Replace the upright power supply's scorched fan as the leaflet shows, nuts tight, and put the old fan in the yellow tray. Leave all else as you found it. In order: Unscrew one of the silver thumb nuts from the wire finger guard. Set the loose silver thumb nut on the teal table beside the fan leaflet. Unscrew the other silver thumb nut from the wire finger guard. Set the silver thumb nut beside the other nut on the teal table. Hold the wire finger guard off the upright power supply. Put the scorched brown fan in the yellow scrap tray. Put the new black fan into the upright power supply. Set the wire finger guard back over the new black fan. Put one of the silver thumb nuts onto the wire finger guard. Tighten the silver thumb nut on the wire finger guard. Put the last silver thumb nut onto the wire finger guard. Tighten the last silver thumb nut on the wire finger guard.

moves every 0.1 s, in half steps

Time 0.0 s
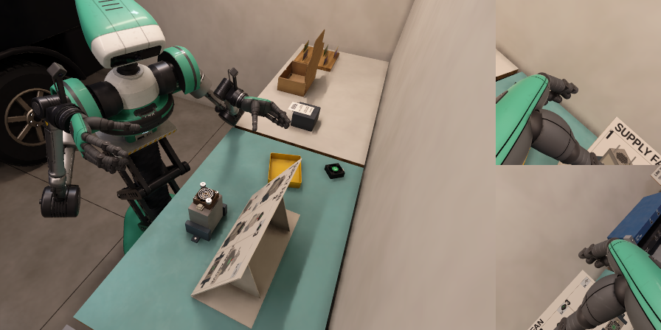C544 R435605374597524504507489401096t515488623i521606624m504606625r487607622l472604602e364678389 L521643447532529410406502467096t515512623i521394624m504394625r487393622l472396602e485694537

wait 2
Li501500500r500511501l500502501
Li502500500m501500500r500542494l502524507
Lm502500500r502564467l506554496
Lr503552448l507562468
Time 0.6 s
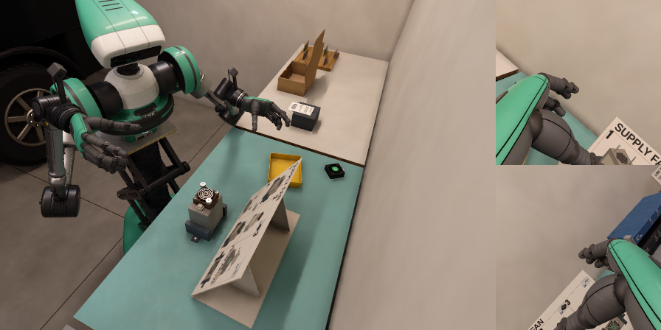C544 R435605374597524504507489401096t515488623i521606624m504606625r487607622l472604602e364678389 L521643447532529410406502467096t515512623i523395624m505394625r488436615l474421609e485694537

Li501500500r502525456l504539454
hold
Ll500499483
Li500502501r500499495l501500494
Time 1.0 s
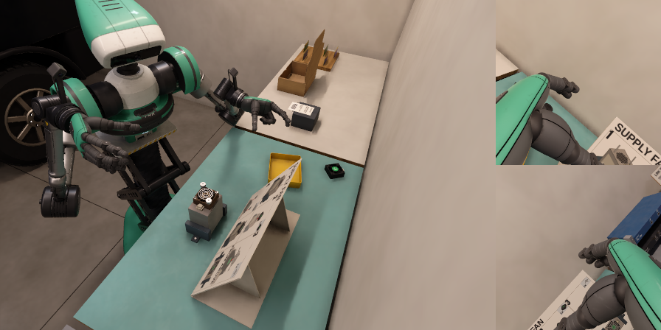C544 R435605374597524504507489401096t515488623i521606624m504606625r487607622l472604602e364678389 L521643447532529410406502467096t515512623i524395624m506394625r490460571l478461563e485694537

L500498500t500494501i500509501m500506500
Lt500489501i500514501m500512500
Lt500488501i500512500m500512500
Lt500487500i500510499m500512500
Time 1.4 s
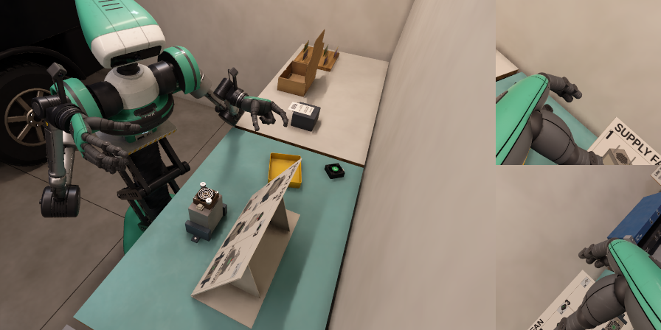C544 R435605374597524504507489401096t515488623i521606624m504606625r487607622l472604602e364678389 L521643447532529410406502467081t515502624i524408626m506404625r490460567l479461560e486694537

Lt500487500i500511500m500512500
Lt500487500i500512500m500512500
Lt500487500i500513500m500512500
Lt500489500i500512500m500512500
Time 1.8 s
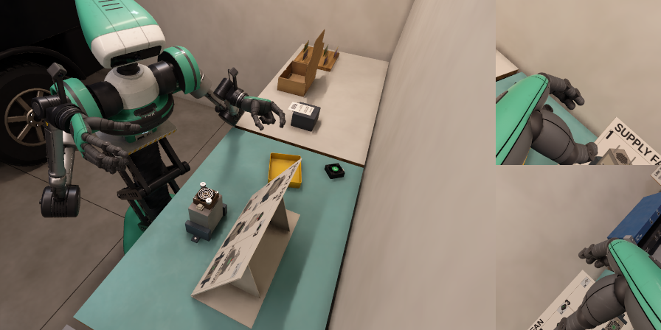C544 R435605374597524504507489401096t515488623i521606624m504606625r487607622l472604602e364678389 L521643447532529410406502467052t515487624i523422625m506418625r490460567l479461560e486694537

Lt500490500i500510500m500512500
Lt500491500i500505500m501505500 B501500498
Lt500498500i500503500m501505500 B503500487
Lt500497500m500503500 B507501470
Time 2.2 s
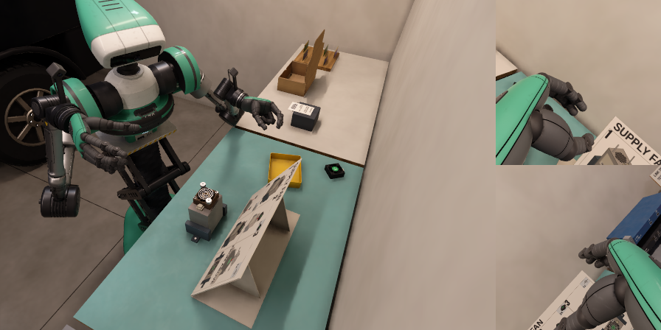C544 R434605373597524503506489401096t515488623i521606624m504606625r487607622l472604602e363678389 L520642445531529409405502468032t515477624i524431625m507428625r490459567l479461560e486694535

Lt500494499i500504499m500505499r500500499l500500499 B512501453
R500500497 Lt500501500i500501500m500501500l500500499 B515501440
Lt500499500i500499500l500499500 B517501433
Ll500500501 B516502434
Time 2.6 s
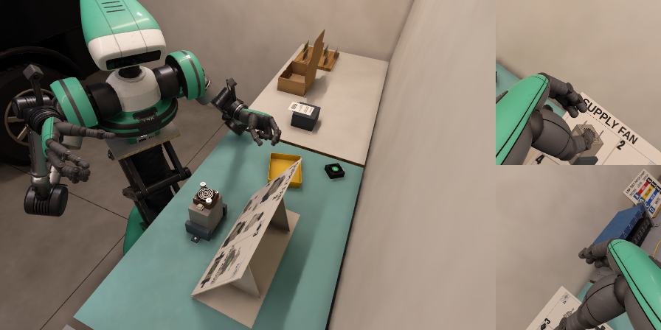C544 R419605364596524488491489401096t515488623i521606624m504606625r487607622l472604602e351678391 L515643422517529406401502483028t515475624i524433625m507432625r490460566l479461559e495694517

Li500499500 B515501442
B511501455
B507501473
hold
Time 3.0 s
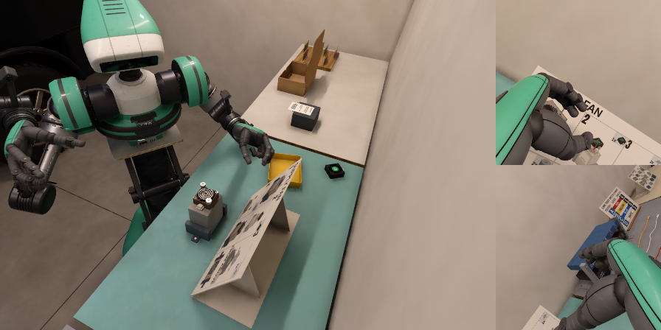C544 R404605358594524476478490403096t515488623i521606624m504606625r487607622l472604602e341678394 L507643403504529405400502496028t515475624i524432625m507431625r490460566l478461560e500694500

hold
hold
hold
hold
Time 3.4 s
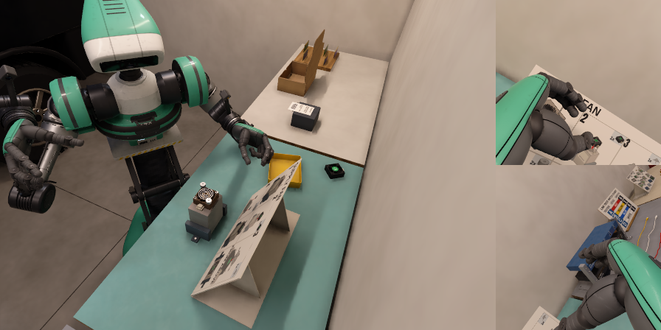C544 R404605359594524476478489403096t515488623i521606624m504606625r487607622l472604602e340678394 L507642403504529404400502496028t515475624i524432625m507431625r490460566l478461560e500694500

R500498500 L500498500e493504495
R500486503e510490503 L498486501e451522473
R497468505e518476506 L497468502e402528450
R495452504499500498500e523464513 L497454502e372514440
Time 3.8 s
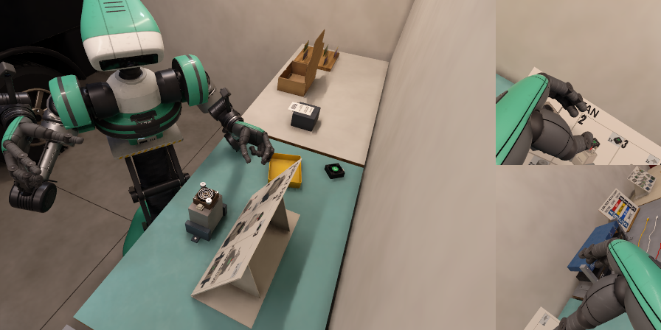C544 R404602359594524476478489403096t515488623i521606624m504606625r487607622l472604602e342676394 L507639403504529404400502497028t515475624i524432625m507431625r490460566l478461560e491697494

R497454502e522462516 L498456501e367496444
R502464499500500500500e521470514 L500468500e371488449
R503482495e523484510 L500486497e379492450
Re518498504 L502500496e415498463
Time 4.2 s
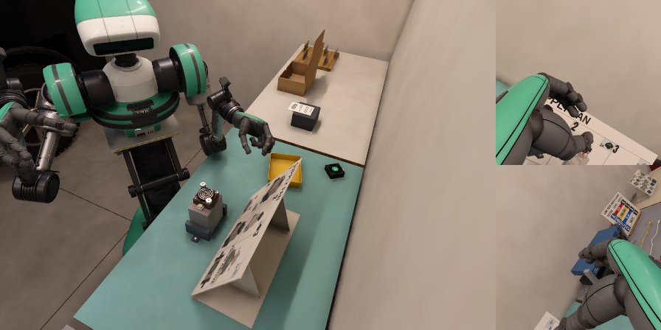C544 R404594359594524476478489403096t515488623i521606624m504606625r487607622l472604602e347669396 L507632404504529404400502497028t515475624i524432625m507431625r490460566l478461560e466696484

Le458500479
R500500500
hold
R500498503 L498498501500500500500
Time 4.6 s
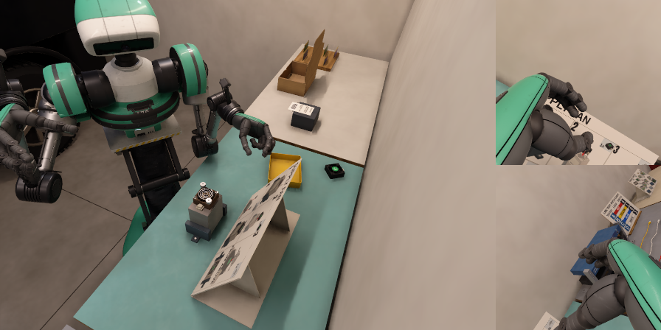C544 R404595358594524476478489403096t515488623i521606624m504606625r487607622l472604602e348670397 L507633403504529404400502496028t515475624i524432625m507431625r490460566l478461560e460696481

L498498501
L492492496500504497500
L478482484498510494500e515496496
L455466469497520490500e528490493
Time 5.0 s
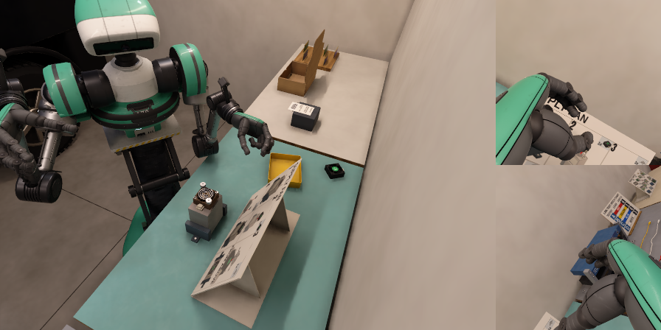C544 R404595358594524476478489403096t515488623i521606624m504606625r487607622l472604602e348670397 L505631402502529404400504499028t515475624i524432625m507431625r490460566l478461560e461696481

L429454454495530484500e540486489
L403446444496540475500e553480486
L377450441498548471500e564474485
L353456442502556468500e577462485
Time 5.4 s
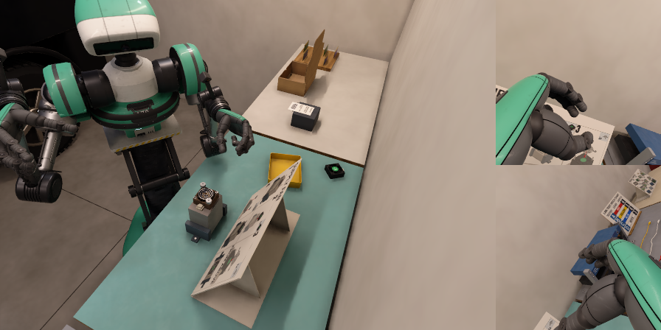C544 R404595358594524476478489403096t515488623i521606624m504606625r487607622l472604602e348670397 L486622392482528406405519524028t515475624i524432625m507431625r490460566l478461560e471692478

L336476450507564464500e586452486
L329502461515566460500e594442490
L335536474522566457500e596432493
L352566489530564454500e598418499
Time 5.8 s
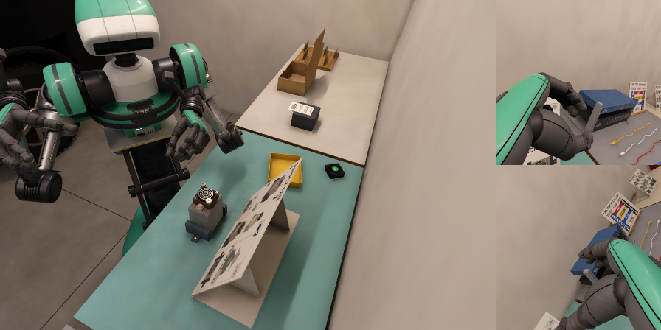C544 R404595358594524476478489403096t515488623i521606624m504606625r487607622l472604602e348670397 L452622384454545423431537562028t515475624i524432625m507431625r490460566l478461560e489681475

L380592505537558453500e598408505
L417602517539550452500e591396510
L454598526537542450500e581390515
L489586531533536448500e569388520
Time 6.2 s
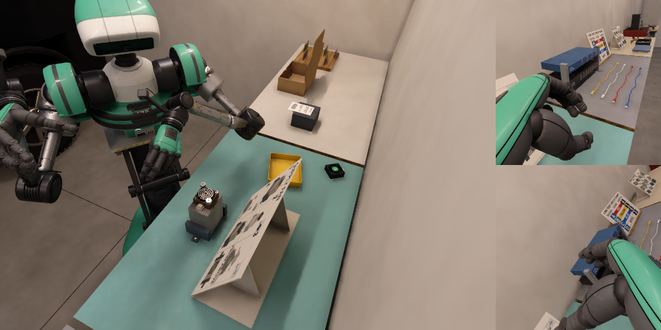C544 R404595358594524476478489403096t515488623i521606624m504606625r487607622l472604602e348670397 L434643388454576455470534589028t515475624i524432625m507431625r490460566l478461560e506661476

L516572533529530449500e556388522
L538560532527524453500e548394529
L552546530525518457500e539398533
L563536529522512463500e530406538
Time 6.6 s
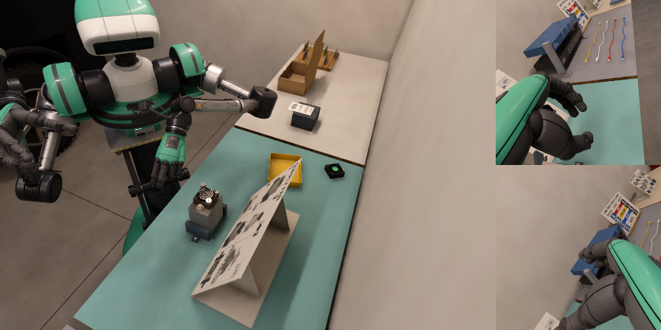C544 R404595358594524476478489403096t515488623i521606624m504606625r487607622l472604602e348670397 L441657395476594477496522597028t515475624i524432625m507431625r490460566l478461560e516641482

L571528528521508468500e523414543
L575520530519506475500e517424548
L572510530518504481500e514434550
L566506529516502485500e509450544
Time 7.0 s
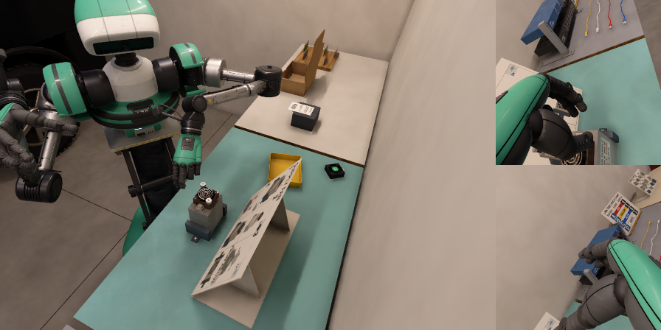C544 R404595358594524476478489403096t515488623i521606624m504606625r487607622l472604602e348670397 L456662402493599490503510599028t515475624i524432625m507431625r490460566l478461560e520625491

L558500526513500487500e507460541
Re500502500 L551500523511498491500e504468538
Re500498503 L542492518508498497500e502468534
L532498518506498498500e500482526
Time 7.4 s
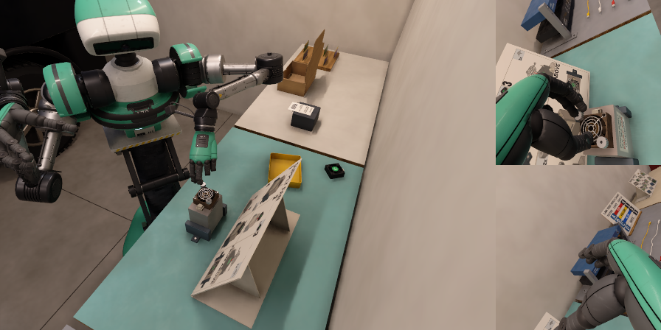C544 R404595358594524476478489403096t515488623i521606624m504606625r487607622l472604602e348670397 L467662407499600498503502600028t515475624i524432625m507431625r490460566l478461560e521618499

L523496513503498498500e499486518
L513498507e499488511
Le498496501
hold
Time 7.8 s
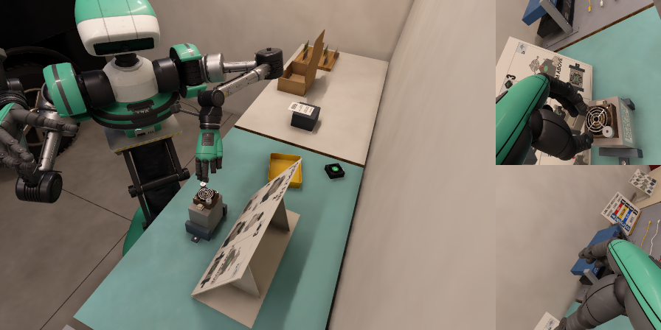C544 R404595358594524476478489403096t515488623i521606624m504606625r487607622l472604602e348670397 L470662408500600499502501600028t515475624i524432625m507431625r490460566l478461560e521616502

hold
hold
hold
L500502500500526500500
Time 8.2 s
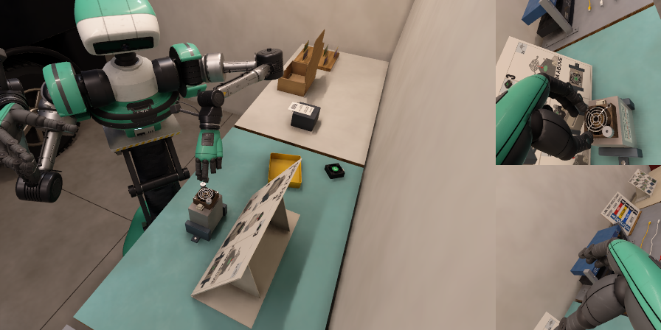C544 R404595358594524476478489403096t515488623i521606624m504606625r487607622l472604602e348670397 L470662408500600500503500600028t515475624i524432625m507431625r490460566l478461560e521616502

L498504501500556500500
L501508502502580499500
L501510502502594499500
L498512501500604500500
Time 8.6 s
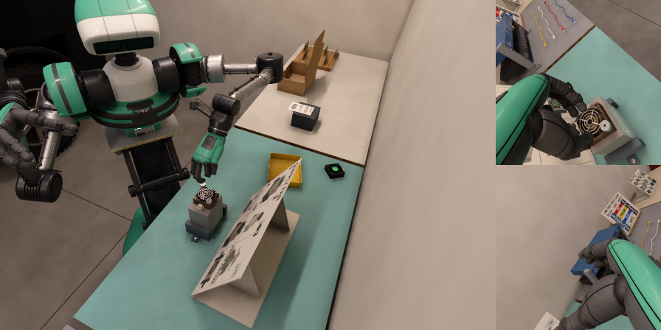C544 R404595359594524476478489403096t515488623i521606624m504606625r487607622l472604602e348670397 L470663409501600501557499582028t515475624i524432625m507431625r490460566l478461560e522620502

L496514501500610500500e496522452
L496514501500614500500e491520436
L496514501500616500500e483520420
L496514501500616500500e473514407
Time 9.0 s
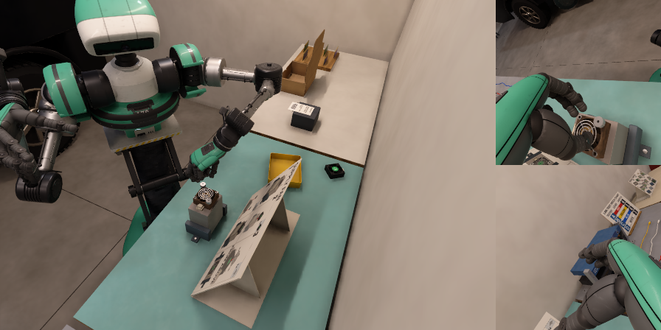C544 R404595358594524476478489403096t515488623i521606624m504606625r487607622l472604602e348670396 L469666409500600500598500518028t515475624i524432625m507431625r490460566l478461560e520625491

L495514504500616500500e465510403
L494514505500616497500e457508404
L494514505500616497500e451506409
L495514504500616497500e446500412
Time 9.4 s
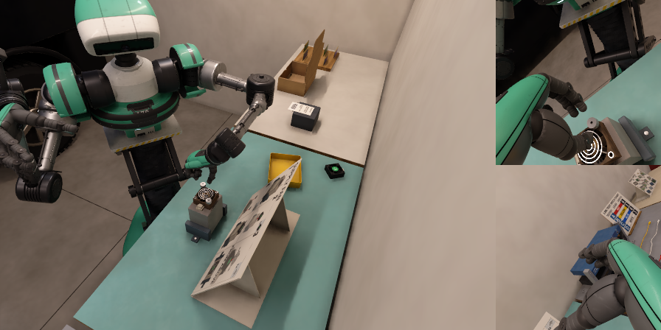C544 R404595358594524476478489403096t515488623i521606624m504606625r487607622l472604602e348670397 L468668410499600499582500442028t515475624i524432625m507431625r490460566l478461560e512627472

L495512504500616497500e445480424
L494514502501614494500e446450441
L496510501498610494500e447422455
L498508501499592496500e453426466
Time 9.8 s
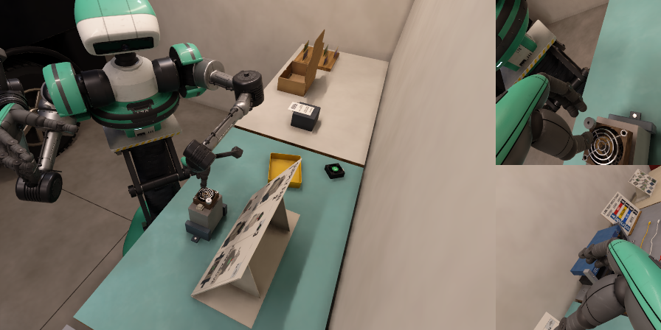C544 R404595358594524476478489403096t515488623i521606624m504606625r487607622l472604602e348670397 L467671410499600499519499402028t515475624i524432625m507431625r490460566l478461560e502618460

L500504503500568497500e468450479
L501504502500540497500
hold
hold
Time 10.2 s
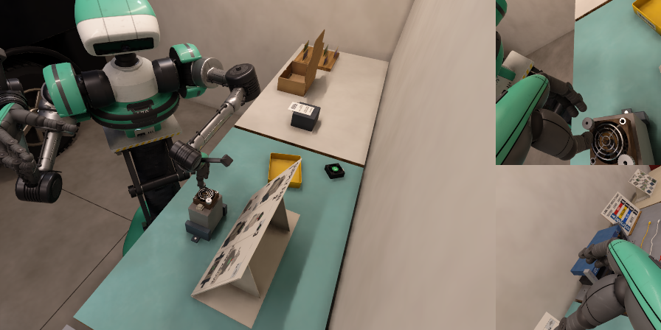C544 R404595358594524476478489403096t515488623i521606624m504606625r487607622l472604602e348670396 L468672410500600500495500400028t515475624i524432625m507431625r490460566l478461560e498612458

hold
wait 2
L498506501
L500510503t500497500i500502500m500503500
L500514503t500495500i500504500m500505500
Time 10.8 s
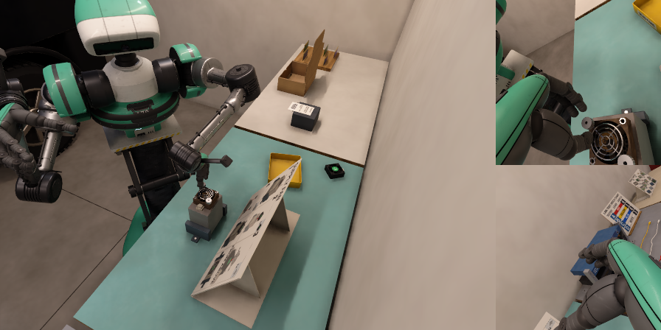C544 R404595358594524476478489403096t515488623i521606624m504606625r487607622l472604602e348670397 L467673410500600500495500400027t515474624i524432625m507432625r490460566l478461560e498613458

L498512501i500504500m500505500
L498508501t500496500i500504500m500505500
Lt500496500i500504500m500505500
Li500504500m500505500
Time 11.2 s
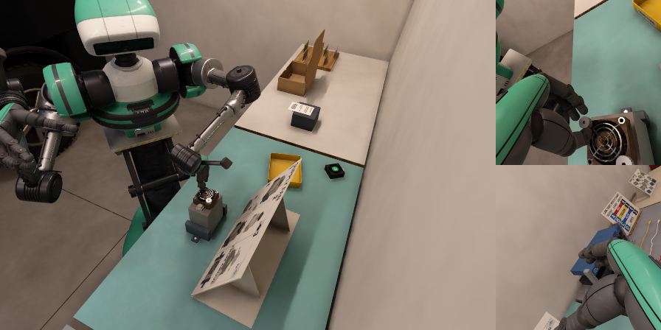C544 R404595358594524476478489403096t515488623i521606624m504606625r487607622l472604602e348670397 L467674410500600500495500400016t515469624i524437625m507438625r490460566l478461560e498614458

Lt500496500i500505500m500506500
Lt500496500i500505500m500506500
L502500499500474500500t500501500i500503500m500501500e505496506
L502502499501426502500t500494498i499502499m499503498l501500499
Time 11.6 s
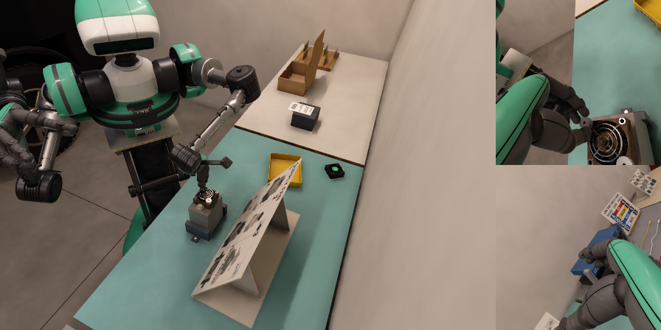C544 R404595359594524476478489403096t515488623i521606624m504606625r487607622l472604602e348670397 L467674410500600500500500400011t515467625i524441626m507442626r490460566l478461560e498613458

L504502499501388502500t501488496i499504498m499505497r500500497l501500497e537508534
L504502499500372503500t502483494i499506497m499508496
L504502502500370503500t503485495i499507498r500500497l501500497e560500573
L502504503500370503500t503492498i499506498r500500497l501500497
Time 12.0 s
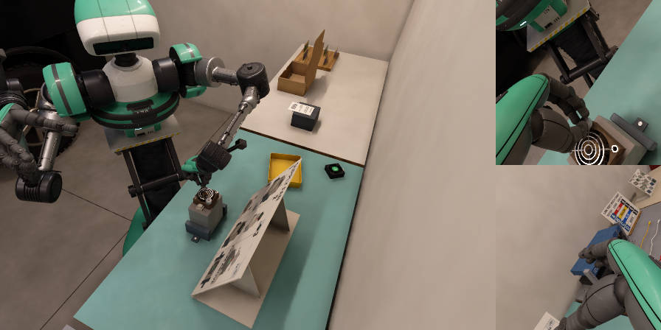C544 R404595358594524476478489403096t515488623i521606624m504606625r487607622l472604602e348670397 L467674410501600499572499431001t514459622i524442624m506443625r490460563l479461557e507614468

L504504502500370503500t502496499i499503499m500505498e556494601
L504504502500370503500t502494499i499503499m500506498r500500497l500500498
L505504503500370503500t502493498i499504499m500506497r500500497l500499498e539482612
L505504503500370503500
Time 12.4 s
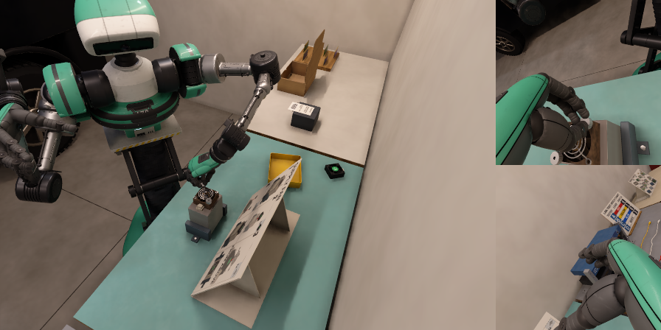C544 R404595359594524476478489403096t515488623i521606624m504606625r487607622l472604602e348670397 L467674410501600500599499513000t515459622i523443624m506443625r490460560l479461554e517612487

L502504503498380504500t502492497m500507496r500499498l500499498e511462588
L502504503498398504500
L501504502498412504500e485440540
L500504503500420503500m500507497r500499498l500499499
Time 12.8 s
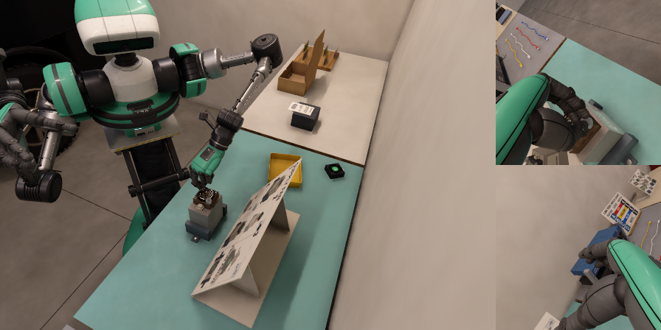C544 R404595359594524476478489403096t515488623i521606624m504606625r487607622l472604602e348670397 L467675411500600500565500576000t515458622i523444624m506444625r490459558l479460552e517603501

L500504503501428502500
L500504503501434502500e470444498
L498506504503434500500r499499499l500499499e487480493
L497506502503426500500e506516485
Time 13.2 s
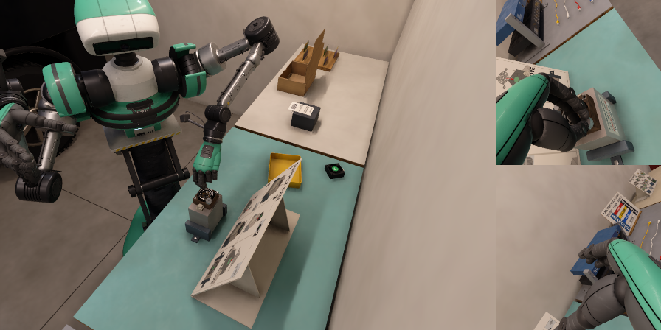C544 R404595358594524476478489403096t515488623i521606624m504606625r487607622l472604602e348670397 L468675411500600500522500598000t515459622i523445624m506444625r490458556l478459551e512593502

L497506502501412502500e514538466
L497506502501400502500e511542443
L496506501501388502500
L496506498501378502500
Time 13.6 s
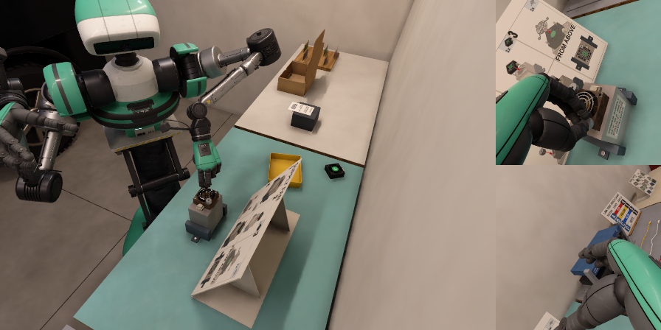C544 R405595359594524476478489403096t515488623i521606624m504606625r487607622l472604602e348670397 L468674411499600500457500590000t515459623i523445624m506444625r490458556l478458551e513598492

L496506498501372502500e435474381
L495506497501370502500
L495506497503370500500e423488395
L495506497501370502500e427498410
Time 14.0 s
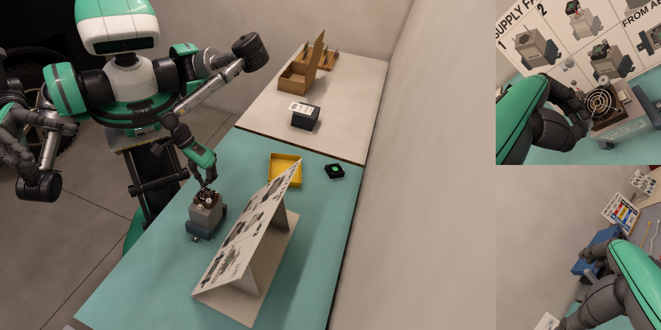C544 R404595359594524476478489403096t515488623i521606624m504606625r487607622l472604602e348670397 L468674411500600500403500524000t515459623i523445624m506444625r490458556l478458551e501594471

L496506495501370502500
L498506497501374502500e447510442
L499506496501392502500e459504461
L498508497501414502500e442472474
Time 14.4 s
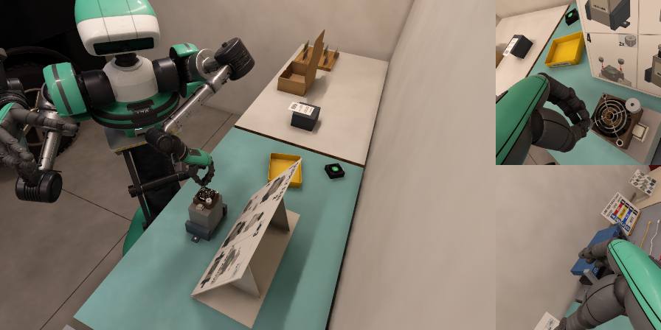C544 R404595359594524476478489403096t515488623i521606624m504606625r487607622l472604602e348670397 L467674411501600500417501444000t514459623i523445624m506444625r490458556l478458551e490595460

L498508497501426502500e407440482
L499506496498440501500t502493497i499502499m500505497r500499501l500501501e402438488
L499506496498466501500t501501500i500497501m500499499r500501504l501502502
L501504494498488501500t500510501i500492501m500492500r500502508l501501505e478490497
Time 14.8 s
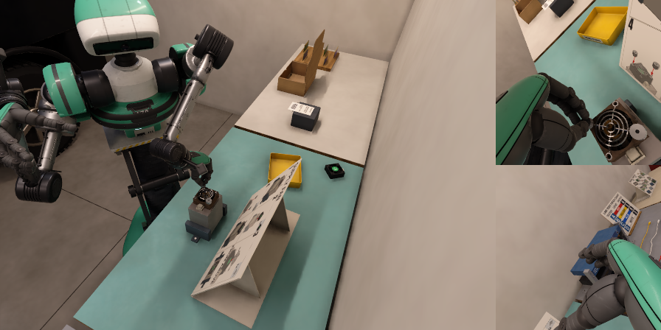C544 R404595359594524476478489403096t515488623i521606624m504606625r487607622l472604602e348670396 L467674411501600500446500416000t515459622i523444624m506444625r490458557l478459552e475585458

Lt500513502i501490501m500491500r500501506l501502505
L502506499500524500500t499512502i501489502m500491501r500500503e512502503
L500504503502572499500t500506501r500500502l500500502e555518515
L498498504500610500500i500498500m500499500r500500502l500500502e581524528
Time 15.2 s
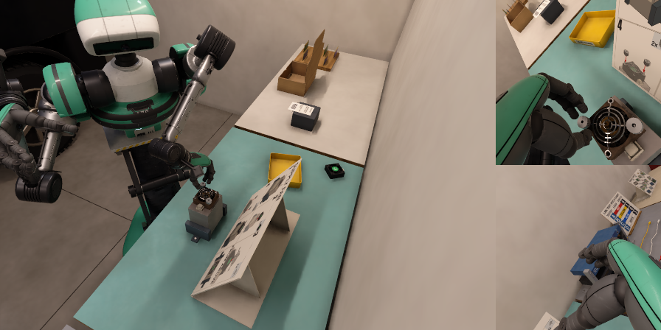C544 R404595358594524476478489403096t515488623i521606624m504606625r487607622l472604602e348670397 L467675410500600501431501428023t515471624i524433626m506434625r490459563l478461557e478586459

L500498503499626498500i500501500
L500498500499630498500r500500502l500500502
L498498501499630498500i500501500
L498498501499628498500r500501501l501500501e557484580
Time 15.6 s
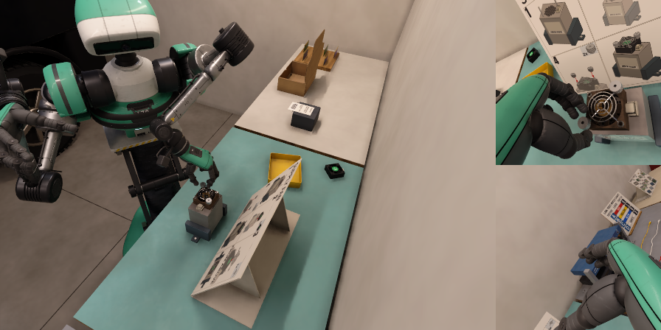C544 R404595358594524476478489403096t515488623i521606624m504606625r487607622l472604602e348670397 L468675410500600500400500508023t515472624i524434626m506434625r490459566l478460559e491586469

L501498502499628498500
L502500503499630498500e589532600
L502500503499630498500e606572610
L504502505499622498500
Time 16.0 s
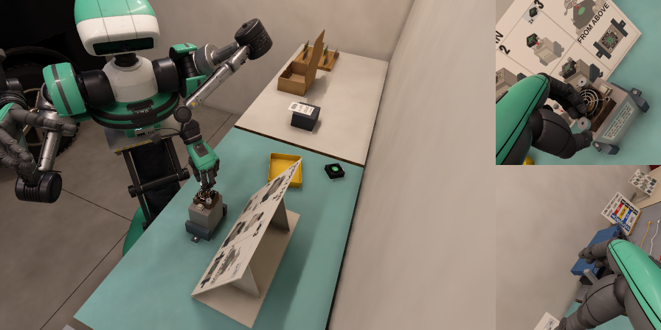C544 R404595358594524476478489403096t515488623i521606624m504606625r487607622l472604602e348670397 L467675411500600501443499582023t515472624i524434625m506434625r490460566l479461559e508591487

L505502503498610497500
L504500502497602500500
L503500500497592500500
L502498499498584501500
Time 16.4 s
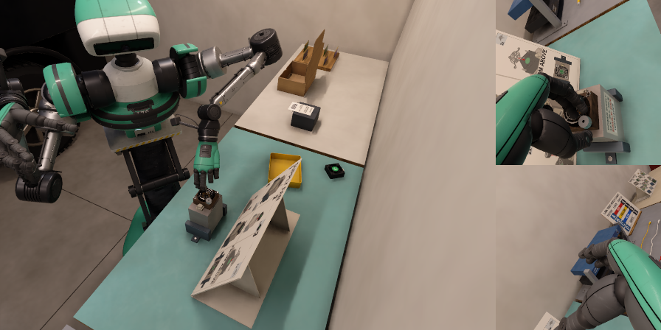C544 R404595359594524476478489403096t515488623i521606624m504606625r487607622l472604602e348670396 L467675411501600500512499599023t515472624i524434625m506434625r490460566l479461559e517602502

L503500498500580500500e520550512
L503500498500580500500
L503502500500582500500
L502500499501584502500
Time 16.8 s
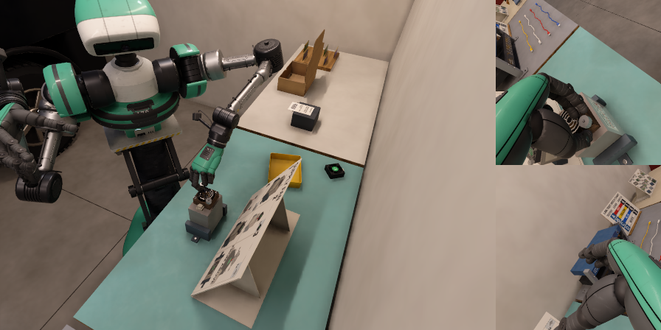C544 R404595358594524476478489403096t515488623i521606624m504606625r487607622l472604602e348670396 L468675411501600500563499577023t515472624i524434625m506434625r490460566l479461559e520611502

L499502498501596502500
L499500498500610500500e492530425
L498500497500622500500
L498500497502626499500e466512392
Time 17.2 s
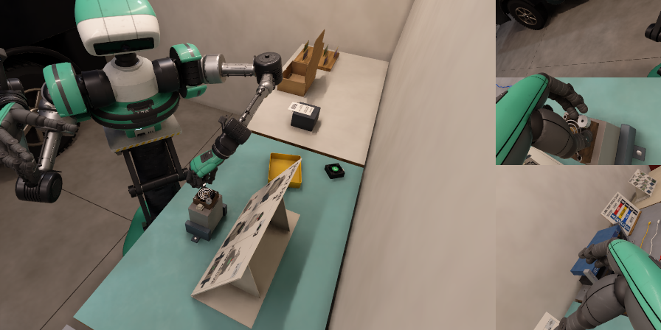C544 R404595359594524476478489403096t515488623i521606624m504606625r487607622l472604602e348670396 L468675411501600499599500515023t515472624i524434625m506434625r490460566l479461559e519617489

L496502498502628499500
L496500498500630497500e445504391
L497500500500630497500
L497498500502630496500i500501500e436494413
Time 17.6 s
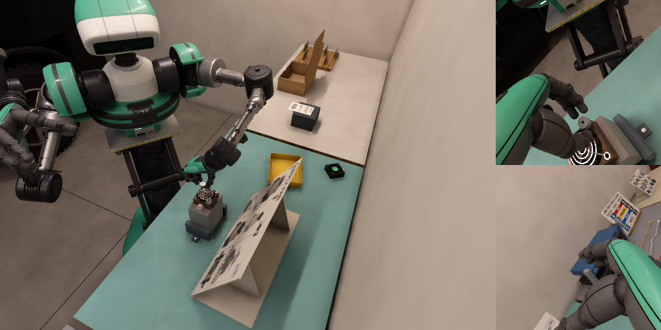C544 R404595358594524476478489403096t515488623i521606624m504606625r487607622l472604602e348670397 L467675410499600499574500433023t515472624i524434625m506434625r490460566l479461559e509619469

L497500500501628494500t500495500i500505500m500504500e438482427
L497500500501628494500e440464443
L500498500499598496500i500506500m500504500
L501498502502552496500t500496500i500506500m500504500
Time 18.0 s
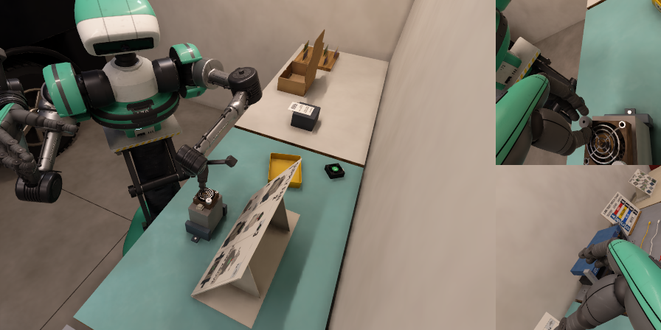C544 R404595358594524476478489403096t515488623i521606624m504606625r487607622l472604602e348670397 L467675410499600500502500400015t515468624i524439626m506438625r490460566l479461559e499615458

Lt500496500i500501500m500504500
Lt500501500m500504500
Lm500505500
L500500500499488498500t500497499i499503499m501500500
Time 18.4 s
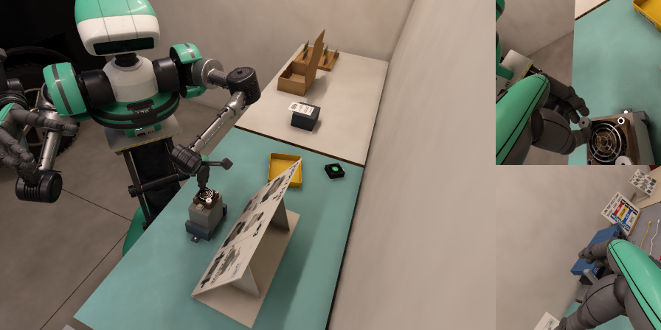C544 R404595358594524476478489403096t515488623i521606624m504606625r487607622l472604602e348670397 L467674410500600501495501400013t515469625i524440626m506442625r490460566l479461559e498615457

L500502500498446501500t501490498i499506499m500502499r500500499l500500499e517504515
L502502499498402501500t501486496i499508498m500504497r500500497l500500497
L504502499501376502500t501489497i499506498e547506550
L504502502501370502500t503489497i498507498r500500497
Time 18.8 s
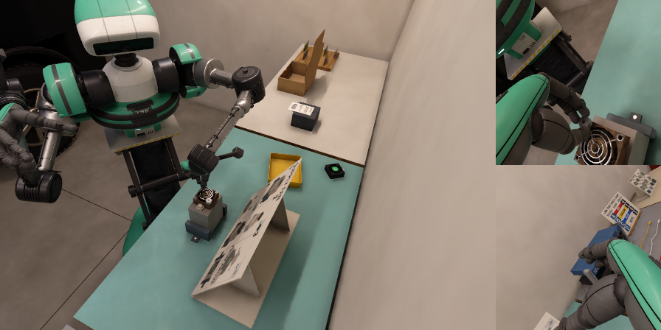C544 R404595358594524476478489403096t515488623i521606624m504606625r487607622l472604602e348670396 L467675410500600500548500412009t513465624i524441626m506442625r490460564l479460557e503616463

L504502502500370503500t504488497i498507498m500506498r500500497l501499498e561498584
L504502502500370503500t505487496i498508497m499507497l501499498
Re498500501 L504502502500372503500t505485495i498509497m499508497r500500497l501499498e553490606
L502504503500372503500r500499497l500500498
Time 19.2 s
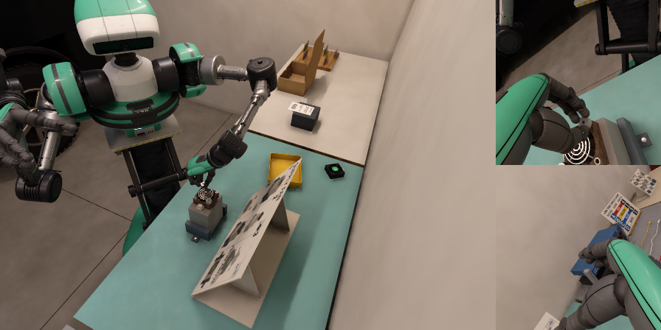C544 R404595359594524476478489403096t515488623i521606624m504606625r487607622l472604602e348670397 L467674411501600500598499482006t513463623i524442626m506442625r490460561l479460555e515615480

L504504502498372501500t504493498i499506497m500506497l500500498e532478609
L504506502498374501500t501496499i499504498m500504498r500499498
L504504502498390504500e507466576
L502504503498406504500t501495498i499504499m500504498r500499499l500499499
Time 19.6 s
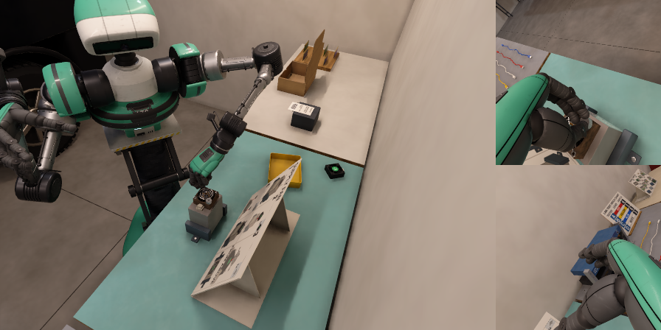C544 R404595359594524476478489403096t515488623i521606624m504606625r487607622l472604602e348670397 L467674411500600501579499561000t515459622i523444624m506442625r490459558l479459553e519609499

L501504502498418501500t502493498i499505499m500505498e485442532
L501504502498424501500
L501506502500428500500t502491497m500506498r500499499l500500499e484458505
L500506503501428502500e496490498
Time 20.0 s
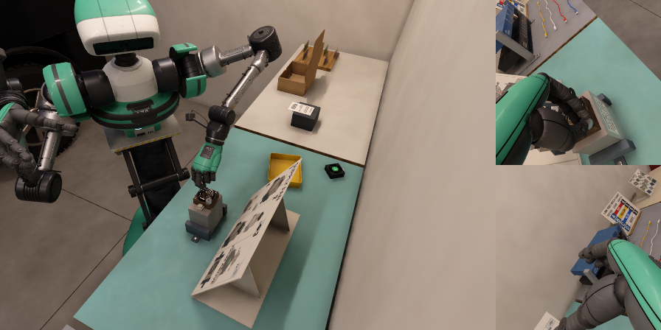C544 R404595359594524476478489403096t515488623i521606624m504606625r487607622l472604602e348670397 L467674411500600500536500593000t515459623i523445625m506443625r490458558l478459552e516599503

L500508503503422500500e508520484
L500508503503410500500i499505498m500505497r500499499e512540463
L498506501503398500500e498524436
L497506500501384502500
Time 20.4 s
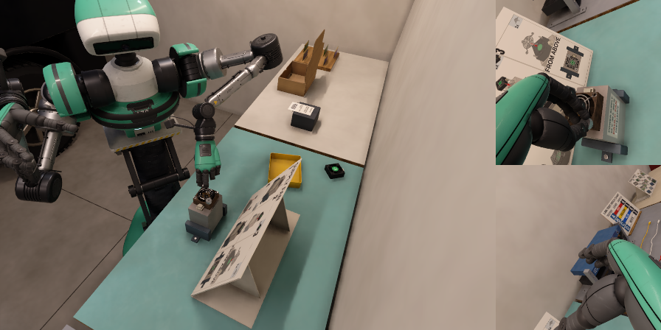C544 R404595359594524476478489403096t515488623i521606624m504606625r487607622l472604602e348670397 L468674411499600500476499597000t515459623i523445624m506443625r490457557l478459551e517604497

L497506500501376502500
L497506500502372499500e438470379
L496506498503372500500e426472383
L496506498503370500500e423480395
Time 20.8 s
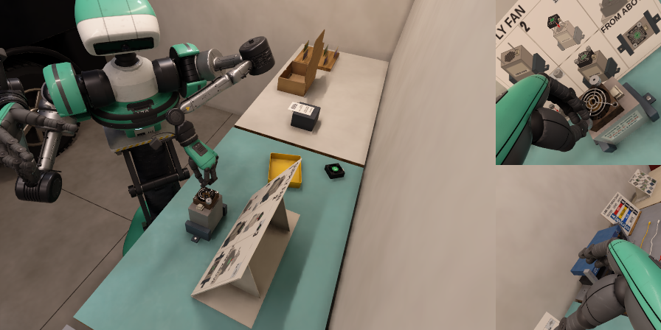C544 R404595359594524476478489403096t515488623i521606624m504606625r487607622l472604602e348670397 L468674411499600500411499545000t514459623i523446624m506443624r490457556l478459551e506598476

L496506498503370500500
L497508500503372500500e433496428
L499508498503374500500e430478446
L499508498501386502500e428466460
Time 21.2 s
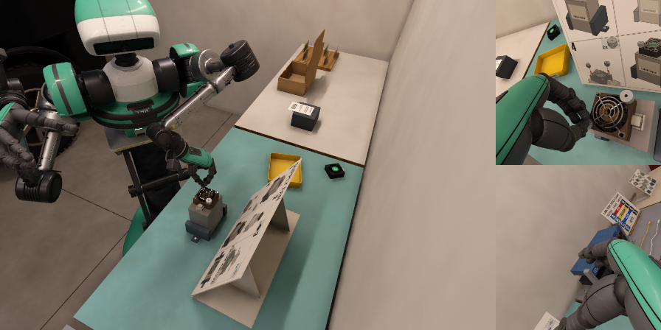C544 R404595359594524476478489403096t515488623i521606624m504606625r487607622l472604602e348670397 L468674411500600500409500459000t513459623i523446624m506443624r490457556l478459551e493596462

L497508500503400500500e409446472
L498508497501418502500t503492497i499503499e391434481
L498506497498448501500t502498499i499499500m500501499r500501502l501500501e417454489
L498506497498478501500t501508501i500493501m500495500r500501504l501501503
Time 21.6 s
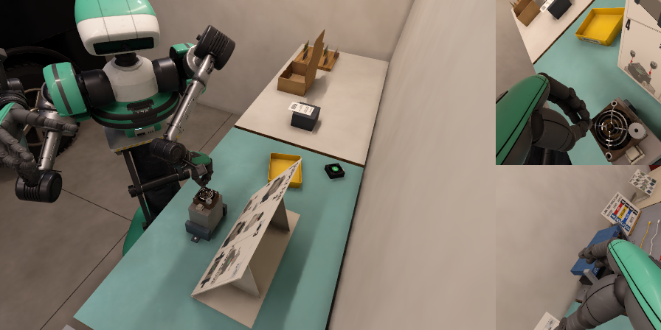C544 R404595359594524476478489403096t515488623i521606624m504606625r487607622l472604602e348670397 L467674411500600500445500416000t514459622i524445624m506442625r490457557l478459551e475585458

Lt501513502i501490501m500492501r500502505l500502505
L500506500501514502500t500515502i500490501m500492501l500501504
L500506503502558499500i500489502m500495501e537512509
L500500503502602499500t500503500m500499500r500500502l500500502e577524523
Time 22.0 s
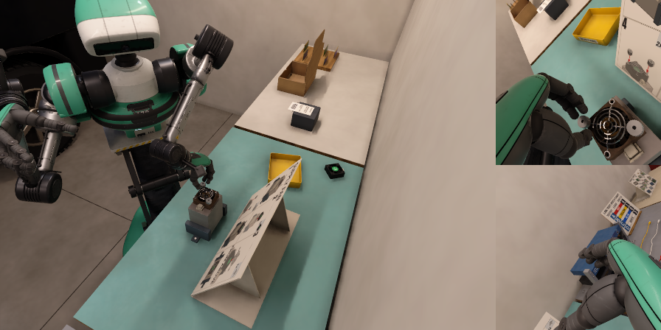C544 R404595358594524476478489403096t515488623i521606624m504606625r487607622l472604602e348670396 L467675410500600501435500424023t515472624i524434625m506434625r490459562l478460556e477586458

L500498503499624498500i500499500e578514538
L501498502497628500500i500502500r500500502l500500502
L500498500498630497500r500500502
L500498500498630497500l501500502e554480575
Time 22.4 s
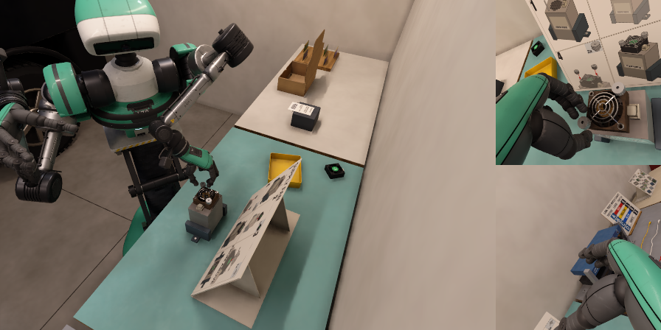C544 R404595359594524476478489403096t515488623i521606624m504606625r487607622l472604602e348670397 L468675410500600500400500501024t515472624i523434626m506434625r490459564l478460558e490586467

L500498503499630498500r500500502
L501498504500630497500
L501500504499630498500r500501501e601562606
L505500503499624498500
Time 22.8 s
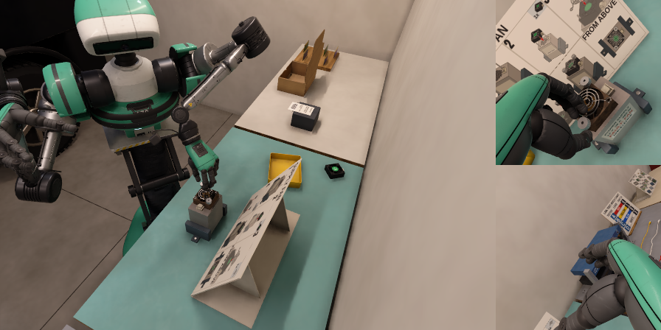C544 R404595359594524476478489403096t515488623i521606624m504606625r487607622l472604602e348670397 L467675411500600501438499578023t515472624i523434626m506434625r490459566l479460560e506589486

L507502502499614498500
L504500502498606497500
L503500500497596500500
L502498499497586500500
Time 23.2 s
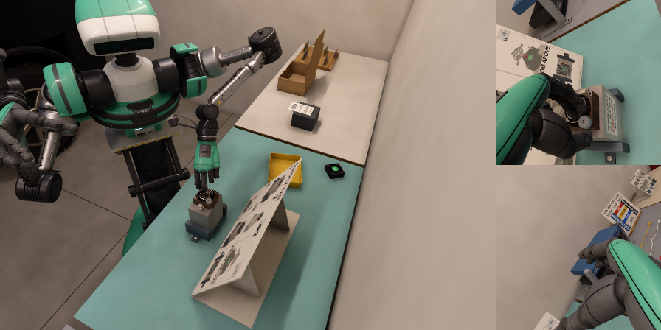C544 R404595359594524476478489403096t515488623i521606624m504606625r487607622l472604602e348670397 L467675411501600501508499600023t515472624i523434626m506434625r490460566l479460560e516600501

L503500498498580501500e523556520
L503500498500580500500
L504502499500582500500
L502500499500584500500
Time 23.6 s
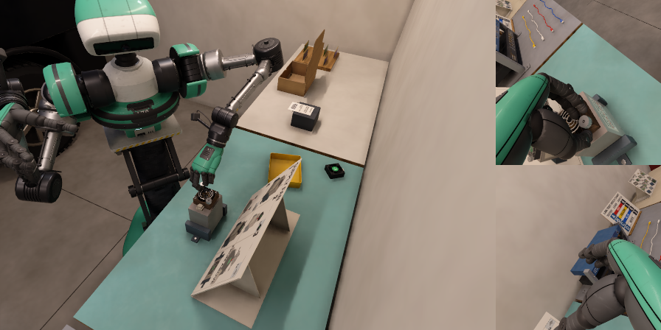C544 R404595359594524476478489403096t515488623i521606624m504606625r487607622l472604602e348670397 L468675411501600500560499580023t515472624i523434626m506434625r490460566l479460560e520610502

L500502500500592500500
L499500498502606499500
L499500498502618499500e484526411
L499500498502624499500e471514398
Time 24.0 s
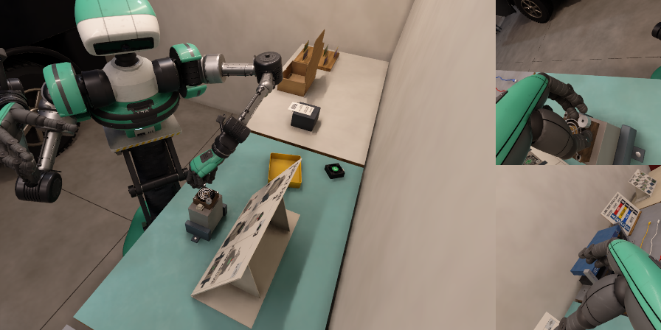C544 R404595359594524476478489403096t515488623i521606624m504606625r487607622l472604602e348670397 L468675411501600500598499522023t515472624i523434626m506434625r490460566l479460560e519617490

L496502498502628499500
L496500498502630499500e448504391
L497502500502630499500
L497500500500630497500e439498413
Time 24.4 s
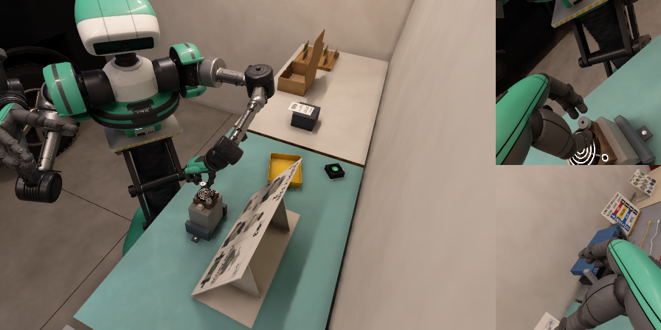C544 R404595358594524476478489403096t515488623i521606624m504606625r487607622l472604602e348670397 L468674410499600499579501438023t515472624i523434626m506434625r490460566l479460560e510619470

L497500500501630494500t500497500i500505500m500504500e439492426
L497498500499630493500t500496500i500506500m500505500e440470440
L500498500501610494500i500506499m500505500e453468460
L500498500502566496500t500496500i500506499m500505500
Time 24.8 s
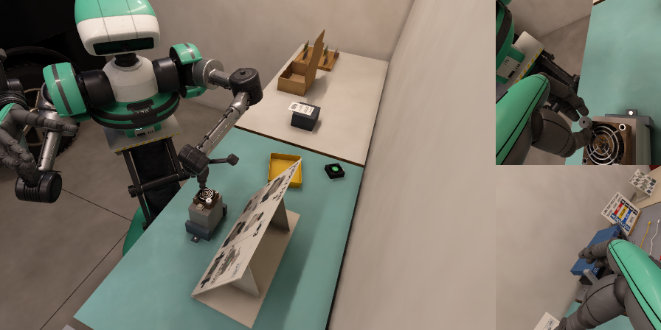C544 R404595358594524476478489403096t515488623i521606624m504606625r487607622l472604602e348670397 L467674410499600500505500400015t515469624i524439626m506439625r490460566l479460560e499615458

L503500500500524497500i500501500m500505500
Lt500496500m500505500
Lt500501500m500505500
L502500499499496498500t501497499i500503499m500501499
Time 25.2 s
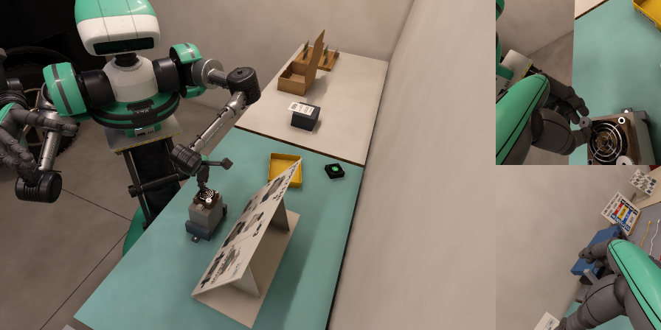C544 R404595359594524476478489403096t515488623i521606624m504606625r487607622l472604602e348670397 L467674410499600500495500400012t515468625i524439626m506443626r490460566l479460560e498615458

L502500499499460498500t501491497i499506498m500504497r500499498l500500498e508498507
L502500499500412500500t502485495i499509497m500506496r500500497
L504500499501380502500t502485495m500507496l500500497e544508547
L506502501500372503500r500500497
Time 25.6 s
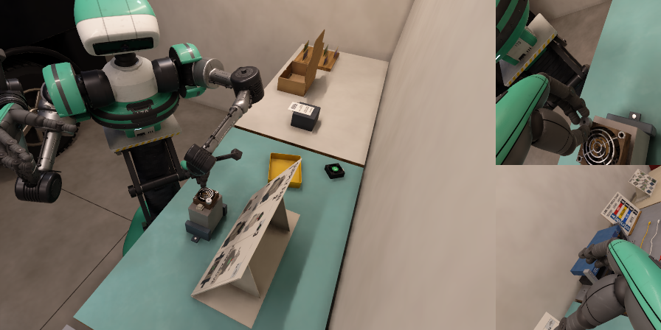C544 R404595358594524476478489403096t515488623i521606624m504606625r487607622l472604602e348670397 L467674410500600500542500409007t514465623i524441625m506443625r490460563l479460557e503616462

L504502502500370503500t503488497m499507497r500500497l501499498e561498581
L504504502500370503500t502493498l501499498
L504504502501370502500r500500497l501499498e558496602
L506504501500370503500e547490608
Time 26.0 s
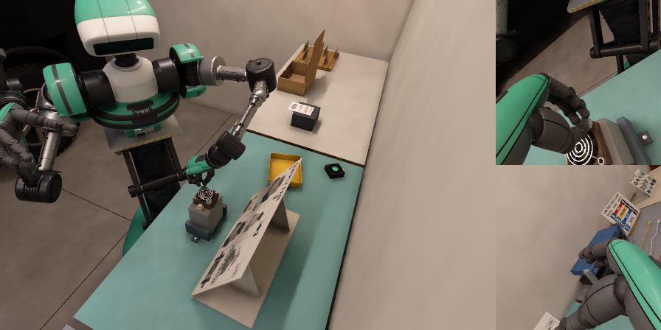C544 R404595358594524476478489403096t515488623i521606624m504606625r487607622l472604602e348670396 L467674410501600500597499474001t514460622i524443625m505444625r491460560l479459555e514615478

L505504503500370503500r500500497l500500498
L505504503498370504500e523474604
L504504505498384504500r499499498l500500498
L502504503498402504500
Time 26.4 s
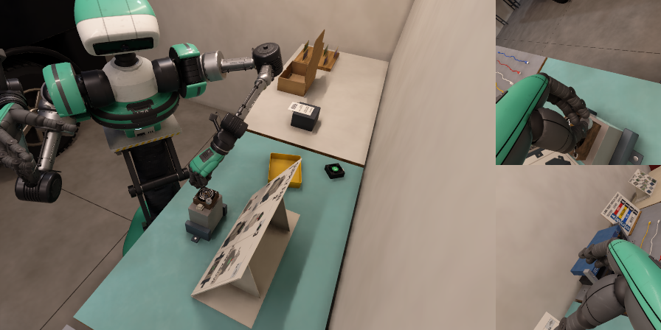C544 R404595359594524476478489403096t515488623i521606624m504606625r487607622l472604602e348670396 L467674411501600500582499557000t515459622i524443625m505444625r491460558l479459553e519610498

L502504503500414503500e488448537
L501504502500420503500r500499499l500499499
L500504503501424502500e481448508
L498504504501426502500r500499499e492482499
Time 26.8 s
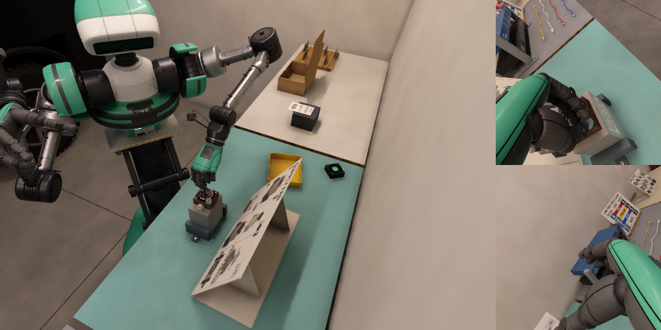C544 R404595359594524476478489403096t515488623i521606624m504606625r487607622l472604602e348670397 L468674411500600500539500592000t515459622i524445624m505445624r490459557l478458551e516600503

L498506504501422502500r500498499e504512489
L498506504501412502500e509532470
L497506502501398502500e503528442
L496504501501386502500
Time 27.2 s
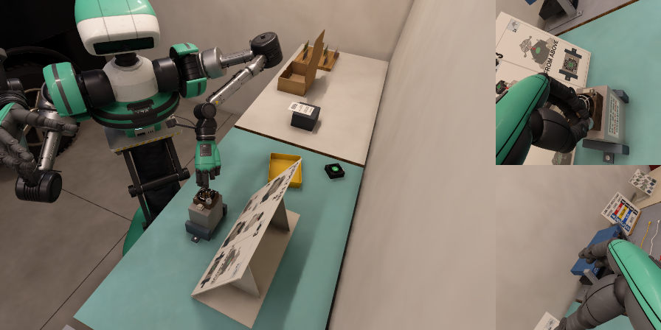C544 R404595359594524476478489403096t515488623i521606624m504606625r487607622l472604602e348670397 L468674411500600500480500598000t515459622i524445624m505445624r490457556l478458551e517604498

L494504499501378502500e456474389
L496504498501372502500
L496506498501370502500e430478382
L496506498501370502500e424480394
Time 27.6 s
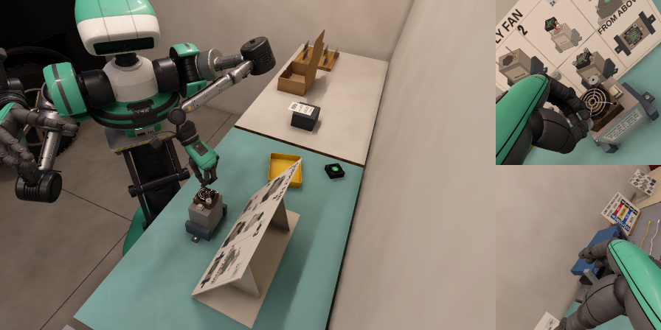C544 R404595359594524476478489403096t515488623i521606624m504606625r487607622l472604602e348670397 L468674411500600500413500549000t515460622i523446624m505445624r490457556l478458551e507599477

L495506497501370502500
L495506497501370502500e431492425
L496506495502372503500e427482440
L496506495501390502500e442484459
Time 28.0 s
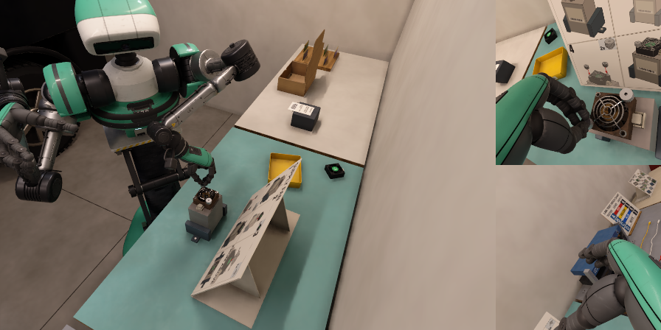C544 R404595359594524476478489403096t515488623i521606624m504606625r487607622l472604602e348670397 L468674411500600500407500463000t515460622i524445624m505445624r490457556l478458551e493596462

L498506497501410502500e445476472
L498508497501424502500e414444481
L499506496498436501500i499503499m500504498e398432486
L499504496497460500500t501499499i499499500m501500499r500502502l500501501e428458493
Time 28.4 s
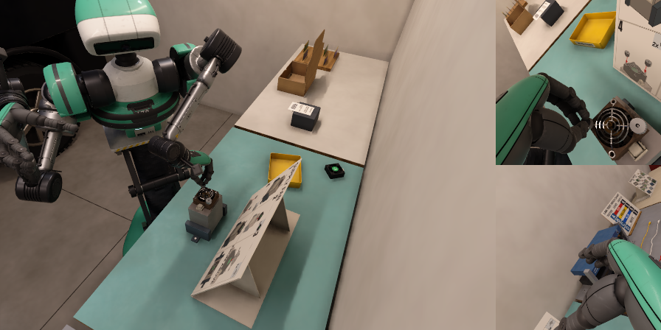C544 R404595359594524476478489403096t515488623i521606624m504606625r487607622l472604602e348670397 L467674411500600501440501420000t515460622i524445624m505445624r490457556l478458551e478587458

Lt500508501i500493501m501493500r500501503l501502506
L502504496500496500500t500513503i500490502m501490501r500501506l501502507
L502504499501512502500i500490502m501490501r500501505
L500506503501556502500i501490502m500494501l500501504e540514509
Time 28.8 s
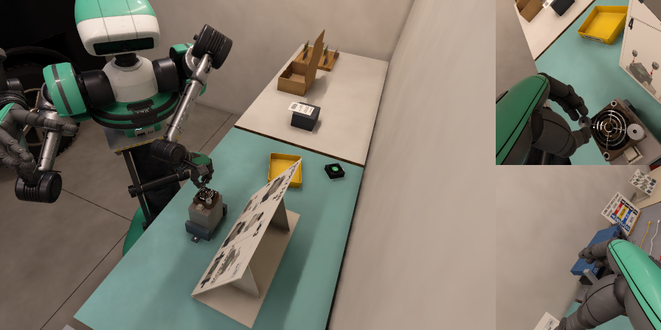C544 R404595358594524476478489403096t515488623i521606624m504606625r487607622l472604602e348670397 L467674410500600500444500417019t515470624i523436625m506436625r490459561l479460558e474585458

L498502504500600500500i500497500m500498500r500500502l500500502e573522524
L498500501499624498500t500501500r500500502l500500501e577516536
L502498499498628497500i500502500
L500498500498630497500i500501500r500500502
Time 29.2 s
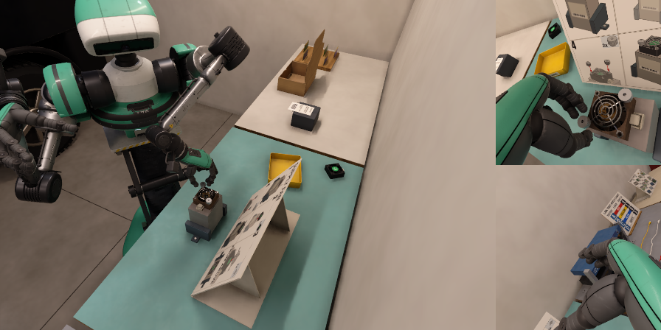C544 R404595358594524476478489403096t515488623i521606624m504606625r487607622l472604602e348670396 L468675410500600501402500479024t515472625i524433626m506434625r490459564l479461559e487587464

L500498503499630498500e555480576
L500498503499630498500r500500502
L502498503499628498500r500501501
L502500503499628498500e601560606
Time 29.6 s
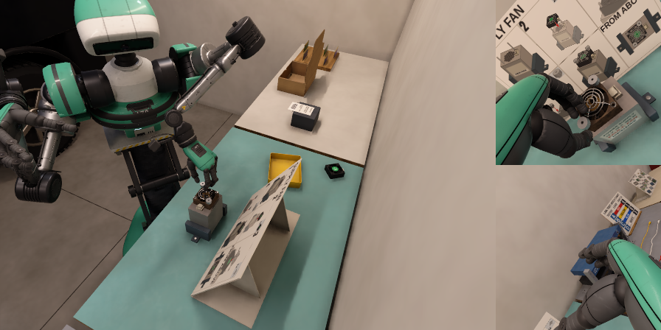C544 R404595358594524476478489403096t515488623i521606624m504606625r487607622l472604602e348670397 L467675411500600501422500563023t515472625i524434626m506434625r490459566l479461559e500586480

L504500502499626498500e598582609
L505502503499616498500
L504500502497604500500
L501500502497594500500
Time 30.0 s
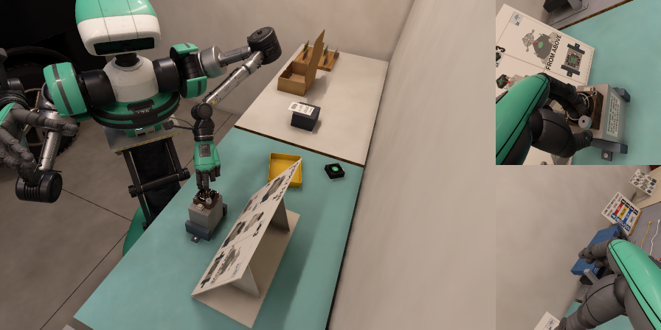C544 R405595359594524476478489403096t515488623i521606624m504606625r487607622l472604602e348670397 L468675411501600501491499600023t515472625i524434626m506434625r490460566l479461559e515599499

L502500499497586500500
L502500499498582501500e520550520
L503500498500580500500
L504502499500582500500
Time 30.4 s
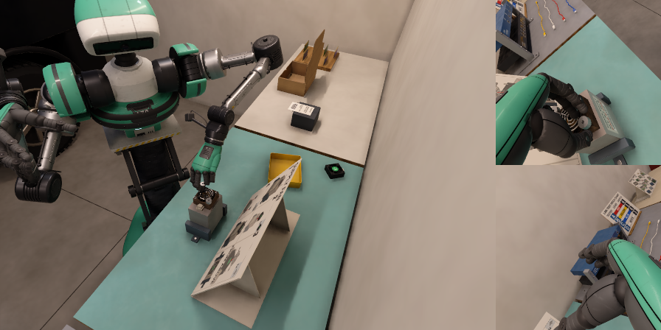C544 R404595358594524476478489403096t515488623i521606624m504606625r487607622l472604602e348670397 L467675411501600500548499588023t515472625i524434626m506434625r490460566l479461559e519608503

L502500499500584500500
L500500500501592502500
L499500498502606499500
L499502498502618499500e484524411
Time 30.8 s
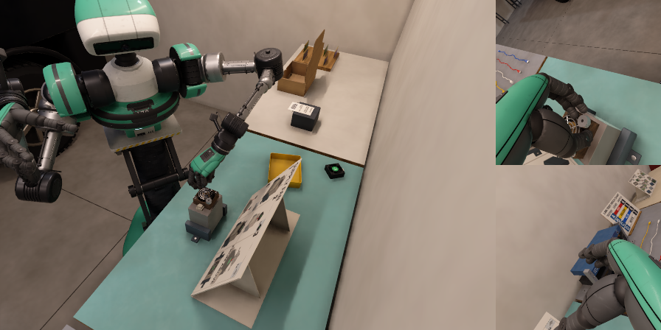C544 R404595359594524476478489403096t515488623i521606624m504606625r487607622l472604602e348670397 L468675411501600500591499542023t515472625i524434626m506434625r490460566l479461559e520616495

L498502497502624499500
L498500497500628500500e458510388
L496500498502630499500
L497498500500630497500e441500399
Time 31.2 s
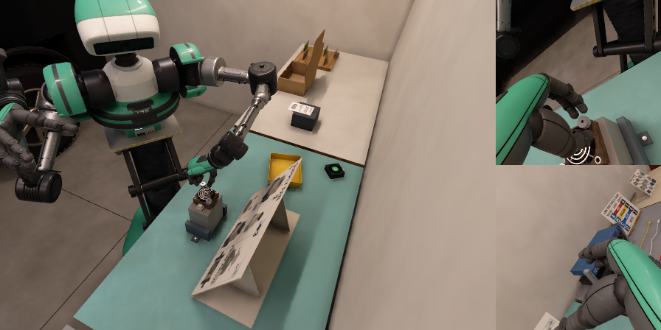C544 R404595358594524476478489403096t515488623i521606624m504606625r487607622l472604602e348670397 L468674410499600499590500457023t515472625i524434626m506434625r490460566l479461559e513619475

L496502501502630496500
L497500500501630494500t500495500i500505500m500504500e439490426
L497500500501630494500t500494500i500506500m500505500e440470440
L500498500499610496500i500506500m500505500e451454460
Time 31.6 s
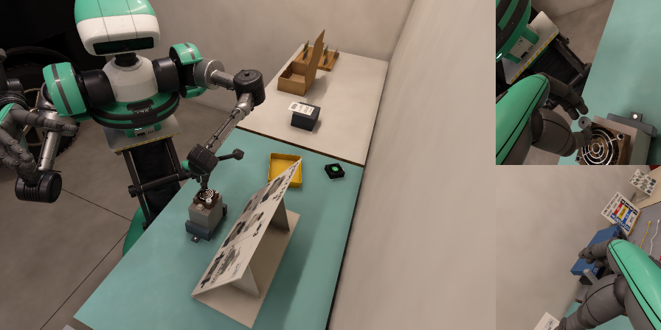C544 R404595358594524476478489403096t515488623i521606624m504606625r487607622l472604602e348670397 L467675410499600499523500403017t515469625i524438626m506437625r490460566l479461559e501617460

L500498500502566496500t500495500i500506500m500505500
Lt500500499i500501500m500505500
Lm500505500
L503500500499500498500t500500499m500505500
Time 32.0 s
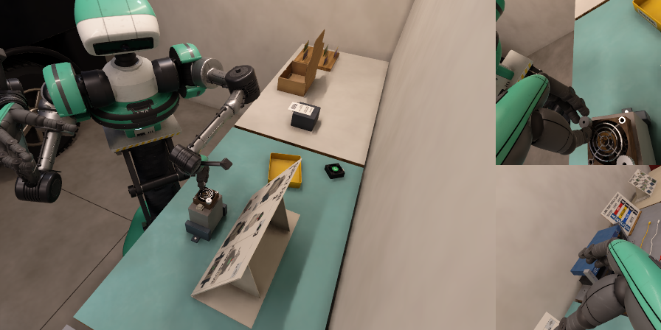C544 R404595359594524476478489403096t515488623i521606624m504606625r487607622l472604602e348670397 L467674410499600501495501400013t515468624i524439626m506442626r490460566l479461559e497613457

Lt500496499i499504499m500501499
Lt501490498i499507498m500503498r500500498l500500499
L502500499500496500500t501484495i499509497m500505496r500500497l500500497
L502500499500460500500t501487497i499508498m500505498l501500497e509500508
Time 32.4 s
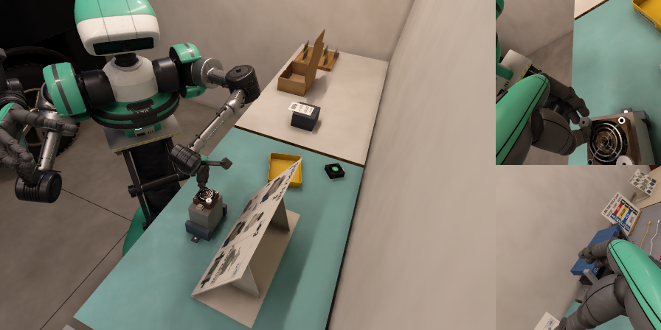C544 R404595358594524476478489403096t515488623i521606624m504606625r487607622l472604602e348670397 L467674410500600500495500400010t515467624i524441626m506443625r490460564l479461558e498613458

L503500500500412500500t502489497i499507498r500500497
L503500500498380501500m499505498r500500497l501499498e546506545
L504500502500372503500t503488496i498509497m499507497l500500498
L504500502500370503500t503486496r500500497l500500498e561496577
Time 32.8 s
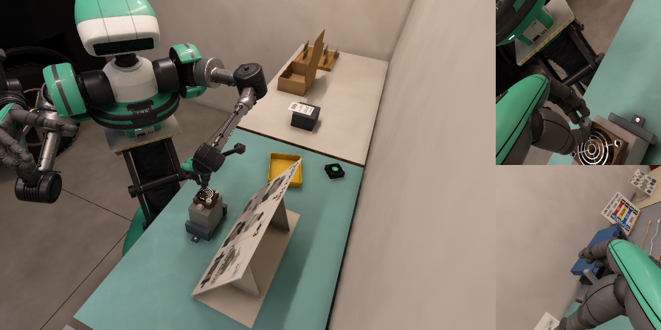C544 R404595358594524476478489403096t515488623i521606624m504606625r487607622l472604602e348670396 L467675410501600499561499420009t514466624i525441626m506443625r491460561l479460555e505614465

L504500502500370503500t503485495m500507496l500500498
L504500502500370503500r500500497l500499498e555490602
L504500505500370503500i498510496m500508496r499499498l500499498
L504500505498370504500e535478610
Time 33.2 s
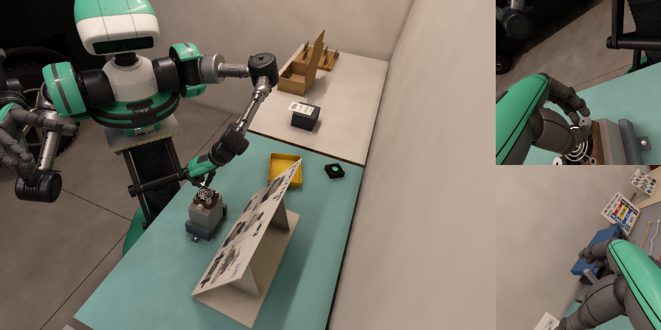C544 R404595358594524476478489403096t515488623i521606624m504606625r487607622l472604602e348670397 L467675410501600500600499497008t514465624i525441626m506442625r490460558l479460553e516613484

L504500505498372504500
L502500503498384504500t504487496r500499499l500499499e507460583
L500498503498400504500
L500498503497412502500
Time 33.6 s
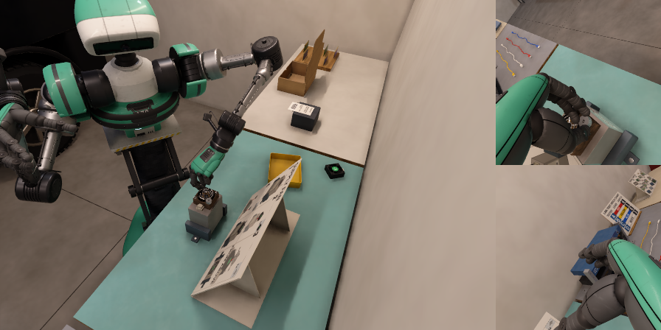C544 R404595359594524476478489403096t515488623i521606624m504606625r487607622l472604602e348670397 L467675411500600500572499570008t515465624i525441626m506443625r490459557l478459552e518605500

L500498503498422501500r500499499e468420518
L500498503500430503500e464426503
L497500502501434502500e476456496
L497502502501434502500e494494492
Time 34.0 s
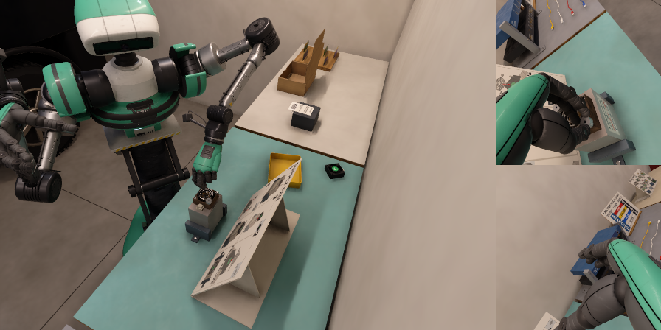C544 R404595358594524476478489403096t515488623i521606624m504606625r487607622l472604602e348670397 L468674411500600500528500596001t516460623i524444624m506444625r490458556l478458551e513593502

L498506504501424502500t500493498i498505499m500505498r500499500e508522481
L497506502501410502500t501492497e516540462
L497506502501398502500e504534434
L496506501501386502500
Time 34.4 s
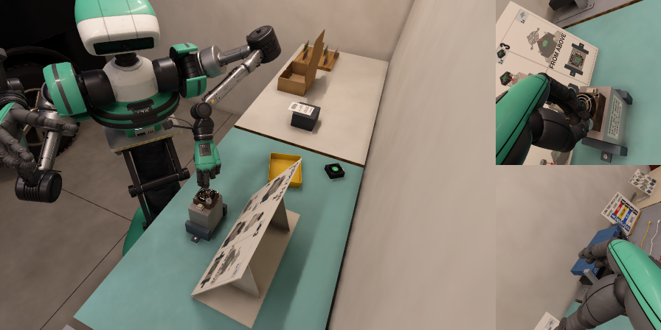C544 R404595359594524476478489403096t515488623i521606624m504606625r487607622l472604602e348670397 L468674411499600500470500595000t515460623i523446624m506444625r490457556l478458551e514598495

L496506501501376502500
L494506499503372500500e433474382
L494506499504372502500
L494508499504372502500e425492401
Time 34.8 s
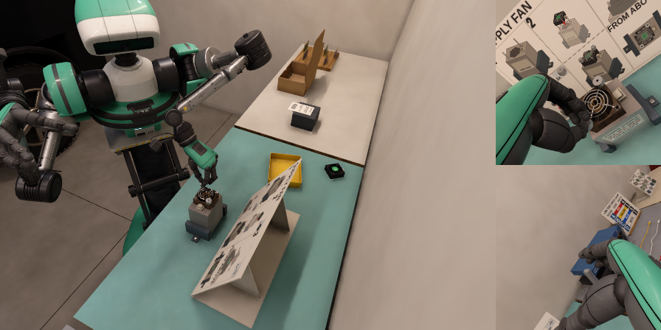C544 R404595359594524476478489403096t515488623i521606624m504606625r487607622l472604602e348670397 L468674411500600499408500539000t514460623i523447624m506444625r490457556l478458551e503594475

L496508498502370503500e432502416
L496508498502370503500e442512429
L496508498502378503500e448506447
L496508498502398503500e456502461
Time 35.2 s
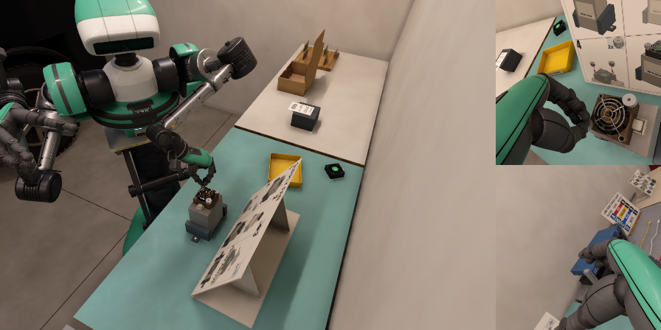C544 R404595359594524476478489403096t515488623i521606624m504606625r487607622l472604602e348670397 L468673411501600499411500454000t514460623i523447624m506444625r490457556l478458551e491594461

L496510498502414503500e426458477
L495508497502426503500t503491497m500506497e398436483
L496506495500452503500t502496498i499499499m500502498r500501502l501501501e415450488
L496506495498478501500t502505501i500493501m500496500r500503504l501501504
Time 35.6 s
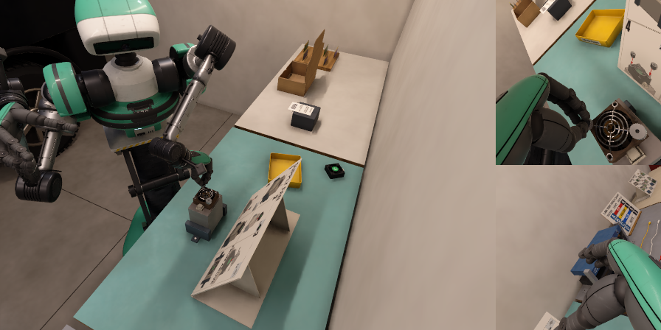C544 R404595359594524476478489403096t515488623i521606624m504606625r487607622l472604602e348670397 L467673411501600500445501417000t514459622i523446624m506443625r490458557l478459552e475585458

Lt501512502i501489501m500492500r500502506l500501505
L499506498500506503500t500514503i500489502m500492501l500501504
L500506503501548502500t500511502i501489502m500493501r500500503e532510508
L498504504503594500500t500504500m500497500r500500502l500500502e566520522
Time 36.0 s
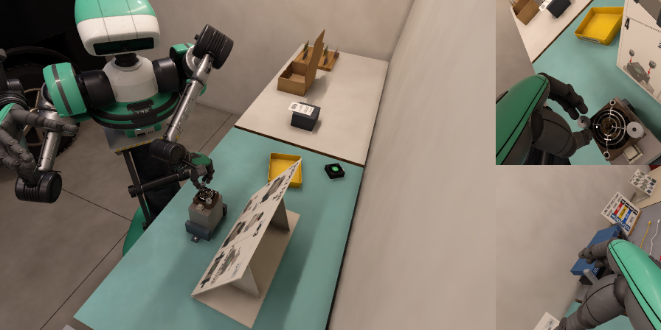C544 R404595358594524476478489403096t515488623i521606624m504606625r487607622l472604602e348670397 L467674410500600500438500422023t515472625i524434626m506435626r490460563l479460557e476585458

L498500501500622500500i500499500r500500502l500500502e577518533
L500498500499628498500t500499500i500501500m500501500r500500502
L500498500499630498500r500500502
L500500503499630498500i500501500l500501501
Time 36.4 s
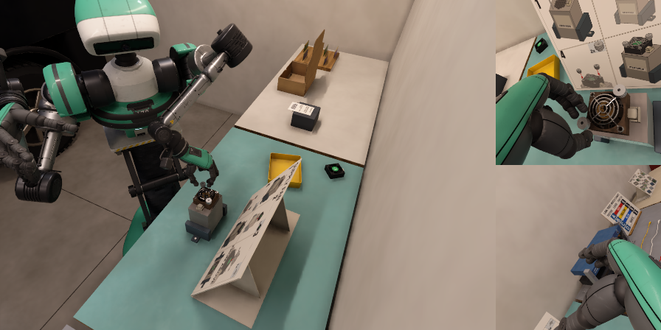C544 R404595358594524476478489403096t515488623i521606624m504606625r487607622l472604602e348670397 L468675410500600500400500496024t515472625i524433626m506434626r490460565l478460558e489586467

L500498503499630498500e562490586
L501498504499630498500
L501500504499630498500e594550604
L502500503499626498500l501500500e602582608
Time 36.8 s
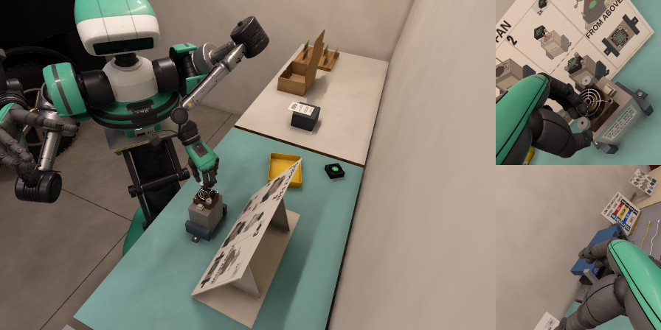C544 R404595358594524476478489403096t515488623i521606624m504606625r487607622l472604602e348670397 L467675411500600501435499576023t515472625i524434626m506434626r490460566l478461559e505588485

L505502503498616497500
L505502503499606498500
L501500502499598498500
L502500499497590500500
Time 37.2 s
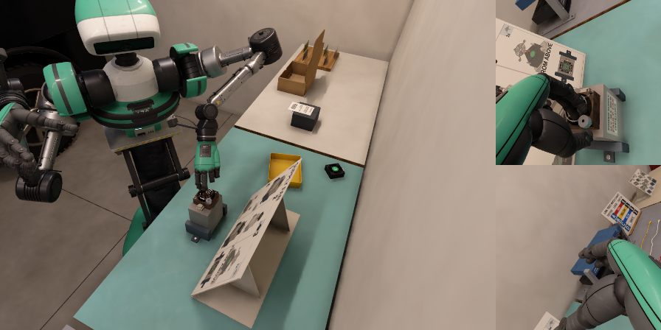C544 R405595359594524476478489403096t515488623i521606624m504606625r487607622l472604602e348670397 L467675411501600501504499600023t515472625i524434626m506434626r490460566l479461559e516601501

L502500499498582501500e521550524
L504500499500580500500
L504500499500582500500
L502500499500584500500
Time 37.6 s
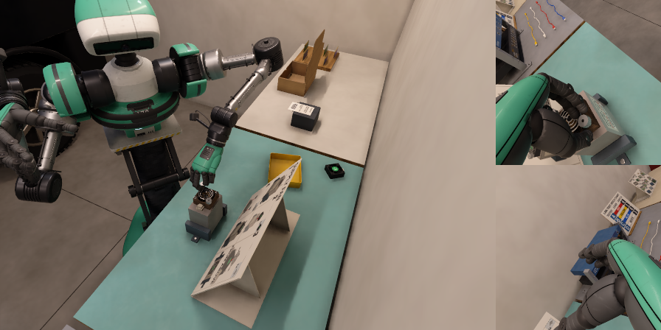C544 R404595359594524476478489403096t515488623i521606624m504606625r487607622l472604602e348670397 L468675411501600500558499582023t515472625i524434626m506434626r490460566l479461559e520610503

L499502498501588502500
L499502498503602500500
L499500498502616499500e485526413
L499500498500624500500
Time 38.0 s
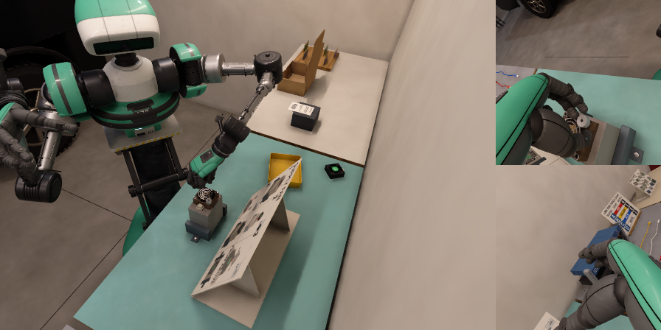C544 R404595359594524476478489403096t515488623i521606624m504606625r487607622l472604602e348670397 L468675411501600500597499526023t515472625i524434626m506434626r490460566l479461559e519617491

L496500498500628500500e462512393
L496500498502630499500
L496498498500630497500e441498396
L497502500502628496500
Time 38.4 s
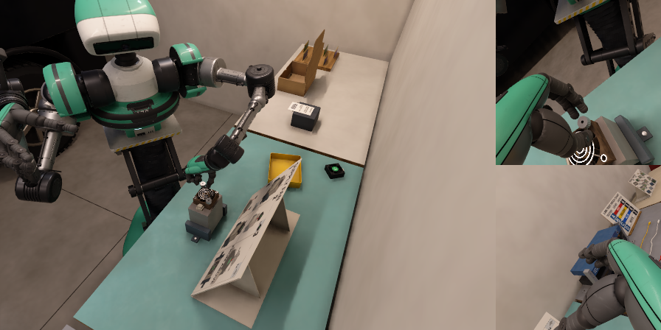C544 R404595358594524476478489403096t515488623i521606624m504606625r487607622l472604602e348670397 L467675410499600499581500442023t515472625i524434626m506434626r490460566l479461559e510619471

L497500500502630496500t500496500i500505500m500504500e437494420
L497500500501630494500t500494500i500506500m500506500e439476436
L500498500499618496500i500507500e448456457
L500498500499576496500t500494500i500507500m500506500
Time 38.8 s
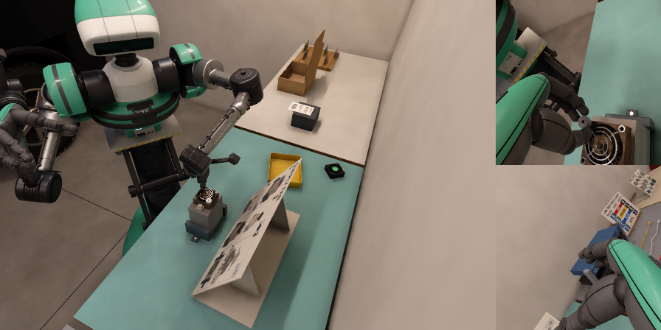C544 R404595358594524476478489403096t515488623i521606624m504606625r487607622l472604602e348670397 L467675410499600500508500400014t515468625i524439626m506440626r490460566l479461559e499615459

Lt500499500i500502500m500506500
Lm500506500
Lt500493498i499506498m500502499
Lt500487496i498509497m500503497r500500498l500500498
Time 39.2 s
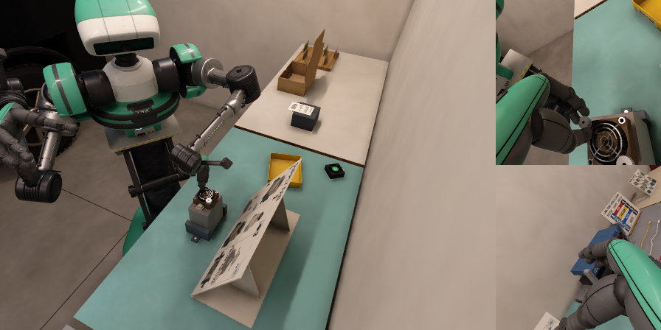C544 R404595359594524476478489403096t515488623i521606624m504606625r487607622l472604602e348670396 L467674410499600500495500400012t516468625i524440626m506443627r490460566l479461559e498613458

L502500499502470499500t501481494i498511497m499506496r500500497e504496505
L503498500500422500500t501484495i498510497l501500497
L503496500498384501500r500500497e542506541
L504498502500372503500t503484494i498511496m500507496r500500497l501499498
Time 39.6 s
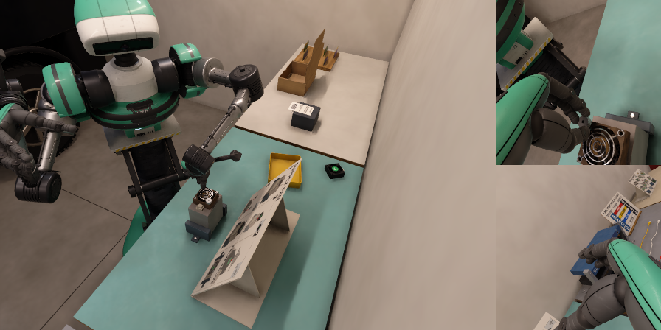C544 R404595358594524476478489403096t515488623i521606624m504606625r487607622l472604602e348670397 L467674410501600500538499408008t513465624i525441626m506442625r490460563l479461556e502614461

Re497500500 L502496503500372503500l500500498e558498574
L502498503500372503500r500500497l500500498
L502498503500370503500t505484495l500500498e556488604
L502496503500370503500
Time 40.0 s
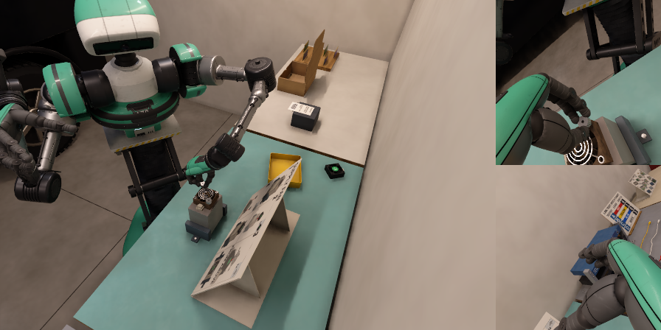C544 R404595358594524476478489403096t515488623i521606624m504606625r487607622l472604602e347670397 L467675410501600500596499471008t513465624i525442626m506442625r491460559l479461554e513614477

L502496503498370504500t506484495m500508497r499499498l500499498e537480608
L502498503497372502500
L502498503497382502500e510462587
L500496503497398502500i496512496m499509496r500499499l500499499
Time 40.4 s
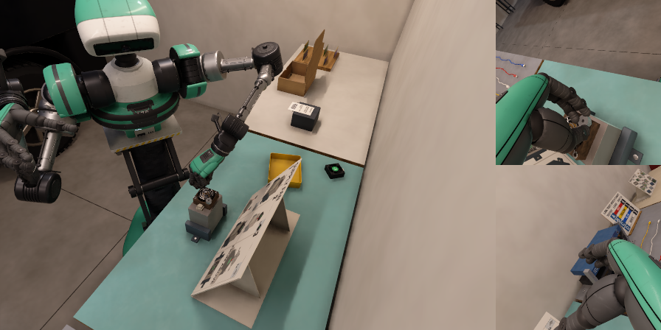C544 R404595358594524476478489403096t515488623i521606624m504606625r487607622l472604602e347670396 L467675411501600501584499554008t514464624i526441626m506442626r490459558l479460552e518608497

L500496503498410504500e482438539
L498496501497420502500
L498496501498428501500t505485495i497513495m500507497r500499499l500499499e465424507
L498496501500432500500e473450498
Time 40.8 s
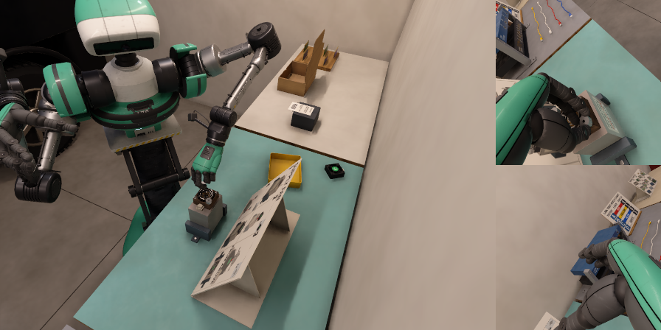C544 R404595358594524476478489403096t515488623i521606624m504606625r487607622l472604602e347670397 L468675411500600500541500591007t516465624i525440627m505444625r490458557l478459551e514595502

L498498501501432502500e492486493
L497502502501422502500e509520483
L497506502501410502500t499491497i499505498m500504498r500499500e516540462
L498506501501400502500e505534438
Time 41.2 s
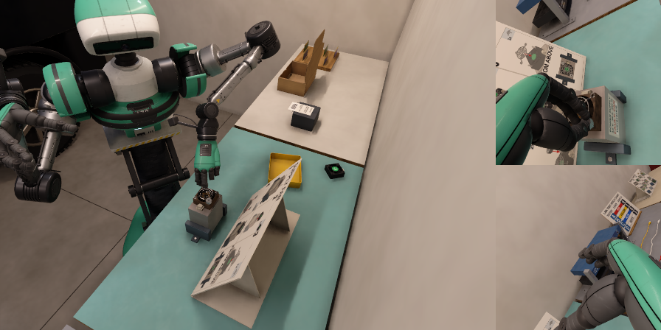C544 R404595359594524476478489403096t515488623i521606624m504606625r487607622l472604602e347670397 L468674411500600500489500599000t517459623i524446625m505445625r490458556l478458551e514596499

L497506500502386503500t500490496i498506498m500505497
L497506500502376503500
L496506498501372502500e434474384
L496506498501370502500
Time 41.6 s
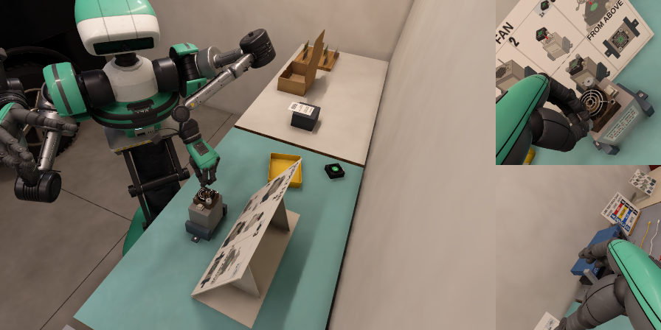C544 R404595359594524476478489403096t515488623i521606624m504606625r487607622l472604602e347670397 L468674411500600499420500560000t515460623i523447625m505445624r490457556l478458551e507595481

L496506498504370502500e427490400
L496506498504370502500e432502414
L496506498502370503500e442512429
L497506500502376503500e449506448
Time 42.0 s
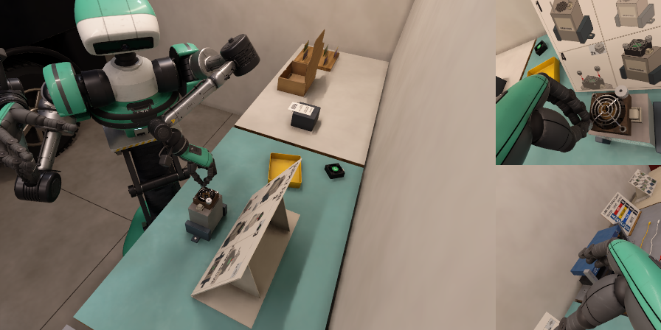C544 R404595359594524476478489403096t515488623i521606624m504606625r487607622l472604602e347670397 L468673411501600499403500476000t514460623i523447625m505444625r490457556l478458551e494594464

L497506500502392503500e453500460
L494508499505406503500e419458472
L496506498502422503500t502490497i499504498m500505498e397438482
L498506497500452503500t502497499i500499500m501500499r500501502l500501501e420452492
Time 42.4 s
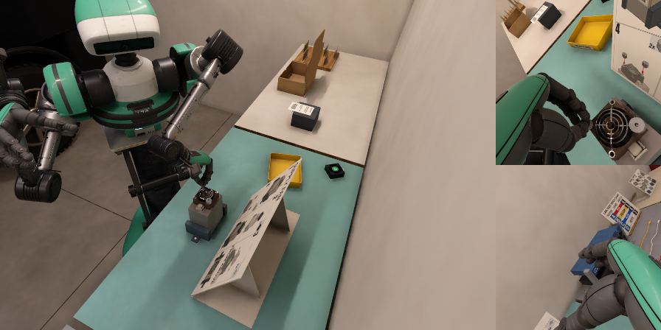C544 R404595359594524476478489403096t515488623i521606624m504606625r487607622l472604602e347670397 L468673411501600500439501421000t514460623i523447625m505444625r490457556l478458551e479587458

L498504497500480503500t501509501i501490501m501492500r500502506l501501504
Lt501515502i501486501m501489501r500502508l501502508
L500506500501512504500t500517502i501486501m500489501l501502507
L497504502501552502500i500491500m500494501r500501505e534508511
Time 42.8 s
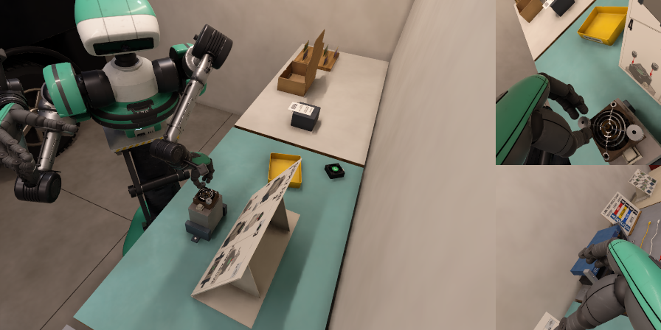C544 R404595358594524476478489403096t515488623i521606624m504606625r487607622l472604602e347670396 L468674410500600500444500417023t515471624i524434626m506433625r490459564l479460558e475585458

L495502504500592500500t500504500i500497500m500498500r500500502e567522521
L497500502500614500500i499500500l500500501e573522529
L500500503499618498500t500499500i500501500
L500500500499618498500
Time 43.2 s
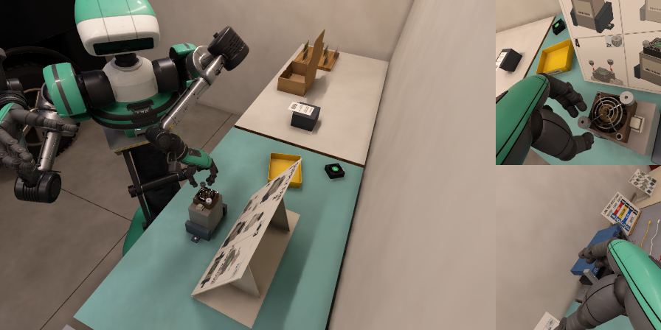C544 R404595358594524476478489403096t515488623i521606624m504606625r487607622l472604602e347670396 L468674410500600500404500473029t515475624i524431625m506432625r490460566l479461559e487587464

L498502501499618498500
L500500503499618498500e554490572
L501498504499618498500
L502498503499618498500
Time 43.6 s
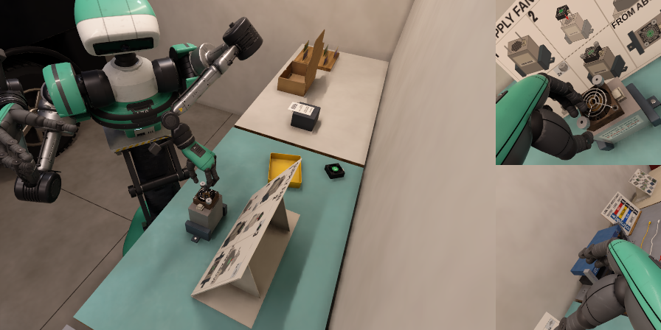C544 R404595358594524476478489403096t515488623i521606624m504606625r487607622l472604602e347670397 L467675411500600500414499552028t515475624i524431625m506432625r490460566l479461560e498585478

L502500503499616498500e595566598
L504502502499614498500e596592600
L507502502499610498500e577594595
L506500501499602498500
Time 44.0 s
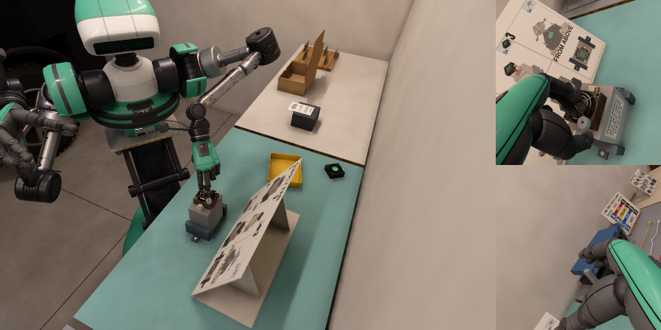C544 R405595358594524476478489403096t515488623i521606624m504606625r487607622l472604602e347670397 L467675411500600501477499597028t515475624i524431625m506432625r490460566l479461560e515599496

L504502502499592498500
L502500499498586501500
L503500498498584501500e517550515
L503500498498582501500e517564499
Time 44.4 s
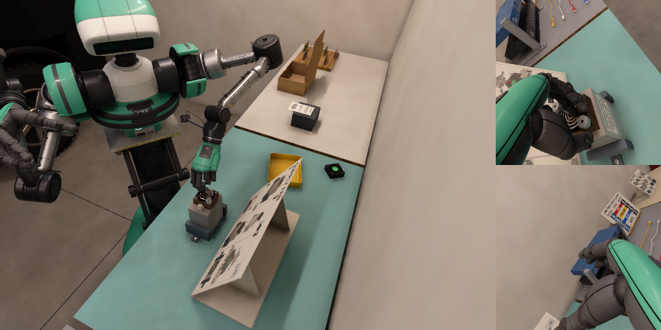C544 R404595359594524476478489403096t515488623i521606624m504606625r487607622l472604602e347670397 L467675411501600500538499592028t515475624i524431625m506431625r490460566l479461560e519608504

L504502499501586502500e519580485
L503502500501594502500
L500502500503602500500
L499500498502610499500
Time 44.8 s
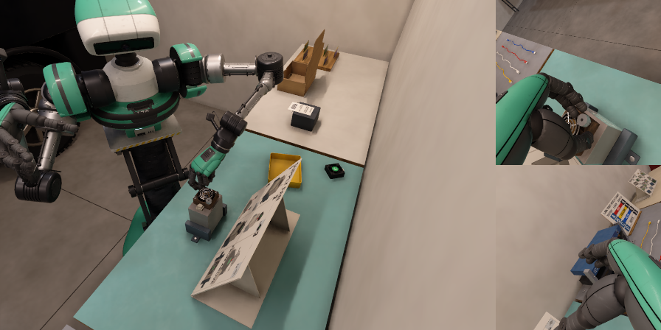C544 R405595359594524476478489403096t515488623i521606624m504606625r487607622l472604602e347670397 L468675411501600500586499551028t515475624i524431625m506432625r490460566l479461560e521620498

L496500498503616500500
L496500498501618502500
L496502498501602502500t500496500i500505500m500505500e466512412
L499504498502560499500t500495500
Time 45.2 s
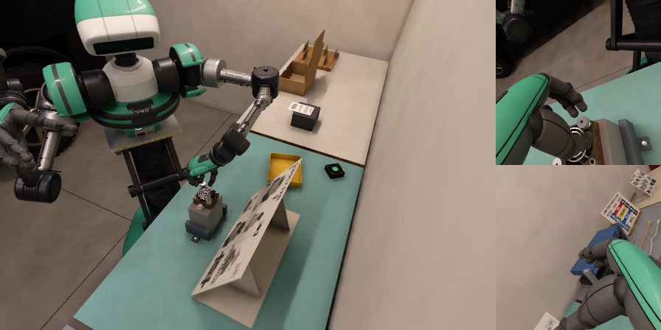C544 R404595358594524476478489403096t515488623i521606624m504606625r487607622l472604602e347670397 L467675411499600499597500476027t515474624i524432625m506432625r490460566l479461560e516624480

L500506500i500505500m500505500
Lt500496500i500505500m500505500
Lt500496500i500505500m500505500
Lt500495500i500505500m500505500
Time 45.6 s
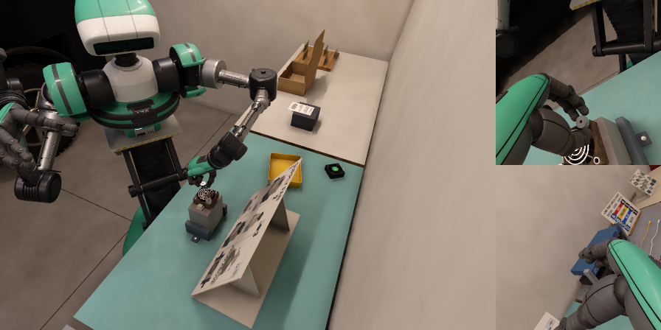C544 R404595359594524476478489403096t515488623i521606624m504606625r487607622l472604602e347670396 L468675411500600500595500467015t515469625i524439626m506439626r490460566l479461560e515624477

Lt500495500i500506500m500501500
Lt500499500i500502500m500501500
Lt500494498i499503499m500504498l500500499
L500500500500494500500t501487495i498505497m500507496r500500497l500500497
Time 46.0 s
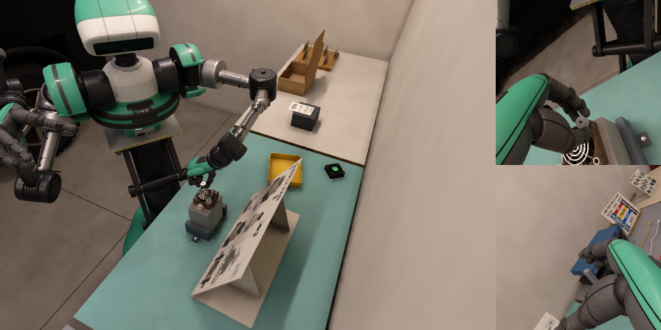C544 R404595358594524476478489403096t515488623i521606624m504606625r487607622l472604602e347670397 L467675411500600500595500468012t515467625i524441626m506440626r490460566l479461559e515624477

L500498500500480500500t501484494i498507497m499509496
L500496500498464501500m499508497l501500497
L501494502498448501500r500500497l501499498e520494548
L501494502500440503500i498508497l501499498
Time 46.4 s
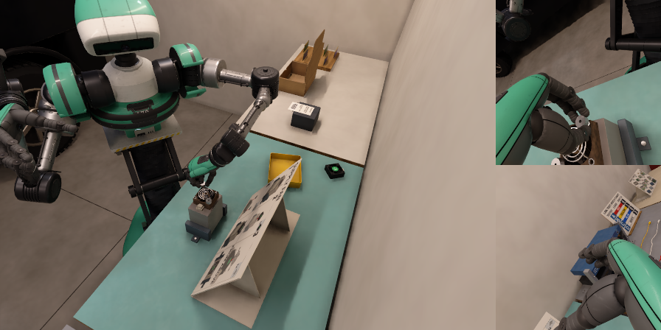C544 R404595358594524476478489403096t515488623i521606624m504606625r487607622l472604602e347670397 L467675411500600500599500489009t516465624i524441625m506441625r490460562l479460556e517624483

L501496502501436502500t501485495i498509497m500509496r500500497l500500498
L501498502501436502500t501484495r500500497l500500498e516488556
L500498500498436501500t501482493i498510496m500510495l500500498
L500496500498440501500i498511496m500511495r499499497l500499498
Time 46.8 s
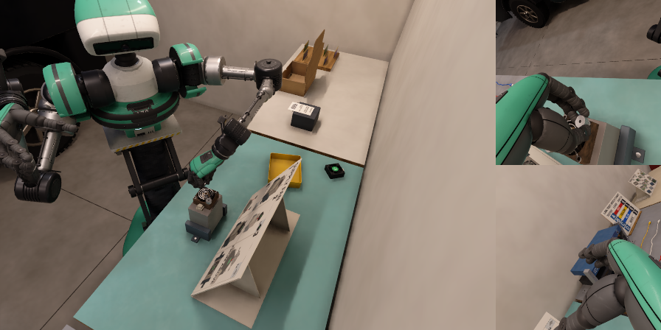C544 R404595358594524476478489403096t515488623i521606624m504606625r487607622l472604602e347670397 L467675411500600500594500533009t516465624i524441625m506441625r491460559l479460553e520622493

L501494502498448501500t500482493l500499498
L501490502498458501500
L500486500500472500500
L500478500500486500500i498510496r500499499l500499499
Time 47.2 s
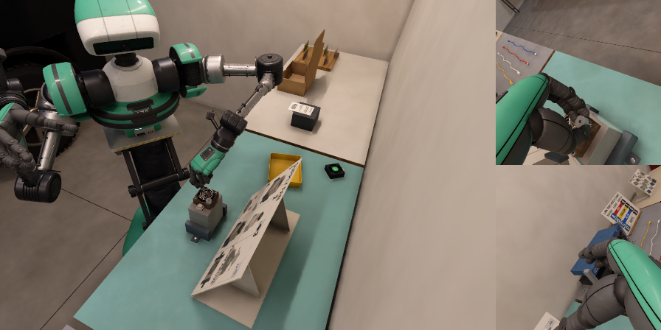C544 R404595358594524476478489403096t515488623i521606624m504606625r487607622l472604602e347670397 L467673411500600500580500560009t516465624i524442625m506441625r490459557l478459552e522621500

L498474501500494500500
L498476501500496500500
L500486500
hold
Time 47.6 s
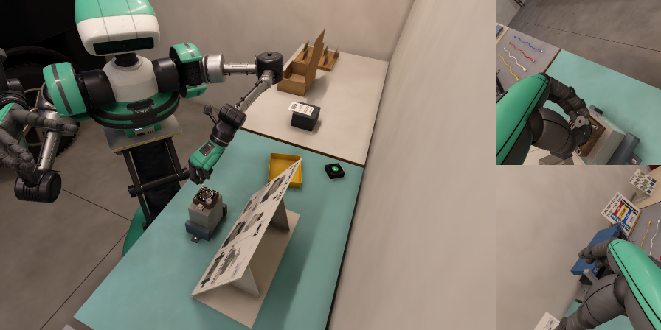C544 R404595358594524476478489403096t515488623i521606624m504606625r487607622l472604602e347670397 L467669411500600500578500563008t515465624i524443625m506441625r490458556l478458551e522619500

hold
hold
L517498512500498500500t500483494i498508497m499510495r500499500
L535500526500496500500t500485495i498507498m499509496e507502541
L556506542500492500500t500486495m500508496e505508562
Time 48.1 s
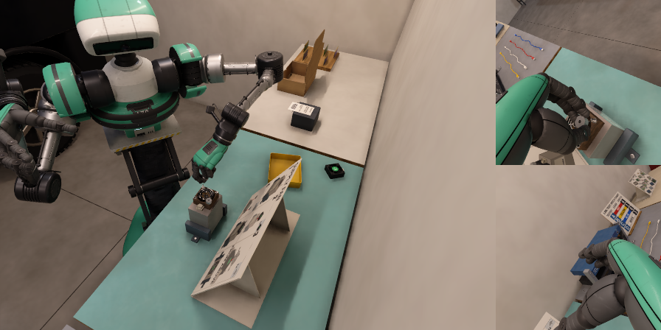C544 R404595358594524476478489403096t515488623i521606624m504606625r487607622l472604602e347670397 L471669413500600500577500564008t515465624i524443625m506441625r490457556l478458551e522620504

L565516551500492500500t500487496i498506498
L561546546500490500500t500488496
L550576534502490499500
L538598526502490499500t500488496i499506498m499507497
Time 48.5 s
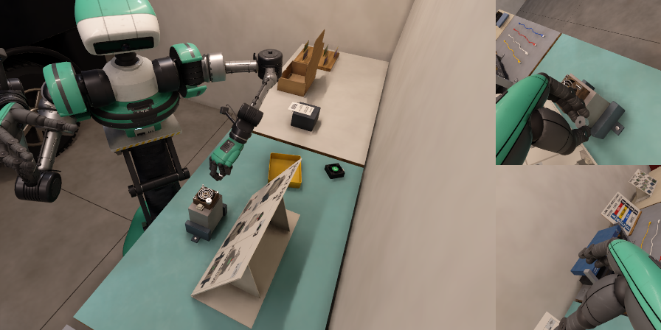C544 R404595359594524476478489403096t515488623i521606624m504606625r487607622l472604602e347670397 L482677421500600500573500569009t515466624i524442625m507441625r490457556l478458551e523624517

L533602522502490499500i499505498
L530602522500492500500
L527596522500492500500
L522580518500492500500e499512508
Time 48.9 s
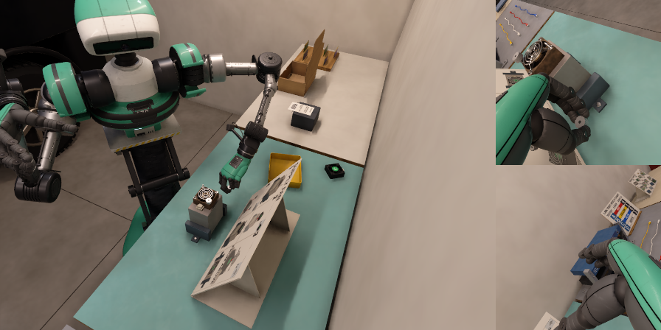C544 R404595358594524476478489403096t515488623i521606624m504606625r487607622l472604602e347670397 L488698426500600500568500573009t515466624i524442625m506441625r490457556l478458551e522630521

L514564512
L509546505499498498500
L504536502
L501528502
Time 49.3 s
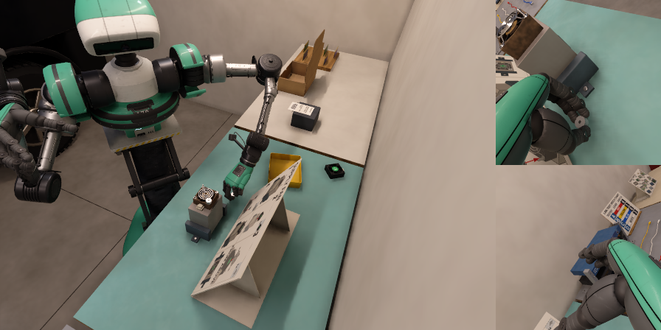C544 R404595358594524476478489403096t515488623i521606624m504606625r487607622l472604602e347670396 L490708427500600500567500575009t515466624i524442625m506441625r490457556l478458551e522632521

L500526500t500492498i499504499m500505498
L500516500t500497499i500501499m500502499
L500506500t500501500i500499500m500499500
Lt500501500i500499500
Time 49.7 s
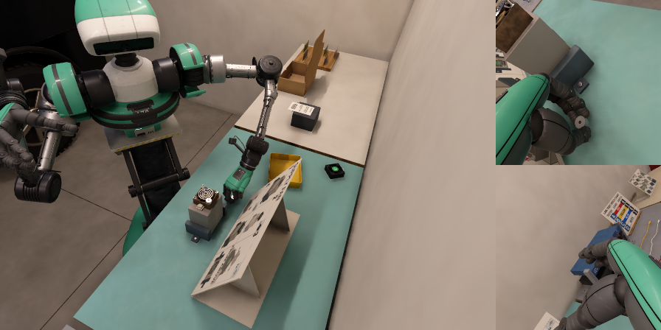C544 R404595358594524476478489403096t515488623i521606624m504606625r487607622l472604602e347670397 L490712427500600500567500575011t515467624i524441625m506440625r490457556l478458551e522632520

Lt500501500i500498500m500498500
Lt500502500i500497500m500497500
L500500500t500506500i500493500m500494500r500501501l500501501
Lt500511500i500488500m500489500r500501504
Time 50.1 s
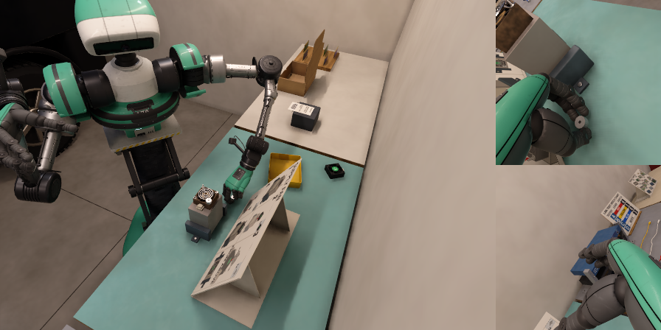C544 R404595358594524476478489403096t515488623i521606624m504606625r487607622l472604602e347670397 L490712427500600500567500575018t515470624i524438625m506437625r490457556l478458551e522632520

Lt500509500l501502505
Lr500501507l500501503
Lm501498500r500501505l501501506
Lr500501505
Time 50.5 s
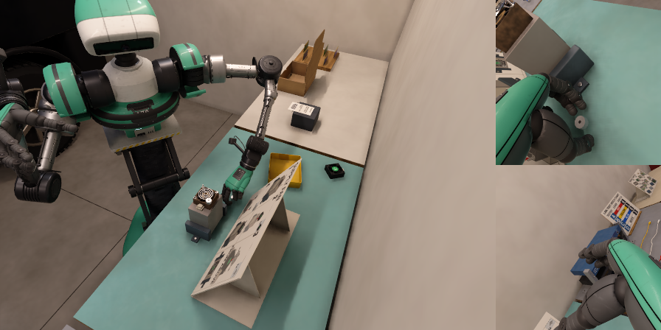C544 R404595358594524476478489403096t515488623i521606624m504606625r487607622l472604602e347670397 L490712427500600500567500575036t515478624i524428625m506427625r490459563l478460555e522632520

Lr500500502l501501504
Lr500500502
hold
hold
L500478500
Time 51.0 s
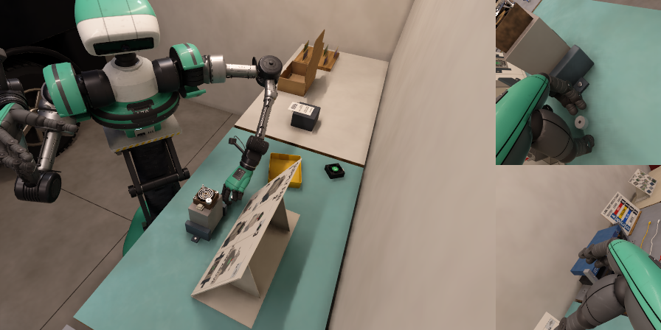C544 R404595358594524476478489403096t515488623i521606624m504606625r487607622l472604602e347670397 L490712427500600500567500575036t515479624i524428625m507427625r490459566l479461559e522632520

L499454498500504500500t500498500i500502500m500503500
L497430492500528500500i499500500m500501500
L492418486502558499500t501494499i499502500m500503499r500500499l500500499
L487408477502584499500t500497500i500503500m500502500r500501500l500500501e506476427
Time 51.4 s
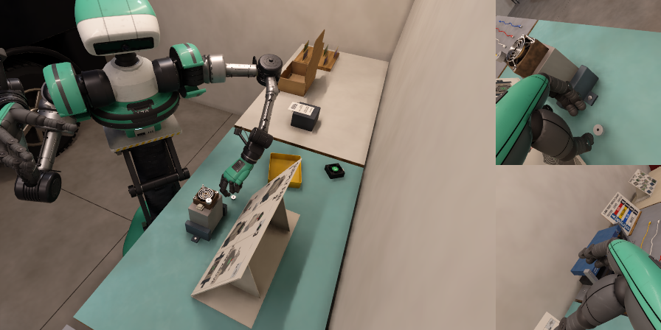C544 R404595359594524476478489403096t515488623i521606624m504606625r487607622l472604602e347670397 L490698426501600500583500555031t515475624i523429625m507430625r490460566l479461559e523630518

L485408474502596499500t500497500i500501500m500502500r500500499l500499500e503474406
L483408472500602500500t500501501r500500501l500500501e496470394
L483410472503604500500t500499500i500501500r499500500e485468384
L481414469502606499500t501494499i500503500m500503499r500500499l500500499e474468373
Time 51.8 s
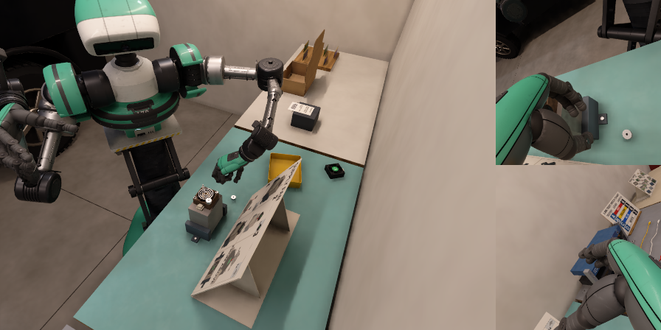C544 R404595358594524476478489403096t515488623i521606624m504606625r487607622l472604602e347670396 L487680420500600500599500489028t515474624i523431625m507431625r490460566l479461560e522625499

L479424463502606499500t500499500i500499500m499500500r499500500l501500500e462474374
L474440454502604499500t500502500i500500501r501500500e449480370
L470456442502604499500m500499501r500500501l500500501e432480368
L463478430502604499500i500501500e412478366
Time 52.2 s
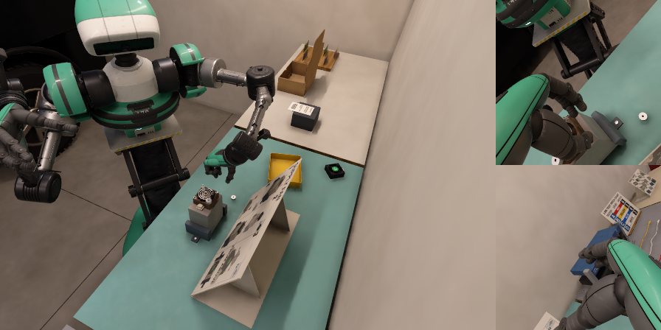C544 R404595358594524476478489403096t515488623i521606624m504606625r487607622l472604602e347670396 L482668411499600499568500426028t515475624i523431626m506431625r490460566l479461560e512620474

L457490422500604497500e390458370
Re502502499 L454500419500602497500e367438386
L459498422499594496500e357434406
L474506447499566496500e397462443
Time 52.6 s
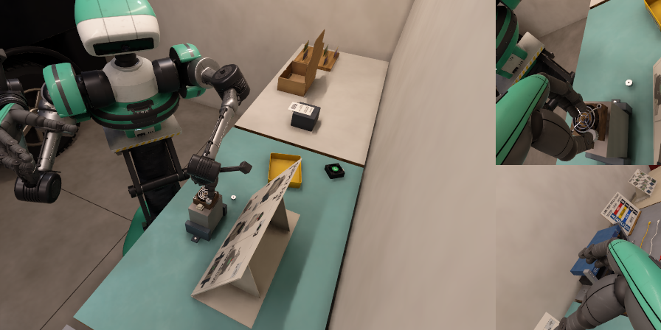C544 R404595358594524476478489403096t515488623i521606624m504606625r487607622l472604602e347670396 L474668395499600501509501400029t515475624i523432625m506432625r490460566l478461560e488610451

L487518474498534497500
hold
L503508498
hold
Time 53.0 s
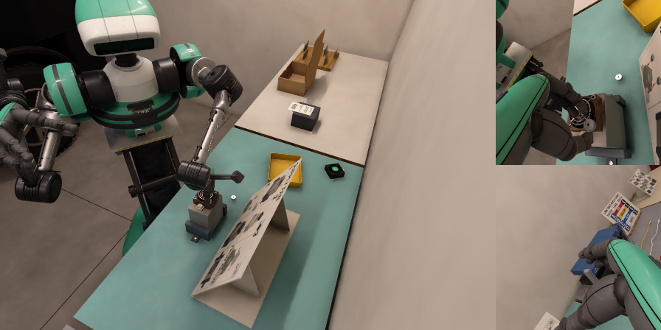C544 R405595359594524476478489403096t515488623i521606624m504606625r487607622l472604602e347670396 L474671394500600500501500400029t515475624i523432625m506432625r490460566l478461560e482610448

hold
hold
L498498501500502500500
L501500502
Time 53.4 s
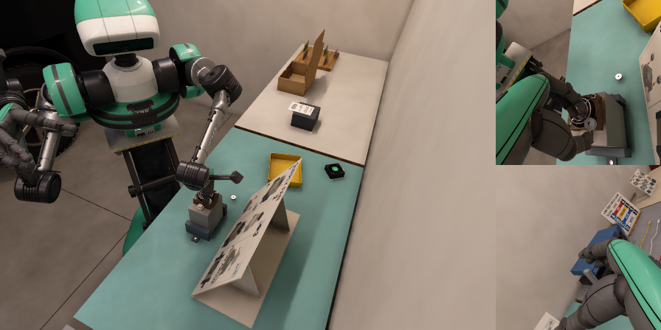C544 R404595358594524476478489403096t515488623i521606624m504606625r487607622l472604602e347670396 L473671393500600500500500400029t515475624i523432625m506432625r490460566l478461560e482610448

L501506502
L500514500t500498500i500502500m500503500
L500518500t500496500i500504500m500505500
L500516500i500504500m500506500
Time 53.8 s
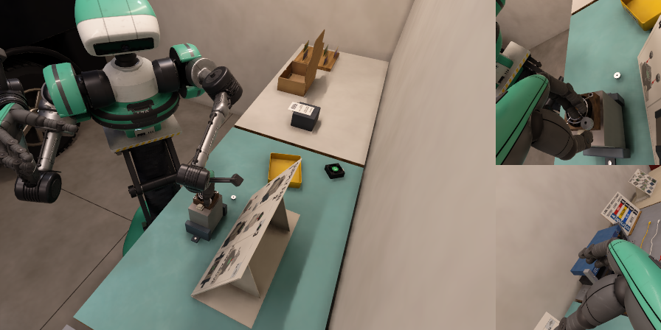C544 R404595358594524476478489403096t515488623i521606624m504606625r487607622l472604602e347670396 L473674394500600500500500400023t515473624i523434625m506435626r490460566l478461560e482611448

L500510500t500496500i500505500m500506500
Lt500497500i500505500m500506500
Lt500497500i500505500m500506500
Lt500497500i500505500m500503499
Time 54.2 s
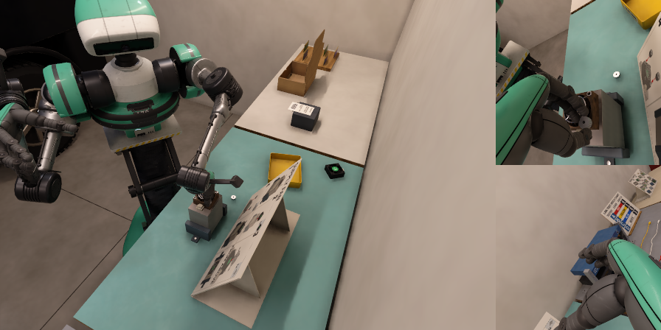C544 R404595359594524476478489403096t515488623i521606624m504606625r487607622l472604602e347670396 L473675394500600500500500400014t515469624i524439626m506441626r490460566l478461560e482612447

Lt500497500i500501500m500500499
Lt500496500
L500500500500496500500t500496500i500499500
L500502500500460500500t500499499i500503499m500502499
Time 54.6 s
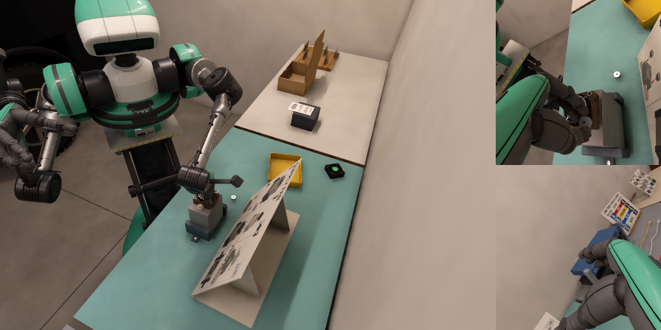C544 R404595358594524476478489403096t515488623i521606624m504606625r487607622l472604602e347670396 L473674393500600500502500400012t515466624i524439626m506440625r490460566l478461560e482612447

L501502502500412500500t500494498i499506498m500505498r500500498l501500498
L504502502500380503500t501488496i499509497m499507497r500500497l501500497
L506500501500372503500t502485495i498509497
L504502502500370503500r500500497l501500497
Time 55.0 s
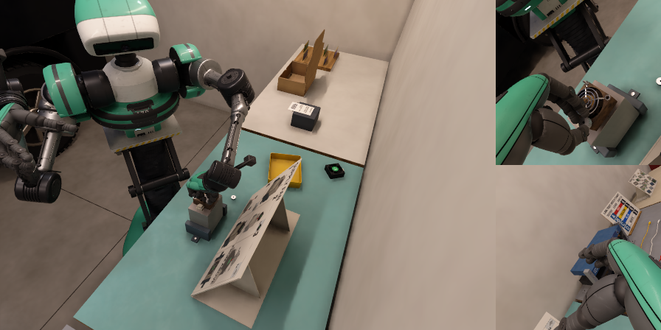C544 R404595358594524476478489403096t515488623i521606624m504606625r487607622l472604602e347670396 L473674394501600500573499432004t514461622i524442625m506442624r490460564l479461557e492615453

L501504502500370503500t504492497i499506498m500505498r500500497e599516590
L503504500498370504500t502498500i499503499m500503499l500500498
L504504502498372504500t502497499i499504499m500504499r500500497l500500498
Re499500498 L504504502500372503500e561474610
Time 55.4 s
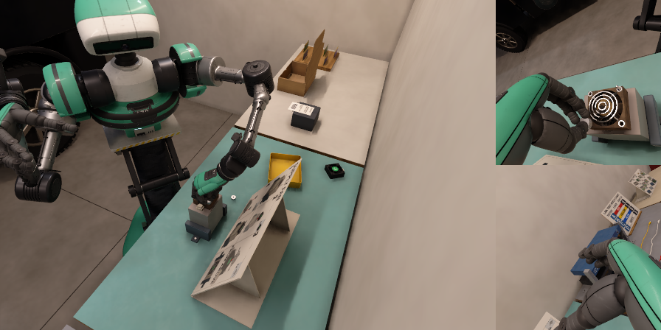C544 R404595359594524476478489403096t515488623i521606624m504606625r487607622l472604602e347670397 L473675394501600500599499513002t514460622i523443625m506443624r490460560l479461555e510615471

L504504502500372503500t502495498m500505498r500499498l500499498
L502504503497382502500t502494498i499506498r500499498l500499498e519442582
L502504503497394502500
L501504502497408502500e473408531
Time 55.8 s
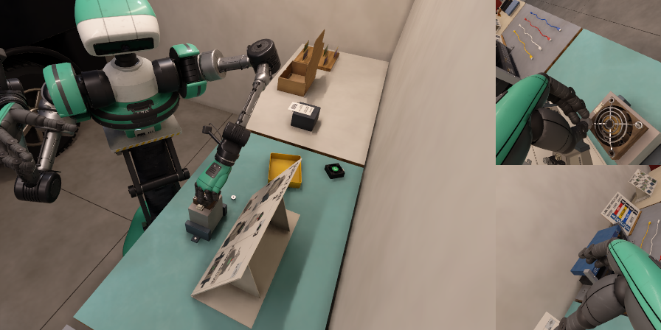C544 R404595359594524476478489403096t515488623i521606624m504606625r487607622l472604602e347670396 L473675394500600500560500580001t515460622i523444624m506443624r490459558l479460553e515605487

L498504501498424501500t501493498r500499498l500499499
L498504501500436500500
L500504503501444502500e439420487
L500504503501446502500e455450487
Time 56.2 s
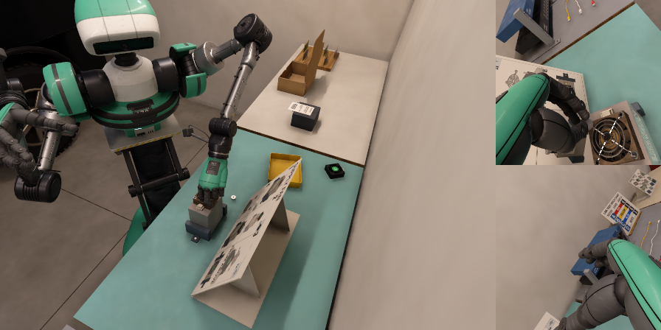C544 R404595359594524476478489403096t515488623i521606624m504606625r487607622l472604602e347670397 L474675394499600500519500598000t514460622i523446624m506444624r490459557l478459552e504586487

L498506504501442502500r499498499l500499499e467470488
L497506502502434499500e482488484
L497506502502430499500e498510478
L498506501500424500500e513532472
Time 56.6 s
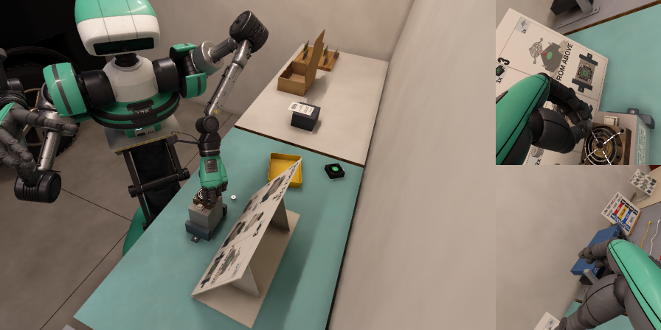C544 R404595359594524476478489403096t515488623i521606624m504606625r487607622l472604602e347670396 L474675394500600500474500597000t514460622i523446624m506443624r490457556l478458551e501584485

L497506500501406502500e516550452
L497506500501386502500e500556426
L497506500502374503500
L497506500501372502500
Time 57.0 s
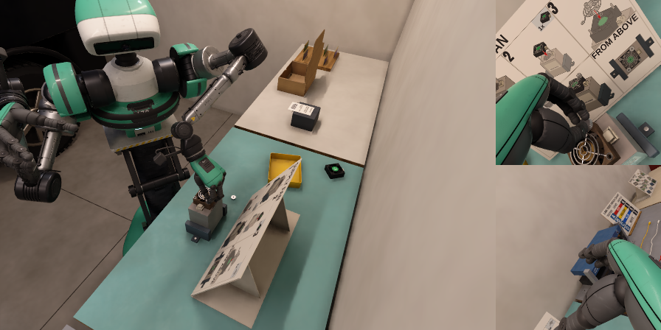C544 R404595359594524476478489403096t515488623i521606624m504606625r487607622l472604602e347670397 L474674394499600499413500550000t514460622i523446624m506444624r490457556l478458551e500592473

L496506498503372500500e428516409
L496506498504372502500e425518417
L498506497502370503500
L498506497501370502500e445542436
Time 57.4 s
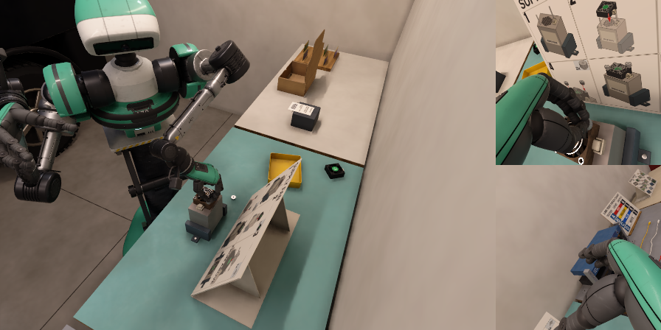C544 R404595359594524476478489403096t515488623i521606624m504606625r487607622l472604602e347670396 L474674394500600499407500464000t513460622i523446624m506443624r490457556l478458551e487596457

L498506497501372502500
L499506498501380502500
L499506498501420502500t503498499i500499500m500502499r500501502l501501502e484534477
L499506498501464502500t502506501i500493501m501496500r500501503l500501503
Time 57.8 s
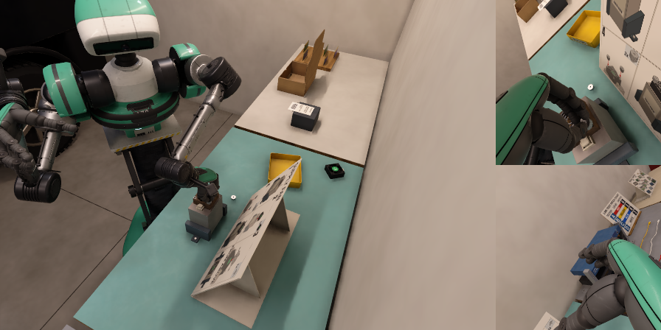C544 R404595358594524476478489403096t515488623i521606624m504606625r487607622l472604602e347670397 L474674394501600500450501413001t514460622i523445624m506443624r490457557l478458552e481604449

Lt502512502i501489501m501492500r500502508l501503507
L500504500500506503500t501514503i501489502m501491501r500501505l500502504
L500504500500550500500t501515503i501491501m500494501
L499504498500596500500t500514503i500497501r500500502l500500502
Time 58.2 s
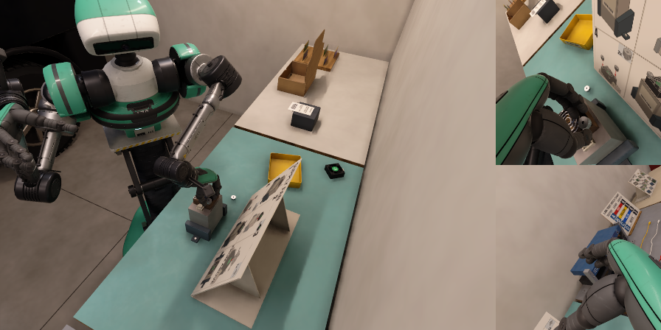C544 R404595358594524476478489403096t515488623i521606624m504606625r487607622l472604602e347670397 L474675394500600500434500424024t515473625i524433625m507434625r490459562l478461557e481604450

L497498500500624497500t500503500i499500500e525448541
L500498503499628498500t500498500i500501500r500500502e549462553
L501498504499628498500r500500502l501500501
L501498502499628498500l501500501
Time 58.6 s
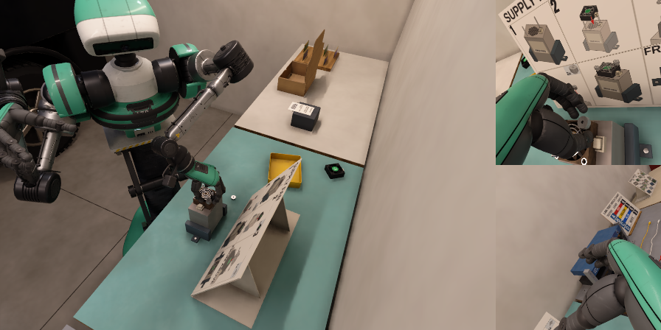C544 R404595359594524476478489403096t515488623i521606624m504606625r487607622l472604602e347670396 L474675394500600500400500503024t515473625i524434625m506434625r490459565l478461559e490596459

L501498502500628497500r500501501
L501500502500628497500r500501501e575496589
L501498502499628498500
L502498503499626498500e570522595
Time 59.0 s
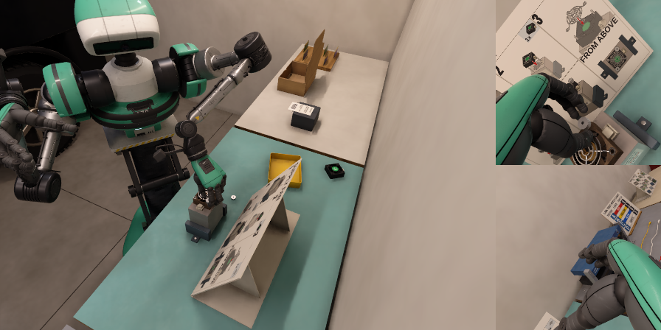C544 R404595358594524476478489403096t515488623i521606624m504606625r487607622l472604602e347670397 L473675394500600501439500579024t515473625i524434625m506434625r490460566l479461559e504595476

L502500503499616498500
L504500502497606500500e542530566
L504502499498596501500
L505500496498588501500
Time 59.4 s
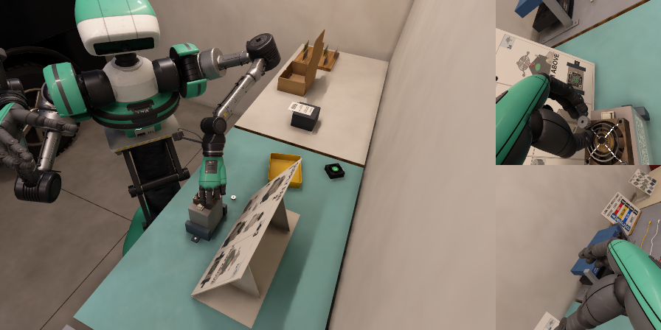C544 R404595358594524476478489403096t515488623i521606624m504606625r487607622l472604602e347670396 L473675394501600500508500600024t515473625i524434625m506434625r490460566l479461559e514601489

L503500498500582500500e530568515
L503500498500582500500e531594504
L506502501501586502500e523608490
L506502501501592502500e509602473
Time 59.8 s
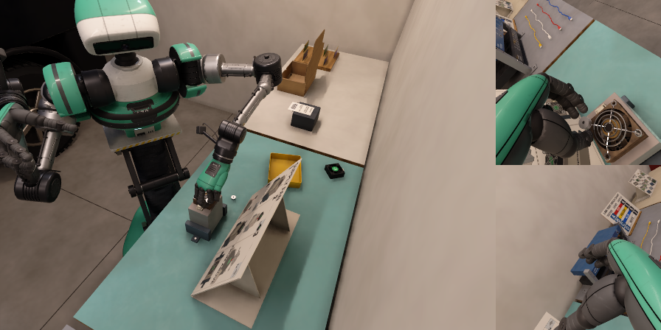C544 R404595359594524476478489403096t515488623i521606624m504606625r487607622l472604602e347670397 L473675394501600500562500578024t515473625i524434625m506434625r490460566l479461559e519617490

L503504500503602500500
L499502498502616499500
L496500498500624500500
L496500498503628500500e439512390
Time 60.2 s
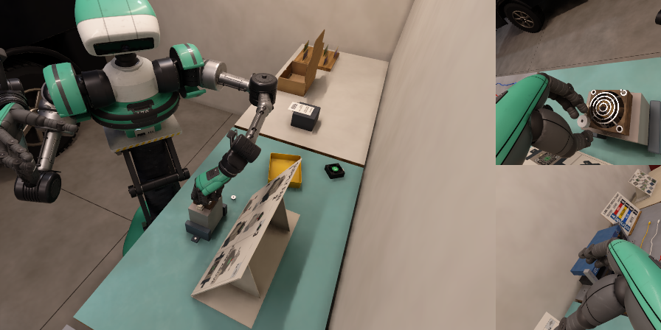C544 R404595358594524476478489403096t515488623i521606624m504606625r487607622l472604602e347670396 L474675394500600499599500510024t515473625i524434625m506434625r490460566l479461559e515628477

L497500500503630500500e424494384
L496498498502630499500
L497500500500622497500e416486409
L497498500502612496500
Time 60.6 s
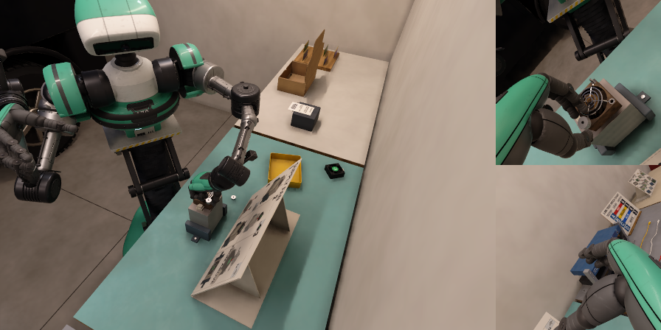C544 R404595358594524476478489403096t515488623i521606624m504606625r487607622l472604602e347670397 L474675394499600499572500431023t515473625i524434625m506434625r490460566l479461559e500628457

L497498500501606494500t500496500i500503500m500503500e426452444
L497498500501610494500t500494500i500505500m500505500e425426457
L502496499499612493500m500505500e435422472
L500496500502578496500t500494500i500505500m500505500
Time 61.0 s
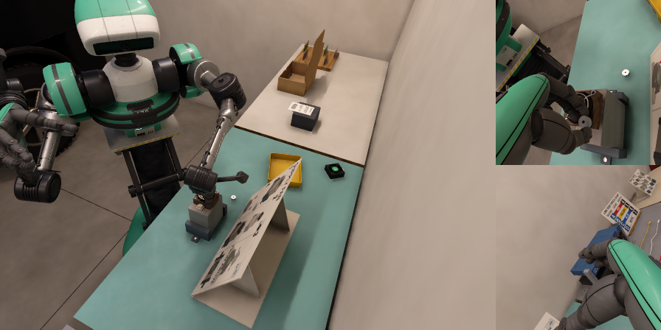C544 R404595358594524476478489403096t515488623i521606624m504606625r487607622l472604602e347670397 L473675393500600499507499400014t516468625i524438625m506439625r490460566l479461559e486616448

L500498500502536499500t499494500i500505500m500505500
Lt499499499i499500500m500505500
Lm500505500
Lt501491498i499505499m500502499r500500499
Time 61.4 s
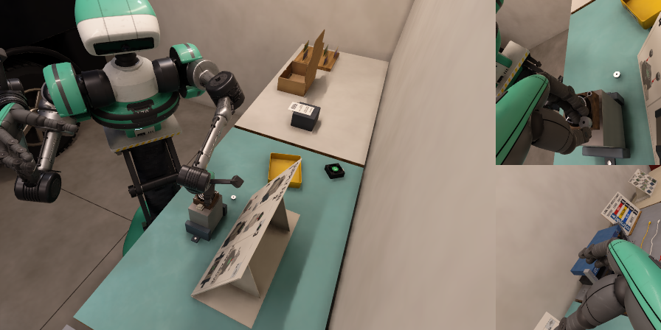C544 R404595359594524476478489403096t515488623i521606624m504606625r487607622l472604602e347670397 L473674394499600500500500400012t515468625i523439626m506442626r490460566l479461559e484615448

L500500500499476498500t501486496i499507498m500504497r500500497l500500498e503498500
L502502499500430500500t501485496i499507498
L503504500501390502500t502485495i499507497m499505497r500500497l501500497e539508523
L504504502500374503500t502485495i499508497m499506497r500500497
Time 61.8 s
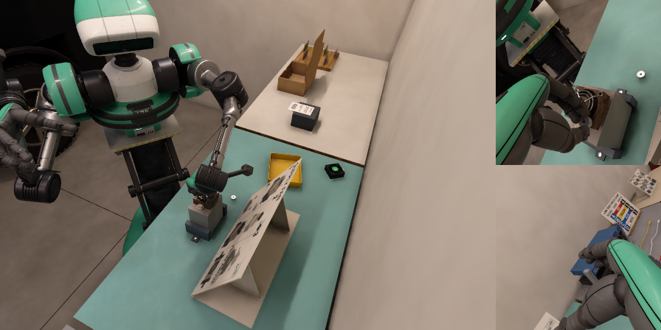C544 R404595358594524476478489403096t515488623i521606624m504606625r487607622l472604602e347670397 L473674393500600500549500413008t514464624i524441625m506442625r490460563l479461557e487616449

L502504503500372503500t503489497i499506498m500505498l501499498
L502504503500370503500t504492498i499505499m500504499r500500497l500500498e597510584
L502504503501370504500t505493498r500499498l500499498
L502504503500370503500m500503499
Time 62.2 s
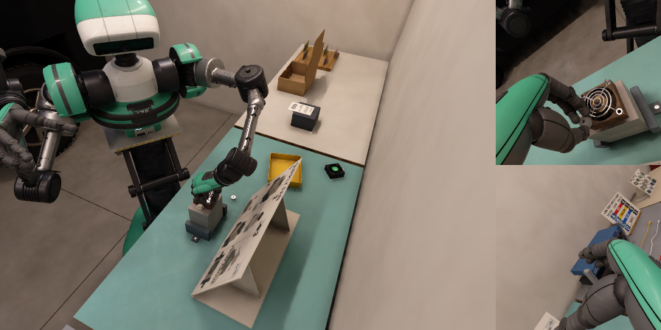C544 R404595358594524476478489403096t515488623i521606624m504606625r487607622l472604602e347670396 L474675394501600500598499482008t514464624i524441626m506442625r490460560l479460554e505616464

L502504503500370503500
L501504504498370504500e550466606
L501504504498378504500t504490498i498506498m500504499r500499500
L500502503498392504500t504489497i498507497m500504498
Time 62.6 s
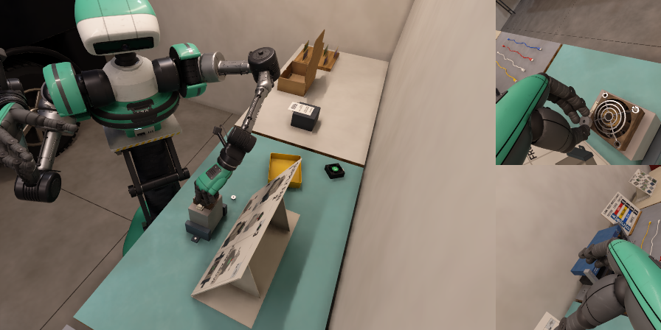C544 R404595359594524476478489403096t515488623i521606624m504606625r487607622l472604602e347670397 L474675394501600501578499563008t514464624i524440626m506442625r490459560l479459554e515610484

L500502503497404502500e485422542
L497504502498418501500t505489496i498508497m500505497r500499499l500500499
L496504501498432501500t504492498i499505499m500503499
L496504501501442502500
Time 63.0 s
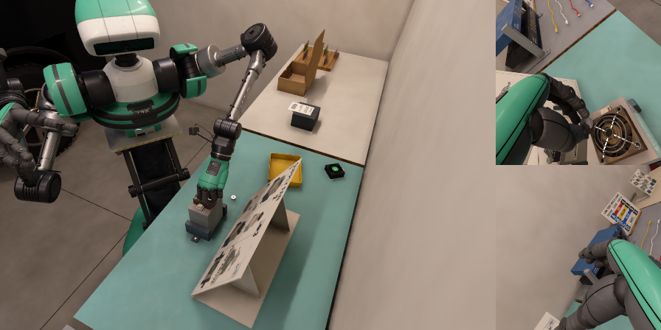C544 R404595359594524476478489403096t515488623i521606624m504606625r487607622l472604602e347670396 L474675394500600500533500594002t516461623i523444625m506443624r490458559l478459553e510593489

L497506502501444502500t501493498r500500501l500500501e441426483
L498508504501444502500t500495499e456454483
L497508502501438502500t500494498e475478484
L498508501501432502500t502493498i499502499m500504498r500500499l501500500e491500482
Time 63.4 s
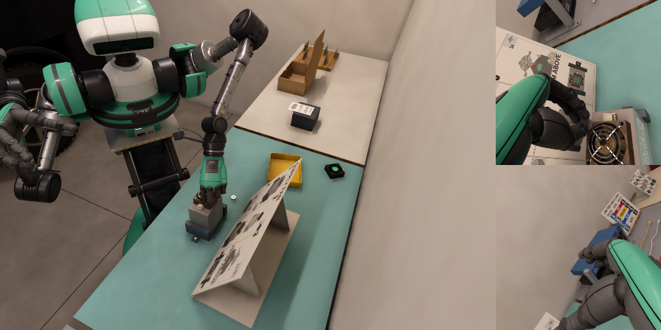C544 R404595359594524476478489403096t515488623i521606624m504606625r487607622l472604602e347670397 L474675394499600500493500600001t514459623i523445625m506442625r490458560l478459554e501583486

L498508501500428500500t502492497i499503499l501500499e506520475
L498508501501414502500e515542460
L499508498501394502500t503490496i499503499m499506497r499499498l500499498e512560437
L499508498501378502500e485550416
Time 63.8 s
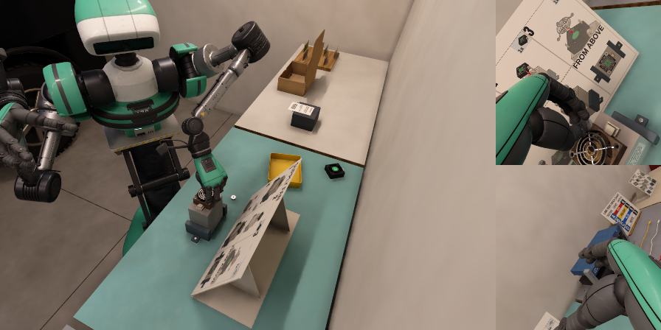C544 R404595359594524476478489403096t515488623i521606624m504606625r487607622l472604602e347670397 L474674394500600499435500576000t513459623i523446624m506442625r490458558l479459553e503589480

L499508498502372503500t504489496i499504499m499507497r500499498e451526406
L497508500504370502500e431514406
L497508500504370502500e428520412
L497508500503372500500e428524422
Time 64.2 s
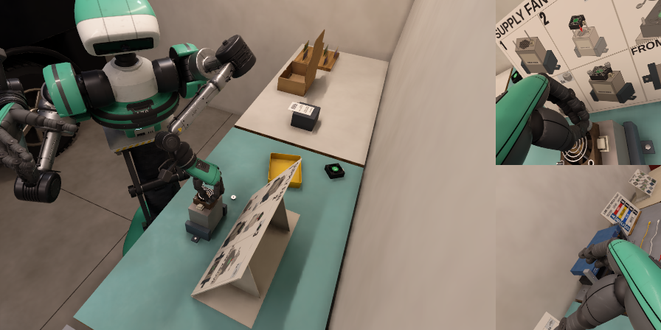C544 R404595359594524476478489403096t515488623i521606624m504606625r487607622l472604602e347670396 L474674394500600499400500497000t513459623i523446624m506443625r490457557l478458552e492594462

L497508500501372502500e438534431
L497508500501372502500e451546441
L497510500502370503500e467558452
L497508500502396503500t504490497i500502499m500505498e480550465
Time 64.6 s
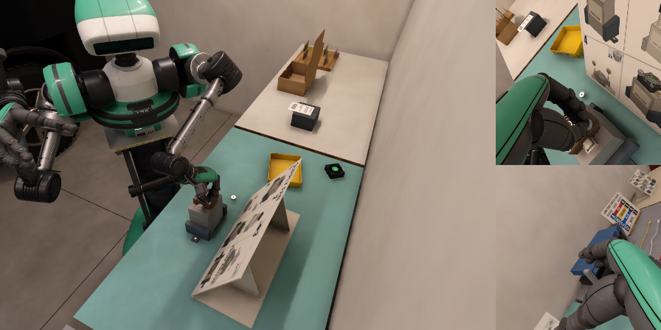C544 R404595359594524476478489403096t515488623i521606624m504606625r487607622l472604602e347670396 L474674394501600500439500421000t513459623i523446624m506443625r490457557l478458552e482601451

L497508500501444502500t503499499i500496500m500500499r500501502l501501502
L497508500501482502500t502509501i501490501m500494500r500501505l500501503
L499508498500496503500t502513501i501489501m500492500r500502508l501502507
L500506500501524502500t501515502i501488502m501492501
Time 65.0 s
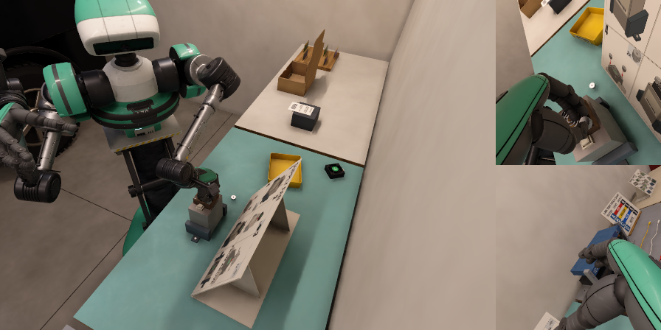C544 R404595359594524476478489403096t515488623i521606624m504606625r487607622l472604602e347670396 L473674394500600500451500413010t515461622i524437625m506436625r490459563l479460557e480605449

L500506500500574500500t501517503r500501504l500501504
L500504500499614498500t501514502i500499500m500499500e522452534
L498498501499628498500t500502500r500500501l500500501
L498496504500628497500t499497500e557470557
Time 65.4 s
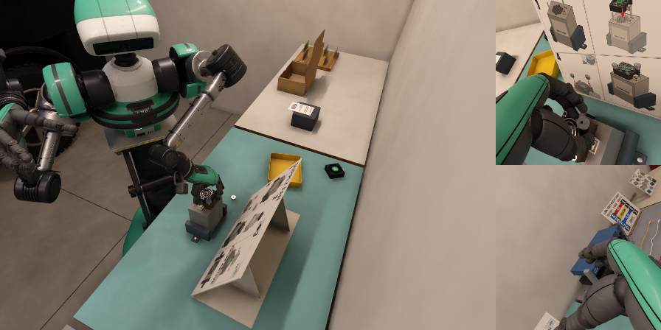C544 R404595358594524476478489403096t515488623i521606624m504606625r487607622l472604602e347670397 L474675394500600500405500470027t516476625i524434625m506434625r490460566l479461559e485597455

L500498503500628497500t499495500
L501498502499628498500
L503498500499628498500e571486587
L501500502499628498500
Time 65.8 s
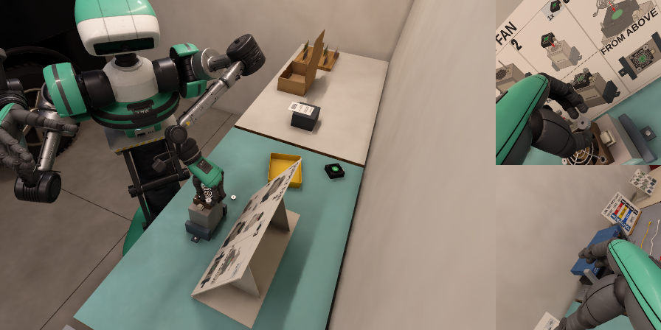C544 R404595358594524476478489403096t515488623i521606624m504606625r487607622l472604602e347670396 L474675394500600501417500555023t515472625i524434625m506434625r490459566l479461560e499595469

L501500502499628498500e573516596
L502498503499620498500
L504498502497608500500e549528576
L504502502498598501500
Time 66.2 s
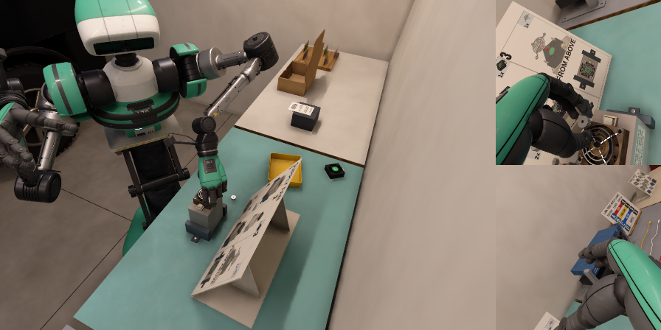C544 R404595359594524476478489403096t515488623i521606624m504606625r487607622l472604602e347670397 L473675395501600500483500598023t515472625i524434625m506434625r490459566l479461560e511599486

L504500499498590501500
L503500498498584501500
L503498498498582501500e529574511
L503500498500584500500e530602497
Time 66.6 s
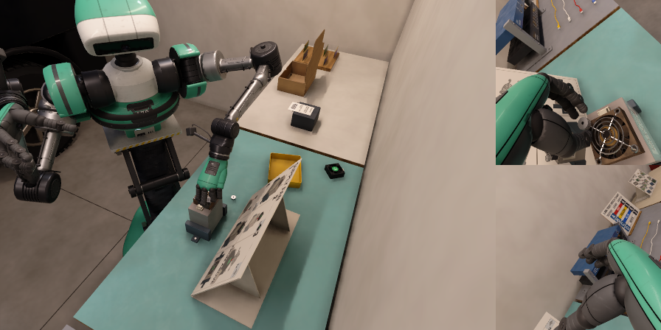C544 R404595358594524476478489403096t515488623i521606624m504606625r487607622l472604602e347670396 L473675394501600500541500591023t515472625i524434625m506434625r490459566l479461560e517608491

L504502499502588499500e518610481
L503504500503594500500e501590459
L503502500503608500500
L499502498501620502500
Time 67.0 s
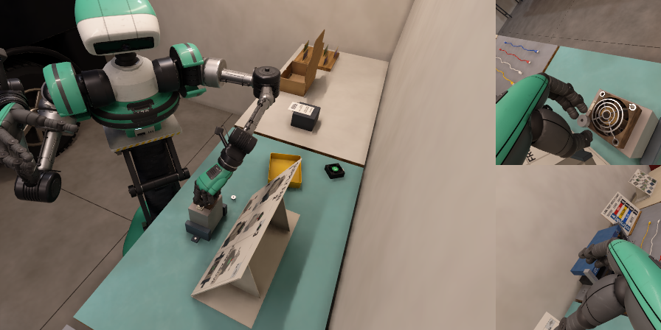C544 R405595359594524476478489403096t515488623i521606624m504606625r487607622l472604602e347670397 L474675394501600500590499543023t515472625i524434625m506434625r490459566l479461560e518626484

L496500498500628500500
L496500498502628499500e435506391
L497500500502630499500e421488389
L499498498500628497500
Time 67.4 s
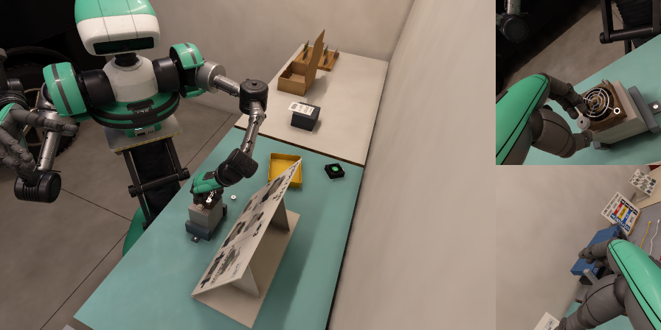C544 R404595358594524476478489403096t515488623i521606624m504606625r487607622l472604602e347670397 L474675394499600499590501457023t515472625i524434625m506434625r490459566l479461560e506628464

L497498500500618497500
L497498500502608496500e423474438
L497498500501606494500t500494499i500504500m500504500e426440448
L499496498498612494500e429418462
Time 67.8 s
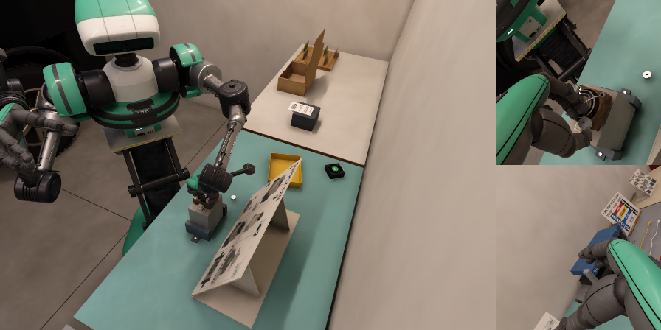C544 R404595358594524476478489403096t515488623i521606624m504606625r487607622l472604602e347670397 L473675394499600500536500407019t515470624i524436625m506436625r490459566l479461560e491623451

L502496499499602496500t500495500i500504500m500504500e443432476
L503496500502562496500t500497500i500504500m500504500
Lt500502500i500504500m500504500
Li500505500m500504500
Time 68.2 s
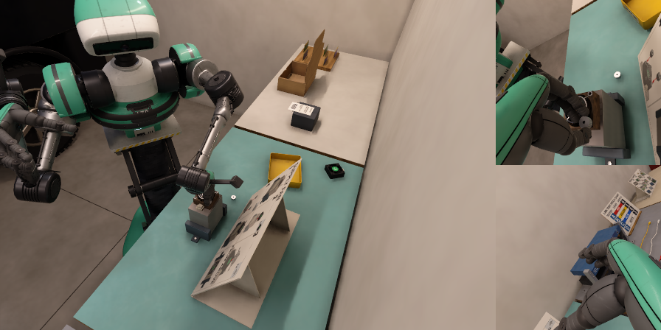C544 R404595358594524476478489403096t515488623i521606624m504606625r487607622l472604602e347670397 L473674394500600501500501400013t515469624i524440626m506441625r490459566l479461560e484614448

Li499500500m500505500
L500500500499496498500t500498500i499501500m501500500
L499500498497460500500t501492498i499503498m500502498r500500499l500500499
L502500499498412501500t501486496i499507498m500505497r500500497l500500497e530510515
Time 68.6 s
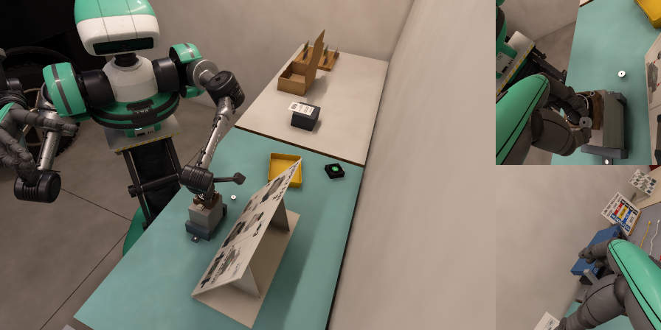C544 R404595359594524476478489403096t515488623i521606624m504606625r487607622l472604602e347670397 L473674394500600499517499401011t515467624i524440625m506442625r490459566l479461559e485615448

L504502499500380503500t501489497l501500497
L503500500500372503500t502489497i499507498r500500497e570498550
L504502502500372503500t503489497i499508497m499506497r500500497l501499498
L504502502500372503500m499507497l500500498e595510588
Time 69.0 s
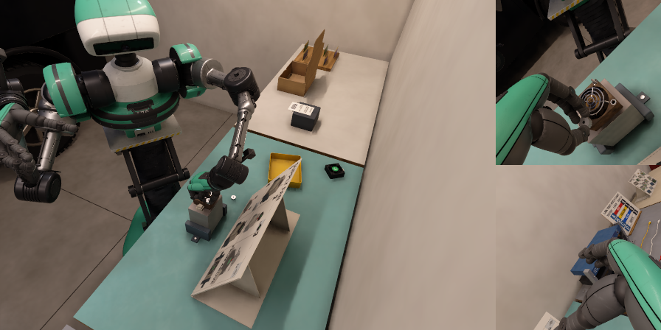C544 R404595359594524476478489403096t515488623i521606624m504606625r487607622l472604602e347670396 L473674394501600500586499449008t514465623i524442625m506443625r490459562l479460556e497615456

L504502502500370503500i498508497r500500497l500500498
L504502502500370503500t503492498i498506498m500504498r500500497l500500498
Re502500499 L502502503498370504500t502498500i499503499m501501500e561474610
L502504503497372502500t501501500r499499499l500499499
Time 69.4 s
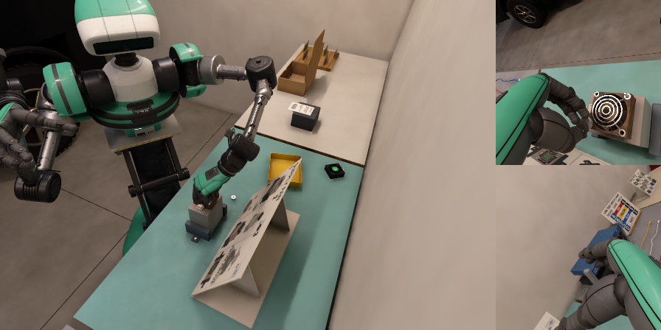C544 R404595359594524476478489403096t515488623i521606624m504606625r487607622l472604602e347670397 L473674394501600500594499535002t515460622i524443625m506443625r491460559l479460554e513614476

L502506503497382502500e520444584
L502506503498396504500t501499500m500502499
L501504504498408504500t501498499i499503499m500503498r500499500e475412533
L500504503498424501500t501497499
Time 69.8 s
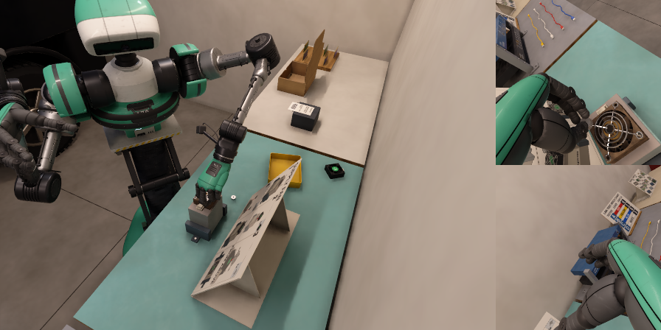C544 R404595359594524476478489403096t515488623i521606624m504606625r487607622l472604602e347670396 L473675394499600500548500588002t515460622i524444624m506443625r490459559l479459553e513601489

L497504502500436500500t501496499i499504499m499504498r500499499l500500499
L498504501500444500500t502494498l500499499e436414484
L500504503501446502500t502493498m499505498r500499498e450442486
L498506504503442500500i499503499l500499499e465464484
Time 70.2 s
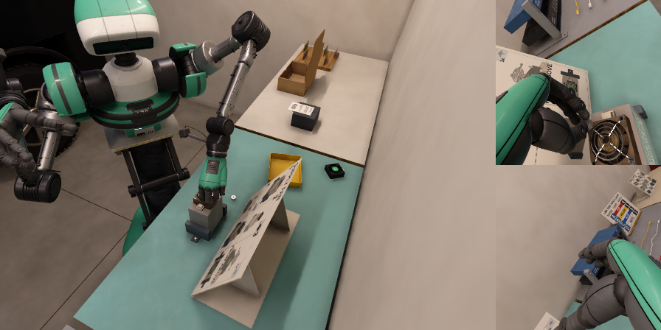C544 R404595359594524476478489403096t515488623i521606624m504606625r487607622l472604602e347670397 L474675394499600500510500600001t514460622i523445624m505444624r490458557l478459552e503584487

L498506504503436500500r500499498e482488484
L497506502502430499500l500500499e500510480
L498506501500424500500e511530471
L498506501500404500500e514550450
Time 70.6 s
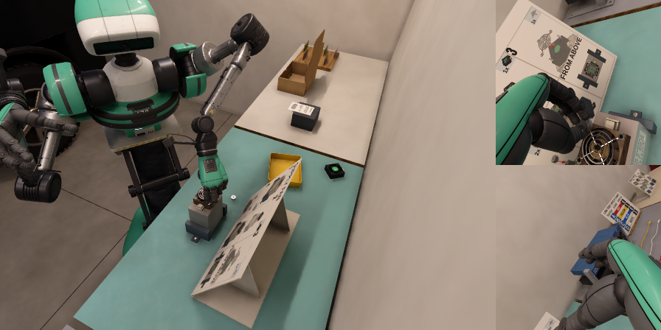C544 R404595359594524476478489403096t515488623i521606624m504606625r487607622l472604602e347670397 L474674394499600499460500592000t513460622i523446624m505444624r490457556l478458551e502585484

L498506501501386502500e500558426
L497506500501374502500
L497506500504372502500
L497506500504372502500e426512408
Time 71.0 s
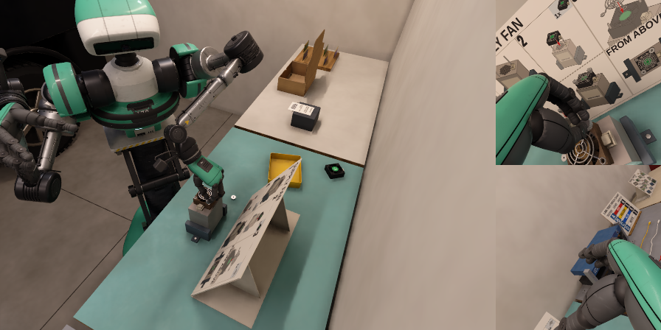C544 R404595359594524476478489403096t515488623i521606624m504606625r487607622l472604602e347670397 L474674394499600499405500530000t513460622i523446624m505444624r490457556l478458551e497593469

L497508500503372500500e423518415
L496508498501372502500e429526426
L496508498501370502500e445542436
L496508498502370503500e460554445
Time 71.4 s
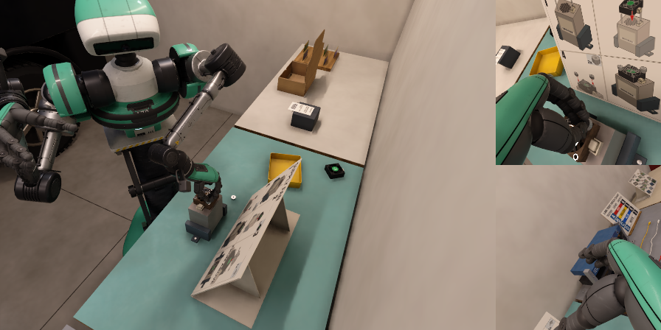C544 R404595359594524476478489403096t515488623i521606624m504606625r487607622l472604602e347670396 L474674394500600499417500445000t513460622i523446624m505443624r490457556l478458551e484597455

L498508497502380503500e474556457
L499508498501420502500t503498499i500499500m501501499r500501502l501500501e487540474
L499506498t502506501i501493501m501496500r500502506l501503503e494516489
L499506498500492500500t502512502i501489501m501492500r500502505l501502507
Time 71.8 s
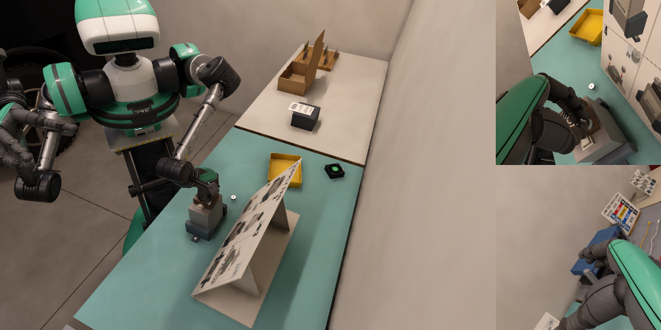C544 R404595359594524476478489403096t515488623i521606624m504606625r487607622l472604602e347670397 L474674394501600500451500413003t515461622i523444623m506441624r490459560l479460553e480604449

L499506498501506502500t501513503i501488502m500491501r500502507
L500506500500548500500t500512502i500490502m500494501r500501505l500500504
L500500500500596500500t500504501i500497501l500500502
L500498503499624498500i500501500r500500502e528448542
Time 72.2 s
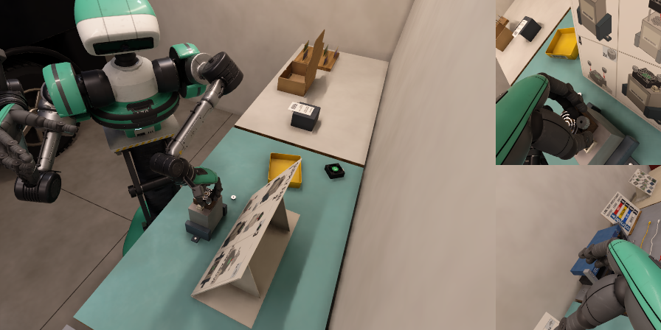C544 R404595358594524476478489403096t515488623i521606624m504606625r487607622l472604602e347670397 L474675393500600500420500440026t515474625i524433626m506434625r490460565l479461559e482601451

L498498504500628497500t500498500l500500501e547464550
L500498503500628497500
L501498502499628498500
L501498502499628498500e570480582
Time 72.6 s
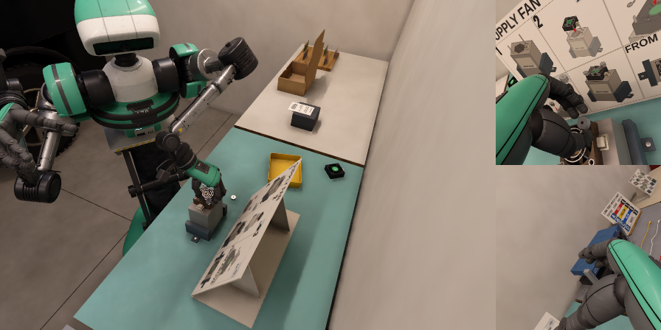C544 R404595358594524476478489403096t515488623i521606624m504606625r487607622l472604602e347670397 L474675394500600500403500525023t515472625i524434625m506434625r490460566l478461559e493595463

L501500502499628498500
L501498502499628498500e574510594
L502500503499626498500
L504500502499614498500e557528582
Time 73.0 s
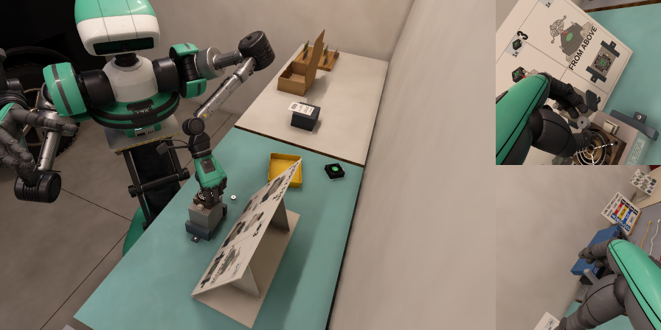C544 R404595359594524476478489403096t515488623i521606624m504606625r487607622l472604602e347670397 L473675394501600501458500591023t515472625i524434625m506434625r490460566l478461559e508596480

L506502501499602498500
L504500499498594501500
L503500500498588501500
L503500498498582501500e529564518
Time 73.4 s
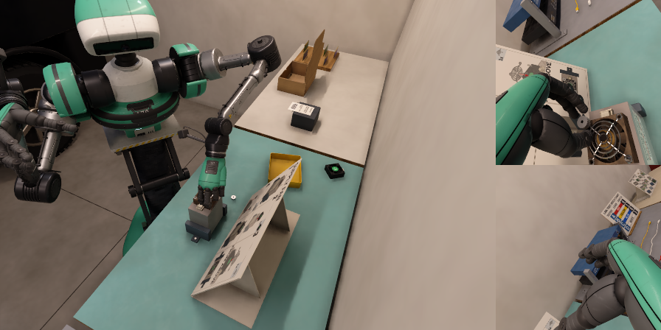C544 R404595358594524476478489403096t515488623i521606624m504606625r487607622l472604602e347670397 L473675394501600500521500598023t515472625i524434625m506434625r490460566l478461559e515603491

L503500498500582500500e531590507
L504502499501586502500e523608490
L504502499501590502500e510602474
L503504500503600500500
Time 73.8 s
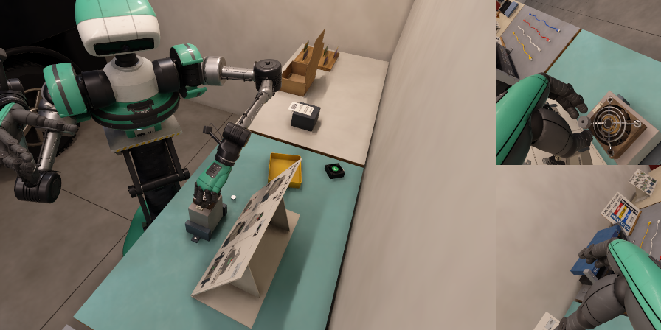C544 R405595358594524476478489403096t515488623i521606624m504606625r487607622l472604602e347670396 L474675394501600500573500568023t515472625i524434625m506434625r490460566l478461559e519621489

L500502500502614499500
L497502500502624499500
L498500497502628499500
L498500497502630499500e427498387
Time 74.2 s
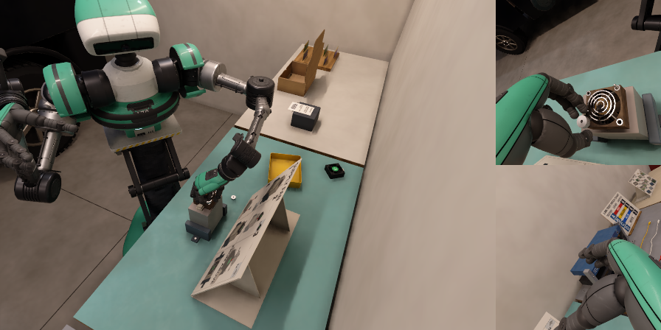C544 R404595358594524476478489403096t515488623i521606624m504606625r487607622l472604602e347670397 L474675394500600499599500490023t515472625i524434625m506434625r490460566l478461559e512629472

L497500500502630499500
L497498500503624498500e411482407
L496500501502612496500
L497498500501604494500t500497500i500502500m500502500e426454441
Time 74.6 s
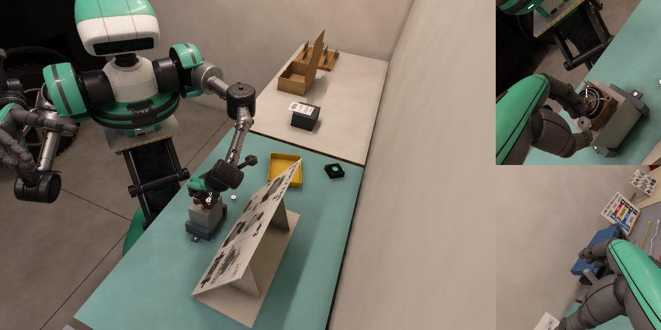C544 R404595358594524476478489403096t515488623i521606624m504606625r487607622l472604602e347670396 L473675394499600499560500420023t515472625i524435625m506434625r490460566l478461559e496627454

L497498500501608494500t500495500i500505500m500505500e426430454
L502498499501614494500t500495500e428420467
L500498500500584497500t500495500i500505500m500505500
L503498500500540497500t500495500i500505500m500505500
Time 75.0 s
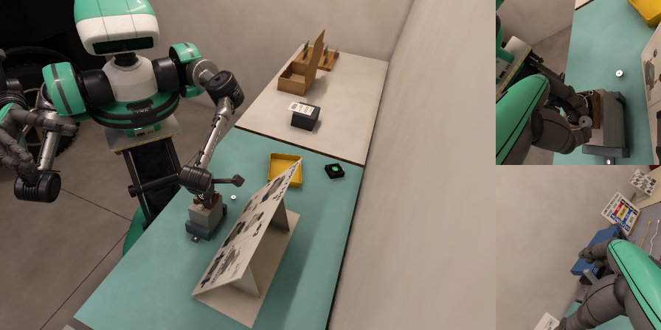C544 R404595358594524476478489403096t515488623i521606624m504606625r487607622l472604602e347670397 L473675394499600500501500400013t515467625i524439626m506440625r490460566l478461559e484615448

Lt500500499i500501500m500505500
Lm500505500
Lt500493498i499504499m500502499
L500498500500480500500t501486497i499507498m500504498r500500498l501500498
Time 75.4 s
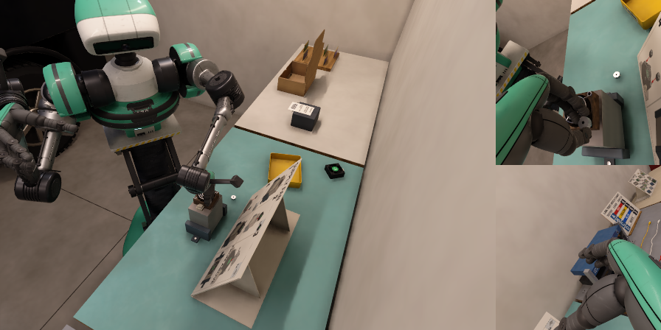C544 R404595359594524476478489403096t515488623i521606624m504606625r487607622l472604602e347670397 L473675394500600500500500400011t515467624i524441626m506442626r490460566l478461559e484614448

L502500499500436500500t501482495i498509497m500505496r500500497e515506509
L503500500500394500500t501486496i499507498m500505497l501500497
L503500500500374503500t502487496m499506497r500500497e560502537
L502500503500370503500t504486496i498508498m499507497r500500497l501500498
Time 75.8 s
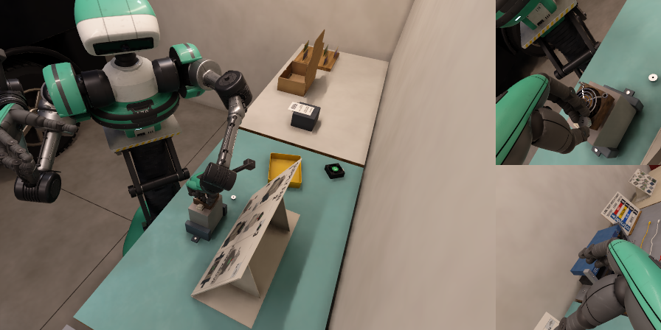C544 R404595358594524476478489403096t515488623i521606624m504606625r487607622l472604602e347670397 L474675393501600500565499424009t513465624i525441626m506441625r490460563l479461556e490616451

L502500503500370503500t505484495i498509497m499508496r500500497l500500498e594506581
L502500503500370503500t505484495r500500497l500500498
L502500503498370504500r500500497l500500498
L502498503498370504500m500507497l500499498
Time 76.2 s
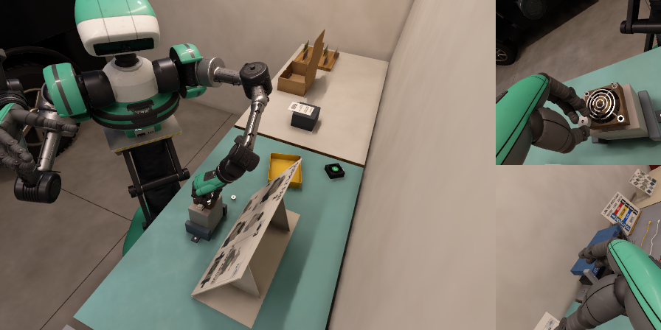C544 R404595358594524476478489403096t515488623i521606624m504606625r487607622l472604602e347670396 L474675394501600500600499502008t514465624i525441626m506442625r491460559l479461554e508615468

L501500504498370504500e552468609
L500500503497376502500i497510496r500499498l500499498
L500498503497388502500
L498498501497400502500e487422545
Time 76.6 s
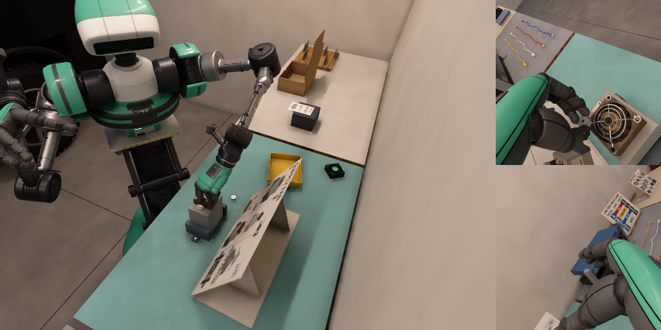C544 R404595359594524476478489403096t515488623i521606624m504606625r487607622l472604602e347670397 L474675394501600501567499575008t514464624i524440626m506442625r491460557l479459552e515607486

L497498500497416502500t505485495i497511496r499499499l500499499
L497498500498430501500e444396500
L497498500498442501500
L498498501500446500500t503483494i498511496r500498499e440424486
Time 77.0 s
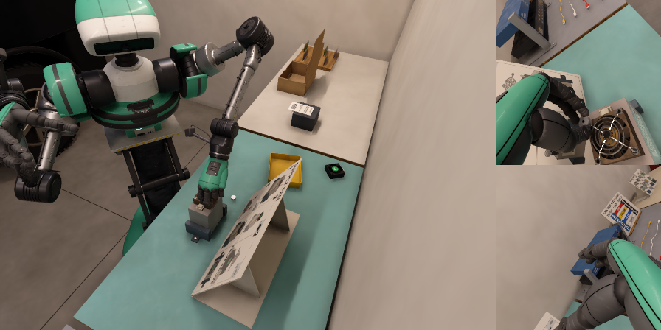C544 R405595359594524476478489403096t515488623i521606624m504606625r487607622l472604602e347670396 L474675394500600500524500597009t516465625i524440626m506443624r490459556l478458551e506588488

L496498501501444502500e460456488
L496500501501438502500e475478487
L497500500498432501500e492500483
L497500500500428500500e507520479
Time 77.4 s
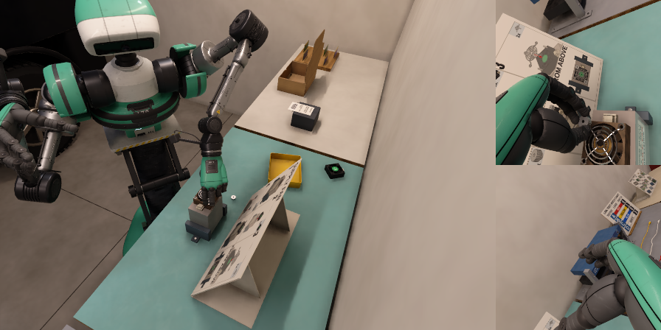C544 R404595359594524476478489403096t515488623i521606624m504606625r487607622l472604602e347670396 L474675394500600500480500598008t515465624i524441626m506443625r490457556l478458551e500583485

L496500498500414500500e516538465
L498500497501394502500e511556440
L498500497500378503500e485546420
L498500497501372502500
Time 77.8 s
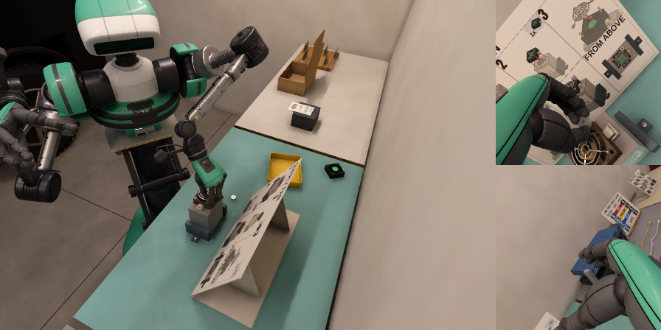C544 R404595359594524476478489403096t515488623i521606624m504606625r487607622l472604602e347670397 L474675394499600499420500560008t514465624i524441626m506443625r490457556l478458551e501591475

L498500497503372500500
L498500497501372502500e429518413
L498502497501370502500e428520424
L499502498501370502500
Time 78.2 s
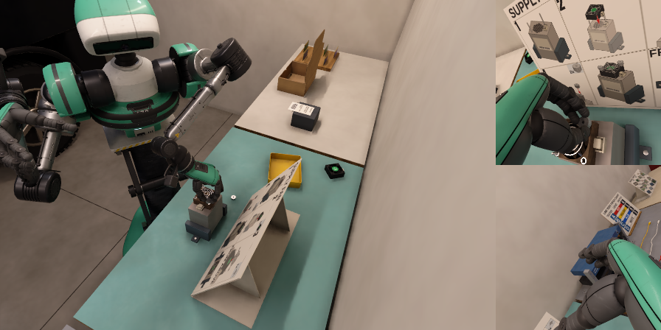C544 R404595359594524476478489403096t515488623i521606624m504606625r487607622l472604602e347670397 L474674394500600499403500475008t514465624i524441626m506442625r490457556l478458551e488594459

L500502497501370502500t506483495e451546441
L500502497502372503500
L500502497501398502500t503492498i499505499m500503499
L500502500501444502500t500501500i500501500m500501500
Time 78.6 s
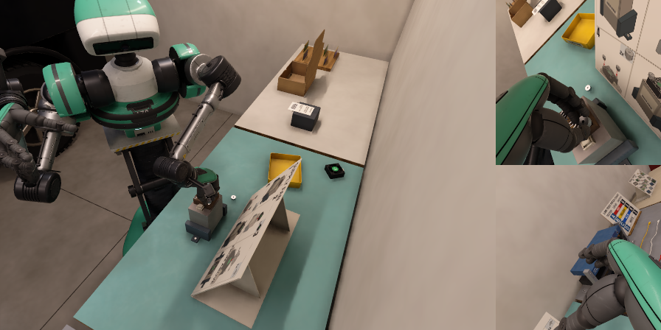C544 R404595358594524476478489403096t515488623i521606624m504606625r487607622l472604602e347670397 L473674394501600500448500415009t514465625i524440626m506442625r490457556l478458551e481604449

L501500502501480502500i500499500m500499500
Lt500502500m500499500
L500500500500524500500t500502499i500498499m500498499
L500502500500574500500t500502500i500497500m500497500e508466519
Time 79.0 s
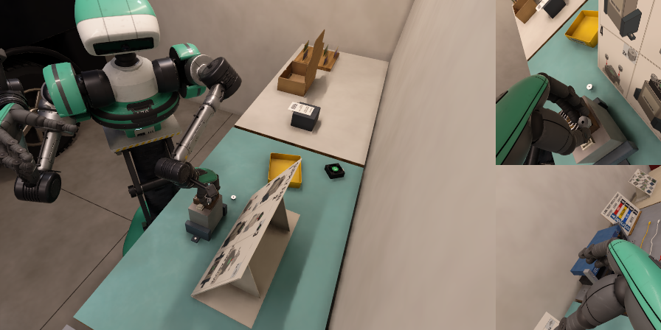C544 R404595358594524476478489403096t515488623i521606624m504606625r487607622l472604602e347670397 L474675394500600500442500419014t514468624i524439625m505440625r490457556l478458551e481604449

L500500500499612498500t501506500i500494500m500493500r500501504l500501503
L500500503500628497500t501504500i499496500m501493500
L500498503500628497500m501496500r500502507l501502506e557470557
L500498503499628498500m501499500
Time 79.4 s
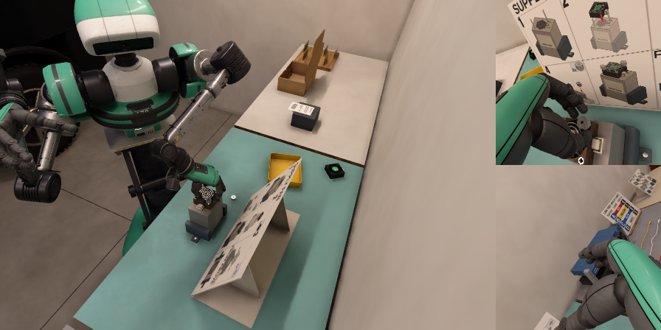C544 R404595358594524476478489403096t515488623i521606624m504606625r487607622l472604602e347670397 L474675394500600500400500492023t515472624i523434625m506433625r490459561l479460555e488596458

L500498500499628498500m500501500r500500504l500500503
L501498502499628498500r500500502l500500502e571490584
L501498502499628498500r500500502l500500502
L501500504499628498500e571512597
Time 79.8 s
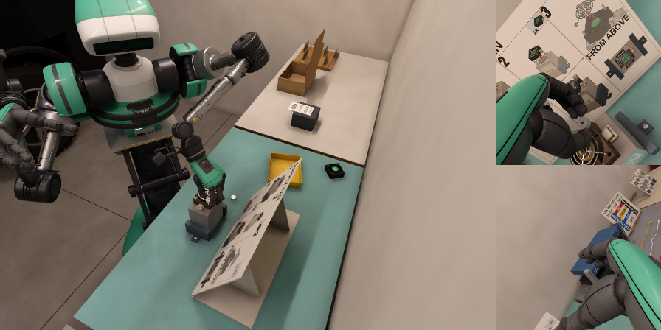C544 R404595358594524476478489403096t515488623i521606624m504606625r487607622l472604602e347670397 L473675394500600500431500573023t515472624i523434625m506434625r490459565l478461559e502595474

L502500503499620498500r500500502
L504500502499608498500
L504500499500598500500
L504500499498590501500
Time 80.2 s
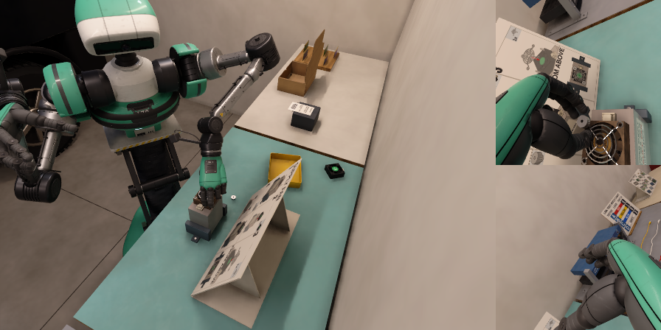C544 R404595359594524476478489403096t515488623i521606624m504606625r487607622l472604602e347670397 L473675395501600501499499600023t515472624i523434625m506434625r490459566l479461559e513600488

L503500498498584501500
L503500498498582501500e530572515
L503500498500584500500l500500501e529600498
L504502499503588500500e518610481
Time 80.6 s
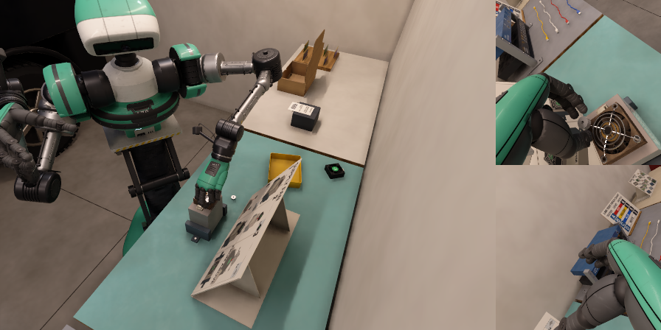C544 R404595359594524476478489403096t515488623i521606624m504606625r487607622l472604602e347670396 L473675394501600500555500584023t515472624i523434625m506434625r490459566l478461559e518613491

L503502500503594500500e502594460
L502500499501606502500r500501500
L498504501501620502500
L497500500502628499500e451520399
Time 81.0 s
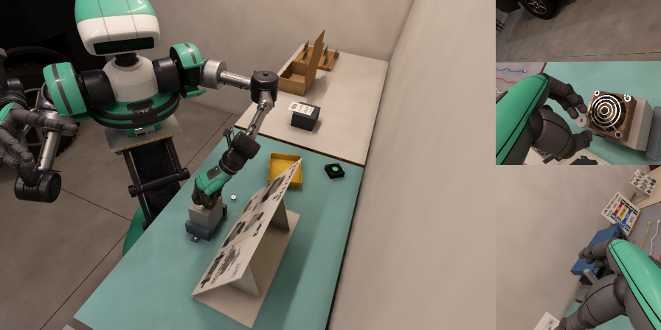C544 R404595359594524476478489403096t515488623i521606624m504606625r487607622l472604602e347670397 L474675394500600500597500523023t515472624i523434625m506434625r490460566l478461560e516628480

L496500498502630499500
L498500497502630499500e419490388
L496500498502628499500
L497498500502618496500
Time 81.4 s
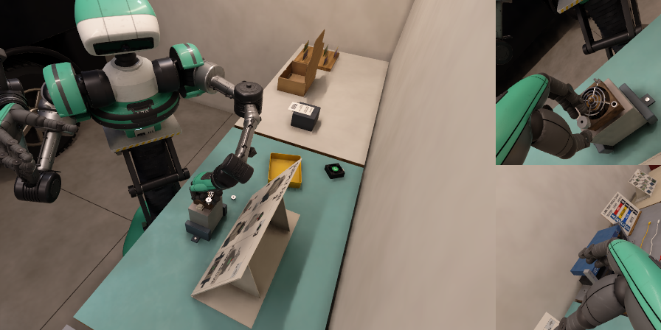C544 R404595358594524476478489403096t515488623i521606624m504606625r487607622l472604602e347670397 L474675394499600499579501439023t515472624i523434625m506434625r490460566l478461560e502628459

L496500501502608496500e423472438
L497498500501604494500t500496500i500505500m500504500e426434451
L502498499498612494500e430418463
L502496499499602496500t500496500i501505500m500504500e446436479
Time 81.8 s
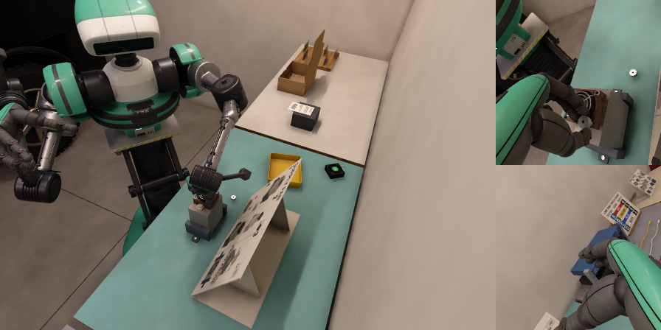C544 R404595358594524476478489403096t515488623i521606624m504606625r487607622l472604602e347670396 L473675393499600499517499401016t515469624i523438625m506437625r490460566l478461560e487618449

L501498502500562497500t500496500i500505500m500504500
Lt500496500i500501500m500504500
L503500500t500498500m500504500
Lt501501500m500504500
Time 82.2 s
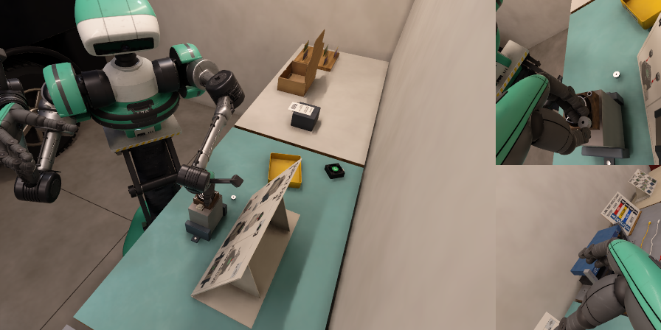C544 R404595358594524476478489403096t515488623i521606624m504606625r487607622l472604602e347670396 L473674394500600500500500400013t514468625i524439626m506441625r490460566l478461560e484614448

L500500500500496500500t501497499i500503499m500501500
L500500500500460500500t502490497i499506498m500503498r500499498l501500498
L502498499501414502500t501489497i499507498r500500497e524512514
L504498499501382502500t501489497m500503498l501500497
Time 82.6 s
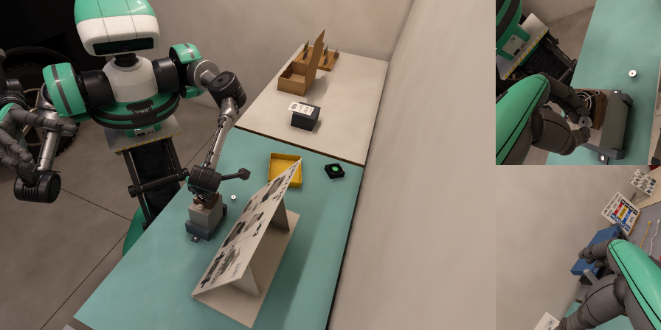C544 R404595358594524476478489403096t515488623i521606624m504606625r487607622l472604602e347670396 L473674393500600500536500407010t514466624i524440625m506442625r490460564l479461558e486616449

L504498502500372503500t502488497i499507498m500503499r500500497e570494550
L502498503500370503500t503488497i498508498m500505498r500500497l501500497e588500570
L502498503500370503500t504486495i498509497m499506497r500500497e597508591
L502498503498370504500t505485495r500500497l500500498
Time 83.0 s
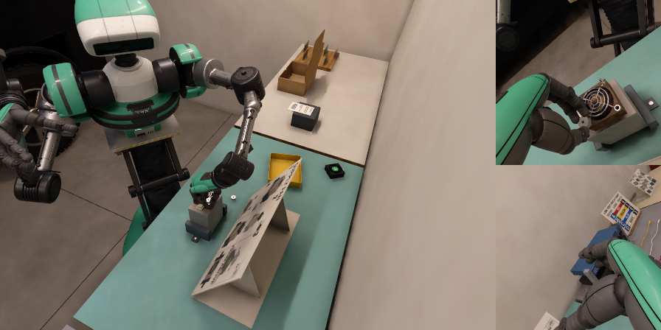C544 R404595358594524476478489403096t515488623i521606624m504606625r487607622l472604602e347670396 L473675394501600501595499469009t513465624i524441626m506442624r491460561l479460555e502616461

L502498503497370502500r500500497l500500498
L502496503497370502500l500500498e561470613
L501496504497372502500i498510497r500499498l500499498
L500496503498382504500e519442582
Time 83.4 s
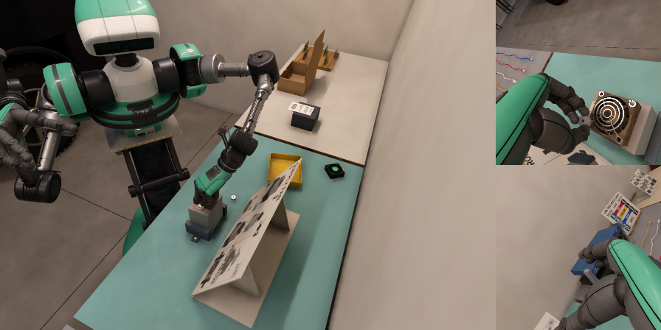C544 R404595358594524476478489403096t515488623i521606624m504606625r487607622l472604602e347670396 L474675394501600501584498554008t514464624i524440626m505442624r491460558l479460553e514611481

L500498503497394505500
L498498501497406502500t503487496i498511496r499499499l500499499
L496498501498422501500e456402512
L496498501498436501500
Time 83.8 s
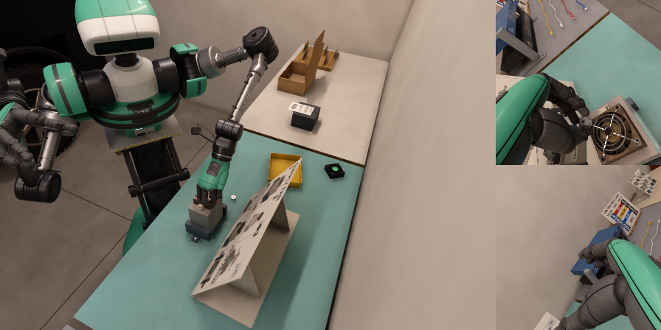C544 R405595359594524476478489403096t515488623i521606624m504606625r487607622l472604602e347670397 L474675394500600501538499593008t514465624i524440626m505443624r490459557l478459552e511596489

L497498500498444501500r500499499l500499499e433410486
L497498502500444500500e449440487
L497498502500440500500e463464486
L498500501500434500500e482488484
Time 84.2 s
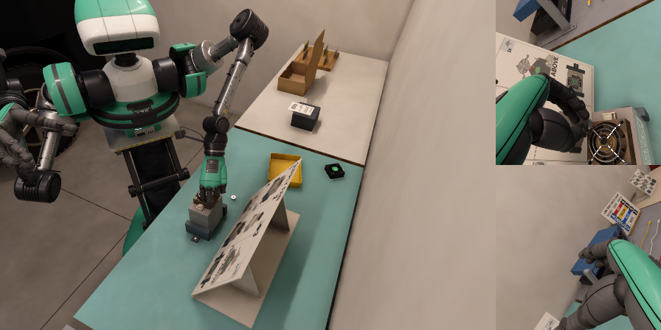C544 R404595358594524476478489403096t515488623i521606624m504606625r487607622l472604602e347670397 L474674394499600500497500600000t515459622i523445624m505443624r490458556l478458551e501583487

L498504501500430500500t501494498i499503499m501504498r500499500e498510478
L497506500500422500500t502493497e511532469
L497506500501404502500e515554448
L499506498501384502500e498552426
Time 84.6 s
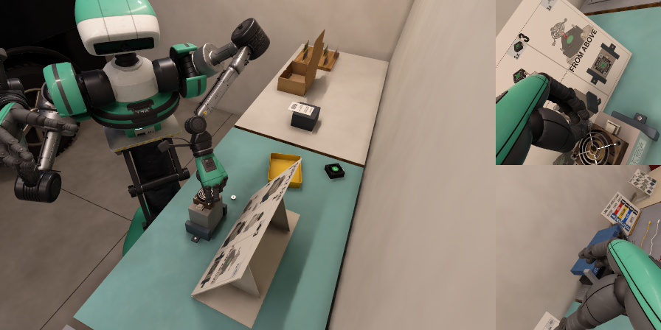C544 R404595359594524476478489403096t515488623i521606624m504606625r487607622l472604602e347670397 L474674394499600499442500581001t514459622i523445624m506442624r490457556l478458551e502588481

L499506498502374503500
L497506500503372500500
L496506498503370500500e427518407
L496506498503370500500e425520417
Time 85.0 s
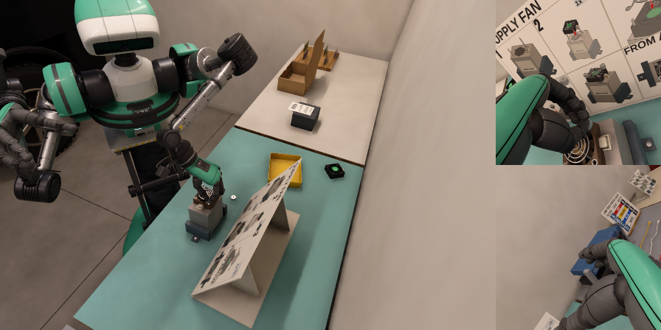C544 R404595359594524476478489403096t515488623i521606624m504606625r487607622l472604602e347670397 L474674394500600499400500506001t514460622i523446624m506442624r490457556l478458551e493593464

L497506500502372503500e430526428
L499506498502372503500
L499506498501372502500
L499506498501382502500t502492497
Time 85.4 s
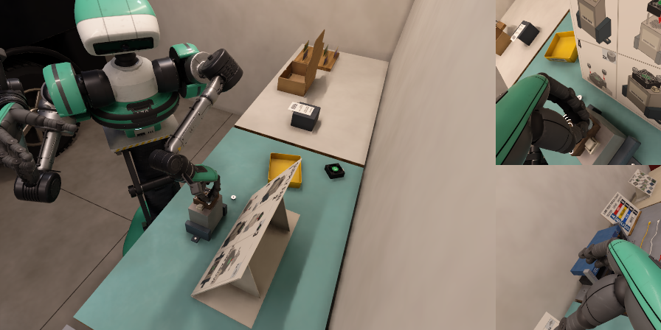C544 R404595359594524476478489403096t515488623i521606624m504606625r487607622l472604602e347670397 L474673394501600500432500427001t515460622i523445624m506442624r490457556l478458551e482600452

L499506498501424502500t501498499i500499500m500501499r500501502l501501502e486536476
L499506498501468502500t501508501i501491501m500494500r500501504
Lt501515502i501487501m500490501r500502505l501502507
L498504501500508500500t500517503i501486502m500490502r500501504
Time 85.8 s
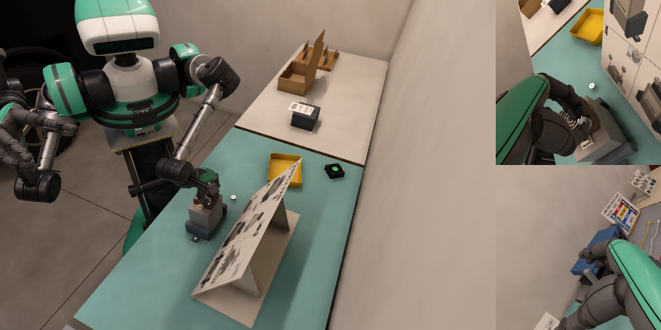C544 R404595359594524476478489403096t515488623i521606624m504606625r487607622l472604602e347670397 L473674394500600500451500413017t515467623i524436625m506435625r490459561l479460555e480604449

L500504500500542500500t500516503m500494501l500501505
L500500500500578500500t500506501i500497500r500500502l500501503e513466523
L498500501500598500500t500501500i499500500r500500502
L498500504499600498500t500498500i500501500
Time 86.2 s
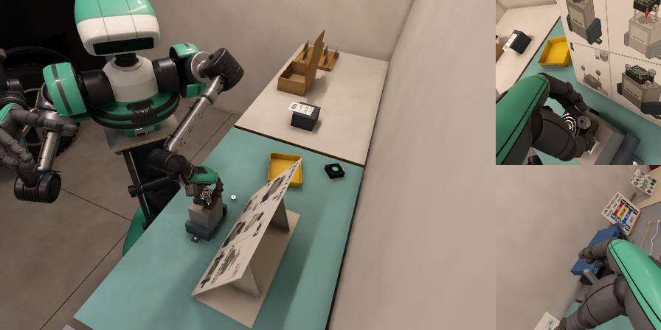C544 R404595358594524476478489403096t515488623i521606624m504606625r487607622l472604602e347670397 L473674394500600500414500449031t515477625i523431625m506432625r490459564l479461560e482599452

L500500503499600498500t500498500r500500502e546478543
L501500502499600498500r500500502
L500500500500600497500
L501500502500592497500t500496500i500504500m500503500
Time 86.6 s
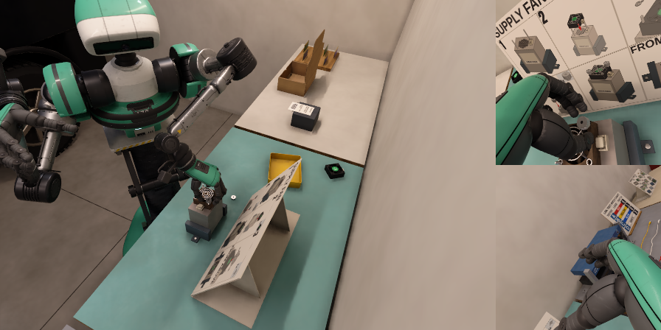C544 R404595358594524476478489403096t515488623i521606624m504606625r487607622l472604602e347670397 L474675394500600500401500516029t515475625i524432626m506432625r490459566l479461560e492595462

L500502503500558500500t500494500i500506500m500505500
L501504502t500494500i500506500m500505500
L499506498500502500500t500495500i500506500m500505500
Lt500495500i500506500m500505500
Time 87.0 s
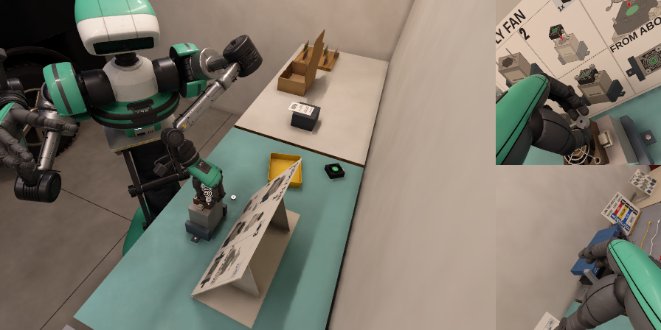C544 R404595359594524476478489403096t515488623i521606624m504606625r487607622l472604602e347670397 L473675394500600500406500533016t515469625i524439626m506438625r490459566l479461560e496595466

L500502500t500495500i500506500m500505500
Lt501494500m500501500
Lt500497499i499503499m500502499
L501502502500490500500t501490497i498506498m500505498r500500499l500500499
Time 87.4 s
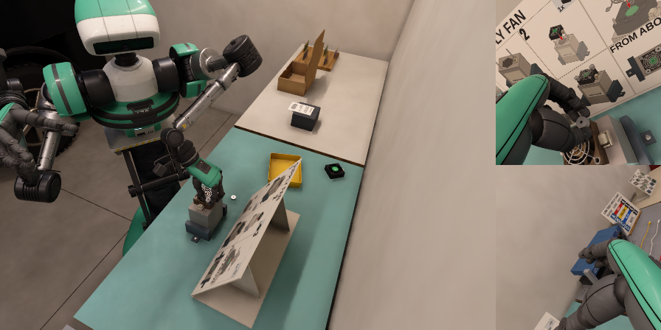C544 R404595359594524476478489403096t515488623i521606624m504606625r487607622l472604602e347670397 L474675394500600500406500533012t515467625i524442626m506439626r490459566l479461560e496595466

L500500500500474500500t502482493i498509496m499509496r500500497l500500497e482498484
L500498500500456500500t502477491i498512495m499510495l501500497
L500496500500444500500r500500497
L498496501501436502500i497512496m500510496r500500497l501499497
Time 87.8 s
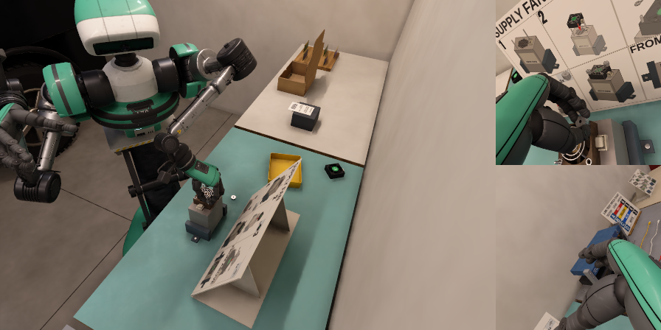C544 R404595358594524476478489403096t515488623i521606624m504606625r487607622l472604602e347670397 L474675394500600500400500502008t515464624i525443625m506440625r490459562l479461557e492595462

L500498500501434502500e467514465
L500498500500436500500m500511495r500500497
L500498500500438500500r500500497l500500498
L500496503500444500500
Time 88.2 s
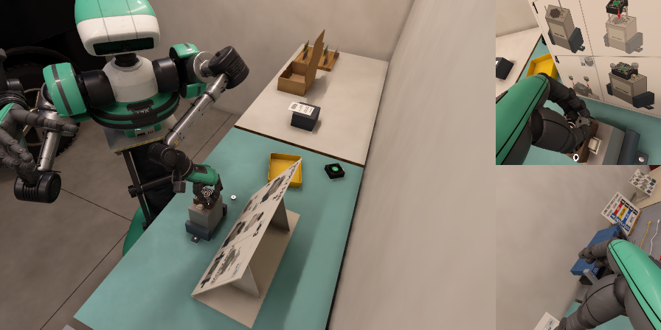C544 R404595358594524476478489403096t515488623i521606624m504606625r487607622l472604602e347670396 L474674394500600500409500459008t515464624i524443626m506440625r491459559l479460554e486599455

L500494503501450502500r499499497l500500498
L498490501501462502500
L498482501500476500500t501482494i498511496l500499499
L498476501500488500500t501480493r500499499l500499499
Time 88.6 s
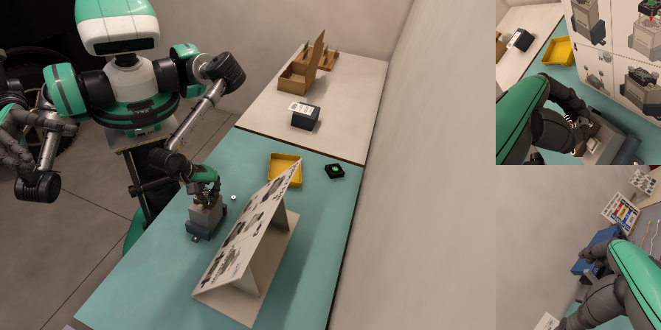C544 R404595358594524476478489403096t515488623i521606624m504606625r487607622l472604602e347670396 L473672394500600500421500439008t515465624i524443626m506440625r490459557l479460552e484601452

L501472502500494500500t500483494i498510496m500510496e494484505
L501480502r500498499l500499499e497490502
Le497492502
L500498500t502482493m499511495
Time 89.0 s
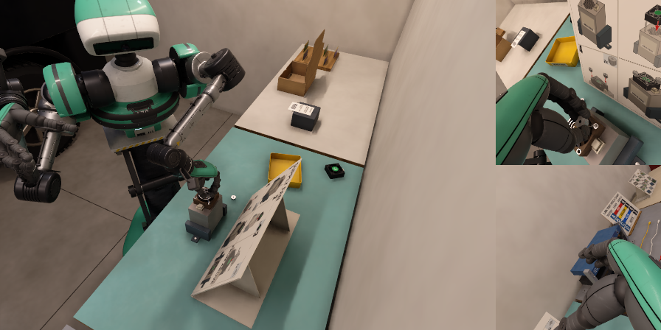C544 R404595358594524476478489403096t515488623i521606624m504606625r487607622l472604602e347670397 L473669394500600500422500438008t514465624i525444625m507440626r490457556l478458551e484600453

hold
hold
Lt502481493m500512495
Lt502480492
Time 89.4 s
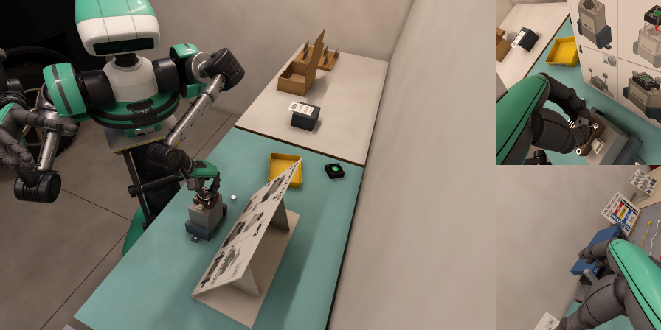C544 R404595358594524476478489403096t515488623i521606624m504606625r487607622l472604602e347670396 L473669394500600500422500438008t514464624i525444625m506440626r490457556l478458551e483599453

L507500509500512500500t502482494m500510496
L520498525500534500500t502484494i497508497
L535496541499556498500t502485495i498507497m500509496
L544496552499570498500t502486496
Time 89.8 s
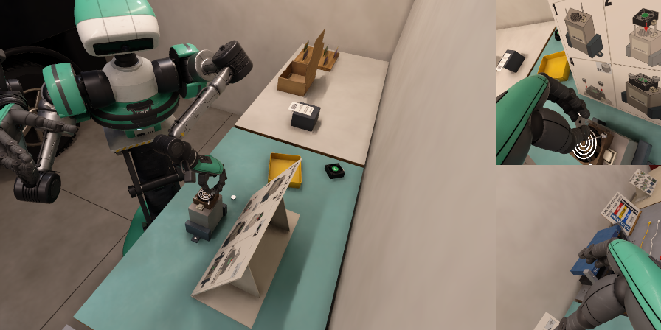C544 R404595358594524476478489403096t515488623i521606624m504606625r487607622l472604602e347670396 L478669399500600500408500461008t514465624i524444625m506440626r490457556l478458551e489596459

L547500557500576500500
L546502558500578500500t501486496i498507498e569478601
L540510558500578497500i498506498
L536522558500578497500t501486495m499508496
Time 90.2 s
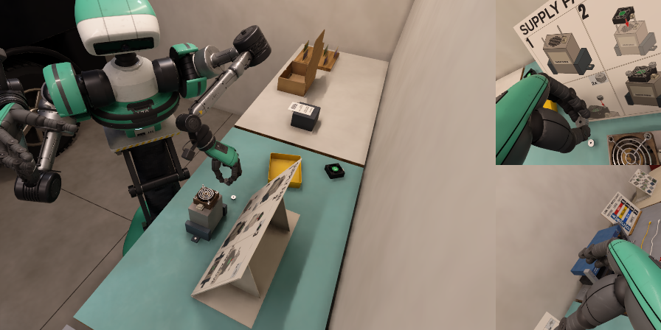C544 R404595358594524476478489403096t515488623i521606624m504606625r487607622l472604602e347670397 L487670411500600500401500514009t514465625i524444625m507440626r490457556l478458551e504592478

L531538559502578499500e579556613
L526552559500578500500e582590624
L522564557500578500500e571616630
L519570556499578498500e548626635
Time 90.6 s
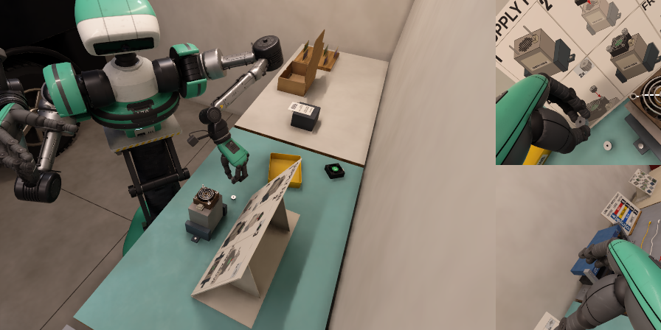C544 R404595358594524476478489403096t515488623i521606624m504606625r487607622l472604602e347670397 L491681422499600500423499564008t514465624i524444625m506440625r490457556l478458551e519607502

Re507500499 L517572558500578497500e524622647
L519574559500578497500e496604651
L519576559499578498500e475584639
L520574558500578500500
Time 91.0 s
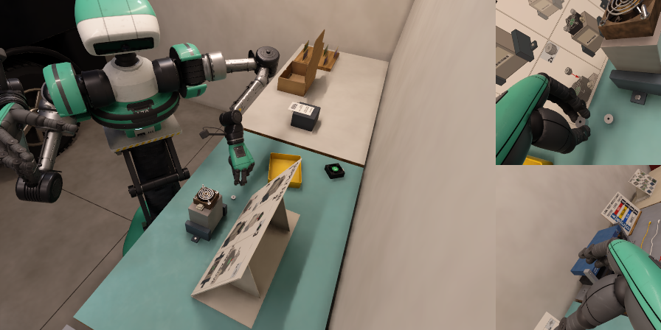C544 R404595359594524476478489403096t515488623i521606624m504606625r487607622l472604602e348670397 L494695433500600500467500594008t514465624i524444625m506440625r490457556l478458551e520628530

L518570552500568500500
L517558540499554498500t501487496
L510548525500536500500
L506540513500520500500
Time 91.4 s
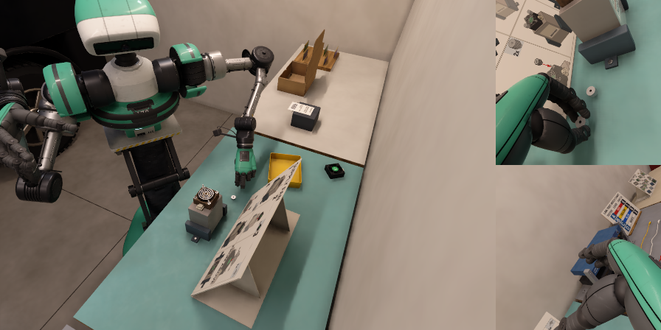C544 R404595359594524476478489403096t515488623i521606624m504606625r487607622l472604602e348670397 L497707440500600500501500600008t514465624i524444625m506440625r490457556l478458551e515633543

L502534506
L501528502500502500500t501488496i498506498m500507497
L500520500t500494498i499503499m500503499
Lt500501500i501500500m500499500
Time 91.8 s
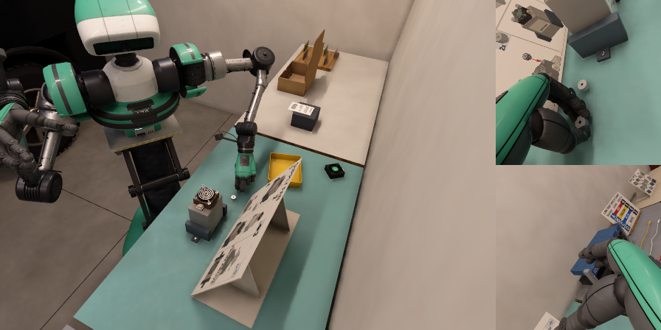C544 R404595358594524476478489403096t515488623i521606624m504606625r487607622l472604602e348670397 L497712441500600500503500600009t514466624i524444625m506440625r490457556l478458551e516633542

Li500499500
Lt500501500i500498500m500498500
Lt500502500i500497500m500498500
Lt500503500i500496500m500497500
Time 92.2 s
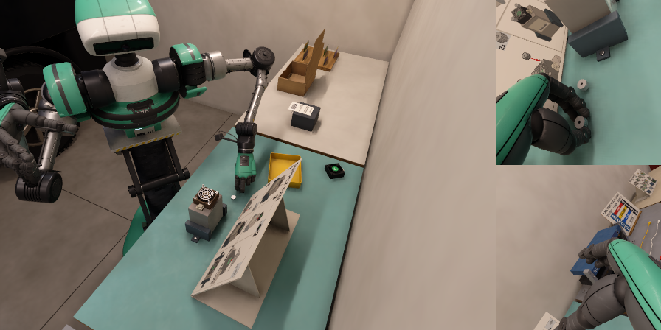C544 R404595358594524476478489403096t515488623i521606624m504606625r487607622l472604602e348670397 L497712441500600500503500600014t514468625i525441625m506437625r490457556l478458551e516633542

Lt501508500i500489500m500491500r500501502l500501501
Lt501511500i499487500m500489500r500502506l501502505
Lt501509500m500493500r500502504l500501504
Lr500501507l500501503
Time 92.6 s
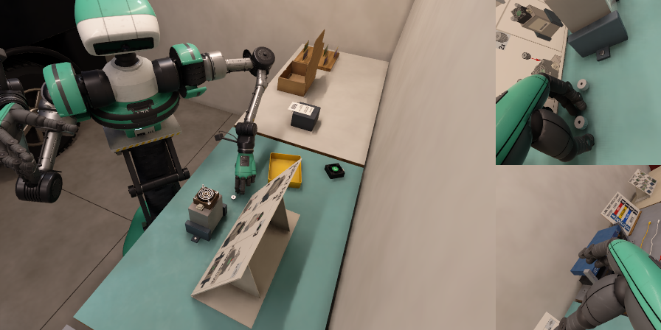C544 R404595358594524476478489403096t515488623i521606624m504606625r487607622l472604602e348670397 L497712441500600500503500600036t515478625i524428625m506428625r490459560l478460555e516633542

Lm501500500r500501505l501502503
Lr500501505l501502503
Lr500500502
Lr500500501
Ll500499501
hold
Ll500499501
hold
Ri499500500m500491500r500498500
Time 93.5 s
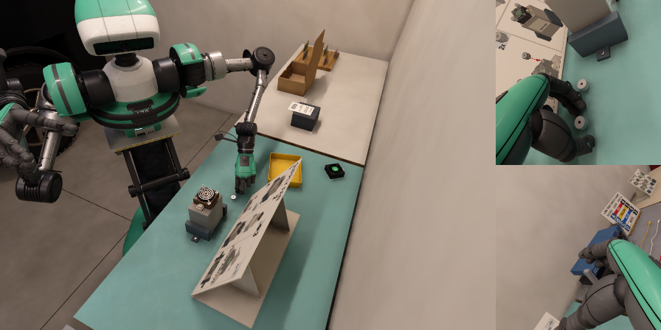C544 R404595358594524476478489403096t515488623i521606624m504606625r487607622l472604602e348670397 L497712441500600500503500600037t515479624i524427625m507428625r490460566l478461559e516633542

Ri497500500m500470494r500475500l501490505
Ri495500500m501447474r501445484l504460505
Ri495500500m502448453r502440459l507438484
Rm502469457r502460446l506447457
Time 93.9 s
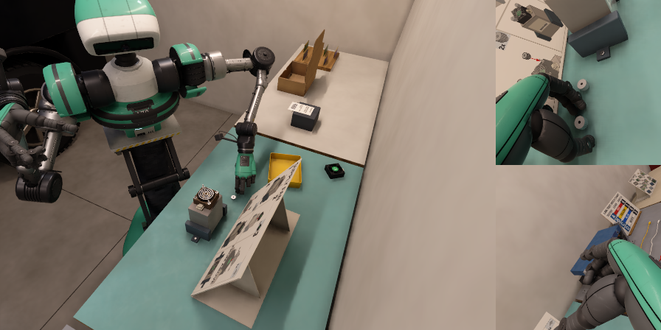C544 R404595358594524476478489403077t515488623i517605624m505554601r488554606l476564607e348670397 L497712441500600500503500600037t515479624i524427625m507428625r490460566l478461559e516633542

Rm501490474l503474455
Rl500497472
Rl500501491
Rm500500499l500501497
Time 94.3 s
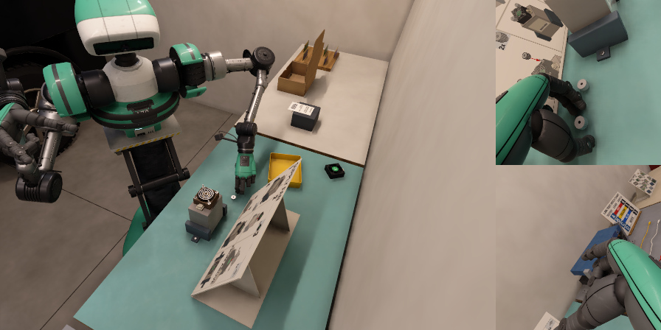C544 R404595358594524476478489403072t515488623i515605624m506544575r490540567l478539561e348670397 L497712441500600500503500600037t515479624i524427625m507428625r490460566l478461559e516633542

Rr500501499l501500498
hold
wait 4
R515514509503494510500t500502501i500492502 L500478500
R529530518505486519500t500507502i500487502 L503452498500496503500t500502500i500498500m500497500
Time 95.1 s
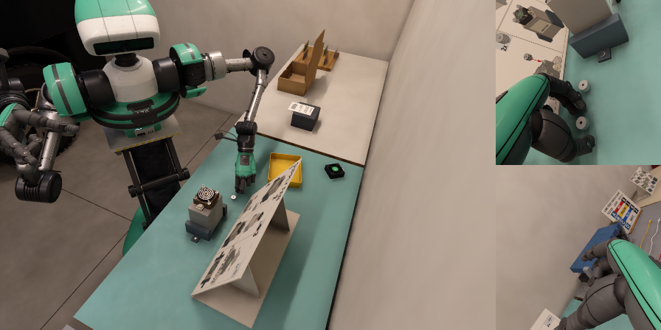C544 R406597360594528479481490402069t515489623i515601625m506544574r490540566l479539560e348670396 L497709441500600500503500600037t515479625i524427625m507428625r490460566l478461559e516633542

R548548529506478531500t500512501i500484497 L510424484498478514500t500508500i500492500m500491500
R560560537507470538500t500513501i500488494 L516410472497456528500t500513500i500487500m500486500
R571570541506466543500t500510500i500489487 L525402460492436539500t500516500i500484500m500484500
R573574542505466545500i500496492 L529400457486426544500
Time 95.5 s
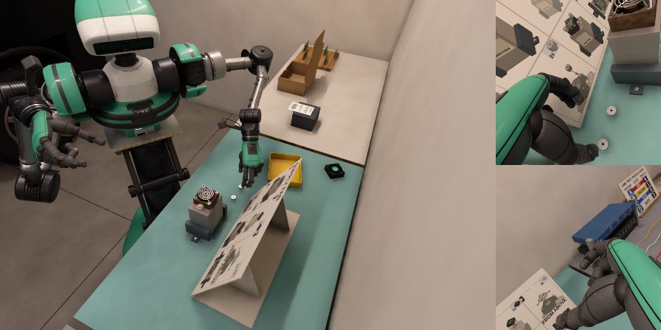C544 R418610368586552499503492400045t515504626i515583616m506544574r490540566l479539560e348668395 L500692434481598494470500595066t515493625i524412626m507412625r490460566l478461559e515633544

R575574543500466546500t500501497i500497493e489476486 L529400457481424543500
R576574545496464544500t500505493e490472485 L526402459474424541500
R573574544493464543500t500506490 L519422460468422538500
R574574546492462542500t500504493 L512444463468424533500
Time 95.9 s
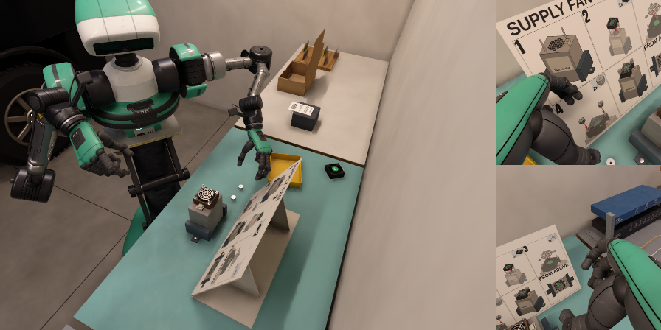C544 R433626377564575516530494405039t515509617i515581612m506544574r490540566l479539560e348664393 L504674425468587462425501566074t515497625i524409626m507409625r490460566l478461559e515632544

R577574546489462541500t500504492 L504468469469438525500
R579576545487462538500t500503501i500497500 L500482477475452517500
R578576548484464538500t500509501i501490499m500500497r500500498l500500498 L497494487485472510500
R577576549480464536500t500501497i500501500m501500500r501500500l501500500
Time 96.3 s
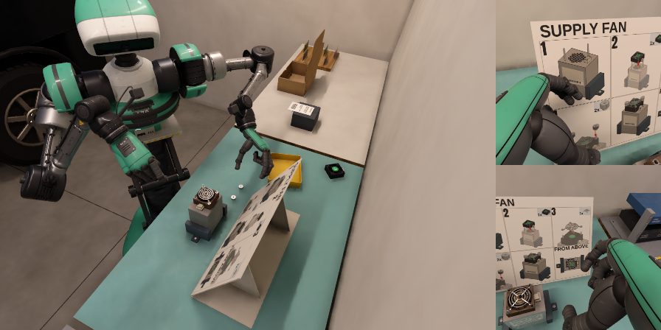C544 R448642387536591521555498416030t515515616i516576611m506544573r490540565l479539559e357661392 L505670420473576441409500542074t515498625i524409626m507409625r490460566l478461559e516631541

R578574551478462533500i500503500m500500501r500500501l500500501
R578576551476462531500r500500501l500500501
R576576552474462528500
R575578550473462527500
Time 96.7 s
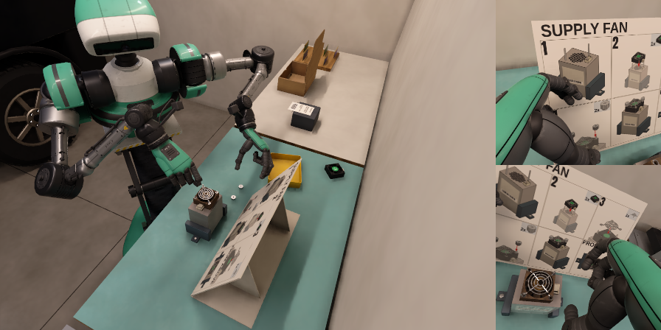C544 R462658397510599511575500434035t515513611i515581612m506544575r490540566l478539560e368659392 L505670420473576441409500541074t515498625i524409626m507409625r490460566l478461559e516631541

R565578543475468520500
R550574534478474514500
R526562520488486507500
R509546508
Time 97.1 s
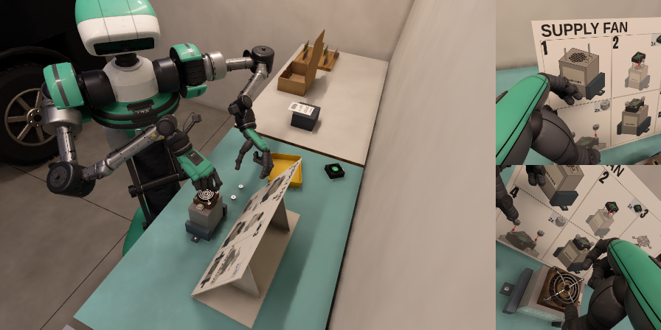C544 R470672402499600500584501446035t515513611i515581612m506544575r490540566l478539560e376660395 L505670420473576441409500542074t515498625i524409626m507409625r490460566l478461559e516631541

R501526502
R500510500
hold
hold
hold
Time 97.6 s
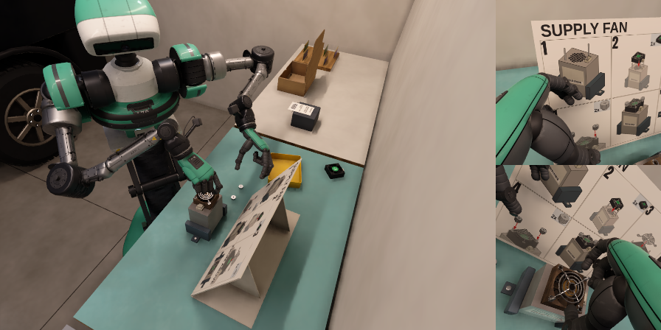C544 R470674402500600500584500446035t515513611i515581612m506544575r490540566l478539560e375662395 L505670420473576441409500542074t515498625i524409626m507409625r490460566l478461559e516631541

hold
hold
R499498498
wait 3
R502516496
R505530491t500503497i500497496
R504536492t501505496i501495496
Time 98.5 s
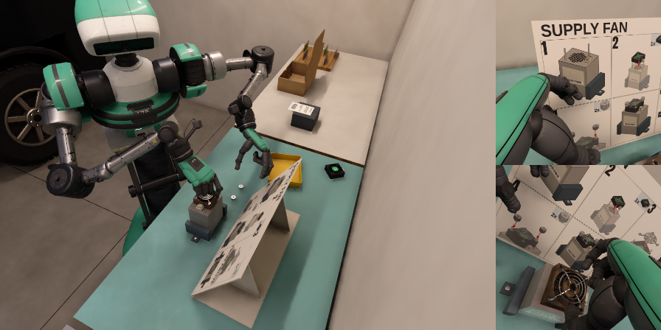C544 R471677401500600500584500446034t515513610i515580611m506544575r490540566l478539560e374663396 L505670420473576441409500542074t515498625i524409626m507409625r490460566l478461559e516631541

R502528496
R500516500t501504498i501496499
R500506500t501505499i501495500
Rt500502500i500495500
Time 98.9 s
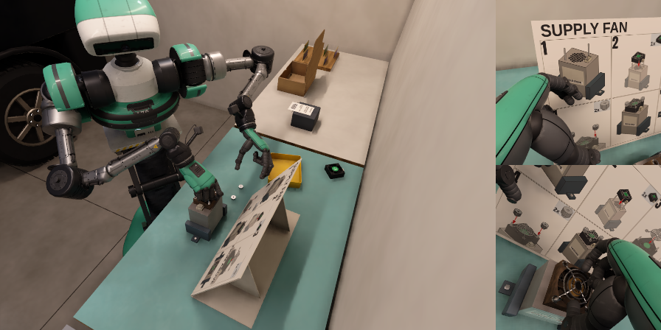C544 R471681401500600500584500446026t516518607i517575608m506544575r490540566l478539560e373664396 L505670420473576441409500542074t515498625i524409626m507409625r490460566l478461559e516631541

Ri500499499m500500499
Rt500504499i500497498m500500497r500500498l501500498
R500496500r500500497
R500486500i500496499m500500497l501500497
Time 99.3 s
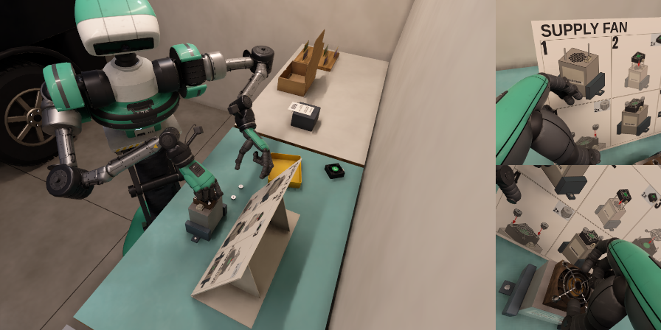C544 R471680401500600500584500446026t516519607i516575607m506544572r490540564l479539558e373664396 L505670420473576441409500542074t515498625i524409626m507409625r490460566l478461559e516631541

R500474500t500505499m500500497r500500497
R500466500i501495499m500500497r500500497l500500497
R494464492t500506499i501494499m500500497e503478490 L490500497
R484464480m500500497r500500497l501501498 L474500490
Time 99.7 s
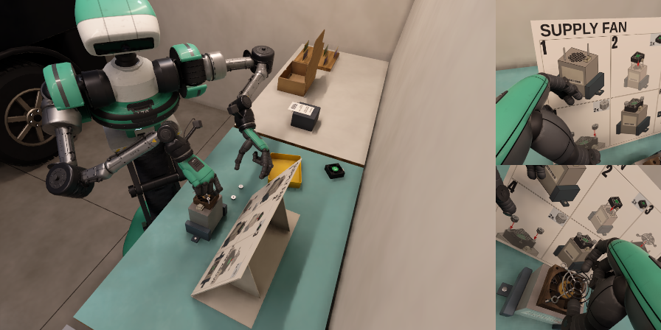C544 R470674400500600500584500446026t516519607i517574608m506544568r490540561l479539555e374662395 L504670420473576441409500542074t515498625i524409626m507409625r490460566l478461559e516631541

R468472456m500500497l501501498 L453500479
R450486433 L432498469
R437498417m500500497r500501498l500500498 L416498461
R434500412 L408498458
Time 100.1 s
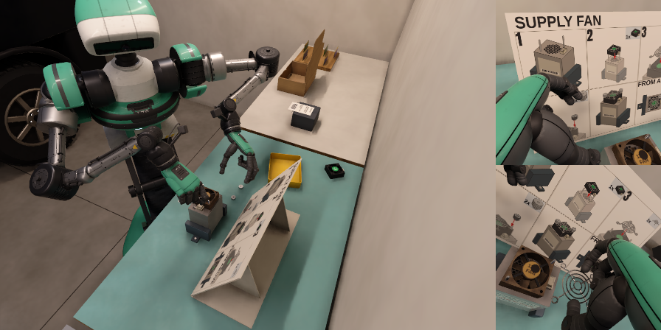C544 R460671386500600500584500446026t516519607i517574608m506544565r490540558l479540553e365660392 L490670414473576441409500541074t515498625i524409626m507409625r490460566l478461559e521627529

R434498412 L409500459
R434498412m500501498r500501498l500501499 L416500464e509472391
R437498417 L434500471e502476412
R442498423 L453500479e499482437
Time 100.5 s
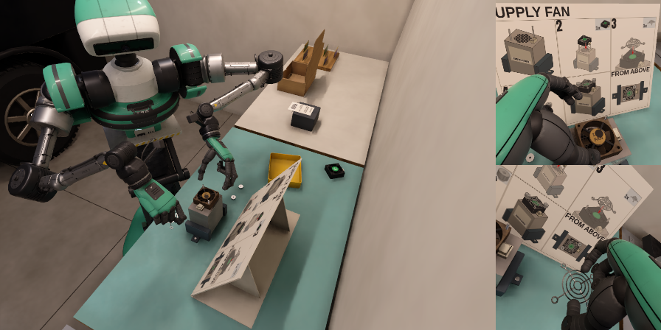C544 R447671369500600500584500446026t516519607i517574608m506545563r490541556l478541552e352660391 L475670407474577441409500541074t515498625i524409626m507409625r490460566l478461559e523622508

R452498436r499501499l500501499 L473498488
R465500456 L488500497
R480500475
R491500489
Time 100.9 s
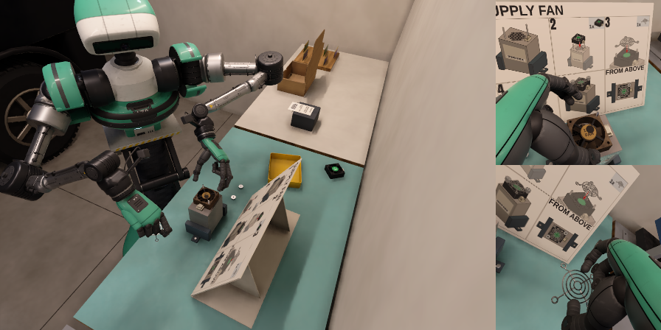C544 R441671361500600500584500446026t516519607i517574608m506545563r490542556l478542551e345658391 L472670406474577441409500541074t515498625i524409626m507409625r490460566l478461559e522621503

R498500497
hold
hold
L494518492500502500500
L490538485
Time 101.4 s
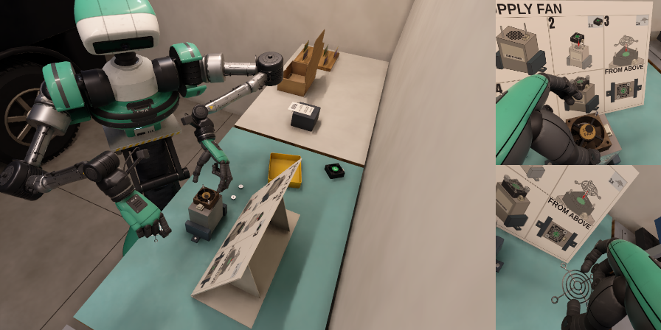C544 R441671361500600500584500446026t516519607i517574608m506545563r490542556l478542551e345658391 L472672405473577442409500542074t515498625i524409626m507409625r490460566l478461559e522621503

L490548485501502502500
L493544488t500498500i500502500m500503500
L496536495t500495500i500504500m500505500
L497530500i500504500e500508490
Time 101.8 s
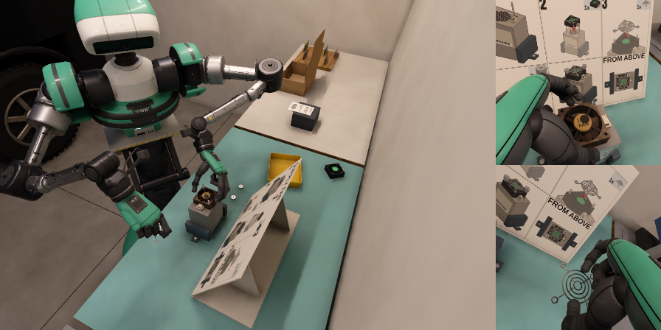C544 R441671361500600500584500446026t516519607i517574608m506545563r490542556l478542551e345658391 L471681403472577442410500543068t515495625i524412626m507412625r490460566l478461559e522625498

L498518501t500496500i500504500m500505500
L500506500t500496500i500504500m500505500
Lt500496500i500504500m500505500
Lt500496500i500505500m500505500
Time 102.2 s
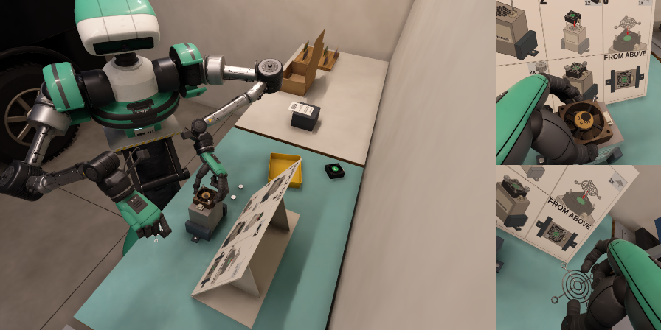C544 R441671361500600500584500446026t516519607i517574608m506545563r490542556l478542551e345659391 L471682403472577442410500543059t515490625i524416626m507417625r490460566l478461559e522625497

Lt500496500i500505500m500502500
L500490500t500501500i500501500m499500500
L498476501t500490500i500504500m499505499r500500499
L498458501t501479497i499509499m500511497r500500497l501500498
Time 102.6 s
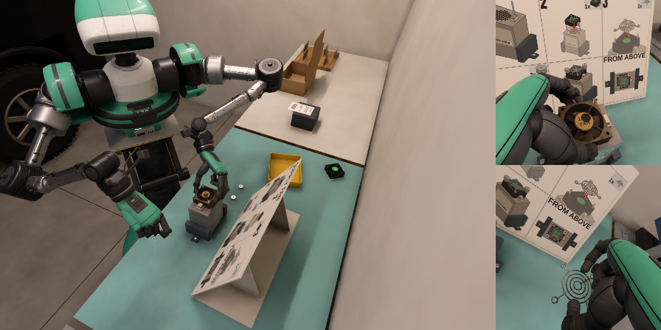C544 R441671361500600500584500446026t516519607i517574608m506545563r490542556l478542551e345659391 L471680403472577442409500542057t515489625i524418626m506418625r490460565l478461559e522625498

L498444501t502470494i499514498m500515496
L510438497r500500497l501499497e501470517
Re499498498 L527434489t502471494i499516498m500517496r500500497
L556440484l500500498
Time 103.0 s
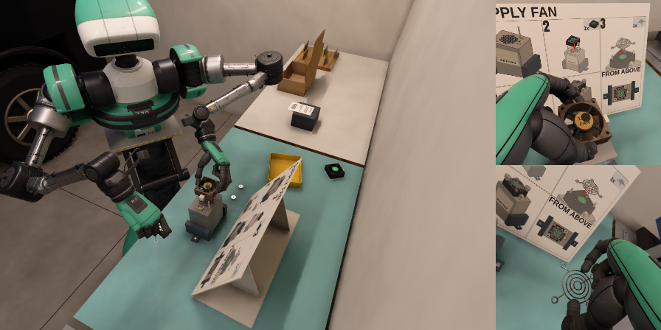C544 R441671361500600500584500446026t516519607i517574608m506545563r490542556l478542551e345659390 L474668402472577442410500543054t515488624i524419625m507419625r490460562l479460556e522620501

L584444480r500500497l500500498
L603468498
L607476526499500498500t502470494m499516497r500499497l500499498
L603488554
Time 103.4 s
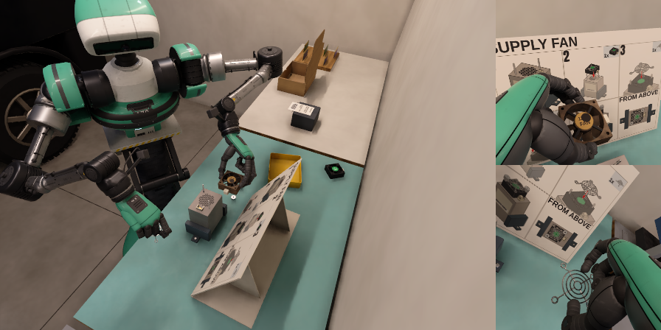C544 R441671361500600500584500446026t516519607i517574608m506545563r490542556l478542551e345658391 L494661403472577442410500543054t515488624i524419625m507419625r490459559l479460553e522621515

L597494571r500499498l500499498
L595498578
L593498580500498500500r499499498l500499498
L593500577
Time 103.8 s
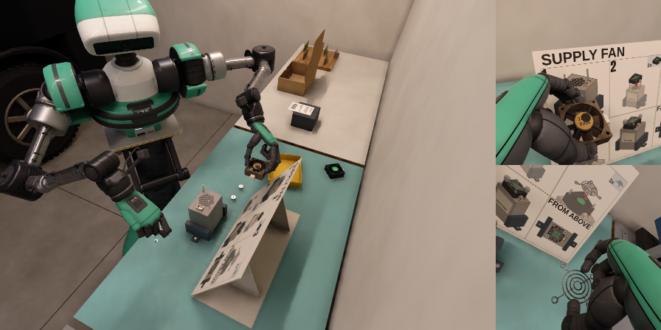C544 R441671361500600500584500446026t516519607i517574608m506545563r490542556l478542551e345658391 L512661418472577442409500542054t515488624i524419625m506419625r490458557l478459551e518629538

L593500577
L593500577e452540575
L595500578
L590504579499498498500
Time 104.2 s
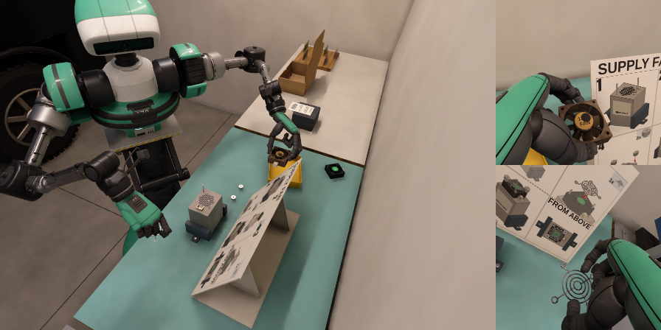C544 R441671361500600500584500446026t516519607i517574608m506545563r490542556l478542551e345658391 L531661433472576442409499542054t515488624i524419625m506419625r490458556l478458551e509636554

L586514580
L569536578
L546566571502500499500e458520538
L522590567e454520539
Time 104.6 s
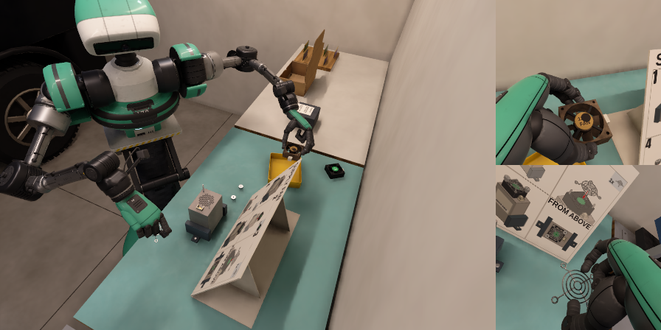C544 R441671361500600500584500446026t516519607i517574608m506545563r490542556l478542551e345658391 L543670447473576442409500542054t515488624i524419625m506419625r490458556l478458551e500640563

L504602560e454516536
L498602555e459514529
L494598551
L495582542502498499500
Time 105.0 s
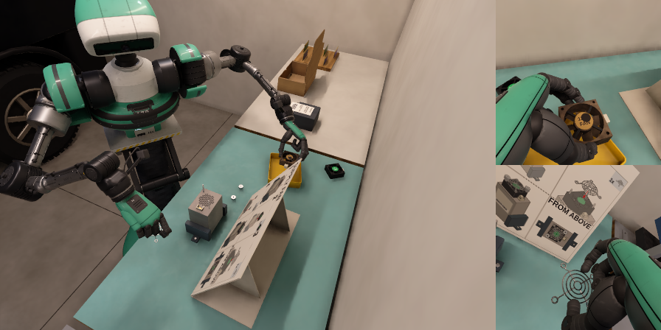C544 R441671361500600500584500446026t516519607i517574608m506545563r490542556l478542551e345659391 L543690458473576441409500542054t515488624i524419625m506419625r490458556l478458551e492643569

L498560532
L499536518
hold
L498502501
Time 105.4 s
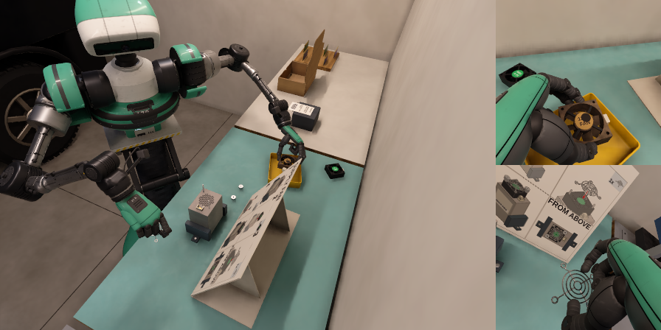C544 R441671361500600500584500446026t516519607i517574608m506545563r490542556l478542551e345659390 L543697461474577441409500541054t515488624i524419625m506419625r490458556l478458551e490642571

hold
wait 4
L499498498
hold
hold
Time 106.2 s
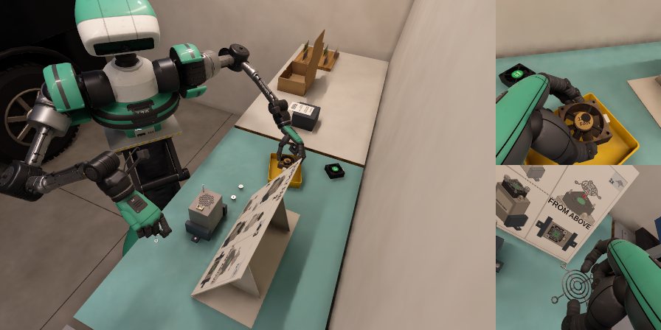C544 R441671361500600500584500446026t516519607i517574608m506545563r490542556l478542551e345659390 L543697461474577442409500541054t515488624i524419625m506419625r490458556l478458551e490642571

hold
L493516495500504500500e503504498
L487534490500508500500e509506493
L488546491
L493548498
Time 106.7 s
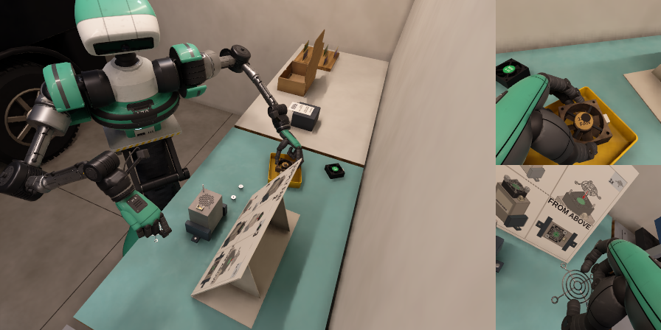C544 R441671361500600500584500446026t516519607i517574608m506545563r490542556l478542551e345658391 L541702460472577443411500545054t515488624i524419625m506419625r490458556l478458551e492643569

L497544500
L500538500t502477497i498511499m500512498r500499500
L500522500t501492500i499504500m500504500
Lt500501500i500499500m500499500r500501500
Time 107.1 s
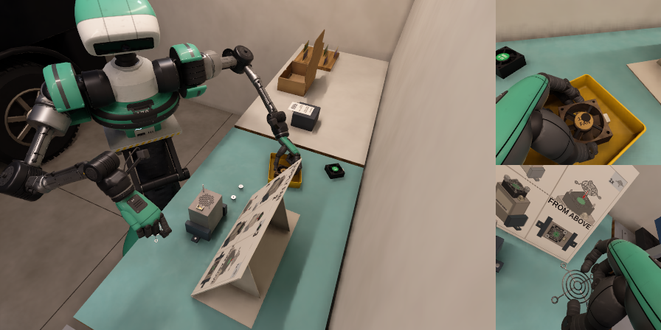C544 R441671361500600500584500446026t516519607i517574608m506545563r490542556l478542551e345658391 L541709460472577442410500545055t516489625i523419625m506419626r490458556l478458551e494643567

Lt499501500i501499500r500501500
Lt498501500i501498500m500498500
L500500500t499502500i500498500m500498500
Lt499506500i500495500m500494500r500500501l500501501
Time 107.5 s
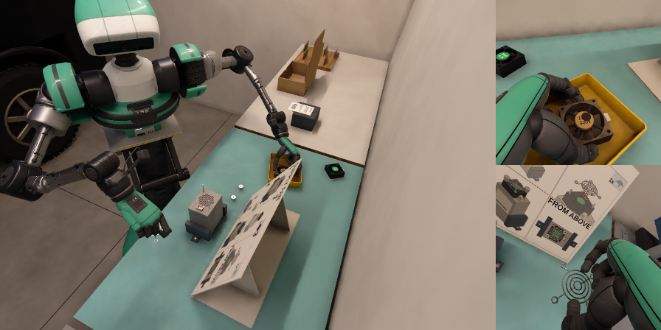C544 R441671361500600500584500446026t516519607i517574608m506545563r490542556l478542551e345658391 L541710460472577443410500544060t515491625i524416626m506416626r490459556l478458551e494643567

L500500500i500495500m500492500r500500504
Lt500503500i500497500m500493499r500501504l501502505
Lm500495499r500501507l501501504
Lt500499500m500498499
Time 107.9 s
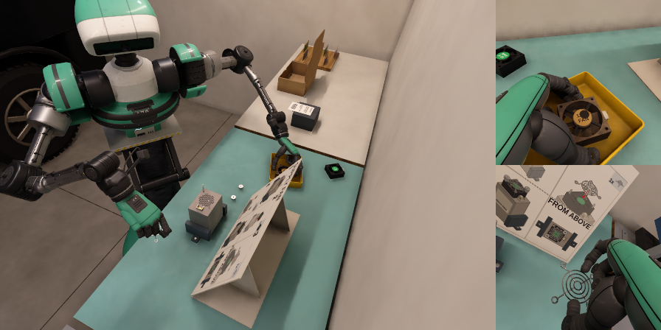C544 R441671361500600500584500446026t516519607i517574608m506545563r490542556l478542551e345658391 L541710460472577442410500544070t515496625i524412626m507409625r490460562l479460555e494643567

Lr500500504l501501503
Lm500501500r500500502
Lr500500502l500501503
Lm500502501
Lm500503501
L500488500
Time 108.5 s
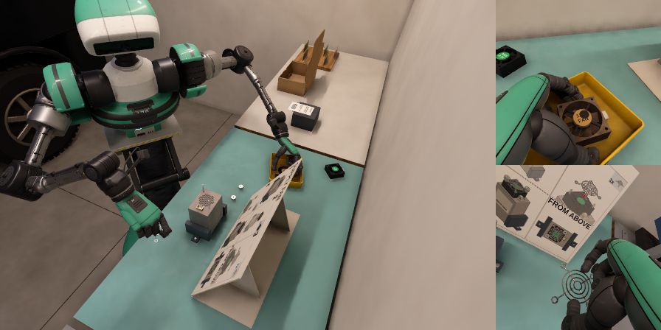C544 R441671361500600500584500446026t516519607i517574608m506545563r490542556l478542551e345658391 L541710460472577442410500544069t515495625i524412626m507410626r490460566l478461559e494643567

L500466500
L504450502500490500500t500503500i500497500m500497500
L517446505501472502500
L533456507500450503500
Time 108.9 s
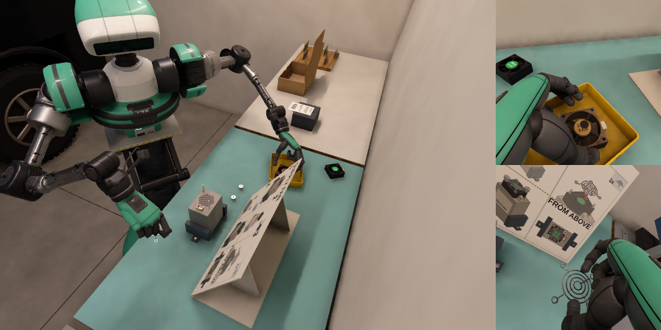C544 R441671361500600500584500446026t516519607i517574608m506545563r490542556l478542551e345658391 L542702460476577441407500537072t515497625i524410626m507409626r490460566l478461559e491644570

L547476509498432501500
L555494508500418500500e493576475
L561502506500412500500e535536460
L564500503500408500500e584478445
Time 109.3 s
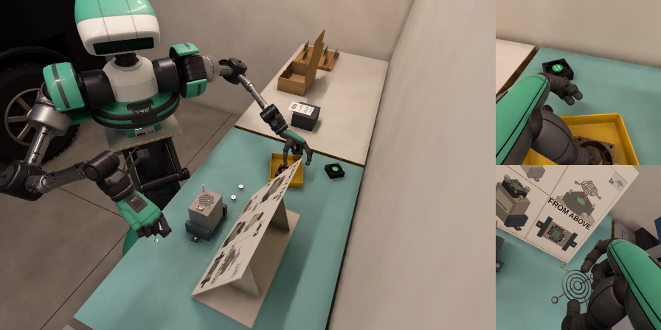C544 R441671361500600500584500446026t516519607i517574608m506545563r490542556l478542551e345658391 L554699462509577437401499486074t515498625i524409626m507409626r490460566l478461559e489657566

L564500503500408500500e617428426
L561496500500412500500e629392401
L551498500502428499500e608390392
L541498501502442499500e578406398
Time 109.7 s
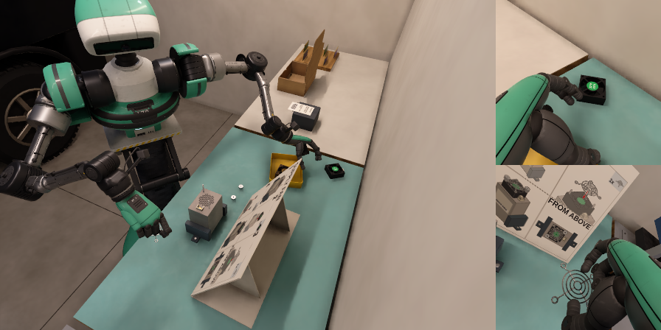C544 R441671361500600500584500446026t516519607i517574608m506545563r490542556l478542551e345658391 L567698463543576451425499433074t515498625i524409626m507408626r490460566l478461559e511640549

L532500502503450500500e554424404
Re500502500 L531498501501456502500e540454415
Re500500500 L523498497501466502500e524486440
L514504499501476502500e510512464
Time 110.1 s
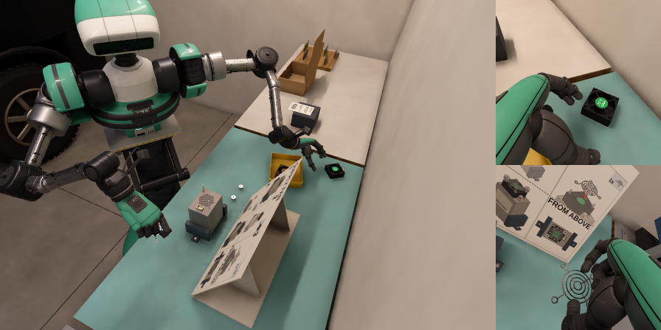C544 R441671361500600500584500446026t516519607i517574608m506545563r490542556l478542551e345658391 L574698464555576467449500414074t515498625i524409626m507409626r490460566l478461559e519630533

L512502499500480500500e506520475
L513502500500482500500e504524479
L513500500500482500500e502530480
L512500503500482500500e500532484
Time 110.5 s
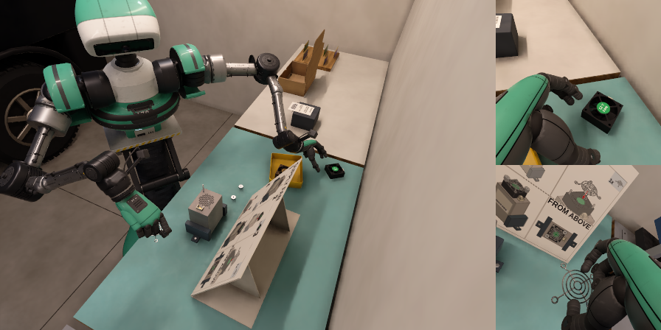C544 R441671361500600500584500446026t516519607i517574608m506545563r490542556l478542551e345659390 L577699464559576475461500408074t515498625i524409626m507408626r490460566l478461559e521635529

L514500502500482500500e501530482
L513500500500482500500e501526479
L513500497500482500500e501526479
L516500500500478500500e502526473
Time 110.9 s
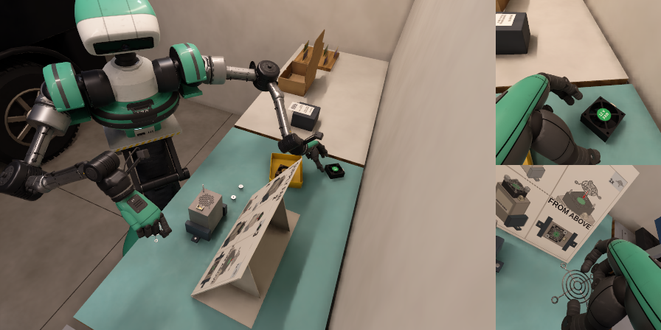C544 R441671361500600500584500446026t516519607i517574608m506545563r490542556l478542551e345658391 L580699464562577482472500404074t515498625i524409626m507409626r490460566l478461559e521641525

L531498501500460500500e501544443
L548498500500438500500e496560404
L551504500498430501500e490558381
L544506501500438500500
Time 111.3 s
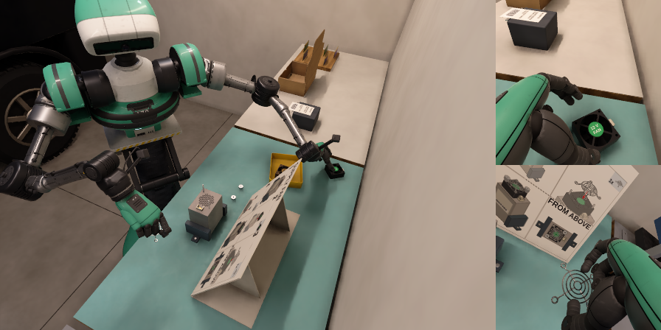C544 R441671361500600500584500446026t516519607i517574608m506545563r490542556l478542551e345658391 L588699465564577505508500400074t515498625i524409626m507409626r490460566l478461559e520651509

L528500501500460500500
L511496501502482499500
hold
hold
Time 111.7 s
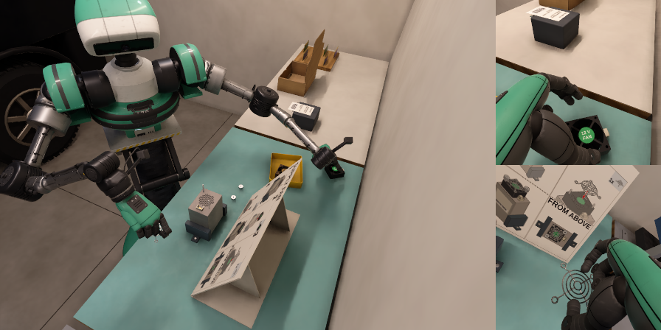C544 R441671361500600500584500446026t516519607i517574608m506545563r490542556l478542551e345658391 L592699465562577517527501404074t515498625i524409626m507409626r490460566l478461559e518652497

hold
L502500499
hold
L505510496500502500500
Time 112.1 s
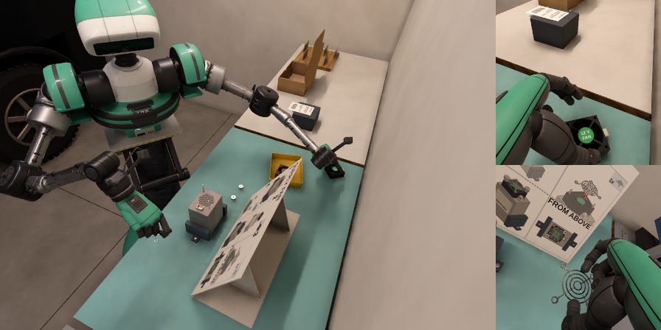C544 R441671361500600500584500446026t516519607i517574608m506545563r490542556l478542551e345658391 L592699465562577517526500403074t515498625i524409626m507409626r490460566l478461559e518652497

L511528494500504500500
L512540493500504500500
L509540495500504500500t500501500
L505534496t500496500i500504500m500505500
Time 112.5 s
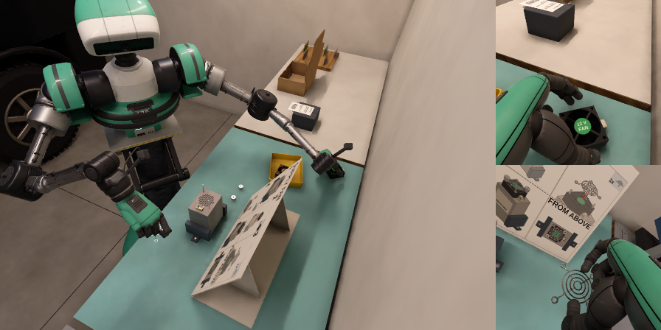C544 R441671361500600500584500446026t516519607i517574608m506545563r490542556l478542551e345658391 L594705464562577516524500403074t515498625i524409626m507409626r490460566l478461559e517654493

L502530499t500496500
L500522500i500504500
Lt500497500i500504500m500505500
Lt500496500i500505500m500505500
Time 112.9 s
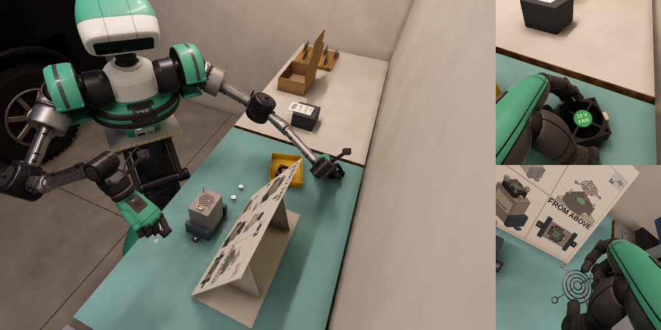C544 R441671361500600500584500446026t516519607i517574608m506545563r490542556l478542551e345658391 L594710464562577515523500403065t515494625i524414626m507414626r490460566l478461559e515656491

Lm500505500
Lt500496500i500505500m500506500
Lt500497500i500505500m500506500
L500494500t500501500i500505500m500501500
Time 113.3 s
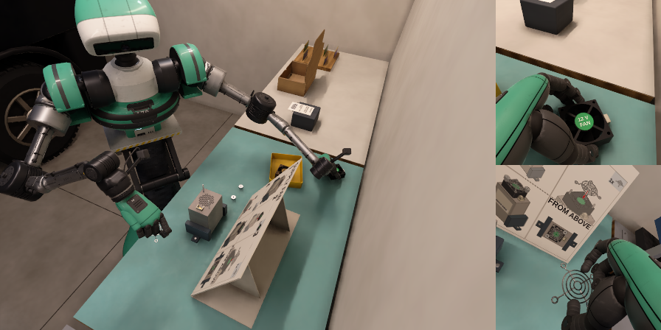C544 R441671361500600500584500446026t516519607i517574608m506545563r490542556l478542551e345658391 L594710464562577515523500403057t515492625i524419626m506420626r490460566l478461559e515656491

L500476500t500494500i499502500m500503499
L496456498499504498500t501481498i499506499m500507497r500500497l501499498
L481442495499518498500t502470495i499511498m499513496
L465440494500534500500t502470495i499513498m499514497r500500497l501499497
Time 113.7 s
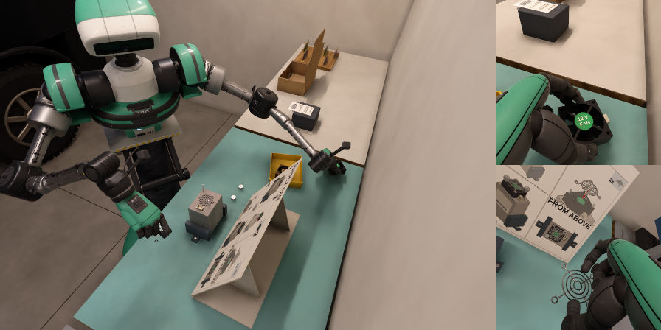C544 R441671361500600500584500446026t516519607i517574608m506545563r490542556l478542551e345658391 L592702463564576510516500401055t515489624i524420625m506420625r490460564l479461557e518654498

L447442491500550500500t502470494i499516497m499516496r500500497e519466612
L435446488500562500500i499516498r500500497l500500498e513454617
L426450487500568500500r500500497l500500498e505444613
L425452485500572500500r500500497l500500498
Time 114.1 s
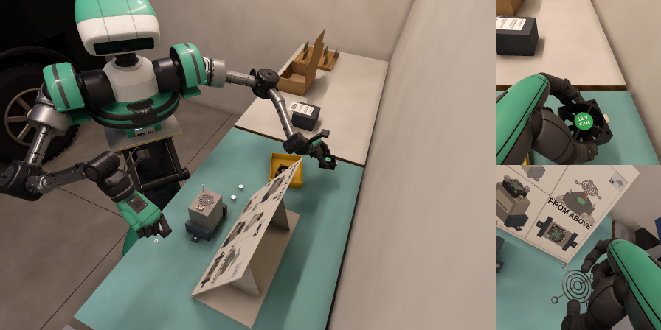C544 R441671361500600500584500446026t516519607i517574608m506545563r490542556l478542551e345658391 L579691460563576483474500404054t515489624i524420625m506420625r490460560l479460554e521646520

L424450484500574500500
L424450484501574502500r500499497l500499498
L425448482500574500500
L425448482500574500500
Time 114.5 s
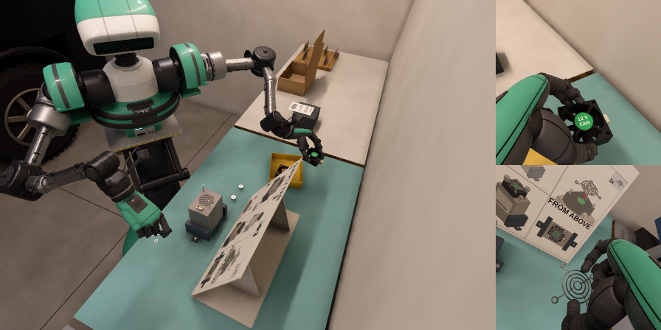C544 R441671361500600500584500446026t516519607i517574608m506545563r490542556l478542551e345658391 L563681456547576455430500428054t515489624i524420625m506420625r490459557l478459552e517631539

L424448481500574500500r500499499l500499499
L425448482500574500500
L427446481500576500500
L427446478500576500500r499499499e434436565
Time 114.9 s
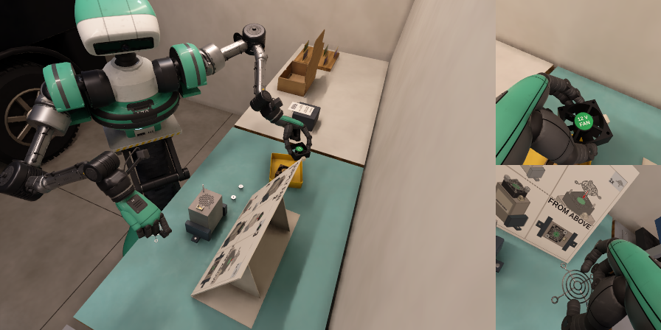C544 R441671361500600500584500446026t516519607i517574608m506545563r490542556l478542551e345658391 L547672452519577439404500471054t515489624i524420625m506420625r490458557l478459552e507615554

L425450470500574500500
L421456461500568500500
L418466445498558501500
L419480429498544501500
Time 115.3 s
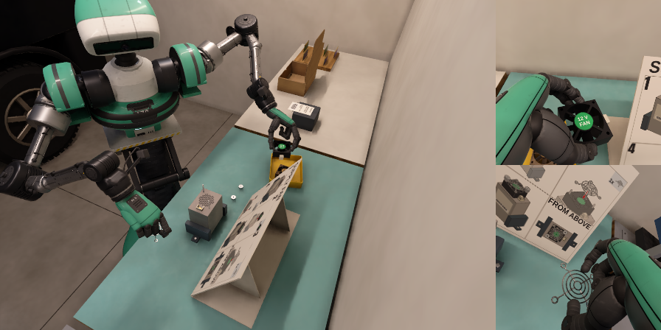C544 R441671361500600500584500446026t516519607i517574608m506545563r490542556l478542551e345658391 L530664443491577437401500514054t515489624i524420625m506420625r489458556l478458551e500608560

L420492421498534501500
L423498418500528500500
L423500418500524500500
L421500419498522501500
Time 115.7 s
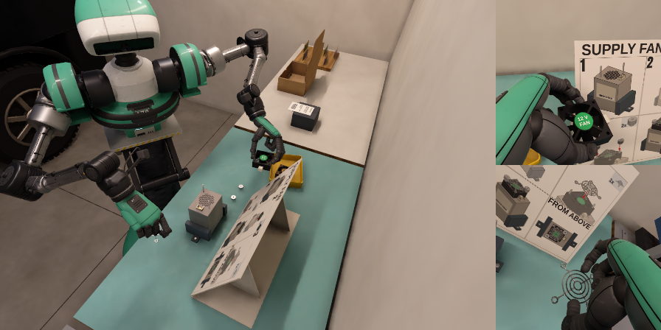C544 R441671361500600500584500446026t516519607i517574608m506545563r490542556l478542551e345658391 L514664427479577440405500532054t515489624i524420625m506420625r489458556l478458551e510618550

L418502425498520501500
L414506430498518501500
L408512438500512500500
L404514446500506500500
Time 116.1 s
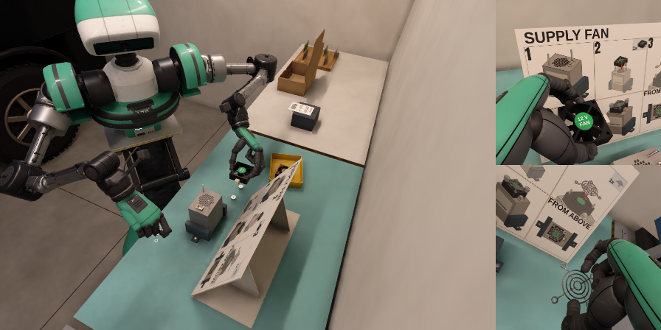C544 R441671361500600500584500446026t516519607i517574608m506545563r490542556l478542551e345658391 L496666414473577442409499542054t515489624i524420625m506420625r489458556l478458551e519635533

L403516454498504501500e511582400
L408516460e500570403
L424514468e496552417
L447510478
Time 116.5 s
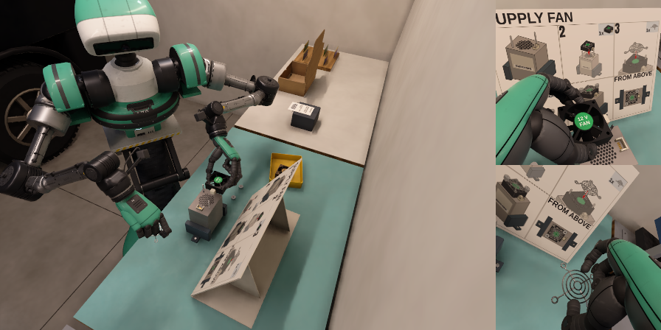C544 R441671361500600500584500446026t516519607i517574608m506545563r490542556l478542551e345658391 L479669406472576442410499543054t515489624i524420625m506420625r489458556l478458551e520650514

L472504487
hold
hold
hold
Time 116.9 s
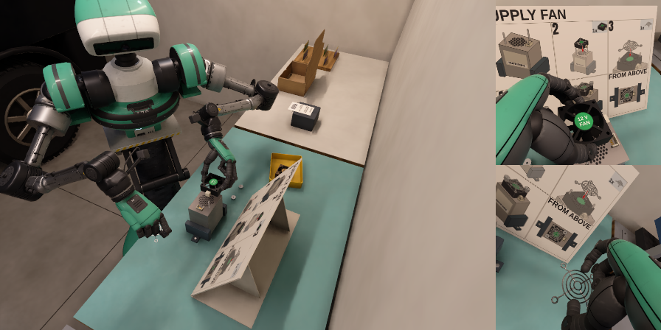C544 R441671361500600500584500446026t516519607i517574608m506545563r490542556l478542551e345658391 L477669405472576442410499543054t515489624i524420625m506420625r489458556l478458551e519653509

hold
hold
hold
L500500503
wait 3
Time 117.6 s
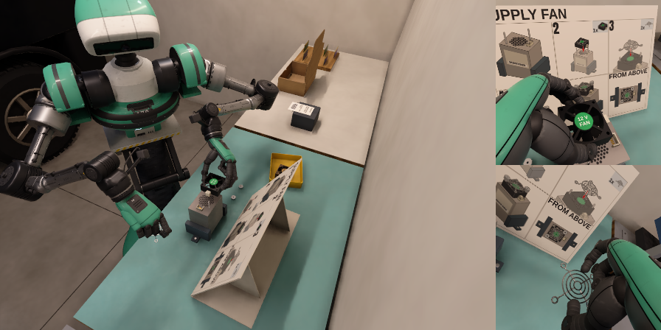C544 R441671361500600500584500446026t516519607i517574608m506545563r490542556l478542551e345658391 L477669406471576442410499543054t515489624i524420625m506420625r489458556l478458551e519653510

L484504492
L470506485
L466510483500502503500
L473510485
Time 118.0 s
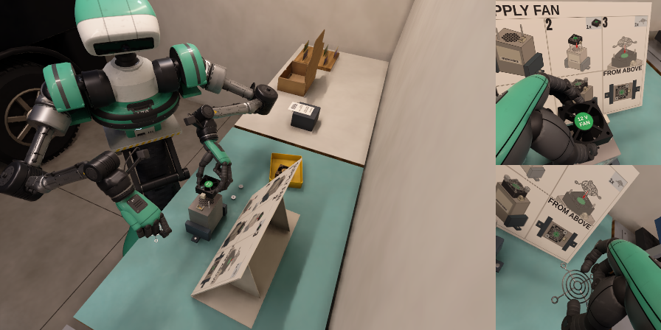C544 R441671361500600500584500446026t516519607i517574608m506545563r490542556l478542551e345658391 L473670403471576442410499544054t515489624i524420625m506420625r489458556l478458551e518656505

L485514494
L494514499
L500514503
L500514500
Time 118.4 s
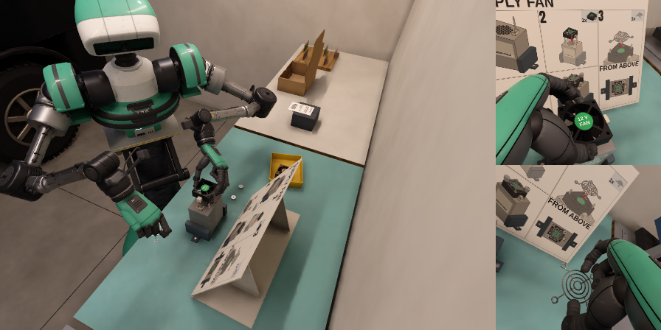C544 R441671361500600500584500446026t516519607i517574608m506545563r490542556l478542551e345658391 L471673403470576442410498544054t515489624i524420625m506420625r489458556l478458551e517658504

hold
L500502500
hold
hold
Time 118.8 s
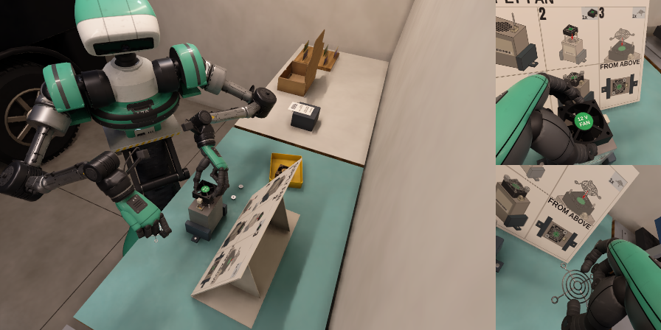C544 R441671361500600500584500446026t516519607i517574608m506545563r490542556l478542551e345658391 L471674403470576442410498544054t515489624i524420625m506420625r489458556l478458551e517658504

L498510501
L498522501t501470495m500515497r500499499l500500499
L500530500
L500530500
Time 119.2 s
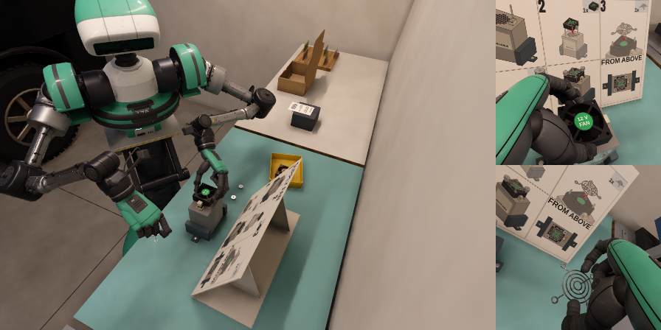C544 R441671361500600500584500446026t516519607i517574608m506545563r490542556l478542551e345658391 L471679402470576442410498544054t514489624i524420625m506420625r490457556l478458551e517659505

L500526500
L500520500
L500516500
L498512501
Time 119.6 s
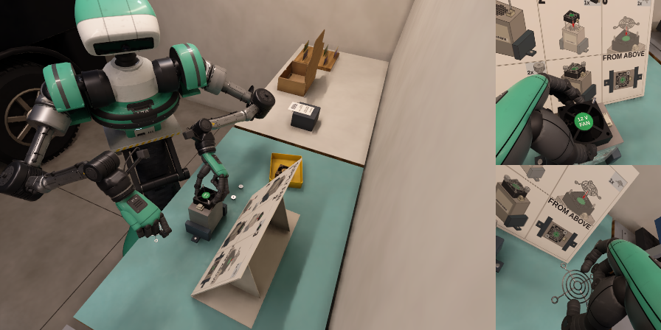C544 R441671361500600500584500446026t516519607i517574608m506545563r490542556l478542551e345658391 L471682402470575441410499544054t514490624i524420625m507420625r490457556l478458551e516661506

L498512501
hold
hold
Lt501484499i499508499m500508499
Lt499500500i499500500m500501500
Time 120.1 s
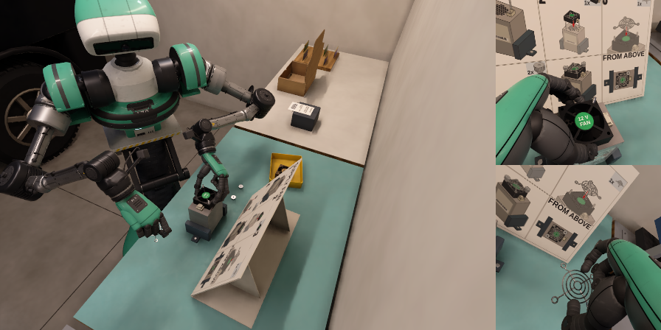C544 R441671361500600500584500446026t516519607i517574608m506545563r490542556l478542551e345658391 L471682403470575441410499544055t515490624i524420625m507420625r490457556l478458551e516661507

Lt500501500i500499500m500499500
Lt499501500i500498500m499498500
Lt499501500i500498500m499497501
Lt499502500i500497500m499496501
Lt500507500i500492500m499489501r500501504l501501503
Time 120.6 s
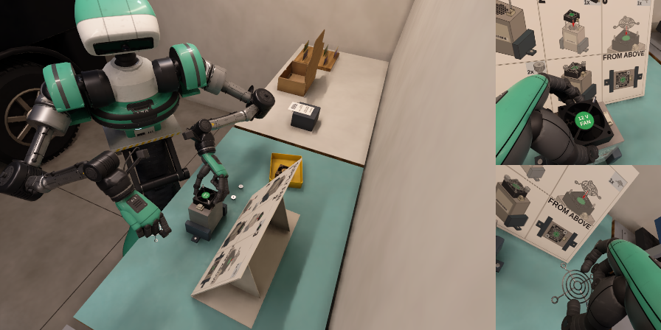C544 R440671361500600500584500446026t516519607i517574608m506545563r490542556l478542551e345658391 L471682403470575441410499544060t515493624i524417625m508419625r490457556l478458551e516661507

Lt500506500i500491500m498486501
L502506499m497485501r500502507l501502506
Lt500501500m498493500r500500504l500501503
Lm500501500r500499504
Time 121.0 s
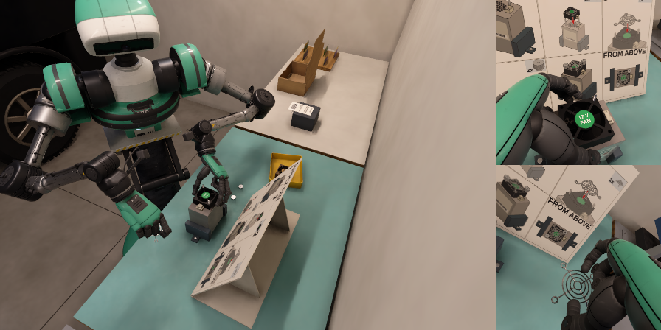C544 R441671361500600500584500446026t516519607i517574608m506545563r490542556l478542551e345658391 L471683402470576442410498544077t515498625i524409625m505405626r490459562l478460556e516661507

Lt500499500m501504500r500500502l500500502
Lr500500502
hold
Lr500501501l501500502
R502500503 L500496500r500501501
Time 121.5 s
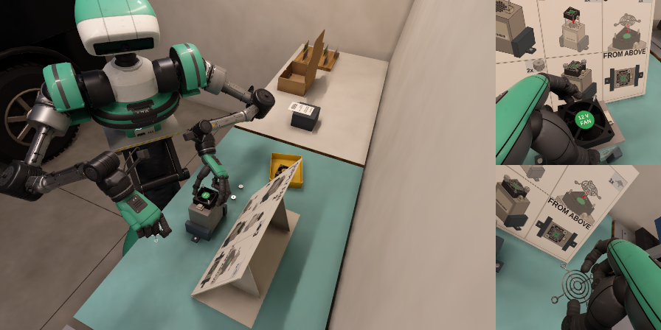C544 R441671361500600500584500446026t516519607i517574608m506545563r490542556l478542551e345658391 L471683402470576442410498544074t515498624i524408625m506408626r490459565l478461558e516661507

R514500517502500499500 L502478506e506486501
R528500536503500498500 L508458514502502499500t500498500i499503500m500503500r500501501e513472507
R545500561503500495500 L529448528509518493500t500492500i499508500m500508500e522444538
R556502578505500493500 L552454543519536488500t500489500i500512500m500512500e525422577
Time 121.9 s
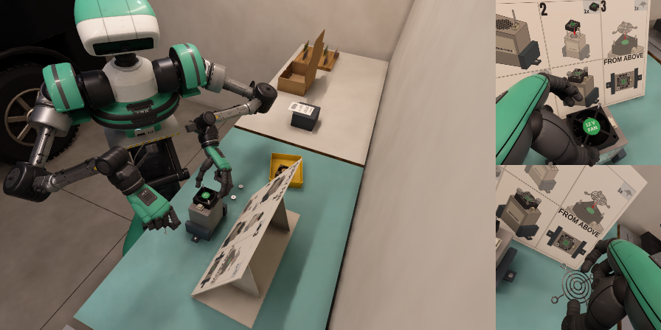C544 R447671369502600502584499446026t516519607i517574608m506545563r490542556l478542551e349660391 L474676406468579448414499551065t515494625i523414625m506413626r490460566l479461559e518656509

R565500589505500491500 L573474557527556479500t500489500i500512500m500512500e518400608
R567502592507500492500 L580500567531570471500t500503500i500512500m500512500
R567502592507500492500 L573528570528574465500i500512500m500512500
R568502589507500492500 L556554571524572463500t501494499i500502499m500502499
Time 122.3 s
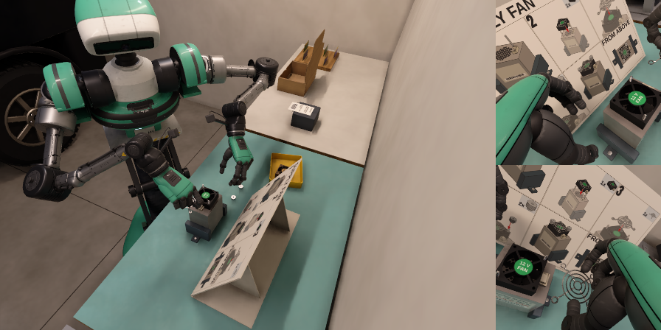C544 R461672388508600506584497446026t516519607i517574608m506545563r490542556l478542551e359663393 L488678420469593480446500584049t515493625i524429626m506429626r490460566l479461559e520638530

R564502585505500491500 L537578570519566462500t500498500i500502500m500502500
R556504575505500491500 L529586569516562462500t500492500i500503500m500503500
R534516550 L520586568512558463500t500492500i500504500
R514524522 L518580562507552467500t500493500i500501500m500501500
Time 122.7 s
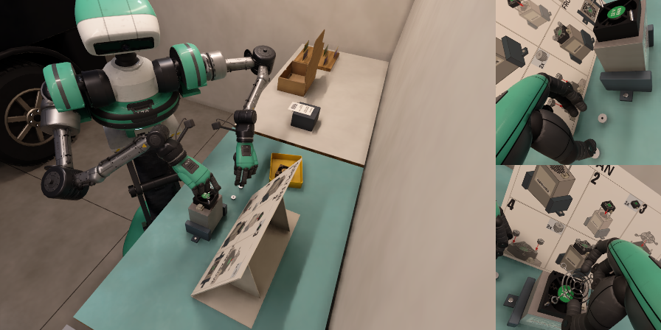C544 R471674400512599509584495446026t516519607i517574608m506545563r490542556l478542551e369665396 L495695435489599498485500599037t515483625i524431625m506431625r490460566l479461559e517631540

R501520504 L513562549502542473500t501486498i499506499m500506498r500500498l500500499
R500508500 L508542532501528482500t500498500i500501500m500501500r500499500l500500501
L504520518501516489500t500496500
L502508506t500493499i500502499m500502499r500499500l501500500
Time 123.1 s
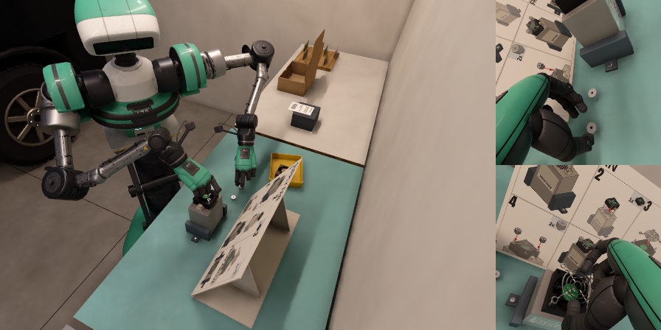C544 R471676401512599509584495446026t516519607i517574608m506545563r490542556l478542551e369667397 L497703441500600500503500600029t515477624i523433625m506433625r490459566l479461560e515627543

Lt500499500i500499500m500499500r500500501l501500500
Lt499500500r500501500
Lm500497501
hold
R499500498
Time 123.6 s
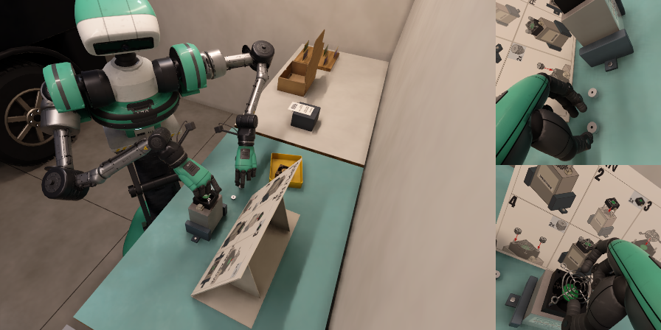C544 R471676401512599509584495446026t516519607i517574608m506545563r490542556l478542551e369667397 L497703441500600500503500600028t515475624i523432625m506432625r490460566l479461560e515628543

R497504500502500499500
R497510500503500500500
R497512500
R499512498
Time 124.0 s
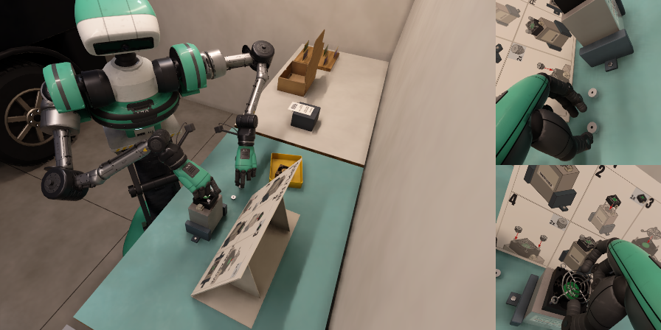C544 R471677401512599510584495446026t516519607i517574608m506545563r490542556l478542551e368667397 L497703441500600500503500600028t515475624i523432625m506432625r490460566l479461560e515628543

R500508500
hold
hold
hold
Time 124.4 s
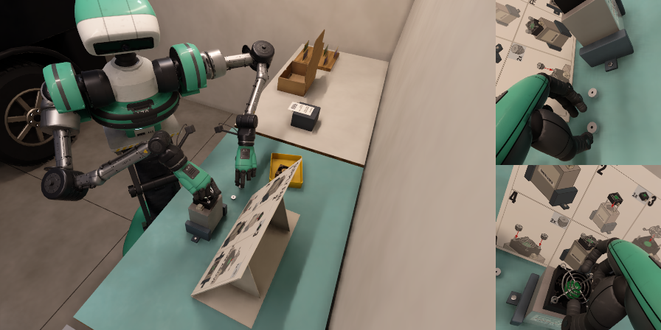C544 R471678401512599510584495446026t516519607i517574608m506545563r490542556l478542551e367668397 L497703441500600500503500600028t515475624i523432625m506432625r490460566l479461560e515628543

R500504500
R500508500
R500512500
R499510498t501505499i500496499r500501500
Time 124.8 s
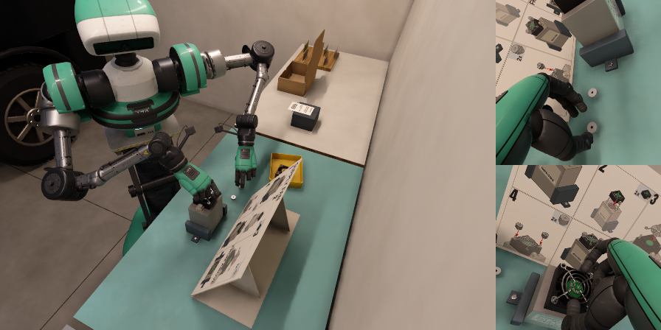C544 R471680401512599510584495446026t516519607i517574608m506545563r490542556l478542551e367669397 L497703441500600500503500600028t515475624i523432625m506432625r490460566l479461560e515628543

Rt500502500i500499500
R498502501t500499500i500501500r500499500
Rt499498500i500502500r500499500
R500502500t498497501i500502500
Rt499497501i499503500
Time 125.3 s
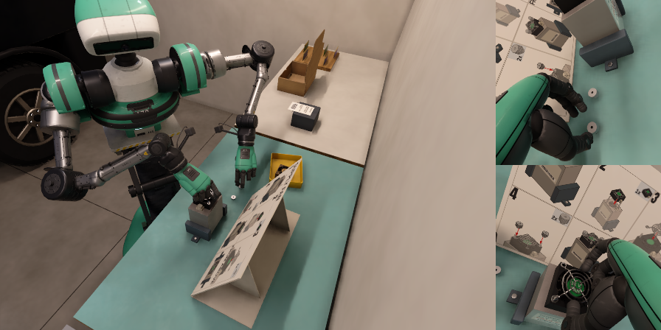C544 R471681400512599510584495446029t516517607i516576608m506545563r490542556l478542551e367669397 L497703441500600500503500600028t515475624i523432625m506432625r490460566l479461560e515628543

Rt499495504i499506504m500499502r500500501l500499501
Ri499505504m500499506r500499504
Rm500498507l501498505
Rt500497502m500499507r500499507l501499504
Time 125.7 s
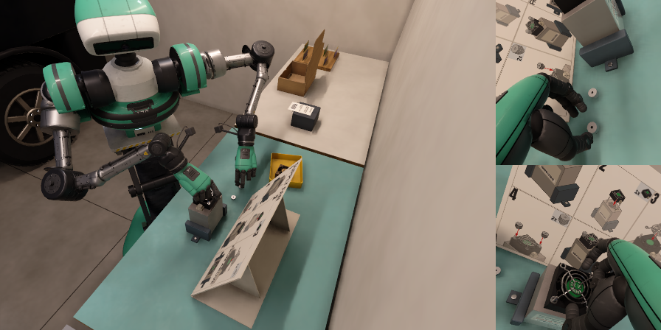C544 R471680400512599510584495446033t515515610i515582612m506543568r490541559l478540552e367669397 L497703441500600500503500600028t515475624i523432625m506432625r490460566l479461560e515628543

Rm500500506l501498504
Rt500496502r500500504l501498503
R498500501r500500502l501499503
R498490501m500500501r500500502l500500502
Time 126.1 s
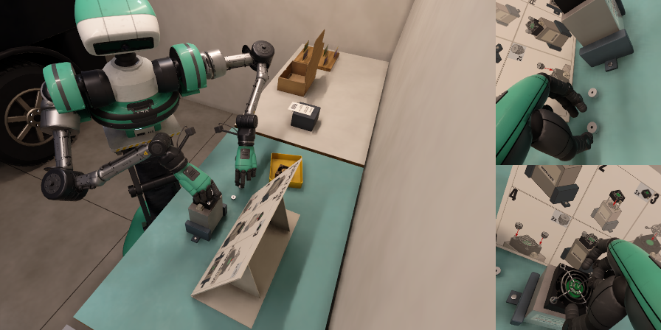C544 R471680400512599510584496446034t515514611i515582612m506543573r490540564l479538557e367669397 L497703441500600500503500600028t515475624i523432625m506432625r490460566l479461560e515628543

R497478500502500499500t500496501
R490460490503500498500t500499500l500501501e494482487
R476450479506500495500t500501499
R449460454514500492500
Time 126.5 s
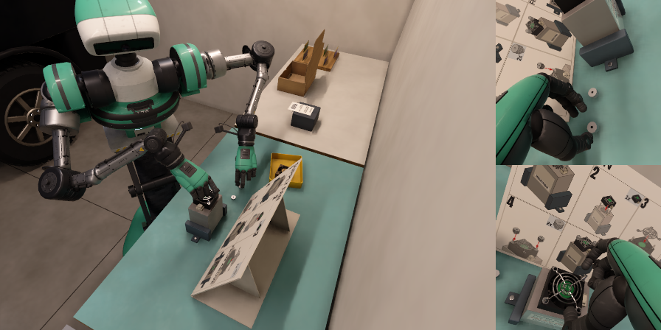C544 R469673399514598513584495446037t515511612i515582612m506543574r490540566l479539559e366666395 L497703441500600500503500600028t515475624i523432625m506432625r490460566l479461560e515628543

R427476436521498488500l500500501
R414488423526498487500
R413488421526498487500
R413490421526500487500
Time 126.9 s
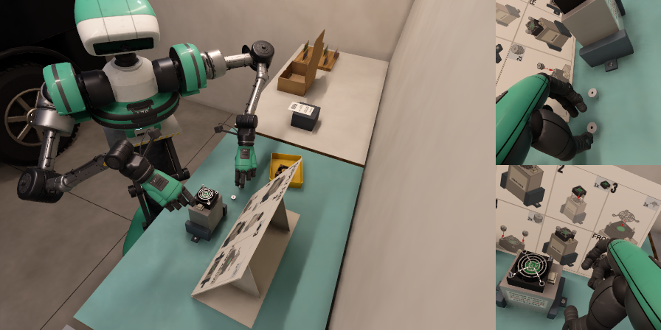C544 R453670385522594528584497446036t515512611i515582612m506543574r490540566l479539560e349668395 L497703440500600500503500600028t515475624i523432625m506432625r490460566l479461560e515628543

R414490423526500487500
R414490423526498487500
R414490423524498489500
R419490426524500489500
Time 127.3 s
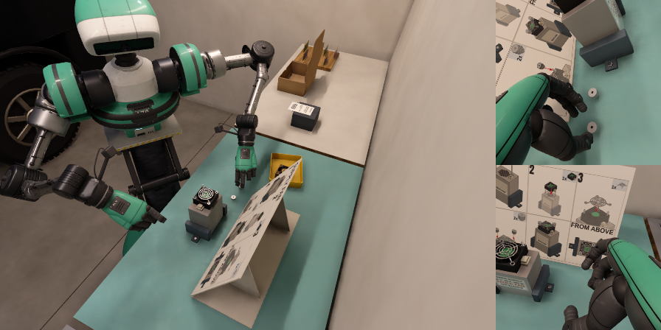C544 R436667371530585543584498446036t515512611i515582612m506543574r490540566l479539560e336668397 L497703441500600500503500600028t515475624i523432625m506432625r490460566l479461560e515628543

R427492433523500490500
R443494450518500494500
R463496466512500496500
R482496484
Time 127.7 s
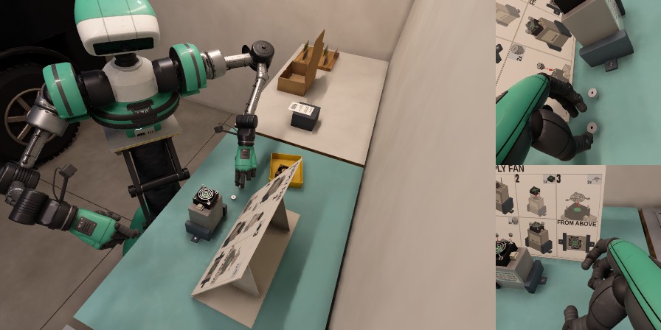C544 R424666360535577553584500445036t515512611i515582612m506543574r490540566l479539560e331667398 L497703440500600500503500600028t515475624i523432625m506432625r490460566l479461560e515628543

R492498493
hold
R500500500
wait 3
R501500502
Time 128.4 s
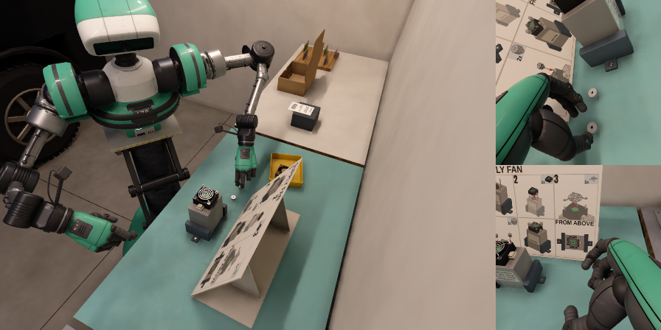C544 R423666359535577554584500445036t515512611i515582612m506543574r490540566l479539560e331667398 L497703440500600500503500600028t515475624i523432625m506432625r490460566l479461560e515628543

hold
hold
hold
L501516502
L504530502
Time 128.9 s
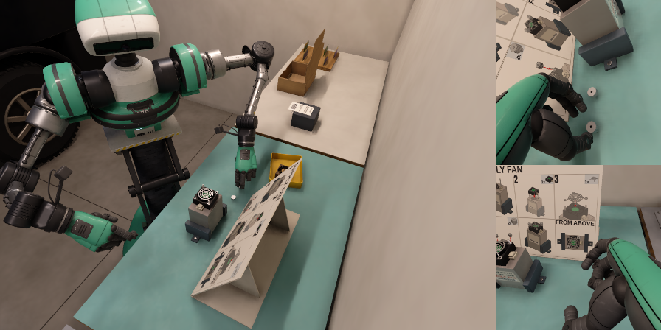C544 R423666360535577554584500445036t515512611i515582612m506543574r490540566l479539560e331667398 L497705441500600500503500600028t515475624i523432625m506432625r490460566l479461560e515628543

L506536501
L506530501t500497500i500501500m500503500
L501526502t500495500i500504500m500505500
L501520502m500505500
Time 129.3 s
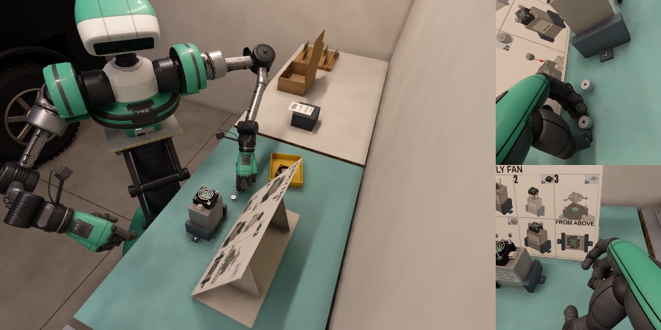C544 R423666360535577554584500445036t515512611i515582612m506543574r490540566l479539560e331667398 L498711441500600500503500600022t515472624i523434625m506435625r490460566l479461560e516630542

L500512500t500496500i500504500m500505500
Lt500497500i500504500m500505500
Lt500497500i500504500m500505500
Lt500497500i500504500m500505500
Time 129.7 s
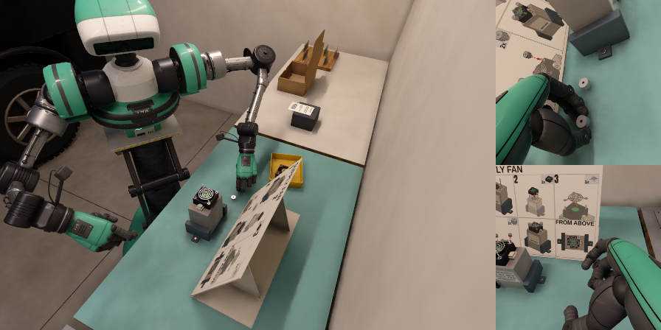C544 R423666360535577554584500445036t515512611i515582612m506543574r490540566l479539560e331667398 L498712441500600500503500600014t515468624i523439625m506441625r490460566l479461560e516631541

Lt500496500i500504500m500505500
L500488500t500501500i500502500m500501500
L500470500500498500500t501496499m500502499
L496448488500486500500t501491497i499502499m500503498r500499498l500500498
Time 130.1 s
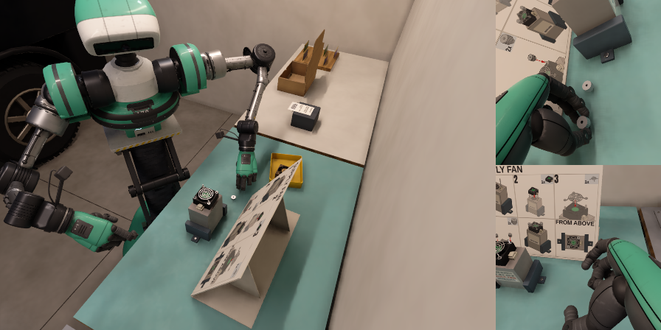C544 R423666360535577554584500445036t515512611i515582612m506543574r490540566l479539560e331667398 L498708441500600500502500600012t515469624i524440625m506442626r490460566l479461560e516630542

L491432469501466502500t501487496i499504498m500505497r500500497
L485420451500448503500l500500497
L481416441500436503500i499506498m499506497r500500497
L481416434500430500500m499506498r500500497l501500498
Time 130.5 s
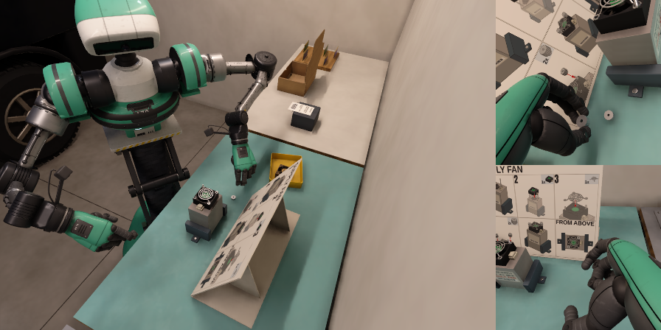C544 R423666360535577554584500445036t515512611i515582612m506543574r490540566l479539560e331667398 L495693431499600500466500594010t515467624i523440625m506443625r490460562l479461556e518635536

L480416432500428500500r500500497l501499498e521576369
L480416432500428500500m500504498r500500497l501499498
R500500500 L478416433503428500500
L473428437503430500500r500499497l500500498e481526327
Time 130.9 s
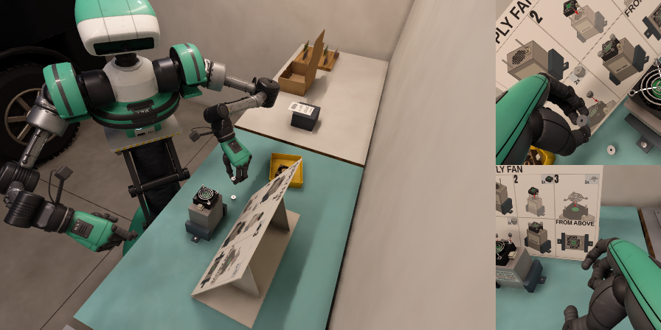C544 R423666360535577554584500445036t515512611i515582612m506543574r490540566l479539560e331667398 L491676418499600500425499566009t515466624i524440625m506444624r490460559l479460554e520648508

L467448442503438500500e478488349
L464466447502444499500m500503499l500500498e482434377
L460478445503442500500e477384386
L455484439500434500500r499499499l500499499e458360385
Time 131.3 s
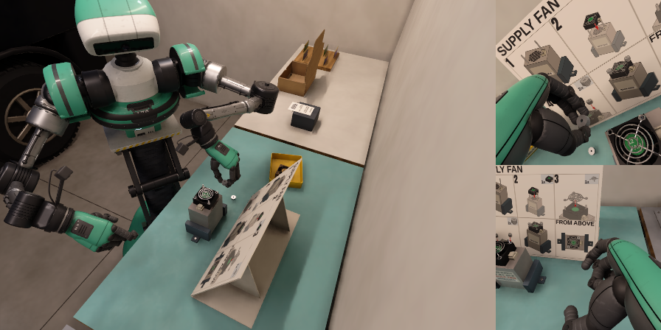C544 R423666360535577554584500445036t515512611i515582612m506543574r490540566l479539560e331667398 L484670407499600501405499530009t515466624i524440625m506443625r490459557l479460552e516638481

L448492434500428500500e431370384
L445496434500426500500e414402390
L455500446500440500500i499507498r500499499l500499499e422438417
L472512468500462500500e448474450
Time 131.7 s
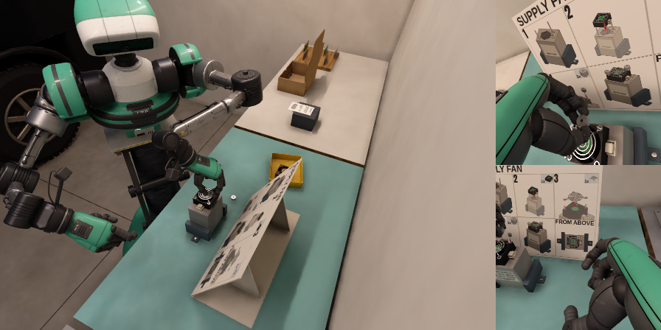C544 R423666359535577554584500446036t515512611i515582612m506543574r490540566l479539560e331667398 L474670395500600501401500486009t515466624i524440625m506443625r490458556l478458551e501617460

L489512486498482501500e476490479
hold
hold
L498500501
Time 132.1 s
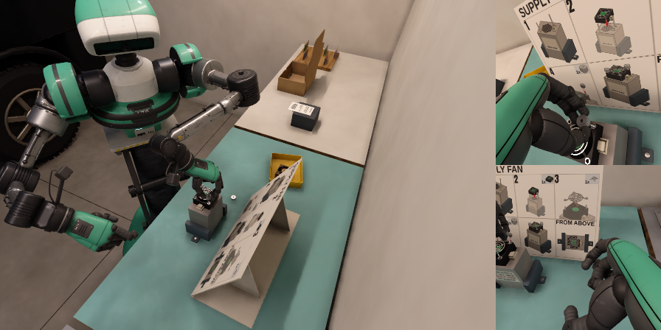C544 R423666360535577554584500445036t515512611i515582612m506543574r490540566l479539560e331667398 L474671394500600500402500481009t515466624i524440625m506443625r490458556l478458551e498616457

hold
hold
hold
L498506501
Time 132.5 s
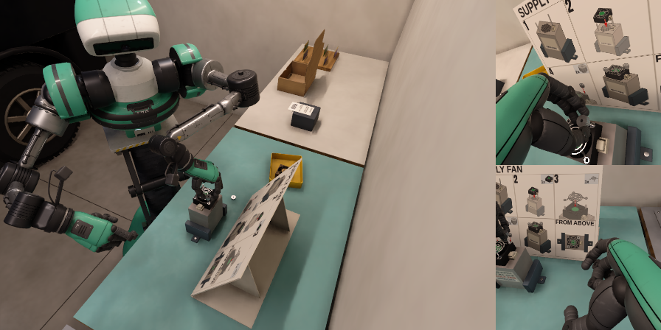C544 R423666360535577554584500445036t515512611i515582612m506543574r490540566l479539560e331667398 L473671394500600500402500481009t515466624i524440625m506443625r490458556l478458551e498616457

L498512501e497492500
L498516501e497492500
L500512500e497490500
L498508501e497492500
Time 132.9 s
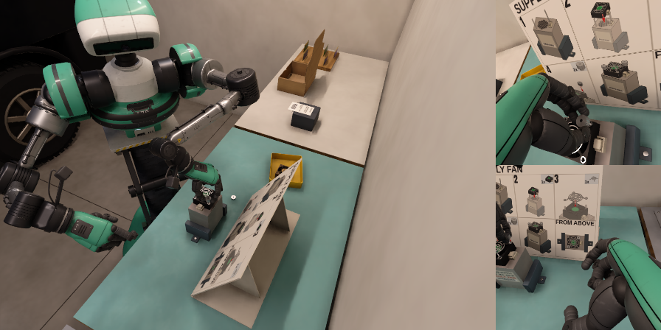C544 R423666360535577554584500445036t515512611i515582612m506543574r490540566l479539560e331667398 L473674394500600500402500481009t514466624i524441625m506443625r490458556l478458551e497615457

Le496494498
hold
hold
hold
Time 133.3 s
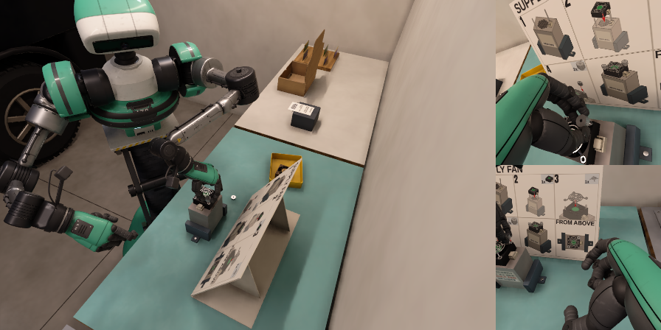C544 R423666360535577554584500445036t515512611i515582612m506543574r490540566l479539560e331666398 L473674394500600500402500481009t514466624i524440625m506443625r490458556l478458551e497614457

hold
hold
L502502499
Le496490498
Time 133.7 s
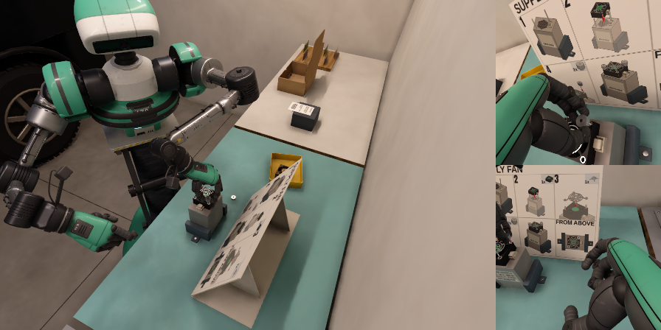C544 R423666360535577554584500445036t515512611i515582612m506543574r490540566l479539560e331666398 L473674394500600500402500481009t514466624i524441625m506443625r490458556l478458551e497614457

hold
Le498486501
Re499496498 L501502502t503490498i498507498r500499500e497482502
Le493480501
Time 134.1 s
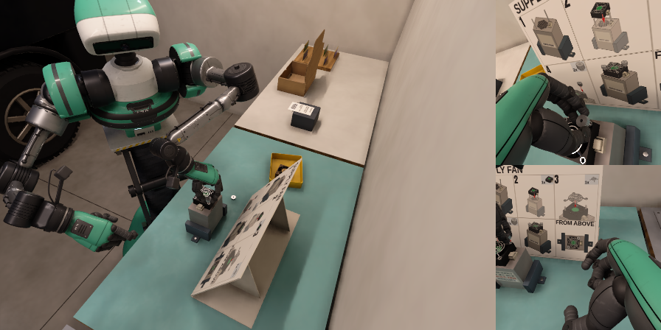C544 R423666360535577554584500446036t515512611i515582612m506543574r490540566l479539560e331666398 L473674394500600500402500481009t515466624i524440625m506444625r490457556l478458551e496611457

L498502504
Le494482502
L497496500
Le492484499
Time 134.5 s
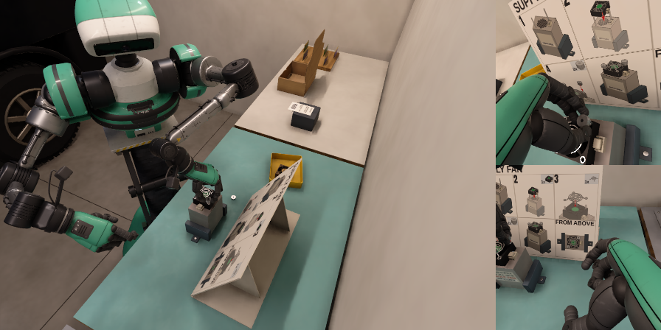C544 R423666360535577554584500446036t515512611i515582612m506543574r490540566l479539560e331667398 L473675394500600500402500481009t516466624i523440626m506443625r490457556l478458551e495608457

L497498500t500490497i499508497m500503499
L496498498e490486497
L498500497e490488497
hold
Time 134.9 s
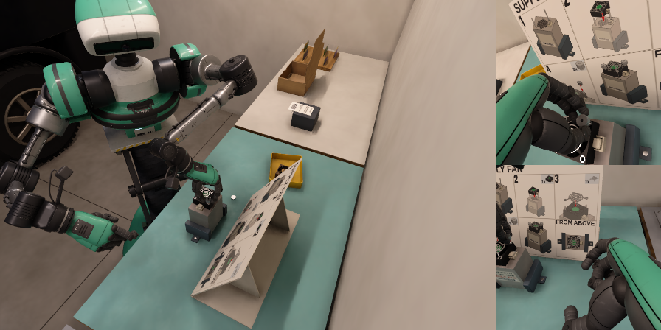C544 R424666360535577554584500446036t515512611i515582612m506543574r490540566l479539560e331667398 L473674394500600500402500481009t515466624i524440625m506443625r490457556l478458551e494606457

L500500497
L502498499
L500498500
L498498501
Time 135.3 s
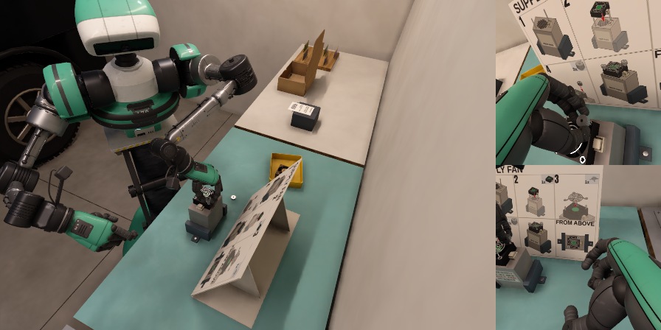C544 R423666360535577554584500445036t515512611i515582612m506543574r490540566l479539560e331667398 L473674394500600500402500481009t514466624i524440625m506443625r490457556l478458551e494605457

Lt502493498m500503499
Lt502492497i498508497m500504499
hold
Lt502491497
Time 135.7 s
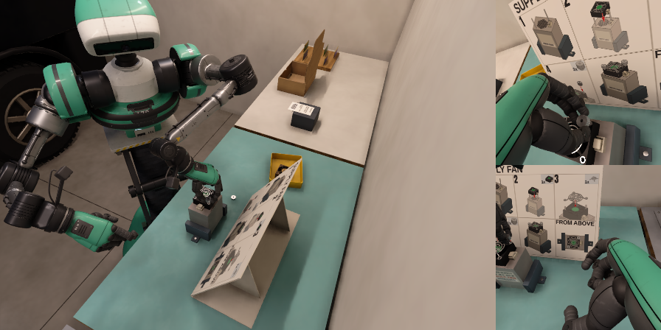C544 R423666360535577554584500445036t515512611i515582612m506543574r490540566l479539560e331667398 L473674394500600500402500481009t515466624i524440625m506443626r490457556l478458551e494605457

hold
L500502500t502487496i498510496m500505497
L500504500
L500506500500504500500t502486496
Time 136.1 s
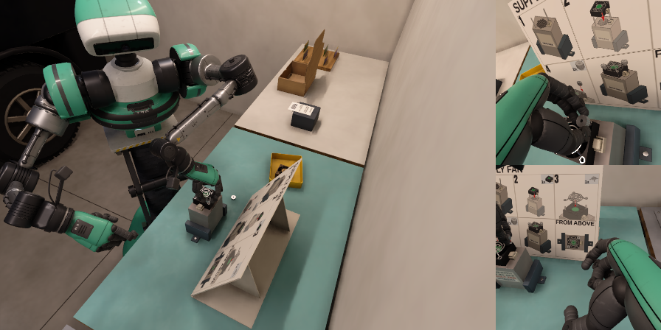C544 R423666360535577554584500445036t515512611i515582612m506543574r490540566l479539560e331667398 L473675394500600500402500481009t515466624i524441625m506444625r490457556l478458551e494605457

L500506500500512500500
L500504500500528500500
L500502500499550498500
L500502500499566498500
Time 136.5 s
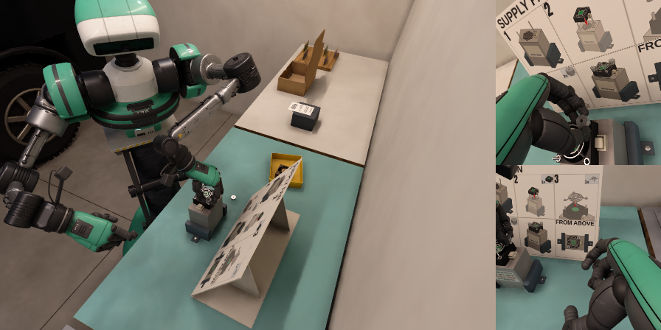C544 R423666360535577554584500445036t515512611i515582612m506543574r490540566l479539560e331667398 L473676394500600500400500506009t515466624i524440625m506443625r490457556l478458551e497605460

L500502500499574498500e533486542
L500498500500560500500t501493498i499505498m500503499
L499496498500534500500t499500500i500501500m500501500
L499496498500512500500t498501500i500499500m500499500
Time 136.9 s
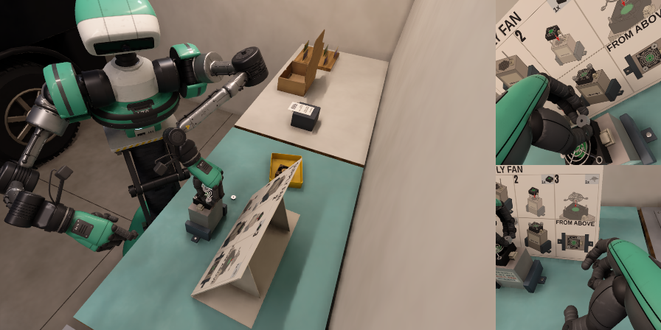C544 R424666360535577554584500445036t515512611i515582612m506543574r490540566l479539560e331666398 L474676394500600500408500539011t518467624i524439625m506443625r490457556l478458551e502603467

Lt497502500i500499500m500498500
L497494500500490500500t497502499i500498499m500498499
L500494500500470500500t498503500i500497500m500498499
L500494500500440500500t498505500i500496500m500497499
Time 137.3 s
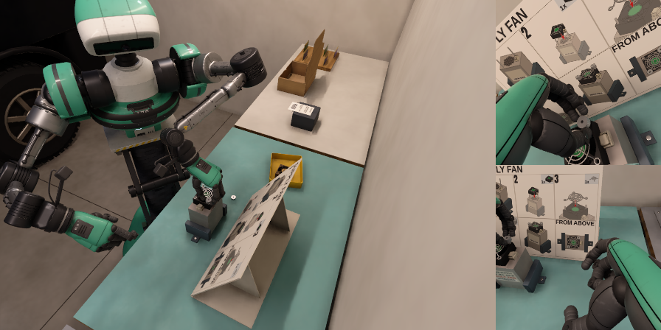C544 R423666360535577554584500445036t515512611i515582612m506543574r490540566l479539560e331666398 L474675394500600500404500527016t515469624i524437625m506439625r490457556l478458551e501603466

L499498498501408502500t499503500i500498500e453516443
L499502498501386502500m500496500r500501502l500501501e436506438
L499502498501376502500r500500504l500500503e434508442
L500498500500386500500t501495500i500502501m500503501r500503510l501503509
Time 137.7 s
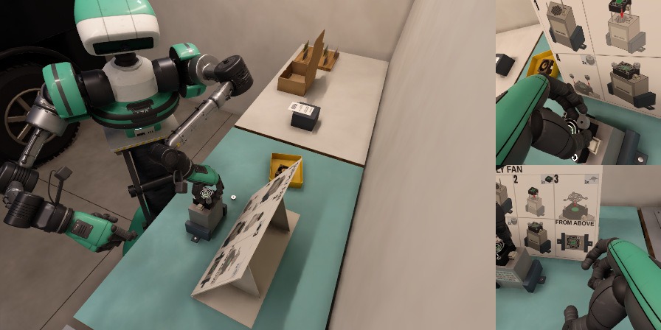C544 R423666359535577554584500445036t515512611i515582612m506543574r490540566l479539560e331666398 L473675394500600500412500452021t514472624i524435625m506435625r490458559l478459553e490605455

L498500501501406502500m500503501e460518465
L501500502501424502500i500503501m500504501
L502498499501434502500t500497500i500505500m500505500e464492483
L500500500500456500500t500501501i500506500m500506500e470486488
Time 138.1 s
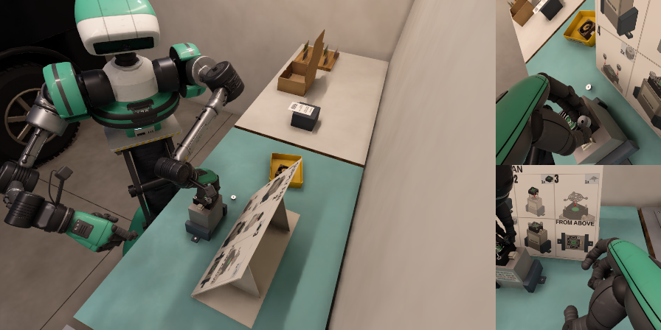C544 R424666360535577554584500445036t515512611i515582612m506543574r490540566l479539560e331666398 L473675394500600500448500414013t515468624i524439626m506441626r490460566l479461560e483607449

Lt500501500i500506499m500506499
L500498500t501495499i499503499m500502499r500500499l500500499
Lt501489497i499505498m500505497r500500497l500500498
Lt502484495i498507497m499507496l501500497
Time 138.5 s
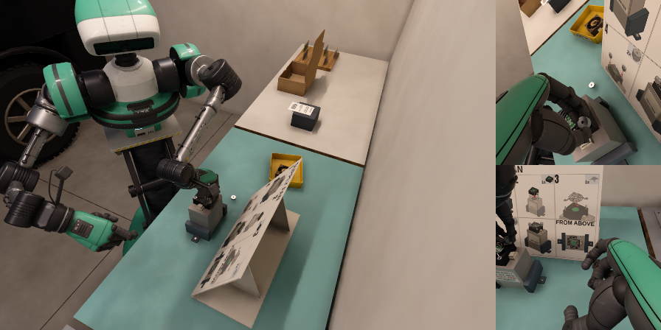C544 R423666360535577554584500445036t515512611i515582612m506543574r490540566l479539560e331666398 L474675394500600500452500413011t515467624i524441626m506442626r490460564l479461559e481606449

L499500498500524500500t501490497i499505498m500505497r500500497
L500500500500570500500r500500497l501499497e506466518
L500500500499608498500t501491497i499506498m500506497r500500497
L500498500499626498500t501490497i499508497r500500497l500500498
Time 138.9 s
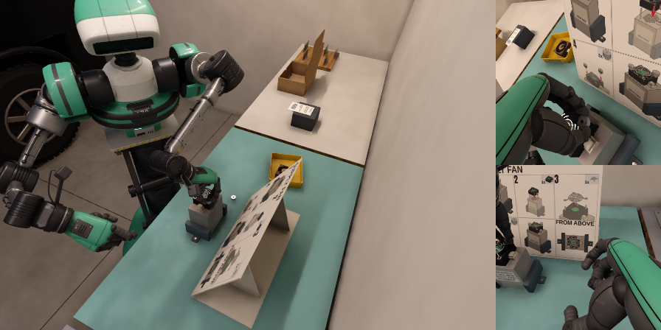C544 R423666360535577554584500445036t515512611i515582612m506543574r490540566l479539560e331666398 L473675394500600500415500447010t515466624i524440625m506442625r490460561l479460555e483601452

L500500500499630498500t501488496m499507497r500500497l500500498e558474554
L502498499500630497500t501487496i498508497l500500498
L502498499499628498500m500507497r500499497l500499498
L500498500499626498500l500499498e571488584
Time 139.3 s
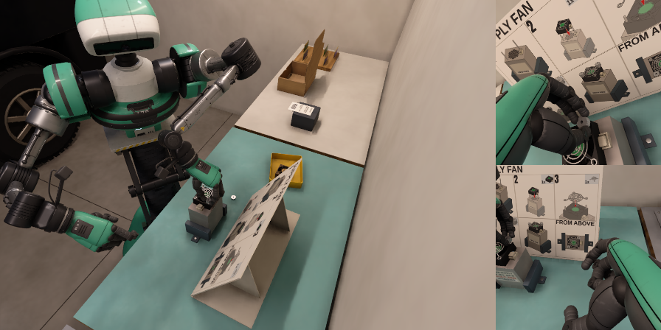C544 R423666360535577554584500446036t515512611i515582612m506543574r490540566l479539560e331667398 L474675394499600500406499533009t515466624i524441625m506443625r490460558l479460553e495596464

L501498502499626498500
L500498500499628498500e570512595
L500498500499624498500r500499499l500499499
L501498502499612498500
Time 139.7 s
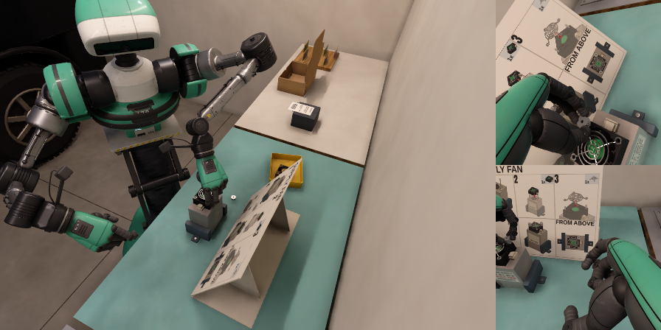C544 R424666360535577554584500445036t515512611i515582612m506543574r490540566l479539560e331667398 L474676394500600501464499593009t515466624i524441625m506443625r490459557l478459551e509598482

L501498502499602498500e539530559
L500498500497592500500t500487495m500506497r499498499
L500498500497586500500e525544526
L500498500497582500500e528574513
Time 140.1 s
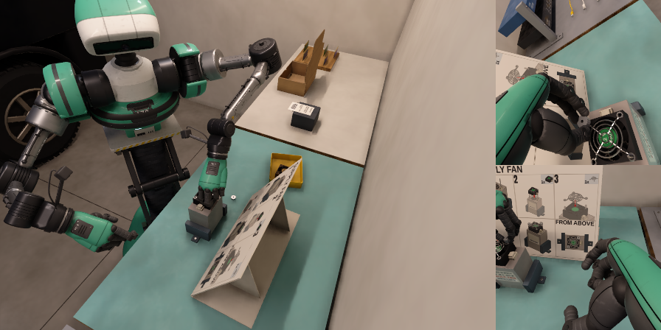C544 R423666360535577554584500445036t515512611i515582612m506543574r490540566l479539560e331666398 L473676394500600500526500596009t515466624i524441625m506442625r490457556l478458551e516605491

Re500502500 L500498500500586500500e526596497
L500500500502590499500e515592483
L500500500502596499500
L500500500499608498500
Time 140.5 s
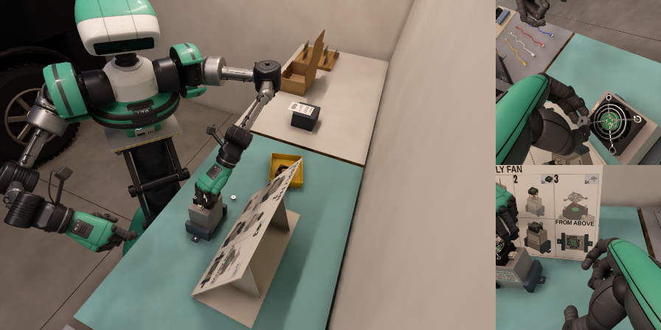C544 R423666360535577554584500445036t515512611i515582612m506543574r490540566l479539560e331666398 L473675394500600501579499562009t515465623i524440625m506442625r490457556l478458551e519622487

L500500500499620498500t499488496e469530418
L498500501500626500500
L498500501502628499500
L498500501500630497500e422504388
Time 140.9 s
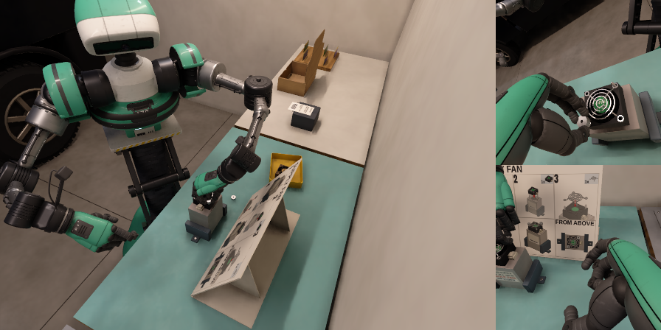C544 R423666359535577554584500445036t515512611i515582612m506543574r490540566l479539560e331666398 L474675394499600500598501480009t514465623i524441625m506442625r490457556l478458551e510627469

L498500501500628497500
L498500501499622496500
L498500501499614496500e422476434
L498498501499612496500e425438450
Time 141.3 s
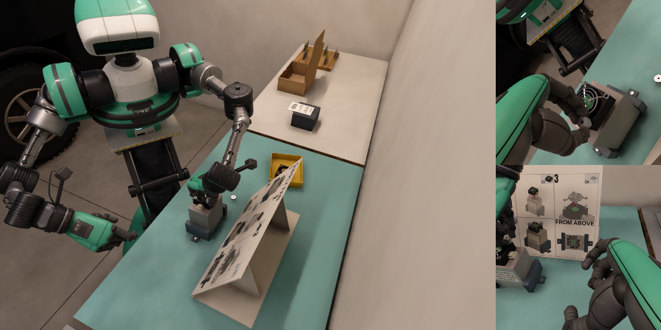C544 R423666360535577554584500446036t515512611i515582612m506543574r490540566l479539560e331666398 L473675393498600500552501415009t514466624i523441625m506443625r490457556l478458551e494626453

L500498500498614494500e430422463
L500498500499596496500t501492498i499504499m500502499e448440480
L500496500499556496500t500499500i500501500m500500501
L503496500500522497500t500501500i500500499m500499500
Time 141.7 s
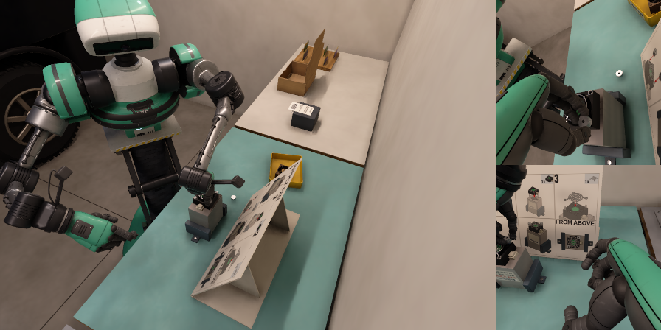C544 R423666360535577554584500446036t515512611i515582612m506543574r490540566l479539560e331667398 L473675394499600500501500400011t515467624i524440625m506443625r490457556l478458551e484615448

Lt499502500i500499500m500498500
L503498500500480497500t499502499i500499499m500497499
L503498500499432498500t499503500i500498500m500497500e519506508
L503500500499390498500i499497500m500497500
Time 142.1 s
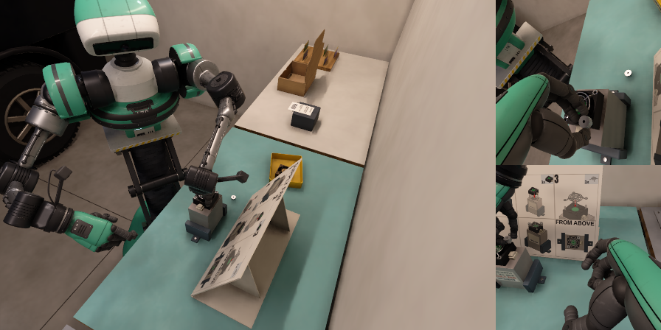C544 R423666360535577554584500445036t515512611i515582612m506543574r490540566l479539560e331667398 L473674393500600500528500404016t514470624i524438625m506439625r490457556l478458551e485615448

L506500501500372500500t500501500e563498545
L504502502500370503500t500501500i500498500m500496500r500501502l500501501
L504500502500370503500t501501500r501503503l501503503e596508587
L502498503500370503500m500497500r500502506l501502505
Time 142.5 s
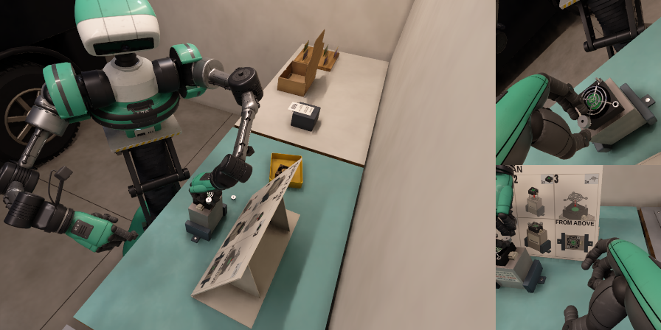C544 R423666360535577554584500445036t515512611i515582612m506543574r490540566l479539560e331667398 L473675393501600500592499461021t514471624i524435625m506435625r490459558l478461553e500616459

L502498503500370503500i500499500r500501504
L502496503497370502500r500500503
L500498503497370502500r500500502l500500502e551462610
L498496504495376504500r500500502
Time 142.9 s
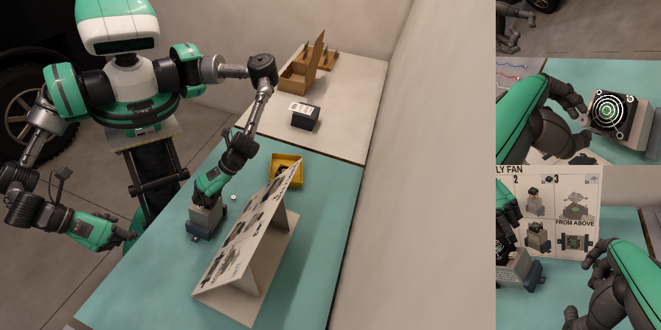C544 R424666360535577554584500445036t515512611i515582612m506543574r490540566l479539560e331666398 L474675394501600501588498547022t514471624i524435625m506435625r490460562l479461557e514613479

L497496502495390504500r500500502l500500502e508436568
L497498502497404502500r500500502
L497498500497418502500r500500502l500500502e462404517
L496498501498432501500r500500502
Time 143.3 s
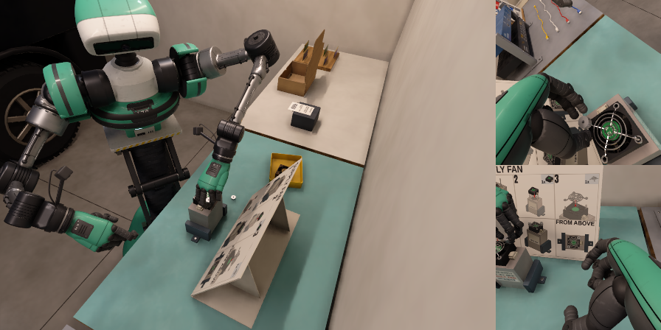C544 R423666360535577554584500446036t515512611i515582612m506543574r490540566l479539560e331666398 L474675394500600500542500591022t514471624i524434625m506435625r490460565l478461559e512598489

L497498502498442501500e432402488
L497498502500444500500e443430486
L498500501501444502500l501500500e459456487
L500500500501436502500e475478487
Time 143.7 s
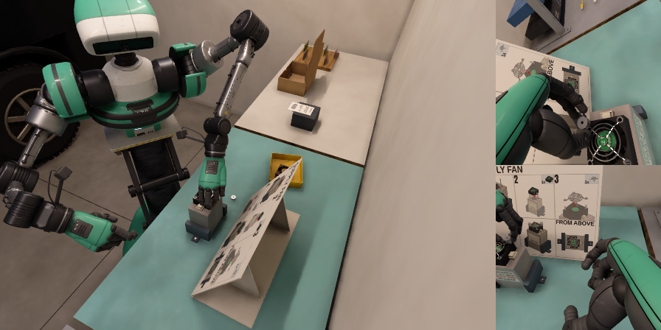C544 R423666360535577554584500446036t515512611i515582612m506543574r490540566l479539560e331666398 L473675394500600501504499600022t514471624i524434625m506435625r490460566l479461559e501583487

L500500500501430502500e492502483
L499498498500424500500e508522478
L499498498500410500500e516542462
L499500498498390501500e510556439
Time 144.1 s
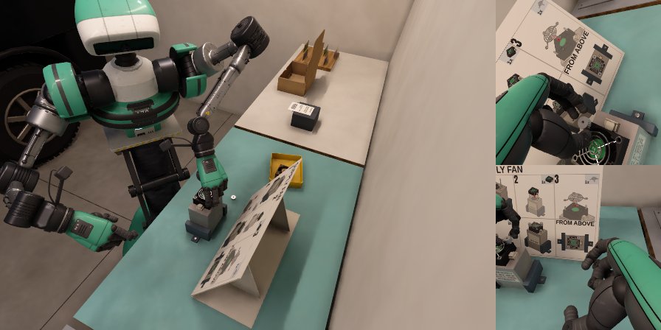C544 R423666360535577554584500445036t515512611i515582612m506543574r490540566l479539560e331666398 L474675394500600500449500586022t514471624i524434625m506435625r490460566l479461559e502586482

L499500498500376503500
L499500498501372502500
L497500500504370502500
L496502501502370503500
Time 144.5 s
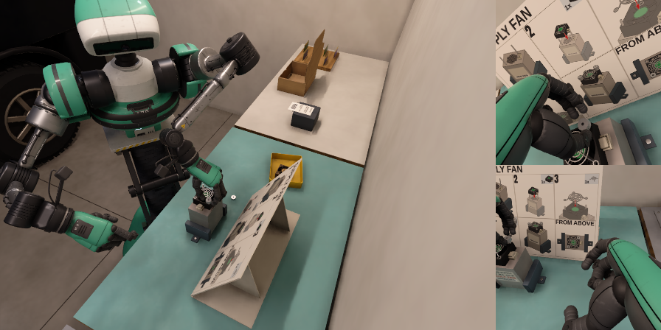C544 R423666360535577554584500445036t515512611i515582612m506543574r490540566l479539560e331666398 L474675394500600499401500516022t514471624i524434625m506435625r490460566l479461559e494593466

L496502501502370503500
L497502502502370503500t501501500i500499500
L498502501502370503500t501497500i500504500m500504500
L498502501502370503500e465550456
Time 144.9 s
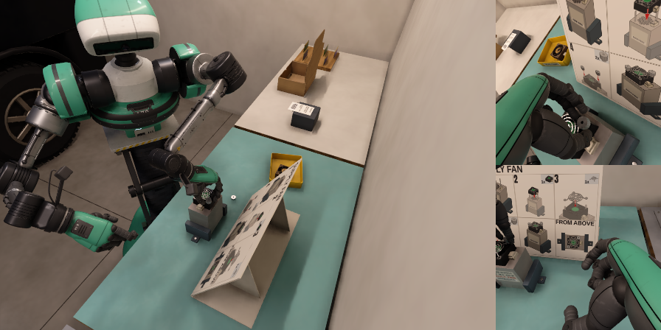C544 R423666360535577554584500445036t515512611i515582612m506543574r490540566l479539560e331667398 L474674393500600499426500433020t515471624i524436625m506436625r490460566l479461559e485602453

L498502501502402503500m500504500e471528472
L498500501501450502500t500497500i500504500m500504500
Li500504500m500504500
Li500502500m501500500
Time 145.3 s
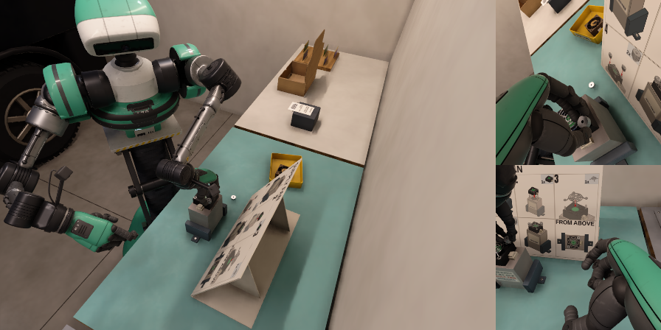C544 R423666360535577554584500446036t515512611i515582612m506543574r490540566l479539560e331667398 L473675394500600500452500412013t515468624i524440625m506440626r490460566l479461559e481605449

Lt500497501i500499500m500499500
L500500500500512500500t500498499i500502499m500502499
L500500500500554500500t500493498i499505499m499506498r500500498l500500498
L500500500499598498500t501491497i499507498m500507498r500500497
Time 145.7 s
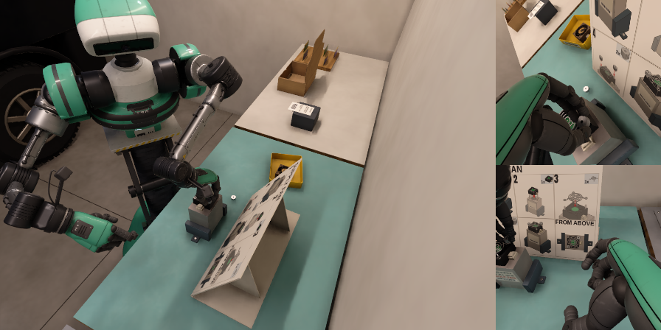C544 R423666359535577554584500445036t515512611i515582612m506543574r490540566l479539560e331667398 L474675394500600500433500426011t516466624i524440625m506441625r490460565l479461558e482604450

L498500501499624498500l501500497e529448543
L500500503500628497500t500491497i499506498r500500497e547464550
L501500502500628497500t500489496i499507498m500506497r500500497l501499497
L500500500499628498500t500487496i498507498m499506497
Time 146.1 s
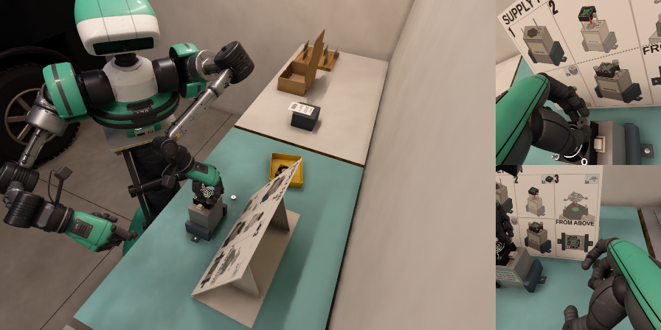C544 R423666360535577554584500445036t515512611i515582612m506543574r490540566l479539560e331667398 L474675394500600500400500505010t516466624i524442625m507441625r490460561l479460555e491597459

L500498500499628498500r500500497l500500498
L501498502499628498500t500487496l500500498e573496590
L501498502499628498500r500499497l500500498
L501498502499624498500
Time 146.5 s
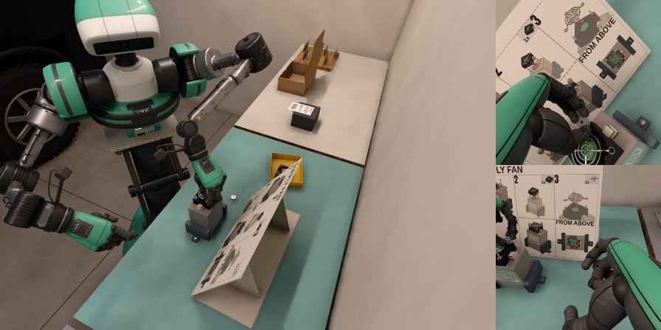C544 R423666360535577554584500445036t515512611i515582612m506543574r490540566l479539560e331666398 L473675394500600500441500581009t516466624i523441625m505441625r490459558l479460553e505596476

L504500502499614498500e555532579
L504500502499604498500r499499498l500499499
L503498500499596498500
L503498500500588500500
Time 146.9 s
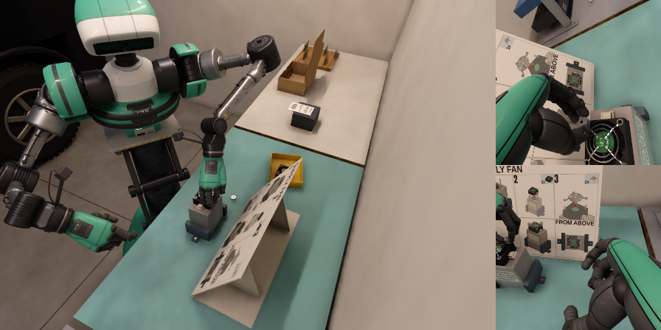C544 R423666360535577554584500445036t515512611i515582612m506543574r490540566l479539560e331667398 L473675394501600500509500600009t516465624i523441625m506441625r490458556l479459552e514602489

L504500499500582500500e527564515
L503500498500582500500t499488496r500498499l500499499e528594501
L504500499500586500500e520598490
L503500500501592502500
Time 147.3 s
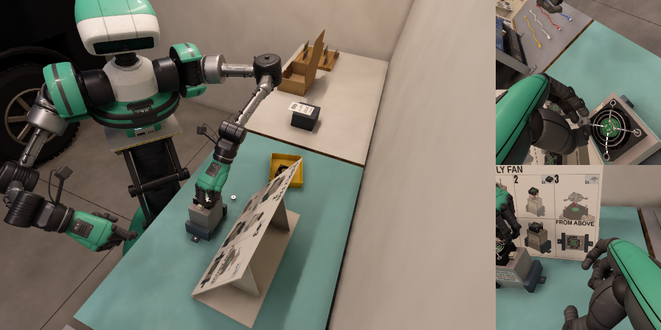C544 R423666360535577554584500445036t515512611i515582612m506543574r490540566l479539560e331666398 L473675394501600500563499578009t516465624i523440626m506441625r490457556l478458551e519617490

L502502499503604500500
L502500499502616499500
L500502497500626500500e456526402
L499502498503628500500t498489496i499508497
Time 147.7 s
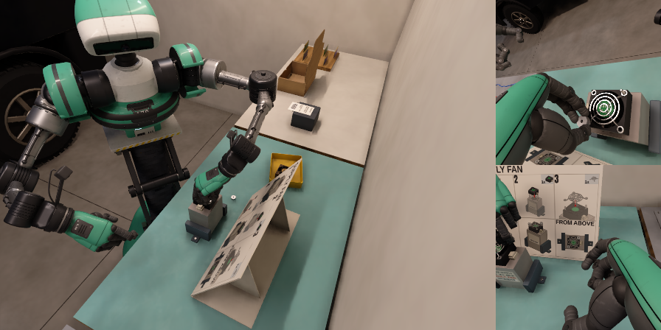C544 R423666360535577554584500445036t515512611i515582612m506543574r490540566l479539560e331667398 L474675394501600499600499509009t516465624i523440626m506441625r490457555l478458551e515626477

L499500498503630500500
L497502502504630499500e414498394
L497500502503624498500
L497500502502616496500e419486426
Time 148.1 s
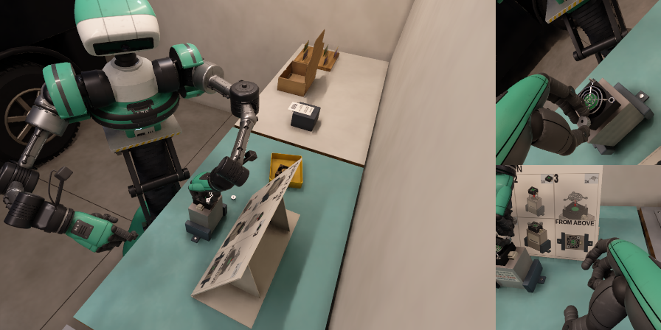C544 R423666359535577554584500445036t515512611i515582612m506543574r490540566l479539560e331667398 L474675393499600499571500430009t514465623i524441625m505442625r490457555l478458551e499626457

L496500501500612497500e424458445
L498500501500614497500t500488496m501504499e427432458
L500498500502606496500t500491497i499505498m500502499e435432472
L500498500502568496500t500497500i500502500m500501500
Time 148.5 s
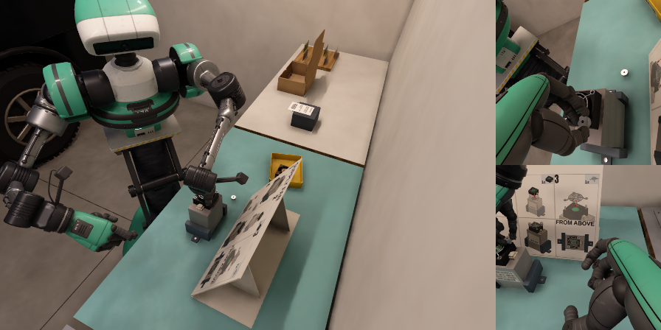C544 R423666360535577554584500446036t515512611i515582612m506543574r490540566l479539560e331666398 L473675393499600500506500400009t513466623i524441625m506442625r490457555l478458551e485616448

L500498500500528497500t500501500i500499500m499500500
L501498502500508500500t500502500i500499500m500498500
L501498502500492500500t500502500i499499500m500497500
L501498502500446500500t500503500i500498500m500497500
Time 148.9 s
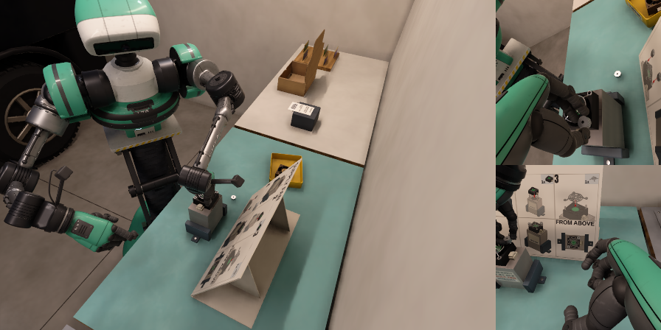C544 R423666360535577554584500445036t515512611i515582612m506543574r490540566l479539560e331667398 L473675394500600500505500400014t513468624i524439625m506440625r490457555l478458551e484614448

L500498500500400500500t500503500i500497500m500496500e532510515
L503500500501376502500t500502500m500498500
L504500502501370502500t501501500i500497500m500497500r500501502l500501501e573496554
L502500503501368504500t501501500m501497500r500502506l501502505e592502578
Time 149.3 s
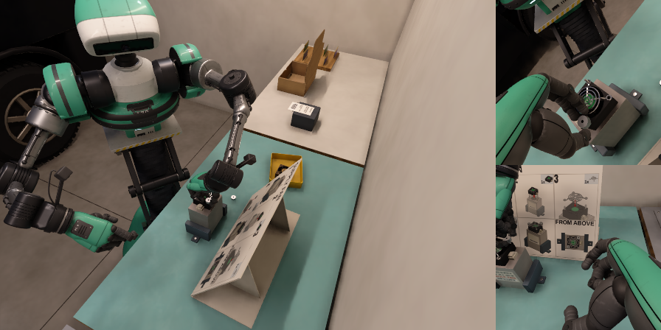C544 R423666359535577554584500445036t515512611i515582612m506543574r490540566l479539560e331667398 L474675393501600500577499436019t514470624i524436625m505437625r490457556l478459551e494616454

L502498503498368504500r500502504l500502504e600512595
L501498502498370504500
L501498502498370504500t501501501r500500502l500500502e575484612
L500498503498370504500i499499500
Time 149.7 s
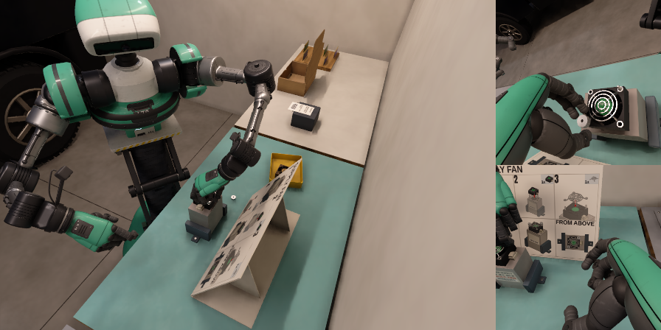C544 R424666360535577554584500445036t515512611i515582612m506543574r490540566l479539560e331667398 L474675394501600501598499520022t515472624i524435625m506434625r490459561l478460555e511616473

L500496503497374502500r500500502e535450600
L497496502497386502500r500500502l501500502
L497496500495400504500r500500502e491422550
L496498501498412504500r500500502
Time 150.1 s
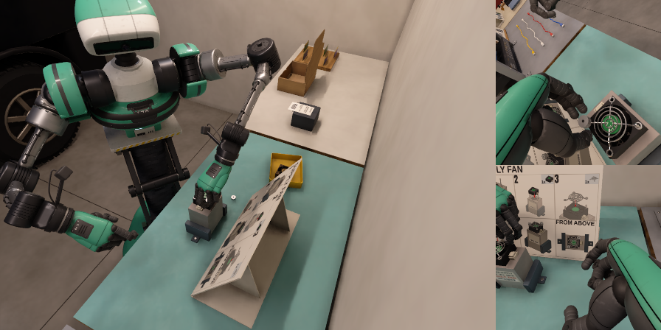C544 R423666360535577554584500446036t515512611i515582612m506543574r490540566l479539560e331666398 L474675394500600500557500582023t515472625i523434625m506434625r490459563l479460558e514604488

L496498501497426502500r500500502l500500502
L496498501498438501500
L498498501500444500500r500501501e438420485
L500498500501446502500r500501501e453448486
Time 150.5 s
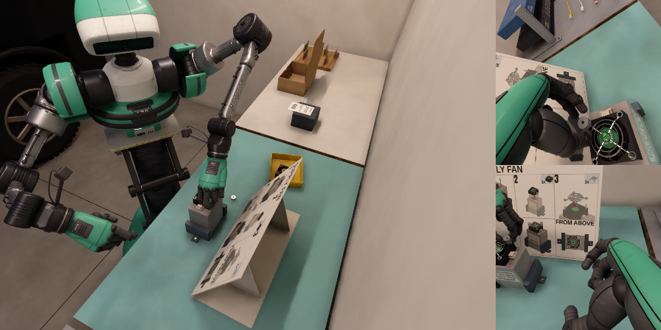C544 R423666360535577554584500446036t515512611i515582612m506543574r490540566l479539560e331666398 L474675394500600500517500599023t515472625i523434625m506434625r490459565l478460559e504586487

L498500501501440502500e469472486
L498500501501432502500e486492486
L499498498500426500500e504516479
L500498497500416500500e514536466
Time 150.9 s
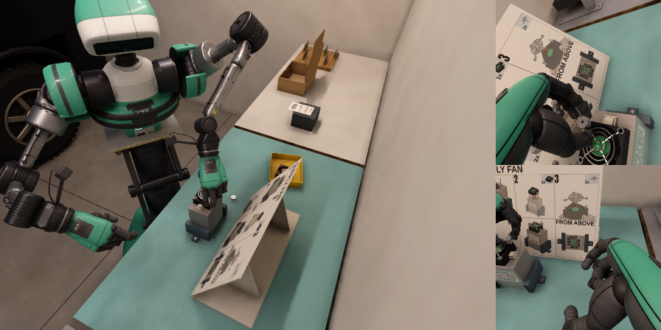C544 R423666360535577554584500446036t515512611i515582612m506543574r490540566l479539560e331667398 L474675394500600500470500595023t515472625i523434625m506434625r490460566l478460559e501584484

L499500498500396503500e515556445
L499500498500378503500e491550423
L499500498501372502500
L497502500503370500500
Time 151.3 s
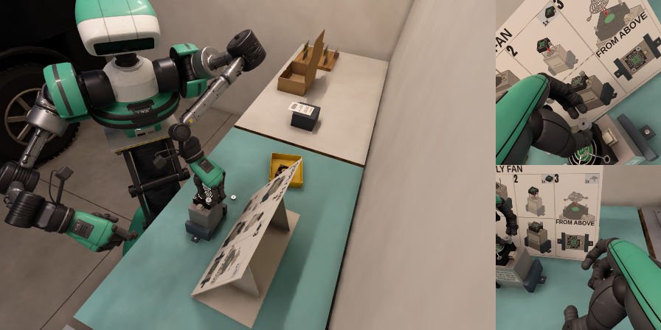C544 R424666360535577554584500445036t515512611i515582612m506543574r490540566l479539560e331667398 L474675394500600499410500544023t515472625i523434625m506434625r490460566l478460559e499592471

L496500501501370502500e430516415
L496502501502370503500
L498500501502370503500
L498504501502370503500t500495500i500504500m500504501
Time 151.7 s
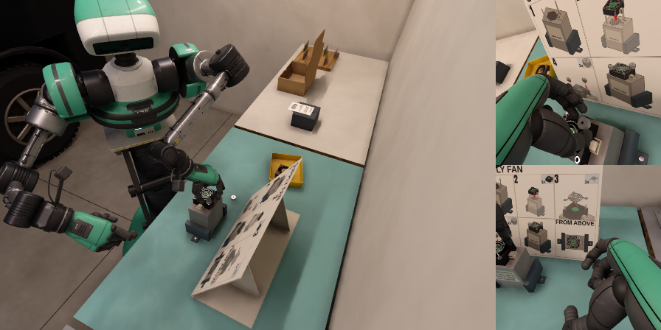C544 R423666360535577554584500445036t515512611i515582612m506543574r490540566l479539560e331666398 L474674394500600499410500457022t515472625i523434625m506434625r490460566l478460559e487598456

L498502501502370503500t500494500i500505500
L498502501502390503500t500494500m500505500e472542464
L500500500501436502500t500494500i500505500m500506500
Lt500499500i500505500m500506500
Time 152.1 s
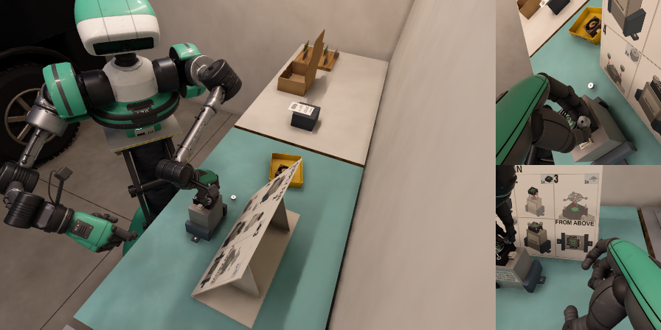C544 R423666359535577554584500445036t515512611i515582612m506543574r490540566l479539560e331666398 L474675393501600500451500413012t514466625i523439626m507439626r490460566l478460559e481606449

Lt501497499i500501500m500502499
Lt501491497i500502499m499504497r500500499l501500499
Lt502484495i499504498m499505497r500500497l500500497
Lt502482493i499507497m499507496l501500497
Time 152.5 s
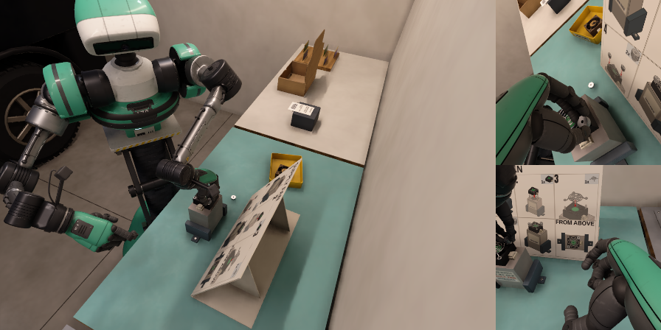C544 R423666360535577554584500445036t515512611i515582612m506543574r490540566l479539560e331666398 L473675393500600500451500413010t514465624i524440625m506440625r490460564l479460558e481606449

L498500501500518500500t502483494r500500497
L500500503500562500500i499508498m500508497r500500497l501499498e506468518
L500500503500604500500t502485495i498508497l500500498
L501500502499626498500i498509497r500500497l500500498
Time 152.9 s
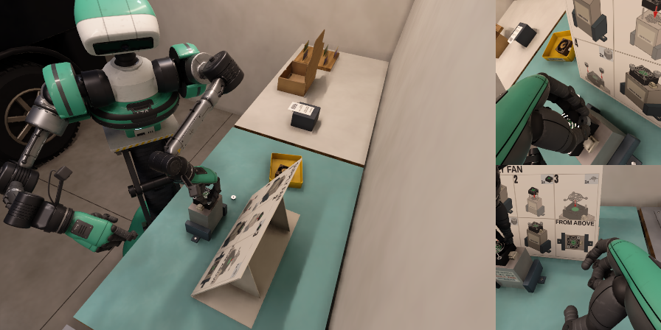C544 R423666360535577554584500445036t515512611i515582612m506543574r490540566l479539560e331666398 L473675394500600500416500446009t515464624i524440625m506441625r490460561l479460555e483601452

L501500502499628498500r500500497l500500498e555470554
L503500500500628497500
L503500500500628497500r500499498l500499498
L503500500499628498500
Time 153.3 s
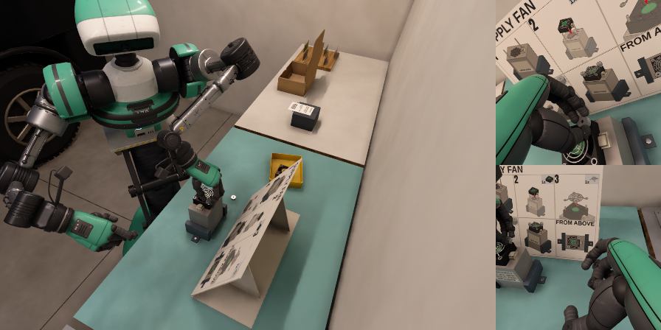C544 R423666360535577554584500446036t515512611i515582612m506543574r490540566l479539560e331667398 L473675394500600500405500531009t515465624i524440625m506441625r490459558l479459553e495596464

L503500500499628498500e574500592
L503500500499626498500m500506497r500499499l500499499
L502500499499622498500e563522590
L502500499499612498500
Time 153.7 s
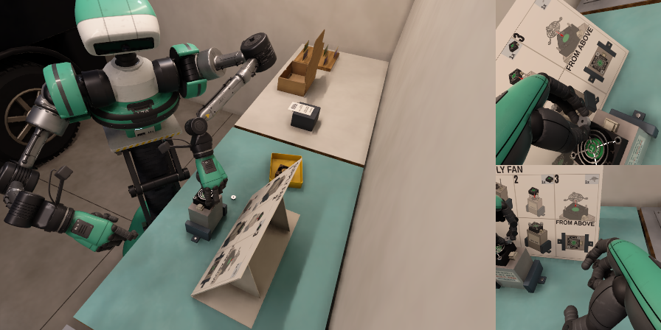C544 R424666360535577554584500445036t515512611i515582612m506543574r490540566l479539560e331667398 L473675394500600501462499592009t515465624i524440625m505441625r490458557l478458551e509598482

L503500500499604498500r499499499l500500499
L503500500499594498500e529530543
L502500499497586500500e524544524
L502500499498582501500e527570512
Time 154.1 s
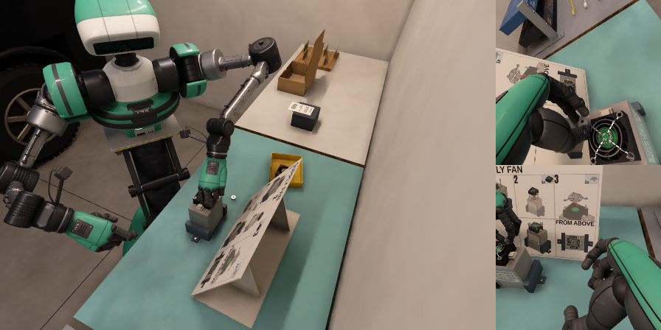C544 R423666360535577554584500445036t515512611i515582612m506543574r490540566l479539560e331666398 L473675394500600500525500597009t515465624i524440625m505441625r490458556l478458551e516604491

L502500499500584500500e528598501
L502500499500590500500
L502502499500596497500
L499502498500606497500
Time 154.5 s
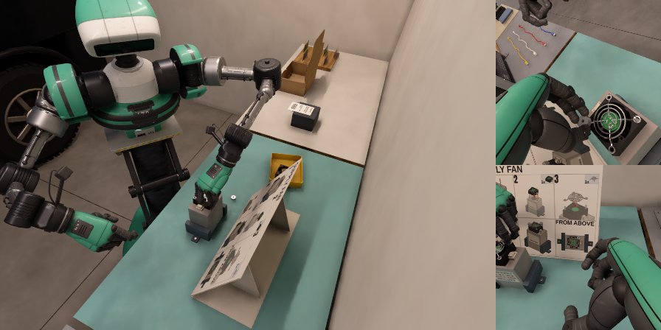C544 R423666360535577554584500445036t515512611i515582612m506543574r490540566l479539560e331667398 L474675394501600500577499563009t516464624i524440625m506442625r490458556l478458551e519620488

L499502498502618499500t500485495r500499500
L499502498502628499500
L497502500502630499500e436516390
L497504500502630499500
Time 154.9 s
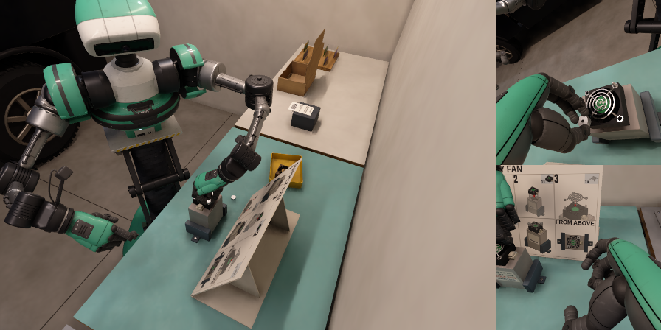C544 R424666360535577554584500445036t515512611i515582612m506543574r490540566l479539560e331667398 L474675394500600499599500483008t515464624i524440625m505441625r490457556l478458551e511627470

L496502501500630497500
L497504502502624496500e414494413
L497502502502616496500e420478431
L496502501501612494500m501504498e423446444
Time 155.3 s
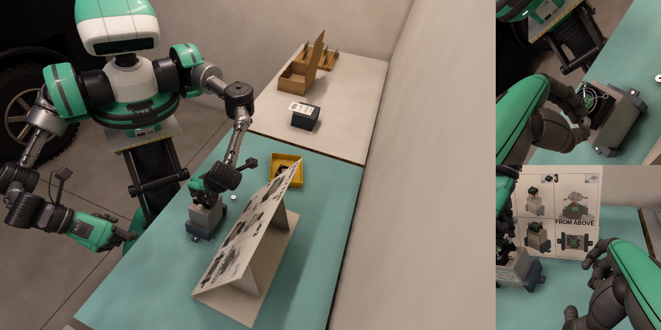C544 R423666359535577554584500446036t515512611i515582612m506543574r490540566l479539560e331667398 L474675393498600499554500416009t514465624i524441625m505442624r490457556l478458551e495625453

L496500501499614493500e427428458
L498498501499600493500t500490497i499505498m500502499e443436476
L501498502502562496500t500498500i500501500m499501500
L501498502t500501500i500499500m499499500
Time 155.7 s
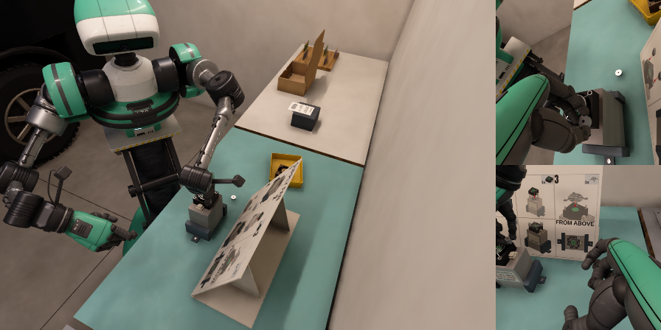C544 R423666360535577554584500445036t515512611i515582612m506543574r490540566l479539560e331666398 L473675393498600500502500400010t515466625i524439625m506442624r490457556l478458551e484614448

L501500502502506496500t499502500m500498500
L501498502500484497500t499502500i500498500m500497500
L501498502500438497500t500502500i500498500m500497500e515506506
L503498500500394500500t500505500i500495500m500495501r500501502l500501502
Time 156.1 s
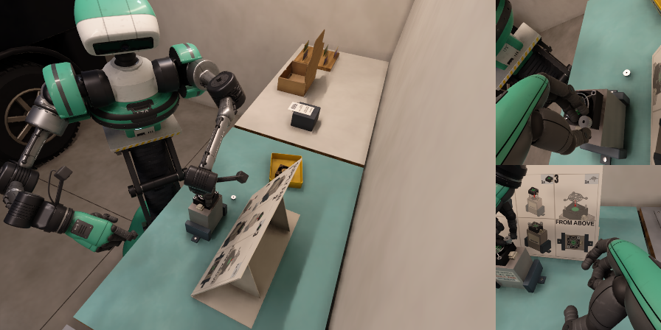C544 R423666360535577554584500445036t515512611i515582612m506543574r490540566l479539560e331666398 L473675393500600500526500404016t514469625i524437625m505438624r490457556l478458551e485615448

L504498502501374502500r500502504l500501503e559500540
L504498502500370503500i500498500r500502507l501503504
L504498502500370503500m501499500l501501505e593504580
L502498503500370503500t501500500m501499500
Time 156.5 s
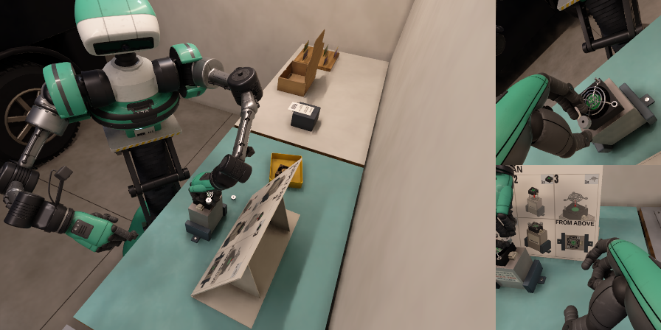C544 R423666360535577554584500445036t515512611i515582612m506543574r490540566l479539560e331666398 L473675394501600500591500459023t514472625i524434625m506435625r490459563l478461556e499615458

L502498503500370503500r500500502l500500503
L501496502498370501500r500500502l501501502
L501498502497370502500l500500502e554470610
L500496503497376502500
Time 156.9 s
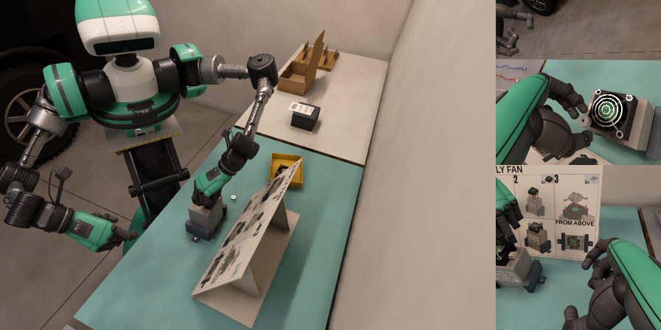C544 R423666360535577554584500445036t515512611i515582612m506543574r490540566l479539560e331667398 L474675394501600501589499545023t515472625i524435625m507434625r490459565l478461559e514613479

L498496504495388504500r500501501l500500501e510438571
L497498502497402502500
L497498500497416502500e463402521
L497498500498430501500
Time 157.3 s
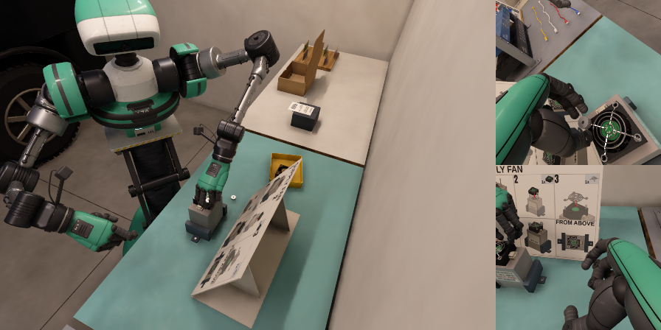C544 R423666360535577554584500445036t515512611i515582612m506543574r490540566l479539560e331666398 L473675394500600500543500590023t515472625i524435625m507434625r490460566l478461559e512599489

L498498501498440501500
L498498501500444500500e443428486
L500498503500444500500e460456488
L498500501501438502500e475478487
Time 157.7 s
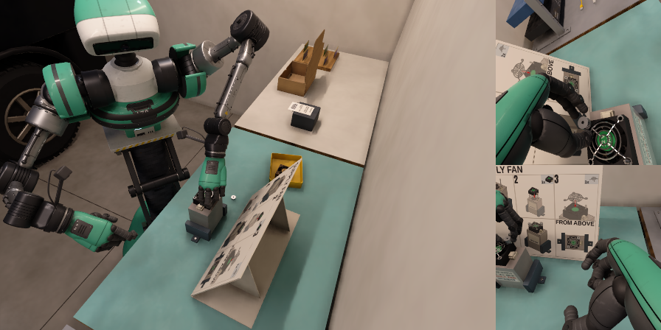C544 R423666360535577554584500446036t515512611i515582612m506543574r490540566l479539560e331666398 L474675395500600500505500600023t515472625i524435625m507434625r490460566l478461559e502584487

L500500500501430502500e489498483
L499500498500426500500e507520477
L499498498498412501500e517542464
L499500498500392503500e511556440
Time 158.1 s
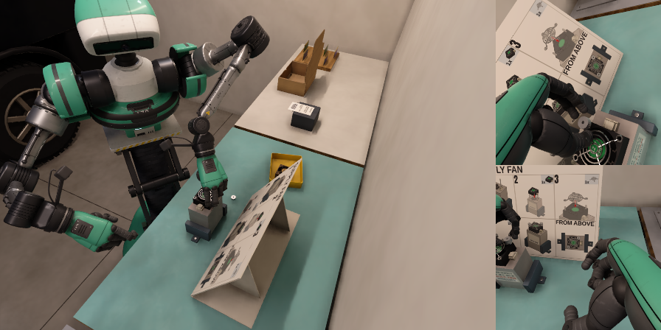C544 R423666360535577554584500445036t515512611i515582612m506543574r490540566l479539560e331666398 L474675394500600500451500587023t515472625i524435625m507434625r490460566l478461559e502586482

L499500498500376503500e484548418
L499500498501372502500
L496500498503372500500e430512408
L496500498502370503500
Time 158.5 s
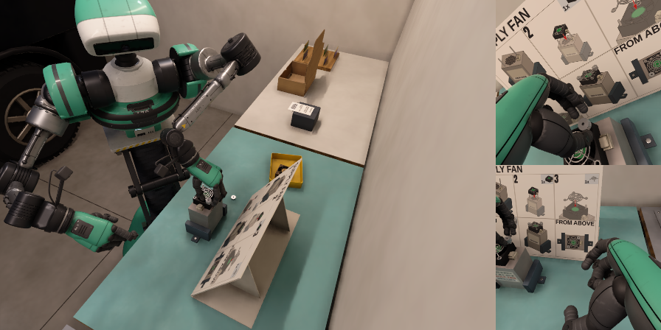C544 R423666360535577554584500445036t515512611i515582612m506543574r490540566l479539560e331667398 L474675394500600499402500518023t515472625i524435625m507434625r490460566l478461559e495593466

L496500501502370503500
L498502504502370503500
L500502503502370503500t500494500i500505500m500505500
L500502500502370503500e463552453
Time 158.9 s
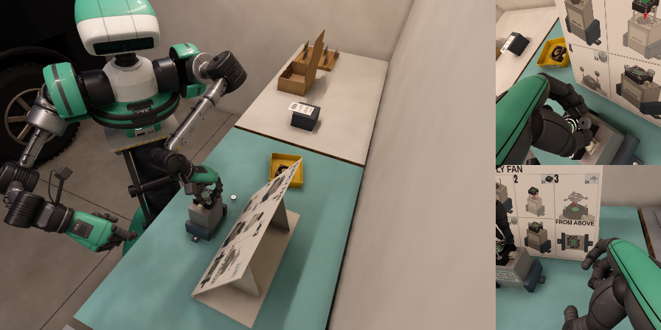C544 R423666360535577554584500445036t515512611i515582612m506543574r490540566l479539560e331666398 L474674394500600499424500435018t515470625i524437625m507437625r490460566l478461559e485601453

L499502498502398503500t500494500i499505500m500505500e468532469
L497500500501446502500t500494499i499505500m500505500
L498498501t500499499i500505500m500501500
Lt500495498i500502499m500503498
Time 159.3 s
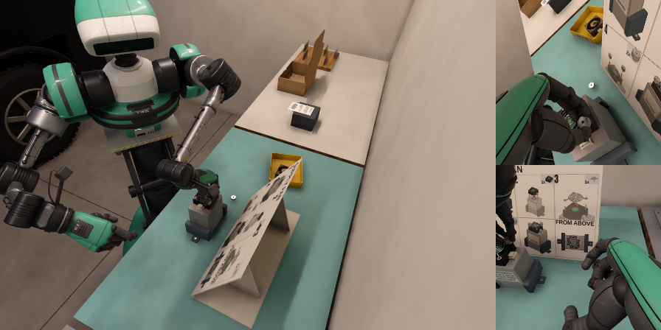C544 R423666360535577554584500446036t515512611i515582612m506543574r490540566l479539560e331667398 L474675394500600500451500413012t515467625i524441626m507439626r490460566l478461559e481605449

Lt501489497i499504498m499505497r500499498l501499498
Lt501487497r500500497
Li499504498l501499497
L500500503500526500500t501490497i499505498r500500497
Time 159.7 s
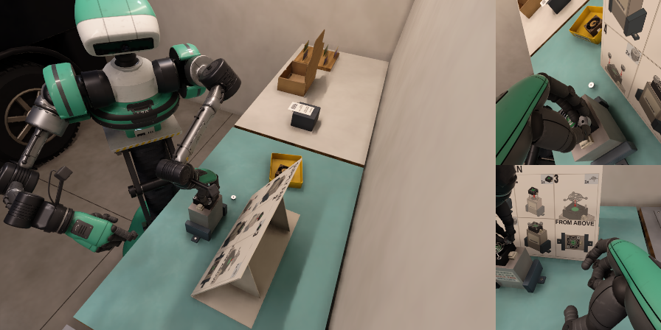C544 R423666359535577554584500445036t515512611i515582612m506543574r490540566l479539560e331667398 L473674393500600500450500413009t515464624i524440625m506440625r490460563l479460557e481605449

L500502503500572500500t501489496i499507498m500505498r500500497l500500498
L500502503499612498500t501487496m500506498l500500498e522452534
L500502503499628498500t500485495i498508498r500500497l500500498
L501502502500630497500t500486495l500499498e557470557
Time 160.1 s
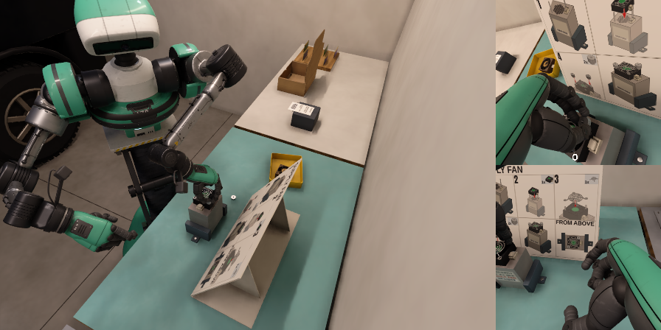C544 R423666360535577554584500445036t515512611i515582612m506543574r490540566l479539560e331666398 L473675394500600500405500470008t516464624i524441625m506441625r490460560l479460554e485598455

L501502502500628497500r500499497l500499498
L503502500500628497500t499487495m500506497l500499498
L503502500499628498500e571490584
L503502500499628498500t499488496r500499498l500499498
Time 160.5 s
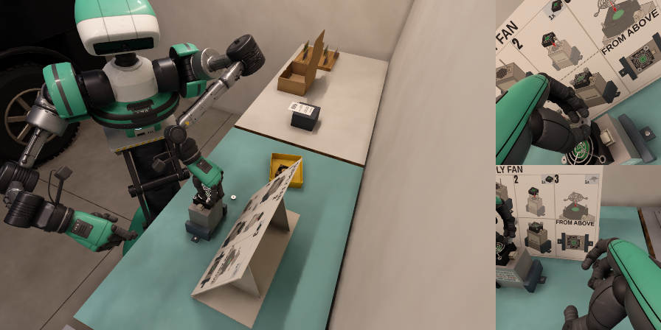C544 R423666360535577554584500445036t515512611i515582612m506543574r490540566l479539560e331667398 L473675394500600500416500554008t515464624i523442625m506441625r490459558l478459552e499595469

L504502502499628498500t499493498i500503499m501503499r500499499l500500499e574518597
L504504502499622498500t499496499i500501499m501502499r500499501l501500501
L504506502499612498500t501498500m500502499r500500502l501501502e551532574
L503506500499602498500t501497499i500501500m500503499
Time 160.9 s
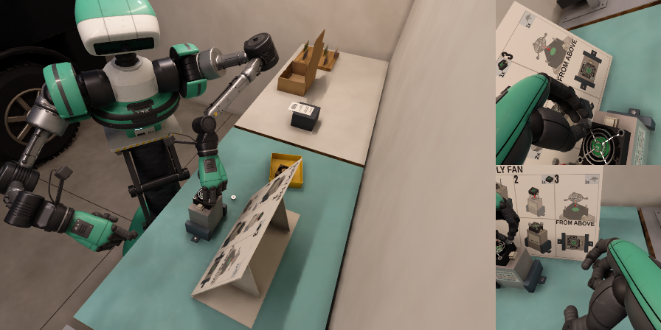C544 R423666360535577554584500445036t515512611i515582612m506543574r490540566l479539560e331667398 L473675394500600500482500598002t516459623i523443624m506441625r490458558l479459553e512599486

L503506500499594498500t501496499
L502506499500586500500t500495498i499503499m500504498e527554522
L502506499500582500500t500494498m500505498r500499499e530580512
Re498502501 L502506499500586500500t501493498i499503499l500500499e526600497
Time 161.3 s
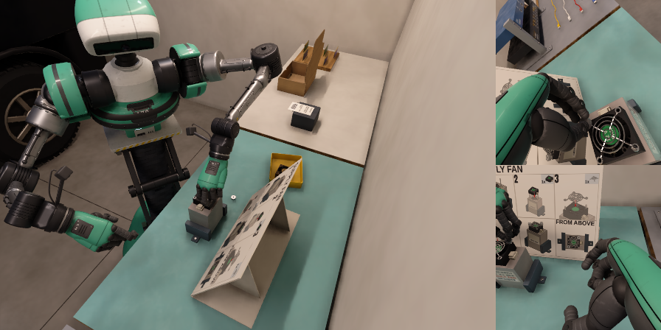C544 R423666360535577554584500445036t515512611i515582612m506543574r490540566l479539560e331667398 L473675394501600500541499591002t516459623i523444624m506441625r490458558l479459553e517609491

L503508500500590500500t501491497m500505498r499499498l500499499
L503508500501596502500i500503499m499506497
L502508499503608500500
L502508499503622500500
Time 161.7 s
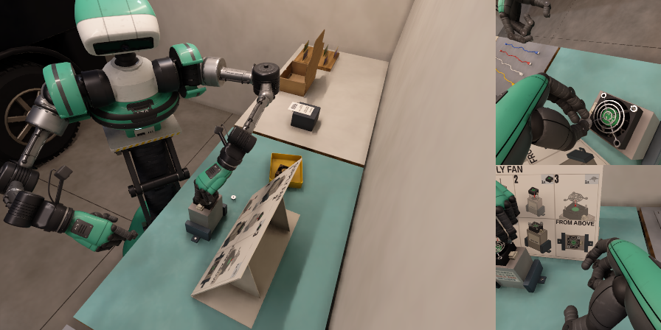C544 R423666360535577554584500445036t515512611i515582612m506543574r490540566l479539560e331667398 L473674394501600500590499543001t516458623i523444624m506441625r489457557l478458552e518622484

L502508499502628499500r500499499l500500499
L499508498500630500500e435516388
L499508498502630499500e422504394
L497508500502628499500e413498396
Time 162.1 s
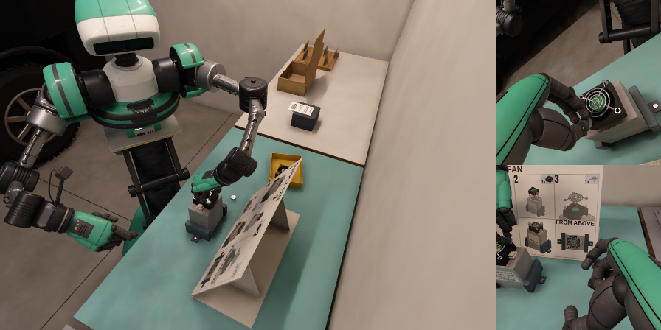C544 R423666360535577554584500445036t515512611i515582612m506543574r490540566l479539560e331667398 L474674394500600499590499457001t516458623i523444624m505442624r490457556l478458551e506626464

L497508500503620498500e415498417
L497508500503612498500e421482435
L497508500502612499500e425450452
L497508500500614497500e429432462
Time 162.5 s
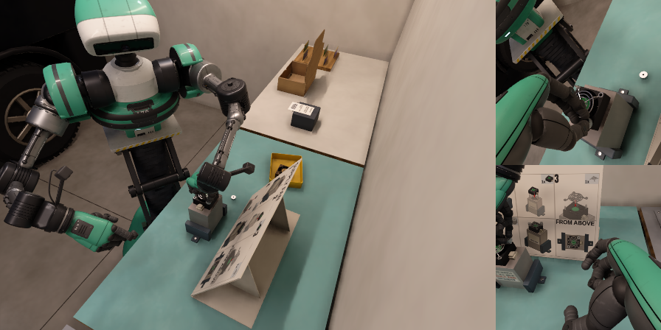C544 R423666360535577554584500446036t515512611i515582612m506543574r490540566l479539560e331667398 L474674393499600499533499406001t517459623i523444624m505442624r490457556l478458551e490621450

L497506500500594497500t500493497i499502499m500504498e449446477
L498506501502552499500t499501499i500497500m501499499r500501502l501501503
L500506500503518500500t498510501i500492501m501494501r500501505l501503505
L500506500503504500500t498513502i500491502m501492502r500502506l500502505
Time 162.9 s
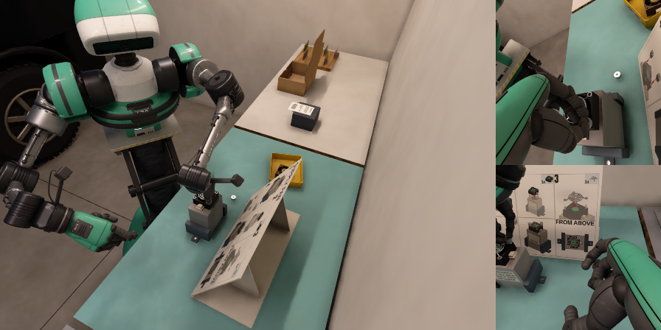C544 R423666360535577554584500445036t515512611i515582612m506543574r490540566l479539560e331666398 L474674394500600500500500400006t517460622i523440624m506439624r490458560l479461555e484614448

L500504500500476500500t498515503i500491502m500493502l500501503
L499504498500426500500t498517503i500496501l500500502e519512508
L500504497501386502500t497517503m500499500r500500502l501500502
L504502499500372503500t499505501r500500502e566504542
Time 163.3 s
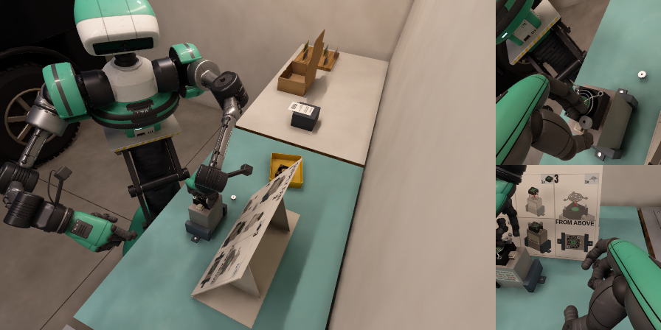C544 R423666359535577554584500445036t515512611i515582612m506543574r490540566l479539560e331667398 L473675393501600500550500413028t514477625i523434626m506434626r490459563l478461558e488616449

L504500502500370503500t500498500i500501500r500500502l501500502
L504498505500368503500t501495500r500500502e596506587
L502498503499368506500
L501498502498368504500r500501501
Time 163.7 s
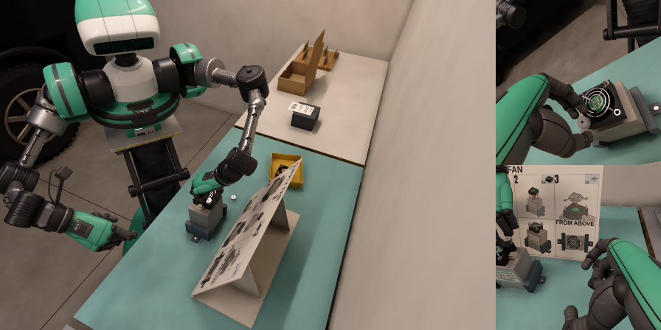C544 R423666360535577554584500445036t515512611i515582612m506543574r490540566l479539560e331667398 L474675394501600500599499484023t515473625i523435626m506434625r490459565l479461559e505616464

Re500500500 L500498500498368504500e566478611
L500498500498370504500
L500496503498378504500e526450589
L498496501497392505500e503430566
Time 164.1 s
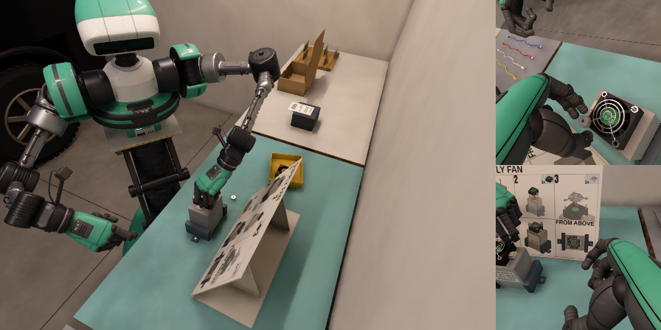C544 R423666360535577554584500445036t515512611i515582612m506543574r490540566l479539560e331667398 L474675394501600501577499564023t515473625i523435626m506434625r490460566l479461559e515610484

L498496501495402504500
L497498500497416502500
L497496500500432503500
L499498498501442502500
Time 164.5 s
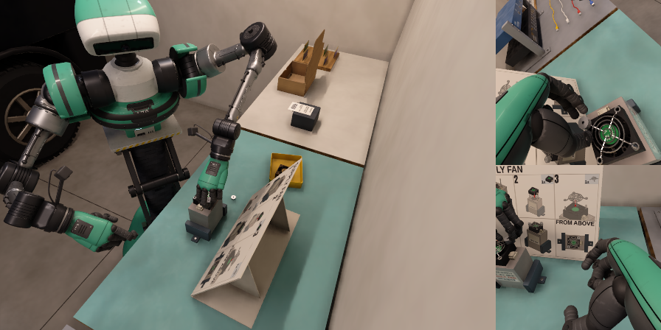C544 R423666360535577554584500446036t515512611i515582612m506543574r490540566l479539560e331667398 L473675394499600500532500595023t515473625i523435626m506434625r490460566l479461559e509593489

L500498500500444500500e442430484
L498498501500442500500e459456487
L498500501501436502500e479484486
L500500500501430502500e494504482
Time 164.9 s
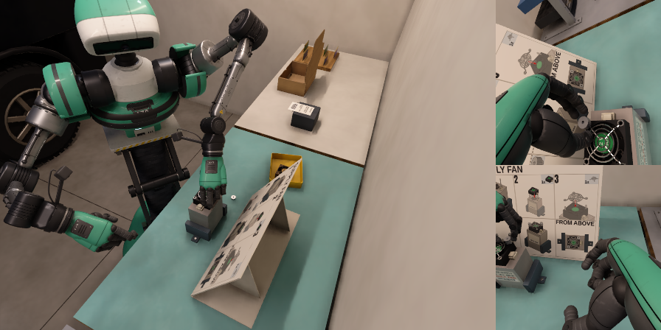C544 R423666360535577554584500445036t515512611i515582612m506543574r490540566l479539560e331666398 L474675395500600501490499600023t515473625i523435626m506434625r490460566l479461559e500582486

L499500498498424501500e509524475
L500498497498408501500e516544459
L500498497501388502500e507556434
L500502500501374502500
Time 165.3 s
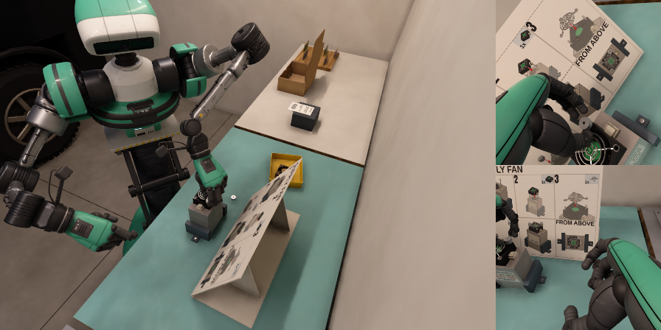C544 R423666360535577554584500445036t515512611i515582612m506543574r490540566l479539560e331666398 L474675394499600500430500572023t515473625i523435626m506434625r490460566l479461559e502590478

L497502500501370502500
L496500498501370502500
L494500499502370503500
L498502501502370503500
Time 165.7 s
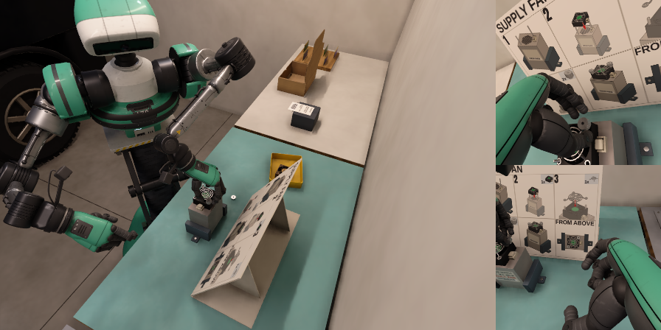C544 R423666360535577554584500445036t515512611i515582612m506543574r490540566l479539560e331667398 L474674394500600499400500491023t515473625i523435626m506434625r490460566l479461559e491595461

L498502501502370503500t500497500i500502500m500502500
L498502501502370503500t500493500i500506500m500505500
L498502501502372503500m500505500e464546457
L500502500502408503500t500493500i500506500m500506500
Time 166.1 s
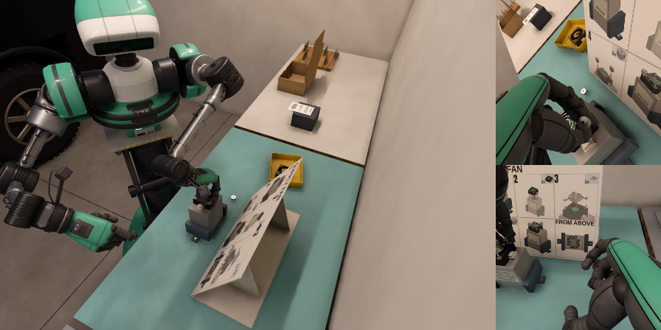C544 R423666360535577554584500445036t515512611i515582612m506543574r490540566l479539560e331667398 L474675394500600500443500418013t515467625i523440626m506439626r490460566l479461559e483604450

L500498500501456502500i500502500m500506500e484510487
Lt501496499i500503499m500502499
L498500501t501490496i499505498m499504497r500500499l500500499
Lt502486495i499507497m499505496r500500497l500500497
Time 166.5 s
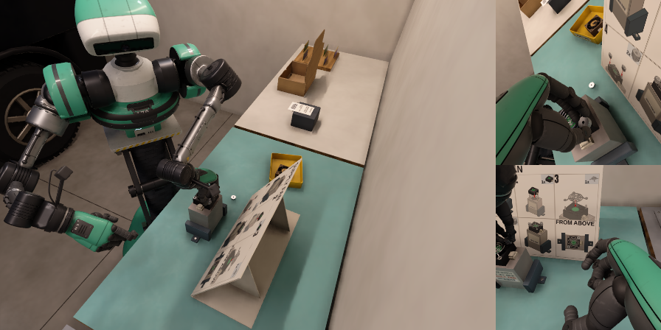C544 R423666360535577554584500445036t515512611i515582612m506543574r490540566l479539560e331667398 L473675394500600500451500413010t515465625i524441626m506440625r490460565l479461559e481606449

L500500500500500500500l501500497
Lr500500497
L498502501500534500500t502487496i498508498m500505499r500500497l501499497
L498502501499584498500t501493499i499505499m500503500e513464523
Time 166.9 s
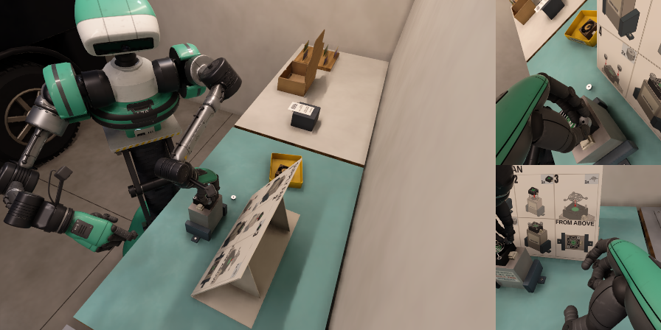C544 R423666360535577554584500445036t515512611i515582612m506543574r490540566l479539560e331667398 L473674394500600500440500420007t515463624i524441626m506441625r490460561l479460555e481605449

L500504503499618498500r500499497
L501504502500630497500t501496499i499506498m501503499r500499499l500499499
L501506502502630499500e560474557
L503506500502630499500t500495498l500500501
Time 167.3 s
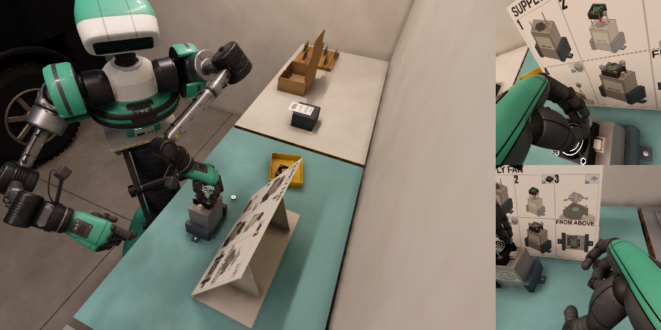C544 R423666360535577554584500445036t515512611i515582612m506543574r490540566l479539560e331667398 L474674394500600500400500495007t515463624i524442625m506441625r490459560l479459554e489597458

L502504499499630498500
L500504500499630498500e572494586
L501506502500630497500t501493498i499502499r500500501
L501506502500630497500e570518595
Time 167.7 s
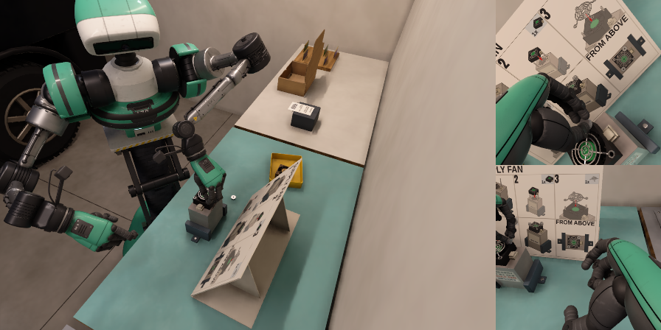C544 R423666360535577554584500445036t515512611i515582612m506543574r490540566l479539560e331667398 L474674394500600501433500574002t515460623i523445624m507442625r490459560l479460555e503596474

L501506502499622498500t501494498i500502499m499503498r500499500
L501506502499612498500t501494498r500499499l500500499e547532570
L501506502499602498500t500493498i500503499m500504498r500499498
L503506500497594500500t500492497i499503499r500500498l500499498
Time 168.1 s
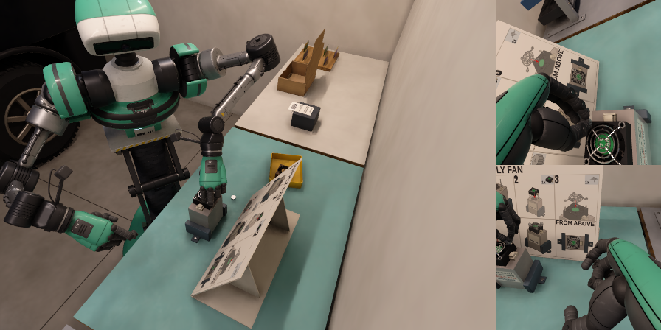C544 R423666360535577554584500445036t515512611i515582612m506543574r490540566l479539560e331666398 L473675394501600501501499600001t516459623i524445624m506442625r490458559l478460554e513601488

L503506500497586500500e529558523
L502506499499584498500t501490497i499504499m500506498r500499498l500499498e530580512
Re500500500 L502506499500588500500e523600494
L503508500500592500500
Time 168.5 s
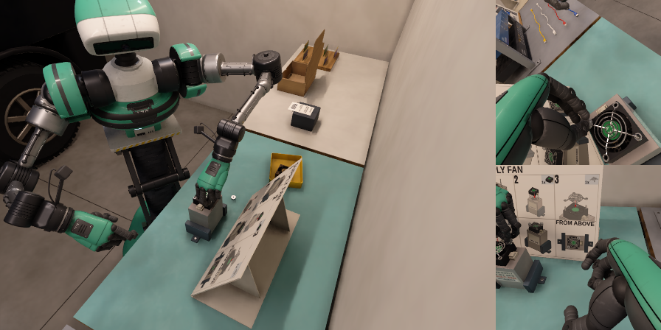C544 R423666360535577554584500445036t515512611i515582612m506543574r490540566l479539560e331666398 L473674394500600500557500582000t516459623i523445624m506442625r490457557l478459552e519615490

L503508500500598500500
L502508499502612499500t500490496m499506497r499500499l500500499
L500510500502624499500
L500510500500630500500e448526396
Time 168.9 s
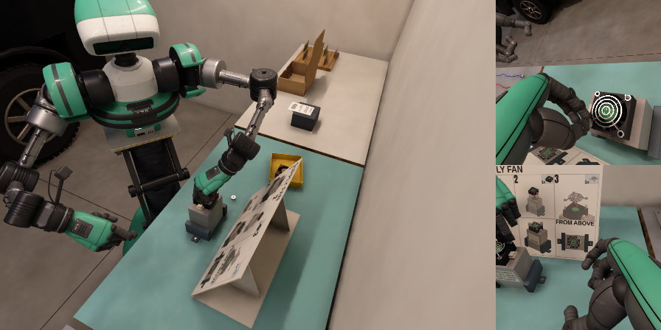C544 R423666360535577554584500445036t515512611i515582612m506543574r490540566l479539560e331667398 L473674394500600500598500518000t516458623i523445625m506442625r490457557l478459551e515625478

L500510500500630500500e432512388
L499510498500630497500e419504391
L497510500500628497500e413500403
L498510501500620497500e417496417
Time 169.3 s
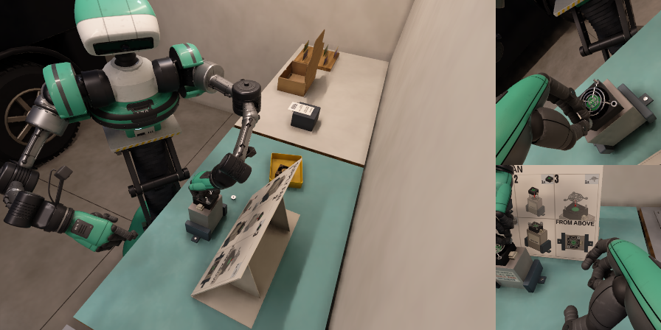C544 R423666360535577554584500445036t515512611i515582612m506543574r490540566l479539560e331667398 L474674394500600499577500436000t517459623i523445624m506443625r489457556l478459551e501626458

L497510500502614499500e422476439
L497508500500614497500e425442452
L497508500500614497500i499505498r500499499e432434465
L500508500500586497500t499493497i499502499m500502498r500500501l500500501e456452483
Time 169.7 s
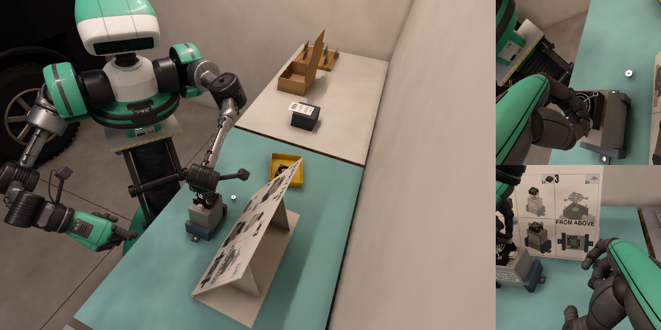C544 R423666360535577554584500446036t515512611i515582612m506543574r490540566l479539560e331667398 L473674394500600499512499401000t518459623i523445624m506443624r490457556l478459551e486616448

L500506500502544499500t498504499i500495500m501496499r500500503l501502503
L500506500502516499500t497513501i501489501m501490501r500501506l501503505
Lt497516501i501487501m501489501r500502508l501501504
L500500500t497518502i500489501l501500503
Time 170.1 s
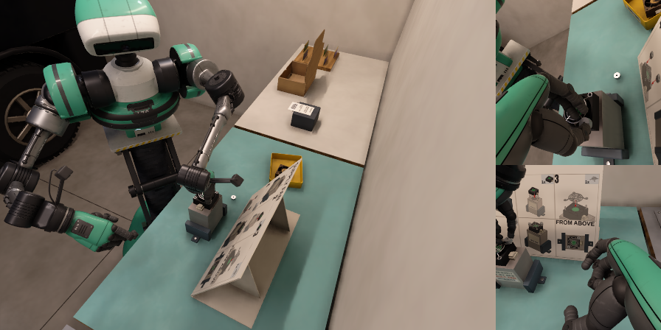C544 R424666360535577554584500446036t515512611i515582612m506543574r490540566l479539560e331667398 L474674394500600500501500400020t516469623i524434625m507434625r490459563l478461556e484614448

L499496498t497517502i500496500l501500502
Lt499504501l500500502
Lt500499500r500500501l500500502
Lt501496500
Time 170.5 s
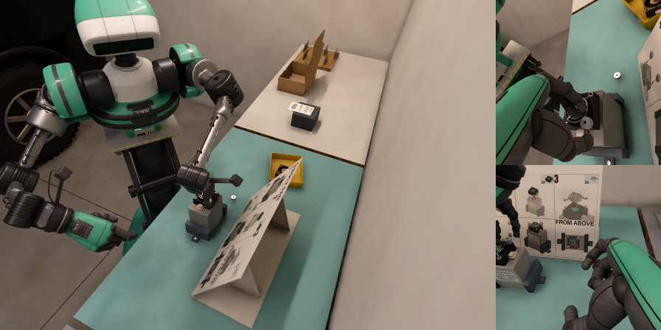C544 R423666360535577554584500445036t515512611i515582612m506543574r490540566l479539560e331667398 L473674393500600500500500400030t515477624i524431625m507432625r490459566l478461558e484614448

Ll501500502
hold
L500492500e497490502
Re500498500 L501474502500498500500e494472505
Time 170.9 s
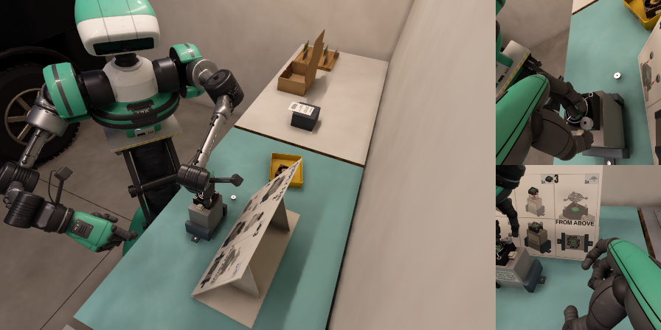C544 R423666360535577554584500445036t515512611i515582612m506543574r490540566l479539560e331667398 L473673393500600500500500400028t515475624i524431625m507432625r490459566l479461560e483613448

L506460513498484501500e511466517
L521468542500450503500
L537482570501418502500
L547496585501398502500e612482603
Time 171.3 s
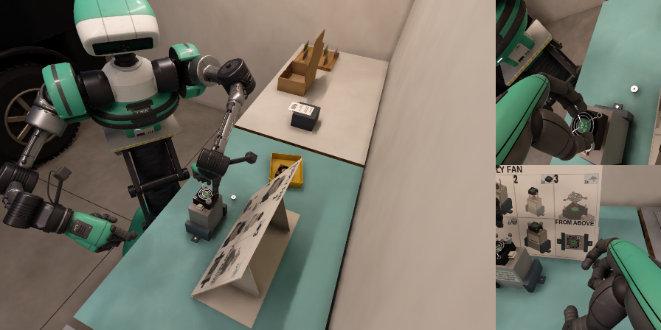C544 R423666359535577554584500445036t515512611i515582612m506543574r490540566l479539560e331667398 L478667403501600500538500407028t515475624i524431625m507432625r490459566l479461560e493608455

L547504585500390503500
L539520579500388503500e605516634
L532538567501388504500e593542638
L525560551501388504500e573550631
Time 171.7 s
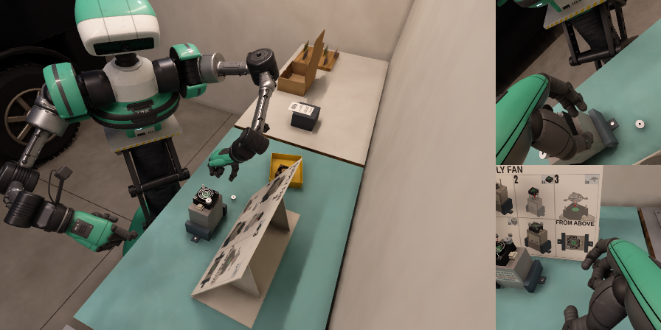C544 R423666360535577554584500445036t515512611i515582612m506543574r490540566l479539560e331667398 L485673417501600500591499459028t515475624i524431625m507432625r490459566l479461560e513610480

L522576541500388503500
L519588534500390503500
L516592530500390503500
L515594529498392501500
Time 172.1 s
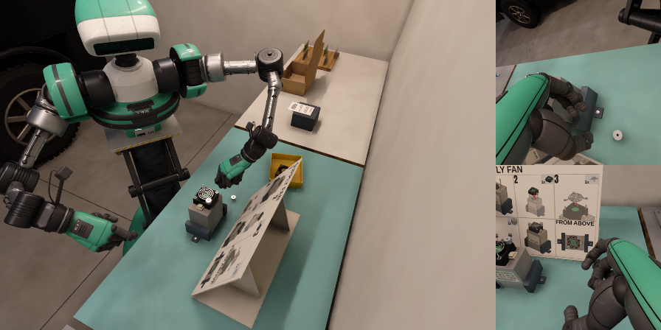C544 R423666360535577554584500445036t515512611i515582612m506543574r490540566l479539560e331667398 L489690424500600501594499533028t515475624i524431625m507432625r490459566l479461560e522619504

L514586527498400501500e503548602
L509566521497422502500e498548578
L506546513497446502500e496538554
L502522506497472500500
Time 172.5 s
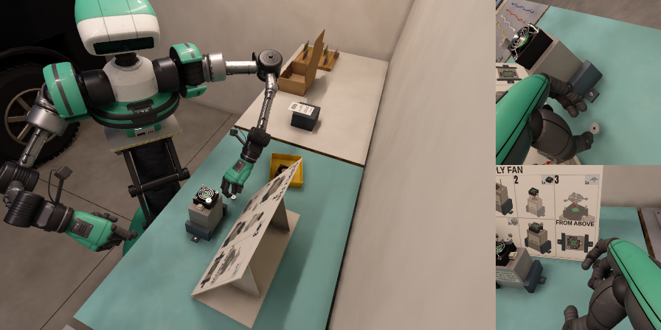C544 R423666360535577554584500445036t515512611i515582612m506543574r490540566l479539560e331666398 L490702427499600500567500574028t515475624i524431625m507432625r490459566l479461560e522627520

hold
hold
L503514500
L504530499
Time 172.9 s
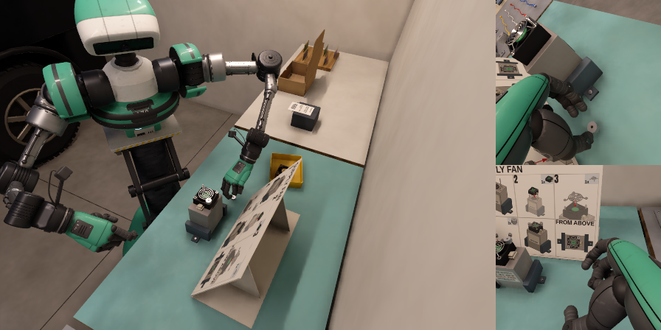C544 R423666360535577554584500445036t515512611i515582612m506543574r490540566l479539560e331666398 L490705427500600500566500575028t515475624i524431625m507432625r490459566l479461560e522628521

L504536499
L503532500t500498500i500502500m500502500
L502526499t500496500i500504500m500504500
L500520500t500496500i500504500
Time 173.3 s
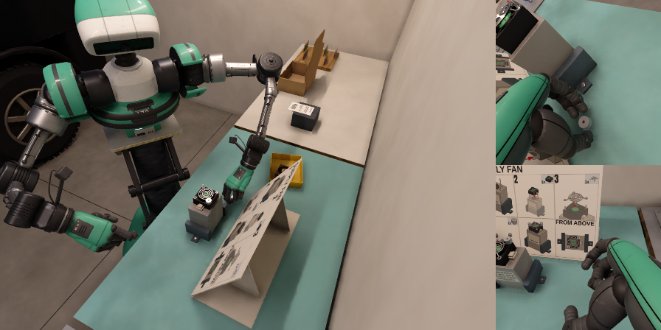C544 R423666360535577554584500445036t515512611i515582612m506543574r490540566l479539560e331666398 L491711427500600500566500575023t515472624i524434625m507434625r490459566l479461560e523629519

L500510500t500496500i500504500m500504500
Lt500496500i500504500m500504500
Li500504500m500504500
L500500500t500497500i500504500m500504500
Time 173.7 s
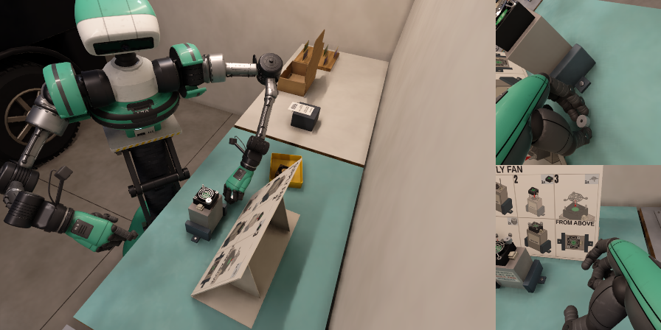C544 R423666360535577554584500445036t515512611i515582612m506543574r490540566l479539560e331666398 L491712427500600500566500575014t515468624i524439625m507439625r490459566l479461560e523630518

Lt500496500i500505500m500504500
L500488500i500503500m500504500
L498470501t499500500i499501500m499500500
L495444497500506500500t500495498i499502499m500501499r500500499l500500499
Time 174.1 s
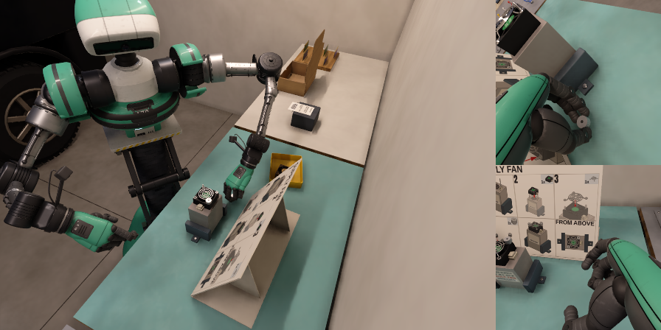C544 R423666360535577554584500445036t515512611i515582612m506543574r490540566l479539560e331666398 L491708427500600500566500575013t515468625i524440626m506441625r490459566l479461560e522629519

L485422491502518499500t501490497i499504498m500503498r500500497l500500498
L476404483500528500500t502488496i499506498m500505498l501500497e502472483
L468398479500534500500r500500497e501466466
L470396478501538502500r500500497l501499497
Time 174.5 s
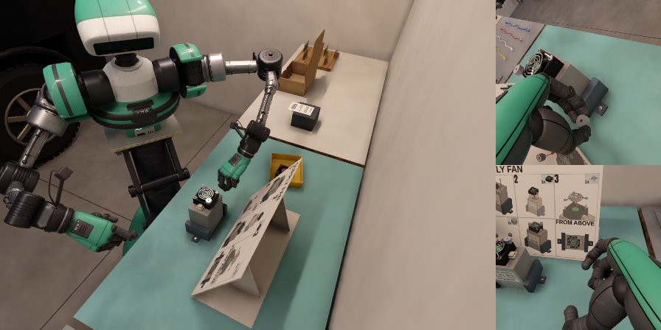C544 R423666360535577554584500445036t515512611i515582612m506543574r490540566l479539560e331667398 L486689424500600499580500560010t515466624i524440625m506441625r490459563l479461557e523625517

L468394479503538500500t501490497
L462402474500540500500i499507498r500500497l500500498
L449416464500542500500r500500497l500500498
L435442457501540502500e488464413
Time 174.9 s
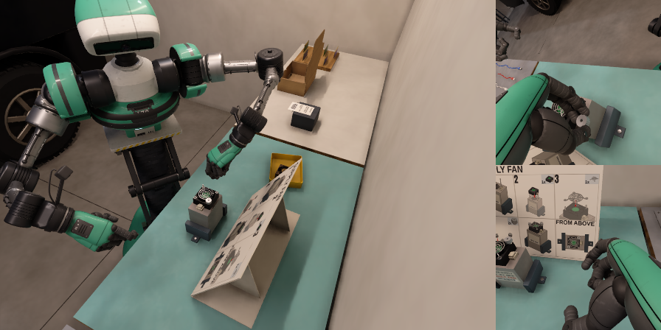C544 R423666360535577554584500445036t515512611i515582612m506543574r490540566l479539560e331666398 L478671418500600500594500535009t515465624i525440626m506442625r490460560l479460554e522619506

L428472450503536500500r500499497l500499498
L438496457500528500500
L461514472500516500500
L484514490498506501500r500499498l500499499
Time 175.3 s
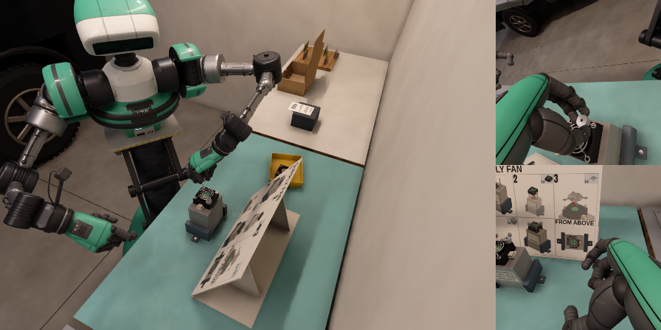C544 R423666359535577554584500445036t515512611i515582612m506543574r490540566l479539560e331666398 L467671411500600501598500520009t515465624i525440626m506442625r490459557l478459552e519615491

L496508498t501492498i498506498m500502499
Lt501494498i498505498r500499499l500499499
Lr500499500
hold
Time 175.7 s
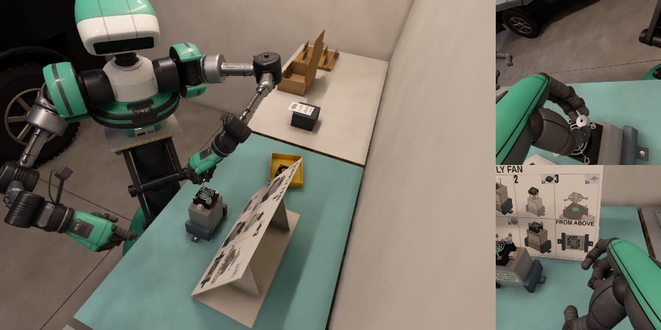C544 R423666360535577554584500445036t515512611i515582612m506543574r490540566l479539560e331666398 L467671411500600500598500519010t515466624i524440625m506442624r490458556l478458551e519616490

L500502500m500501500
L502508499
L502516499
L502516499
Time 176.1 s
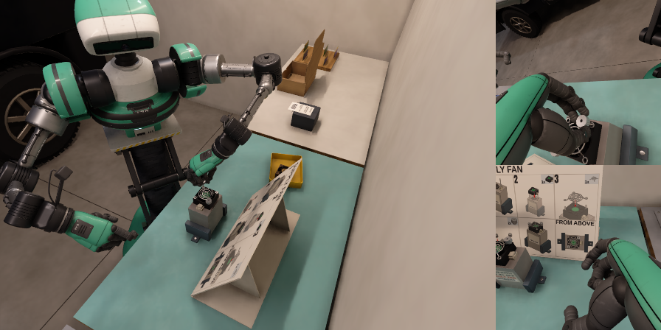C544 R423666360535577554584500445036t515512611i515582612m506543574r490540566l479539560e331666398 L467673410500600500598500519010t515466624i524440625m506442625r490457556l478458551e519617490

L500514500
L500508500
hold
hold
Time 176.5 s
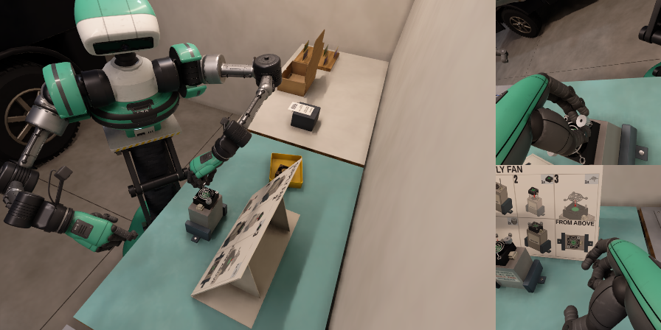C544 R423666360535577554584500445036t515512611i515582612m506543574r490540566l479539560e331666398 L467675410500600500598500519010t515466624i524440625m506442625r490457556l478458551e519617490

hold
L500502500t502491498i499506498m500504498
L500506500500502500500i499507498
L500506500500508500500
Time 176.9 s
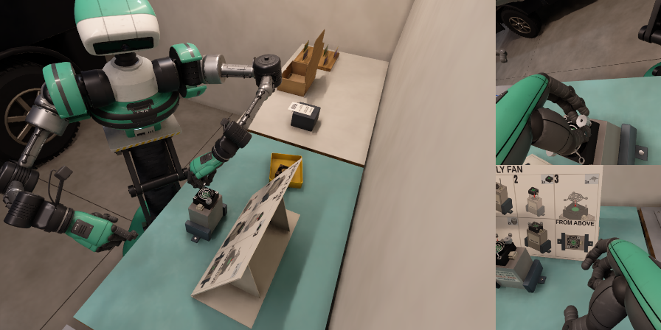C544 R423666360535577554584500445036t515512611i515582612m506543574r490540566l479539560e331666398 L467676410500600500598500518010t515466624i524440625m506442624r490457556l478458551e519618489

L500504500500518500500
L500502500500538497500t501490497e488498466
L500502500500558497500t501491498
L500502500502570499500t501490497
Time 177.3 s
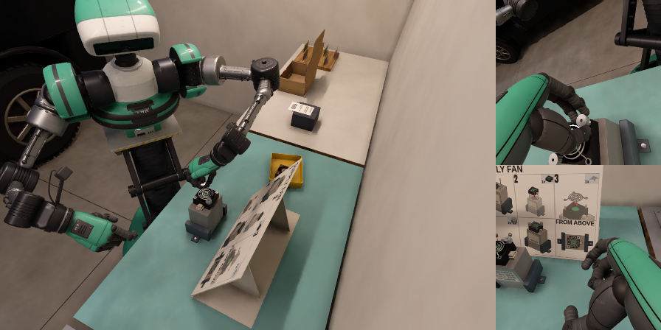C544 R423666360535577554584500445036t515512611i515582612m506543574r490540566l479539560e331667398 L467676410500600500599500489010t516466624i524440625m506442624r490457556l478458551e517618483

L500500500500570500500t501492498i498506498m500503499e473504440
L500500500500548500500t500497499i499502499m500501499
L501500502500524500500t499500500i500499500m500499500
L501500502t497502500m500498500
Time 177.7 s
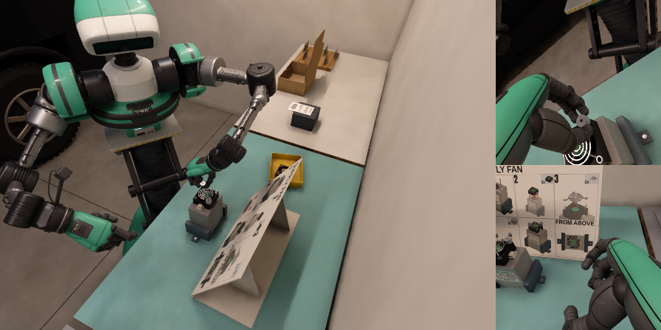C544 R423666360535577554584500445036t515512611i515582612m506543574r490540566l479539560e331666398 L467676410499600500592501461012t518466624i524439626m506441625r490457556l478458551e513619475

L501498502500498500500t498502500i500499500m500498500
L501494502500480500500t498503500i500498500m500498500
L500492503500458500500t498505500i500496500m500496500
L500494503500424500500e528490565
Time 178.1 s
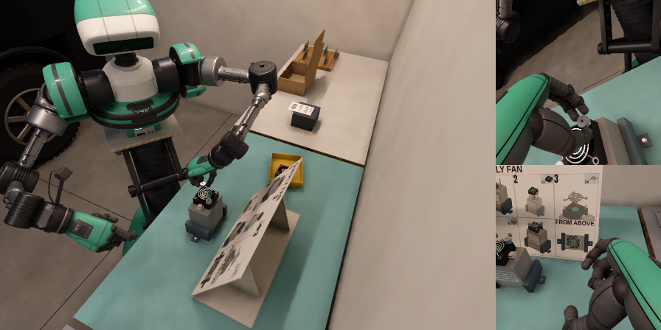C544 R423666359535577554584500445036t515512611i515582612m506543574r490540566l479539560e331666398 L467675410500600500598500479019t516470624i524436626m506437625r490457556l478458551e515619478

L501496504500394500500t499502500m500497500r500501502l500501501
L502498503498380501500t499501500l501502503e528480600
L500498503497380502500m500499501r500502506l501502506
L498496501498392504500m500499501r500501504l500500504e507466573
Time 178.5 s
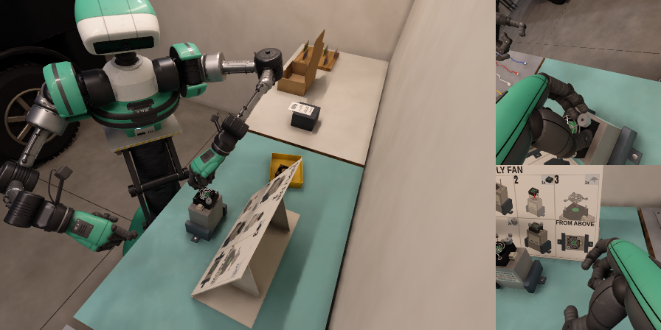C544 R423666360535577554584500445036t515512611i515582612m506543574r490540566l479539560e331666398 L468675411501600500583499556022t515472624i524434626m506435625r490459561l479460555e520615496

L497498502498404504500l500501503
L497498500498414501500r500500502l500500502
L497498500498418501500
L498498501500418503500r500500502l500500502e498494504
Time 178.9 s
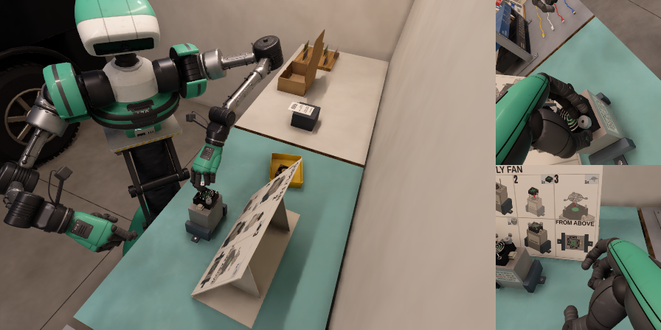C544 R423666360535577554584500446036t515512611i515582612m506543574r490540566l479539560e331667398 L467675411500600500537500593022t515472624i524434626m506435626r490459563l478460558e519607503

L498500501501418502500r500500502e507524489
L500500500501408502500r500500502e503528465
L499500498501394502500l501500501
L499500498500382500500r500500501
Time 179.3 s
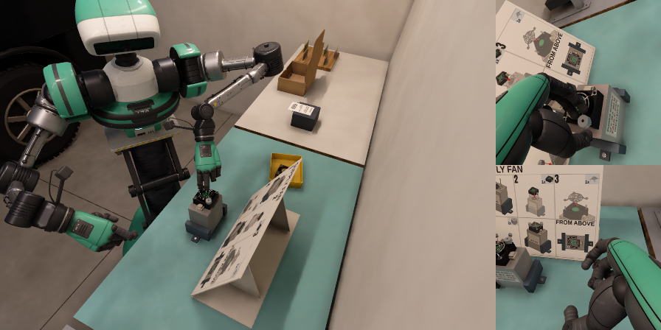C544 R424666360535577554584500445036t515512611i515582612m506543574r490540566l479539560e331667398 L468675411499600500471499596022t515472624i524434626m506435626r490459565l479461559e519610498

L496498498502376499500e458462388
L496498498503374500500
L497500500503372500500e436478383
L498502501503372500500e434492394
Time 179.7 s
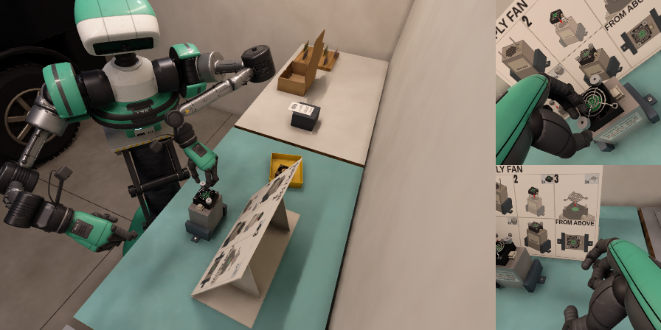C544 R423666360535577554584500445036t515512611i515582612m506543574r490540566l479539560e331666398 L468675411499600499408499540022t515472624i524434626m506435626r490459566l479461560e510605477

L497500500503372500500e421470409
L497500500504372502500e412450427
L497498500504372502500t500499500i499502500m500501500e410442444
L498496501503384500500t500495500i499506500m500506500e428460460
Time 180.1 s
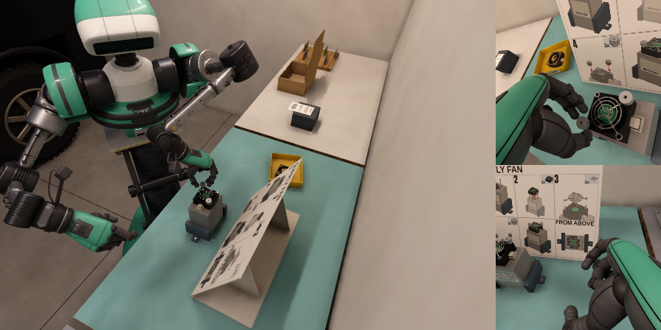C544 R423666360535577554584500446036t515512611i515582612m506543574r490540566l479539560e331666398 L468675410500600499410499456021t515471624i524435626m506435626r490459566l479461560e494597462

L497498502504402502500i500506500e431462470
L497500502504416502500t500495500i500506500m500506500e403438480
L499498498501434502500t500496500i500506500m500506500e399436488
L499494496497464500500t500501500i500501500m500506500
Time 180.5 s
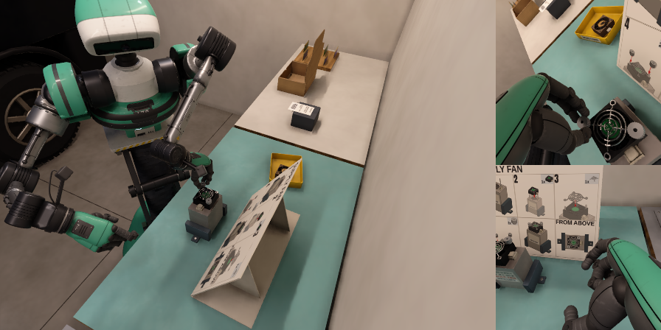C544 R423666360535577554584500446036t515512611i515582612m506543574r490540566l479539560e331667398 L468675411501600500446501416012t515468625i524441626m506441627r490459566l479461560e476586458

L499496498498488501500t501495499i499503499m500504498
Lt502490497i499507497m499507496r500500498l500500498e497498500
L500500497t502484494i498510496m499509494r500500497
Lt501487495i499508497m500507496l501500497
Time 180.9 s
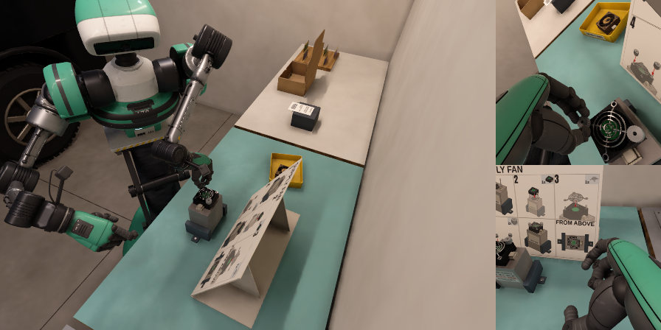C544 R424666360535577554584500445036t515512611i515582612m506543574r490540566l479539560e331666398 L468675410500600500448500415009t514465624i524441626m506441626r490459564l479460558e474585458

L499498498500508500500t502486495i498508497m500508496r500500497
L498500501500546500500r500500497l501500498e533510510
L500502503502592499500l500500498e572526520
L501500502500620500500i498509497r500500497l500500498e582522533
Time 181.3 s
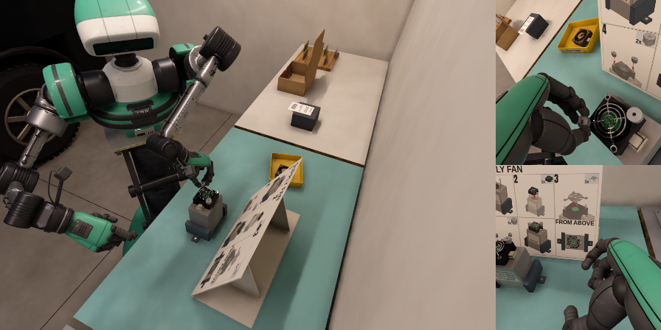C544 R423666360535577554584500445036t515512611i515582612m506543574r490540566l479539560e331667398 L467675411500600500418500442009t515465624i524441626m506442625r491460561l479460555e480587459

L500498500499628498500
L500498500499630498500m500506497r499500497l500500498
L499498498499630498500
L500498500499628498500e559488581
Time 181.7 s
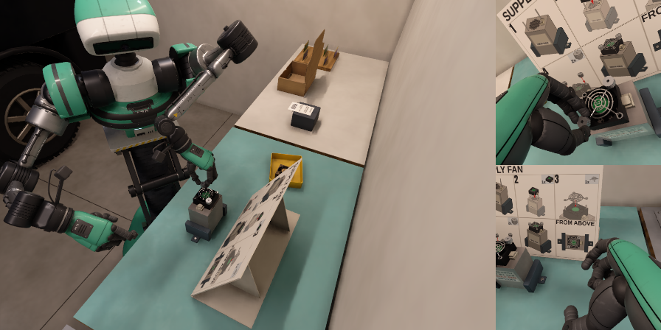C544 R423666360535577554584500445036t515512611i515582612m506543574r490540566l479539560e331666398 L468675411499600500404499527009t515466624i524441626m506442625r490460558l479460553e492586470

L500498500499628498500r500499499l500499498
L500500500499628498500e593544602
L500500500499626498500e604582606
L503498500498616497500r500499499l500499499
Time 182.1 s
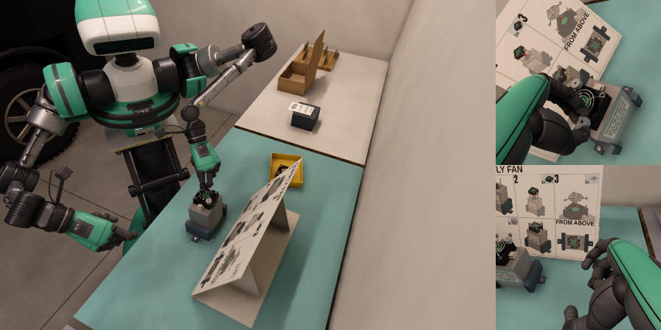C544 R424666360535577554584500445036t515512611i515582612m506543574r490540566l479539560e331667398 L467675411499600501459499591009t515466624i524441626m506442625r490459557l478459551e510593489

L501498502498606497500
L500500500499598498500
L500500500499588498500r500498499
L500498500497582500500e520546525
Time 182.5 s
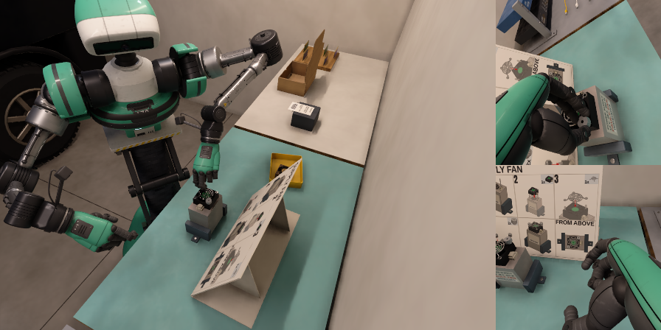C544 R423666360535577554584500445036t515512611i515582612m506543574r490540566l479539560e331666398 L467675411501600500524499597009t515466624i524441626m506442625r490457556l478459551e517602502

L500500500499580498500e523566510
L502500499500584500500e522582493
L500500500500586500500e518582478
L500500500500592500500e508578461
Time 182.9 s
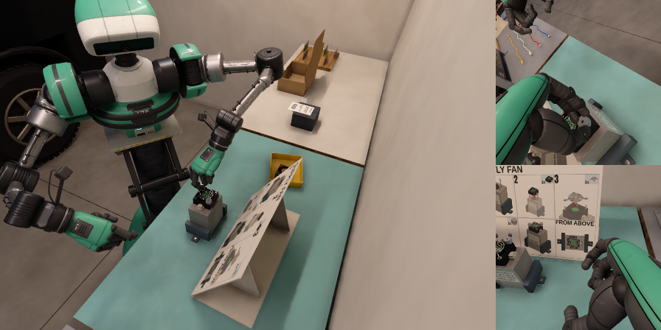C544 R423666360535577554584500445036t515512611i515582612m506543574r490540566l479539560e331667398 L467675411500600500573500568009t515466624i524441626m506442625r490457556l478459551e521616502

L501500502500606497500t500486495m500505498
L500500500500622497500
L500500500499628498500
L497500500500630500500
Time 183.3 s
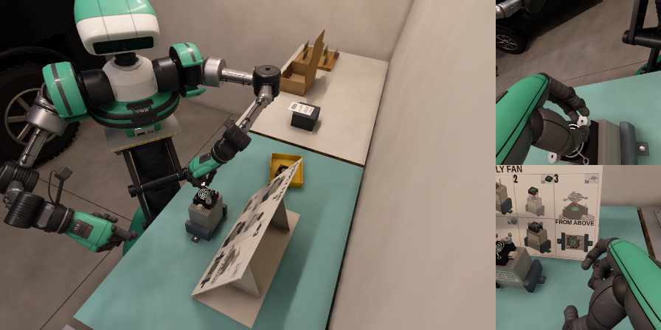C544 R423666360535577554584500445036t515512611i515582612m506543574r490540566l479539560e331666398 L468675410500600500600500493009t514465623i524441626m506441626r490457556l478459551e519625486

L497500500502628499500e449500390
L497500500500628497500e442484398
L498500501499628496500
L498500501499630496500e438468424
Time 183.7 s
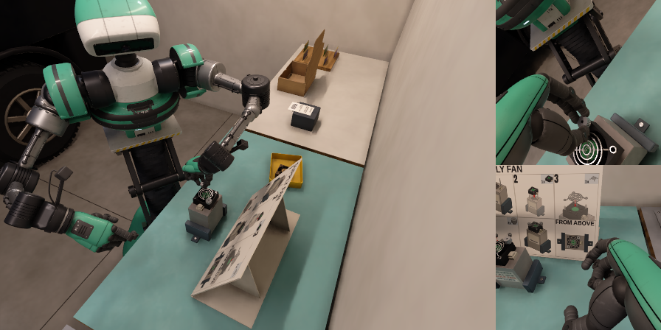C544 R423666359535577554584500446036t515512611i515582612m506543574r490540566l479539560e331667398 L467675410499600500558500418009t514465623i524441626m506442626r490457556l478459551e508625466

L497500500499630496500e435430439
L498498501499616496500t501491498i499506498m500503499e444424458
L498498501499572496500t500498500i500502500m500501500
Lt499500500i500499500m500499500
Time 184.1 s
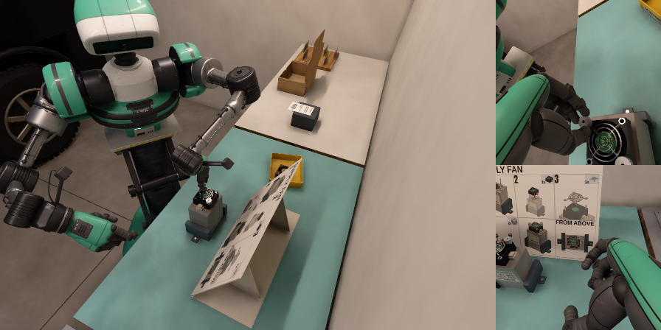C544 R423666360535577554584500445036t515512611i515582612m506543574r490540566l479539560e331666398 L467675410499600501497501400011t515467624i525440626m506442626r490457556l478459551e498614458

L503500500499506498500t499501500i499499500m500498500
L503500500499488498500t499502499i499498499m500497500
L503498500499442498500t500502499i500498499m500496500
L503500500500398500500t500505500i500494500m500493500r500501502l500501501e533508530
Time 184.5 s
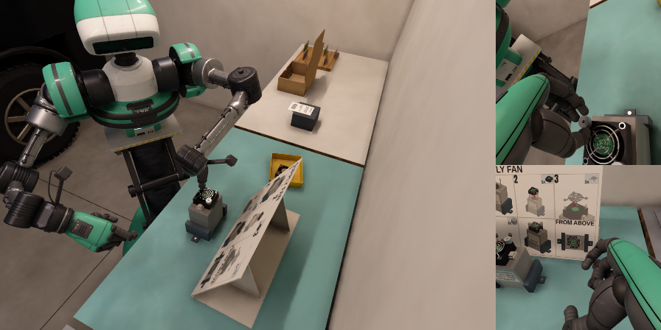C544 R423666360535577554584500445036t515512611i515582612m506543574r490540566l479539560e331666398 L467674410500600500520500402016t514469623i524438625m506438626r490457556l478459551e499615458

L503500500500374500500t501504501i500495500m500495500r500504504l501502505
L506498501500370500500t501502501i499497500r500501505l500501504e557500570
L504498502500370503500r500501503l501502504e561496584
L502498503500370503500r500499505l500501504
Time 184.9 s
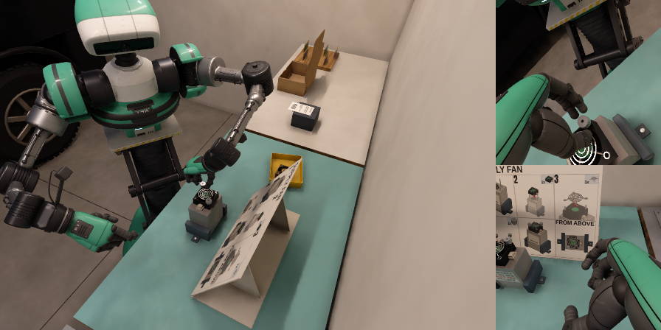C544 R423666360535577554584500445036t515512611i515582612m506543574r490540566l479539560e331666398 L467675410501600500588500452023t515472624i523434625m506434626r490459561l478461555e509615470

L502500503500370503500l501501504e552492609
L502498503498370501500t500501500l500499503
L501496502497370502500r500500502l500500502e531474611
L498500504497374502500l500500501
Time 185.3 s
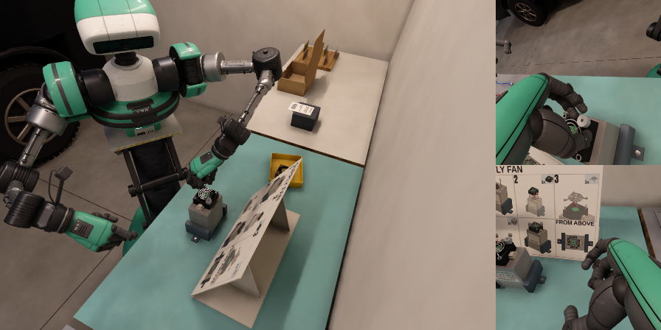C544 R423666360535577554584500446036t515512611i515582612m506543574r490540566l479539560e331666398 L468675411501600501592499538023t515472624i523434625m506434626r490459565l478461559e518612491

L498498501497392502500r500501501e505458578
L497494500497408502500
L500496497497418502500r500501501
L503496495496422501500m499503498
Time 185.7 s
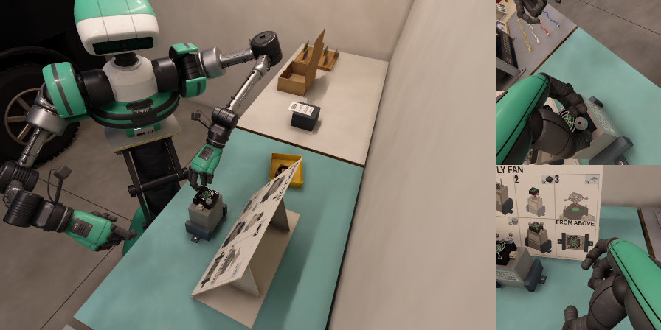C544 R423666360535577554584500445036t515512611i515582612m506543574r490540566l479539560e331666398 L466675412499600501551499586025t515472624i523434625m508431627r490460566l478461560e518603502

L506496495497426500500m498504498e479452506
L511498494497428500500e493486498
L503502500501420502500m499501500e508520484
L500500500501408502500m500499500e510538461
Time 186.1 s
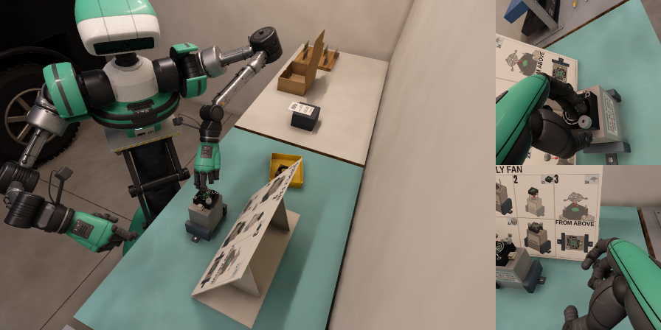C544 R424666359535577554584500446036t515512611i515582612m506543574r490540566l479539560e331666398 L468675411499600501500499600023t515472624i523434625m506435625r490460566l478461560e516600502

L497498500500394500500
L496498498500384500500
L496498498500376500500
L496502498501372502500e436474383
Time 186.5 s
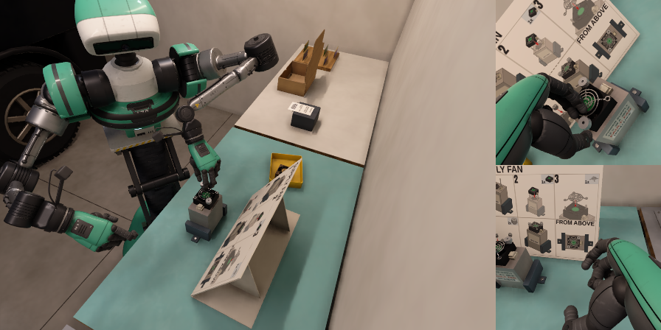C544 R423666360535577554584500445036t515512611i515582612m506543574r490540566l479539560e331666398 L468675411499600500428499569024t515472624i523434625m506434625r490460566l478461560e512600486

L497500500503370500500e427478387
L497500500503370500500e424484400
L498500501503370500500
L497500502504372499500e434498429
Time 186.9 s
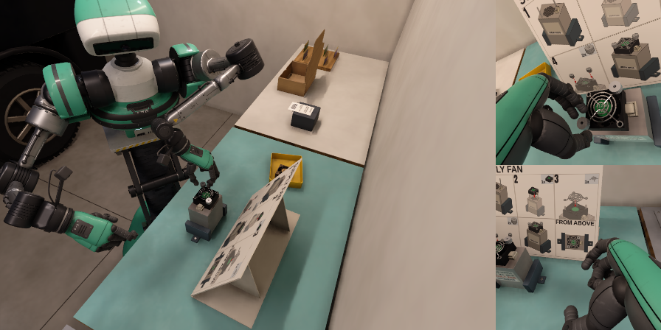C544 R423666360535577554584500446036t515512611i515582612m506543574r490540566l479539560e331667398 L468675410499600499401499487024t515472624i523434625m506434625r490460566l478461560e498597467

L498500501504376502500t500497500i500503500m500502500e432484446
L497498500503388500500t500495500i500505500m500504500e430468463
L496500501504400502500e402442473
L497498500501420502500t500496500i500505500m500504500e388430484
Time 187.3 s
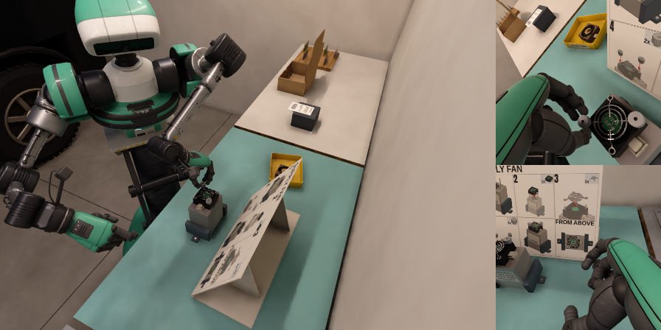C544 R424666360535577554584500445036t515512611i515582612m506543574r490540566l479539560e331667398 L467675411500600501436501423015t515468624i523438625m506438625r490460566l478461560e484591458

L502494496498454501500t500496500i500505500m500504500
L502496499498484501500t500496500i500501500m500504501e472484499
Lt500496500m500499500
Lt500498499i500504499m500501499
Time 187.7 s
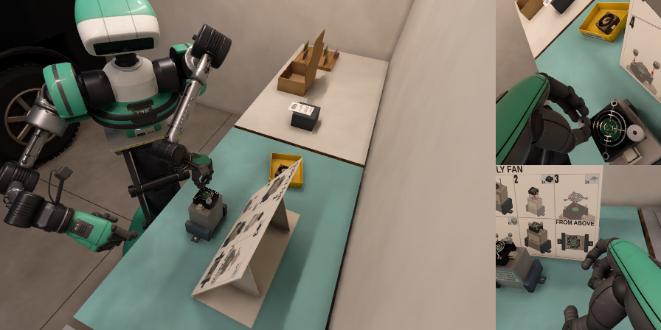C544 R423666360535577554584500445036t515512611i515582612m506543574r490540566l479539560e331667398 L467674410500600500447500415012t514466625i524439626m506439626r490460566l478461560e474585458

L500500500500504500500t501492497i499507498m500503498r500500498l500499498
L498502501502540499500t502489496i499508498m500506498r500500497l501500497e529508508
L500502503502586499500m500506498l501499497e568526515
L500502503500618500500t502489497r500500497l501499497e583524531
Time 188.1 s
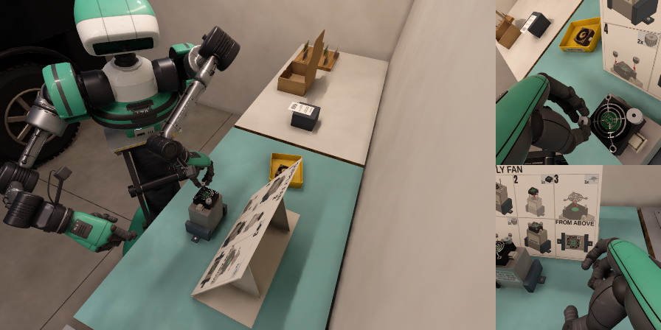C544 R423666360535577554584500445036t515512611i515582612m506543574r490540566l479539560e331666398 L467675411500600501420500440010t516465624i524440626m506440625r491460563l479461557e480587459

L500500500497628500500t501487496i498508497m500505498r500500497
L500500500498630497500t501485495i498509497m500506497l500500498
L500500500498630497500r500500497l500500498e549478569
L500500500500628497500i499508498l500500498
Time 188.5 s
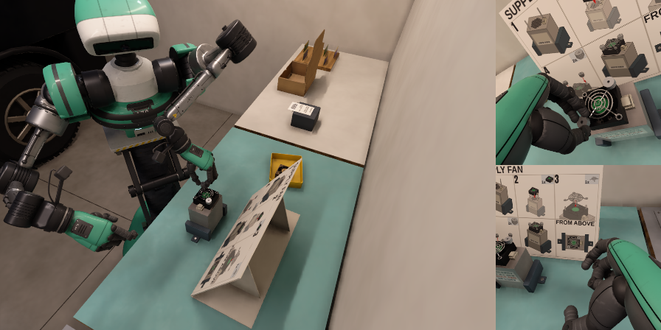C544 R423666360535577554584500446036t515512611i515582612m506543574r490540566l479539560e331667398 L467675411500600500403500525009t515465624i524441626m506440625r491460560l479460554e492585470

L501500502499628498500r500500497l500499498
L501500502499628498500e595542601
L501500502499626498500e602576608
L503500500499618498500r499499499l500499498
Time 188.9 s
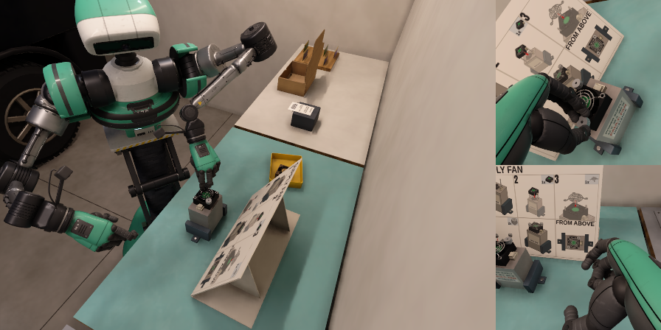C544 R424666360535577554584500445036t515512611i515582612m506543574r490540566l479539560e331666398 L467675411499600501457499591009t515465624i524441626m506440625r491460558l479459552e509592489

L503500500498608497500
L503500500498598497500
L503500500499588498500i498508497r500498499
L503500498500582500500e520542525
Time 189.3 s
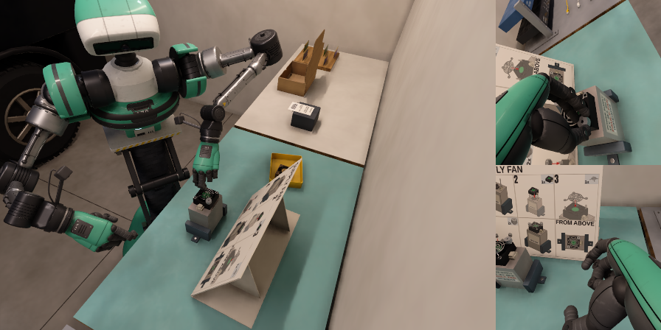C544 R423666360535577554584500445036t515512611i515582612m506543574r490540566l479539560e331667398 L467675411501600500523500597009t516465624i524441626m506441625r490458556l478458551e517602502

L503500498500580500500e523564510
L502500499500582500500e523578497
L502502499500584500500e520586480
Re500500500 L502502499502590499500e509582460
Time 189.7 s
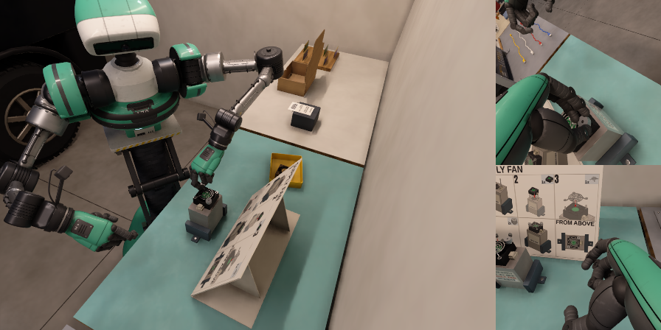C544 R423666360535577554584500445036t515512611i515582612m506543574r490540566l479539560e331667398 L467675411501600499572500569009t517465624i524441626m506441624r490458556l478458551e521616502

L502502499503604500500t499485495m500505498
L499502498503620500500
L499502498503628500500
L496502498503630500500t498487495e461516388
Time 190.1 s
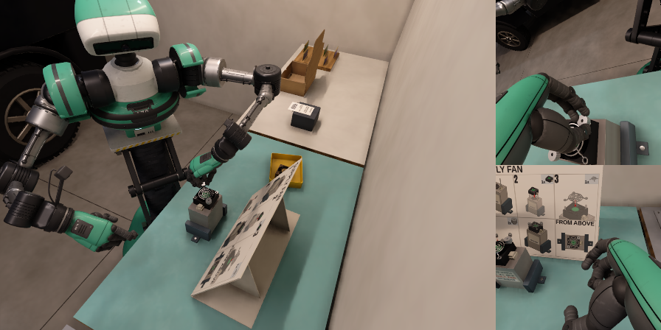C544 R423666360535577554584500445036t515512611i515582612m506543574r490540566l479539560e331666398 L468675410500600499600500496009t516463624i525440626m506440625r490457556l478458551e519625487

L494502499503630498500e448498386
L494500499503630498500e440488392
L496500501503630498500
L496500501503630498500e436472418
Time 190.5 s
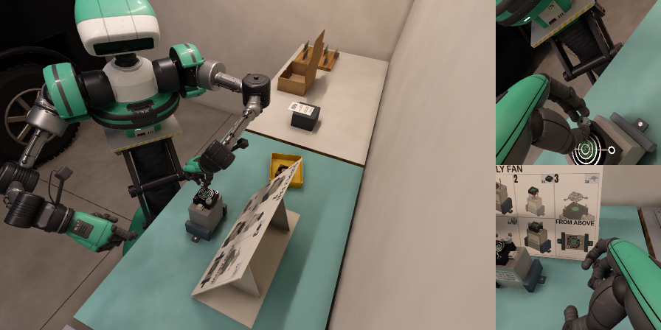C544 R423666360535577554584500446036t515512611i515582612m506543574r490540566l479539560e331667398 L468675410499600499560499420009t515464624i524441626m506440625r490457556l478458551e509625467

L494500499502632496500e431436432
L496498501502620496500t500490497i499505498m500505498e441428455
L496498501502578496500t500497499i500502499m500502499
L497498502503534498500t500501500i500499500m500499500
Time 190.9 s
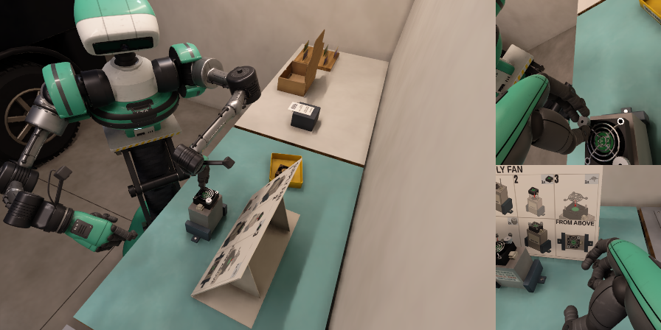C544 R423666360535577554584500445036t515512611i515582612m506543574r490540566l479539560e331666398 L467675410500600499497499400010t515465624i525440626m506440625r490457556l478458551e499614458

Lt500501500i500499500m500498500
L498498501502492499500t499501500i499498500m500497500
L498498501500448500500t499502500i500497500m500497500e513504510
L498498501501402502500t500504500i499494500m500496500r500501502l500501501e533508532
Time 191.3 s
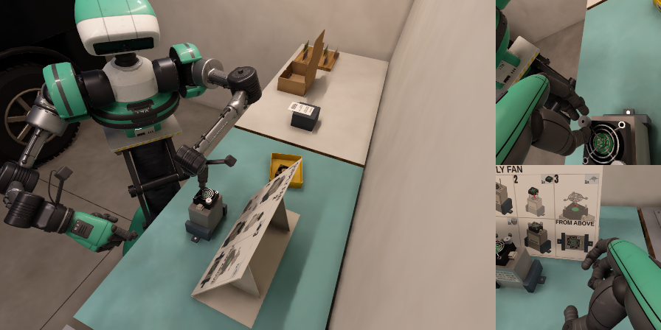C544 R423666360535577554584500445036t515512611i515582612m506543574r490540566l479539560e331666398 L467675410500600500517500402016t515468624i524438626m506436625r490458556l478458551e499615458

L503500500501374502500t500505500r500501504l500502504e549508553
L504498502500370503500r500501503l501502506e558504567
L502498503500370503500i500500499r500501506e561496584
L502498503500370503500l500500502
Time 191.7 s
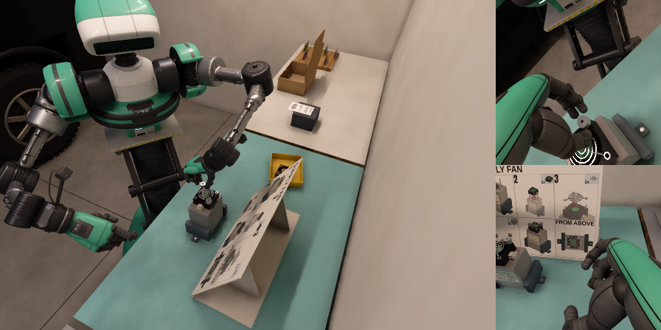C544 R424666360535577554584500445036t515512611i515582612m506543574r490540566l479539560e331666398 L468675410501600500587499451023t515472624i524434625m506434625r490459562l479460556e509615470

Re498502501 L501498502500370503500i500501500r500501505l500500502e553490606
L501498502500370503500r500500502
L500496503498370504500r500500502l500500502e531476608
L500496503498374504500l500500502
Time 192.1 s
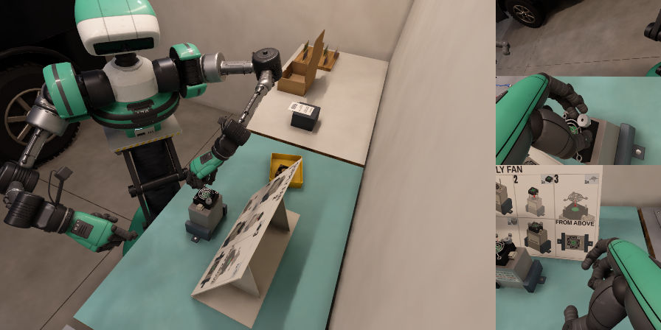C544 R423666360535577554584500445036t515512611i515582612m506543574r490540566l479539560e331666398 L468675411501600501593499537023t515472624i524435625m506434625r490460565l478460558e518613490

L497496502498390504500e506458579
L497498502497406502500
L497496500497416502500
L497496500498424501500
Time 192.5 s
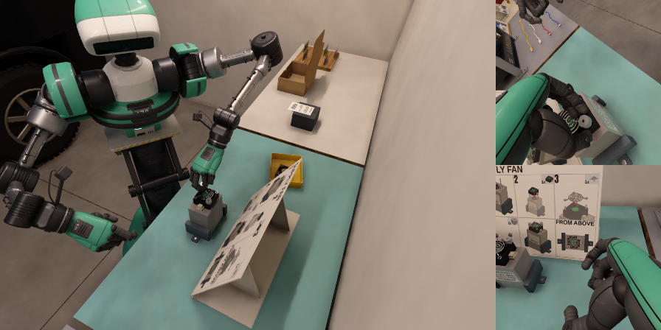C544 R423666360535577554584500446036t515512611i515582612m506543574r490540566l479539560e331666398 L467675411500600500551500586023t515472624i524435625m506434625r490460566l478461559e518604502

L497498502498428501500e478450504
L497500502500430500500e490478497
L498500501501422502500e505516483
L500500500501408502500e512540463
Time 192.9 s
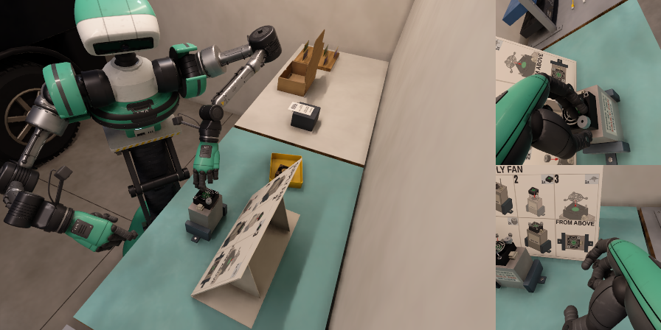C544 R423666360535577554584500446036t515512611i515582612m506543574r490540566l479539560e331666398 L467675411500600501502499600023t515472624i524435625m506434625r490460566l478461559e516599502

L500500497501396502500
L498500497501384502500
L498498497500376500500
L496498498500370500500e436472383
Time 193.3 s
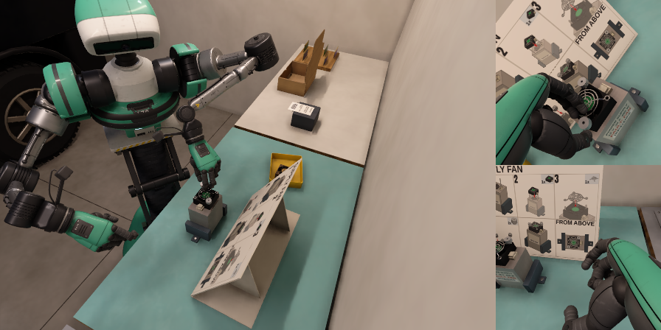C544 R423666360535577554584500445036t515512611i515582612m506543574r490540566l479539560e331666398 L468675411499600500429500571023t515472624i524435625m506434625r490460566l478461559e512599486

L497500500503370500500
L497500500503370500500e425486398
L498500501504370502500e430496415
L498500501504370502500e434498429
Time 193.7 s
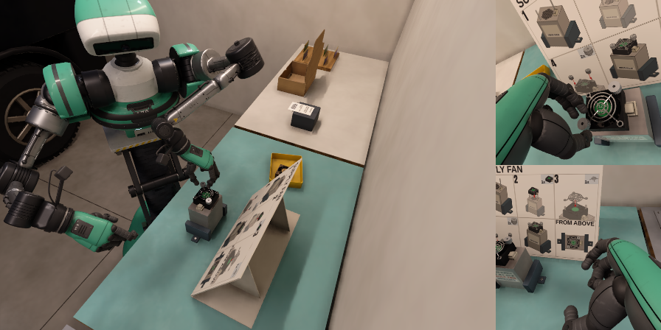C544 R423666360535577554584500446036t515512611i515582612m506543574r490540566l479539560e331666398 L468675410500600499401499489023t515472624i524435625m506434625r490460566l478461559e498596467

L497502502504374502500t500498500i500503500m500502500e440494446
L497498500503390500500t500496500i500505500m500504500e450490463
L496498501503410500500i500505500e425454475
L497500502502422503500t500496501i500506500m500504501e394428484
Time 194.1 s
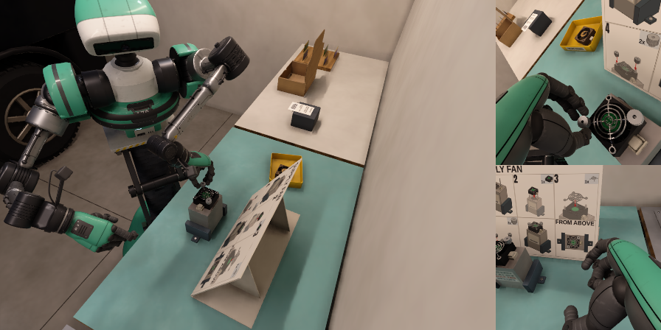C544 R424666360535577554584500445036t515512611i515582612m506543574r490540566l479539560e331667398 L467675411501600501432501427015t515469624i524439626m506438625r490460566l478461559e486593459

L499496498498444501500t500497501i500506500m500504501e404434494
L499494496498472501500t500498500i500500499m500505500
Lt500501499
Lt501493498i499506498m500503498
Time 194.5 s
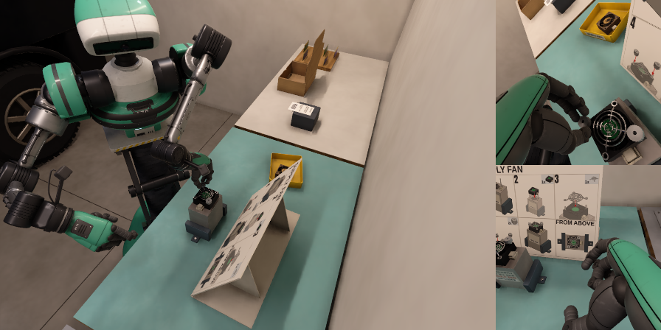C544 R423666360535577554584500445036t515512611i515582612m506543574r490540566l479539560e331667398 L467674410500600500448500415013t515467624i524439625m507440626r490460566l478461559e474585458

L500500500t501488497i498510498m499506497r500500497l501500498
L498500501500516500500t502483495i498512497m499508496
L498502501502560499500t501485495i498510497l501500497e543512512
L498504504502602499500t501487496r500500497e579528522
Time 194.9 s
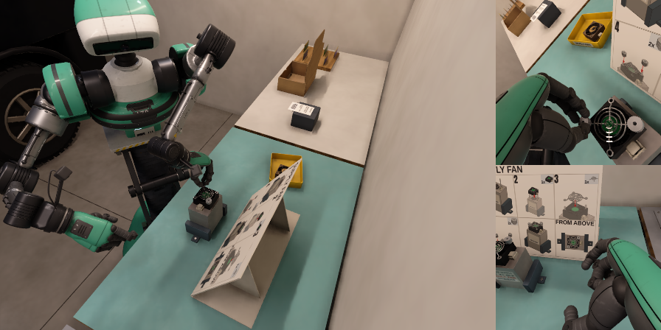C544 R423666360535577554584500445036t515512611i515582612m506543574r490540566l479539560e331666398 L468674410500600501428501431001t516459622i524443625m506442625r490460563l479460557e476585459

L500506503500624500500t500492498i498507498m500505498l500500498e580522534
L500506500499630498500t500496499i499505498r500500497l500500498
L497506500499630498500t501495498i499504499r500500497l500500498
L498508501500630497500t501493498l500499498e553484570
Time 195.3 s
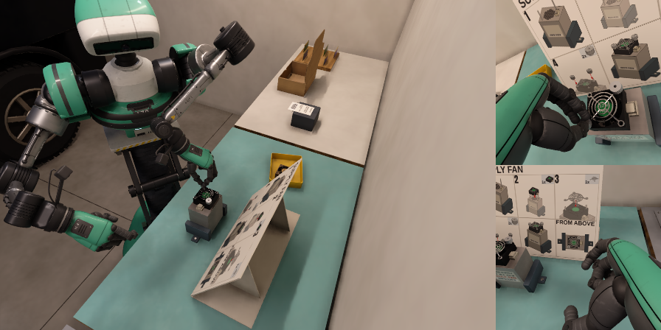C544 R423666360535577554584500446036t515512611i515582612m506543574r490540566l479539560e331667398 L468674411500600500401500511000t515459623i523446625m505442625r490460560l479460554e490586468

L500508500502630499500t501492497i499504499m500505498r500499498l500499498e563492583
L500508503502630499500e581520594
L500508503499630498500t502490496i499505498m500506497r499499498l500499498e606566602
L502508503499626498500e601586606
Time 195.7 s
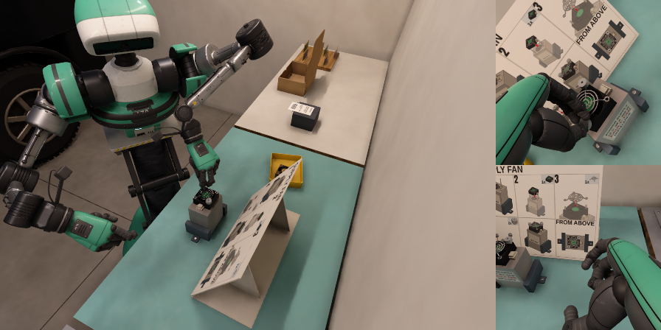C544 R423666360535577554584500445036t515512611i515582612m506543574r490540566l479539560e331667398 L467674411500600500445500584000t515459623i523446625m505442625r490459557l478459552e506589486

L502508503499616498500e571574594
L502508503499606498500r500499499e542550576
L501508502499596498500
L503508500499588498500
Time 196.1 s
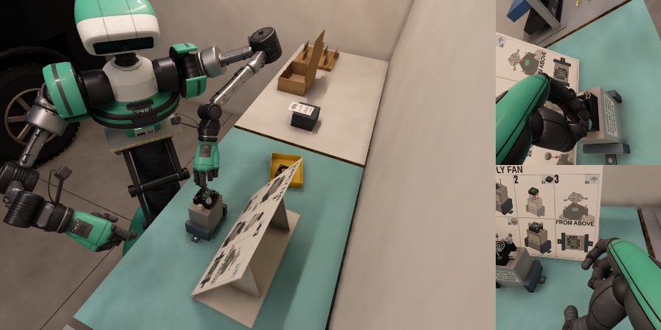C544 R423666360535577554584500445036t515512611i515582612m506543574r490540566l479539560e331666398 L467674411500600501513499599000t515459623i523446624m505442625r490458556l478459551e516600501

L503508500499582498500e525560519
L503508500499582498500e528582506
L503508500500584500500e525592493
Re502500499 L503508500500588500500e516586475
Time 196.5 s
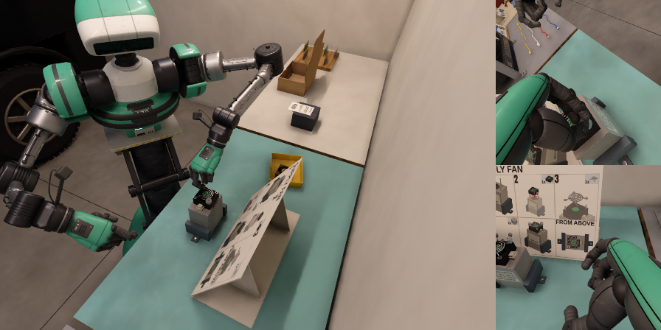C544 R423666360535577554584500445036t515512611i515582612m506543574r490540566l479539560e331667398 L467674411500600500565500576000t515460623i523446624m505442625r490458556l478459551e521613502

L504508499502596499500e506580452
L504510499500612497500e493558427
L503510500500624500500e481538408
L502510499500630500500e468522395
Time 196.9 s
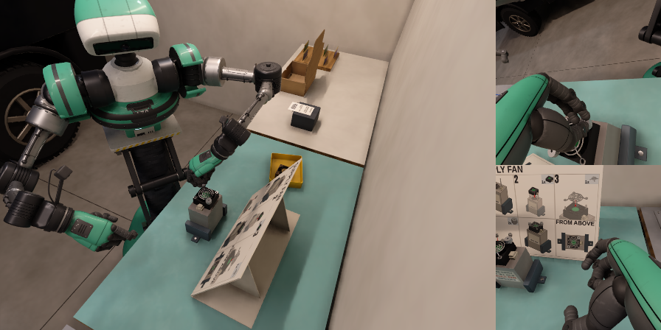C544 R423666360535577554584500445036t515512611i515582612m506543574r490540566l479539560e331667398 L467674411500600500600500509000t515460623i523446624m505442625r490458556l478459551e520624490

L502510499502630499500e456512389
L502510499500630497500e447496394
L500510500500630497500e442490403
L499510498500630497500e438490411
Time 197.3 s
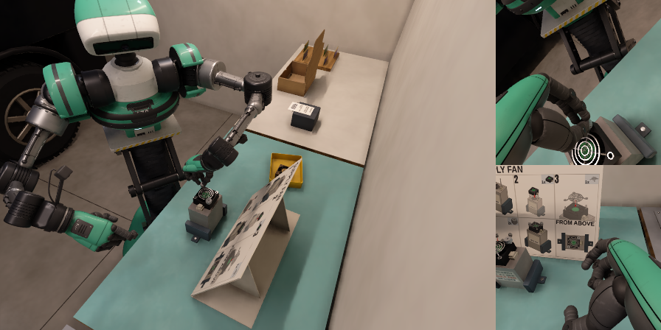C544 R423666360535577554584500445036t515512611i515582612m506543574r490540566l479539560e331666398 L467674410500600499570499428000t516460623i523447624m505443624r490458556l478459551e510624470

L499510498502630499500e436466425
L499508498500630497500e437436443
L499508498500604497500t500492497i499503499m500503498r500499500e453442466
L499508498502558499500t500500499i500497500m501499499r500501502l500500502
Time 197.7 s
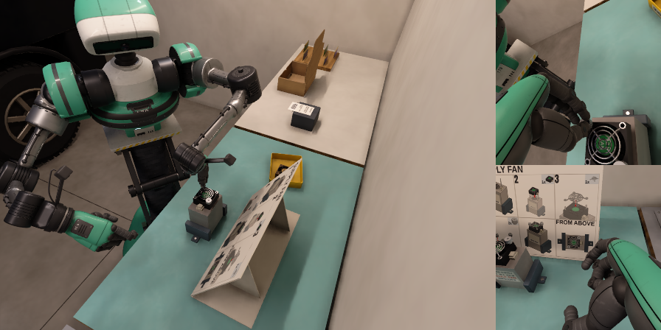C544 R423666360535577554584500446036t515512611i515582612m506543574r490540566l479539560e331666398 L467674410500600499500499400000t516460623i524446624m505443624r490458556l478459551e499614458

L499508498501522502500t499509501i501490501m501493501r500502506l501503505
Lt498513502i501489501m501491501r500501505l500502505
L500506500500476500500t498515502i500489501r500501504l500501503
L502504499500428500500t498517503r500500502l500500502e521508517
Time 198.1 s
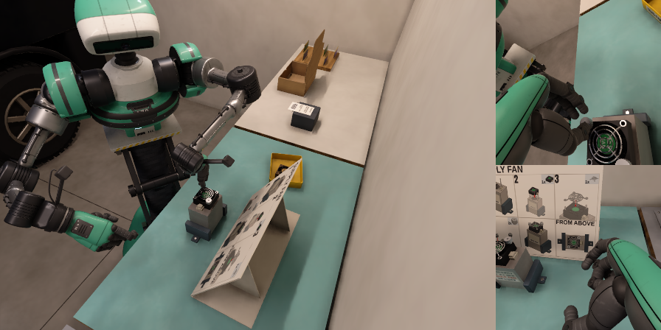C544 R423666360535577554584500445036t515512611i515582612m506543574r490540566l479539560e331666398 L467674410500600499507499400018t516468623i524434625m507434625r490460562l478461556e498614458

L503506498501388502500t498517503i499498500r500500502
L504502499501372502500t500503501r500500502l501500502e552506556
L504500502500370503500t500497500i500501500r500500502
L504498505500370503500r500500502l500500502e562494591
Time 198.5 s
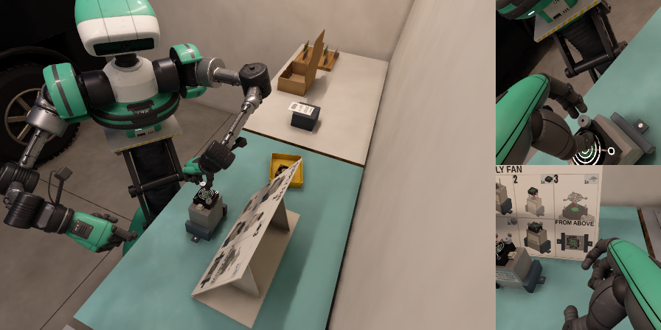C544 R423666359535577554584500445036t515512611i515582612m506543574r490540566l479539560e331667398 L467675410501600500580499440026t515474625i524434625m507434625r490460565l479461558e507615467

L501496504498370504500t500497500r500500502l500500501
L502496503498370504500e549486611
L502500503498370504500
L501500502498370504500e527478606
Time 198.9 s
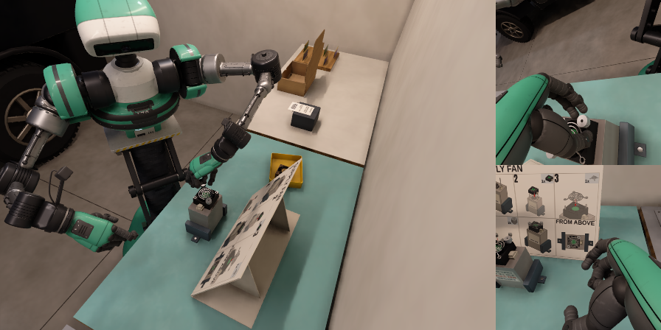C544 R423666360535577554584500445036t515512611i515582612m506543574r490540566l479539560e331667398 L468675411501600501597499524024t515473625i524434625m507434625r490460566l478461559e517613488

L498496501498380504500
L497496502498398504500e501456566
L497498502497412502500
L498498501498418501500
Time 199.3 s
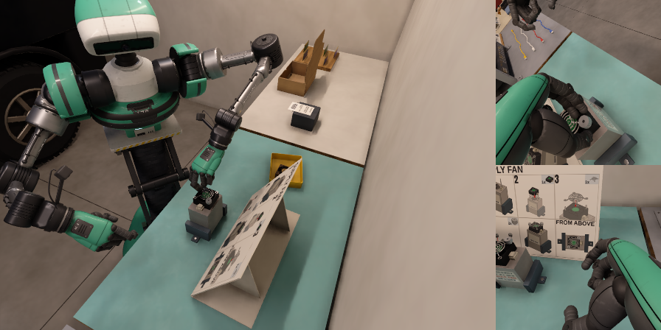C544 R423666360535577554584500445036t515512611i515582612m506543574r490540566l479539560e331667398 L467675411500600500559500581024t515473625i524434625m507434625r490460566l478461559e518605501

L498498501498424501500
L498498501498428501500e484464502
L498500501501430502500e499500493
L498502501501418502500e510530477
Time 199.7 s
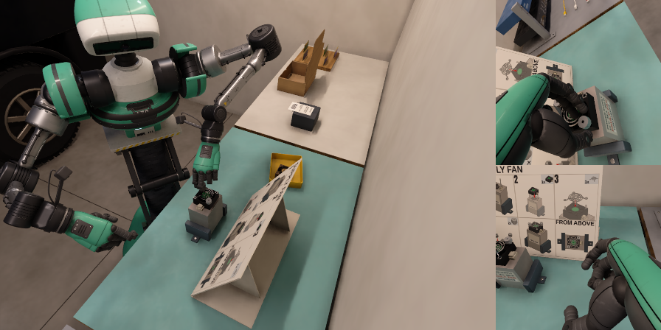C544 R423666360535577554584500445036t515512611i515582612m506543574r490540566l479539560e331667398 L467675411500600501512499599024t515473625i524434625m507434625r490460566l478461559e515598502

L500500500501404502500e507534454
L499498498498390501500
L498498497500380500500
L496500498500374500500e441468383
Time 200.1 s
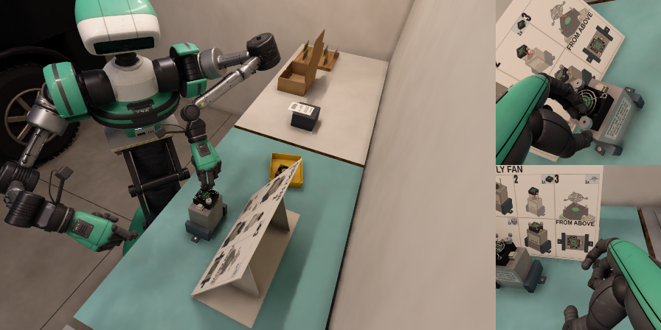C544 R424666360535577554584500445036t515512611i515582612m506543574r490540566l479539560e331666398 L468675411499600500439500580024t515473625i524434625m507434625r490460566l478461559e514600490

L496500498501370502500
L497500500503370500500e425480391
L497500500504370502500e425486404
L497500500504370502500
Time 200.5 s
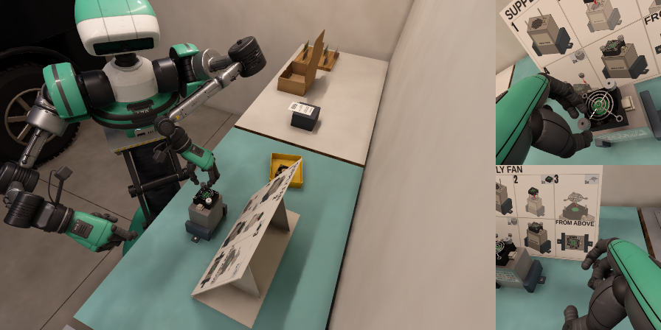C544 R423666360535577554584500446036t515512611i515582612m506543574r490540566l479539560e331667398 L468675410500600499400500503024t515473625i524434625m507434625r490460566l478461559e500596469

L497500502504370502500e437498435
L498500501504378502500t500494500i500505500m500505500e443492453
L498498501503396500500e440472469
L497502502502414503500i500505500m500505500e410440479
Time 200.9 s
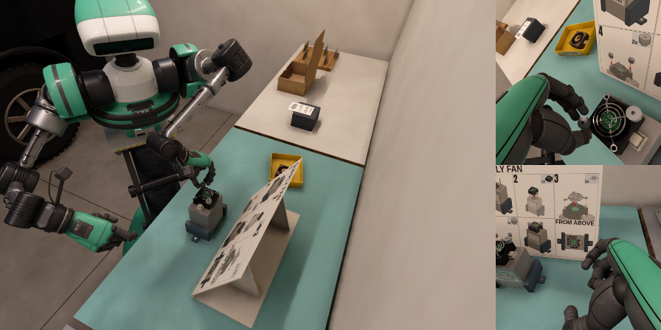C544 R423666359535577554584500445036t515512611i515582612m506543574r490540566l479539560e331667398 L467675411500600500427501432015t515468625i524438625m507438625r490460566l478461559e489595459

L497498500500430503500t500494500i500505500m500505500e390426487
L499494496497456500500t500499499i500505500m500505500
Li500501500m500502500e470486498
L502498499t501494498i499504498m499503498r500500499
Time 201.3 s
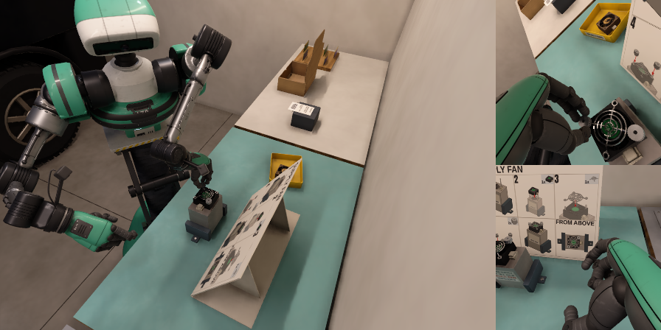C544 R423666360535577554584500446036t515512611i515582612m506543574r490540566l479539560e331667398 L467674410501600500448500415012t515467624i524439626m507440626r490460566l478461559e474585458

Lt501488497i498506498m499505497r500500497l500500498
Lt502483495i498508497m499508496l501500497
L498502501501536502500r500500497e528508506
L500504503503584500500t502488496r500500497l501499497e565524515
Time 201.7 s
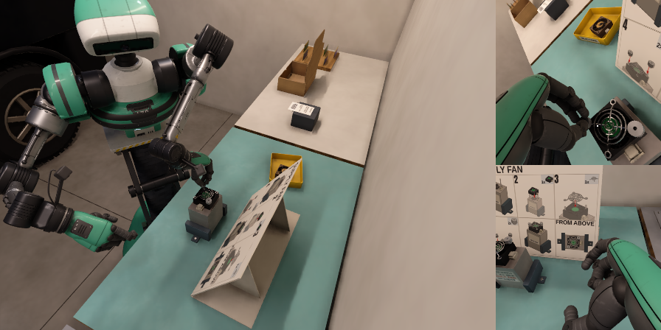C544 R423666360535577554584500445036t515512611i515582612m506543574r490540566l479539560e331667398 L467674410500600500435500424002t515458622i523442625m506441625r490460563l479461557e475585458

L500506503500618500500t501496499i499505499m500505498r500500497e581526528
L500506500499628498500t501494498i499504499r500500497l500500498
L500506500499630498500t501493498i499504499m500505498r500500497l500500498
L500506500500630497500t502492497l500500498
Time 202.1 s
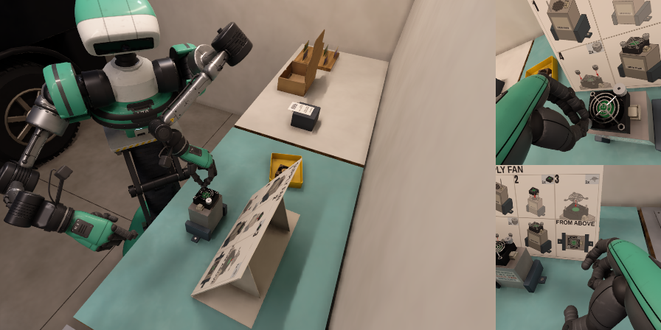C544 R423666360535577554584500446036t515512611i515582612m506543574r490540566l479539560e331667398 L468674411500600500400500500001t515459623i523444625m505442625r490460559l479460554e488586466

L500506500500630497500t502491496i499505498m500506497r500499498l500499498e561488577
L500506500500630497500
L500506500499632498500e589538598
L501506502499630498500r499499498l500499499e605576608
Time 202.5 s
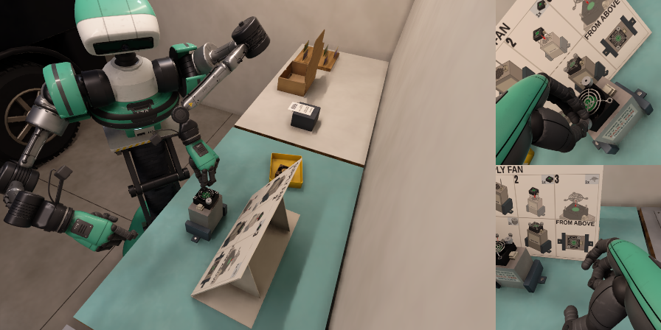C544 R423666360535577554584500445036t515512611i515582612m506543574r490540566l479539560e331667398 L468674411500600500437500577001t515459622i523445624m505442625r490459558l479459552e503587483

L501506502499622498500
L501506502499610498500
L501506502499602498500r500498499
L501506502499592498500
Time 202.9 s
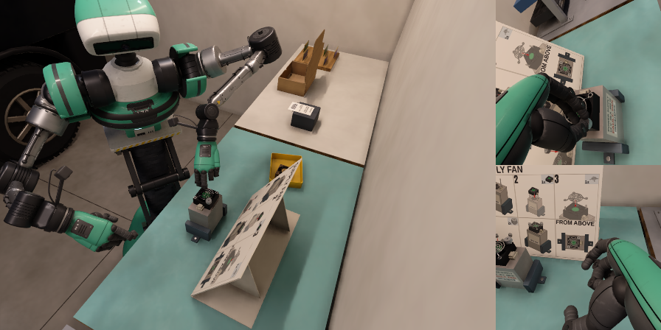C544 R423666360535577554584500445036t515512611i515582612m506543574r490540566l479539560e331667398 L467675411500600501506499600001t515459622i523444624m505442624r490458556l478458551e516599500

L501506502499586498500e523546530
L503506500499582498500e525568513
L503506500499584498500e526588497
L503506500499586498500e521592481
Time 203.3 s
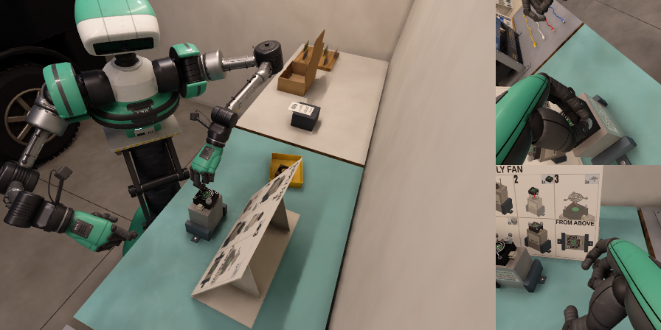C544 R423666360535577554584500445036t515512611i515582612m506543574r490540566l479539560e331667398 L467674411501600500559499581001t515459622i523444624m505443624r490457556l478458551e520611503

L503506500500590500500e511584469
L503508500500604500500
L500508500502618499500
L500508500502628499500
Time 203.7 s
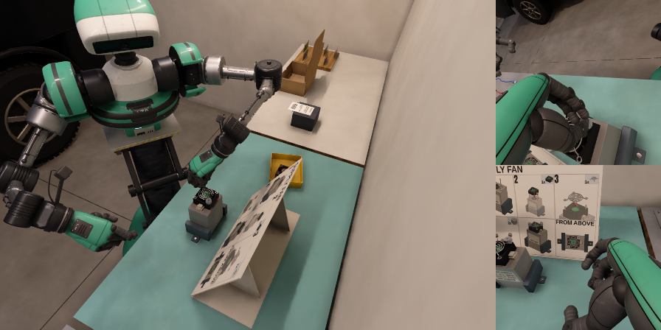C544 R423666360535577554584500445036t515512611i515582612m506543574r490540566l479539560e331666398 L467674411501600500598499520001t515459622i523444624m505443624r490457556l478458551e520623492

L500508500502630499500
L500508500500632500500e452506390
L500508500499630498500e445494398
L500508500500630497500e440488407
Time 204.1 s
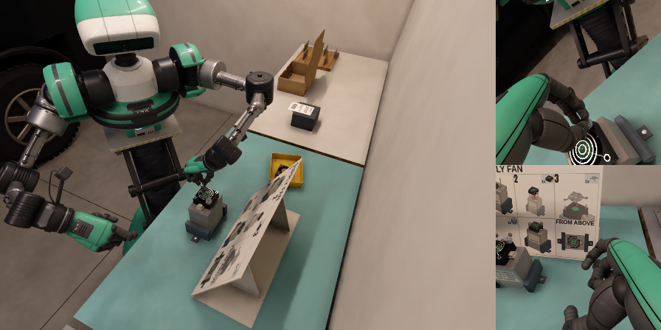C544 R423666360535577554584500446036t515512611i515582612m506543574r490540566l479539560e331667398 L467674410500600499578500437001t515459622i523444624m505443624r490457556l478458551e512625472

L498508501500630497500e437478417
L497508500500632497500e434444432
L499506498500624497500i500503499m500504498e443438453
L500506500500582497500t500495499i500501500m501501499r500501502l500501501
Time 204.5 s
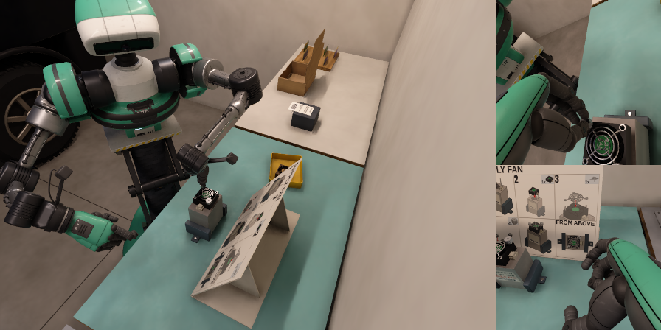C544 R423666360535577554584500446036t515512611i515582612m506543574r490540566l479539560e331667398 L467674410500600500504500400001t516459622i523444624m505443624r490457556l478458551e500616459

L500506500502538499500t500505501i500494501m501496500r500501504l501503503
Lt499512502i500490501m501492501r500504507l501502507
L502506499501496502500t499514502i501490501m500491501r500502508e498494501
L500504500500452503500t499516503i501493501m500494501e513498513
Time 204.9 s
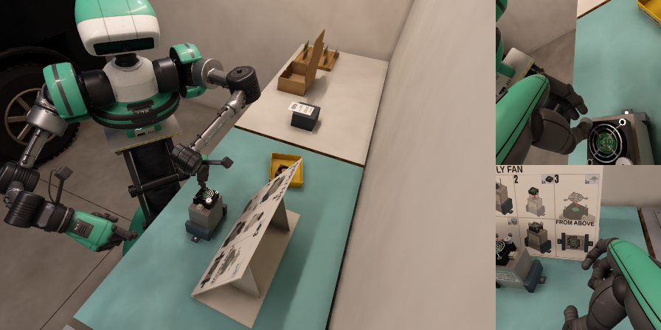C544 R423666360535577554584500446036t515512611i515582612m506543574r490540566l479539560e331667398 L467674410500600500499500400013t515463622i524435625m506435625r490460564l479461558e498614458

L502504499498406501500t499517503i500498501l500500502
L504504499501378502500t500510501e548512549
L506500501501370502500t501500500i500501500r500500501l500500501
L502498503500370503500t500496500e560498580
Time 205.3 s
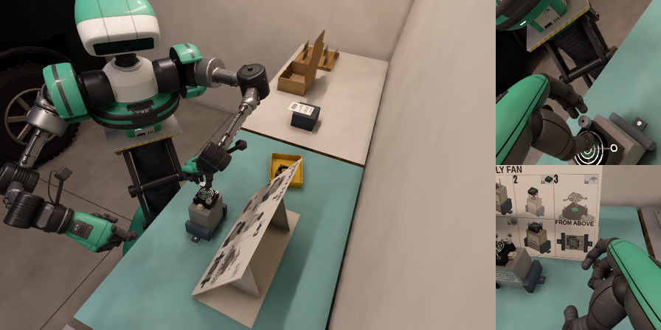C544 R423666359535577554584500445036t515512611i515582612m506543574r490540566l479539560e331667398 L468675410501600500573499431027t515476625i524434626m506434625r490460566l479461559e506615465

L501498504498370504500
Re501502502 L501498502498370504500e556490606
L501498502500370503500
L501498502500370503500e534478611
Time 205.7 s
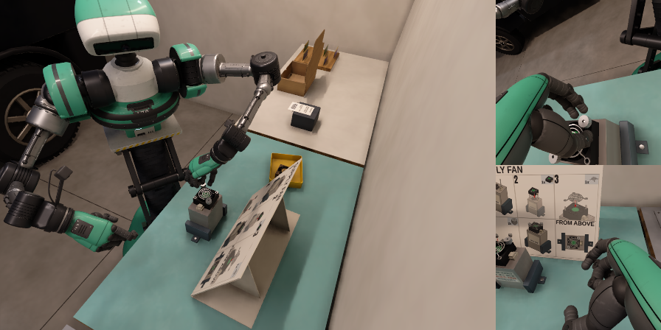C544 R423666360535577554584500445036t515512611i515582612m506543574r490540566l479539560e332667398 L467675410501600501599499513023t515472625i524435626m506434625r490460566l479461559e516613485

L501498504498374504500
L500496503495388504500e506462579
L497496502497404502500
L496498501497416502500
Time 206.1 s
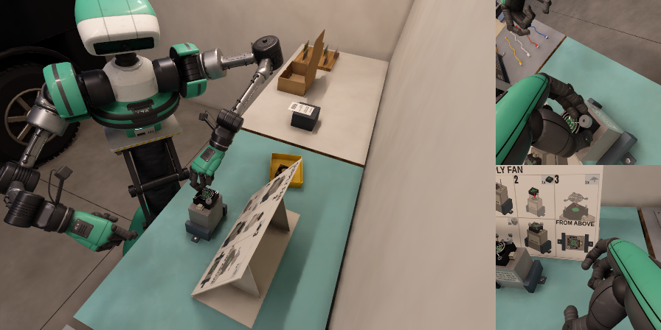C544 R423666360535577554584500445036t515512611i515582612m506543574r490540566l479539560e332667398 L468675411500600501564499577023t515472625i524435626m506434625r490460566l479461559e518606500

L496498501498422501500
L498498501498428501500e477446506
L498498501498430501500e489478499
L498500501501424502500e506514488
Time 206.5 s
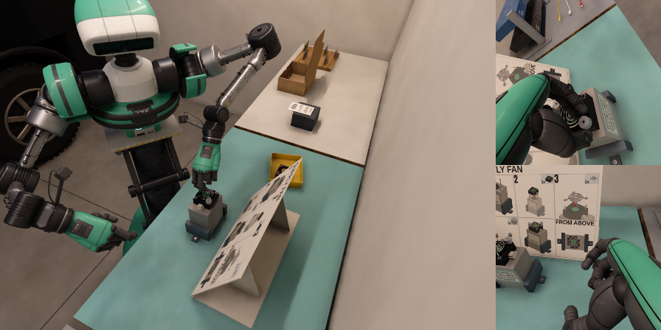C544 R423666360535577554584500446036t515512611i515582612m506543574r490540566l479539560e332667398 L467675411500600500518500598023t515472625i524435626m506434625r490460566l479461559e515597503

L498500501501410502500e512538467
L499500498501396502500e501526440
L498500497500384500500
L498498497500376500500e452470390
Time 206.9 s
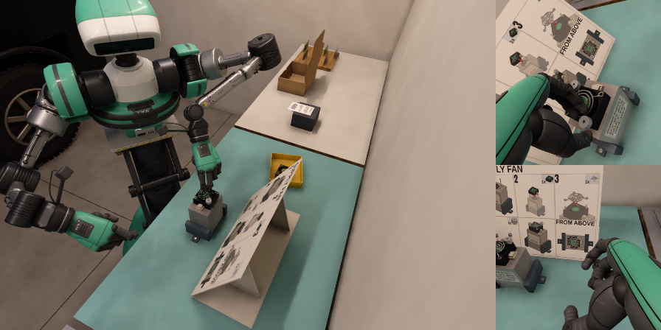C544 R424666360535577554584500446036t515512611i515582612m506543574r490540566l479539560e332667398 L468675411499600500448500586023t515472625i524435626m506434625r490460566l479461559e515601492

L496498498500372500500
L497500500501370502500e429478388
L496502501504370502500e425482398
L498500501504370502500
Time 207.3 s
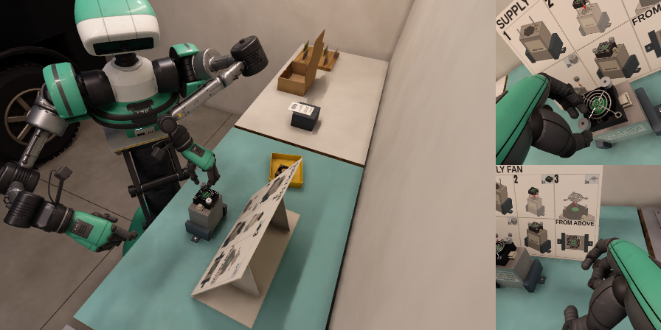C544 R423666360535577554584500445036t515512611i515582612m506543574r490540566l479539560e332667398 L468675410499600499401500514023t515472625i524435626m506434625r490460566l479461559e502596471

L497500502504372502500e439504429
L498500501504374502500t500497500i500503500m500502500e438494444
L497500500503388500500t500494500i500505500m500505500e445488459
L496500501504404502500i500506500e423454474
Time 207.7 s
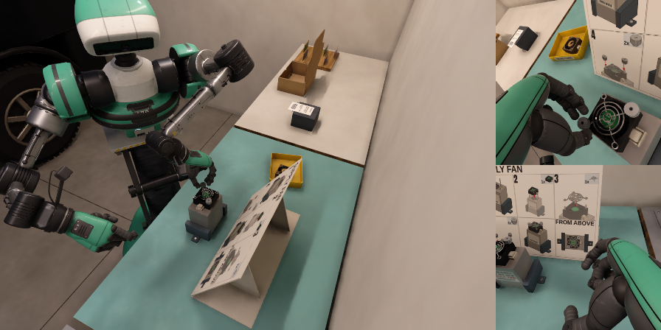C544 R423666360535577554584500445036t515512611i515582612m506543574r490540566l479539560e332667398 L467675410501600500422500438016t515469625i524438626m506437625r490460566l479461559e490596460

L496500501502418503500t500494500i500506500m500505500e391426484
L499494498498442501500t500499500i500506500m500505500e403434493
L500494497498472501500i500501499m500505500
Lt501495499i499504499m500502499
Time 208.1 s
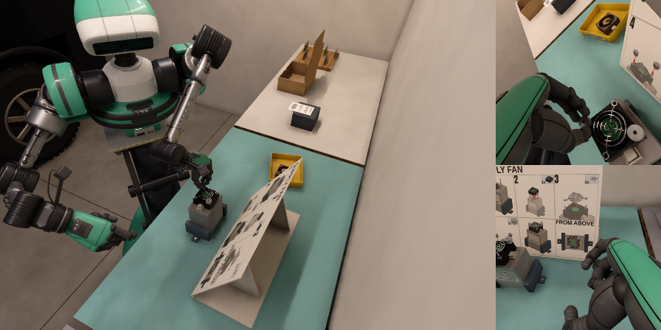C544 R423666360535577554584500446036t515512611i515582612m506543574r490540566l479539560e332667398 L467674410500600500448500415012t515467625i525440626m506440626r490460566l479461559e474585458

Lt501488496i498507497m500504497r500500498l500500498
L499500498t502483494i498509497m499507496r500500497l501500497
L497500500500514500500t501488496i499507498m500505497
L497504502502558499500t501495499i499504499m500503499r500500497l501499497e540512512
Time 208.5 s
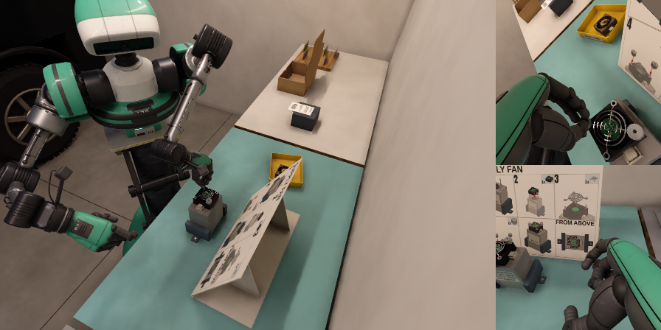C544 R423666360535577554584500445036t515512611i515582612m506543574r490540566l479539560e332667398 L468674410500600500442500418001t515459622i524444625m506441625r490460563l479461557e474585458

L500506503502602499500t501499500r500500497e579528522
L498506501500626500500t501497499i499503499l500500498e580518537
L500506500497630500500t500496499m500503499r500499498l500500498
L498506501499630498500t501494498i499504498m500504498r500499498
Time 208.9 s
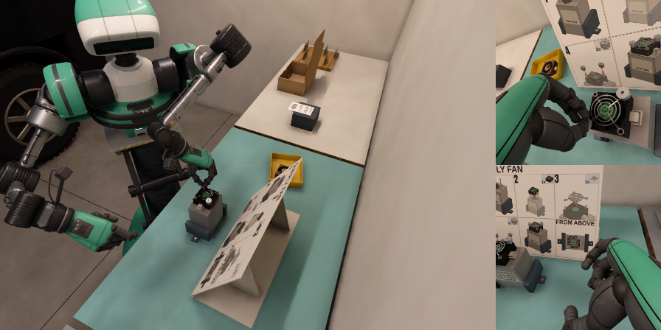C544 R423666360535577554584500445036t515512611i515582612m506543574r490540566l479539560e332667398 L468674411500600499401500488001t515459623i523444625m506441625r490460560l479460554e487587465

L498506501500630497500t501493498i499505498e553484570
L500506500500630497500t501492497m499505498r500499498l500499499
L501506502500632497500
L500506503499632498500t502490496i499504498m500506497r500499498l500499498e604564604
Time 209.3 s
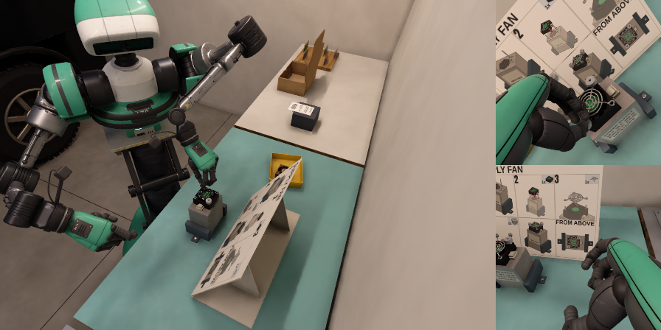C544 R423666360535577554584500445036t515512611i515582612m506543574r490540566l479539560e332667398 L467674411500600500428500570000t515459623i523446624m506442625r490458558l479459553e500586480

L502506503499628498500e600584607
L504506502499616498500
L504506502498606497500i499504499r499499498
L503506500499596498500
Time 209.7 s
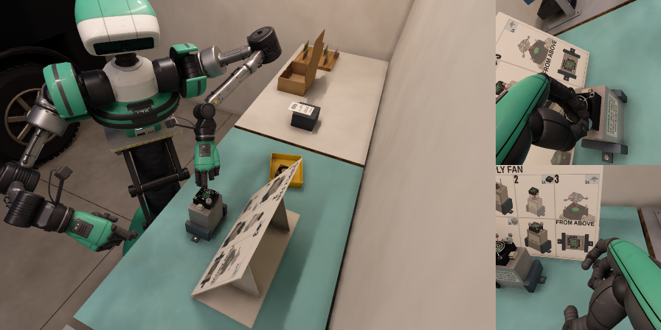C544 R423666360535577554584500445036t515512611i515582612m506543574r490540566l479539560e332667398 L467675411500600500498500600001t515459623i523445624m506441625r490458557l478459551e515599499

L503506500499588498500
L503506500499582498500e522552518
L503506500499582498500e527580505
L503506500499584498500e525592493
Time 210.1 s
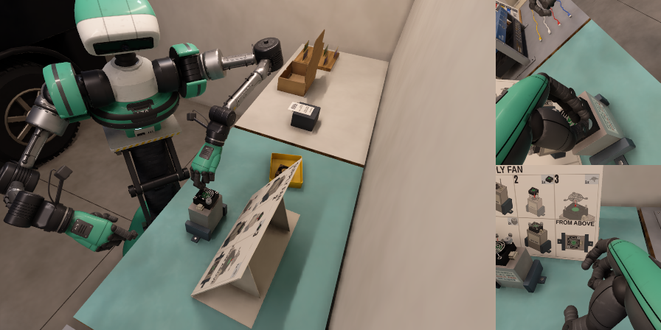C544 R423666360535577554584500445036t515512611i515582612m506543574r490540566l479539560e332667398 L467674411500600500553499585001t515459623i523446624m507441624r490457556l478459551e520609503

Re500500500 L503506500500588500500e516586475
L504508499500596500500e505576455
L503508500502612499500
L502508499499624498500
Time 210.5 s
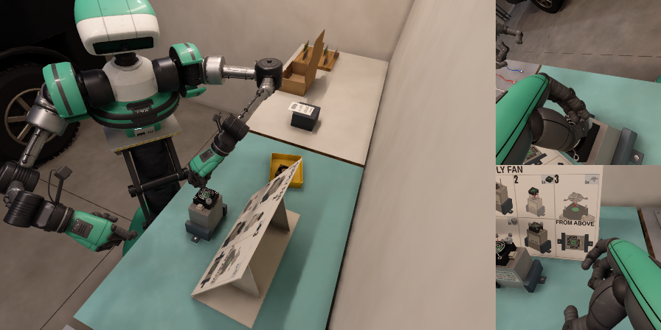C544 R423666360535577554584500445036t515512611i515582612m506543574r490540566l479539560e331667398 L467674411500600500595499531001t516459623i523445624m507441624r490457556l478459551e521623495

L502508499499630498500
L500508500500632500500e458512391
L500508500502632499500e445492388
L500508500500630497500e440486397
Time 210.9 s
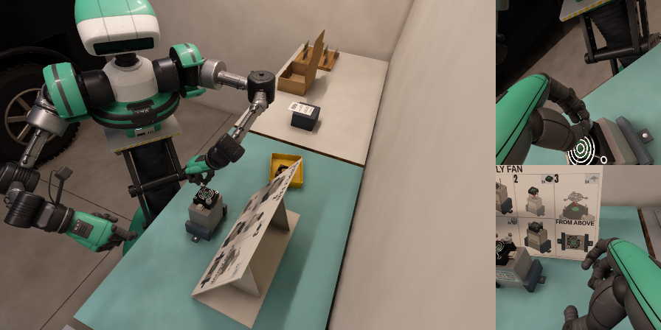C544 R423666360535577554584500445036t515512611i515582612m506543574r490540566l479539560e332667398 L467674410499600500584500446001t518459623i523445624m506442624r490457556l478459551e513625474

L498508501500630497500e438488411
L498508501500632497500e436468425
L500508500500632497500e436438441
L502508499500606497500t497491497i499503499m500502499r500500501e450442463
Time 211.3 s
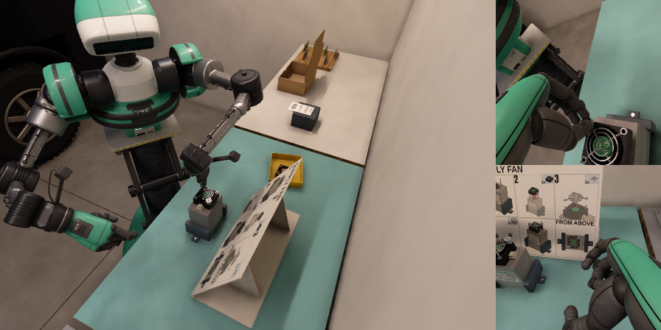C544 R423666360535577554584500446036t515512611i515582612m506543574r490540566l479539560e332667398 L467674410500600500512500401001t520460623i523445624m506444623r490457556l478459551e501617459

L503508500500558497500t495501499i500497500m500496500r500501502l500500503
L504508499500522500500t494511501i501490501m500490502r500502505l501502507
Lt495515501i501487501m500487502r500502508l500501505
L503504500t498516502i501486502l500501503
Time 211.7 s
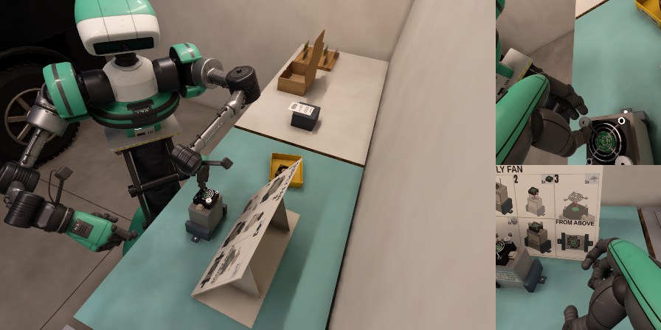C544 R423666360535577554584500445036t515512611i515582612m506543574r490540566l479539560e332667398 L467675410500600500496500400021t515470624i523435625m506434625r490460563l478460557e498614457

L500494500500502500500r500500504l500500502
L498490501t500503500i500499500r500500502
Lt500499500
Ll501500501
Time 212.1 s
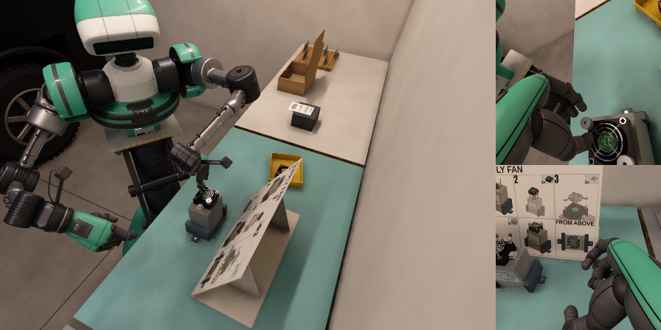C544 R423666360535577554584500445036t515512611i515582612m506543574r490540566l479539560e332667398 L467673410500600500495500400029t515475624i524431625m506431625r490460566l478460558e498614458

hold
hold
L500500500500450500500t500499500l500501501
L500502500500400500500t500494499i500503500m500502500l500501500e531506529
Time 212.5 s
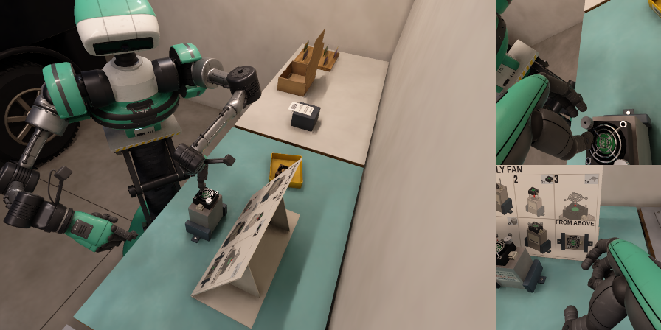C544 R423666360535577554584500445036t515512611i515582612m506543574r490540566l479539560e332667398 L467674410501600500516500401028t515474624i524432625m506431625r490460566l479461559e499614458

L503502500500372503500t500498500i500502500
L504502502500370503500t500497500m500501500e556500565
L504502502500370503500t501492498i500504499m500504499r500500498l500499499
L501500502500370503500t500499500i500501500m500501500r501500500l500500501e561498594
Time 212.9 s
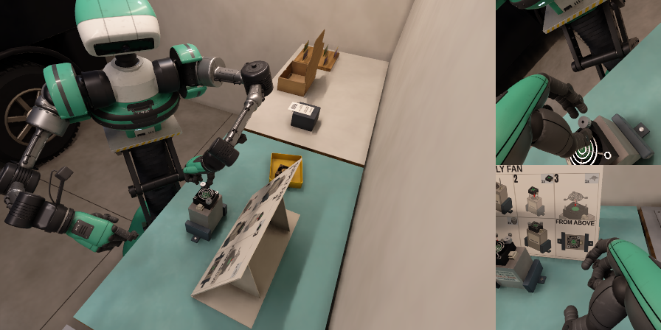C544 R424666360535577554584500445036t515512611i515582612m506543574r490540566l479539560e332667398 L468675410501600500586499449018t515468623i524435625m506435624r490460565l478461559e509615470

L501496502498370504500t500502500r500500501
L501496504498370504500m500499501r500500501e546486614
L501498504498370504500
L500498503498374504500e518468598
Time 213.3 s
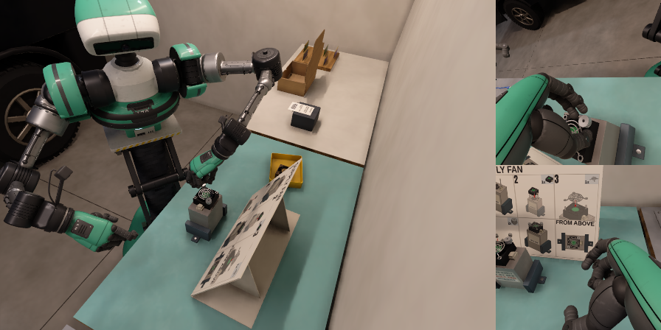C544 R423666360535577554584500445036t515512611i515582612m506543574r490540566l479539560e332667398 L468675411501600501594499535022t515472624i524435625m506434625r490460566l478461560e518613490

L498498501498388504500
L497496500497406502500e494450553
L497496500497416502500
L496498501497422502500
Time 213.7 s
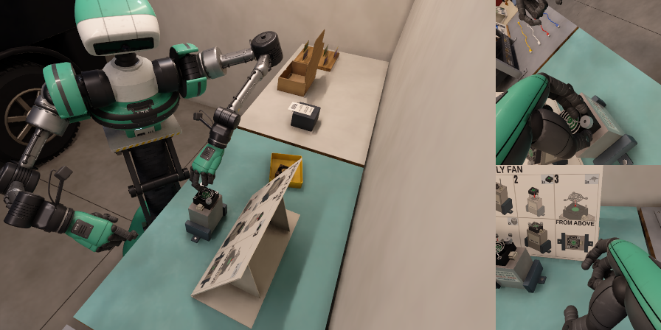C544 R423666360535577554584500445036t515512611i515582612m506543574r490540566l479539560e332667398 L468675411500600500553500585023t515472624i524435625m506434625r490460566l478461560e518603502

L497498502498426501500e477446506
L497500502501430502500e489478496
L498500501501424502500e503512485
L500502500501410502500e511536466
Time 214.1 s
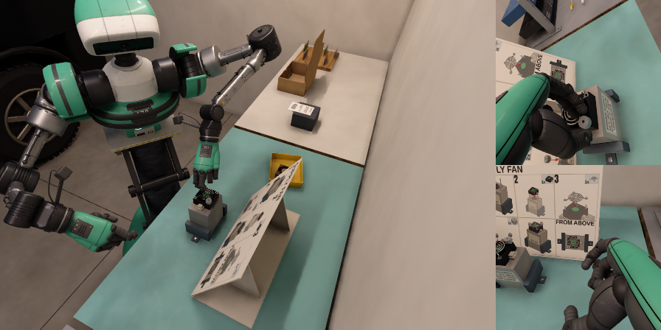C544 R423666360535577554584500445036t515512611i515582612m506543574r490540566l479539560e332667398 L467675411500600501503499600023t515472624i524435625m506434625r490460566l478461560e515598502

L500498497500398500500e500522442
L498498497500386500500
L495498497500376500500
L496498498501370502500e436468383
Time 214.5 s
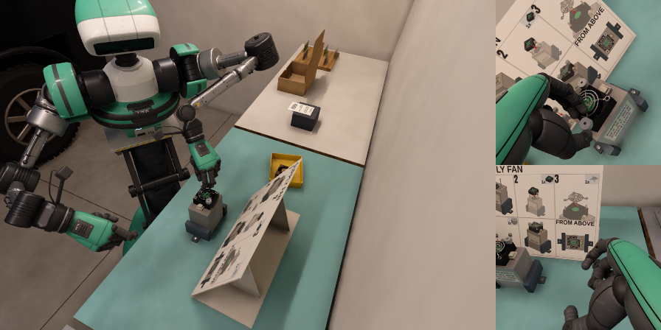C544 R423666360535577554584500446036t515512611i515582612m506543574r490540566l479539560e332667398 L468674411499600499431500572023t515472624i524435625m506434625r490460566l478461560e512599487

L497500500501370502500
L497500500503370500500e424480400
L498502501504370502500e428494412
L498500501504370502500e436500428
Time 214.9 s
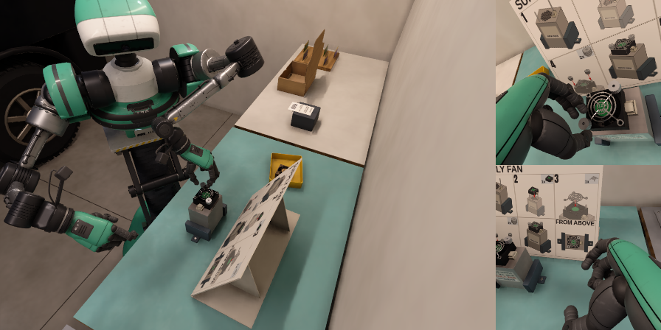C544 R423666360535577554584500446036t515512611i515582612m506543574r490540566l479539560e332667398 L468674410500600499400499491023t515472624i524435625m506434625r490460566l478461560e498596467

L498500501504374502500e437494443
L498500501504388502500e442482462
L496498501504404502500e423456474
L496500501501416502500t500499500i500502500m500502500e394434482
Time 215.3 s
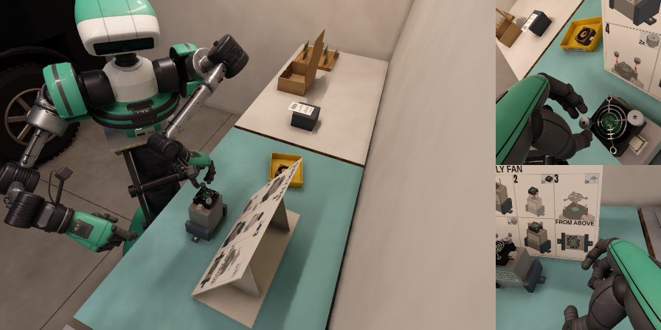C544 R424666360535577554584500445036t515512611i515582612m506543574r490540566l479539560e332667398 L467674411500600501432501426023t515472624i524435625m506434625r490460566l478461560e486592459

L498498497498442501500t500496500i500505500m500505500e409444490
L500498497m500505500
Lt500496500i500505500m500505500
Lt500497501i500501500m500505500
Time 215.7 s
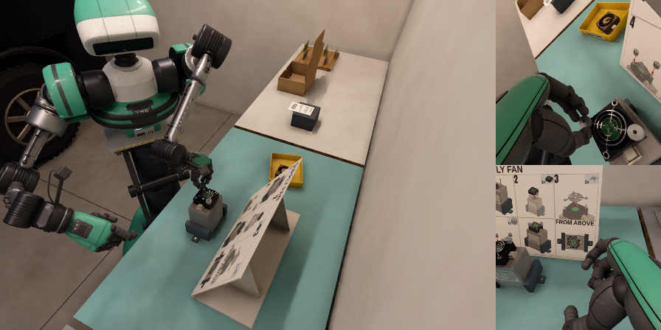C544 R423666360535577554584500445036t515512611i515582612m506543574r490540566l479539560e332667398 L467674410500600500447500415014t515468624i524439626m506440625r490460566l478461560e474585458

L500502500500500500500t500497501m500505500
Lt500496500m500500499
L499500498t500498499i500501499m500501499
L500502500500518500500t500494498i499505499m500504498r500500499l501500499e510502503
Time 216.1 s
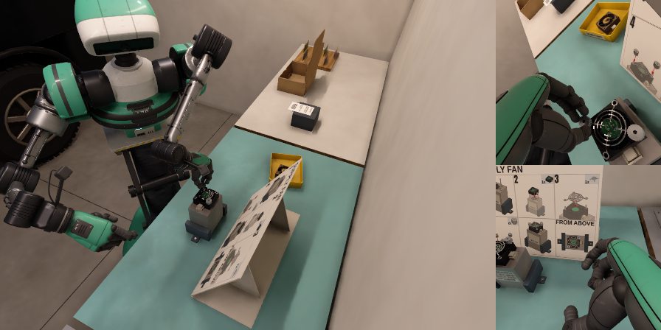C544 R423666360535577554584500445036t515512611i515582612m506543574r490540566l479539560e332667398 L467674410500600500447500415011t516465624i524439625m506440625r490460566l478461560e474585458

L501504502502564499500t500494498m500506498r500500497l501500497e545514513
L500502503502606499500e577526523
L500502500499626498500t500494498r500500497l501500497
L502500496497628500500t499494498i500505498m500503499r500500497l500500497
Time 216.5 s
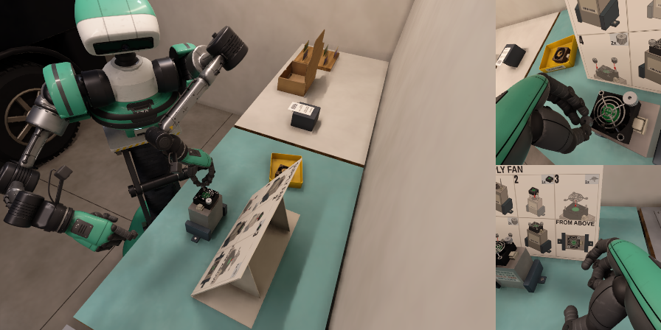C544 R423666360535577554584500445036t515512611i515582612m506543574r490540566l479539560e332667398 L467675411500600500405500469008t516465624i524439626m506445624r490460563l479461557e485588462

L502500496499630498500t498494498m500501500r500499498l500499498
L502500493499630498500i499507498m500498501
L502500493499630498500r500499499e565494586
L501502494499630498500m501496502e583520595
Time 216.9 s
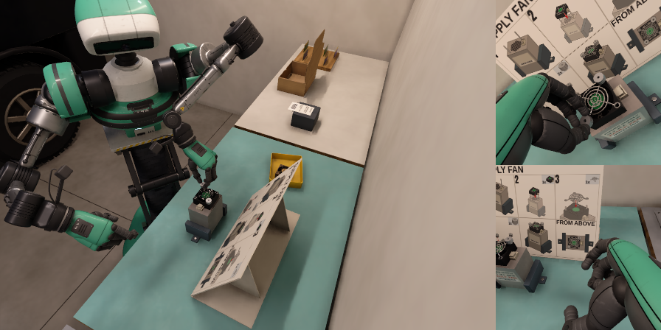C544 R423666360535577554584500446036t515512611i515582612m506543574r490540566l479539560e332667398 L468675412499600501416499554004t515463623i524439626m505449622r490459561l479460555e497585476

L499502496498630497500i499507498m501494503e602564603
L499502496499626498500
L499502496497616500500
L498502497497606500500
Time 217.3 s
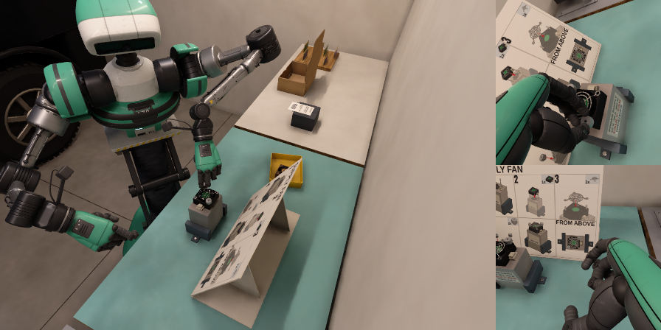C544 R424666360535577554584500445036t515512611i515582612m506543574r490540566l479539560e332667398 L468675411500600501483499598004t515462623i524440625m506447623r490459560l479460555e513596496

L496502498497596500500t501496499i499504498m500499500
L496502498497588500500
L497504500499582498500e524558517
L497504500499582498500e527578505
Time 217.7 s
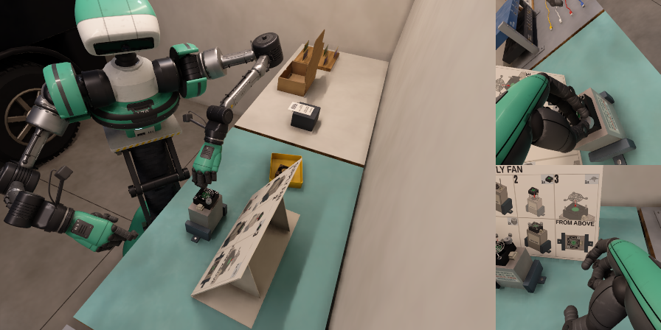C544 R423666360535577554584500445036t515512611i515582612m506543574r490540566l479539560e332667398 L468675411501600500541500591000t517460622i523442624m505447623r490459560l479460555e518605503

L496506501500584500500t500496499i500503500m501500500l500499499e523590487
Re498500501 L496506501501588502500t499496499r500499499e515586473
L497508502503598500500t499495498i499503499m500501500r500499498l500499498e506578452
L500508503502614499500t500494498i499503499e492554425
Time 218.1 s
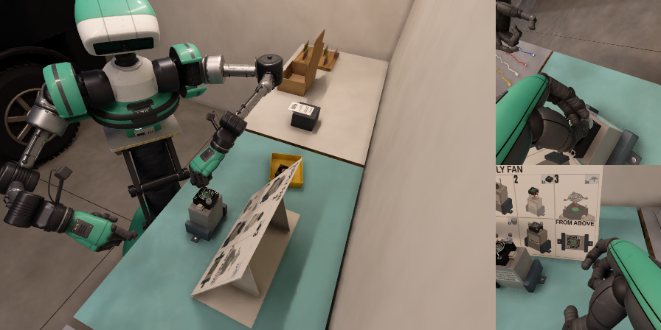C544 R423666360535577554584500445036t515512611i515582612m506543574r490540566l479539560e331667398 L467674411501600500587499549000t516459622i523444624m506448623r490458559l478459554e521621498

L498508501502626499500t500493498m500502500r499499498e480534406
L499508498502630499500t500492497i500504499m500501500l500500499e467520394
L498508497502630499500t499491497i500505499r500499498l500499498e455510388
L496508495502630499500r500499498e446498392
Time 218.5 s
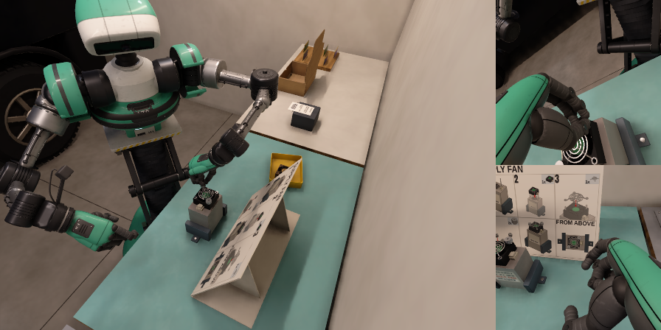C544 R424666360535577554584500446036t515512611i515582612m506543574r490540566l479539560e332667398 L468674411501600499593499464000t519457622i523445624m506450622r490457557l478458552e516625479

L493506495502632499500e438490399
L492506496502632499500t498493497i499503499e436488408
L490504497502632499500e435456427
L489504499500630497500e436434441
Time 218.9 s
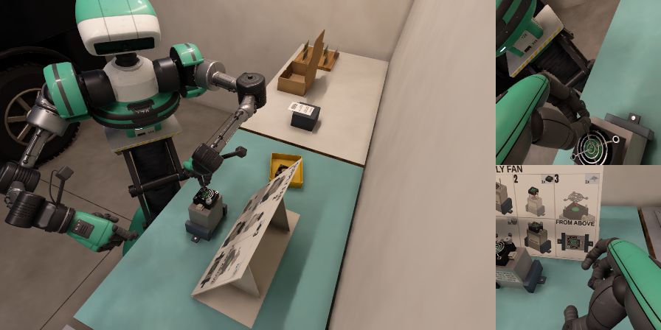C544 R424666360535577554584500446036t515512611i515582612m506543574r490540566l479539560e332667398 L469674410500600499530499405000t522456622i523445624m506452621r490457556l478458551e504621462

L489502499500600497500t495497498i499501499m500496502r500500501l500501501e453442466
L488502501502554499500t494507501i500495500m501488504r500501502l501502503
L491500502503518500500t492517503i500489501m501481505r500501505l500501505
L491500502501506502500t492520504i501489501m501480505r500502508l501502506
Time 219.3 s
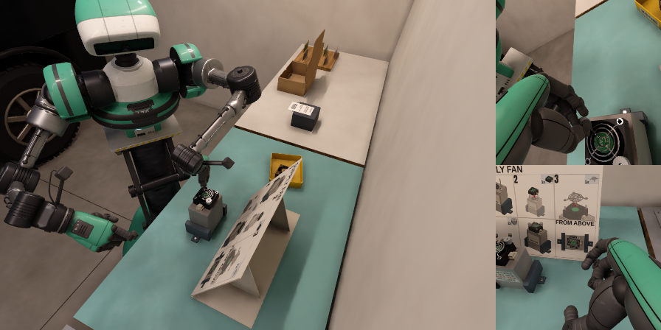C544 R423666360535577554584500445036t515512611i515582612m506543574r490540566l479539560e332667398 L468674410500600500496500400008t518464623i523437625m506445622r490458560l478460555e498614458

L496500501t493518503m500480505
L498498501t498509501m500483504l501501503
L501494502t499502500i500499500m500493501r500500502l500500502
Lm500501500
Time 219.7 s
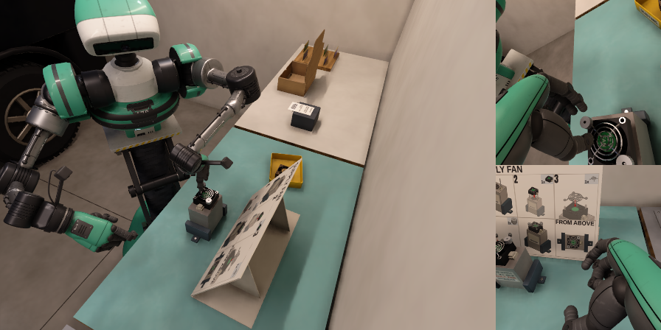C544 R423666360535577554584500445036t515512611i515582612m506543574r490540566l479539560e331667398 L467674410499600500495500400032t514476625i524432625m506427626r490459565l479461559e498614458

Lm500504500
Lm500504500
Lr500501500
L500496500t501503500i500496500m500497500
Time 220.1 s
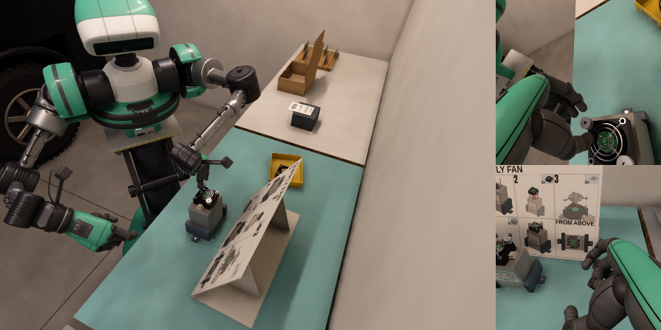C544 R423666360535577554584500445036t515512611i515582612m506543574r490540566l479539560e332667398 L467673410500600500496500400029t515475624i524432625m506432626r490460566l478461559e498614458

Re498500501 L500478500t501506500i500493500m500493500e493476501
L501460502500492497500t500502500i500497500m500497500e491458507
L512456506501466492500t500506500i500494500m500494500e501466514
L521464511503438488500t500510500i500491500m500491500e514482522
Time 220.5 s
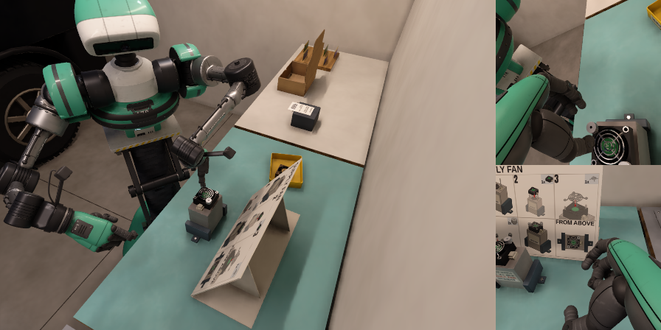C544 R423666360535577554584500445036t515512611i515582612m506543574r490540566l479539560e332667398 L469667411503600501510500401041t515481625i524425625m506425626r490460566l478461559e497608459

L533474512504416486500t500515500i500485500m500485500e525490529
L538484513506406485500t500518500i500483500m500483500e531494537
L541488513510402484500t500515500i500486500m500486500e532498538
L538488513513400487500e531494539
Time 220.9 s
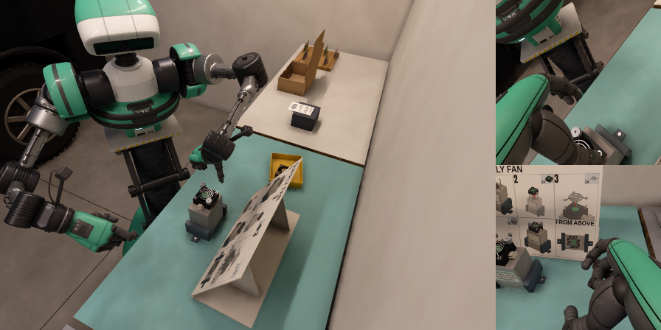C544 R423666360535577554584500445036t515512611i515582612m506543574r490540566l479539560e331667398 L476663414512599511568500426080t515501625i524406626m506406626r490460566l478461559e503607465

L538486513515400490500e534496547
L541488513517400492500
L544488514519400495500
L544488514519400498500e546524568
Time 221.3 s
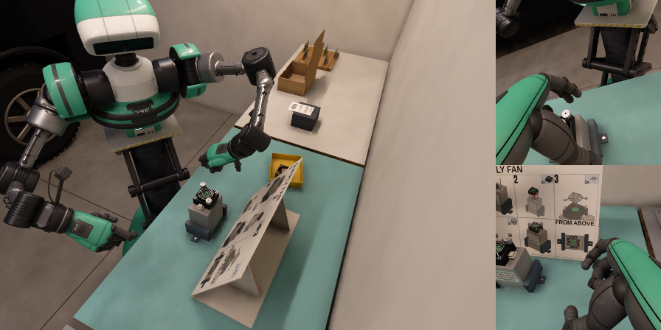C544 R423666360535577554584500445036t515512611i515582612m506543574r490540566l479539560e331667398 L484661417503596529599500487084t515503625i524404626m506404626r490460566l478461559e510607476

L544488514520400502500e549538581
L545490515519402505500e545540587
L549488517519402508500e536526594
L549486517517400512500e527516606
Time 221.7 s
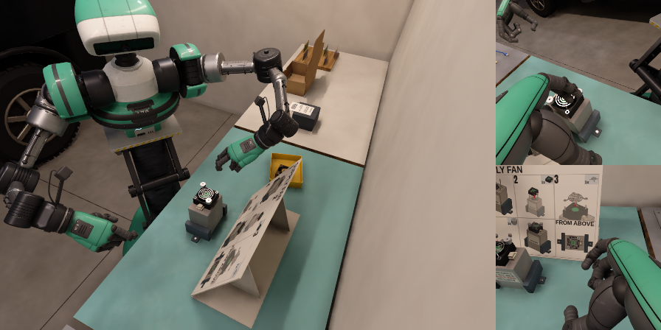C544 R423666359535577554584500445036t515512611i515582612m506543574r490540566l479539560e331667398 L492658420478591536585500553084t515503625i524404626m506404626r490460566l478461559e519613493

L547488521514400514500e520518616
L546488523512400516500e512524623
L547486524509402518500e502530626
L545488525506402521500e490538627
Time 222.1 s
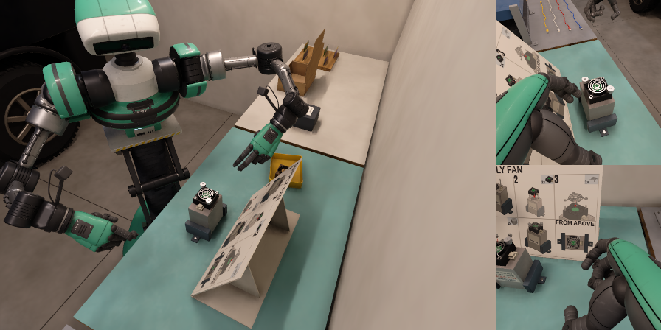C544 R423666360535577554584500445036t515512611i515582612m506543574r490540566l479539560e331666398 L500656423449584517531500595084t515503625i524404626m506404626r490460566l478461559e522618517

L544490527503404520500
L537488524500410520500
L529490521498428517500
L518492514497450510500
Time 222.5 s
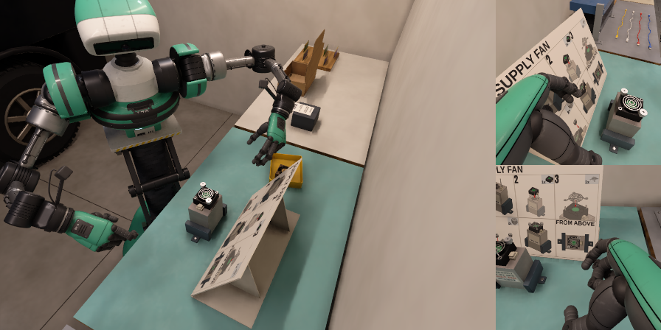C544 R423666360535577554584500446036t515512611i515582612m506543574r490540566l479539560e332667398 L507654426439577484475500597084t515503625i524404626m506404626r490460566l478461559e517628538

L509496505499474506500
hold
hold
hold
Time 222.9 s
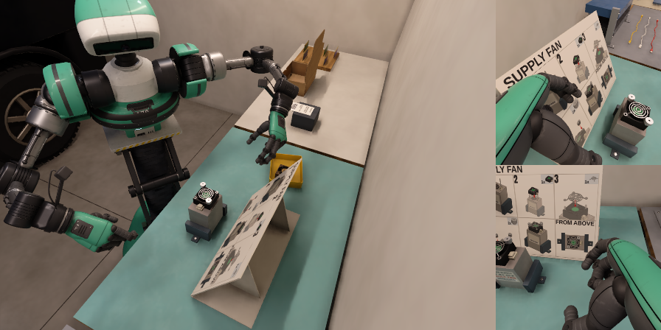C544 R423666360535577554584500445036t515512611i515582612m506543574r490540566l479539560e331667398 L507654426439576479468500595084t515503625i524404626m506404626r490460566l478461559e516630542

hold
hold
hold
hold
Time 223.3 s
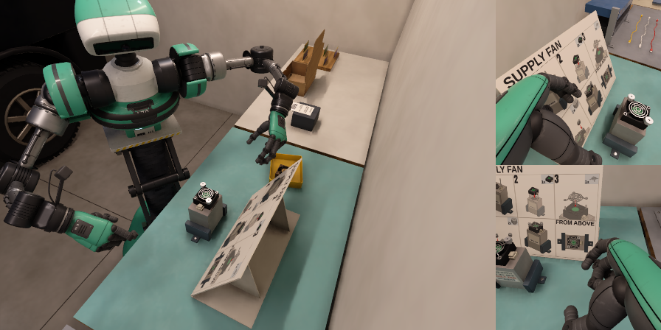C544 R423666360535577554584500445036t515512611i515582612m506543574r490540566l479539560e331667398 L507654426439576480468500595084t515503625i524404626m506404626r490460566l478461559e516630542

hold
hold
hold
hold
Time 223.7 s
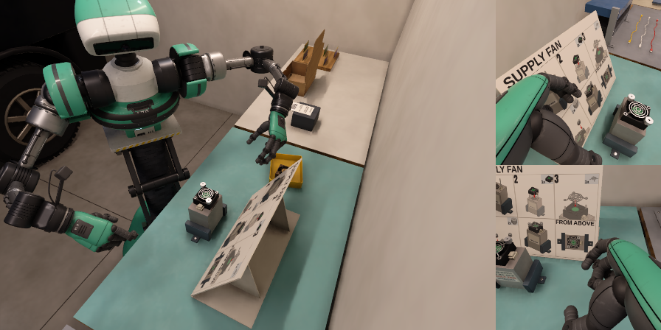C544 R423666360535577554584500445036t515512611i515582612m506543574r490540566l479539560e331667398 L507654426439576480468500595084t515503625i524404626m506404626r490460566l478461559e516630542

done
